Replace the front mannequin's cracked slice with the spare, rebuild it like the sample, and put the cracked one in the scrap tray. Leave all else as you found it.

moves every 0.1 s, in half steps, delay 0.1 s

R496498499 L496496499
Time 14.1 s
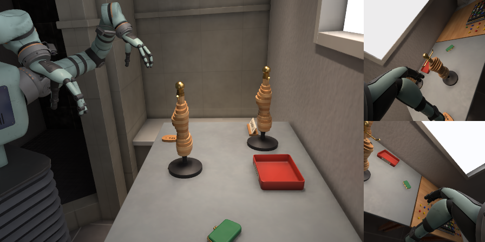C522 R428549400500600500588500453081t513490603i518589604m503590605e368501346 L454543499500600500412500547081t513510603i518411604m503410605e396542557

hold
Li501500500
R498496499 Lm501500500
Li502500500m502500500
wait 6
Ri501500500
Rm501500500
Ri502500500m502500500
hold
hold
hold
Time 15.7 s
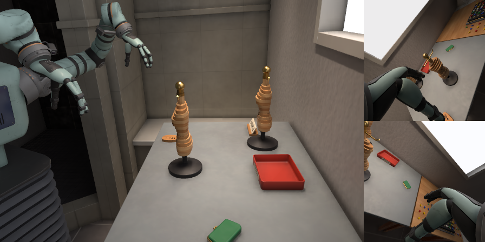C522 R428549400500600500588500453081t513490603i520589604m505590605e368501346 L454543499500600500412500547081t513510603i520411604m505411605e396542557

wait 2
R496490499e496488505 L496490499
R494476501e484460513 L494476501e496478502
R493458502500500497500e476438519 L493460502500500497500e492460504
R492446501e475432521 L493448502e492448504
R493444499e479436519 L494442501e496442502
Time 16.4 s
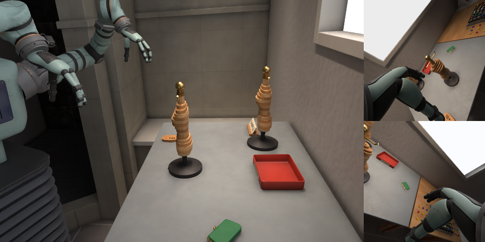C522 R427541400501600500588499453081t513490603i520589604m505590605e363489350 L454535499501600500412501547081t513510603i520411604m505411605e395534557

R497454497e484444516 L497450497e496446502
R501458496e487448515 L500458497e496450502
R503460497e490450515 L501460498e496452502
R501464498e491452514 L500462497e496454502
R498474499500500500500e495458512 L498472499500500500500e495462503
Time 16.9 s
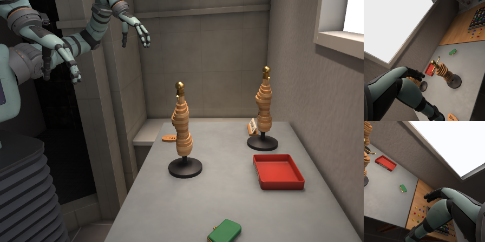C522 R428529400501600500588499453081t513490603i520589604m505590605e359474353 L454524499501600500412501547081t513510603i520411604m505411605e394519558

R496490499e498478509 L497488497e499482502
Re499494504 L497498497500500500500e501498498
hold
R500494497 L500494497500500500500
hold
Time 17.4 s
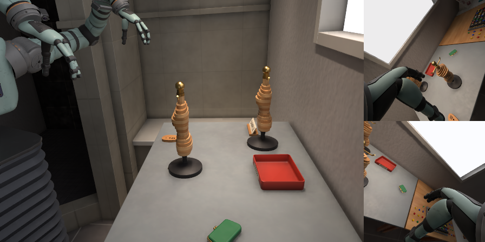C522 R428529400500600500588500453081t513490603i520589604m505590605e358471354 L454523498500600500412500547081t513510603i520411604m505411605e394517558

R496494499500500500500 L494494501 B501501501
B505506506
B511514514
B519524524
B526533532
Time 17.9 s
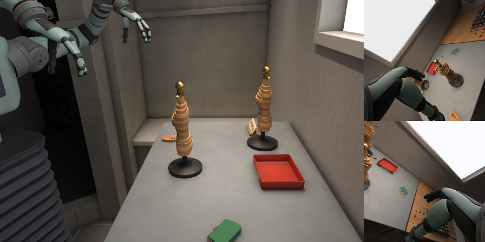C522 R434528406501600500590499457081t513490603i520589604m505590605e369471359 L456522506501600500410501544081t513510603i520411604m505411605e396517564

R514502509 B532541539
B536546544
B538549548
B538550549
B537549547
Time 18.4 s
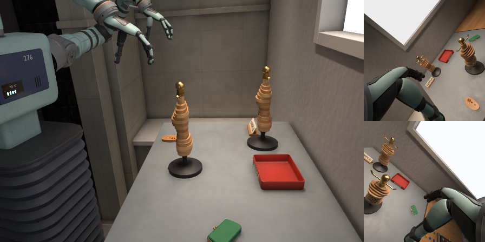C522 R470529440500600500596500472081t513490603i520589604m505590605e411471382 L475523543500600500404500528081t513510603i520411604m505411605e402517588

B535546544
B531540540
B526534533
B520525525
B513516516
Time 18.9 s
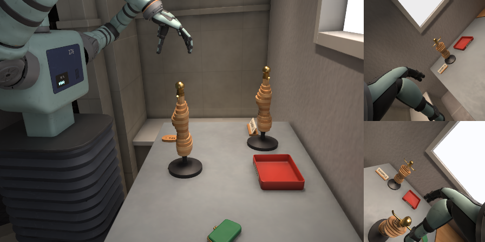C522 R492529473500600499599500486081t513490603i520589604m505590605e441471405 L483523575500600500401500514081t513510603i520411604m505411605e404517609

hold
hold
hold
hold
hold
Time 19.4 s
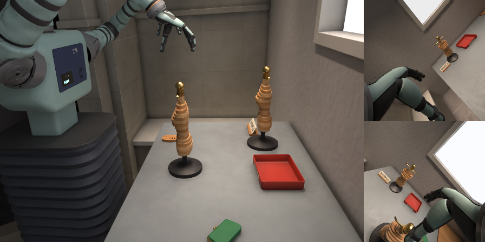C522 R492528473500600500599500487081t513490603i520589604m505590605e443471407 L481522575500600500401500513081t513510603i520411604m505411605e405517610

hold
R494512508514504509500t500505501i500492501m500494500
R478522511529510519500t500511501i500486501m500489500
R463534516544520534500t500512501i500487501m500488500 L492492491
R456540526558528546500i500496500m500490500
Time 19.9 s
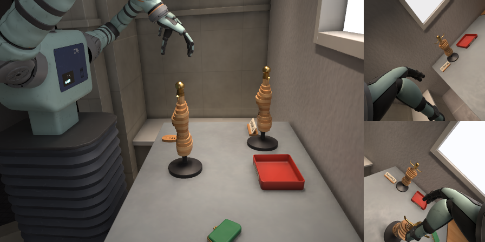C522 R488534478486597520597517481066t513499605i520576606m505580605e447478402 L482523576500600500401500513081t513510603i520411604m505411605e405517610

R453534531567536558500t500504500i500497500m500495500
R452522536572542567500t500504500
R459506534571548571500t501522499i499489500m500491499
R467494524567550573500t500505500i500499500m500497500
R476482514563552575500t500497500i500502500m500501500
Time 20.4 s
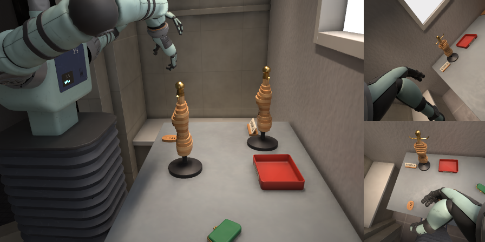C522 R477537489462546581555581480042t513515605i519569606m505570605e455504388 L482523576500600500401500513081t513510603i520411604m505411605e404517610

R488474505558554577500
R499470494555552581500
R511468486553552583500
R522470477549550585500
R527474470545546581500
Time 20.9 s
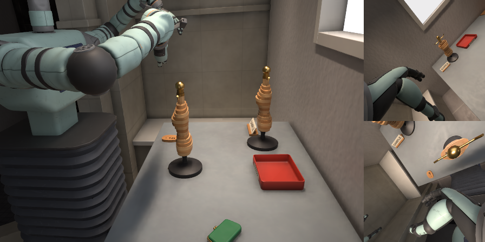C522 R479528488501482598480596518056t513506605i520573606m505574605e451529377 L482522576500600500401500513081t513510603i520411604m505411605e404517610

R518484478528528551500 Le510512500
Le523528501
Le530530499
Le530534499
Le534536497
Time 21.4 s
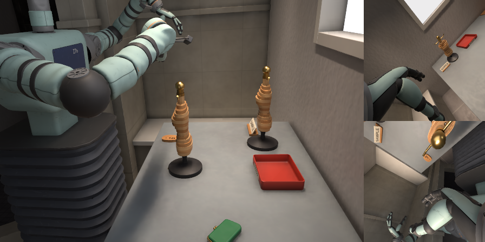C522 R483526485518473594462587532056t513505605i520573606m505574605e449534374 L482523576500600500401500513081t513510603i520411604m505411605e410524610

Re500502500 Le534534494
Le535532492
R500496490507506511500 L498496493t500497501i500506501m500504500e532530493
R519492471523524545500 L497498485t500491501i500512501m500509500e525508492
R536492450536538576500 L499498473500500503500t500489501i500514501m500512500e510488498
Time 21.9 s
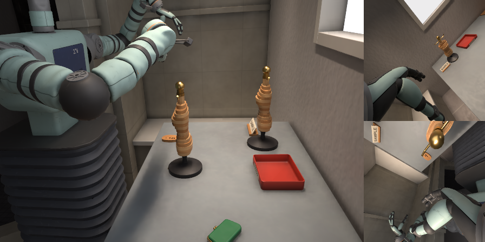C522 R485525483530470590452577542056t513505605i520573606m505574605e447537372 L482523575500600500401500513078t513507604i520418605m505415605e418531608

R542498436542542587500 L500498456501500506500t500488500i500511500m500512500e508474499
R544510428544542591500 L500502443501500506500t500489500i500509500m500512500
R545520423544540591500 L504502436501500506500t500490500i500504500m500505500
R542530421544540591500 L505502431501500506500t500494500i500504500m500505500
R536540416547538591500 L505502431501500506500t500493500i500503500m500504500e510430488
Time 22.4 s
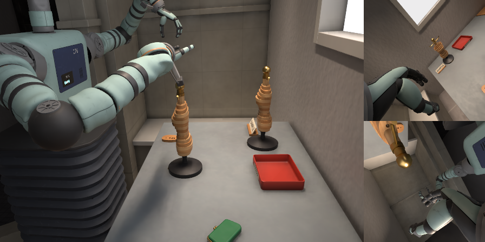C522 R500530462581491557442500582056t513505605i520573606m505574605e435545361 L484524560494600501401494513049t513491605i520430606m505429605e420519607

R527550414547538591500 L503502430499500507500t500501500i500500499m500501500e516432484
R521560411547538591500 L502502432499500507500t500494499i500504499m500504499e532450480
R513568409548538589500 L504502433498500506500t500501500i501500500m500501500e558486477
R503574412550538588500 L506502430498500506500i500500501
R493580414550538588500 L506502430501502506500
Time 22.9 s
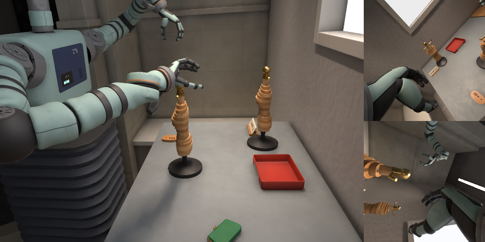C522 R505550437582545534504435576056t513505605i520573606m505574605e420543351 L485526541487599501402487512043t513488604i520433605m505432605e432510602

R479586418550540588500 L505502431502502507500
R467586421551542586500 L503502430501500506500
R456586425551544586500 L502502432501500506500
R445586429549546585500 L502502432499500507500
R431586435548546584500 L504502433499500507500
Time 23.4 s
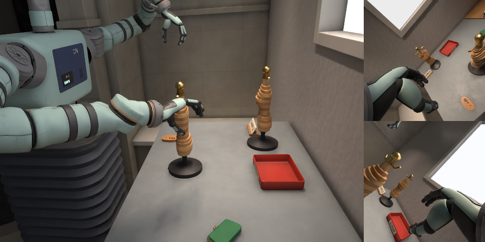C522 R495576416541581541581447525056t513505605i520573606m505574605e405536344 L487527522480598503403480513045t513489605i520432606m505432605e451508589

R428578446543546580500 L505504434501500506500e555500447
R435560459535538565500 L505504434501500506500
R453546482524528546500 L505504434499500507500
R485540524511514525500 L505504434499500507500
R512540561e547564515 L505504434499500507500
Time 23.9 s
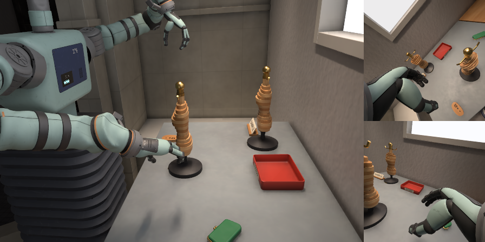C522 R481593409513581557599494487056t513505605i520573606m505574605e400532342 L489529503473596504404473512045t513489605i520432606m505432605e464506574

R524544577e556582526 L505504434501500506500
R525546580e554588535 L504504436501500506500
R522546580e549586541 L504502436498500506500
R517544577e543580546 L502502434498500506500
R513542573e536572548 L502502434501500506500
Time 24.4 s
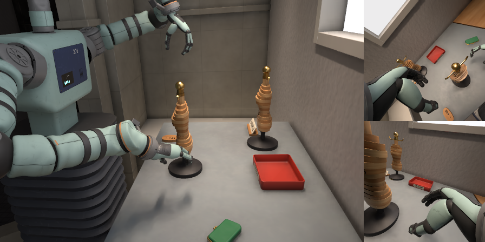C522 R487606430512582556599494488056t513505605i520573606m505574605e414555352 L491530485467594504407466512045t513489605i520432606m505432605e472504556

R511542569 L504504436501500506500
R509542564 L504506439499500507500e517510436
R507540560 L503508443501500508500e514512439
R505534551 L503514453499500507500
R502522538 L501520464
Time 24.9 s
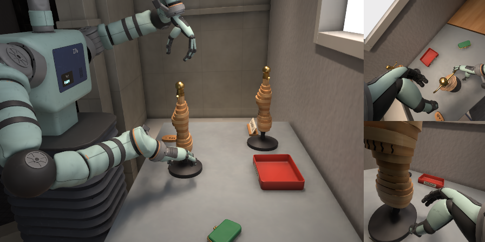C522 R490618447512582556599494488056t513505605i520573606m505574605e420571365 L492533468460591506409459512045t513489605i520432606m505432605e476505539

R499508520 L500526474
R498500506 L498530480
L497534487
L498534493
L498530499
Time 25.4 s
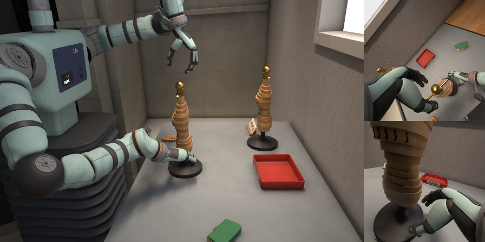C522 R490620449512582556599494487056t513505605i520573606m505574605e420573367 L492542463460591505409459512045t513489605i520432606m505432605e478511535

L499520502
L497510503e503518497
hold
hold
hold
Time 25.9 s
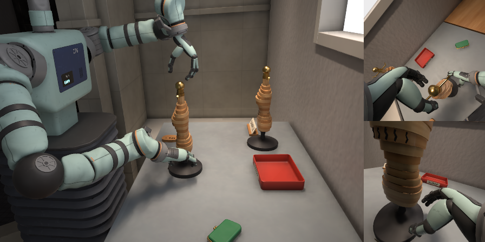C522 R490620449512582556599494487056t513505605i520573606m505574605e420573367 L493546463460591505409459512045t513489605i520432606m505432605e478514535

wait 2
R497496503 L497494503
R496494502
hold
L496496502
hold
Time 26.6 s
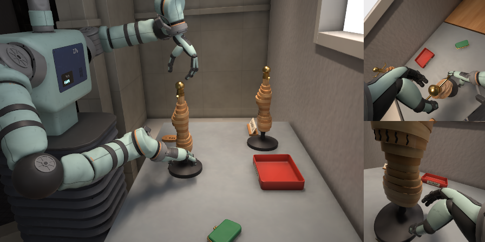C522 R490619449512582556599494487056t513505605i520573606m505574605e420573367 L492545463460591505409459512045t513489605i520432606m505432605e478514535

R499498502 L497498503t500499500i500502500m500501500
R501508508 L499512502
R502524520 L500530500t501489499i500506499m500505499
R502528520 L499538502t500497500i500503500m500503500
R501524511 L499536502t500492499i500505499m500504499
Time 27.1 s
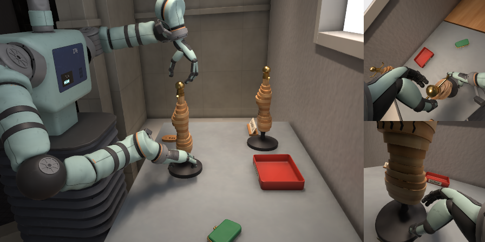C522 R490624452512582556599494488056t513505605i520573606m505574605e420576370 L493551463460591505409459512035t513483604i520437605m505436605e478518536

R501518506 L497524500t499501500i500501500m500500501
R499512502 L497508500t500496500i500506500m500505500
R497508500 Lt500491500i500510500m500510500
R497512500 L497498503t500489500i500512500m500512500
R497512503 Lt500495499i500503499m500501499
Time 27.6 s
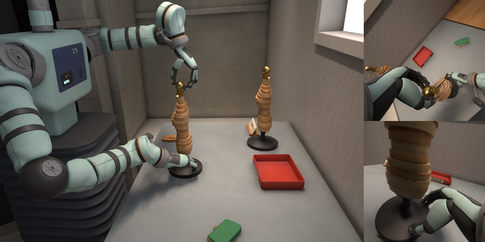C522 R491627452512582557599494488056t515505605i520573606m506574605e420577372 L493554463460591505409460512025t513479605i521442606m505441606e478521536

Rt497499500 Lt501485495i498508497m500506497
Lt503473489i497514495m499512494
Rt495499500 Lt503470487i497517494m499515494
Rt495499499m498499501 L500498503500492500500t503469486i498519493m500517493
Rt494499499 L500498503500482500500t503470487e500496500
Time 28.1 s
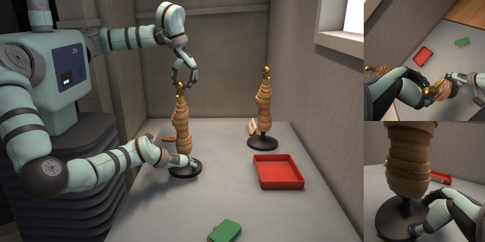C522 R491627452512582557599494488056t515505605i520573606m506574605e420577372 L492554462460591504409460510023t513477604i520443605m505441605e478520536

L499500504500474500500
Rt493499500m498499501 L499500504500466500500i496518494
Rm498499501 L499498504500462500500
L498498506500462500500t507469486
Rt492500499 L498498509500462500500
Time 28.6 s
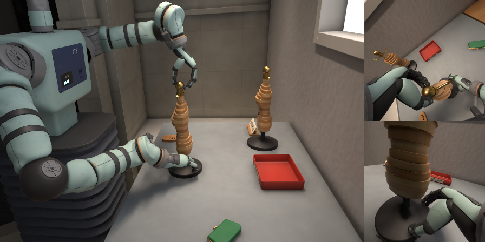C522 R491627453512581557599494488056t515505604i520573606m506574605e420578372 L493554462461591492410460482022t507477604i521444605m507440605e478514536

Rm497500501 L498498509500462500500t512469486i497516494m498518493e497480500
L497500510500458500500e497480497
Rt491500500 L495498509502452501500e495472493
R497512500499502502500 L495500509502448501500t513469486e492454491
R497512500 L495500506500444500500e485434487
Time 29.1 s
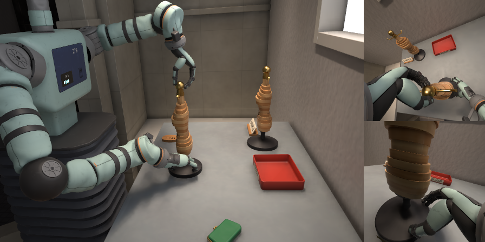C522 R491627453513581557599494487057t514505604i520573606m505574605e420578372 L493554463467591477425460447022t512477604i522443605m506441605e477506534

L495500503500444500500e480428481
Rm498499501 L496500502500446500500e471418476
Rt492499500 L497500500500454500500e463414469
L497500500500464500500t503469486i496519494m498515494e464430468
L500500500499478502500e478462479
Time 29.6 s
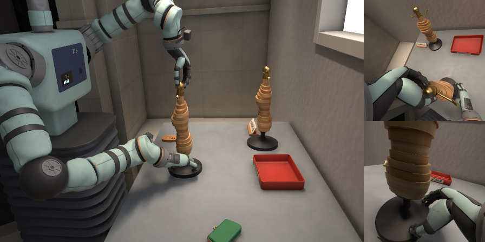C522 R491627453512581557599494487056t513505605i520573606m505574606e420578372 L492554463481591464455460420022t517477604i521443605m505443605e469485528

Rt496502500m500498500 L500500500
Rt499513499i500494500m500492499 L498500499502500501500t502469486m501513494
Rt501526496i499488499m500487497
Rt501533493i499485498m499483496 L500498500500500500500
Rt501534493i499489499 Lt500469486m500513495
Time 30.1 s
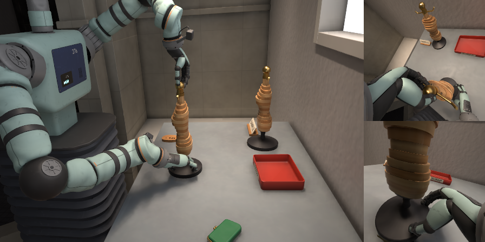C522 R490627453512582557599494487045t515509605i519562605m506572604e420577372 L492554463482592464459460418022t517477604i519442606m505444604e467483527

Ri500494499m499485498
Rt499523494m499490499
Rt498513496
Rt499502499m499495500 L499498502500500500500
Rt499499501
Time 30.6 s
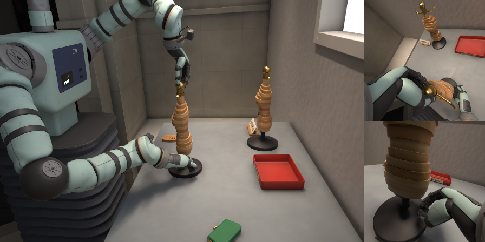C522 R491627453513582556599493487009t515538599i519557604m506562602e420578372 L492554463482592464459460418022t516477604i519443606m504443605e467483527

Lt500469486
hold
Rt498478505i501507502m499501504 L499498502500502500500t499481494i499512497m501508497
Rt498472504i501513501m499508504 L497500500500506500500t500497500i500502500m500502500
Rt498464503i501516501m499514504 L497500500499508502500t501501500i500499500m500499500
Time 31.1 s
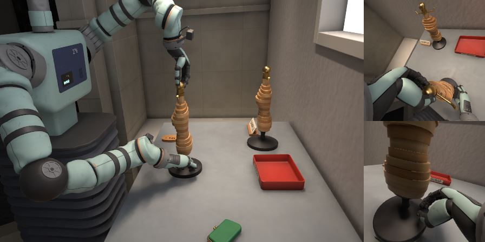C522 R491627452514582556599493487020t515530602i520563605m507562603e419578372 L492554463482592465457460419024t515478605i520442606m504443605e467483527

Rt497462501m498517503 L500500500499504502500t501501500i499499500m500499500
Rt496463499m498518503 L500500500t500501499i499499499m500498499
R499498502500500500500t496466497m497514501 L499498502t500502500i499498500m500498500
Rt495469496m500500499 Lt499507500i500494500m500494500
Rt496493499m501494499 L497496503t498507500m501493500
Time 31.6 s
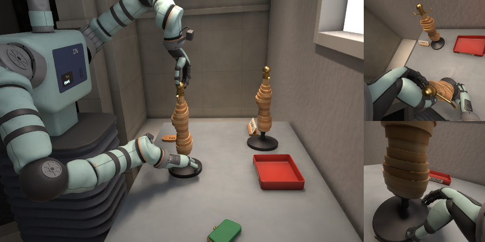C522 R491627452513582556599493487076t513489602i520574605m504581606e419578372 L493554463480591465456460420031t516482604i519438606m504439605e467483527

Rt499510502m501493499 Lt498504500i501498499m501496500
Rt500515503 Lt498500500m501500500
Rt501514502
Lm500502500
Rt501504501i500502500m500501500
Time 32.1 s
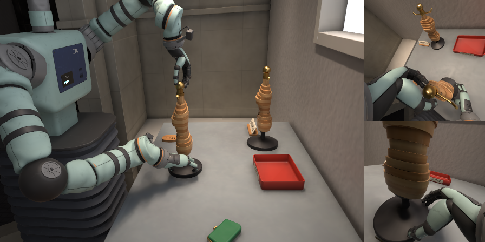C522 R491627452513582556599493487061t512501604i520574605m505574605e419578372 L492554463480591465456460420037t513485604i520436605m505436605e467483527

R499498504t500503500 L499500502500502500500
R498498506 L499500502500506500500
R498492506t501503500 L499500502500518500500
R497488503t501504500i500498500m500497500 L500498500500536500500
R499488502t501505500m500498500 L501498498500568500500
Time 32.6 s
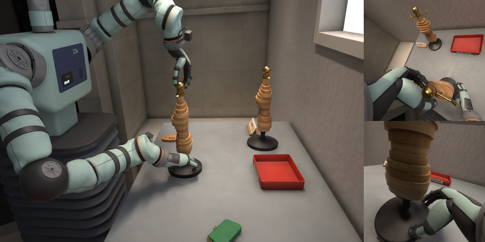C522 R491626453513582556599493487058t513504604i520575605m505575605e419578372 L493555463475591468444460427036t513485604i520436605m505436605e468485529

R499492502t501515499i499493500m500493499 L501498498497596500500
R499494502499500502500t500502500i500497500m500498500 L503498497497608500500
Rt500511499i500493499m500493499 L501498496500612500500
Rt499495501i500501500m500501501 L498498496500612500500
L497498495500612500500e521568522
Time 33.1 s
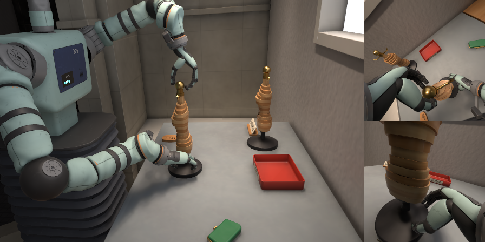C522 R491625453513582556599494487041t513514604i520568605m505568605e420577371 L493555463459591504409459508036t513485604i520436605m505436605e474498537

R497504500t500493500 L494498495500612500500
R499510502i500501500 L494498495500612500500
R499510502 L493498496499612502500
R497510500 L491498498499612502500
R497510500 L490498500500612500500
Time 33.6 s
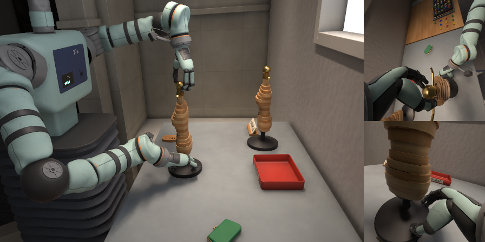C522 R491626453513582556599494487051t514508604i520571605m506571606e420578372 L492554462483591537463459583036t513485604i520436605m505436605e478514537

R497512500 L492500501500612500500
R499512502t498499501m499500500 L493500502500612500500
L495498503500612500500e500536474
Rt497499501 L496498505500612500500
Rt496499500m498500500 L495500506500612500500
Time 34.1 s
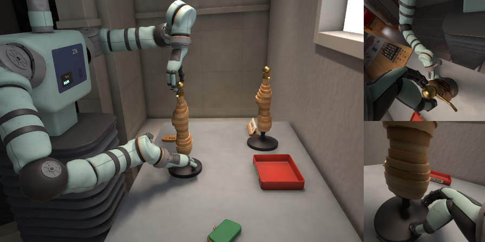C522 R491627452512582557599494487051t515508605i520571605m506571605e420578372 L492555462524591532555460573036t513485604i520436605m505437605e478523531

Rt495499500 L494498508500612500500
L497498510500612500500
L498498509501610498500
Rt494498500 L501498508501610498500e499470492
L501498508500612500500e499448502
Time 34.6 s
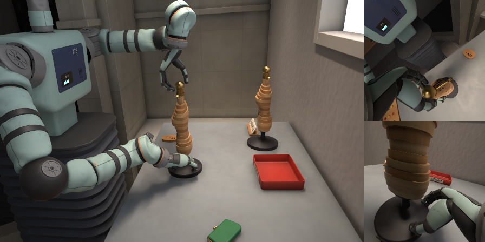C522 R491627453512582557599494487051t515508605i520571605m506571605e420578372 L492555463540591494590459487036t513485604i520436605m505437605e478522527

Rm498499500 L502496510500612500500e498452506
Rt493498499 L504496508500610500500e496458507
L505498507500610500500e496464507
R497512503t493498499 L506498505500612500500e497474510
Rt492498500 L507498504500612500500e498486512
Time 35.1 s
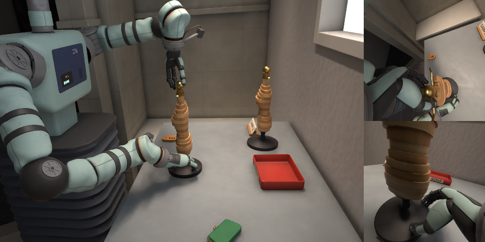C522 R491627453512582557599494487051t514508604i520571605m505571605e420578372 L492555463514591462532459414036t513485604i520436605m505437605e477511529

L506496502500612500500e502512510
L504498501500610500500
L506498499500598500500
Rt492498499 L506498499500580500500
Rt491498499 L503498500500546500500
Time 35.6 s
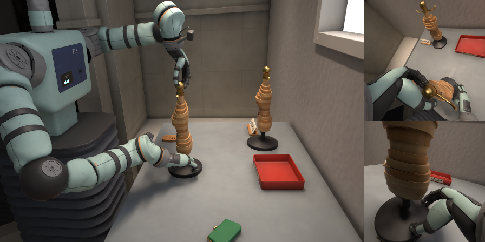C522 R491627453512582557599494487051t514508605i520571605m505572605e420578372 L492555463477591467449460424036t513485604i520436605m505437605e478520531

hold
Rt491498499m499499501
hold
hold
R497512503498500499500
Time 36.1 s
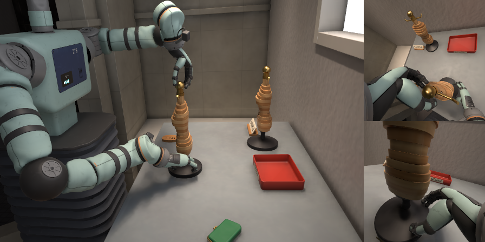C522 R491627453513582556599494487051t514507604i520571605m505571605e420578372 L492555463475591468444460428036t513485604i520436605m505437605e478521531

Rt490498500
Rm500499501 L500500500
hold
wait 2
Rt489498499 L500496503500498500500t500495500i500504500m500504500
Rm500499500 L500496503500496500500
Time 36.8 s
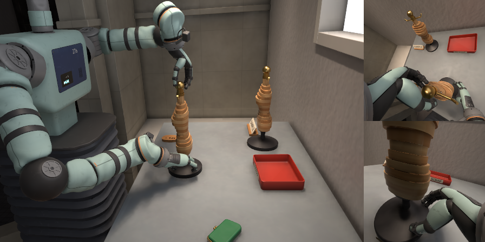C522 R491626453512582556599494487051t514508605i520571605m505571606e420578372 L493555463475592468445460427035t513484604i520437605m505437605e478521531

L499496502i500504500m500504500
Rt489498498 L499496502500496500500t499496500i500504500m500504500
L499498502500484500500t499496500m500499500
L497498503500466500500t500496499i500501500m500502499
R496512502t488498499 L495498503498432499500t502486496i499505499m500507498
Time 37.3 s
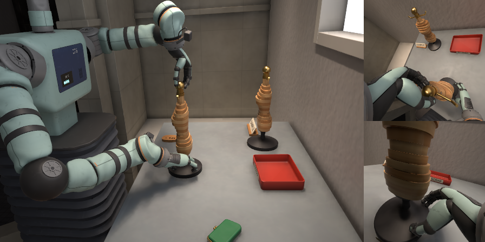C522 R491627453512582556599494487052t514507604i520571605m505571605e420578372 L492555463480592465456460420027t512480605i520441605m505439605e478518531

L492498504498398499500t503477492i498510497m500512496
L493498502499384502500t504475491i498512497m500513496
L493498502499384502500t504475491i498513496m500514495
L493496499502384501500
L494496498502382501500
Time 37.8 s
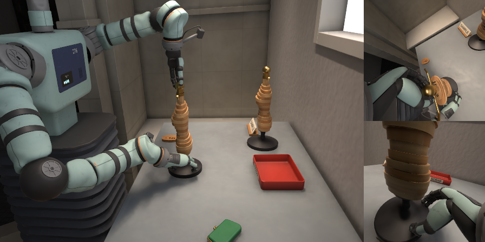C522 R491627453512582556599494487051t514508604i520571605m505571605e420578372 L492555463521591465547459422024t513478604i520441605m506441605e476504528

Rt487498499 L495498496500382500500
L495498496500384500500
L497498495500384500500
Rm501499500 L499498494500384500500
L499498494499384502500
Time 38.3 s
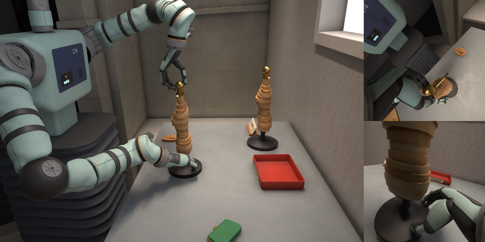C522 R491626453512582557599494487051t513508605i520571605m505571605e420578372 L492555463541591504591458508024t513478604i520441605m506441605e474497528

Rt487497498 L502498494499384502500
L504498495499384502500
Rt487497498 L504498495499382502500
L505498497500382500500
L507498498500384500500
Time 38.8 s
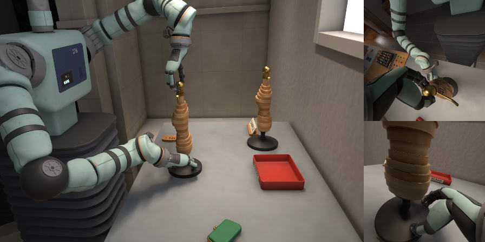C522 R491627453512582557599495487051t513508604i520571605m506571605e420578372 L492555463514591539532459585024t513478604i520441605m506442605e471489531

Rm499499501 L507498498497384500500
L506498499498382499500
L506498502500384500500
L506498502498384499500
R497514500 L506498505498382499500e471464479
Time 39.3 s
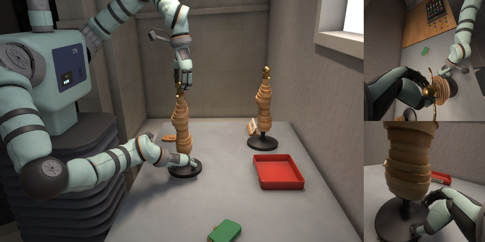C522 R491626453512582556599494487051t513508604i520571605m505571606e420578372 L492555463472591530437459566024t513479604i520442605m506442605e463476527

L505498507500382500500e483480486
Rt487497499 L503498505500382500500e489488485
Rm499499500 L502498507500382497500e490490481
L499498507501382498500e493496484
L498498506500386500500e500504484
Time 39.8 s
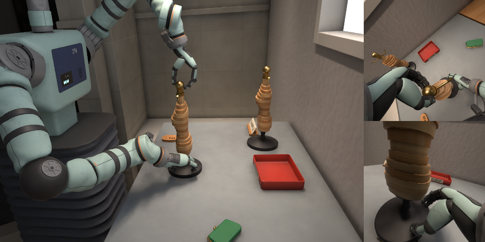C522 R491626453512582557599494487051t512508605i520571605m505571606e420578372 L492554463461591488413459472024t513479604i520442605m506442605e459472523

L498498506500400500500e501504486
L498498506500418500500
Rm500500499 L499498502501452498500
hold
Rt487496498
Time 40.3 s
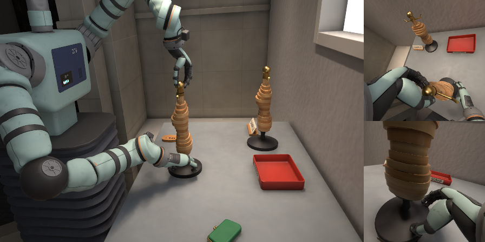C522 R491626453512581557599495487050t513508605i520571605m505571605e420578372 L492554463476591468444460428024t513479604i519442605m506442605e458471519

hold
Rm500500501 Lt503480494i499509498m499510497
L500498500500504500500t501493498i500503499m500503499
Rm500501501 L500498500500508500500t500501500i500499500m500499500
L502498501502508501500t500501500i500499500
Rt487496498 L500498500502506501500t500501500i500498500m500498500
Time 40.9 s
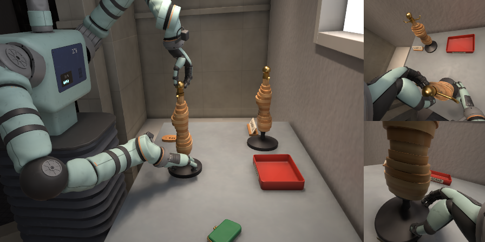C522 R491626453512582557599495487051t513508604i520571605m505570605e420578372 L493554463474592469441460430028t512481604i520441605m505440605e458472519

L500498500500516500500t500501500i500498500m500498500
L501498498499536502500t500505500i500495500m500495500
Rt487496499m500502501 L503498497499570502500t500506500m500497500
L503498497500600500500t500503500i500498501
L501498496500614500500
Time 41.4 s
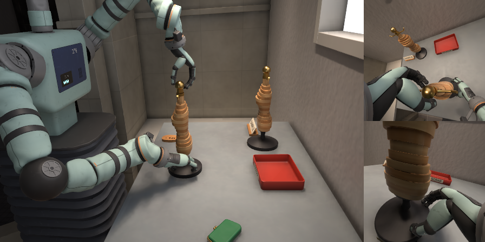C522 R491626453512582557599494487051t513508604i520571605m505570605e420578372 L492554463462591486415459467037t512486604i520436605m505436605e463476526

Rt488496499 L501498496500618500500i500501500
L499498494499616502500
Rm500503501 L498498493499616502500
L497500495500616500500
Rt488495498 L494500498500616500500
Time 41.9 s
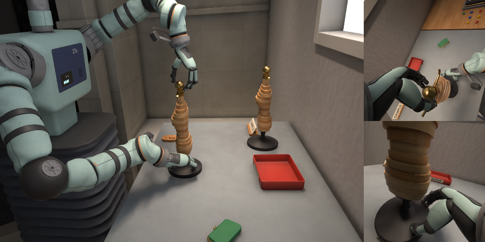C522 R491626453512582557599494487050t513508605i520571605m506570605e420578372 L492554462470591528433459562037t512485604i520437605m505436605e472491535

L493498499499618502500
Rt489495498 L493498499499618502500
Rm500504501 L493500499500618500500
L492500501500616500500
Rt489496499 L493498502500616500500
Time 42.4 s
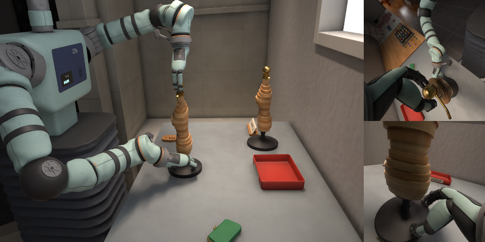C522 R491627453513582556599494487051t513507604i520571605m506570605e420578372 L492554462512591539526459587037t512485604i520437605m505436605e477506535

Rm499504501 L493498505500618500500
L495498506500618500500
Rt489496499 L496498507501616498500
Rt489497499 L498500509503616500500
Rm499505501 L499500507502616501500
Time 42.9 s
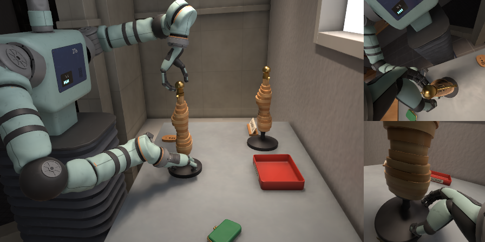C522 R491626453513582556599494487051t513508604i520571605m505571605e420578372 L492554463540591506590459514037t512485604i520437605m505436605e478514529

Rt490497499 L502498507500616500500
L502498507500616500500
L504498508501616498500e498486499
L505498507501616498500e496466505
L506498505500616500500e497472510
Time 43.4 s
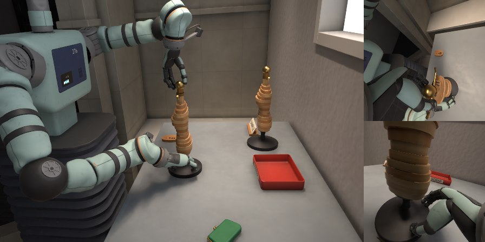C522 R491627453513582557599494487050t513508604i520571605m505571605e420578372 L492554463524591467552459425037t512485604i520437605m505436605e478513528

L507498504500616500500e498484512
L509498502500616500500e501506514
L507498501500614500500t500497500i500502500m500503500e504522511
Rt490496500 L506498499500602500500t500495500i500504500m500505500
Rm499505501 L506498499500582500500i500504500m500505500
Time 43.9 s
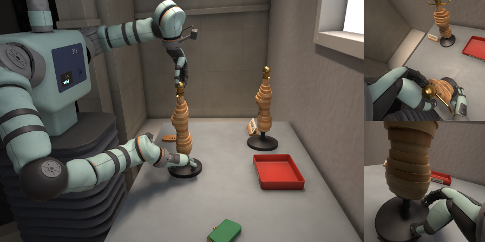C522 R491626453513582557599494487051t513508604i520571605m505571605e420578372 L492554463482591463460459418032t512483604i520438605m505439605e478515531

L503500500500546500500t500496500i500504500m500505500
L500498500500512500500t500496500i500504500m500500499
Rt494500500i500499500 L497498500500484500500t501500500i500499500m500501499
Rt499513499i500493500m500493499 L496498502500460500500t501491498i500503499m500506498
Rt501526495i499487499m500487497 L495498503498426499500t502482495i499508498m500511497
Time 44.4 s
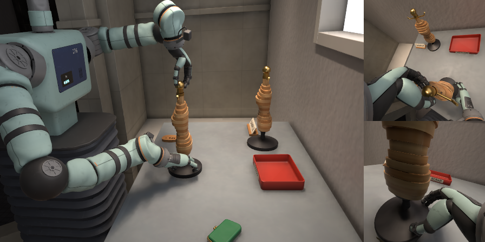C522 R491627453512582557599495487051t514508605i520569605m505575606e420578372 L492554463480591465455460420027t513480604i520441605m505440605e478516531

Rt501533492i499485498m500482496 L492498504500398500500i499509498
Rt500527494i499492499m499484497 L493498502500386500500t501483495i499509498m499511497
Rt498515497i500502500m499490499 L494498501500382500500t501481494i498511498m499512496
Rt497497501i501507501m499497501 L493498499499382502500t502479493i498512497m499514495
Rt498488503i501508501m499500502 L491498495499382502500t502477492
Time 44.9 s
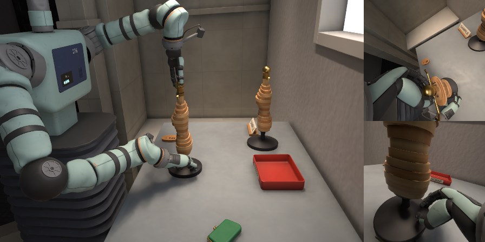C522 R491627453513582556599493487020t515530601i519560605m506565603e419578372 L492554463521591465547459422024t512478604i520442605m505441605e475502528

Rt498486503i501507501m499502502 L492498494500382500500t503477492
Rt498484503i500505500m499503501 L494498492500384500500
Rt498483503i500504500m499504502 L496498492500384500500
Rt497483503 L499498492499382502500
Rt497482503i500502500m499505502 L502498491497382500500
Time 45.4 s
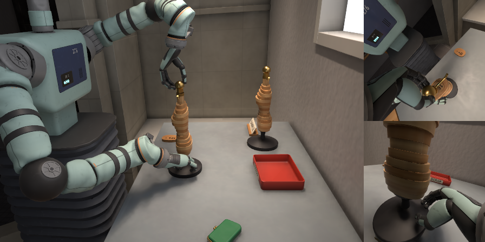C522 R491627453514582556599493487027t516527602i520568605m506565604e419578372 L492554463540591504591459508023t513478604i520442605m505442605e473495528

L504500493498384499500e497490513
Rt497483503 L504498493500384500500e493482512
Rt497483503i500501500 L507498495500384500500e494486516
L508500496498382499500e491478514
L508500496498382499500e482462506
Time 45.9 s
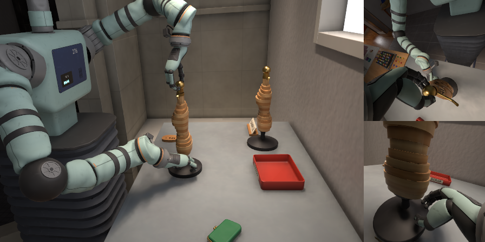C522 R491627452513582556599493487030t516525602i520570605m506566604e419578372 L492554462514591539532459585023t514478604i520443605m505442605e471490531

Rm500505501 L508498499498384499500t500476491e476452498
Rt497483502 L509498502498384499500
L507500504500382500500
L506500505500382500500
L505498507500382500500e469460475
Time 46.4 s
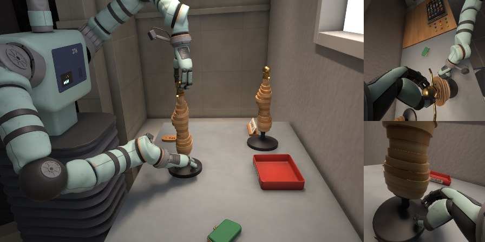C522 R491627452513582556599493487032t516524602i520570605m506567604e419578372 L492554462472591530437459566023t512479604i520444605m505443605e463476527

L504498508500384500500e480476481
L502500510500382500500e485486480
L500498510501382498500e494496485
L498498509501382498500e499502486
L498500509500386500500e498502483
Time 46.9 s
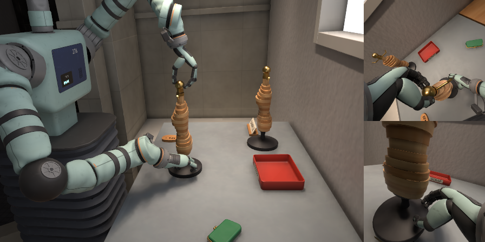C522 R491627452513582556599493487033t516523602i520570605m506567604e419578372 L493554463461591488413459473023t511478604i520444605m505442605e459472523

L495500509500398500500e492496475
L495500506500418500500e490494474
L496500502500454500500e497500485
L496500502500484500500
hold
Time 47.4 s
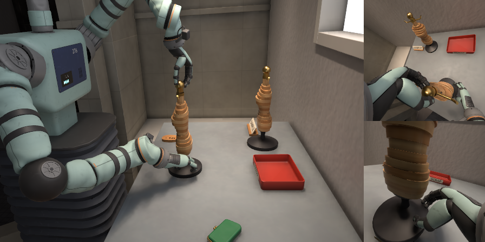C522 R491627452513582556599493487033t516523602i520570605m506567604e419578372 L493554463476592468444460428023t511478604i520443605m505442605e458471519

hold
L497500500499506502500t503482495i499508498m500509497
L497498500499510502500t501494498i500503499m500503499
Lt500501500i500499500m500499500
L500500500500506500500t499501500m500499500
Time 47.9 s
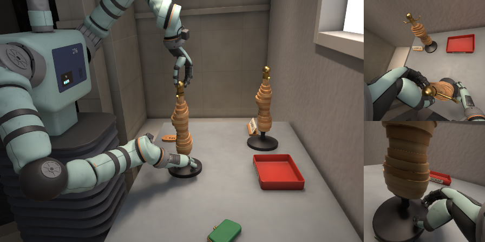C522 R491627452513582556599493487033t516523602i520570605m506567604e419578372 L493554463474591469441459430026t512479604i521442605m505440605e458471520

L500500500500516500500t499502500i499499500m500499500
L500498500500536500500t499502500i500498500m500498500
L501498498499570502500t500506500i500495500m500495500
L503498497499600502500t501505500i500494500m500495500
L501498496500614500500t501503500i500497500m500497500
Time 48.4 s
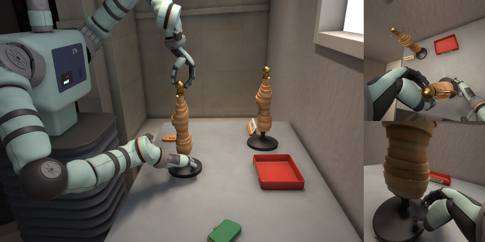C522 R491627452513582556599493487033t517523602i520570605m506567604e419578372 L493554463462591486415459467036t511485604i520437605m505435605e463476526

L501498496500618500500m501501500
L498498496500618500500t501500500
L495498496499616502500
L495498496499616502500
L496498499500616500500e524558515
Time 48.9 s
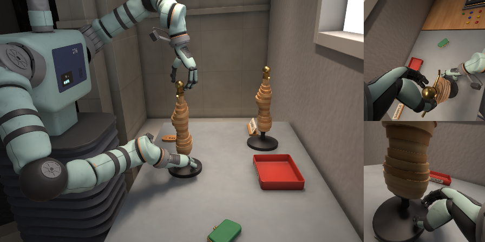C522 R491627452513582556599493487033t517523602i520570605m506567604e419578372 L492554462470591528433459562037t512485604i520436605m506436605e472491535

L494498501500618500500
L492500501499618502500
L492500501499616502500
L492498504500616500500
L492498506500618500500
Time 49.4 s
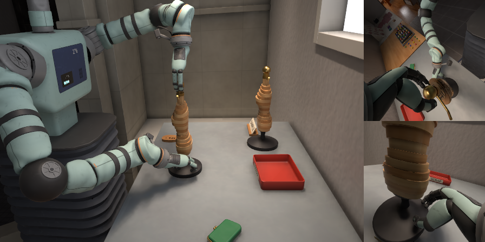C522 R491627452513582556599493487033t517523602i520570605m506567604e419578372 L492554462512591539527459587037t513485604i520436605m506436605e476506535

L492498506500616500500
L495498506500616500500
L496500507501616498500
L496498507501616498500
L497498510500618500500
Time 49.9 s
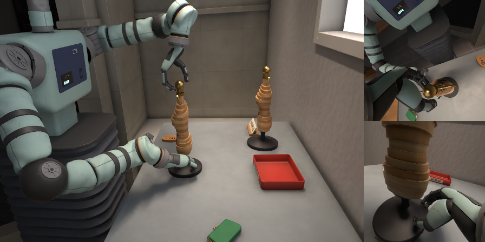C522 R491627452513582556599493487033t517523602i520570605m506567604e419578372 L492554462540591506590459514037t513485604i520436605m506436605e478513529

L500498510500616500500
L501498508501616498500
L504498508501616498500e498486496
L505498507500616500500e496468505
L506498508500616500500e496470507
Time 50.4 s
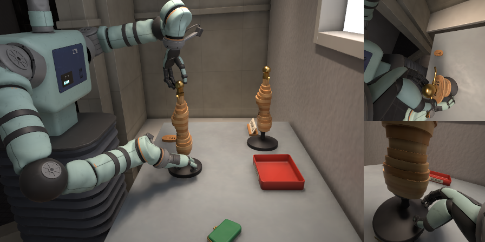C522 R491627452513582556599493487033t517523602i520570605m506567604e419578372 L492554463523591466552459425037t513485604i520436605m506436605e478512528

L505498507501616498500e498482509
L506496505500616500500e502510510
L506498502500614500500t500498500i500502500m500503500
L506498499500600500500t500496500i500505500m500505500
L504498498500580500500t500496500m500505500
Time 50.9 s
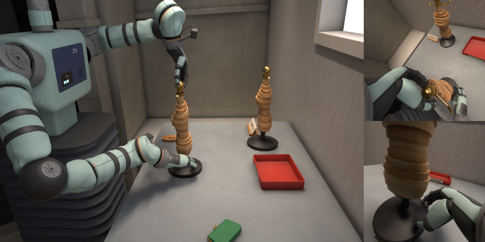C522 R491627452513582556599493487034t517522602i520570605m506567604e419578372 L492554463482591464460459418033t513484604i520438605m506438605e478517531

L502498501500546500500t500496500i500505500m499500500
L499498502500512500500t500497500i499500500
L497498500498484499500t500497500i500499500
L496498502498462499500t500497500m500499500
L493498505500428500500t500501500i500501500m501501500
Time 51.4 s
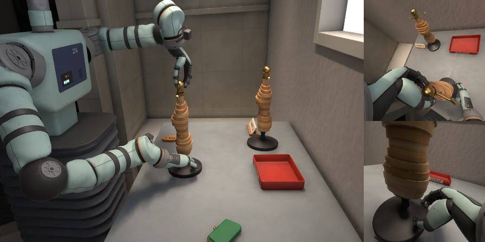C522 R491627452513582556599493487034t517522602i520570605m506567604e419578372 L492554463480591464455459421029t513479604i520439605m505438606e478518531

L493498505500396500500t501491498i499506499m500506498
L492496504500384500500t502483495i499510498m500511497e492448488
L492496501499384502500t503475491i498514496m499514495e492458488
L493496499499382502500t502477492
L493496499500382500500t502477492i498515496m500514495
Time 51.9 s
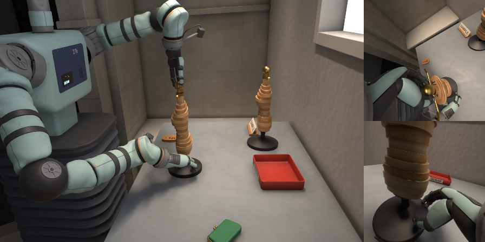C522 R491627452513582556599493487034t516522602i520570605m506567604e419578372 L492554463521591465547459422024t513476603i520441605m505440605e476504529

L493496496500384500500t502478492
L494496495500384500500
L495496493500384503500
L498496493499384502500
L499496492500384500500
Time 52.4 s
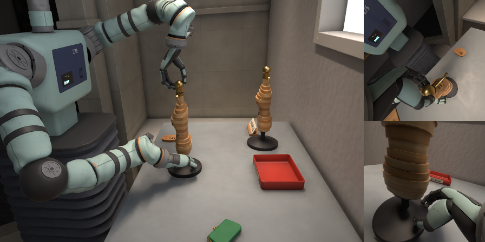C522 R491627452513582556599493487034t516522602i520570605m506567604e419578372 L492554463541591504591459508024t513477604i521441605m506440605e474498529

L501496493499382502500e490470510
L504496493499382502500e491476511
L505496494499384502500e493480512
L505496494500384500500e487470510
L507496495498384499500e479456503
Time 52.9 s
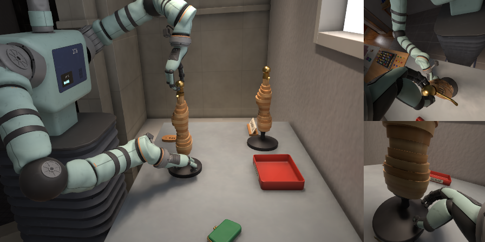C522 R491627453513582556599493487034t517522602i520570605m506567604e419578372 L492554463514591539532458585024t513478604i521442605m506441605e471490531

L507496498498384499500e474450497
L506496499498382499500t502475491i498512497m499511496
L507496501498382499500
L506496502498384499500e470458480
L506496505498384499500e474468481
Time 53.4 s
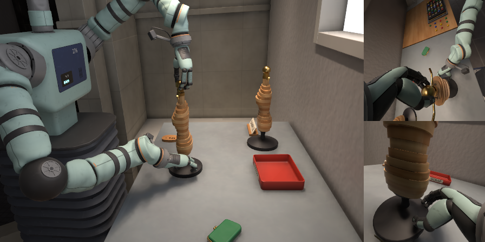C522 R491627453513582556599493487035t517521603i520570605m506568604e419578372 L492554463472591530437459566024t512478604i521443605m505441605e463476528

L505496507498384499500e479476478
L503496505501384498500t504476492e485484480
L502496507501382498500e491492480
L501496508501382498500t505478493i498510497m500511496e496498483
L498496509501386498500e499502486
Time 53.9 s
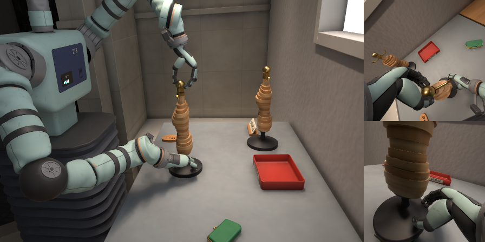C522 R491627452513582556599493487036t517521603i520570605m506568604e419578372 L493554463461591487413459472024t511478604i521443605m505441605e459472523

L496496507501400498500t505479493e500504484
L495496506503420500500e494498479
L495498503503454500500
Lt505478492i498512496
Lt505476491i498513496m499513495
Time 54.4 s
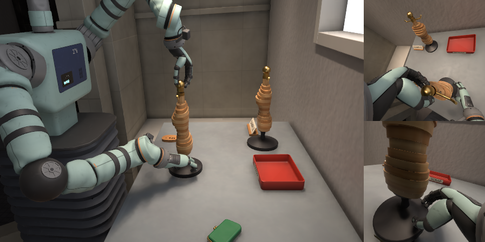C522 R491627452513582556599493487036t517520603i520570605m506567604e419578372 L493554463475591467444459428024t511477604i521442605m505440606e458472520

hold
Lt504482494i498510497m500510496
L499496502500504500500t501494499i499503499m501503499
L499496502500508500500t500501500i500499500m501500500
Lt500502500m500499500
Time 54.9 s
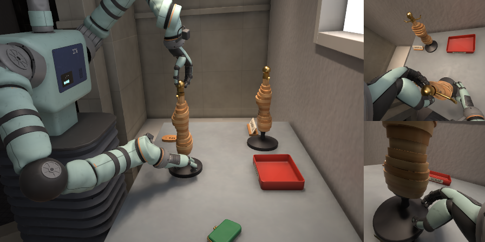C522 R491627452513582556599493487036t517520603i520570605m506567604e419578372 L493554463474591468442459430026t512478604i520440605m505439606e458472520

L499498502500506500500t500502500i500499500m500499500
L500498503500516500500t500502500i500498500m500498500
L502498501500534500500t500506500i500496500m500496500
L501498498500570500500m500497499
L503498497500602500500i499499499m500499499
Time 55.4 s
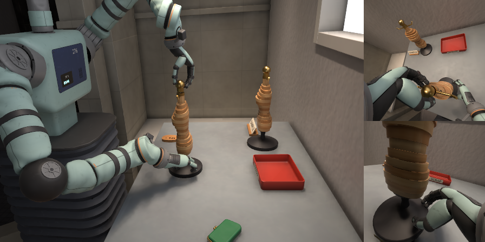C522 R491627452513582556599493487036t517520603i520570605m506568604e419578372 L493554463466591478423459450035t512483604i521436606m505435606e461474524

L503498497500614500500i499500500m500502500
L500498497500616500500t501501501m500502500
L498498496500616500500
L497498495500616500500
L495498496499618502500
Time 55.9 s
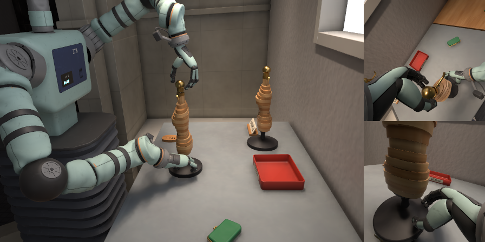C522 R491627452513582556599493487036t517520603i520570605m506568604e419578372 L493554462465591521421459546037t513485605i520436606m505436605e470488535

L494498498499616502500e524556512
L493498499500616500500
L492498501500618500500
L493498502500616500500
L492500504500616500500
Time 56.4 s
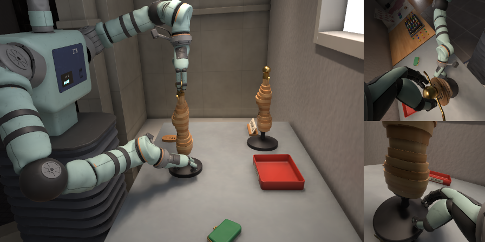C522 R491627452513582556599493487036t517520603i520570605m506567604e419578372 L492553462503591541506459591037t513485605i520436606m505436605e476503536

L492500504500618500500
L493498505502618501500
L494498508502616501500
L495498509500616500500
L496498507500616500500
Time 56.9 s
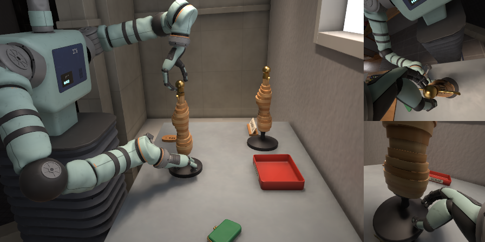C522 R491627452513582556599493487036t517520603i520570605m506567604e419578372 L492553463538591515585459534037t513485605i520436606m505436605e478512531

L498498509500616500500
L500498510501618498500
L502498510501616498500
L504498508500616500500e498486496
L505498507500616500500e496468505
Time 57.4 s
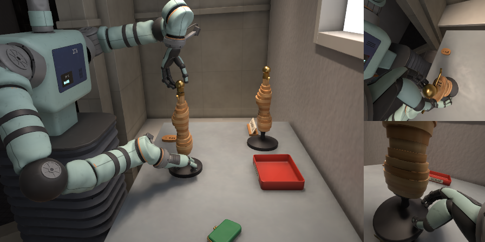C522 R491627452513582556599493487036t517520603i520570605m506567604e419578372 L492554463530591472568459439037t513485605i520436606m505436605e478514528

L505498507501616498500e496472507
L506498505500616500500e498486512
L507496504500616500500e501500511
L506498502500614500500t500496500i500504500m500503500e504524514
L504498501500602500500t500494500i500506500m500505500
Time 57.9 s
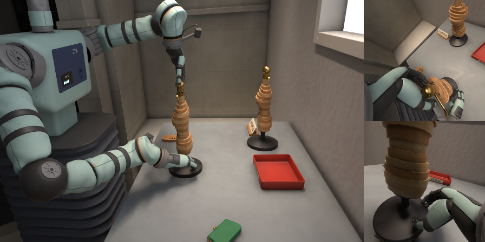C522 R491627452513582556599493487036t517520603i520570605m506568604e419578372 L492554463489591461476459412035t513485605i520437606m505437605e478512531

L503498500500582500500i500506500m500505500
L500498500500546500500t500494500i500500499m500499500
L500498500498512499500t500494499i500504499m500503499
L497498500498484499500t501486496i499509498m500508497
L496498502500460500500t502477491i499514496m500514495
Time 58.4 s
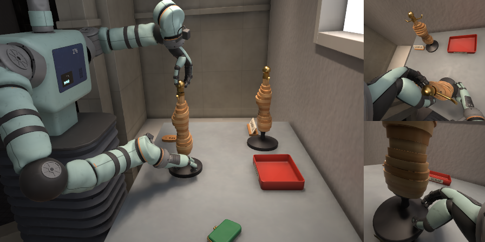C522 R491627452513582556599493487036t517520603i520570605m506567604e419578372 L493554463477591467448459425026t512478605i520440605m505439605e478518532

L495496503500426500500t503477491i498514496
L492496504500398500500t503476491i498515496m499515495
L490496502500384500500
L492496501500382500500
L491496498500384500500
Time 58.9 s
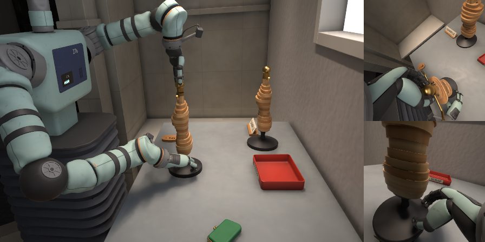C522 R491627453513582556599493487037t517520603i520570605m506567604e419578372 L492554463513591461528459413024t513477604i521441605m505440605e476504529

L493496496499384502500
L492496494499382502500
L494496492500382500500
L496496492500384500500
L496498492499384502500
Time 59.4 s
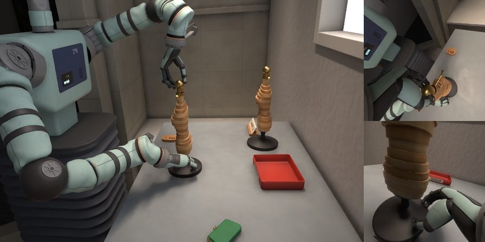C522 R491627453513582556599493487037t517520603i520570605m506568604e419578372 L492554463541591495590459488024t513477604i521441605m505440605e474496528

L499498492499382502500e497490510
L502496491499382502500
L504498493497384500500e497488513
L504498493498384499500e496488517
L505498494498384499500e490476512
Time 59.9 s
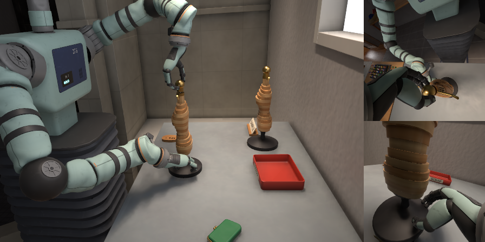C522 R491627453513582556599493487037t517520603i520570605m506568604e419578372 L492553463523591535550459576024t514478604i521442605m504442605e472492531

L507498495497382500500e481458505
L508498496497382500500e474450497
L508496499500384500500e467444486
L507496501500384500500i498512497m501511496
L507496501498382499500e467454478
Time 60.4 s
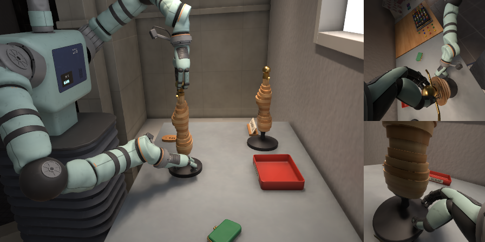C522 R491627453513582556599493487037t517520603i520570605m506568604e419578372 L492554463479591536454458579024t513479604i520443605m505442605e464478529

L506496502500382497500t501475491i498511497m500510496e472464477
L503496505501384498500t502477492i498510497e478474479
L502498507501382498500t503479493i498509497m500510496e485484480
L502498507501382498500m500510496e488490480
L499496507501384498500t504480494e497500485
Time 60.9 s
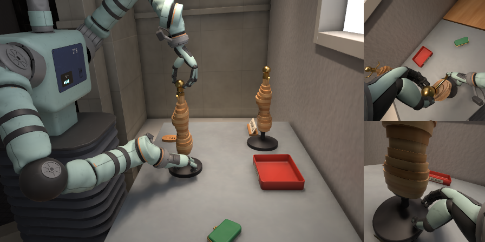C522 R491627453513582556599493487037t517519603i520570605m506568604e419578372 L493554463459591496409459492024t511479604i520443605m505441605e459472524

L496496507501386498500t505478493e500504487
L496498507501398498500t506476492i498511497m500512495e492496478
L495496506501420498500t506475491i498512497m500513495e489494475
L495494503500454500500i498513496e497500487
L497492503t503474490
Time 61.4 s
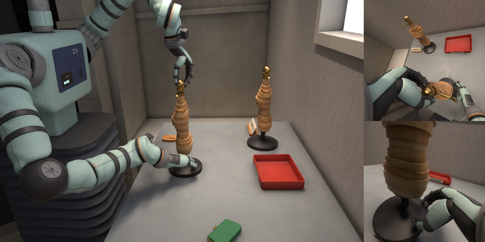C522 R491627452513582556599493487037t517519603i520570605m506568604e419579372 L493553463475591468443459428024t513478604i520442605m506441605e458471520

Le506506502
hold
L499498502
hold
R497508503 L499494502
R497496503t495488501i500502500m499504501 L499480504
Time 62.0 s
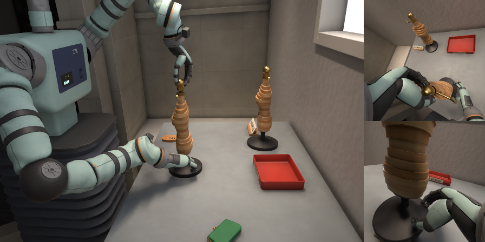C522 R491627453513582556599493487037t517519603i520570605m506568604e419579372 L493553463475591468444459428023t513478604i520442605m506441605e458471520

R497482500t495487501i500503500m499506501 L500468510
R495472488t497489501i500504500m500505501 L506474531
R491468470m500504500e497468469 L512486554
R490462453m500502500e493456455 L517496577
R490456443t500505500i500497500m500497500e485450449 L521504590
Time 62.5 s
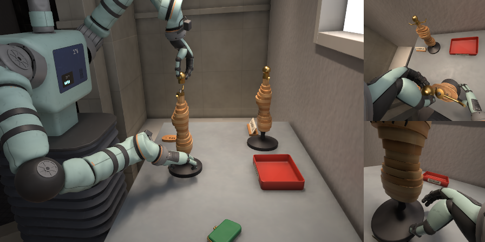C522 R490621448513582556599493487057t513504605i520574605m506574605e418572365 L495548471475591467444459428023t513478604i520443605m506441605e457469530

R491450448t500511500i500491500m500490500e489448454 L525518580502506501500
R495442462497500500500t500503500i500498500m500498500 L526532560502512501500
R497438482487500503500t500511499i500494500m500494499 L528550544502520501500
R500432500479500506500t500502500m500496500 L529560534500528500500
R501422511476500506500t500503500i500495500 L530566530500530500500
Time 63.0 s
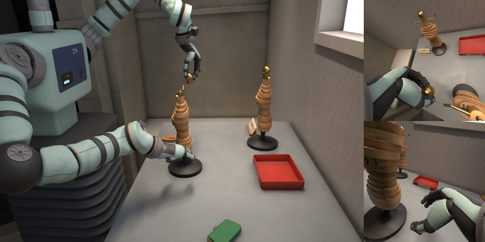C522 R489607437512585551599494487041t513514604i520567605m505568605e420558357 L502557488470591471436459435023t513478604i520442605m506441605e462476543

R502416517475500505500t500504500m500498500 L529570531500530500500
R500414518475500505500t501516497i500493499m500493498e564438517 L529570531500530500500
R499412520476500506500t500503500i500498500m500498500 L530570530500530500500
R499412517476502506500t500496500i500501500m500500501 L530570530500530500500
R500414516476502506500 L530568530498530499500
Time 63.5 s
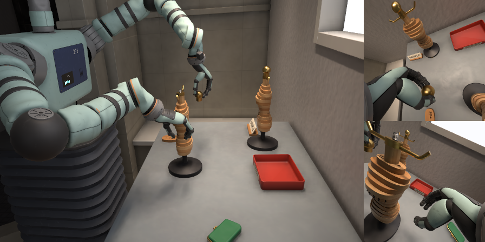C522 R489584441507595530599496487027t513522604i520561605m505561604e436542361 L511577497462591482421458456023t513478604i520442605m506441605e470492549

R502414517475500508500 L528570529498528499500
R500414518475500508500 L528570529500528500500
R500418518476500506500 L530570527500530500500
R500424518478500505500 L530568527498530499500
R501438524483500504500 L528568529498530499500
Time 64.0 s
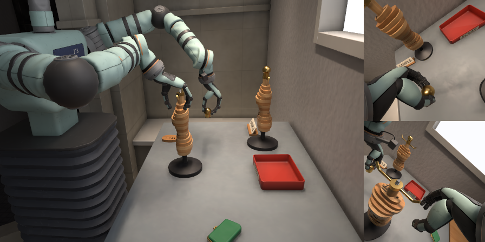C522 R490562444502600508599499487035t513516604i520564605m505563605e448520372 L519597505457590493412457480023t513478604i520442605m506441605e475510552

R502456535489500504500 L530570527500530500500
R503474549493500502500 L530570527500530500500
R505488556 L528568526500528500500
R505496551 L525556520498524499500
R502498538 L518542515498518499500
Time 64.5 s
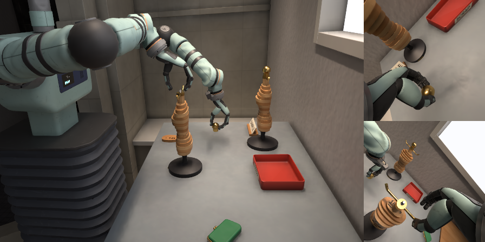C522 R491554456500600499599500487035t513516604i520564605m505563606e456512386 L528617514456590505411456505023t513478604i520442605m506441605e476529552

R499496520 L508520506498510499500
hold
hold
L497496497501500498500
hold
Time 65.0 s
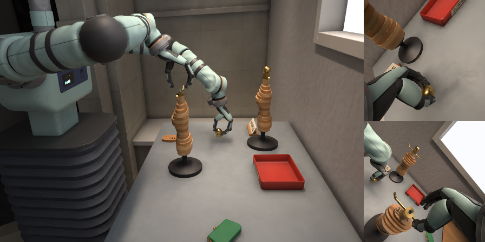C522 R492554460500600500599500487035t513516604i520564605m505563606e457511389 L530622516457590507411456511023t513478604i520443605m506441605e476533552

hold
hold
hold
L495494496
R495498496
L496494499
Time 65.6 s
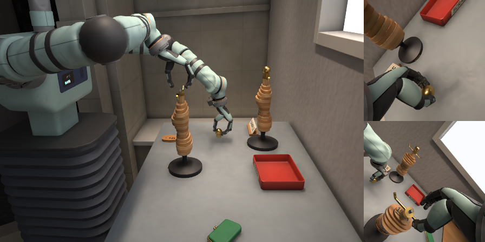C522 R492554460500600500599500487035t513516604i520564605m505563606e457512389 L530622515457590507411456511023t513478604i520443605m506441605e476532552

L496494499
Lt501475490
hold
R498502506500504500500 L498502499
R500512518500506500500 L497512500
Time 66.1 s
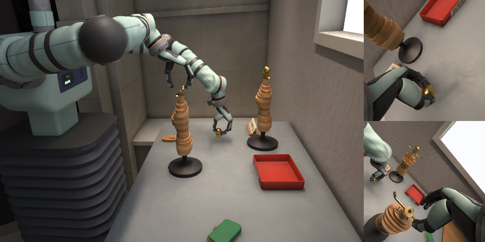C522 R492554460500600500599500487035t513516604i520564605m505563606e457511389 L529621515457590507411456511023t512478604i520443605m506441605e476533552

R499522523501506498500 L497520500e501518486
R499526517501504498500 L497520500e501516483
R498522506500502500500t500505500i500495500m500494500 L497514500t501487496i499506498m500506498
R497510500t500510500i500490500 L496506499t501500500i500501500m500501500
R496502499t500504500i500493500m500494499 L497500497t500501500i500499500m500499500
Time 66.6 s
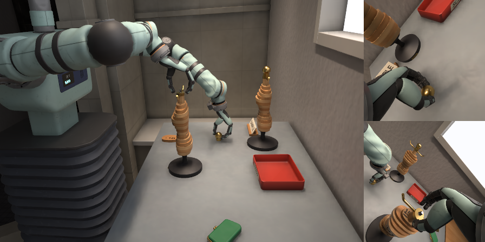C522 R492561464500600500599500483030t513518604i520561605m505560606e459514393 L529627515457590507411456511024t512479604i520442605m506441605e476536549

Rt500503500i500495500m500495500 Lt500501500i500498500m500498500
Ri500499500m500498500 Lt500501500i500498500m500498500
Rt501510498i500496499m500496498 Lt500502500i500497500m500497500
Rt501518494i499492497m499492496 L497490500t500507500i500494500m500493500
Rt502522492i499490496m499490495 L496482499t500506500i500495500m500494500
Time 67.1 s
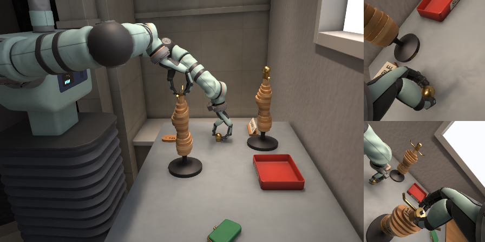C522 R492561464500600500599500483019t513523604i520554605m505556605e459514393 L529627515457590507411456511031t512482604i520439605m506437605e476535549

R498488499e502508501 L496482499t500504500i500497500m500498500
R498474499t501521493i498490497m500488496e500496500 Lm500501500
R498464496 L498494499
R496460492
R494466485500498500500
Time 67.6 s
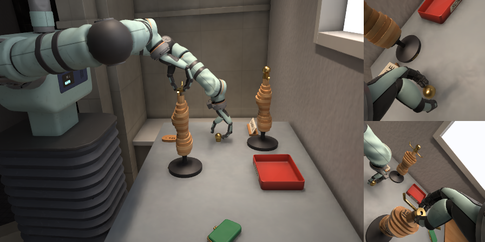C522 R492556464500600500599500483017t513525604i519553605m505555605e458511393 L529625515457590507411456511040t512487604i520435605m506434605e476534550

R492476475500494500500
R494486476500494500500t502522492i499489497m499488495
R496494486t502523491
Rm500487494
Rt502521492m500488495
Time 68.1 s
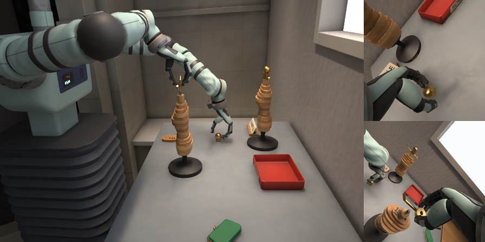C522 R491552459500600500599500486017t513525604i520553605m504555605e456510388 L529625515457590507411456511040t512487604i520435605m506434605e476534550

Rt501519493i498491497m500489495
Rt501518494i498492497m500490496
R495496496t501516494i499493497 L496494499t500497500i500503500m500503500
R490496481t501516495i499493498 L489482491500500497500t501496500i500502500m500502500
R481498461m499491496 L482468485499500494500t501487498i499506499m500506499
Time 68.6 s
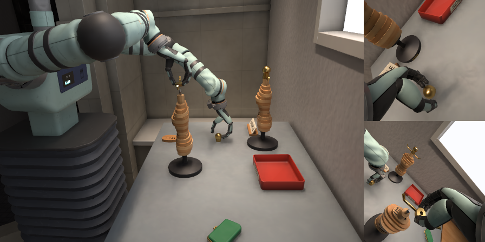C522 R491552459500600500599500486017t513524604i520553605m506555605e456510387 L529624515457590507411457511037t512486604i520436605m506436605e476532551

R470502436t502521492i498491497m499489495 L474448476499500492500t500497500i500501500m500501500
R462510424t502522492e460520426 L466432466497500487500t500502500
R458532434500498500500t502523491i499489496m500487495 L459424461497500487500
R462554455498496499500t502525490i499488496m500486494 L458424460497500487500
R468568476497496500500 L461424463497502487500
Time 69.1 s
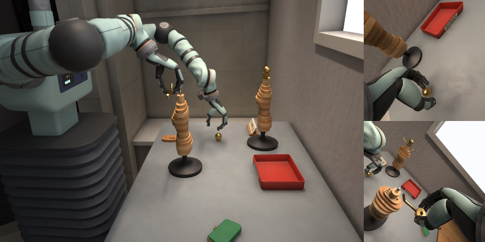C522 R483557443501600501599500487017t513525604i520553605m506555605e447516371 L521608507467594506407467512033t513483604i520438605m506437605e475514555

R473572488499496502500 L462424464497502487500
R475574492500496500500t502523492i498490497m498487495 L460426464497500487500
R475576492500494500500t502520493i498492498m498489496 L460424464497500487500e485440496
R474576491500494500500t502518494i498493498m499490496 L458422463499500486500
R472576490500496500500t502514496i499494498m500491497 L459424461499500486500
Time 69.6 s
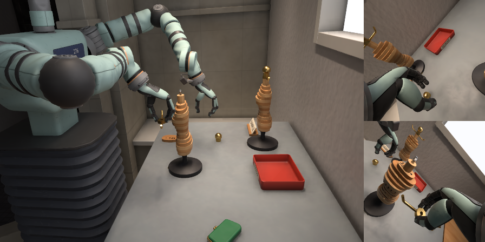C522 R476579439500600500600500492017t512525604i520552605m505555605e443532366 L512588496480598503403480513034t513484604i520438605m506437605e471498555

R472574493501496498500t502511497i499495498m500492497 L459426461497500487500
R472574493501496498500t502510498i499496499m500493498 L461426463497502487500
R471574491498494499500t501509498i499497499m500494498 L460424464497502487500
R469572490498494499500t501513496i499495498m499493497 L461426463497500487500
R466572490500496500500 L462436458497500487500
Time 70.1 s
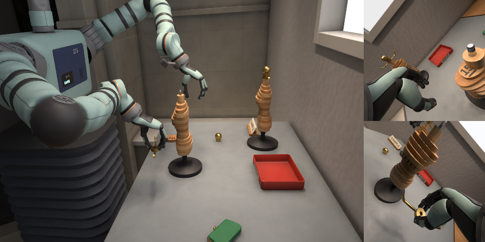C522 R469600437501600500600499497018t513523605i520553605m506555606e436548363 L501568486494600501401494514034t513484604i520438605m506437605e465484551

R465572489500496500500i499495499 L464448452498500490500
R468572489500496500500t502518494i499493498m500490496 L469466443499500494500
R471570489501496498500t502525490i498489496m500487494 L474484437
R475560492501496498500 L481494445
R481544495500496500500t502524491e487516500 L485498462
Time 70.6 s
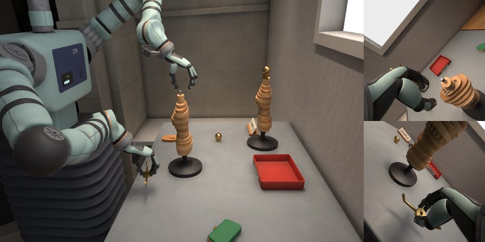C522 R461620433502600500600498501016t513525604i520552605m505555605e426559361 L494559471500600500401500514034t513484604i520438605m506437605e464478538

R488522498t502523491e497504500 L492498481
Rt502522492i499490497m499487495
Rt502520493i499492498m499489496 L497496503
Rt501518494i499493498m500490496
Rt501515495i499494498m500491496
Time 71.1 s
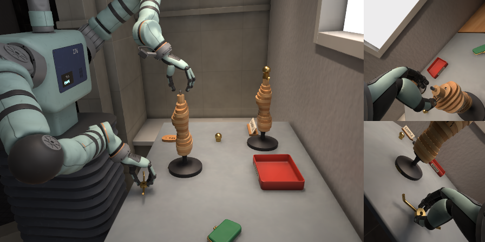C522 R459625433501600500600499502017t513524604i520553605m505554605e426560361 L492559467500600500401500514034t513484604i520438605m506437605e464478535

Rt501513497i499495499m500492497
Rt500511497i499496499m500493497 L500498503
R500496503t500510497
Rt500509498i499497499m500494498 L499498504
hold
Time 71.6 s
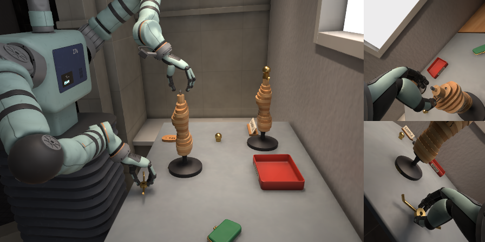C522 R459625433501600500600499502018t513523604i520553605m506555605e426560361 L493559467500600500401500514034t513484604i520438605m506437605e464478535

Rt501513496i499495498m500492497
Rt501515496
R499504502t501514496 L495502496
R499514502t501516495i499494498m499491496 L494514485
R499518502t501518494i499493498m499490496 L496524483500502500500
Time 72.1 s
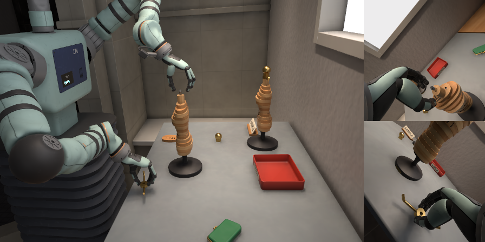C522 R459626433501600500600499502018t513524604i520553605m506555605e426561362 L492560466500600500401500514034t513484604i520438605m506437605e465479533

R499520502 L496528489
R499516502t501509498i500496499m500495498 L495522496t500495500i500505500m500505500e507512485
R497506503t500499500i499500500m501500500 L497510500t500491500e502504491
R496500502t500499500i500501500m500501500 Lt500496500i500505500m500505500
Rt500499500i500502500m500502500 Lt500497500i500505500m500505500
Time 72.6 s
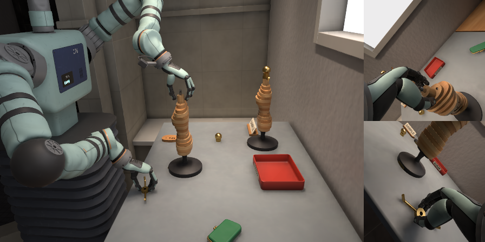C522 R459631433501600500600499502020t513522605i520553605m506555605e425563362 L492566464500600500401500515024t513478604i520442605m506441605e466481530

Rt500498500i500502500m500502500 Lt500497500i500505500m500505500
Rt500497500i500503500m500503500 Li500503500
R499492502t500493500i500508500m500507500 Lt500501500i500501500m500501500
R499482502m500506500 Lt501491497i499505498m500504498
R499474502t500496500 L497490503t502480493i498510497m499509496
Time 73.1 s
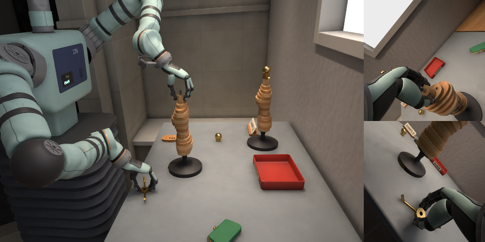C522 R459630433501600500600499502030t513518605i520560605m506561606e425562362 L492566464500600500401500515020t513478604i520446606m506446605e466481530

R499468502e508484496 L496476502t503474490i498512496m499512495
R499472502i500501500e508484496 L496460502t502476491
L497450503i498513496m500513495
L499448504
L499452507
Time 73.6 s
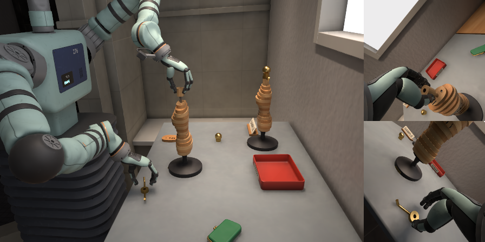C522 R459625433501600500600499502036t513515605i520563605m506564606e426560361 L492557464500600500401500515015t513475604i520447605m506446605e463476533

L500462516t501479492i499511496m499511495
L502476525t501483494i499508497m499509496
L502486525t501487496i499506498m499507497
Lt501490497i499505498m499506497
L499498504t501491498i499504499m499505498
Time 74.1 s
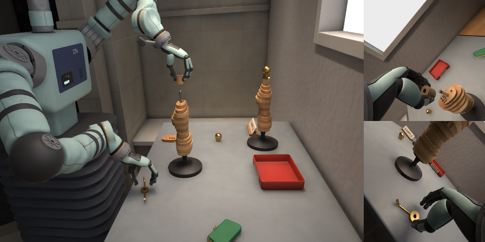C522 R459625433501600500600499502036t513515605i520563605m506564606e426560361 L493550468500600500401500515016t513475604i520448605m506446605e461473539

hold
Lt501484495i499507498m500508497
R500490503t500498500i500503500m500502500 L500496513t502479493i499510497m500510496
R505480507500502500500 L508496535t502480493
R512468510t500498500 L517504558m499511496
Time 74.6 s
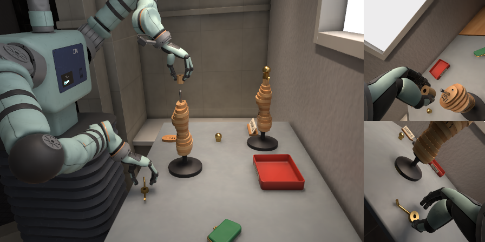C522 R459624433501600500600499502038t513514605i520564605m506565606e427559361 L493550470500600500401500515015t513475604i520448605m505446605e460474542

R518454512500504500500 L526518576t501482494i498509497m499510496
R524442515500506500500e527474505 L530536577t501484495i498508498
R527436514503506500500e532468508 L530552564t501486496i498507498m500508497
R528434516503504500500 L529560550t501488497i499506498m500507498
R528432513502504501500 L527562546501498498500t501490497i499505498m500505498
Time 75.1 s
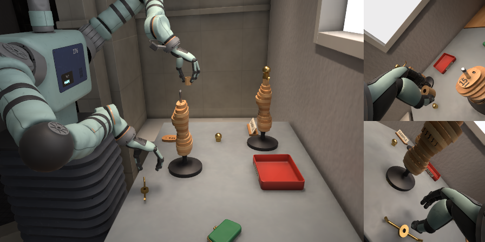C522 R466610437501600502600499497040t513513605i520566605m506566606e433553363 L501560488500600500401500515016t513475604i520448606m505447605e463483557

R528432513500506500500 L527562546t501492498i499503499
R527434514501506498500 L529562547t500494498i499502499m500504498
R526432516503504500500 L527562549498500499500t500492498i499503499
R526432516502504501500 L527562549t501488497i499505498m500506498e509546523
R526432516500506500500 L529562547t501482495i499508498m500508497e509542518
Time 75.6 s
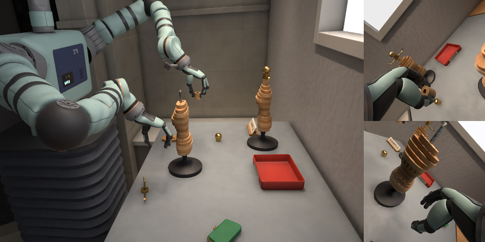C522 R474592441501600503600499493040t513513605i520566605m506566606e442542367 L509578500500600500401500514017t512476604i520448605m505447605e466496565

R525432513500506500500 L529562547t502478492i499510496m500511495
R525432513503506500500 L527564546i499510497
R527432514503506500500 L527562546501498498500t502482494i499509497m500510496
R527434514502506501500 L529562547t501484495i498507498m500509497
R526436516502506501500 L529562547t501486496m500508497
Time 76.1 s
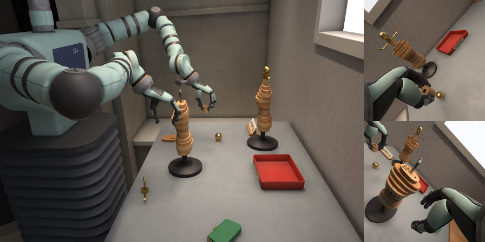C522 R482574445501600504599500487040t513513605i520566605m506566606e448529372 L518596514500600501401500514015t513475604i521448605m506446605e467508570

R525446523501504498500 L527562546t501489497i499505499m499507498
R524462533 L527562546t501492498i499504499m499505498e505544504
R522478542 L527562546500500497500t500493498i500503499e504544501
R523488548500500500500 L528560544t500495499m500504499
R518494544 L527554543t500496499i500502499m500503499
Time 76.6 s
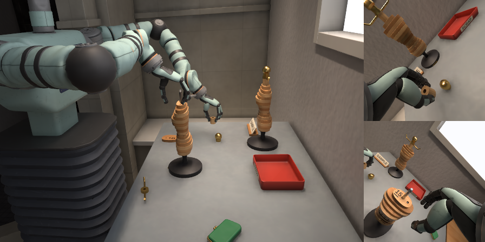C522 R489563454501600505599500485040t513513605i520566605m506566606e455522382 L526615527501600500401501514016t512476604i520448605m505446605e468521572

R512498533 L520546535t500493498i499503499m500504498
R506498521 L512528520
L502508507t501490497i499504499m500505498
Lt501485495i499506498m500508497
Lt502479493i499509497m500511496
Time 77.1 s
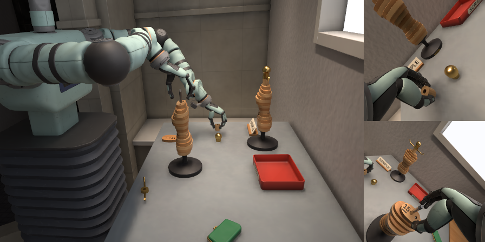C522 R492563460500600505599500485040t513513605i520566605m506566606e457522387 L530624533501600500401501514016t512476604i520448605m505446605e468527572

L498496499500498500500t502478492i498510496m500512495
hold
Lt502480493i498509497m499511495
Lt502482494i499508498m499510496
L497496497t502483495i499507498m499509496
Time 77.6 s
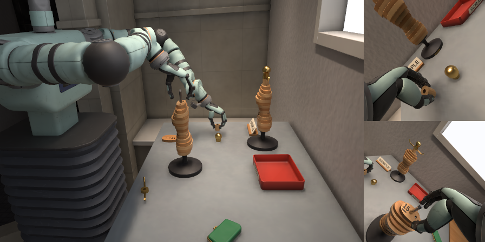C522 R492563460501600505599500485040t513513605i520566605m506566606e457522387 L530624533501600500401501513015t512475604i520449605m506447605e468527571

R495496496 L497494495t502486496i499506498m499508497
Lt501489497i499505499m500507498
Lt501491498i499504499m500505498
Lt500492498i499503499
Lt500494498i500502499m500504498
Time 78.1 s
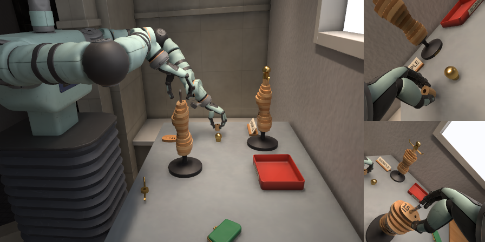C522 R492563460501600505599500485040t513513605i520566605m506566606e457522387 L530623533501600500401501513016t513476604i520448605m505446606e468527571

R497500500 L497500500t500496499i500501500m500503499
R498510509 L497508500t500494499i500502500m500504499
R500520516 L498516499t501489497i499504499m500506498
R501526514 L498518499t502484495i499507497m499508496
R499526507t500504500i500497500m499496500 L498518499t501489497i499505498m500506497
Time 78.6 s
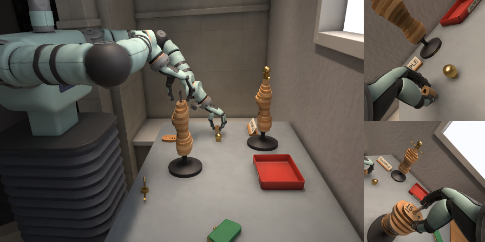C522 R492567462500600505599500485040t513513605i520566605m506566606e458525390 L530626533501600500401501513016t513476604i520448606m506446606e468530571

R496516502t500509500i500492500m499491500 L498510499t500497500i500501500m500502500
R496504499t500512500i500488500m500487500 L497502497t500501500i500499500m500499500
Rt500512500i500488500m500489500 Lt500502500i500498500m500498500
Rt500504499i500499500m500498499 Lt500502500i500497500m500498500
Rt501515495i499496498m499493496 Lt500503500i500497500m500497500
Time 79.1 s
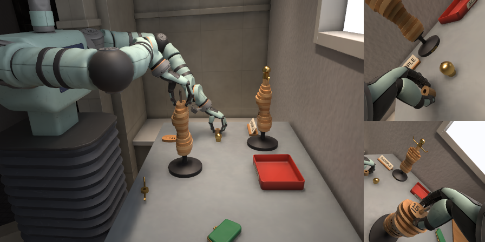C522 R492570463501600505599500485027t513519606i521558606m506558607e458527390 L530629533501600500401501513020t513478605i520447605m505445605e468532570

Rt502525491i498491496m499489494 L497494500t500505500i500493500m500494500
Rt503527490i498488496m499487494 L497480500t500506500i500492500m500494500
R498494499t503527490i498486496m500485494 L498466499t500504500e503474500
R498480499 L498474499e503478497
R497464497 Le501490496
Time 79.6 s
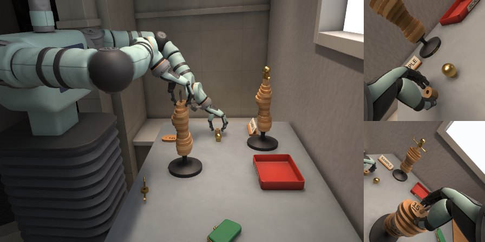C522 R492570463500600505599500485025t513521604i520559605m505558605e458526390 L530625533501600500401501513033t512484605i520438605m506438606e468528571

R497452497 L498494499
R497446497
R498442499
R497446495
R494460479
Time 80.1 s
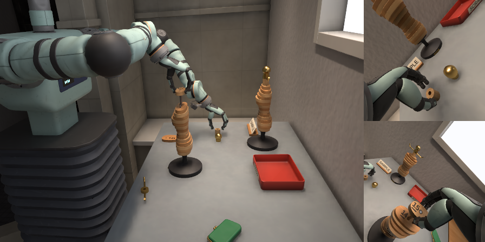C522 R492556463501600505599500485025t513521604i520559605m506558605e458515390 L530625533501600500401501513034t512484605i520437605m506438606e469528571

R492476462e486496467
R492486457e484506463
R492492460e484506466
R492494475e489502478
Re498506496
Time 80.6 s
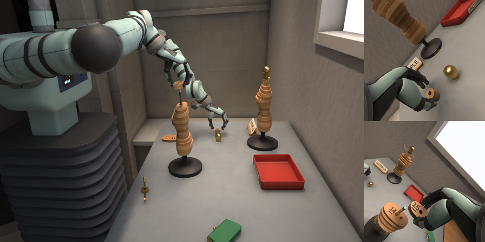C522 R491552454501600505599500485025t513521604i520559605m506558605e454515381 L530625533501600500401501513034t512484605i520437605m506438606e469528571

hold
R499498502
hold
hold
R492502475 L489482485t500505500i500495500m500495500
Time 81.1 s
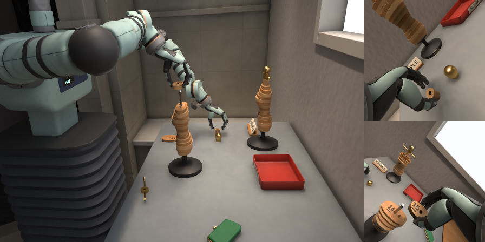C522 R491552454501600505599500485025t513521604i520559605m506558605e454515381 L531625533501600500401501513034t512484605i520437605m506438606e469528571

R487510453 L479466472498502499500t500506500i500494500m500493500
R483532442t501526490 L467448455497502500500
R482554441 L462434443496500502500
R483568445500498500500 L459428437e502450491
R485572452 L457428439496502502500e503452487
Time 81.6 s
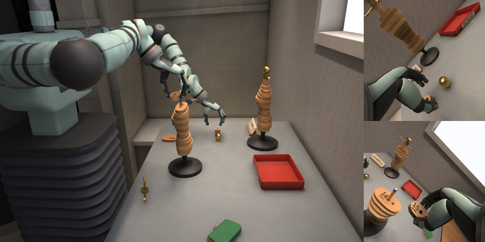C522 R488561441501600505599500485025t512521604i520558605m506558605e445525368 L524613522501600498401501513046t512489605i520432605m506431606e468518572

R486574457500498500500 L457428439e503454484
R486574457 L457428439496500502500e502456481
R486574457500498500500 L457428439496500502500
R484574456 L456428437496502502500
R486574454500498500500 L457428439496502502500
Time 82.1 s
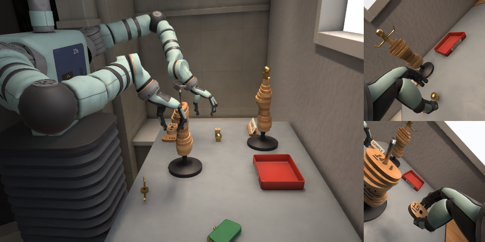C522 R485583429500600506599500487025t512521604i520558605m506558605e433539358 L512593505501600494401501514046t512490605i520431605m506431606e468506568

R486574454 L457428439
R486574457500498497500 L457430439497500503500e501448462
R486572457 L459430437496502502500
R486572457500498500500t504526491i499487497 L460430438496502502500
R487574456 L460436438496500502500
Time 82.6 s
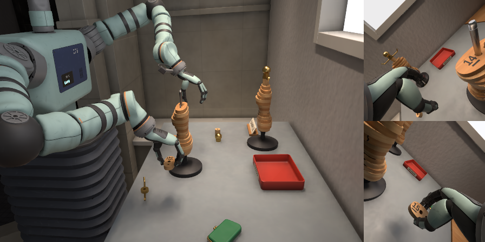C522 R481604417501600506599500489025t512521604i520558605m506558605e419548352 L501574488499600491401501515046t512490605i520431605m506431606e467492558

R486574457500498500500 L464456434
R486570457 L471476429499500502500
R488560464 L479488438
R490546474501498498500e484508497 L484494453
R493524486 L491498477
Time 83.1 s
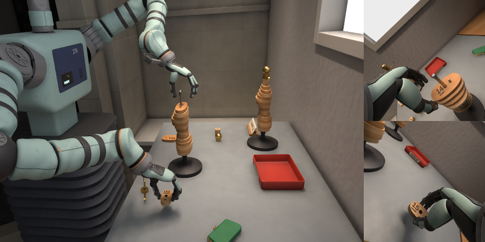C522 R478623405500600506600500491025t513521604i520558605m506558605e411553350 L494566470498599490401500515046t512490605i520431605m506431606e469487543

R497504497 L495498496
hold
hold
hold
hold
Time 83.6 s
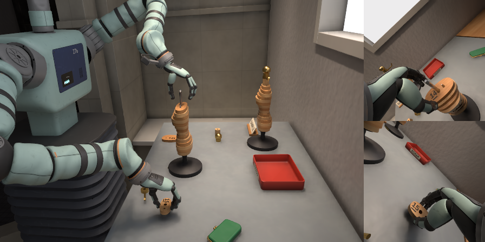C522 R478625404501600506600500491025t513521604i520558605m506558605e410553350 L493566468498599490401500515046t512490605i520431605m506431606e469487542

R500496503 L499498502
L499498504
hold
hold
hold
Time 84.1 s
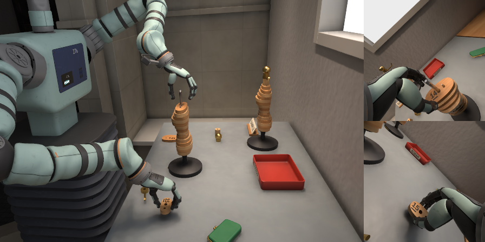C522 R478625404501600506600500491025t513521604i520558605m506558605e411553350 L493566468498599490401500515046t512490605i520431605m506431606e469487542

hold
R499508502 L496508492
R499518502 L494520482
R499522502 L496526486
R499518502t502521493i499490497m499489496 L498526493t500496500i500503500m500503500
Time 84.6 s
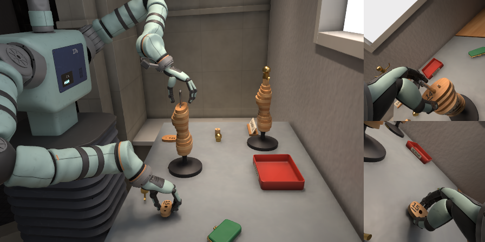C522 R478629404501600506600500491025t513521604i520558605m506558605e411555351 L493570465498599490401500515046t512490605i520431605m506431606e471490539

R499510502t500507498i500497499m500496499 L497516497t500490500i500509500m500509500
R497502503t500499500i500501500m500501500 L496506502t500487500i500512500m500513500
Rt500499500i500501500m500501500 Lt500489500i500512500m500512500
Rt500499500i500502500m500502500 L497498503t501494498i499502499m500502498
Rt500499500i500503500m500502500 Lt502483495i498506498m499506496
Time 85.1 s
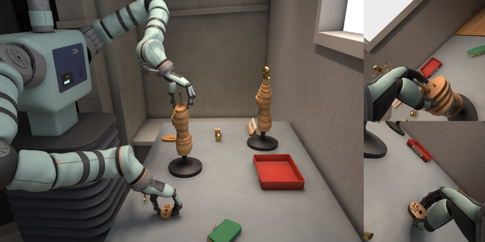C522 R478631404501600506600500491030t513518604i521560605m506560606e410556351 L493573465498599490401500515033t512484605i521439606m506439607e472491537

Rt500495500i500505500m500505500 Lt503473491i498511497m499510495
R499488502t500493500i499506500m500508499 Li498512497m499511496
R499478502t500495500i499504500m500506500 L499494502t502474492i498515497m500514496
R499470502t500498500m500502500 L499476502e492482501
R499468502 L497454503
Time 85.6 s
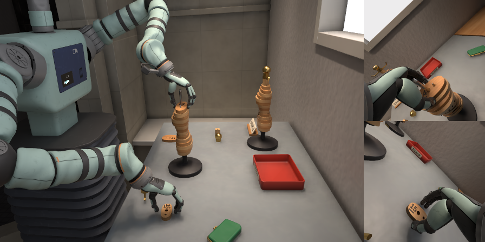C522 R478627404501600506600500491042t513512604i520566605m506567605e410554350 L493571465498599490401500515031t513482604i520438606m506439605e471490538

R499478502 L497440503
L497434503
R497496503 L499434504
L501438508
L503456531
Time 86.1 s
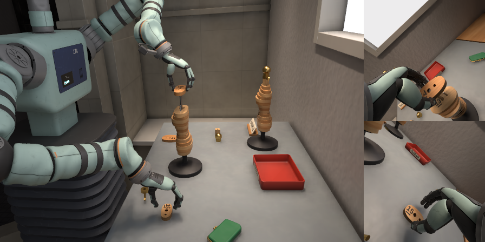C522 R478625404501600506600500491042t513512604i520566605m506566605e410553350 L493555465498599490401500515031t513482604i520439606m506439605e465480542

L505476554
L507488560
L508494556
R499496502 L503496534
hold
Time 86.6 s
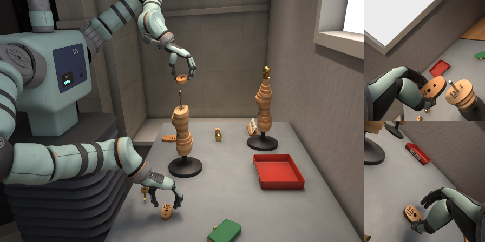C522 R478625405501600506600500491042t513512604i520566605m506566605e411553350 L495552478498599489401500515031t512482604i520439606m506439605e462480555

hold
hold
hold
hold
hold
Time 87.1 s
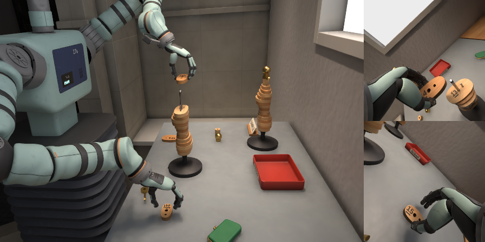C522 R478625404501600506600500491042t513512604i520566605m506566605e411553350 L494552478498599490401500515031t512482604i520439606m506439605e462480555

R497496503
L497496503
hold
hold
R501484511t500498500i500502500m500502500 L508500522
R505470522500502500500t500493500i500507500m500507500 L517504542
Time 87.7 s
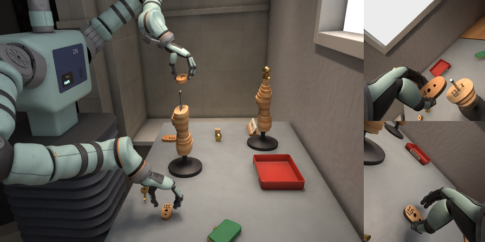C522 R478624405501600506600500491042t513512604i520567605m506567605e411553350 L495552480498599490401500515031t512482604i520439606m506439605e461481557

R508454535t500494500i500506500 L528522557
R509440546503502500500 L537544559t501473491i499514496m499512496
R510434550503502500500e538486513 L537560543
R514430553503502500500e544484516 L532572521
R512430551503502500500e546486520 L528576507498500499500
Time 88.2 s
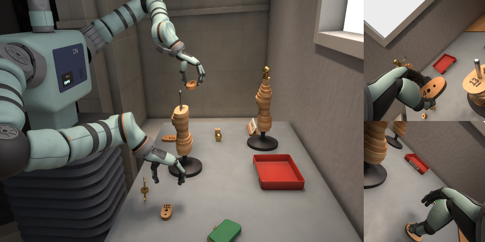C522 R481608417501600508599500489054t513506604i520572605m506573605e419550353 L504565491498599490401499515031t511482604i520439605m505438605e464491565

R512430549503502500500 L527576502
R512430551503502500500 L526576503498498499500
R511430553503502500500 L527576505e525552482
R512430551503502500500 L527576505t504473492m499513496
R512430551503502500500 L526576503
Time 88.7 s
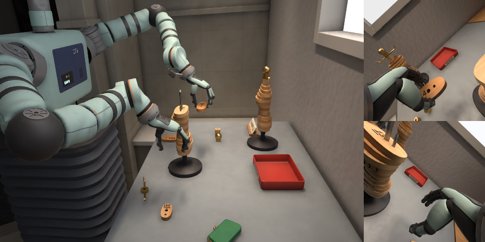C522 R485590431502599511599500487054t513506604i520573605m506573605e433545360 L513587492498599489401500515031t510482604i520439605m505438605e471506562

R512430551503502500500 L526576503498498499500
R512430551503502500500 L527576502
R511434553503502500500 L527576502t505473491e512558482
R509440555503502500500 L529576503e511560478
R510458557503502500500 L529576503497498497500e508562478
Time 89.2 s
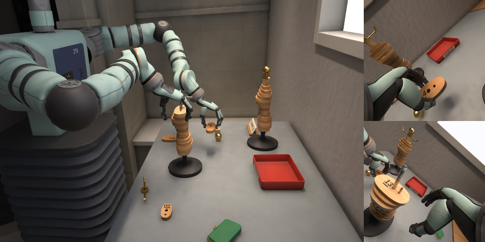C522 R489572446502599513599500485054t513506604i520573605m506573605e447536371 L521610493498599488401500514031t512482604i520439605m505439605e475522557

R512476561 L527574502
R508488553 L522562502
R504494539 L516544500
R502498520 L507522498
L501504498
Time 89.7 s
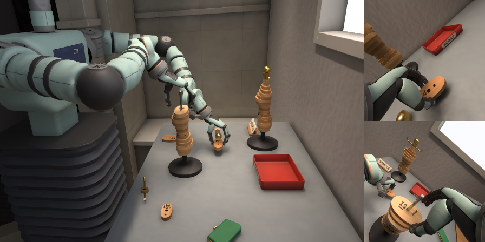C522 R491569458502599513599500484054t513506604i520573605m506573605e454533382 L526625494499599487401500513031t512482604i520439605m505439605e475535553

R496496499
hold
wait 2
R498498499 L498496499
R497498497
R497498497
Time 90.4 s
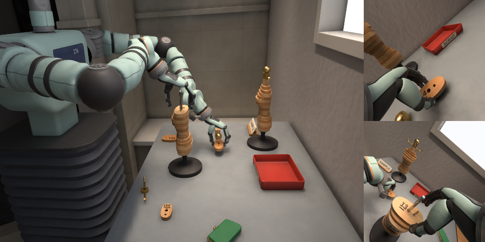C522 R491569458502599514599500484054t513506604i520573605m506573605e454534382 L527625493499599487401501513031t512482604i520439605m505439605e475535553

hold
L498496499
hold
R499504504 L497502500t502473491
R500514513 L497514500
R500522516 L497520500
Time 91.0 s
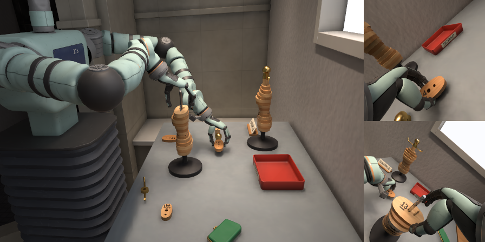C522 R491571459502599514599500484054t513506604i520573605m506573605e454535383 L527627493499599487401501513031t512482604i520439605m505439605e475536552

R500526513 L497520500
R498522506t500507500i500495500m500494500 L498514499t501486497i499507499m500507498
R497510500t500512500i500489500m500489500 L496506499t501500500i500501500m500501500
Rt500513500i500488500m500488500 L497500500t500501500i500499500m500499500
Rt500504500i500495500m500495500 Lt500501500i500498500m500498500
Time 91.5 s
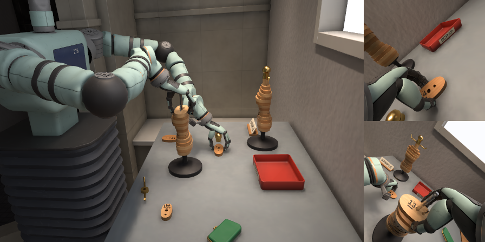C522 R492576461502599514599500484040t513513605i520566606m506565606e454538384 L527630493499599487401501513034t512484605i520438606m505438606e475540552

R497498500t501509498m499498498 Lt500501500i500498500m500498500
Rt502520495i499493498m499494497 Lt500502500i500497500m500497500
Rt502527493i499489498m499490497 L497492500t500507500i500493500m500493500
Ri499487498m500489497 L497484500t501506500i500495500m500495500
R498486499t502527493i498484497m500486496 L498474499t501504500
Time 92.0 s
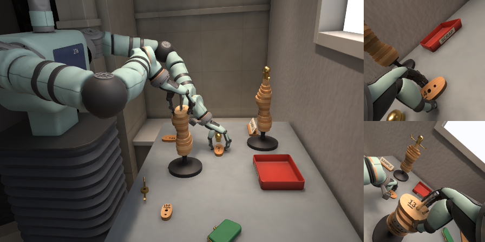C522 R492576461502599514599500484039t513515604i520566605m505565605e454538384 L527629493499599487401501513046t512490605i520431606m505431606e475539552

R498468499 L498468499e505474497
R497452500 L497474500m501500500
R497442500m499487497 L496486499
R497438500
R497436500
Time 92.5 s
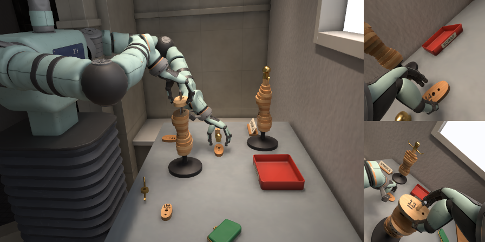C522 R492564461502599514599500484038t512514604i519565605m505565605e456529385 L527625493499599487401501513048t513491605i520431606m506431606e475535552

R497440497
R497446495
R494458476
R488476451
R487490440e471510450
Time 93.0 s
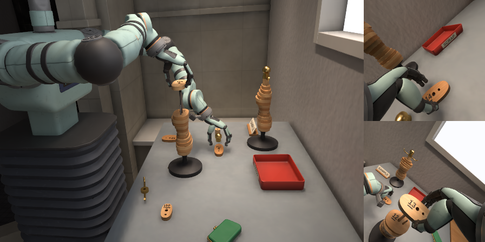C522 R491552455502599514599500484038t513514604i519565605m505565605e453520380 L527625493499599487401501513048t513491605i520431606m506431606e475535552

R489494444
R492496462
R494496485
hold
hold
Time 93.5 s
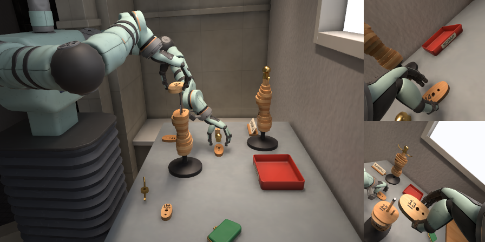C522 R489552447502599514599500484038t513514604i519565605m505565605e449522372 L527625493499599487401501513048t513491605i520431606m506431606e475535552

hold
R504504480 L490480500t500505500i500495500m500494500
R510514459 L480462499t500507500i500493500m500493500
R512538458 L468442497
R511564468 L460426495
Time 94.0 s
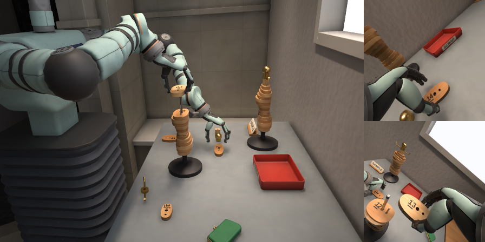C522 R492556441502599514599500484038t513514604i519565605m505565605e445526368 L523617493499599487401501513059t512496605i520425606m506425606e475529556

R510578475 L457418496499502502500e494436523
R511582478 L456414497e492432519
R509584479 L454414499e488434521
R509584479 L456414497500502503500e486438517
R509582479 L456414497e483438514
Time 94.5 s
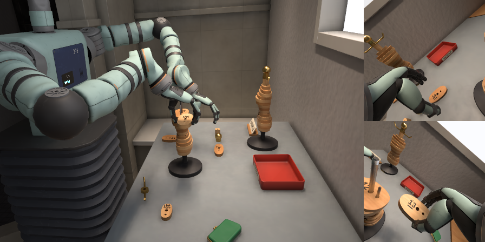C522 R495580434502599514599500484038t513514604i519565605m505565605e439543364 L511595492499599486401501514061t512498605i520424606m506424606e472512562

R511582478498500499500t501527492m501488496 L454416496e481438513
R511582478 L453418487500502500500
R509582479 L454426477
R509582479500498500500 L458442463500502503500
R511582478 L461458447
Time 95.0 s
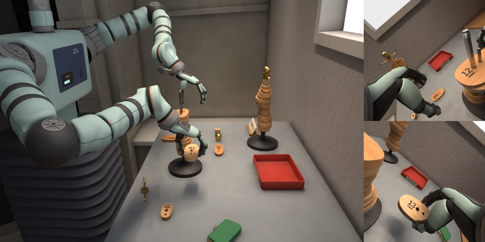C522 R499603428501599513599501485038t511515604i520565605m506565605e432556364 L500575487498599486401500516061t512498605i520424606m506424606e468498562

R511582478 L466476438
R512580479 L470488433500500500500
R510568482 L477494442e514492439
R505552488t504527492 L483496458e508492452
R502526494498500499500 L488498480
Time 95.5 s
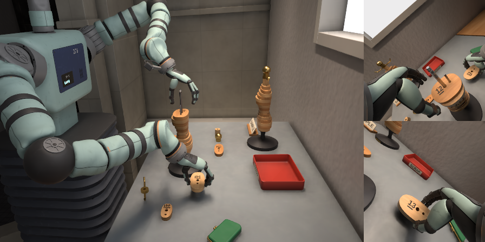C522 R502624423501599513599501485038t511515604i520565605m506565605e428565366 L493572471498599486401500516061t512498605i520424606m506424606e472494547

hold
R497496503 L497496503
hold
hold
hold
R499508502 L498510490
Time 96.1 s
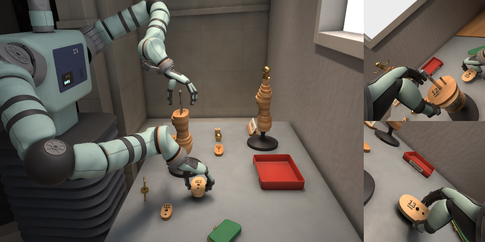C522 R502625423502599513599500486038t512515604i520565605m506565605e428565367 L492572470498599486401500516061t512498605i520424606m506424606e472494546

R499518502 L496522483
R497520500 L496526486
R498518499t503521495i499489498m499490498 L496524492t500498500i500502500m500503500
R499512502t501507499i500496499m500497499 L497516497t500493500i500507500m500508500
Rt500499500i500501500m500501500 Lt500489500i500511500m500512500
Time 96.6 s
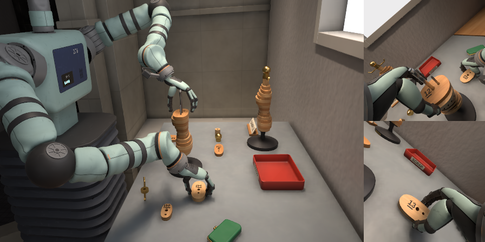C522 R502630423501599513599500486039t512514604i520566605m506565605e427568368 L492578467497599486401500516059t512497605i520425606m506425606e474499542

Ri500501500m500501500 L497500503t500489500i500511500m500512500
Rt500499500i500502500m500502500 L496498502t500499500i500503500m500506500
R497498500t500498500i500502500m500502500 Lt501492499i499503499m499504498
R497496500t500494500i500505500m500506500 Lt501481497i499508499m499508497
R497488500t500492500i500507500m500508500 Lt502471494i499513498m499512496
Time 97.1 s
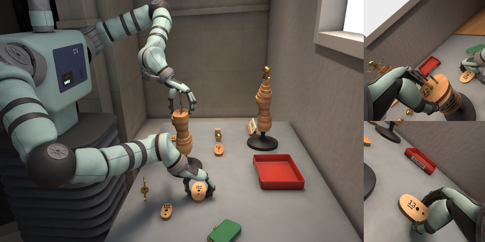C522 R502631423502599513599500486045t512511604i520569605m506568605e427568368 L492579467498599486401500516047t513492605i520432605m505433606e474499542

R499478502t501495500i500504500m500505500 L499494502t501473494
R499470502i500501500m499501500 L499478502t502472494i499516498m500515496
R499468502 L499458502
R499478502 L497442500t502472494
L496436502
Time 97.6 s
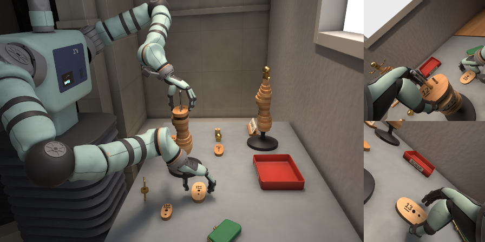C522 R502625423502599513599500486055t513505604i520573605m505573605e428566367 L492573467498599486401500516045t513490605i520432605m505434605e472494543

L496434502
L497434500
L497436503
L498440509
L503458528
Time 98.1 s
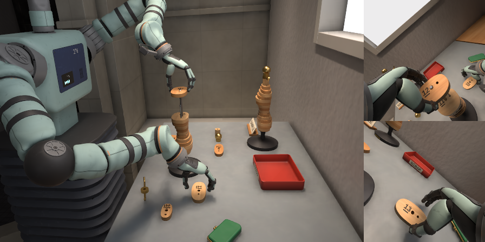C522 R502625423502599513599500486055t513505604i520573605m505573605e428566367 L492556467498599486401500516045t513490605i520432606m505434605e467484547

L506478549
L508488556
L508492550
L503496531
hold
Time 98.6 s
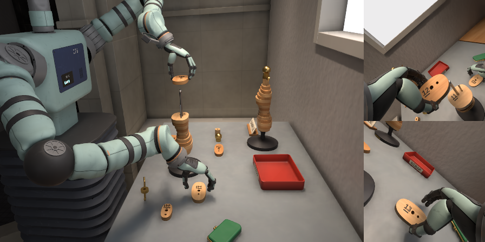C522 R502625423502599513599500486055t513505604i520573605m505573605e428566367 L494551479498599486401500516045t513490605i520432606m505434605e463484560

hold
hold
R495484506t500498500i500502500m500502500 L508502519
R491468514t500494500i500506500m500506500 L517512540
R488452524e513482497 L518538541
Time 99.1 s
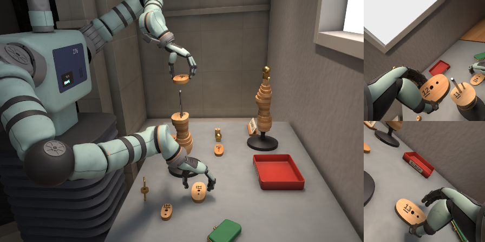C522 R501623423502599513599500485057t513505604i520574605m505574605e428565366 L495552482498599486401500516045t513490605i520432606m505434605e462486564

R486440530e517478498 L516562534
R485432531i500501500e518478500 L514576524e518544507
R483428533502502501500e520478504 L510582516498498499500e522548502
R483426533e523478506 L508584512
R483424533e525476508 L509582515
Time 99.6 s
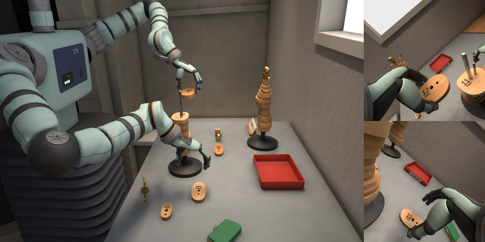C522 R498606432502599513599500485067t513500604i520579605m505579605e433559367 L500572489498599486401500515045t513490605i520432606m505434605e467499566

R482426534500500500500e528474510 L507584516499498502500
R483426536e531470513 L509582515
R483426536 L509582515
R483426536 L509582515498500499500
R484432538 L509582515
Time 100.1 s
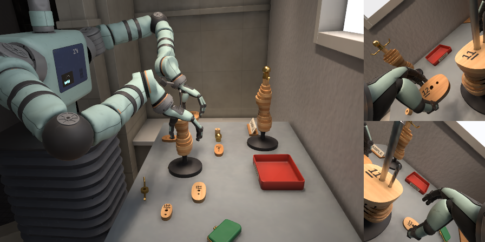C522 R493586441502599513599500484067t513500604i520579605m505579605e442550370 L503596493497599485401499514045t513490605i520433606m505434605e470516566

R484442541 L509584515498498499500e505562497
R485462550 L510584516e504564493
R487480557 L509580515498498499500e501562493
R490490549501500498500 L505568512
R493494536 L505550509
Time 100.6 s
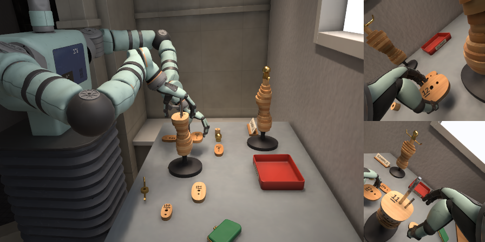C522 R490575454502599513599500484067t513500604i520579605m505579605e451544380 L506619497497599484401499513045t513490605i520433606m505434605e471532565

R495498519 L502526504
hold
hold
hold
hold
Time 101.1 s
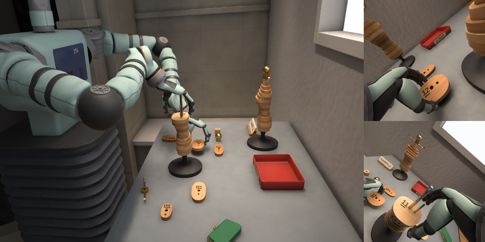C522 R489575458503599514599500484067t513500604i520579605m505579605e452544383 L506625498498599484401500513045t513490605i520433606m505434605e471536565

hold
R500508510 L497508500
R500520518 L497518500
R500526516 L498520499t501471493
R498526509t500503500i500497500m500497500 L498518499t500478496i499511498m500511498
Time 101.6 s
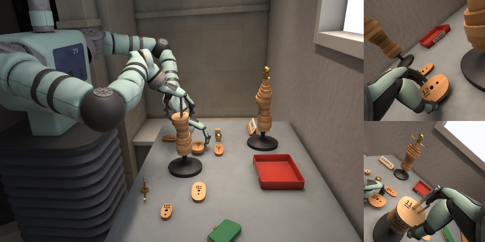C522 R490579460503599513599500484067t513500604i520579605m505579605e452547385 L506628498498599484401500513045t512490605i520433606m505434605e470538565

R497516503t500509500i500492500m500492500 L498512499t500492500i499504500m500504500
R497504500t500513500i500488500m500488500 Lt501501500i500499500m500499500
Rt500512500i500488500m500488500 L497498500t501501500i500499500
Rt500505500i500498500m500499500 L497498500t501501500i500498500m500498500
Rt501515499i499494500m500496499 Lt500502500i500498500m500498500
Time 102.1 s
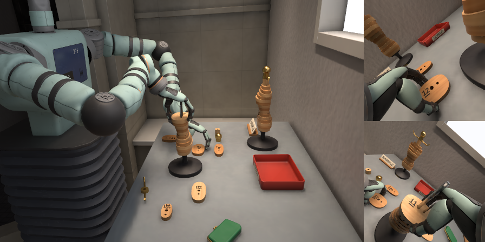C522 R490582461503599514599500484052t512507605i521571605m505570606e452549386 L507630498498599484401500513049t512493605i520431606m506432606e470540564

Rt502526496i498489499m500491498 L497496500t500505500i500495500m500494500
Rt502527495i499487499m500489497 L497488500t500506500i500493500m500492500
R498494499t502528494i499484498m500486497 L498478499t500504500i500495500
R498476499i499483498 L498472499e504476501
R498454499 L498470499e504474501
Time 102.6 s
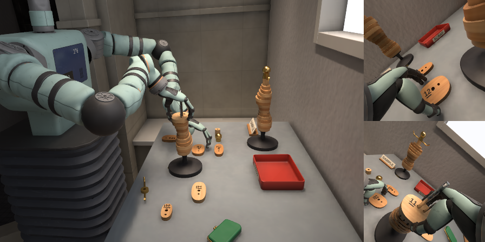C522 R490580461503599514599500484049t512509604i520571605m505570605e452548386 L507627498498599484401500513062t512498605i520424606m506424606e470537565

R497440500 L497480500
R497432500 Lt500499500
R497430497
R498428499
R497430500
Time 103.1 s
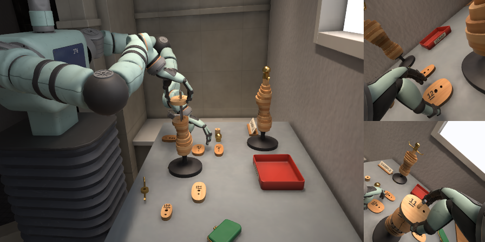C522 R490563461503599514599499484049t512509604i521571605m505570605e456534386 L506625498498599484401500513062t512498605i520424606m506423606e471535565

R497434495 L498496499
R494452476e494474482
R490470455e482494465
R488484446
R489490447
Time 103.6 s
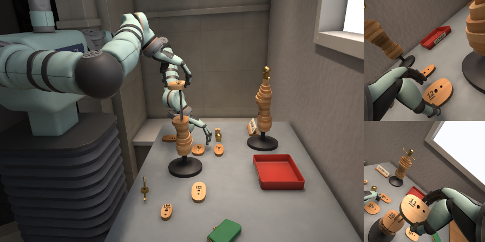C522 R489552453503599514599499484049t512509604i521571605m505570605e453527379 L507625498498599484401500513062t512498605i520424606m506423606e471535565

R493496468
Rt503528494
hold
R499498502
R497498497 L497494500t500501500i500499500m500499500
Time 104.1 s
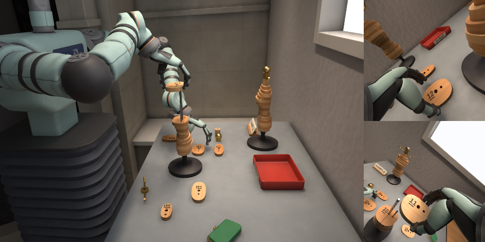C522 R488552449503599514599500484049t513509604i521571605m505570605e451527375 L507625498498599484401500513062t512498605i520424606m506423606e471535565

R498502480 L494480492
R498512462 L490460484
R492526447500502500500 L485436477
R483536439e453546451 L480418471502502501500e508442491
R480542434500502500500 L477410468e508434484
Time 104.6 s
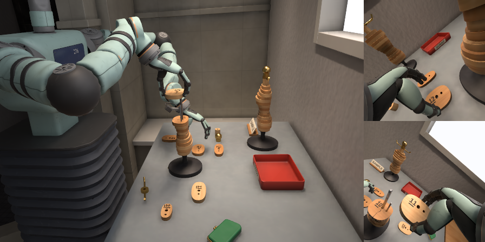C522 R487557438503599514599500484049t513509604i521571605m505570605e443534366 L504612493498599484401500513063t512499605i520423606m506423606e472527565

R478544432 L476410467503502500500e506436487
R480544434 L477410468e504438480
R481544435500502500500 L478408467503502500500
R481544435 L478408467
R480542437 L477416465500502500500
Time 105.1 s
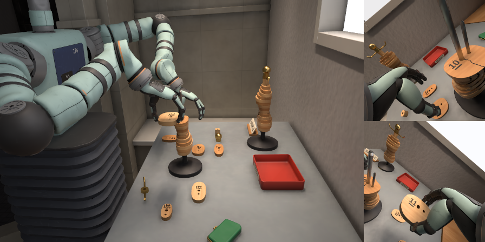C522 R482571420503599514598500482049t513509604i521571605m505570605e423543353 L498587484498599486401500515063t512499605i520423606m506423606e472509560

R482534446 L473438454500502500500
R485526462498502499500 L472460443
R492514478 L476480447e512484442
L482492459e508490452
L489498478
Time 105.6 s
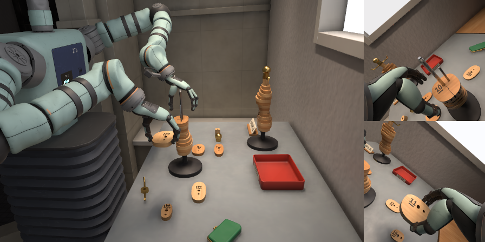C522 R480577410503599514598499481049t513509604i521571605m505570605e412545348 L492578471498599486401500516063t512499605i520423606m506423606e474502548

hold
R499494504500500500500 L497496503500500500500
L497496503
hold
hold
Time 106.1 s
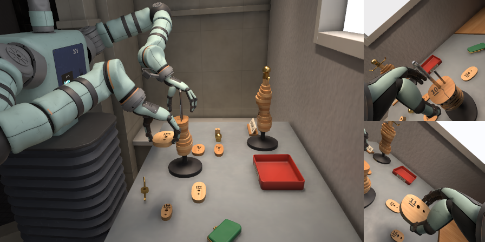C522 R480577411503599514598499481049t513509604i521571605m505570605e412545348 L492578470498599486401500516063t512499605i520423606m506423606e474502547

hold
Rt504528494i498484498
R497496503 L499498504
hold
L497498503
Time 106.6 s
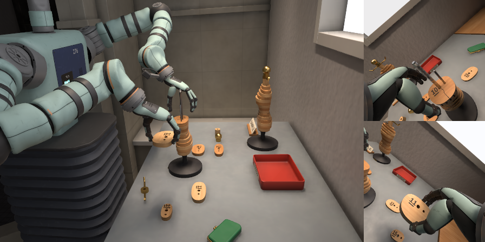C522 R479577411503599514598499481049t514509605i520571605m505570605e412545348 L492578470498599486401500516063t512499605i520423606m506423606e474502547

hold
hold
L496510492
Rt501528494 L494522482
L494526485
L495526493t501498500i500501500m500502500
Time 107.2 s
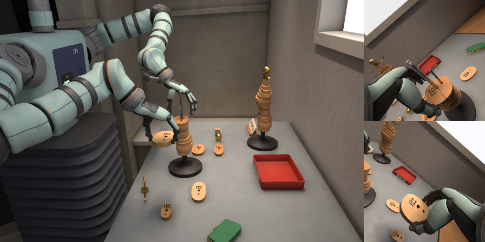C522 R479577411503599514598499481049t515509605i520571605m505570605e413545348 L491582468498599487401500516063t512499605i520423606m506423606e476505544

L498516499t501492500i500507500m500508500
L499504502t500489500i500511500m500512500
Rt500528494 L497498503t500489500i500510500m500512500
Lt499500500i500502500m500505500
Lt500495500i499501500m500502499
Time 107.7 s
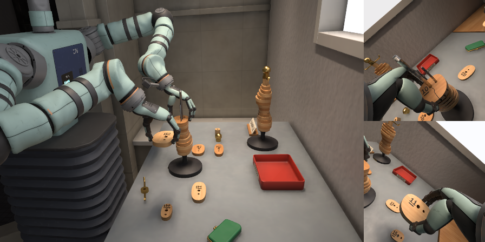C522 R479577411503599514598499481049t514509604i520571605m505570605e412545348 L491585467498599486401500516049t513492605i521430606m506432606e476507543

Lt501484498i499507499m499507497
Lt502473495i499512498m499512496
L497494503t502472494i499513498m499513496
L499478502t502472494i499515498m500515497
L499460502
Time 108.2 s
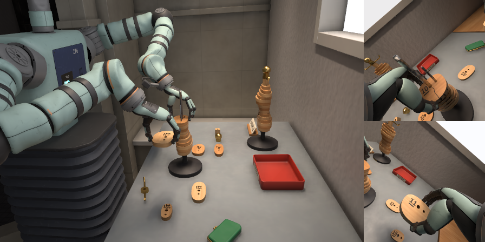C522 R479577411503599514598500481049t513509604i520571605m505570605e412545348 L491584467498599486401500516046t513490605i520430605m505432605e476506543

L497446503t501472494
L497438503
L496436502
L499436502
L499436502
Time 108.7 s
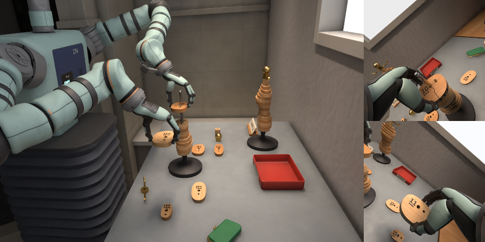C522 R480577411503599514598500481049t513509604i520571605m505570605e412545348 L491569467498599486401500516046t513490605i520431605m506432605e472495546

L499436502
L497438503
L499442507
L502460525
L506478546
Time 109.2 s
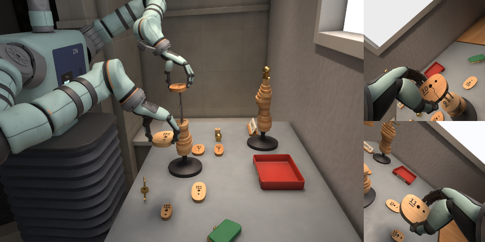C522 R479577410503599514598499481049t513509604i520571605m505570605e412545348 L491554468498599486401500516046t512490605i521431605m506432605e467487551

L507488555
L506492549
L503496528
L498498509
hold
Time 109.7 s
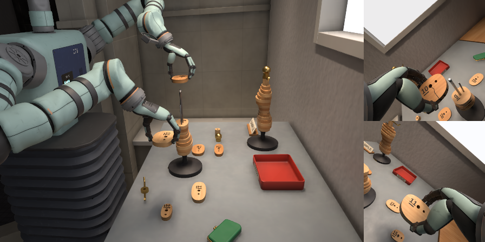C522 R479577411503599514598499481049t513509604i520571605m505570605e412545348 L493552479498599486401500516046t512490605i521431605m506432605e464488560

hold
hold
hold
L509506518
L520518532e498518524
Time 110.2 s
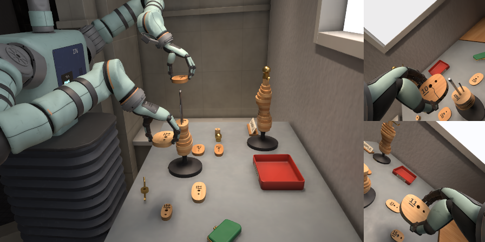C522 R479577411503599514598499481049t513509604i520571605m505570605e413545348 L493552479498599486401500516046t512490605i521431605m506432605e464489561

L521540541e500526528
L514560546
L510570547500498500500
L511572546
L511572546
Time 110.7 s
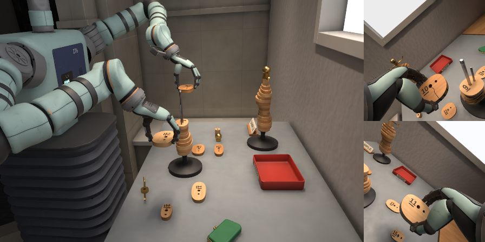C522 R480577411503599514598500481049t513509604i520571605m505570605e412545348 L498567490498599486401500515046t512490605i521431605m506432605e464499570

L511572546
L511572546500498500500
L510572547
L510572547
L513570547501498498500e496540515
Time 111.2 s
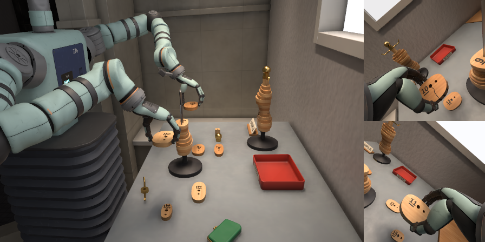C522 R479577411503599514598499482049t513509604i520571605m505570605e412545348 L502588503497599486401499514046t512490605i521431605m506432605e463513578

L511570546
L511572543500498500500
L513572544t503472493i498515498
L511570546
L511570546500498500500
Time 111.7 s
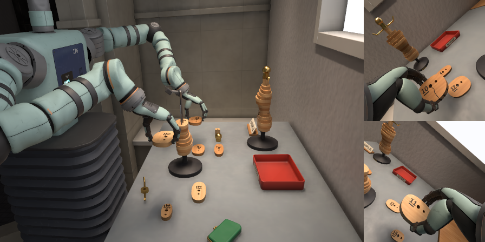C522 R480577411503599514598499481049t513509604i520571605m505570605e412545348 L506608515497599487401499513046t513490605i520431605m506432605e461524582

L511568546
L509558539e497532500
L507544529
L503522515
L499504504503500500500
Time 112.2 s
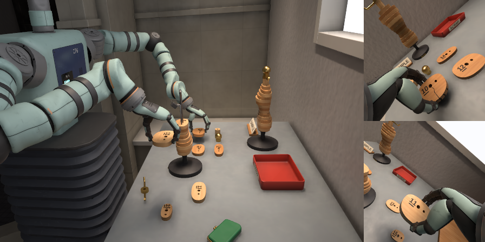C522 R480577411503599514598499481049t513509604i520571605m505570605e412545348 L509625525497599487401499512046t513490604i520431605m505432605e459532583

hold
hold
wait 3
L498496499
hold
hold
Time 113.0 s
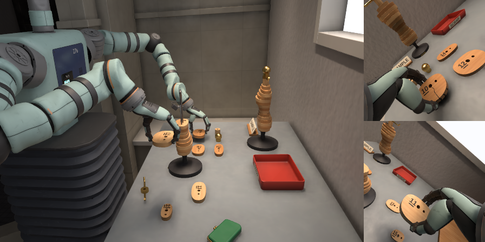C522 R480577411503599514598500481049t513509604i520571605m505570605e412545348 L509625525497599488401499512046t513490604i520431605m505432605e460532583

hold
L497508500
L497518500
L500520500t501472494
L500520500t501479496i499511499m500511497
L497512500t500493500i500504500m500504500
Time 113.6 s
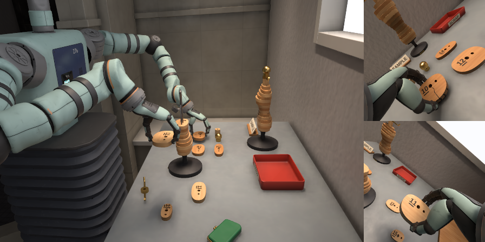C522 R480577411503599514598499481049t513509604i520571605m505570605e412545348 L509629525497599488401499512046t513490604i520431605m505432605e460536582

Lt500501500i500499500m500499500
L497498500t500501500i500498500
Lt500501500i500498500m500498500
Lt500501500i500498500m500498500
L500494500t500506500i500495500m500494500
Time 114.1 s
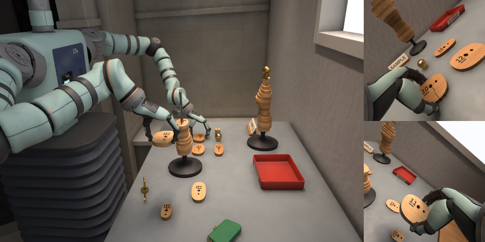C522 R479577411503599514598499481049t513509604i520571605m505570605e412545348 L509630525497599488401499512052t513493604i520428605m506430606e460537582

L498474499t500507500i500492500m500490500
L494452501t500505500i500495500m500493500
L486448501500510500500i500499500m500497500
L479456501500520500500
L479470501497530500500t500499500
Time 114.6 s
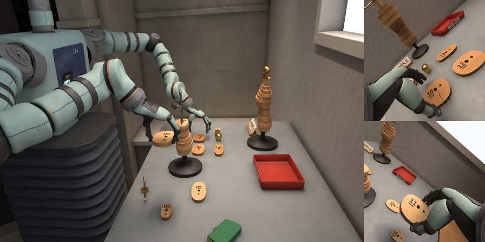C522 R480577411503599514598500481049t513509604i520571605m505570605e412545348 L507622525497599488401499517065t513500604i520422605m506422606e458529585

L479482501499538502500
L477486499500540500500e500470500
L476488501500540500500e503470497
L473488501499542502500e503470497
L472490500499542502500e505468494
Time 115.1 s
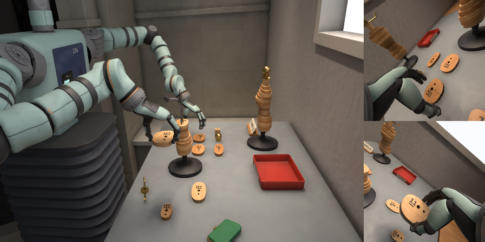C522 R480577411503599514598500481049t513509604i520571605m505570605e412545348 L501618525493599490414499551064t513499604i520423605m506422606e457521586

L472490500500540500500e509470486
L472494500500540500500
L472496500500542500500
L472500500499542502500
L474498500499540502500
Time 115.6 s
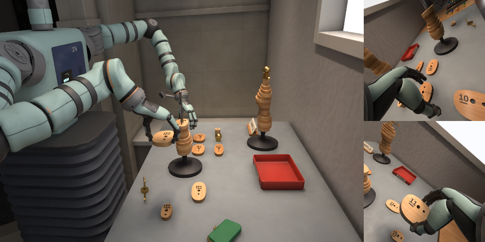C522 R479577411503599514598499481049t513509604i520571605m505570605e412545348 L493617525489599493440500580064t513499604i520423605m506422606e459515583

L472502500500540500500
L472504500500540500500
R497496500 L472504500499540502500
L472506500502542501500
L472506500502542501500
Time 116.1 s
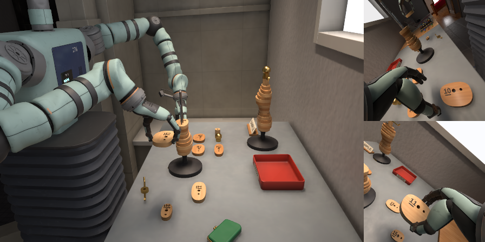C522 R480577411503599514598499481049t513509604i520571605m505570605e412545348 L486618526487599497475500597064t513499604i520423605m506422606e463513577

L473506498500540500500e511508486
L473506498500540500500e505518497
L474506500499536502500e504518498
L479504501499530502500e505510494
L486502501500518500500e505508494
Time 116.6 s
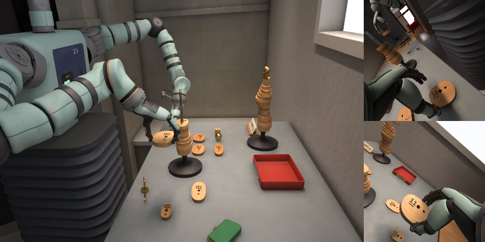C522 R480577411503599514598500482049t513509604i520571605m505570605e412545348 L479621525486599501512500599064t513499604i520423605m506422606e465516575

L493498499e503504497
Le501502498
hold
L500500500
L502516501
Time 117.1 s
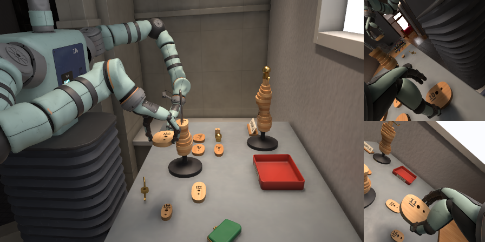C522 R480577411503599514598500481049t513509604i520571605m505570605e412545348 L478621525486599502517500598064t513499604i520423605m506422606e465516575

L503534500
L503538500
L503534500t500497500i500502500m500502500
L500520500t500491500i500508500m500508500
L497508500t500488500i500512500m500511500
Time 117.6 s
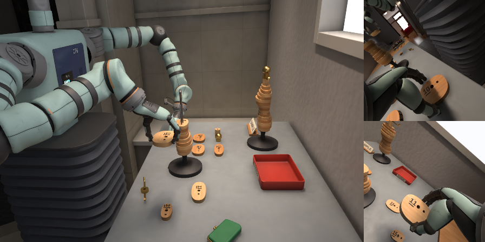C522 R480577411503599514598500481049t513509604i520571605m505570605e412545348 L479630525486599502517500598058t513496605i520425605m506425606e467524573

Lt500488500i500512500m500512500
Lt500497500i500501500m500501499
Lt501486499i499505500m500503499
Lt502475496i498510499m499507498
Lt502473495i498513499m499510498
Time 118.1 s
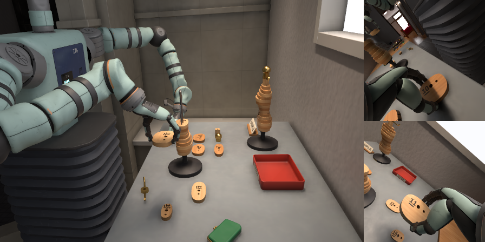C522 R480577411503599514598500481049t513509604i520571605m505570605e412545348 L479631525486599502517500599047t512490605i520429606m505431605e467525573

L497494500t502472494i499517498m500513497
L497484500m500514497
L499472502
L500456500i498517497
L497446500e491464511
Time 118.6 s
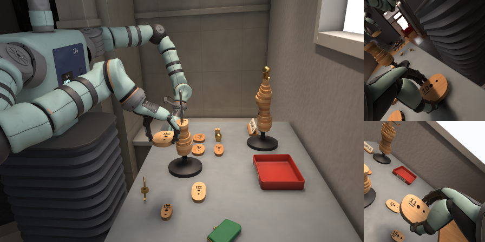C522 R480577411503599514598500481049t513509604i520571605m505570605e412545348 L479625525487599502517500599046t512489605i520430606m505432605e466520574

L497448500e487470515
L497458500e487480515
L498476499
hold
hold
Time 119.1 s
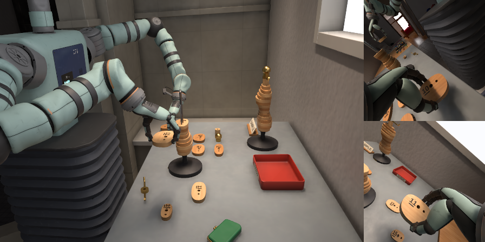C522 R480577411503599514598499481049t513509604i520571605m505570605e413545348 L479617525487599502517500599046t512490605i520431605m505432605e464514577

Lt503471493i499516498m500512497
hold
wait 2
L496498502
hold
hold
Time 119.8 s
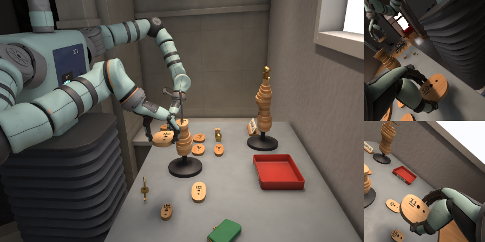C522 R480577411503599514598499481049t513509604i520571605m505570605e413545348 L479617525486599502517500599046t512489605i520430605m505432605e463514578

hold
L502478491500488500500
L507460482500474500500
L509450476500468500500
Rt501528494i500485498 L510444472500464500500
L510442472500462500500
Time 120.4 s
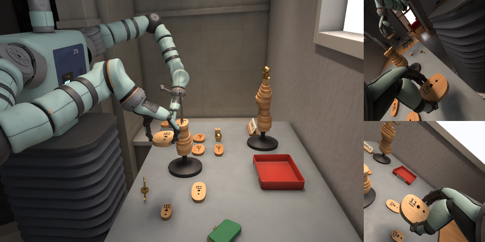C522 R480577411503599514598499481049t513509604i520571605m505570605e413545348 L481609521486599500498500600046t512489605i520430605m505432605e461506579

L510442472500462500500
L510444472500462500500
L510444472499462502500
L510442472499462502500
L509444474500462500500
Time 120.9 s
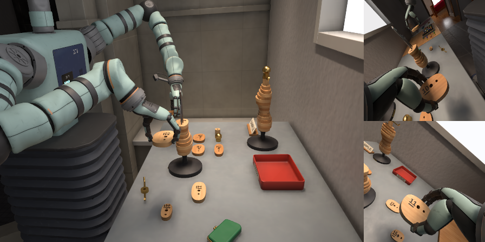C522 R480577411503599514598500481049t511509604i522571605m506570605e413545348 L485593513486599494462500592046t512489605i520430605m505432605e457493576

L506452477500468500500
L505462481500476500500
Rt504529494m499487497 L507466482498480499500
L507460482498476499500e491474485
L508452478500468500500e487466484
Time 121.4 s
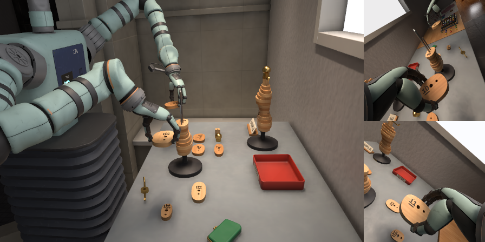C522 R480577411503599514598500481049t512509604i522571605m505570605e413545348 L487582507489599490438501579046t512489605i520430605m505432605e455482571

L506446474502464501500e486460476
L507442472500462500500e486456467
L509442471500460500500e484456466
L509444471500462500500e486464467
L510446472500462500500e486470473
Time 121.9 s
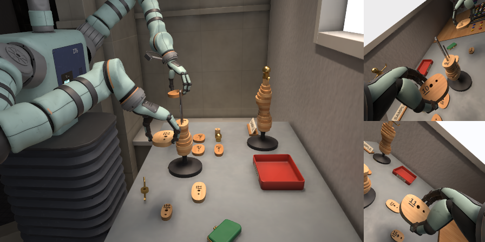C522 R479577411503599514598500481049t512509604i521571605m505570605e413545348 L490568500492599488415500552046t512489605i520430605m505432605e450471563

L509448474500462500500t504472493e489478478
L505458478500462500500e497488482
L504468480498462499500e506496484
L503470468498470499500e514502480
L503464446e519504471
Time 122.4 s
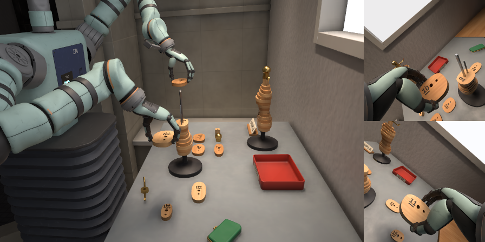C522 R480577411503599514598499481049t512509604i521571605m505570605e413545348 L493557492497599486402500519046t514489605i520430605m505432605e450468557

L501468436e519500458
Rt504529494i497485498 L497482441
L496492458
L497496482
hold
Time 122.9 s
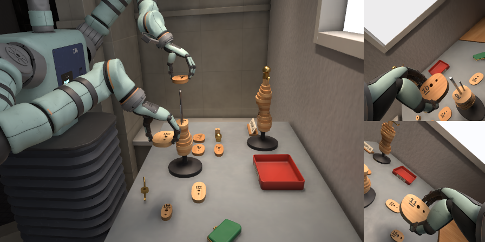C522 R480577410503599514598500481049t514508604i520571605m505569605e412545348 L493552478498599486401500516046t514489605i520430605m505432605e453467548

hold
hold
Lt501472493m500511497
hold
L499496504
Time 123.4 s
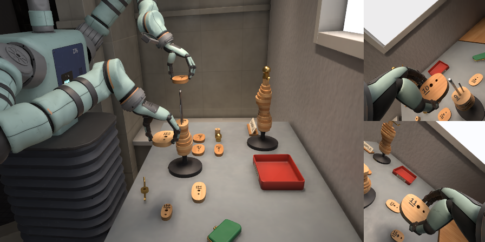C522 R480577411503599514598500481049t514508604i520571605m505569605e412545348 L493552478498599485401500517046t514489605i520430605m506432605e453467548

hold
Rt501529494m500488498
hold
hold
L494502482497500503500
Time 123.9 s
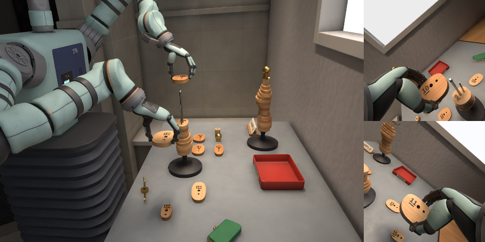C522 R480577411503599514598499481050t513508604i520571605m505570605e412545348 L493551479498599485401500516046t513489604i520430605m506432605e453467548

L492504462492500506500
L492506457492500506500
L493508461492500506500
L495512475
L495514491
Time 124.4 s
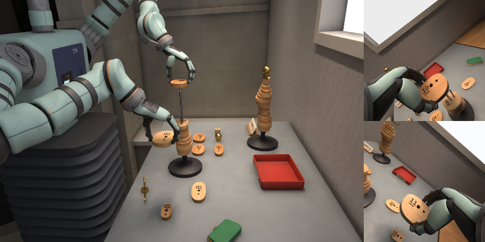C522 R480577410503599514598500481050t513508604i520571605m505570605e413545348 L492554469492598480401496517046t513489604i520430605m506432605e457469541

L496510499
L497506503
Rt500529494 L497504503
L496502502
L496500499
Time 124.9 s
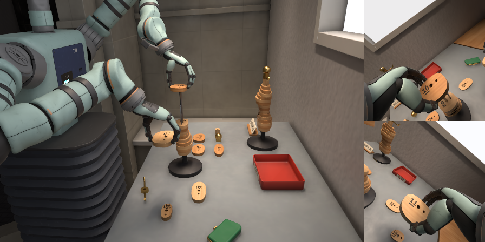C522 R479577411503599514598499481049t512509604i520571605m505570605e412545348 L492557468492598480401496517046t513489604i520430605m506432605e458470540

L496500499
hold
hold
hold
L499498504
Rt504528494m500487497 L501500506
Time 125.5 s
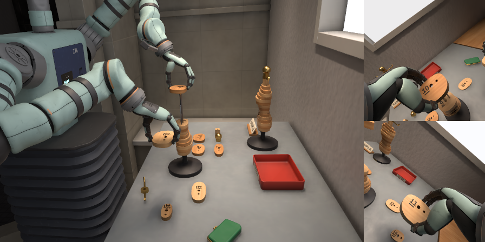C522 R480577411503599514598499481049t511509604i520571605m505570605e412545348 L491557467492598480401496517046t513489604i520430605m506432605e458471540

L501502506
L499504504
hold
L497502503501500498500
L496504502504500495500
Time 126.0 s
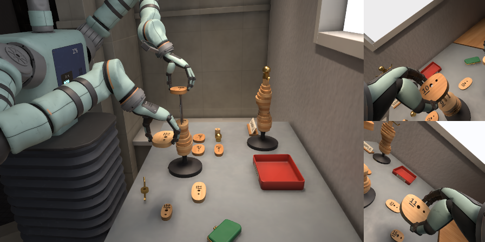C522 R480577410503599514598500481049t512509604i520571605m505570605e412545348 L492558468492598480401496517046t513489604i521430605m506432605e459471540

L496504502507500495500
L497500500504500495500
hold
L497496503
hold
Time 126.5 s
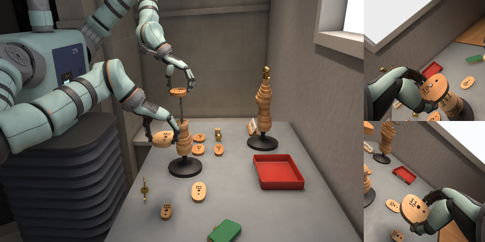C522 R480577410503599514598500481049t512509604i520571605m505570605e412545348 L491560467496598483401498517046t513489604i520430605m506432605e459471538

L497500503
R499494504 L497518500503500500500
R501492508 L497536500504500498500
R503490513 L499538502503500497500
R502488517 L497532503503500497500
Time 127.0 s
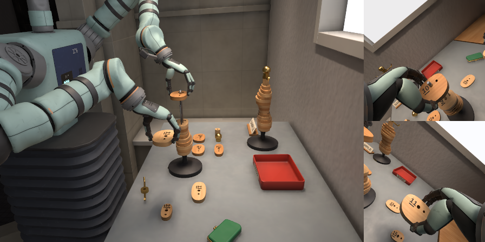C522 R480576411503599514598499481049t512509604i520571605m505570605e414545349 L491565467496599485401499517046t513489604i520430605m506432605e462474535

R502484520 L497536503e517524483
R504480524 L497546503e523534485
R504480527 L497554503e527544486
R507478529 L497558503e529548487
R506478531 L499548502e525542492
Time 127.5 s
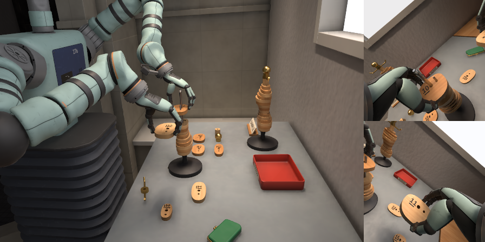C522 R481572417503599514598500481049t512509604i520571605m505570605e422544352 L491578468497599486401500517046t513489604i520430605m506432605e468484530

R506476531 L499532502t502479496i498512499m499508499e516530493
R504476532500498500500 L497516503t501493500i499504500m500503500e510520500
R504476532 Lt500501500i500499500m500499500e508516509
R504476529 L497498503t500501500i501499500
R506476531 Lt500501500i500498500m500498500
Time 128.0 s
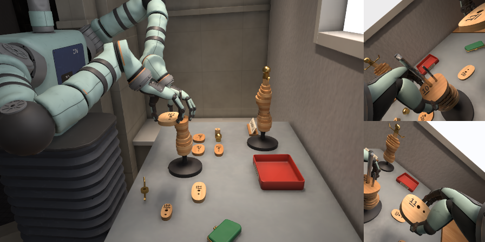C522 R483567425503599514598500482049t512509604i520571605m505570605e431541357 L491585468497599486401500517049t513491605i520429606m506431605e471489531

R506478531 Lt500501500i500498500m500498500
R506476531 L497496503t500504500i500496500m500495500
R506476531 L500482513t500508500i500493500m500493500
R506476531499500502500 L505472528t500506500i500496500m500495500
R506476531 L515482551t500503500i500499500
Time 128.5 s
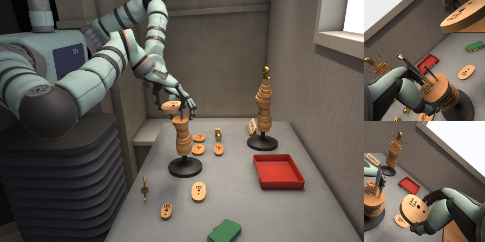C522 R486561433503599514598500482049t512509604i520571605m505570605e440536363 L492583469497599486401500517061t513497605i520423606m506425605e470487534

R504476532498498499500 L525500570
R504476532e525490526 L528530567e509538567
R506478531e525490526 L525554554500498500500t500499500e521566556
R508478528e524486525 L521568543e521572538
R505478525e521484525 L519574537501498498500e518568522
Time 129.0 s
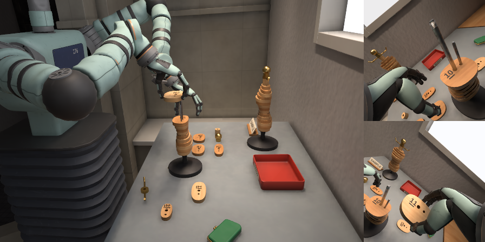C522 R488556441503599513599500483049t512509604i520571605m505570605e446531370 L498590485497599485401499516063t513498605i520423606m506424605e472498550

R502480523e518486522 L517576532e514578527
R499484523e516488521 L516574531500498500500e509584533
R498488522e513492519 L516576534e505576525
R496490517e510496516 L516572534500498497500e504566514
R496494515t501528494i499484499 L513562529
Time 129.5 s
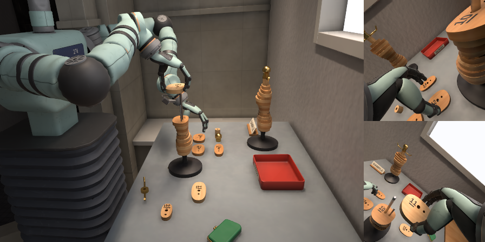C522 R489552447503599513599499483049t512509604i520571605m505570605e450527375 L504612494497599486401499514062t513498605i520423606m506424605e475518557

R495498509 L511548522500498500500
L504524511500498500500
hold
hold
L498496499
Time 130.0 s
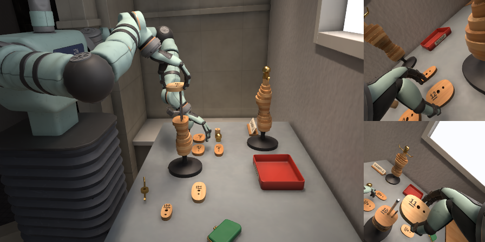C522 R488552449503599513599499483049t511509604i520571606m505570605e451527376 L506621498498599486401500513062t513498605i520423606m506424605e474524558

R497498503 L500500500
R501500521504502501500 L500516500
R505502538510502503500 L500532500
R507504548513502503500 L500538500500502500500
R507506545513502503500 L498534499t500498500i500502500m500503500e502528488
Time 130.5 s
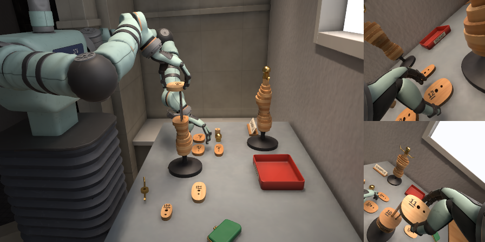C522 R489553455501598517598502482049t511509604i520571606m505570605e454529381 L506626498498599486401500513062t513498605i520423606m506424605e474530557

R504510529 L497520500t500492500i500507500m500508500e502516488
R500514513t503528494 L497506500t500489500i500511500m500512500
R496512502 Lt500489500i500511500m500512500
R496506499 Lt500495500i500507500m500505500
R497502500 Li499501499m500501499
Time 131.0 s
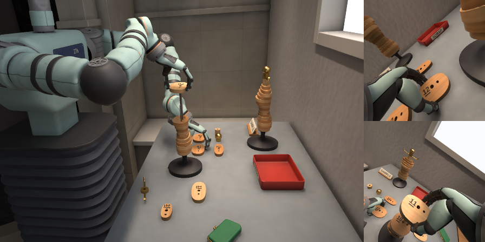C522 R490556460500598522598504481049t512509604i520571606m505570605e455532384 L506630498498599486401500514046t513491605i521432606m506433606e475532556

R497502503 Lt501483498i499505499m499506498
Lt502473495i498510499m499511497
R496500502 Lt502472494i499513499m499512497
Lt502472493i499516498m500515496
hold
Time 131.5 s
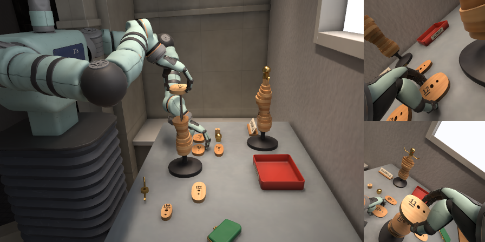C522 R490557461500598522598504481049t512509604i520571606m505570605e455532384 L506631498498599486401500514044t513489605i520431606m505433605e475532556

hold
hold
hold
Rt504528494
L497496497
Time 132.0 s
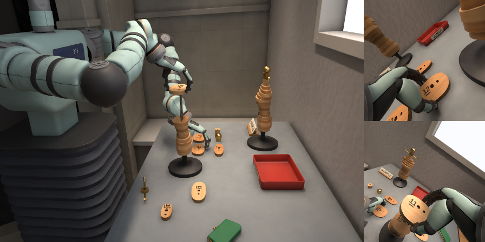C522 R490557461500598522598504481049t512509604i520571606m505570605e455532384 L506631498498599486401500514044t513489604i520431606m505434605e475532556

hold
hold
hold
R498498499 L498482499
R500500497 L498466499
R498502496 L497454500
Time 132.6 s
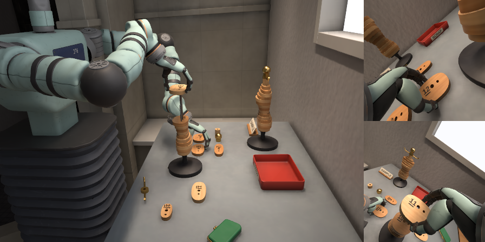C522 R490558461500598522598504481049t513509604i520571606m505570605e455533384 L506628498498599486401500514044t513489604i520431606m505434605e475529557

R497502497 L497448500
R498502499 L498452499
R497502500498502499500 L498460499e500466500
R496504502494502498500 L498476499e501478496
R497502503493500496500
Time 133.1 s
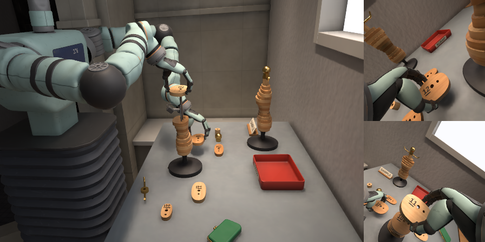C522 R490559461501598521598503481049t513509604i520571606m505570605e455533384 L506617498498599486401500514044t513489604i520431606m505434605e474520558

R497498503494500498500
hold
Rt501529494i499484498
hold
R497500500
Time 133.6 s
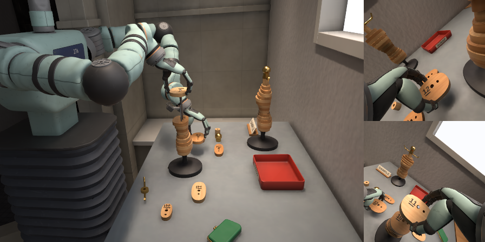C522 R490559461502598517598501480049t513509604i520571606m505570605e456532385 L506617498498599486401500514044t513489604i520431606m505434605e474520558

R497516500498500499500e497524503
R497532500497500497500
R497536500497500497500
R497534500
R497532500498500499500
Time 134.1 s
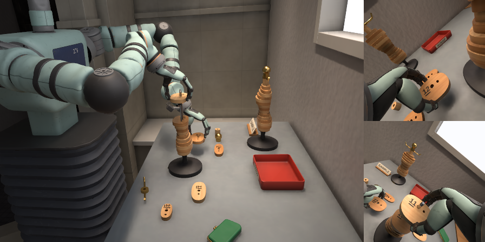C522 R490566461503599515598500481049t512509604i520571606m505570605e455539386 L506617498498599486401500514044t513489604i520431606m505434605e474520558

R497536500
R498544499
R498550499
R497542500
R497528500t502522497i499488499m500490498
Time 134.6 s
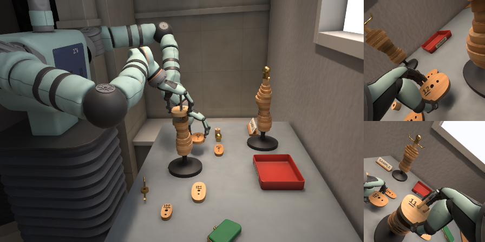C522 R490579461503599515598500480049t512509604i520571606m505570605e453547386 L506617498498599486401500514044t513489604i520431606m505434605e474520558

R497514500t501507500i500496500m500497500
R497504500t500499500i500501500m500501500 L497494500
Ri500502500 L497484497
Rt500499500i500502500m500502500 L494470495
Rt500499500i500502500m500502500 L492450491500502500500
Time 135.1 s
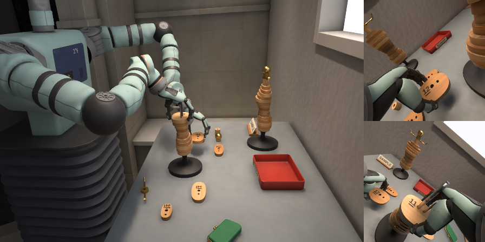C522 R490582461504599515598499481054t512506604i521573606m505571605e452549386 L506615498498599486401500514044t513489604i520431606m505434605e474518558

R497496497t500498500i500503500m500503500 L489436488
R496484489i500502500 L487428487e493442496
R498472475t500498500i500499500m500500499 L487424487e488436495
R501478449t501500500i500497500m500499500 L487422484498502499500e485436496
R503494427 L487422484e483442499
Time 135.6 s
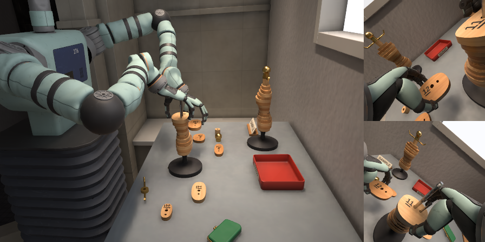C522 R490579457504599515598499481058t512504604i521575606m505574605e450547380 L503597494498599486401500515044t513489604i520431606m505434605e471502558

R507520425500498500500t501501500 L487422484499502502500e480442496
R511542436t500501500 L487422484
R514558449497498500500t500501500i499500500 L487422487
R516566459497496500500 L487422487500502500500
R516570462 L487422487
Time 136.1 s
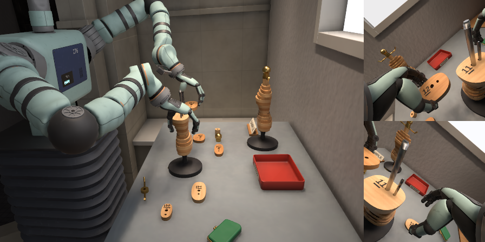C522 R494589440503599514598500482056t513505604i520573606m505573605e438553369 L500576490498599485401500516044t513489604i520432606m505434605e464486559

R516568462500498500500 L487422487
R516568462500498500500 L486424486e467450496
R516568462500498500500 L487428484499502502500e467454493
R515568460498496499500 L485440477
R515566463 L482454472
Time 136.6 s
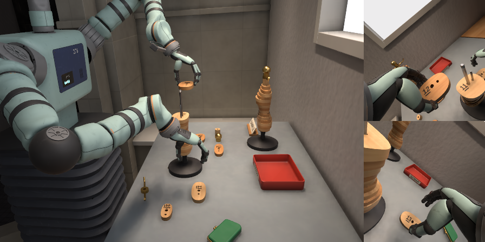C522 R499609429502599514599501485055t513505604i520573606m505573605e431560365 L497556486497599484402500518044t513489604i520432606m505434605e455473557

R513556469500498500500 L483474470
R509542476 L485488474
R503522487 L490496487
L495498496498500499500
hold
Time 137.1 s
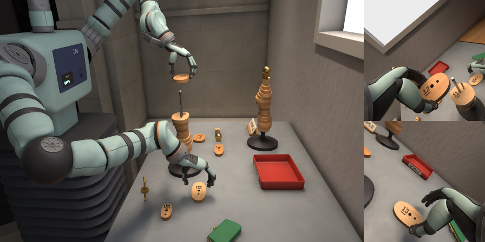C522 R502621422501599514599501487055t513505604i520573606m505573605e428563365 L494552480497599484402500518044t513489604i520432606m505434605e454470553

hold
hold
Lt501472493
R499506502500498500500 L496498489499500502500
R499526502500496500500 L493502471496500505500
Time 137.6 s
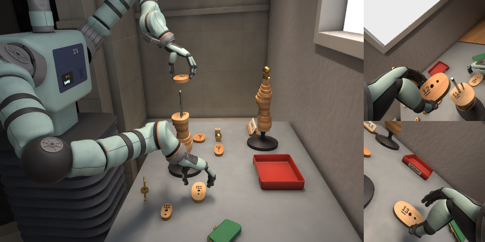C522 R502621423501599514599500487055t513505604i520573606m505573605e428564365 L494552479497599484402500518044t512489604i520432606m505434605e455470552

R499538502500496500500 L492504457492500506500
R500538500 L491506451491500508500
R499526502500498497500t500506500i500495500m501494500 L492510460
R497512500t500512500i500490500m501489500 L495514478496500502500
R497502500500500500500t500512500i500489500m500488500 L495514493
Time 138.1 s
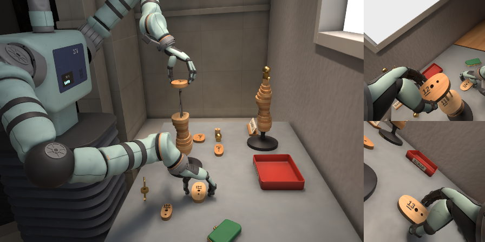C522 R502630423502599514599500490050t513508604i520570606m505570605e427568367 L493554468492597479402496518044t512489604i520432606m505433605e459472544

Rt500511500i500489500 L496508502
Rt501508499i500497499m500498499 L497504503
Rt502519496i499494498m500494497 L497502500
Rt503527493i499490497m500490496 L496502499
Ri499488498
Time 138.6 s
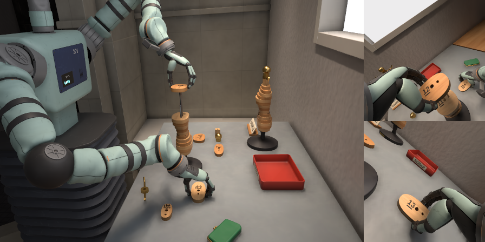C522 R502631423501599514599500490039t513514604i520566605m506565605e427568368 L492557468492597478402496518044t512489604i520432606m505433605e460473543

Rt502527493i499484497m499485496 L497500500
Rt502526493
hold
hold
R499482502 L497498503
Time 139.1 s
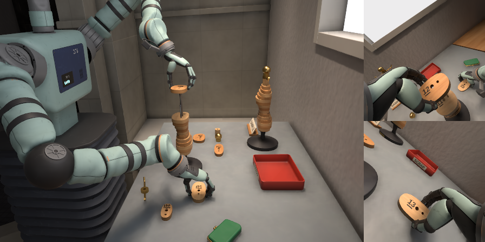C522 R502631423501599514599500490038t513514605i520565605m505564605e427568368 L492557467492597478402496518044t512489604i520432606m505433605e460474543

R499464502 L499500504
R497454500 L501502506
R497448500 L499502504t503472493
R499450502 L497502503501500498500
R500460503e509476492 L499504502
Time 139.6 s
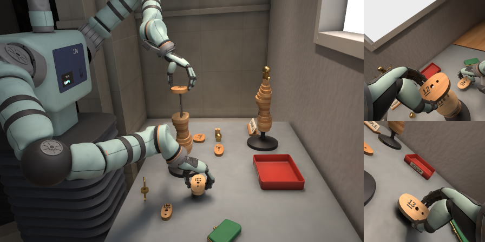C522 R502620422502599514599500489038t513514605i520565605m505564605e428563365 L492558468492597478402496518044t512489604i521432606m506434605e461474543

R499476504 L497504500505500497500
R499490502 L496502499508500494500
hold
hold
hold
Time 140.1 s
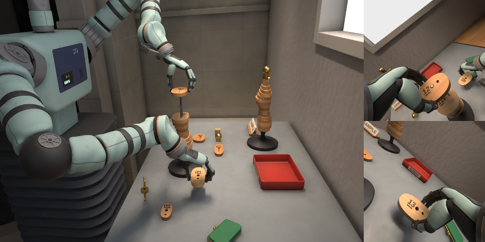C522 R502617423501599514599500490038t513514605i520565605m505564605e429561364 L492560468495598482402498518044t513489604i521432606m506434605e461474540

hold
hold
L497498503
R497496503
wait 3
L497514503501500498500
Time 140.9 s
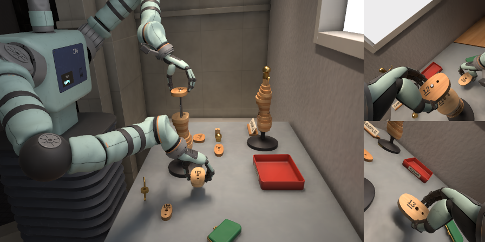C522 R502617423501599514599500490038t513514605i520565605m505564605e429561364 L492560468495598482402498518044t513489604i521432606m506434605e461474541

L496530502503500497500
R499498502 L497534500503500497500
L499532502e514518483
L497528503501500498500
L496526502
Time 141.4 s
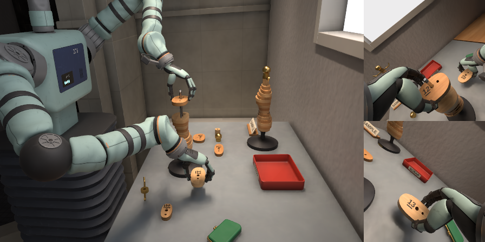C522 R502617423501599514599500490038t513514605i520565605m505564605e429561364 L492569468497599484402500518044t513489604i521432606m506434605e464478537

L496536502
L497544503
L499536502
L499522502t502479496i498512498m500511498
L496510502t501493500i499504500m500504500
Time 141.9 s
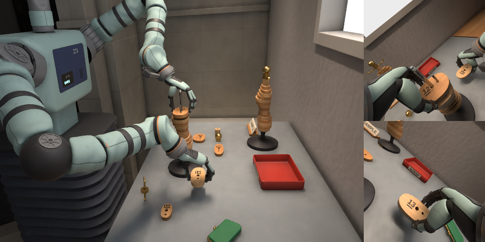C522 R502617423501599514599500490038t513514605i520565605m505564605e429561364 L492578468497599484402500518044t513489604i520432606m506434605e469486535

L496504502t500501500i500499500m500499500
Li501499500m500499500
R499494502 Lt500501500i500498500m500498500
R496484505 Lt500502500i500498500m500498500
R494472511 L499494504t500506500i500494500m500494500
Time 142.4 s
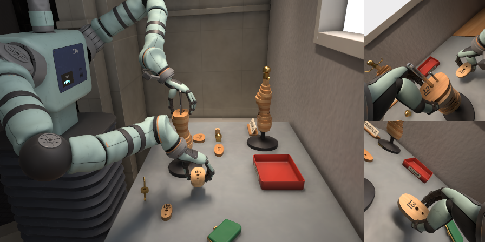C522 R502616423501599514599500490038t513514605i520565605m505564605e429560364 L492579468497599484402500518050t513492605i520429606m506431606e469487534

R490454518500502500500 L501482511t500508500i500492500m500492500
R489438522 L504472524t499497500i500503500m500501500
R488428527500502500500 L510478550t499495500i499504500
R487426528499502502500 L523490573t500496500i500503500e488494565
R487426528499502502500 L532506584t500497500i500503500e490508572
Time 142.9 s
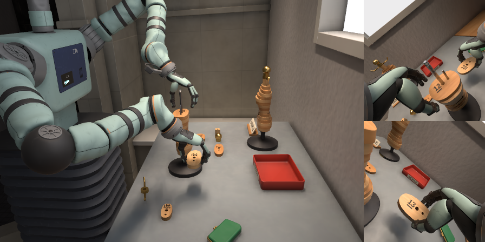C522 R499600429501599514599500488038t513514605i520565605m505564605e433555364 L495575478497599484402500518051t513492605i520428606m506430606e467484545

R487424528 L539520582t500495500i500502500m500503499
R487426528500502500500 L542538558503500500500t500499500i500500499m500501500
R488426527 L543554533503498500500t500497500i500501500m500502500
R487426525499502502500 L541564516503496500500t500501500i500502500m500499500
R487426525500504503500t502528492i498485497m500487497 L540566508504496498500i500502500
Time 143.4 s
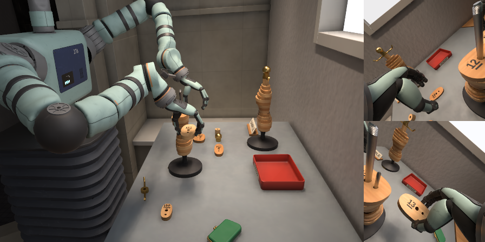C522 R496580436502599513599500486038t513514605i520565605m505564605e440545366 L507588492497599485401499517046t513489605i520430605m506432605e469494555

R487424525 L539568503e528558476
R486424527500502500500 L539568503503498497500e523556478
R484426528500502500500 L539568503e522562477
R486428527 L539568503501498498500
R488432524500502500500 L539566503501498498500
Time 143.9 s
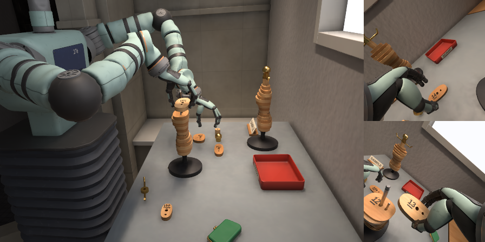C522 R493560443501599514599501484038t512514605i520565605m506564606e447530371 L518607493497599488401499515047t513490605i520431605m506431605e476510549

R489444520 L537566502501498498500
R486462514 L531554500503498497500
R482480509 L523540501
R486490504 L511520499501498498500
hold
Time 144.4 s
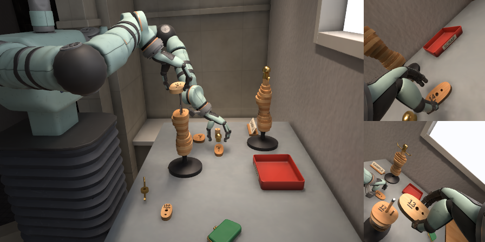C522 R489552447502599513598501483038t512514605i520565605m506564606e449522373 L526621494498599490401500513047t513490605i520431605m506431605e478523545

hold
hold
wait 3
L498496499
hold
hold
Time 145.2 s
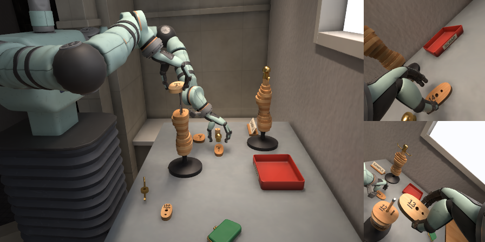C522 R489552447501599513599501483038t512514605i520565605m506564606e449522373 L527621493499599490401500513047t513490605i520431605m506431605e478523544

hold
R502500523503502503500 L499516502e500514490
R506502546505502504500 L499534502e500532490
R510504557506500502500 L499540502e500540490
R511506556506500502500 L499536502500502500500t500498500i500503500m500503500e499536492
R505510538506500502500 L500520500t500492500i500508500m500508500e498526496
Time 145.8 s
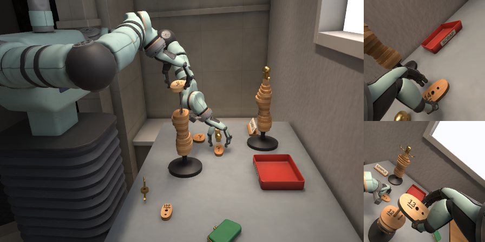C522 R491553456499599517598504482038t512514605i520565605m506564606e455523382 L527629493498599490401500513047t513490605i520431605m506431605e478530542

R497514516 L497506500t500488500i500512500m500512500e499510494
R496512502 Lt500489500i500512500m500512500
R496508499 Lt500497499i500501499m500501499
R497504500 Lt501486497i499504499m499504498
R497500503 Lt503475492i498509497m499508496
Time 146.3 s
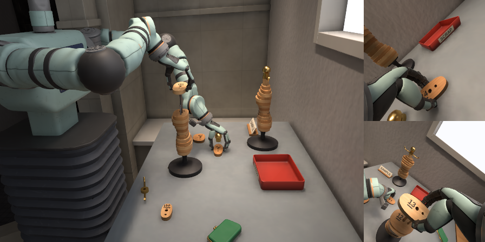C522 R492557460498598519598505482038t512514605i520565605m506564606e455526384 L527631493498599490401500514034t512485605i521439605m506439605e478531542

R497500503 Lt503473492i498512497m499511496
R497500503 Lt503473491i498515496m500514495
Li499516496
hold
hold
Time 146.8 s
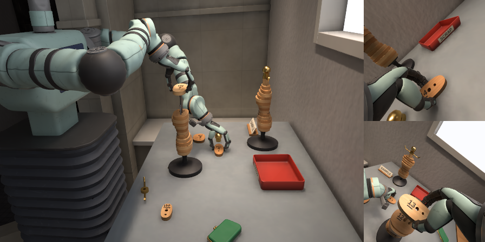C522 R492557461498598519598505482038t512514605i520565605m506564606e456526384 L527631493498599490401500514031t513482604i520439605m506439605e478531542

hold
R498500499 L499482502
R498502496 L499464502
R497502497 L497452500
R497502497 L497448500
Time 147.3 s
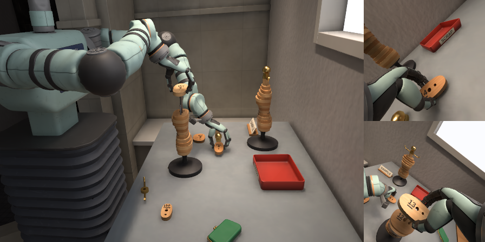C522 R492558460498598519598505482038t512514605i520565605m506564606e455527383 L527626494498599490401500514031t513482604i521439605m506439605e478526544

R497502500498500499500t504527492m500486495 L498452499
R497502500496500499500 L498460499
R497502500494500498500 L497476500
R497500503493500496500
hold
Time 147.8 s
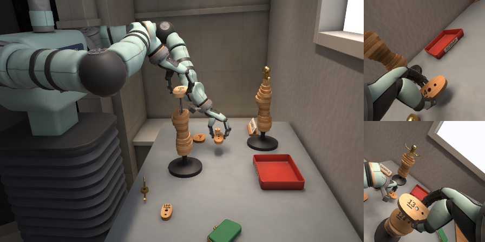C522 R492560460499599515598503482038t513514604i520565605m506564605e456526385 L527617494498599490401500514031t513482604i521439605m506439605e477519545

hold
hold
hold
hold
hold
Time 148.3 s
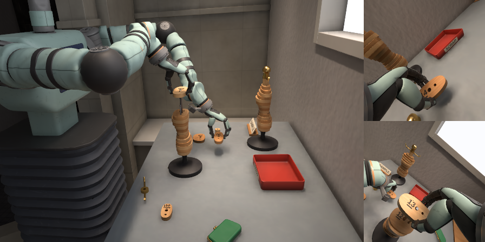C522 R492560460500599514598503482038t513514604i520565605m506564605e456526385 L527617494498599490401500514031t513482604i521439605m506439605e477519545

R496498499
hold
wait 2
R497516500498500499500
R496534502496500499500
R496536502496500499500
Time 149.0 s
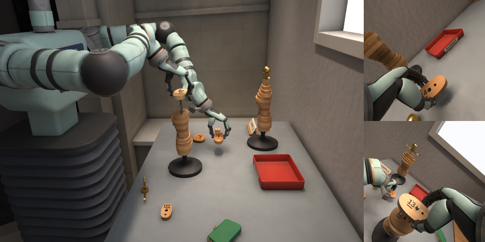C522 R491564460500599513598502482038t513514604i520565605m506564605e456528385 L527617494498599490401500514031t513482604i521439605m506439605e477519545

R497532500497500497500
R497534500
R497538500
R497532500
R496524499t502521495i499489498m499490497
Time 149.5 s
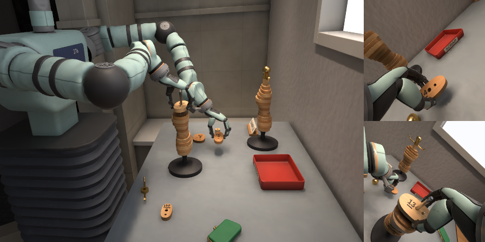C522 R491574460501599511598501482038t513514604i520565605m506564605e456535386 L527617494498599490401500514031t513482604i521439605m506439605e477519545

R497514500t500507499i499496499m500496499
R497504500t500499500i500501500m500501500
Rt500499500i500501500
Rt500499500i500502500m500502500
R497498500t500498500i500502500m500502500
R497496497t500499500i500501500m500501500
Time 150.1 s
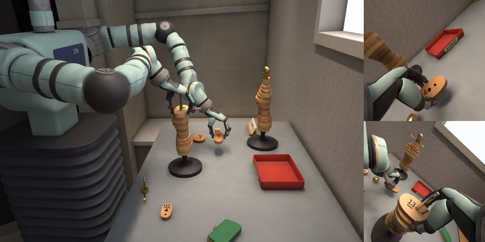C522 R491576460501599511598501482044t513511604i520568605m506567605e455537386 L527617494498599490401500514031t513482604i521439605m506439605e477519545

R495482488
R493470474i500498500m500499500 L496494499
R488482446t500501500m499499500e473498451 L490478497e499482494
R483502421e455512429 L481458492e497464497
R479526418t500502500e448524431 L470436486e492446504
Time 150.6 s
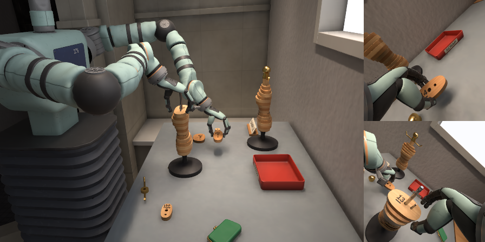C522 R490573449502599511598500482043t513511604i520566605m506566605e449536375 L525613493498599490401500514031t513482604i521439605m506439605e477515545

R479548428497498500500e446536440 L461418481500500500500e488432505
R481558438 L457408483e483424502
R483562445496498502500 L457406486e477420502
R483564445 L459406484499502502500e473422501
R483564445497498500500 L457408483e470426499
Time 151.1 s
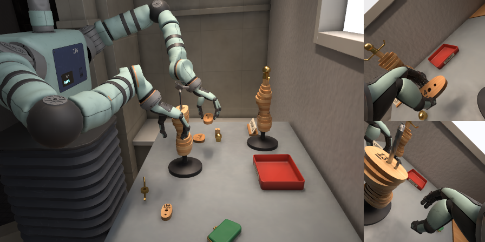C522 R485590431501600509599501484041t513512604i520566605m505566605e434545361 L515589488499599489401500514031t513482604i521439605m506439605e472494547

R483562445 L457406483500500500500
R483562445497498500500 L457406483500500500500e467442512
R482564443 L456406481e464446515
R482564446496500499500 L457408483e459442505
R483564445 L459412484499502502500e456442500
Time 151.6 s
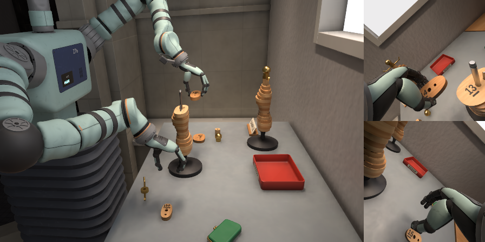C522 R481608416500600507599501486041t513512604i520566605m505566605e420550353 L503564483499599489401501515031t513482604i521439605m506439605e462477549

R485560446498498499500 L462418484
R486550454 L463442482500500500500
R488540464497498500500 L464470481
R494522482 L479488488
hold
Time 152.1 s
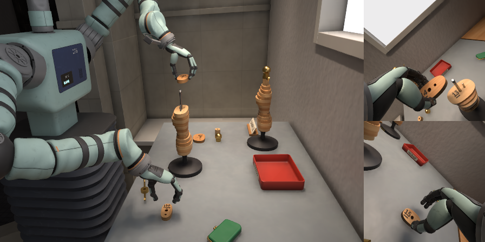C522 R478621404500600505599500487041t513512604i520566605m505566605e411552350 L494552478499599488401501515031t513482604i521439605m506439605e454468547

hold
hold
hold
hold
hold
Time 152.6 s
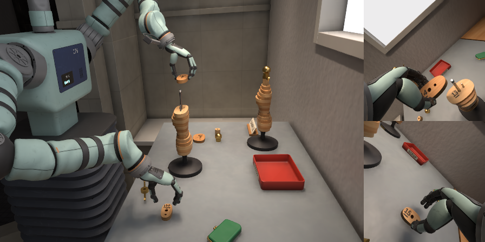C522 R478621405500600505599500487041t513512604i520566605m505566605e411552350 L495552478499599488401500515031t513482604i521439605m506439605e454468547

R499496502 L496496502
hold
hold
R499516502500498500500 L495500481496500502500
R499534502500496500500 L493502458493500505500
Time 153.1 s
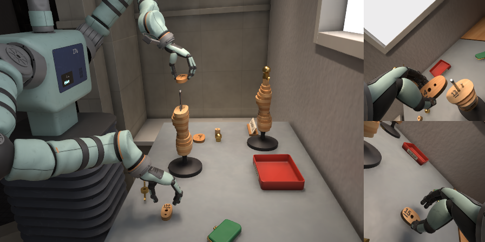C522 R478623405500600505599500488041t513512604i520566605m505566605e411552350 L494552476498599487401500515031t513482604i521439605m506439605e455468546

R499540502500496500500 L491504448492500506500
R497536500t500503500i500497500m500497500 L491506448492500506500
R499520502t500508500i500492500m500492500 L492512465
Rt500512500i500488500m500488500 L495516488497500500500
R497498503t500511500i500488500m500488500 L497512500
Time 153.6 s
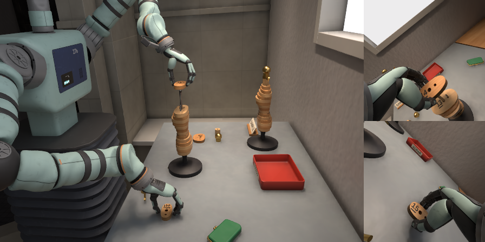C522 R478630404500600505599500490029t513519605i520559605m506559605e411557352 L493555465494598483401497515031t513482604i521439605m506439605e458470538

Rt500504499i500498500m500499499 L497506503
Rt501514496i499496498m499496497 L496502502
Rt502524492i498492497m499492496 L497500500
Rt503526491i498489496m499489495 L497500500
Rt503526491i499485496m500486495 L496500499
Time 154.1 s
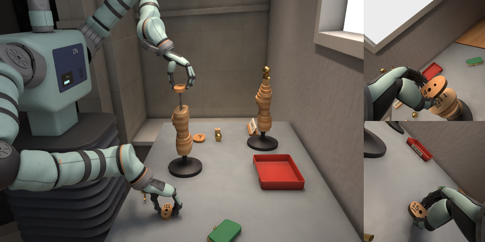C522 R478631405500600505599500490025t513521604i519559605m505559605e411557352 L493557465494598482401497515031t513482604i521439605m506439605e459471537

Rt502525491i499485496 L496500502
hold
Lt504474492i497516496
hold
R499494502
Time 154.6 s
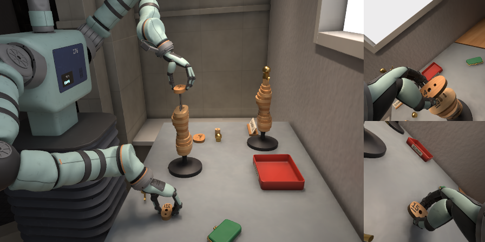C522 R478631405500600505599500490025t513521604i520558605m506558605e411557352 L492557465494598482401497515031t513482604i520439605m506439605e459471537

R499482502e507484495 L497498503
R499466502 L499500504
R499454502 L501502506
R497448503 L499504504
R499450502 L499504502
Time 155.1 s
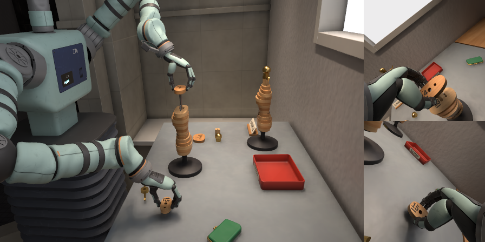C522 R478622405500600505599500490025t513521604i520558605m506558605e412551350 L493558465494598482401497515031t514483605i519439605m506440605e460472537

R499460502 L499502502501500498500
R499476502 L497502500505500497500
L496502499507500495500t501473491m499512496
L496500499504500495500
hold
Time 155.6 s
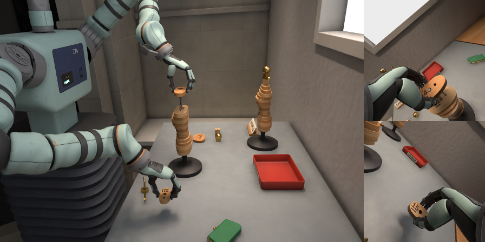C522 R478617404500600505599500490025t513521604i520558605m506558605e412548349 L492560465497599486401499515031t514483604i519439605m505440605e459471534

hold
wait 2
L499498504
hold
hold
Lt501473492
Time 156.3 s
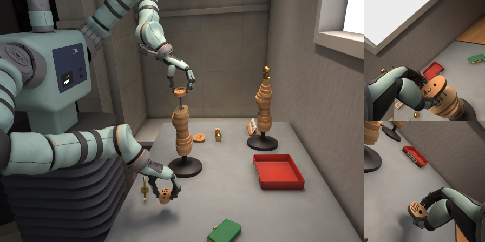C522 R478617404500600505599500490025t513521604i520558605m506558605e412548349 L493560465497599486401499515031t513482604i519439605m505440605e460472534

hold
hold
R499492504 L497514503501500498500
R500486510 L497530503503500497500
R501478514 L497534503503500497500
R503472518 L497532503503500497500
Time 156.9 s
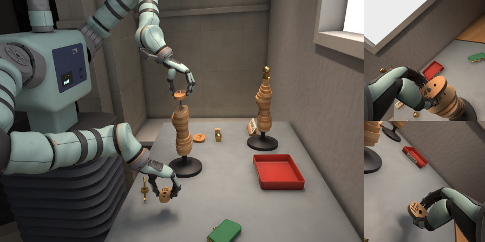C522 R478615406500600505599500490025t513521604i520558605m506558605e413548349 L492564465498599487401500515031t513483605i519439605m505440605e462474532

R504466524t503526490 L497528503
R504460527 L497524503
R504458527500502500500 L497522503
R505456528 L497518503t501479494i500511497m500509497
R505456528 L497510503t500493499i500504499m500503499
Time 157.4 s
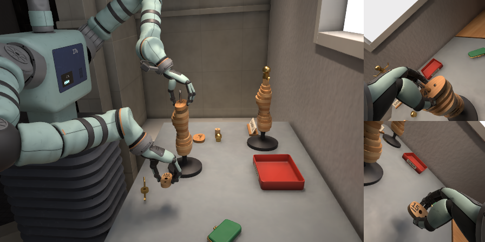C522 R480606411500600505599500489025t513521604i520558605m506558605e418546350 L492572465499599488401501515031t513483605i519439605m505440605e465479529

R504456529e528484510 L497504503t500501500i500499500m500499500
R504456529500502500500e529484511 Lt500501500i499499500m500499500
R504456529e529486511 Lt500502500i499498500m500498500
R505456528 Lt500502500i499498500m500498500
R505456528 L499494504t500501500i500499500m500499500
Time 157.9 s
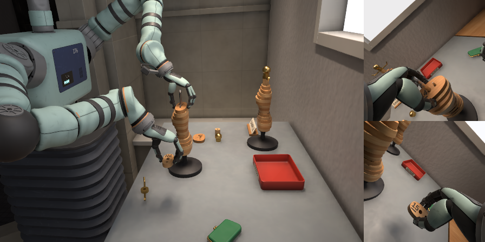C522 R482594419500600505599500488025t513521604i520558605m506558605e425542353 L492573465499599488401501515036t512485605i519437605m505437605e466480529

R505456528501502498500 L501482514m500501500e491486511
R505456528 L503472528t500499500i501502500m500502500
R504454529 L509478555
R506456531 L520492576
R506456531 L529516584502500501500t500499500
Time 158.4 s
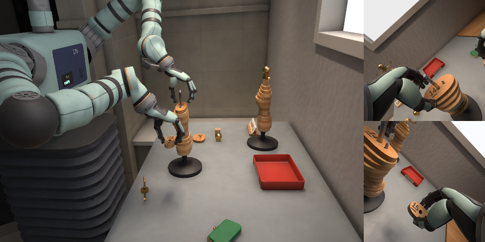C522 R484583426501600506599500487025t513521604i520558605m506558605e433537358 L494569474499599488401501515035t512485605i520438605m505438605e463477540

R505456528500502500500 L533534579503500500500t500499500
R505458528 L535544568504500498500
R505458525500502500500 L535548558506500499500t500499500e519552547
R505456525 L533550554e517556545
R504456527 L534552556503498500500
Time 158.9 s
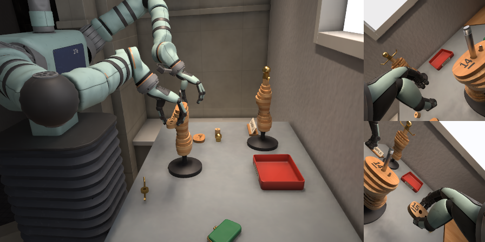C522 R486572433501600506599500485025t513521604i520558605m506558605e440530363 L504581493499600491401500515034t513484605i520438605m505438605e467489556

R503456528 L534552556504498498500e509552539
R504456527500502500500 L534550556504498498500e508558538
R505456528 L534550556
R507456526 L534550556504500498500
R504458527 L535552555
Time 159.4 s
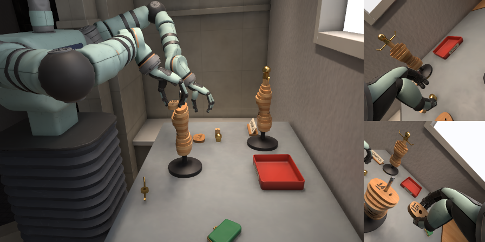C522 R488560441501600506599500484025t513521604i520558605m506558605e447521370 L514596509499600494401500514034t513484605i520438605m505438605e468503565

R504460527501502498500 L535550555503498500500
R505468528 L533550554504498498500
R506476531 L533550554504500498500
R506482531 L535550555504500498500
R505488528 L532548555504498498500e507540498
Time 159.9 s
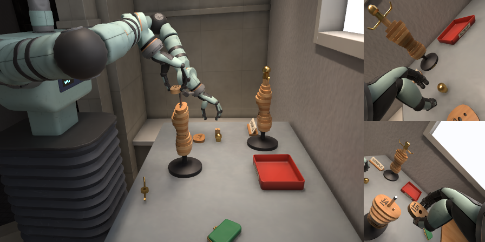C522 R490552449501600506599500483025t513521604i520558605m506558605e451515378 L524611524499600498401500514034t513484605i520438605m505438605e469514568

R502494523 L527540546
R500496516 L522530533503500500500
L510514516
hold
hold
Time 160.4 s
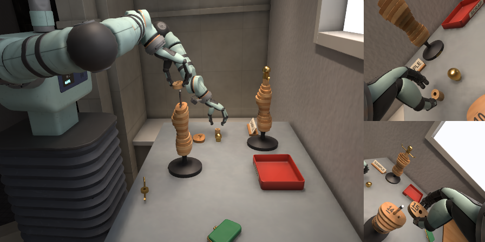C522 R491551454502600506599500483025t513521604i520558605m506558605e453514381 L530620534499600500401499513034t513484605i520438605m505438605e470520568

L498496499
hold
hold
hold
R497498497 L497494497
L498494496
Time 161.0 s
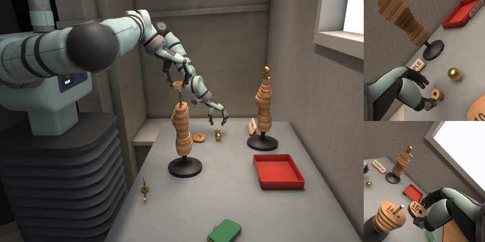C522 R491551454502600506599500483025t513521604i520558605m506558605e453514381 L530620534500600500401500513034t513484605i520438605m505438605e470520568

R497498497 L498496496
hold
hold
hold
R501500514504500501500 L497516497500502500500
R504504529507498504500 L497534497500504500500
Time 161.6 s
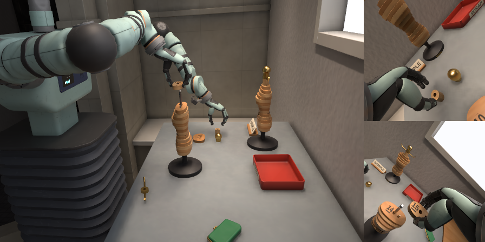C522 R491552454501600507599500483025t513521604i520558605m506558605e454514382 L531620533500600500401500513034t513484605i520438605m505438605e470521567

R506506536509498502500 L497540500
R505508535510500500500e513526521 L499536502501502498500t500497500i500503500m500502500
R499512523507500501500 L498520499t500494500i500505500m500505500
R498514509 L496504499i500505500
R497510500 Lt500495500i500505500m500505500
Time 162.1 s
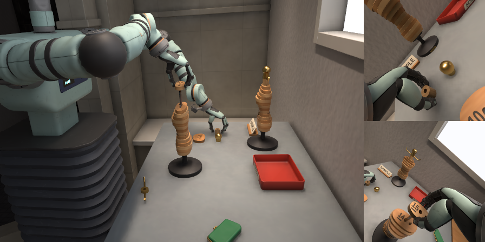C522 R492555462499599514599503484025t513521604i520558605m506558605e457519386 L531629533500600500401500516027t513481605i520441605m505441605e471528567

R497506497 L497496497t500495500i500505500m500505500
R496502499 Lt500497499i500501500m500501500
R496500502 Lt501488496i499505498m500505498
R497502503 Lt502479492i499509497m499509496
Lt502475490i498513496m499512495
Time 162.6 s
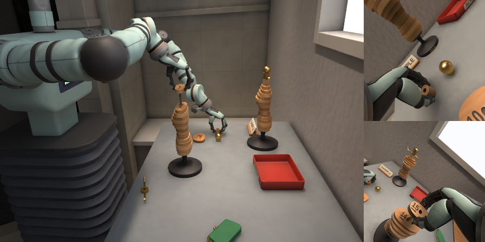C522 R492557463499599514599503484025t513521604i520558605m506558605e457520387 L530629533500600500401500516017t513475604i520446605m505445605e471529567

Lt502477491
R496498499 Lm500513495
hold
hold
R498498496 L497480500m499512495
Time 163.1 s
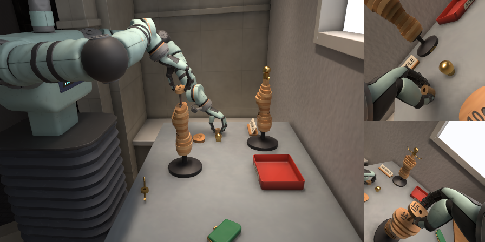C522 R492557463499599514599503484025t513521604i520558605m506558605e457520387 L530629533500600500401500516015t513474604i520447605m505446605e471529567

R499500494t504525491i498485495 L497464500t502478491i499510496m499511495
R498502496 L497454497t502479492e501462498
R497504497 L498448499t501480492e501454496
R497504497 L498452499t502479492e498456496
R497502500497500500500 L498460499t502478491i498510497m500512495e497470500
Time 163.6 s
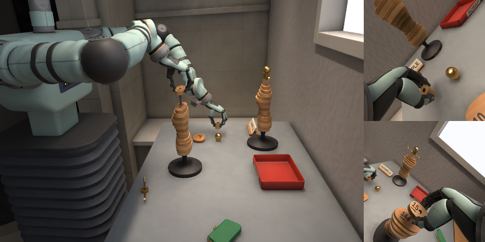C522 R492559462499599514599503484025t515520604i520558605m506557605e457521386 L531619533500600500401500516015t513474604i520447605m504446605e470518568

R496502502494500498500t501526491m499488496 L496476499t502477491
R496502502493500496500
R497498500494500498500 Li498511496
Lt501479492
hold
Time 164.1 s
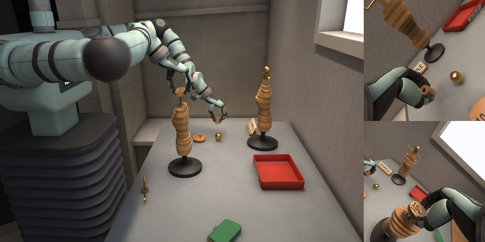C522 R492560463501600509599501484025t515520604i520558605m505557605e458520388 L530615533500600500401500516015t513474604i520447605m504446605e469516569

Rt500526491 Lt501480493i499510497m500511495
hold
L498496499i498509497
R497506500498500499500 L495492496t501481493m500510496
R497524500497500497500 L490484490t501483494i498508497m501509496
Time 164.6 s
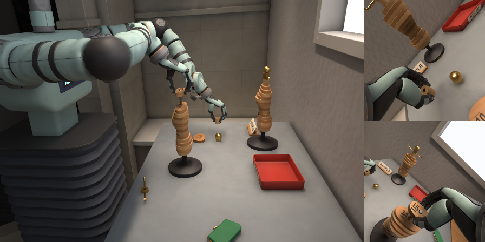C522 R492560463501600509599501484025t514520604i520558605m505557605e458521388 L530615533500600500401500516015t512474604i520447605m504446605e469516569

R497534500 L485474480i499507497e495490506
R496534499498500499500 L480462471e495486506
R497528497498500499500 L475452464i499508498
R497522497 L472448459t502480492i499510497m499511495
R497512497t500514497i499493499m500494498 L470446457t502478491i498511496m499512494
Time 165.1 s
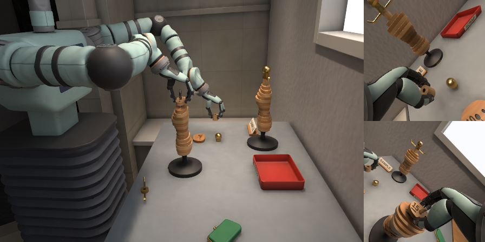C522 R492569463502600507599499484025t513520604i520558605m505557605e458526389 L526607526500600500401500516015t512474604i520447605m506445605e468510570

R496504499t499500500i500499500m500499500 L470446457i498510496
R497500500t500499500i500501500m500501500 L472444459501500498500t502479492m499512495
Rt500499500i500502500m500501500 L472446459t502477491
Rt501499500i500502500m500502500 L470446457i498510497e498462480
R497498497t500498500i500503500m500503500 L470446457e497460479
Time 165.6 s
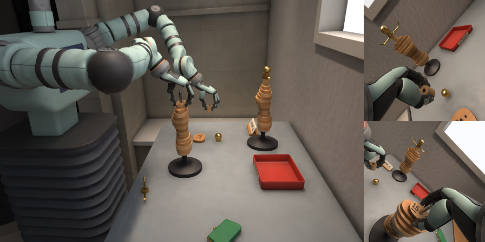C522 R492570463502600507599499484030t513518605i520560605m506559606e458527389 L519592515501600501401501515015t512474604i520448604m505446604e466500567

R495490491t500495500i500504500m500504500 L470446457t503477491e495462481
R492476481t500497500 L470448457500500500500e495462478
R483472460t500499500i500501500 L472446459t503479492
R471484435 L470446457501500498500
R462506427e461514431 L469446456t502481493i499509497m500511496
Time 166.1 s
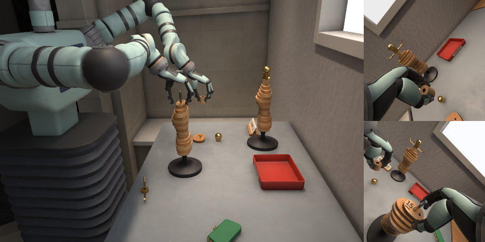C522 R490567457502600507599499484037t513514605i520564605m506564606e454524380 L511578504502600501401501515015t513474604i519447605m505446605e464489561

R457534439497498500500 L472446456m500510496
R459556456 L473446457
R459568471496500502500 L472446459t501482493i499508497
R460574480496500502500 L471446460t501483494
R462576484 L471446460498500499500
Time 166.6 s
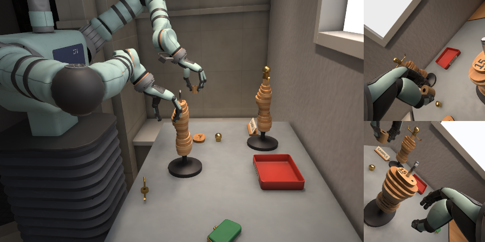C522 R479580443502600505599499485036t513515605i520563605m506564606e446535370 L504564491502600501401502515015t512474604i520447605m505446605e461479554

R460576482497500500500 L471448460t502482493
R461576481496498502500 L472450459501500498500t502480493i498509497m500511495e482462465
R461576481 L473458457e485466459
R460574480 L474468453t502478492i498510497m499512495
R458574481497500500500 L478480451
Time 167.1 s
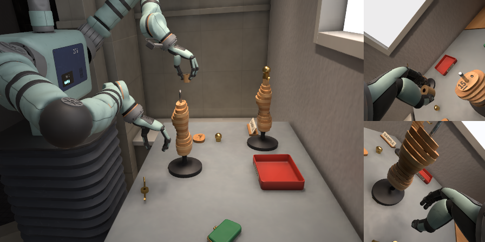C522 R469602438501600502599499486036t513515605i520563605m506564606e437550365 L496552480503600502401503515015t512474604i520448605m506446605e457470544

R458574481496500502500 L481492451
R463568482 L483496455t502480492m500511495
R469554487497498500500 L487498466t502481493i498509497
R478536492 L490498481t502482493m501510495
R491514498500500500500 Lt502482494i499508497
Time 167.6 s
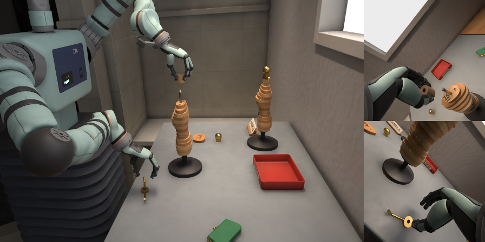C522 R459620433500600500599500487036t513515605i520563605m506564606e429560363 L493551468503600502401503515015t513474604i520447605m505446605e457468534

L499496502m500510496
Lt502480493i499509497
R499496502
hold
hold
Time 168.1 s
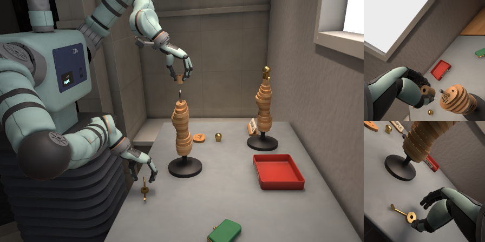C522 R459621433500600500599500487036t513515605i520563605m506564606e428560363 L492550467503600502401503515015t513474604i520448605m506446605e457468534

R497496503 L496498505
Lt502482493i498508497
hold
L499496502
Lt502480492i498509497m499511495
R499500502500498500500e507494501 L498498499499502502500t502477491i498511496m499512494
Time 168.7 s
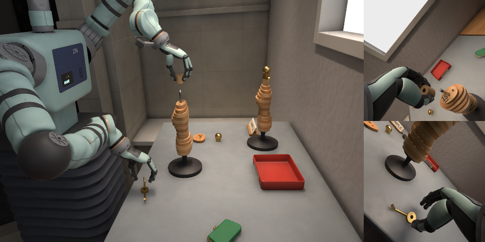C522 R459621433500600500599500487036t513515605i520563605m506564606e428560363 L492550468503600501401503515015t513474604i520447605m505446605e457468534

R499516502500488500500e505490497 L498502490492502506500
R497532500500478500500e499492494 L500508482487500513500
R497538500500482500500e497498497 L500514484490500510500m500512495
R497534500500490500500t500504500i500497500m500496500 L496518492
R497520500500494500500t500506500i500495500m500494500 L497514497499500502500
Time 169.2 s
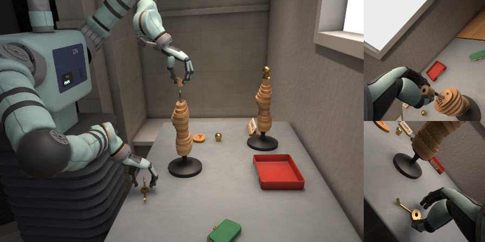C522 R459628433500600500600500499036t513515605i520563605m506564606e429559363 L492553464497600495401498516015t513474604i519447605m505446604e460472534

R497508500i500495500m500494500 L497508500499500502500
Rt500505500i500495500m500494500 L497502500
Rt500505500i500495500m500495500 L496500499
Rt499505500i500495500 L496502499
Rt500507498i500497499m500496498
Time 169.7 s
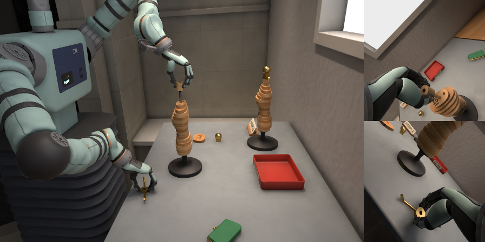C522 R459631433500600500600500501021t513522605i520556605m506556606e428559363 L492555463496600494401497516015t512474604i519447605m505446604e460473533

Rt501517495i499493498m499491496
Rt502520493i499492497m499490495 L496498502
Rt501516495i499494498m499491496
Ri499493498
R499494502
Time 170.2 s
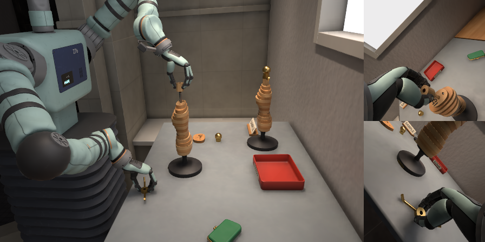C522 R459631433500600500600500501017t513524604i520554605m505555605e428560363 L492556463496600494401497516015t512474604i519447605m505446604e461473533

R499480502t501516494 L500500503
R499466502 L501502506
R496456502 L501502506
R496448502t501517494m500490496 L499502504
R499452502t501519493i498491497m500489495e511474493 L497502503501500498500
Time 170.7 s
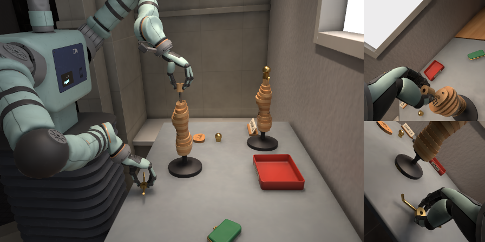C522 R458623433500600500600500501017t513525604i520554605m505555605e429556361 L492557464496600494401497516015t513474604i519447605m505446604e461473534

R500462503t502522492i498490497m500488495 L499504502503500497500
R500476503t502523491i498489496m500487494 L497504500504500495500
L497502500505500494500
L496500502
L496498502
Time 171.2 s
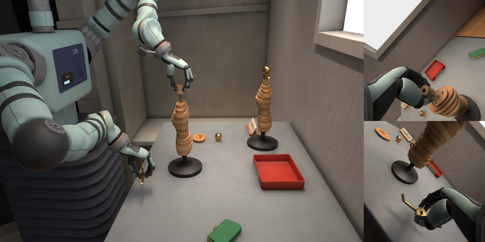C522 R459617433500600500600500501017t513525604i519553605m505555605e430553360 L492558463499600497401500516015t513474604i519447605m505446604e461473531

hold
hold
hold
hold
R503488503t501522492i499491497m500488495 L497516500504500498500
R509478505500502500500 L497532500505500497500
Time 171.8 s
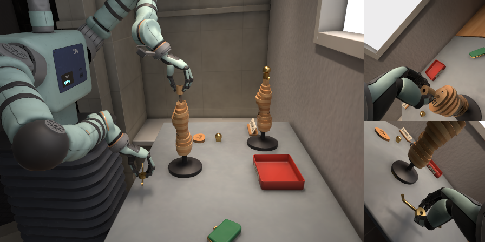C522 R459616433500600500600500501017t513525604i519553605m505555605e430552361 L492560463500600499401500516015t512474604i519447605m505446604e461474529

R513468506500504500500 L497532500
R516460508500506500500t501521492 L497524503501500498500t501482494i499508498m500509497
R522452511498506499500 L497512503t500494498i500503499m500503499
R524446512500506497500t501519493i499492497m499489495 L497504503t500501500i500499500m500499500
R524442512501508498500e527464512 L497500503t500501500
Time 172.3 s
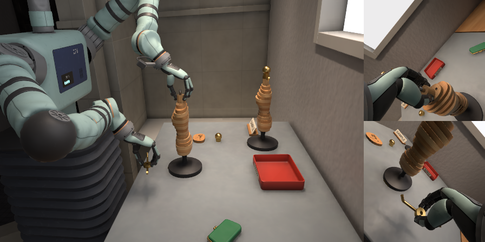C522 R465605435500600500600500496017t513525604i520553605m506555605e435548362 L492566463501600500401501516017t512476604i520447605m505445605e463477526

R524442512500508500500m499489496 Lt500501500i500498500m500498500
R522440511500506500500t501520493 Lt500502500i500498500m500498500
R521440509500506500500t501521492i498491497m500488495 L499496504i500497500m500498500
R519440508500508500500 L501482514t500509500i500492500m500492500
R518438510501508498500 L504470529i500492500
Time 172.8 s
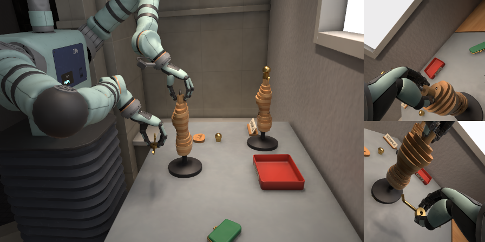C522 R471590437500600501599500488017t513525604i519554604m506555605e441537365 L492565464501600501401501516025t512479604i520442605m505441605e463476528

R517438511500508497500t502522491 L515478557t501507500i500493500
R515438510498508499500 L525494580
R517438511500508500500 L534518585501500506500
R518440510500508500500 L540540574502498510500
R518440507500506500500i499490497m499487494 L541554557503498513500e519540537
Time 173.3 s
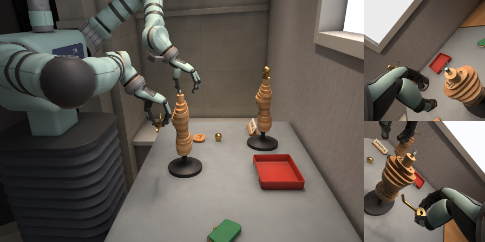C522 R476574439501600501598499481017t513525604i519554604m506555605e446524369 L500567483497600501401497516038t513486604i520435605m505435605e464479546

R516440506500506500500 L540562546501498514500e522544523
R518438507501508498500 L540564543501498514500
R519440508501508498500 L540564543503500513500
R520444514500508500500 L540566543504500514500
R520450519498508499500 L540564543503498515500
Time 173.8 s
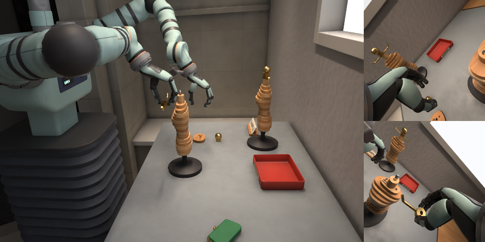C522 R482558442501600502597499474017t513525604i520553605m506555605e448511373 L511585495483599503403483515038t513486604i520435605m505435605e470492551

R521462528 L540564543501498514500
R522472536 L540566543501498514500
R520484542 L540566543501500514500
R518492544 L541564542503500513500
R516496544 L540564543503498513500
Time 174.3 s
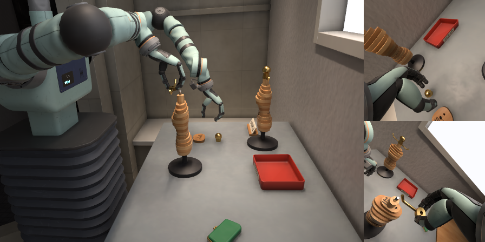C522 R488552452502600501596499472017t513525604i520553605m506555605e453506384 L522604507468595504406468513038t513486604i520435605m505435605e475509553

R514496540 L537562541503498513500
R510496532 L532554534502500510500
R506496521e511512522 L525540526501500508500
R501496508 L511520515
hold
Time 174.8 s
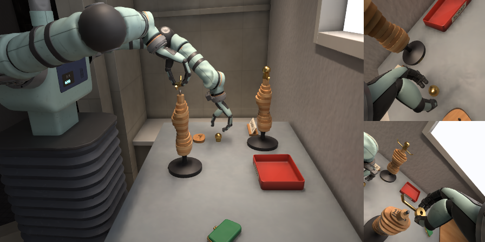C522 R492552460502600501596499472017t513525604i520553605m506555605e457507391 L530618516459591505410459512038t513486604i520435605m505435605e476526552

R496496499
hold
hold
Rt503521492i498491497
hold
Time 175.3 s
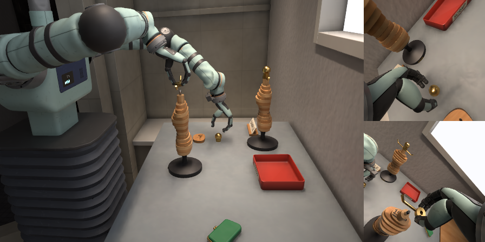C522 R491552460502600501596498472017t513525604i520553605m506555605e457507391 L530618516460591505409459512038t513486604i520435605m505435605e476525552

L498496496
hold
Rt502523491i499490497
hold
hold
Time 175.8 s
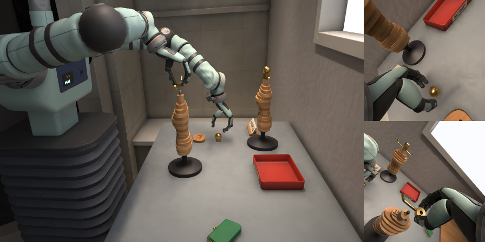C522 R491552459502600501596498472017t514525604i520554605m506555605e457507391 L530618516460591505409459512038t513486604i520435605m505435605e476525552

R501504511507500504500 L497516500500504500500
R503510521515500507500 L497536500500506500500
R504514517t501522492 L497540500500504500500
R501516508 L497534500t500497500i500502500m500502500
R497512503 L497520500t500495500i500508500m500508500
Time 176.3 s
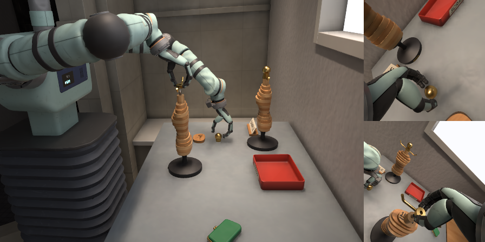C522 R493555463499600507596503472017t514525604i520553605m506555605e458511392 L530626516459591506410459515038t513486604i520435605m505436605e476533550

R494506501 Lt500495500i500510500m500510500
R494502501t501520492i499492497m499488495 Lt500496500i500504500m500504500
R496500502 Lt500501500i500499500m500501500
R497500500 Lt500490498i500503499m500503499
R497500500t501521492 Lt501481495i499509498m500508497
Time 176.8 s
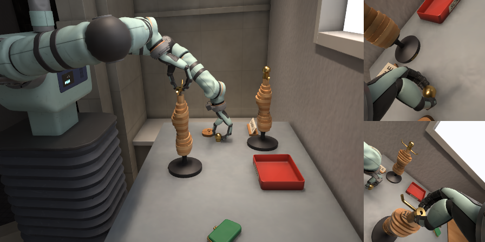C522 R492557464499600507596503472017t514525604i520553604m506555605e458512393 L530627516460591506410459515028t513482604i520441605m505442605e476534550

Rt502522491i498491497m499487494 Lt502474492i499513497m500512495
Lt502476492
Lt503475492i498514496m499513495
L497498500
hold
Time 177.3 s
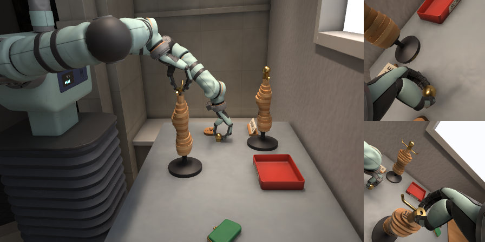C522 R492557464499600507596503472017t513525603i520553604m506555605e458512393 L530627516460591506410459515024t513479604i520443605m505444605e476534550

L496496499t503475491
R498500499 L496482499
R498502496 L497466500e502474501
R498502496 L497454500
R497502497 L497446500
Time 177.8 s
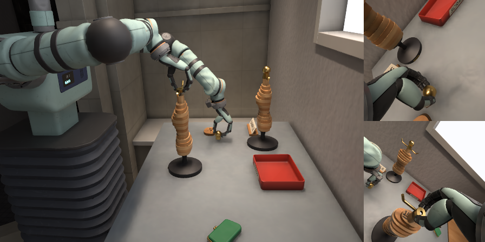C522 R492558464499600508596503472017t514525604i520553604m506554605e458512393 L530621516460591506410459515023t513479604i520443605m504444604e476528551

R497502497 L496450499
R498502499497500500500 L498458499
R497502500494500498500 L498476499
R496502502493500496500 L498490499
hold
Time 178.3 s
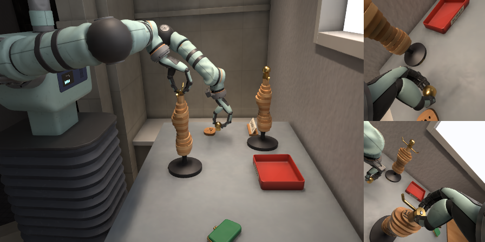C522 R492560464500600504596501472017t514525603i520553604m506554605e459512394 L530614516460591506410459515023t513479604i520443605m504444604e476523553

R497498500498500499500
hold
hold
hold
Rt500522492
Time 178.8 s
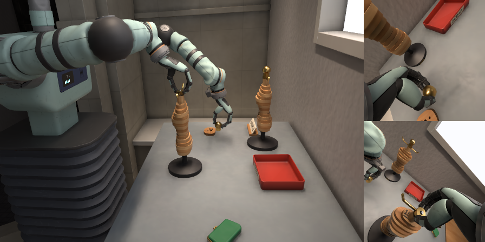C522 R492560464501600503596500472017t514525603i520553604m506554605e459512395 L530613516460591506410459515023t513479604i520443605m504444604e476523553

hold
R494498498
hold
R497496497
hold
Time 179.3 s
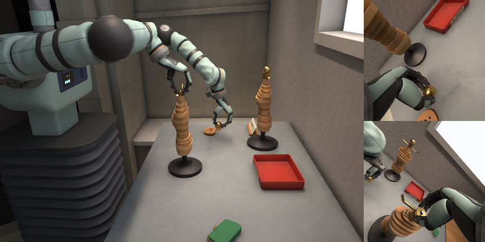C522 R492560464500600503596500472017t513524604i520553604m506554605e459512395 L530614516460591506410459515023t513479604i520443605m504444604e476523553

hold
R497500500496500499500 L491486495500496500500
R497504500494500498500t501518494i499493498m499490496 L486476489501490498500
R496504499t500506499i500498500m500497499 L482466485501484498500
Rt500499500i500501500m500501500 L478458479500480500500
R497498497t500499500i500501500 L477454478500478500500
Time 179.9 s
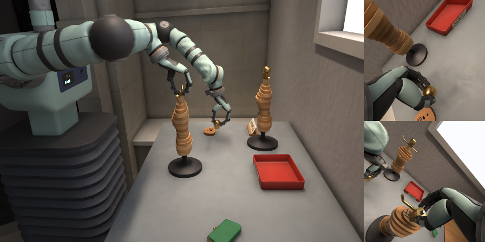C522 R492561464501600500596499472019t513523604i520554605m505555605e459512396 L527608513460592503409460507023t513479604i520443605m504444604e476515553

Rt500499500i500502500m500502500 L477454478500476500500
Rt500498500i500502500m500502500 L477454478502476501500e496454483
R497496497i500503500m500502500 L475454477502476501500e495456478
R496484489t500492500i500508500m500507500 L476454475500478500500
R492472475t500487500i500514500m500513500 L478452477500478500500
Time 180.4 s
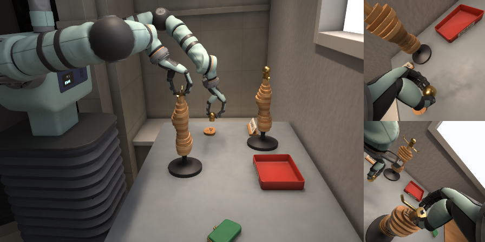C522 R492561463501600500596499472025t513521604i520557605m505558605e459511395 L521597507460592494410460486023t513479604i520443605m504444604e474502549

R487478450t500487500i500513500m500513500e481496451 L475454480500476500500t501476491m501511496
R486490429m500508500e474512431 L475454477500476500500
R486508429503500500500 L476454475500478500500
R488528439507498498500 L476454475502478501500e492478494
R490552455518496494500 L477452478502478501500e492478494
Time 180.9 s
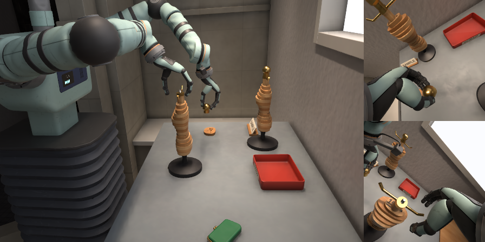C522 R489559449502600503596499473052t513507604i520571605m506572605e452515378 L516585501463592485415460466023t512479604i520443605m505444605e471492546

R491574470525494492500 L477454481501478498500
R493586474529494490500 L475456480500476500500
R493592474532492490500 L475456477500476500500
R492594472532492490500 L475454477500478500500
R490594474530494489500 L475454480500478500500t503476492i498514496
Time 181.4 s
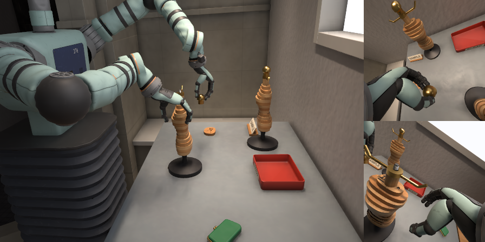C522 R488582441508596528598498478052t513507604i520572605m506572605e436541361 L510573494468592478424461448023t512479604i520443605m506443605e467482542

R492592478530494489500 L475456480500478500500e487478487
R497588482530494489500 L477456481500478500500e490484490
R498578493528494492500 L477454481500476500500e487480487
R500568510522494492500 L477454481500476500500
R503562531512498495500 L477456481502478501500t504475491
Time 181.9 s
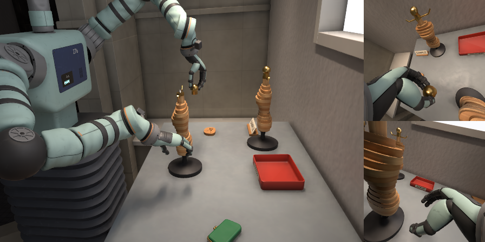C522 R487606437513584553598495483052t513507604i520572605m506572605e419558356 L504561488474592471437461432023t512479604i520443605m506444605e462475539

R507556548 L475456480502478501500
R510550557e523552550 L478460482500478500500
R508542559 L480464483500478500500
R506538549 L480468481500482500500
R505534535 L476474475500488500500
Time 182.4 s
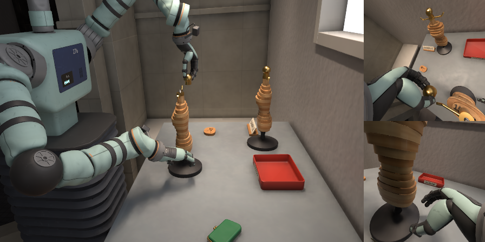C522 R490620450514582556598494484052t513507604i520572605m506572605e422573368 L498551482480592467453462420023t513479604i520443605m506444605e457468532

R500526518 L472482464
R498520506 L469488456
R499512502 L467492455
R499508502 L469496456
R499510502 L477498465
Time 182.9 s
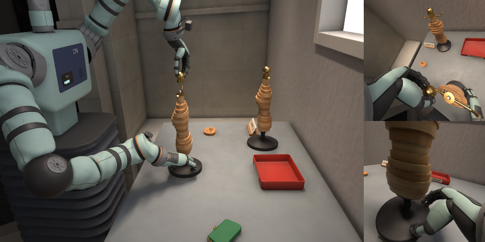C522 R490627454515582556598493483053t513506604i520572605m506572605e422576372 L491548471482592467456462419023t513479604i520443605m506444605e454466523

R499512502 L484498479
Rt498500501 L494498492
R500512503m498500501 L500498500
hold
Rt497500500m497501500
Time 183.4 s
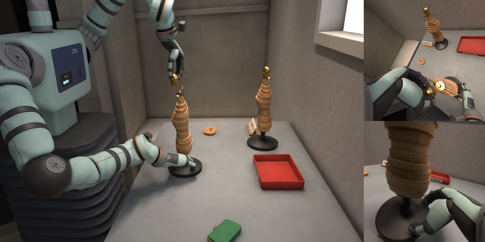C522 R490627453514581556599494484052t515507605i520572605m507572605e422576372 L488548466482592466456462419023t513479604i520443605m506444605e453466521

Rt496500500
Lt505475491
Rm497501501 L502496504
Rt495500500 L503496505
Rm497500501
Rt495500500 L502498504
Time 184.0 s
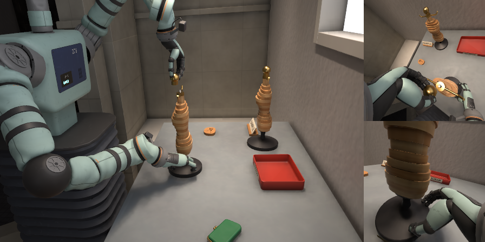C522 R490627453514581556599494484053t514507605i520572605m506572605e422576372 L488548467481592466456462419023t515479604i520443605m506444605e453466521

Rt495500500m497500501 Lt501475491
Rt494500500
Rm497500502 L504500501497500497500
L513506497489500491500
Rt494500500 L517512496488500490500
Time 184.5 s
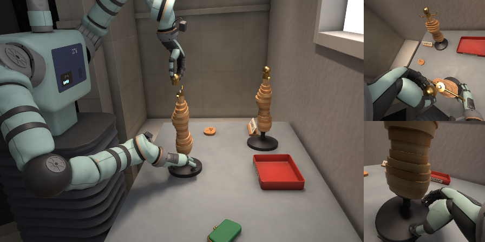C522 R490627453515581556598493484053t514506605i520572605m505572605e422576372 L489549466483592465455461420023t515479604i520443605m506444605e454467522

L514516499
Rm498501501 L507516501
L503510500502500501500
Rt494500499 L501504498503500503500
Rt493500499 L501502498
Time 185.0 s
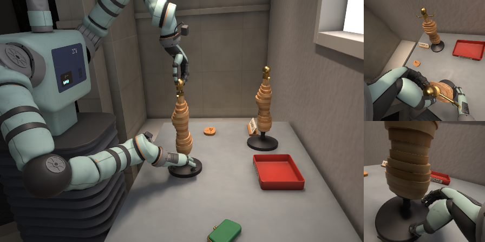C522 R490626453515581556598493484053t514506605i520572605m505572605e422576372 L492552465486591462454459421023t515479604i520443605m506444605e456469521

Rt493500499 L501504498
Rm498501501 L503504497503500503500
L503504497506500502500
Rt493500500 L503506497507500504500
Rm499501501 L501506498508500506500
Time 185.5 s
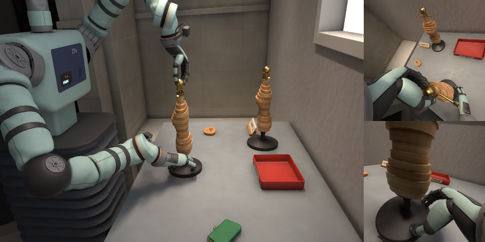C522 R490627454515582556598493483053t513507604i520572605m505572605e422576372 L492552465484592464455461420023t515480604i520443605m506445605e456469519

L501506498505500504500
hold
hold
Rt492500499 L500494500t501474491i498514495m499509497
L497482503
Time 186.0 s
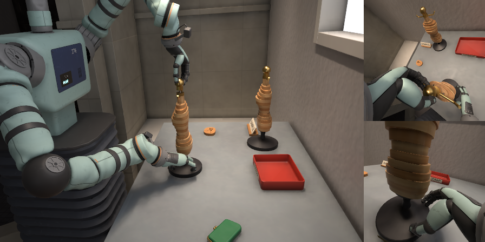C522 R490627454515582556598493483053t513507605i520572605m505573605e422576372 L492552465483593467455462419023t514480604i520443605m505445604e456470518

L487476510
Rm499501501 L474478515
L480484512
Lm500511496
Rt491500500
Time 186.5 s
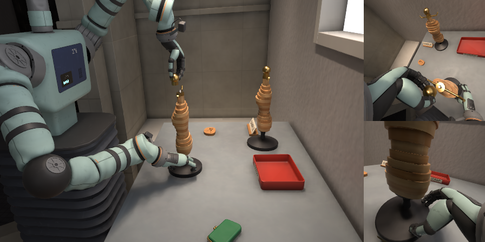C522 R490627454515581556598493483053t513507604i520572605m505572605e422576372 L488548467483593467455463419023t513479604i520443605m505444605e453466521

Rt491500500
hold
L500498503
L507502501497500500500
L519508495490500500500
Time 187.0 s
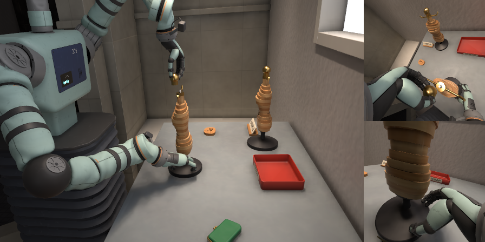C522 R490627453515581556598494483053t513506605i520572605m505572605e422576372 L488548467482593467455462419023t513479604i520443605m505444605e454467521

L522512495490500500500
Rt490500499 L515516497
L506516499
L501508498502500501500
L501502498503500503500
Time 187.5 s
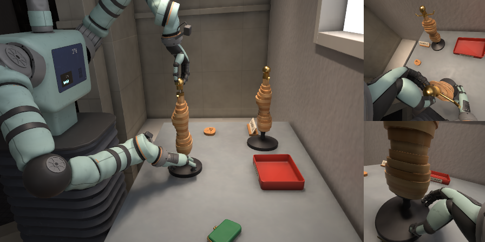C522 R490627453515581556598494483053t513506605i520572605m505572605e422576372 L492552465482591462455459421023t513479604i520444605m505444605e457470521

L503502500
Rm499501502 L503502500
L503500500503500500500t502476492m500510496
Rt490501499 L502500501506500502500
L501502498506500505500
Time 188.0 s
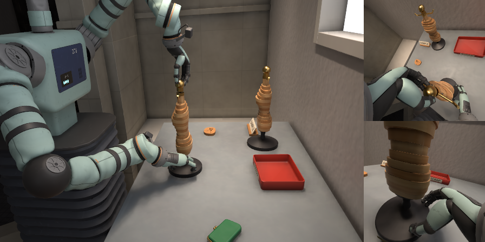C522 R490627454515581556598493483053t513507605i520572605m505572606e422576372 L492553465481592465456461419022t513479604i520444605m504445605e457471518

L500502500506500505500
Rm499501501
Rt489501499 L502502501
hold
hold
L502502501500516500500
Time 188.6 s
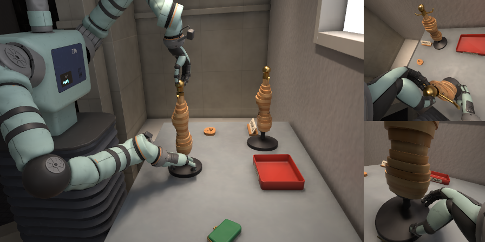C522 R490627454515581556598493483053t513507605i520572605m505572606e422576372 L492553464479592468457462418022t513479604i521444605m504445605e457472517

L503502500500536500500
Rm499501500 L506502499500570500500
Rt489500498 L505502497500602500500
L505502494500616500500
L504502495500618500500
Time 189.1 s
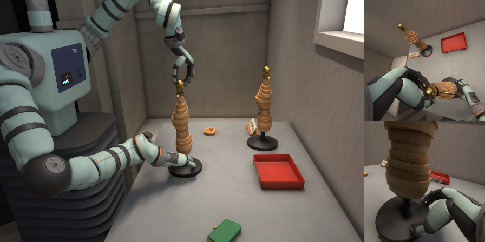C522 R490627454515581556598494483053t513507604i520572605m505573605e422576372 L493553464465593486418462458022t513479604i521444605m504445605e463477526

L502502494500618500500
L501502493500618500500
L499502494499618502500e529554537
Rm499501502 L497502495499618502500
Rt488501500 L495502496498618499500
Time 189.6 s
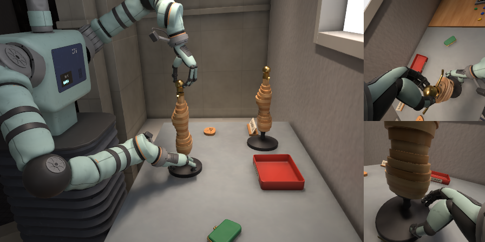C522 R490627454515581556598494483053t513506604i520572605m505573605e422576372 L493553463472592526426462555022t513479604i521444605m504445605e471491536

L494502498498618499500
Rm499501501 L493502499499618502500
R499514502 L494502501499618502500
L495502503500618500500
Rm499500501 L493502505500618500500
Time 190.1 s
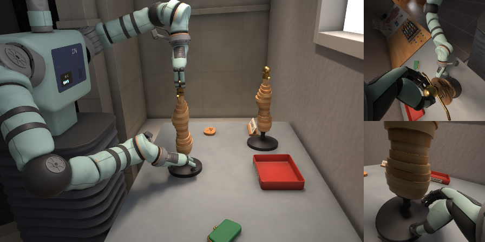C522 R490626454515581556598494483052t513507605i520572605m505573605e422576372 L492553463511593536516462591022t513479604i521444605m504445605e476506537

L495502506500618500500
L496502507500620500500
L498502509500620500500
Rt489499498 L500502510502618501500
L501502508502618501500
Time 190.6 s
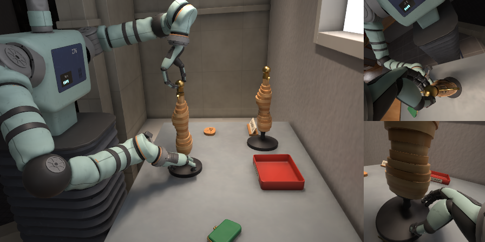C522 R490626454515581556598494483052t513507605i520572605m505573606e422576372 L491553463538592506589462526022t513479604i521444605m504445605e478514531

Rm500499500 L502502510500618500500
L505502509500618500500
L506502508501618498500e498486490
Rm500499501 L508502506501618498500e495464496
L509502505500618500500e494462501
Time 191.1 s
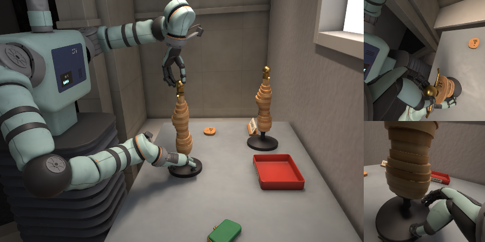C522 R490627454515581556598494483053t513507604i520572605m505573605e422576372 L491553464523592469562462432022t513479604i521444605m504445605e477512528

L509502505500618500500e496474505
L510502503501616498500e499492507
L510502500501602498500
L507502501500582500500
Rm499498501 L504498501500548500500t503475491i497514495m501509496
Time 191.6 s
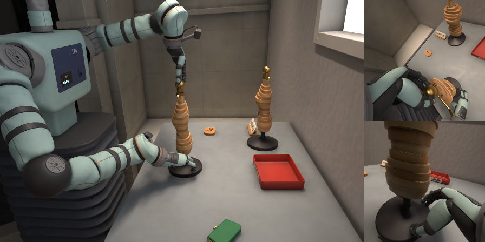C522 R490627454515581556598494483053t513507604i520572605m506573605e422576372 L492553465486592465474462411022t513479604i520444605m504445605e478512530

L502496501501518498500
Rt489499500
L500496500500500500500
hold
hold
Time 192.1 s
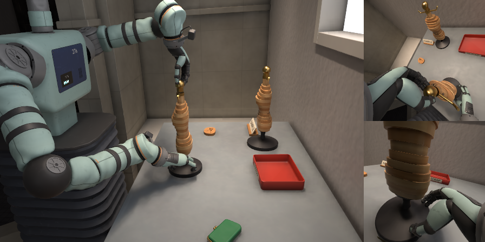C522 R490626454515581556598494483053t513507605i520572605m505572606e422576372 L492553464481593467462462416022t513479604i519444605m506445605e478512530

Rt490499499 L502500501500496500500t502481494i499510497m500507497
Rt494499499i500499500m500498500 L502502501498492499500t501493498i499504499m500503499
Rt499507499i499495500m500495499 L500502500494494498500t500501500i500499500m500499500
Rt500516498i499492500m500491498 L501502498493496496500i500499500m500499500
Rm499491499 L500502500494484498500t501501500i500498500m500498500
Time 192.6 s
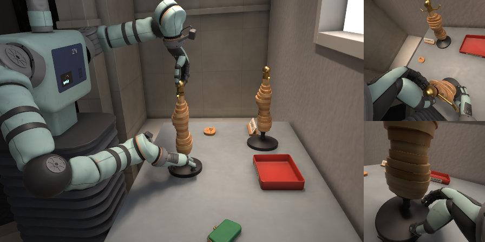C522 R490627453514582556598494483051t514507605i520569605m506573605e422576372 L492553464483592464465461415025t512481604i520442605m505443605e478513531

Rt499512499i500498500m499493499 L497502500497466500500t501502500i500498500m500498500
Rt499509500i500502501m499494500 L497500500500432500500t501506500i500494500m500494500
Rt498506500i500504500m499495500 L494498501500402500500i500493500m500494500
Rt498505500i500504500m498496500 L493498502500390500500t500503500i500495500
Rt498504500i500503500m498497500 L493498502500388500500i500499500m500499500
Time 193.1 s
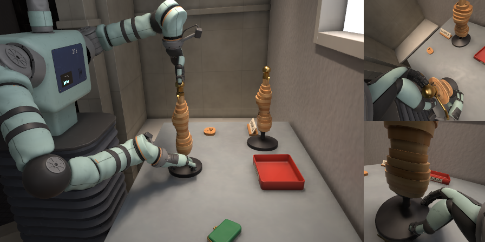C522 R490627453514582556599494484050t515507604i520567605m507573605e422576372 L492554464508591460518460410038t513486604i520435605m505436605e476504530

Rt498503500i500502500 L496498499500388500500t500499500i500502500
Rt498502500i500502500m498498500 L496498499500388500500
L497498497500388500500
Rt498502500 L498498496500388500500
Rt498501500 L498498496500390500500
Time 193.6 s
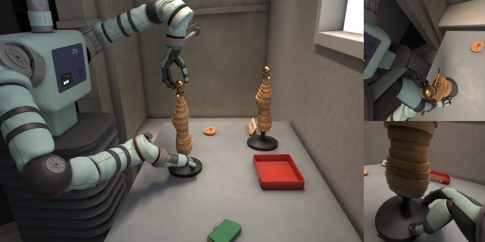C522 R490627453514582556599494484052t515507604i520570605m507573605e422576372 L492554463539591489587459473037t513485604i520437605m505436605e474497528

L500498497500390500500
L503498497498388499500
L503498497498388499500e496486515
L504498498499388502500
Ri500501500 L506498499499388502500e493482515
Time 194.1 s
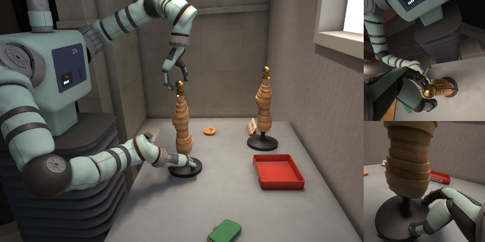C522 R490627453514582556599494484052t515507604i520571605m507573604e422576372 L492554463529591529565459564037t513485604i520437605m505436605e472492531

L506498499498390499500
L507498501498390499500
L506498502500388500500
L505498504500388500500e467444483
L506496505500388500500
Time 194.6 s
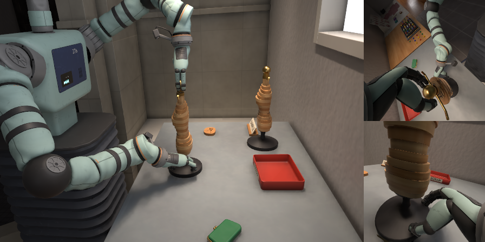C522 R490627453514582556599494484053t515507604i520571605m507573604e422576372 L492554463489591540475459588037t513485604i520437605m505436605e466481530

L505496507498386499500e468456479
L505498507498388499500e477472484
L505498509500388500500e484482484
L504498511500388500500e487486481
L501498508500388500500e491492482
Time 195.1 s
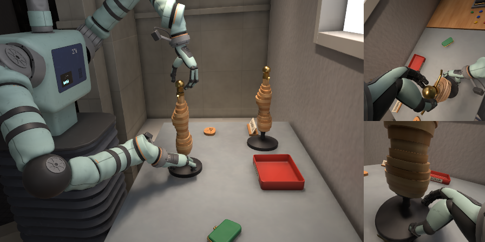C522 R490627453514582556599494484053t515507604i520571605m507573604e422576372 L493554463460591509411459520037t513485604i520437605m505436605e460472525

L498498509500388500500e497500485
L498498509500386500500e500502484
L496500507500386500500e489494470
L495498506501390498500t499498500i500502500m500502500e481488461
L493498505501402498500t499496500i500504500m500504500e481490463
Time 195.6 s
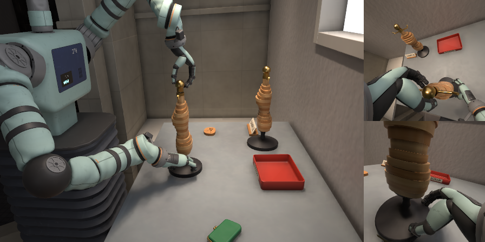C522 R490627453514582556599494484053t515507604i520571605m507573604e422576372 L493554464473591469440459431036t513485604i520437605m505436605e457471519

L496498505500420500500t500496500m500504500
L499498504500454500500t500496500i500504500m500504500
L499498504500488500500t500496500i500504500m500499500
L500498503500516500500i500499500m500499500
L502498501500540500500i500501500m500503500
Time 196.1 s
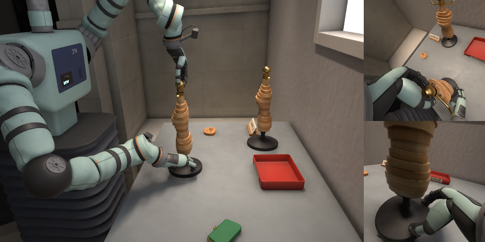C522 R490627453514582556599494484053t515507604i520571605m507573604e422576372 L493554464490591461477459412028t513481604i520441605m506439605e455470515

L503498500500574500500t501487497i499507499m500508498
L506500499499602502500t502479493i499512497m499512496
L507500498499614502500t501484495i499510497m500509497
L504498495500618500500t501482494i499511497m500510497
L502498494498618499500t501479493i499511497m500511497
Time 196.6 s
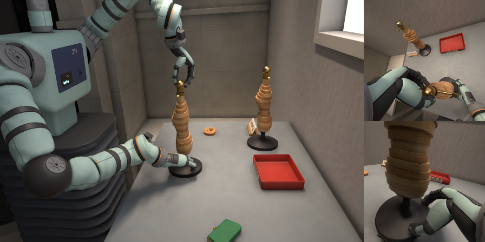C522 R490627453514582556599494484053t515507604i520571605m507573604e422576372 L493554464463591482419459459024t514479604i520442605m505442605e463477527

L501498496497616500500t500483495i499509498m500509497e532546542
L499498494499616502500
L497500495500618500500t500480494i498510498m500510497
L495498496500618500500t500481494i498509498m500509497
L496498499499618502500
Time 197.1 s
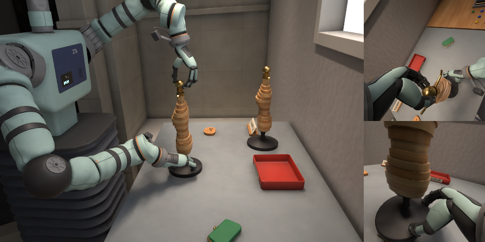C522 R490627453514582556599494484053t515507604i520571605m507573604e422576372 L493554463468591525427459555024t514479604i520443605m505442605e472491536

L496500499499618502500t500478493i499511497m500510496
L494500501500618500500t501476491i499512496m499511495
L493500502502616501500t500474491i498513496m499512496
L495500503502618501500t500473490i498514496m499513495
L495500503502618501500
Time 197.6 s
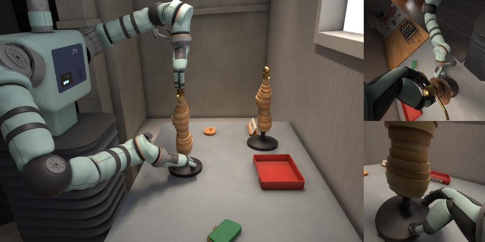C522 R490627453515582556598494484053t515507604i520571605m507573604e422576372 L492554463508591540518459590023t514478604i520443605m505443605e477506536

L495500506502618501500
L496500507502618501500t500475491i497513496m500512496
L496500507500618500500t499478492i497512496m501511496
L499500507500618500500t499479493m501510496
L501500508503618500500t499480494i498512497m500510497
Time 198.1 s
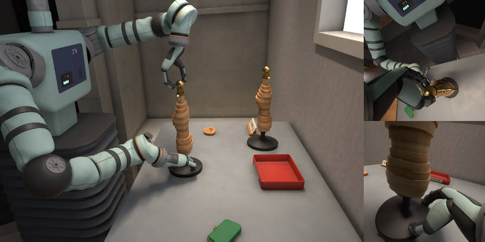C522 R490627454515582556598493484053t516507604i520571605m507573604e422576372 L492554464539591509588460523023t514478604i520443605m505442605e478514531

L502500507503620500500i498512497
L503500505501620498500t499479493e499498489
L503500505501618498500t499480493m500511496e498486496
L505500504501618498500t498481494e497476500
L506500502501618498500e496474507
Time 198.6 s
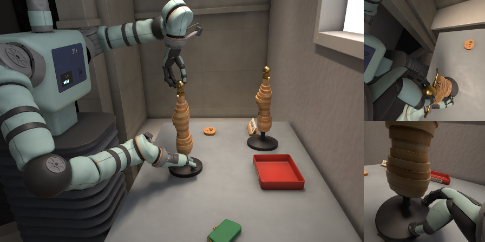C522 R490627454515582556598493484053t516507604i520571605m506573604e422576372 L492554464526591468559459431023t514478604i520442605m505442605e478512529

L507500501501618498500e498484509
L506500499501618498500t499482494i499511497m500510497
L504500498500616500500
L504500495500602500500m500509497
L503500497501582498500i498510497
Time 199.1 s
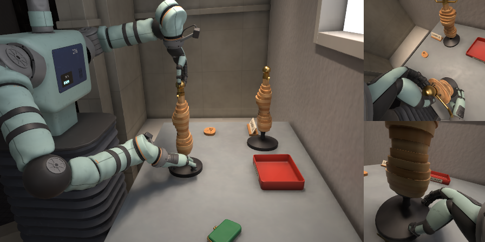C522 R490627454515582556598493484053t516507604i520571605m506572604e422576372 L493554464484591462465459416023t513478604i521443605m505442605e478518532

L500500497501548498500m500510497
Lt500481494i498510497
Lt500479493i498511497
Lt501478493m500511496
Lt500484495i499509497m500508497
L497500500499496502500t500494499i500503499m500503499
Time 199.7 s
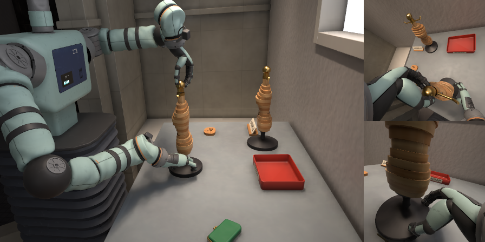C522 R490627454515582556598493484053t516507604i520571605m506572604e422577372 L493554464474592469442460429023t512479604i520443605m505442605e478521532

L497502500499492502500t500501500i500499500m500499500
Lt500501500i500499500m500499500
L497500500498494499500t500502500i499498500m500498500
L496500502500484500500t500502500i499498500m500498500
L496500502500466500500t500506500i499495500m500495500
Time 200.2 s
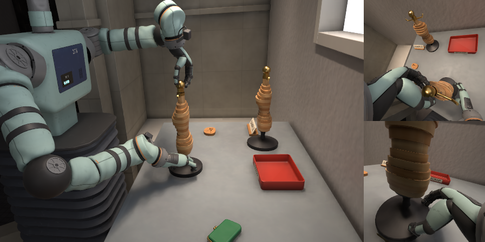C522 R490627454515582556598493484053t516507604i520571605m506572604e422577372 L493554464477591466448459425029t512481605i520440605m505439605e478520532

L495498503500430500500t500505500i500495500m500496500
L492498504500398500500t501503500i500497500m500498500
L493496502500386500500
L493496502500384500500m500501500
L494496501500382500500e493466486
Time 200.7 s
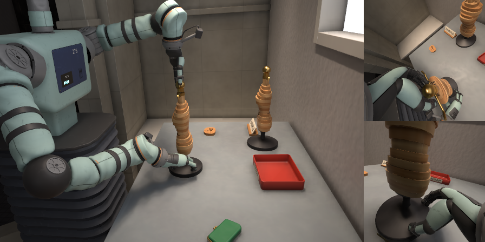C522 R490627454515582556598493484053t516507604i520571605m507572604e422577372 L492554464512591461527459413037t513486605i520436605m505436605e477506530

L494498498500382500500
L494498498500384500500
L495498496499384502500
L498498496499384502500t500499500
L498498496500384500500
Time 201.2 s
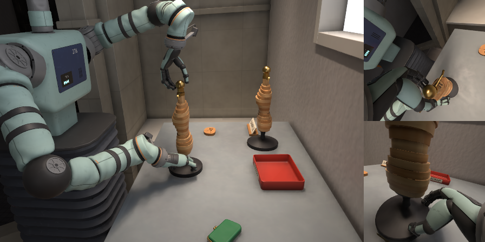C522 R490627454515582556598493484053t516507604i520571605m507572604e422576372 L492554463540591494590459487037t513486605i520436605m505436605e475500529

L499498494500384500500e489468507
L501496496499384502500
L504496498499384502500
L505498497500384500500e493482515
L507498498500384500500
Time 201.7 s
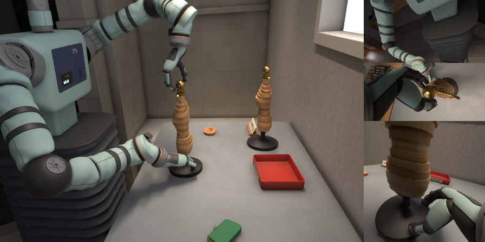C522 R490627454515582556598493484053t516507604i520571605m507572604e422576372 L492554463523591534551459575036t513485605i520436605m505436605e472492531

L506498499498384499500
L507498501498384499500e474448497
L506498502500384500500
L506498505500384500500
L506498505498382499500
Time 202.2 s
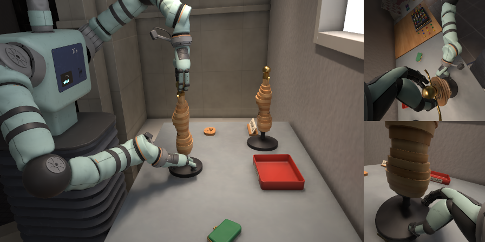C522 R490627454515582556598493484053t516507604i520571605m507572604e422576372 L493554463480591536455459579036t513485605i520436605m505436605e465479530

L505496507498382499500e469462477
L504496508500384500500e480478483
L504498508500384500500e487488484
L501498508500382500500e490490481
L498498509500382500500e497498485
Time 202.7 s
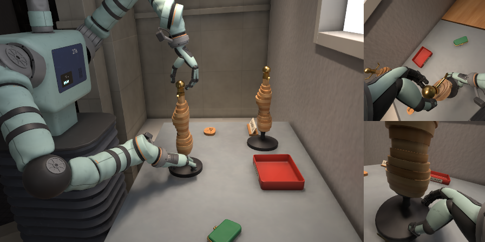C522 R490627454515582556598493484053t516507604i520571605m507573604e422576372 L493554464459591498409459495036t513485605i520436605m505436605e459472524

L498498509500382500500e500502484
L496500507500382500500e498502480
L495498506501386498500t500497500i500503500m500503500e489496470
L496498505501400498500t500495500i500505500m500505500e481488463
L495498503500418500500i500505500m500505500
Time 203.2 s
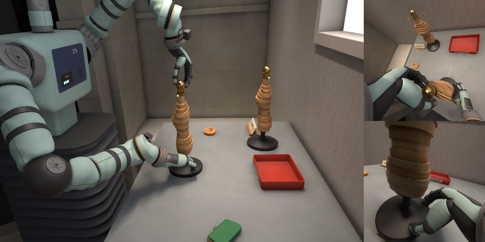C522 R490627454515582556598493484053t516507604i520571605m507572604e422576372 L493554464482591463460459418032t513483605i520438605m505439605e457471518

L497496503500452500500t500495500i500505500m500505500
L499498502500488500500t500496500i499500500m500500499
L500498500500516500500t500494498i499504499m500504498
L502498501500540500500t501484495i499509497m500510496
L503498500500574500500t502476491i499515496m500515495
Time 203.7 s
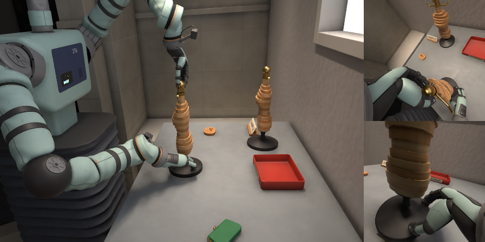C522 R490627454515582556598493484053t516507604i520571605m507572604e422576372 L493554464485591463466460415025t513478604i520440605m505440605e457471517

L504498498500602500500
L505498497499614502500t502477492
L504498495499618502500m499514495
L502498494498618499500
L501498493498618499500
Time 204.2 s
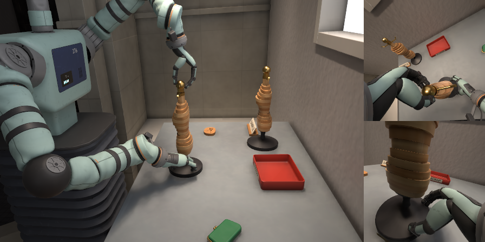C522 R490627454515582556598493484053t516507604i520571605m507572604e422576372 L493554464459591495410459488024t513478604i521442605m505441605e466480530

L498498493500618500500
L495498493500618500500
L495498493499616502500e524554518
L494498495499616502500
L493498496500618500500t502476491
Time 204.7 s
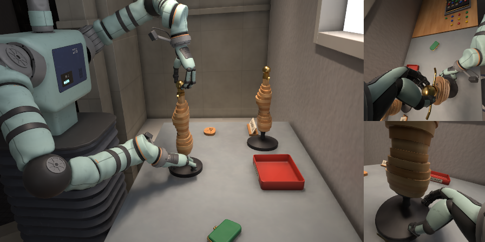C522 R490627454515582556598493484053t516507604i520571605m507572604e422576372 L493554463477591534449459576023t514478604i521443605m504442605e473495537

L491498498500618500500
L493498499500618500500
L492498501500618500500
L490498502500618500500
L492498504502618501500
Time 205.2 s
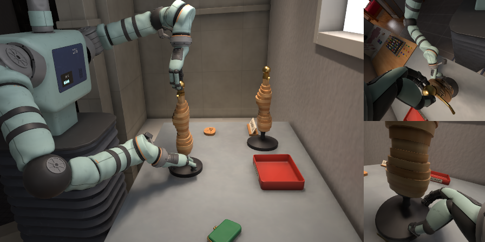C522 R490627454515582556598493484053t516507604i520571605m506572604e422576372 L492554463521591535546459579023t514478604i521443605m504442605e477508535

L493498505502618501500
L495498506502620501500t500476491m501511496
L496498507501618498500
L496498507501618498500
L499498507503618500500t499477492
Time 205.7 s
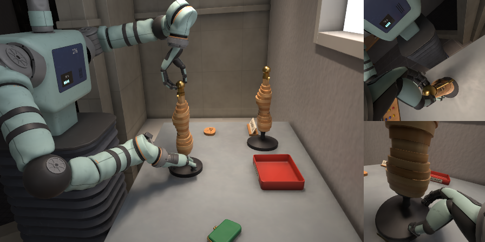C522 R490627454515582556598493484053t516507604i520571605m506572604e422576372 L492554464541591496591459493023t515478604i521442605m505442605e478515530

L502498507503618500500e499502489
L502498507501620498500t498478492i497511497m500511496e498484496
L503498505501618498500e496470505
L505498504501618498500e497474503
L506498502501618498500e499490507
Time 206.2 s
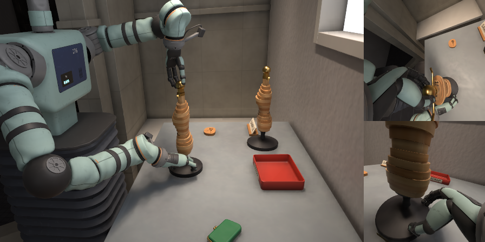C522 R490627454515582556598493484053t516507604i520571605m506572604e422576372 L492554464514591461533459415024t514478604i520442605m506442605e477511530

L506498499501618498500e501504511
L506498499500616500500
L504498498500602500500t500477491i498513496m499513495
L503498497501582498500t500476491
L500498500501548498500
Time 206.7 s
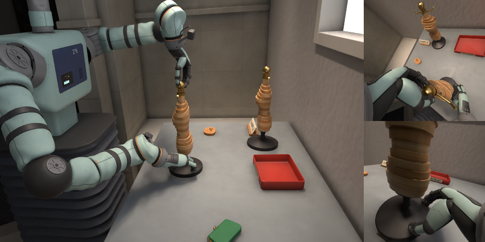C522 R490627454515582556598493484053t516507604i520571605m506572604e422577372 L493554464476591467447459426023t513478604i520442605m505441605e478519532

hold
L497498500t501476491
hold
Lt500482494i498510497m500510496
L499500502500496500500t500494498i499503499m500503499
L499500502500492500500t500501500i500499500m500499500
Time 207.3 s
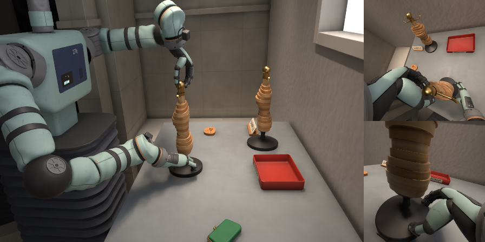C522 R490627454515582556598493484053t516507604i520571605m506572604e422577372 L493554464474591469442459429024t513478604i520442605m505441605e478520532

Lt500501500i500499500m500499500
L499500502500494500500t500501500i500498500m500498500
L497500503500484500500t500502500i500498500m500498500
L497498503500466500500t500506500i500495500m500495500
L495498503500430500500t500506500m500497500
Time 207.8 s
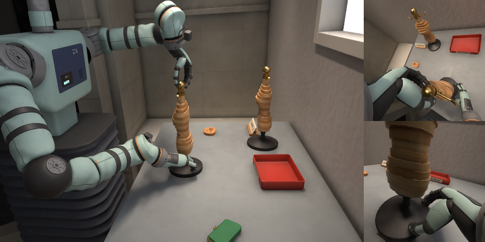C522 R490627454515582556598493484053t517507604i520571605m506572604e422577372 L493555464479591465454459421032t513482604i521438605m505437605e478517532

L493498502500398500500t500504500i499498500m501499500
L493496502500386500500t500501500
L493496502500384500500
L493498502500382500500i500501500
L493498499500382500500
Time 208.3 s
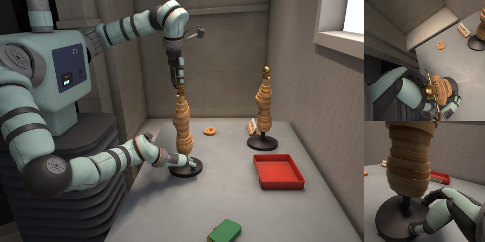C522 R490627454515581556598493484053t517507604i520571605m506572604e422577372 L492555464521591465546459421037t512486604i520436605m506436605e476503529

L495496496500384500500
L497498495500386500500
L498498496500384500500
L498498496500384500500
L498498496499384502500
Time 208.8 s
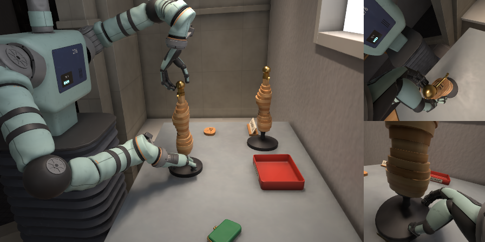C522 R490627454515581556598493484053t517507604i520571605m506572604e422577372 L492555463541591504591459507037t512485604i520436605m506436605e474497528

L503498497499384502500
L505498497500384500500
L504498495500384500500
L504498498498384499500
L507498501498384499500
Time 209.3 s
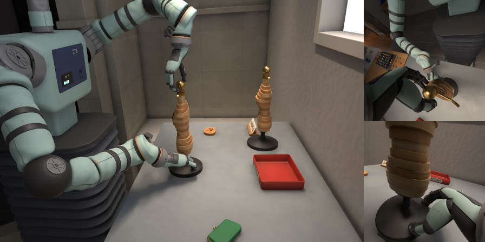C522 R490627454515581556598493484053t517507604i520571605m507572604e422577372 L492555463515591538534459585037t512485604i520436605m506436605e471489531

L507498501500384500500e472448493
L506496502500384500500e474454491
L505496504500384500500
L506498505498382499500e471460481
L506498508498382499500e474466481
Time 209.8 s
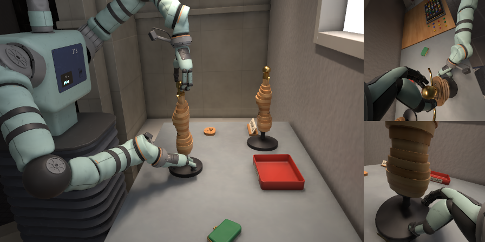C522 R490627454515582556598493484053t517507604i520571605m507572604e422577372 L493554463473591531439459567037t512485604i520436605m506436605e463476528

L504498508500384500500e480476483
L502498507500382500500e487486481
L501498508500382500500e490490481
L500498510500382500500e496498486
L498496509500382500500e500502484
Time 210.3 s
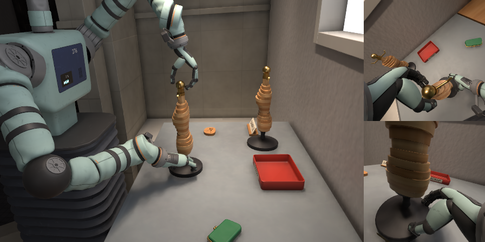C522 R490627454515581556598493484053t517507604i520571605m507573604e422577372 L493554464460591489412459475037t512485604i520436605m506436605e459472524

L496498507500382500500e497502479
L495498506501386498500t500498500i500502500m500503500e488494467
L495498503501400498500t500495500i500505500m500505500
L495498503500418500500m500505500
L497500503500452500500i500502500m500501500
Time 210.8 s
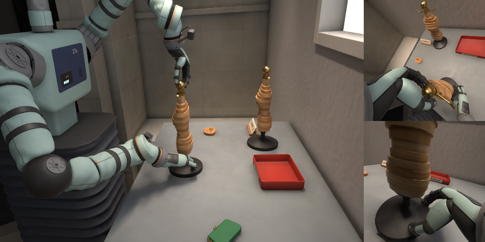C522 R490627454515581556598493484053t517507604i520571605m507572604e422576372 L493554464488591461473459413030t513482604i520439605m506439606e456470516

L499498502500488500500t500497501i500499500
L500496500500516500500t500497500
L502498501500540500500t500496500
L504498501500572500500t501492498i499506499m500506498
L504498498500598500500t501482495i499511498m499511497
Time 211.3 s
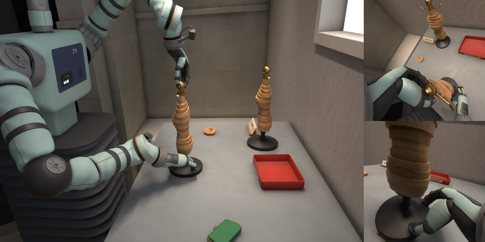C522 R490627454515581556598493484053t517507604i520571605m507572604e422576372 L493554464479591465453459422027t513479604i520439605m506439605e458472519

L505498497500610500500t502475491i498515497m499514495
L505498497500612500500
L502498494499612502500t502475491i498514496m500515495
L501498493499612502500i499514496m500514495
L499498494498612499500
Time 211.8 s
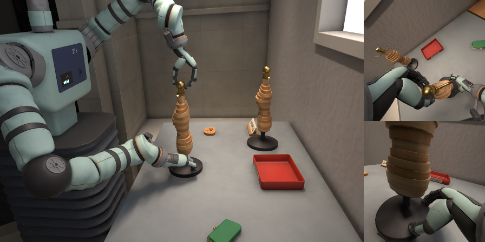C522 R490627454515582556598493484053t517507604i520571605m506572604e422576372 L493554464459591502409459503024t513478604i520441605m505441605e467482532

L498498493498612499500t502475490
L495498493499612502500
L494498495499612502500
L494498495500614500500e518548507
L493498496500612500500e517548496
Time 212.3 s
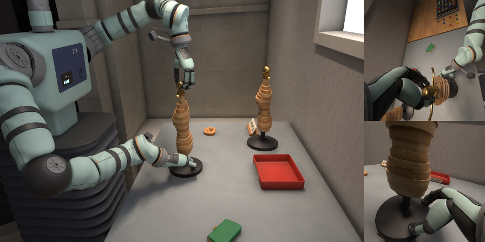C522 R490627454515582556598493483053t517507604i520571605m506572604e422576372 L493554463482591537459459582024t513478604i521442605m505442605e474497537

L491498498500612500500e516552493
L493498499499612502500e513546487
L492498501502614501500
L492498501502614501500t502476491i498512496m500512495
L493498502502614501500
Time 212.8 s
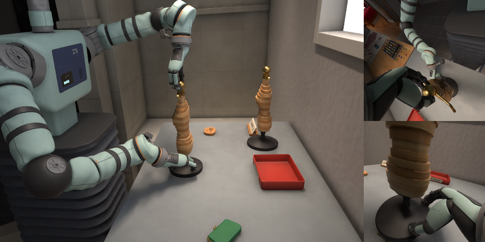C522 R490627454515582556598493483053t517507604i520571605m506572604e422577372 L492554464523591533552459575024t513478604i521442605m505442605e477509534

L493498505500612500500
L493498505500612500500t501475491
L495498506502612501500
L496498507503614500500t500474490
L498498506503612500500
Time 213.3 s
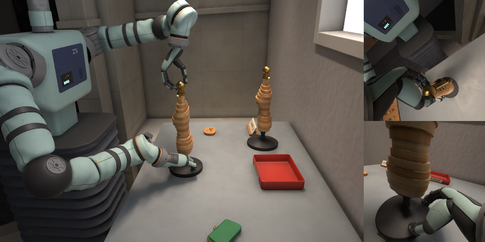C522 R490627454515582556598493483053t517507604i520571605m506572604e422577372 L492554464541591495591459491024t514478604i521442605m505442605e478515530

L498498506502598501500
L499498504500580500500e499498494
L499498502501548498500
hold
hold
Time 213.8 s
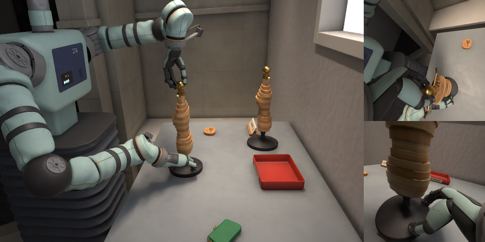C522 R490627454515582556598493483053t517507604i520571605m506572604e422576372 L492555464532591474570459442024t513478604i521442605m505442605e478515529

L497498500502500501500
hold
hold
L497498500500516500500t500472489i497515496m500514495
L499500502500532500500t501470487i497516495m500515494e500490497
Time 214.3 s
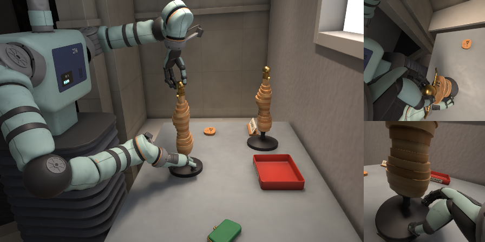C522 R490627454515582556598493483053t517507604i520571605m506572604e422576372 L492555464530591472567459438024t513478604i520441605m505442605e478516529

L499500502501536498500t501469487m500516494
L499500502501536498500e498482499
L499500502502536501500i498517495
L499498502502536501500e498488499
L499500502500538500500
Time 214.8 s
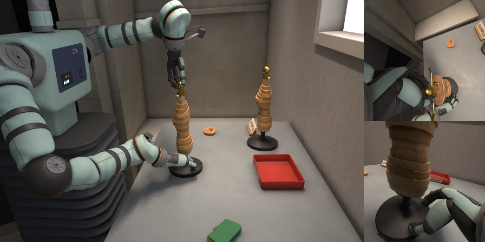C522 R490627454515582556598493484053t517507604i520571605m506572604e422577372 L492555464519591464542459419023t513477604i520442605m505442605e478512529

L500500500500538500500e499496504
L502500501503536500500
L500498500503536500500e499496502
L500498500500538500500e499494504
L502500501500538500500
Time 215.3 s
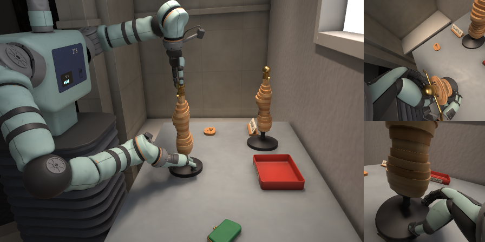C522 R490627454515582556598493484053t517507604i520571605m506572604e422577372 L493555464505591459511459410023t514477604i520441605m504442605e477511530

L502500501501536498500t499470486
L502500501501536498500
L503500500500538500500e500500503
L503500500500536500500
L502498501500526500500
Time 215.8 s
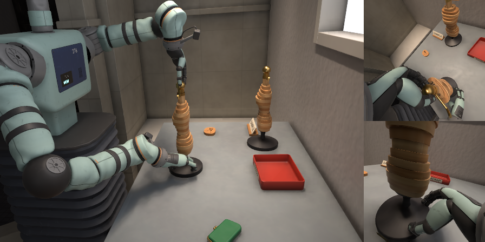C522 R490627454515582556598493483053t517507604i520571605m506573604e422576372 L493555464491591460480459411023t515477604i519441605m504442606e478512532

L502498501501518498500t496471487
L502498501501514498500
L502498501500514500500
L502500501500514500500
L502500501500514500500
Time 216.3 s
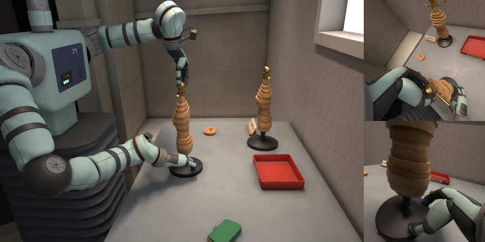C522 R490627454515582556598493483053t517507604i520571605m506573604e422576372 L493555464486591462469459414023t516477604i519441605m504443605e478514532

L503498500501514498500t493470487i499518494
R500498500500500500500 L500498500500496500500
L499498502
Rm499499501
hold
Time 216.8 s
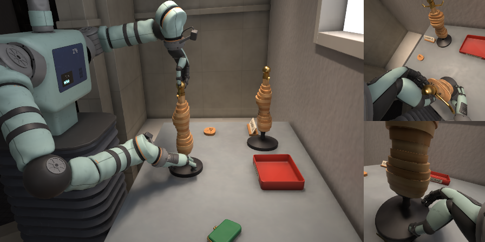C522 R491627454516581556598493483052t515507604i520571605m506571604e421577372 L493555464485591461469458414023t515477604i520441605m504442606e478514532

Lt493471487m501516493
Lt496480493i499511497m501511495
L500498503501500498500t498495499i500503499m500503499
L502498504501498498500t500501500i500499500m499500500
Lt500501500i499499500m500499500
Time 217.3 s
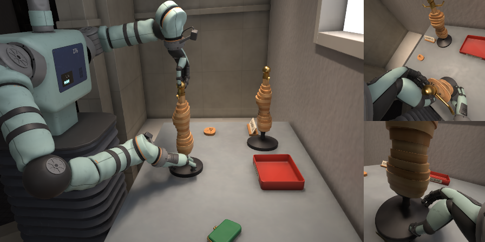C522 R490627453516581556598492483051t515507604i520571605m505571605e421577372 L493555464486591461470459414026t515479604i521441605m503441606e478514532

R498496499 L500498503501500498500t500501500i499498500m500498500
R498482493t498499500i500501500m500502500 Lt500501500i500497500m500497500
R495466478t499497500i500503500m500503500 L499498502500498500500t499507500i500493500m500494500
R488456449t499496500i500504500m500504500 L497494500500492500500t498508500i500495500m501494499
R485450428e481440438 L497488500500480500500m501496499
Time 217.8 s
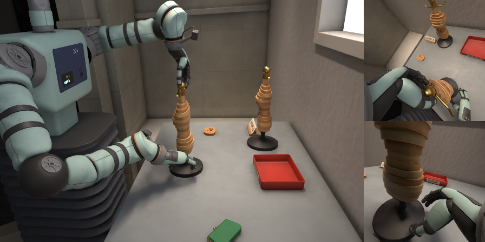C522 R490621447515582556598493483056t513505604i520574605m505574605e420572366 L494555464487591461472459413038t514485604i520434605m504435606e478513532

R483442426497500500500t500497500i500503500m500503500 L494484501500458500500t499502500m501499499
R488434433490500502500 L493482499500436500500t499500500m501500500
R493424442479500506500m500501500 L493478502500416500500
R496414448471502510500 L495476503500402500500
R497406451467502512500e525394476 L495478503500398500500
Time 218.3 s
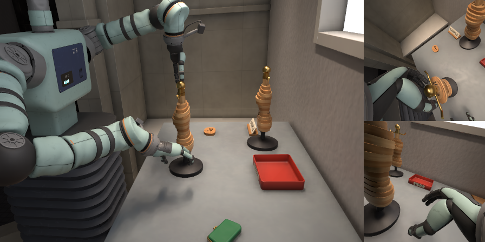C522 R487602429513589544598494483061t513503604i520577605m505576605e419550352 L493550464514591462531459414041t513488604i520434605m505434605e475501529

R497402451465502510500e521394484 L493480505500398500500
R495402449465502510500 L495484506500398500500
R496402448465502510500 L497488510500396500500
R498402449467502512500 L499490514500396500500
R497408453470502511500 L502494517500398500500
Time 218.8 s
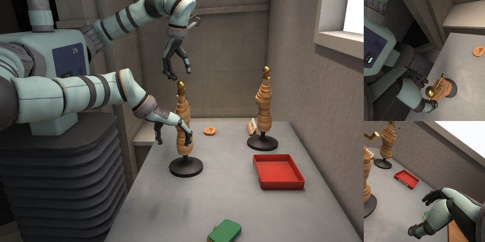C522 R486577413505599514598498482062t513503604i520577605m505576605e420524349 L494547466540591491589459479041t513488604i520434605m505434605e472492530

R498426465474500510500 L502496520500398500500
R499448476481500508500 L504498524500398500500e497494532
R499472489 L505498528500398500500e500504541
R498490499497500500500 L507500529500396500500e496498543
L509498530500396500500
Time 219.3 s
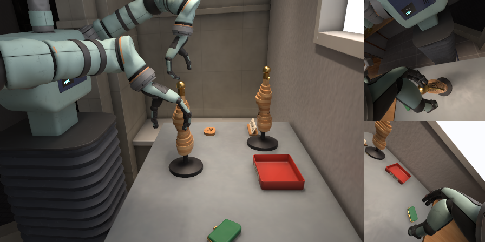C522 R486566406500600501598500482062t513503604i520577605m505576605e420515349 L495547474529591528566459563041t513488604i520434605m505434605e471490540

L507496532500398500500
L508498535500398500500
L509498533498396499500e474464528
L509498533498398499500e471458520
L509498536500398500500e469458513
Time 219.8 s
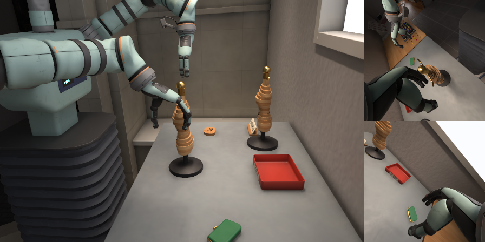C522 R486566406500600501598500482062t513503604i520577605m505576605e420515349 L497547483493591540484459590041t513488604i520434605m505434605e464480549

L509498536500396500500e468458507
L509498536500396500500e474468510
L508496538500398500500e478478511
L506498536500404500500e484486510
L504498532500422500500e491496514
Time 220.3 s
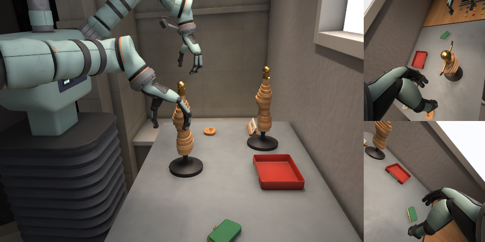C522 R486566406500600501598500482062t513503604i520577605m505576605e420515349 L499547492463591517417459538041t513488604i520434605m505434605e457472552

L504508529500446497500t500504500i500496500m500496500e497500513
L504540532498472493500t500509500i500491500m500490500e504512517
L508568535496490489500t500511500i500490500m500489500e511524522
L508582538493498486500t500508500e519542534
L508586540493498486500e521550541
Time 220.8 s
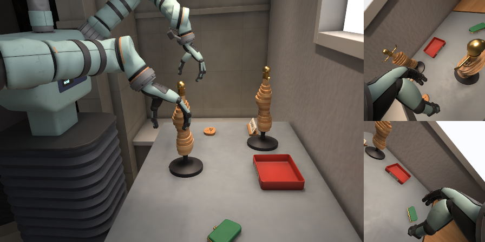C522 R486566406500600501598500482062t513503604i520577605m505576605e420515349 L501561500466594504407466516061t513497605i520424605m505423605e458477559

L508588540493498486500e521554538
L508588540491498485500i500499500e519562539
L508586540491498485500e517566540
L508586540493498484500
L509588539493498484500
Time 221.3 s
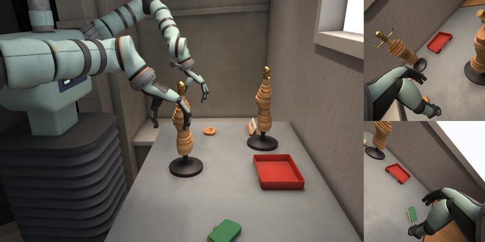C522 R486566407500600501598500482062t513503604i520577605m505576605e420515349 L504586511479598496403480516064t513499604i520423605m505422605e463493569

L509588539491496485500
L511588540493496486500
L510586542494498485500
L510586542493498484500
L509580536493498484500
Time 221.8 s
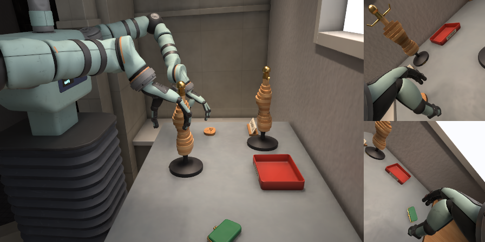C522 R486566407500600501598500482062t513503604i520577605m505576605e420515349 L508611521491599489401493514064t513499604i520423605m505422605e463516579

L507562529495498488500
L505540519496498492500e495544506
L502518510
hold
L498498499501500498500
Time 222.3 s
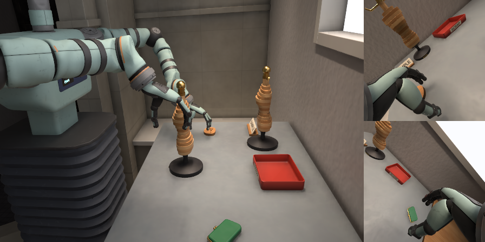C522 R486566407500600500598500482062t513503604i520577605m505576605e420515349 L509621526498599486401499513064t513499604i520423605m505422605e461526582

L498496499
hold
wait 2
L497496497
hold
hold
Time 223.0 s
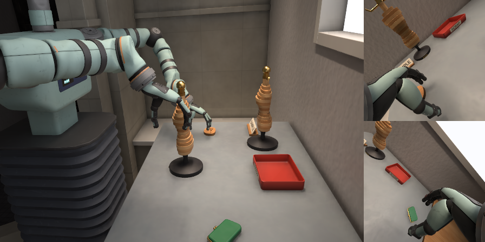C522 R486566407500600500598500482062t513503604i520577605m505576605e420515349 L509621526498599486401500513064t513499604i520423605m505422605e461526582

L511488515500502500500
L527480533500504500500
L543484554500506500500
L552494569500506500500
L547506559500506500500
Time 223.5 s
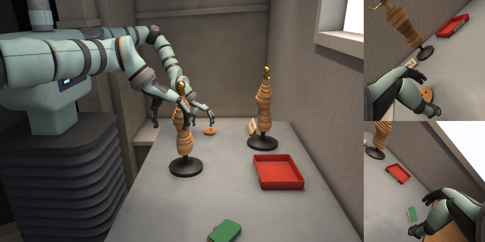C522 R486566407500600500598500482062t513503604i520577605m505576605e420515349 L516619534497599486401500516064t513499604i520423605m505422605e460522583

L532512542
L516508521501502498500
hold
hold
hold
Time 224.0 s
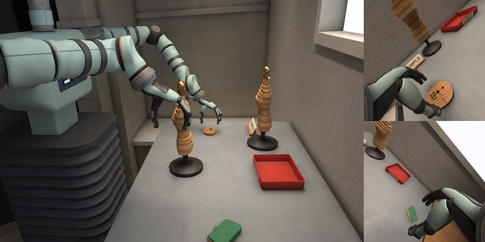C522 R486566407500600500598500482062t513503604i520577605m505576605e420515349 L523621542497599487402500519064t513499604i520423605m505422605e461523582

hold
hold
L497500500
hold
hold
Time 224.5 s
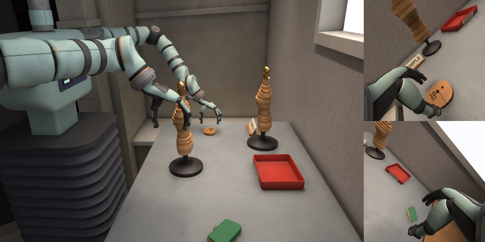C522 R486566407500600500598500482062t513503604i520577605m505576605e420515349 L523621542497599487402500519064t513499604i520423605m505422605e461523582

hold
L497514500
L497534500
L498540499
L498536499t500497500i500502500m500503500
L499520502498500499500t500491500i500508500m500508500
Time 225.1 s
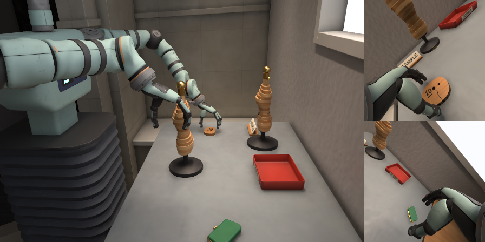C522 R486566407500600500598500482062t513503604i520577605m505576605e420515349 L523629542497599487402500519064t513499604i520423605m505422605e461531581

L497506500t500488500i500512500m500512500
Lt500488500i500512500m500512500
Lt500497500i500501500m500501500
Lt501486499i499505500m500503499
Lt502475496i499510499m500507498
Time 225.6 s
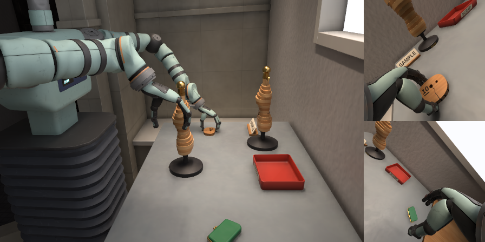C522 R486566407500600500598500482062t513503604i520577605m505576605e420515349 L522631542498599486402500519049t512492605i520430606m505432605e460533582

Lt502473495i499512499m500510498
L500496500t502472494i499516498m500513497
L498484499i498517498m500514497
L497470500
L497456500e508458496
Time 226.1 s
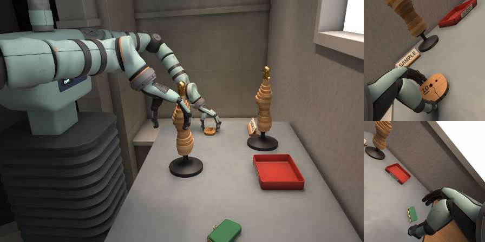C522 R486566407500600500598500482062t513503604i520577605m505576605e420515349 L522629542497599486402500519046t512490605i520430606m506432605e460530582

L497446500e507446495
L498448499e503452497
L498456499t503471493m499512497e500460497
L497476500e504482495
Le503496497
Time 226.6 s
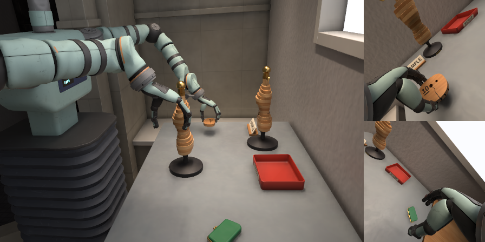C522 R486566407500600500598500482062t513503604i520577605m505576605e420515349 L522617542498599486402500519046t512490605i520430606m505432605e461519582

hold
hold
L504486483
L512472463
L520462441
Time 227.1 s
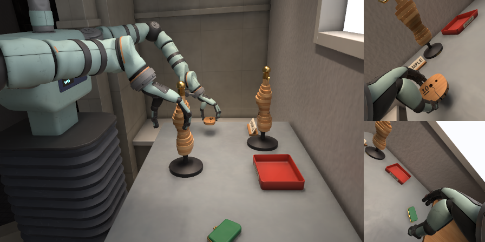C522 R486566407500600500598500482062t513503604i520577605m505576605e420515349 L524615540498599486402500519046t513489605i520430606m505432605e462517580

L526452425500498500500
L528446419
L528446416
L528446416500498500500
L528444419e521470434
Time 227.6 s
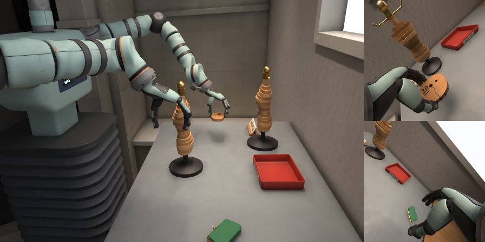C522 R486566406500600500598500482062t513503604i520577605m505576605e420515349 L531603519497599486402500518046t513489605i520430606m505432605e471506562

L528444419e515488450
L529446418498498499500e513500459
L529446418e513506459
L529444421e514502449
L528448419
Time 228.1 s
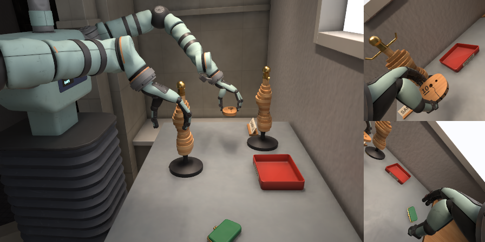C522 R486566407500600500598500482062t513503604i520577605m505576605e420515349 L540588496498599486401500516046t513489605i520430606m505432605e474504549

L526446418498498499500
L528444419
L528446419498498499500
L528448422
L528448425498498499500
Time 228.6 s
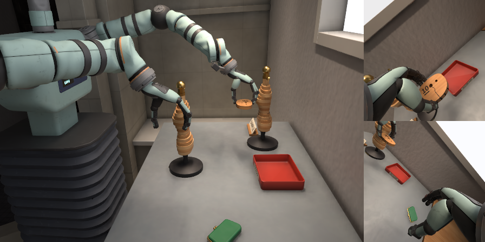C522 R486566406500600500598500482062t513503604i520577605m505576605e420515349 L549574473498599485401500515046t513489605i520430606m505432605e477506531

L521458440
L513470459498498499500
L505482481
hold
L497496503
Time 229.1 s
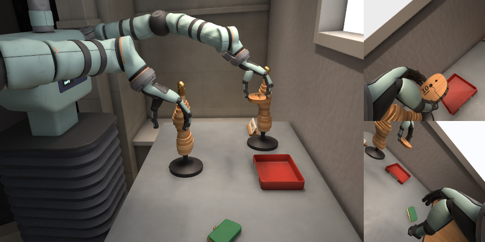C522 R486566406500600501598500482062t513503604i520577605m505576605e420515349 L554566461498599485401500514046t513489605i520430606m505432605e476509520

hold
L497498503
R499504502 L497506503
R499516502e507520501 L496518502e509532505
R499526502e508536499 L497528503e514550514
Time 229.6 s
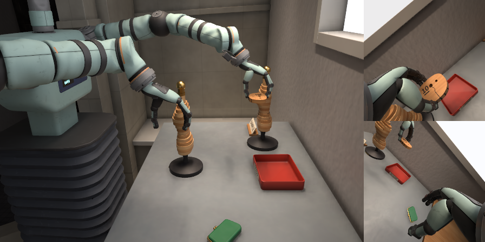C522 R486567406500600501598500482062t513503604i520577605m505576605e420517349 L554568461498599485401500514046t513489605i520430606m505432605e477512521

R500536503e510548498 L499538504e518560515
R500544503499500502500e510550498 L500546503499500502500e517564514
R499546502e511550496 L499546502e517562511
R499542502e510548498 L497542503t501472493e515556513
R497532503e508540496 L496532502500500500500e515548510
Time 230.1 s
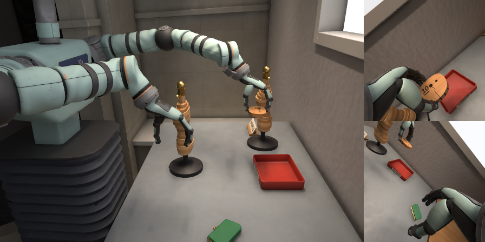C522 R486580406499600500598501482062t513503604i520577605m505576605e422530348 L554581461497599484401499514046t513489605i520430606m505432605e481528525

R497534503e508542496 L496536502e515550510
R497538503e511546496 L497538503e517552511
R499538502e511546496 L497538503e517552511
R499534502e509544495 L497534503e517550511
R499534502e511544496 L497534503e516552508
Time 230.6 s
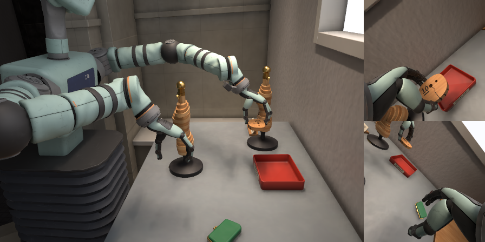C522 R486591406499600500598501482062t513503604i520577605m505576605e424542347 L554592461497599485401499514046t512489604i520430606m505432605e485541530

R497534503e511542496 L497534503e516550508
R497534503e511542496 L496536502e516550508
R499534502e511542496 L497534503e516552508
R499530502e511538496 L499528502e516548506
R497530503e511538496 L496530502e518548507
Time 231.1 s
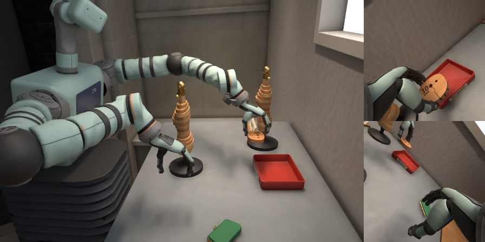C522 R487601406499600500598501482062t513503604i520577605m505576605e426553345 L554603461497599485401499514046t512489604i520430606m505432605e490554533

R496534502e511542496 L496532502t503472493i499516497e519552508
R497536503e515558494 L496536502e519558508
R497534503e518586494 L497532503e519558508
R502540501500500503500e518590494 L497526503e519556508
R503542500e518568497 L496518502e519552508
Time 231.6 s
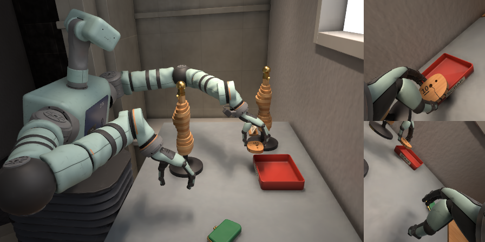C522 R486612406499600500598501482062t513503604i520577605m505576605e429570344 L554613461497599485401499514046t512490604i520431605m505432605e495568537

R503528500500500503500e515540497 Le515540504
R499510502 L496494502500500497500
R497498503
L493498502500500500500
hold
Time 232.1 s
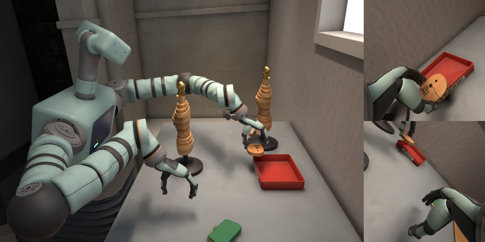C522 R487617406497600501598503482062t513503604i520577605m505576605e431574343 L554613461499599484401501514046t512490604i520431605m505432605e497572538

hold
L521504494
L541504485502498501500
L557510475503498500500t504472494
L563518471503498500500
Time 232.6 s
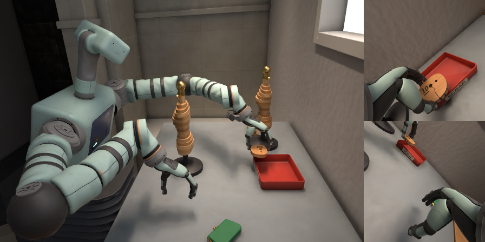C522 R487617406497600501598503482062t513503604i520577605m505576605e431575343 L560615458497599485401499513046t512490604i520431605m505432605e497574529

L544540482501498498500
L519558492
L506556499
L500542503t502478496i499512499m500509498
L497524503t500493500i500504500m500503500
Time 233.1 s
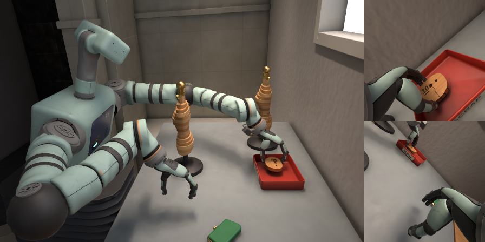C522 R487617406497600501598503482062t513503604i520577605m505576605e431575343 L568627455498599486401499512046t513490604i520431605m505433605e496582520

L496508502t500501500i500499500m500499500
Lt500501500i500499500m500499500
Lt500501500i500498500m500498500
Lt500501500i500498500m500497500
L497494503t500506500i500494500m500494500
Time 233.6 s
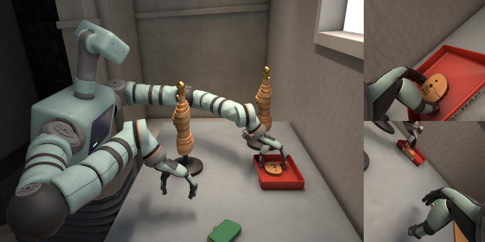C522 R487617406497600501598503482062t513503604i520577605m505576605e431575343 L568630455498599486401500512052t513493605i520428605m505430605e496583520

L497474503t500508500i500492500m500489500
L497452503t500503500i500497500m500495500
L490434510t500505500i500495500m500494500
L478428521t500507500i500493500m500493500
L459442544503502500500i500495500m500494500
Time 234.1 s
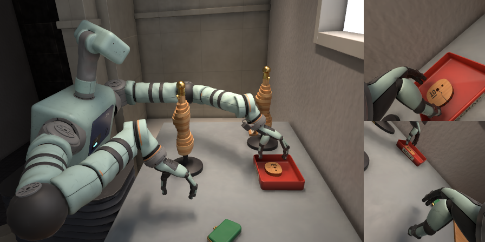C522 R487617406497600501598503482062t513503604i520577605m505576605e431575343 L566617456498599486401500512071t513502605i520418606m505419605e497576524

L441458565506502499500i500498500e500472591
L429466576504502501500e492472600
L424468580504502501500e484474598
L424468580504502501500
L425470578506502502500
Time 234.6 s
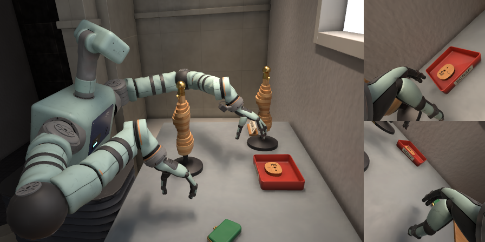C522 R487617406497600501598503482062t513503604i520577605m505576605e431574343 L548607476500600490401502514077t513506605i520416606m505416605e493568552

L427470579506502502500
L427468579506502502500
L425468578506502502500
L425468578506502502500
L425468578506502502500
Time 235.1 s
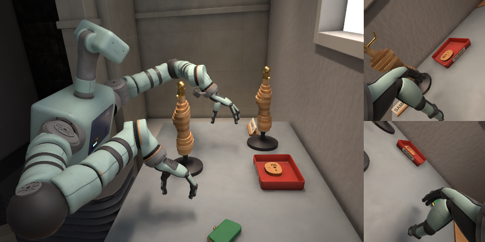C522 R487617406497600501598503482062t513503604i520577605m505576605e431575343 L528599497500600495401501516077t513506605i520416606m505416605e481561574

L425468578506502502500
L426468577504502501500
L429470574504502501500
L442474561504502501500
L457482545504502501500
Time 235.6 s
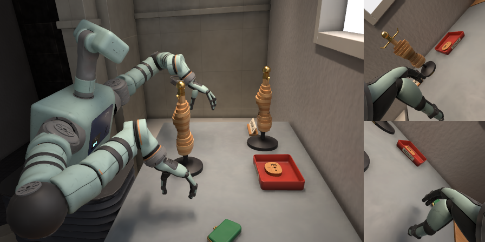C522 R487617407497600501598503482062t513503604i520577605m505576605e431575343 L510592517501600499402501518077t513506605i520416606m505416605e460554592

R498498499 L477490525
hold
hold
L498496499
hold
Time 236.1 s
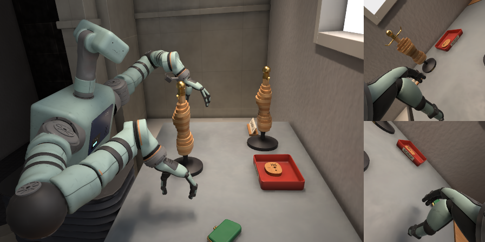C522 R487617406497600501598503482062t513503604i520577605m505576605e431575343 L507591520500600500402500518077t513506605i520416606m505416605e456554594

hold
hold
hold
hold
hold
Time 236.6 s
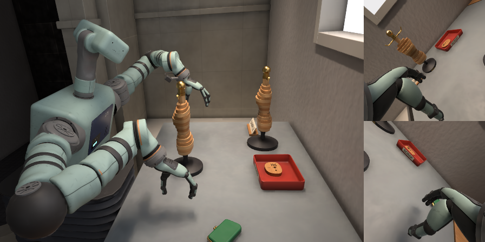C522 R487617406497600501598503482062t513503604i520577605m505576605e431575343 L507591520500600500402500518077t513506605i520416606m505416605e456553594

hold
hold
hold
hold
hold
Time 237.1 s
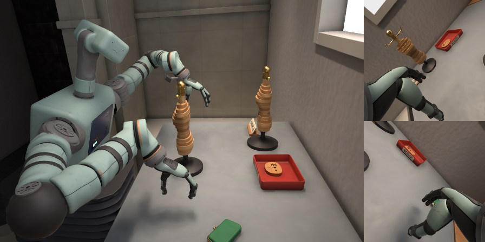C522 R487617406497600501598503482062t513503604i520577605m505576605e431575343 L507591520500600500402500518077t513506605i520416606m505416605e456553594

done
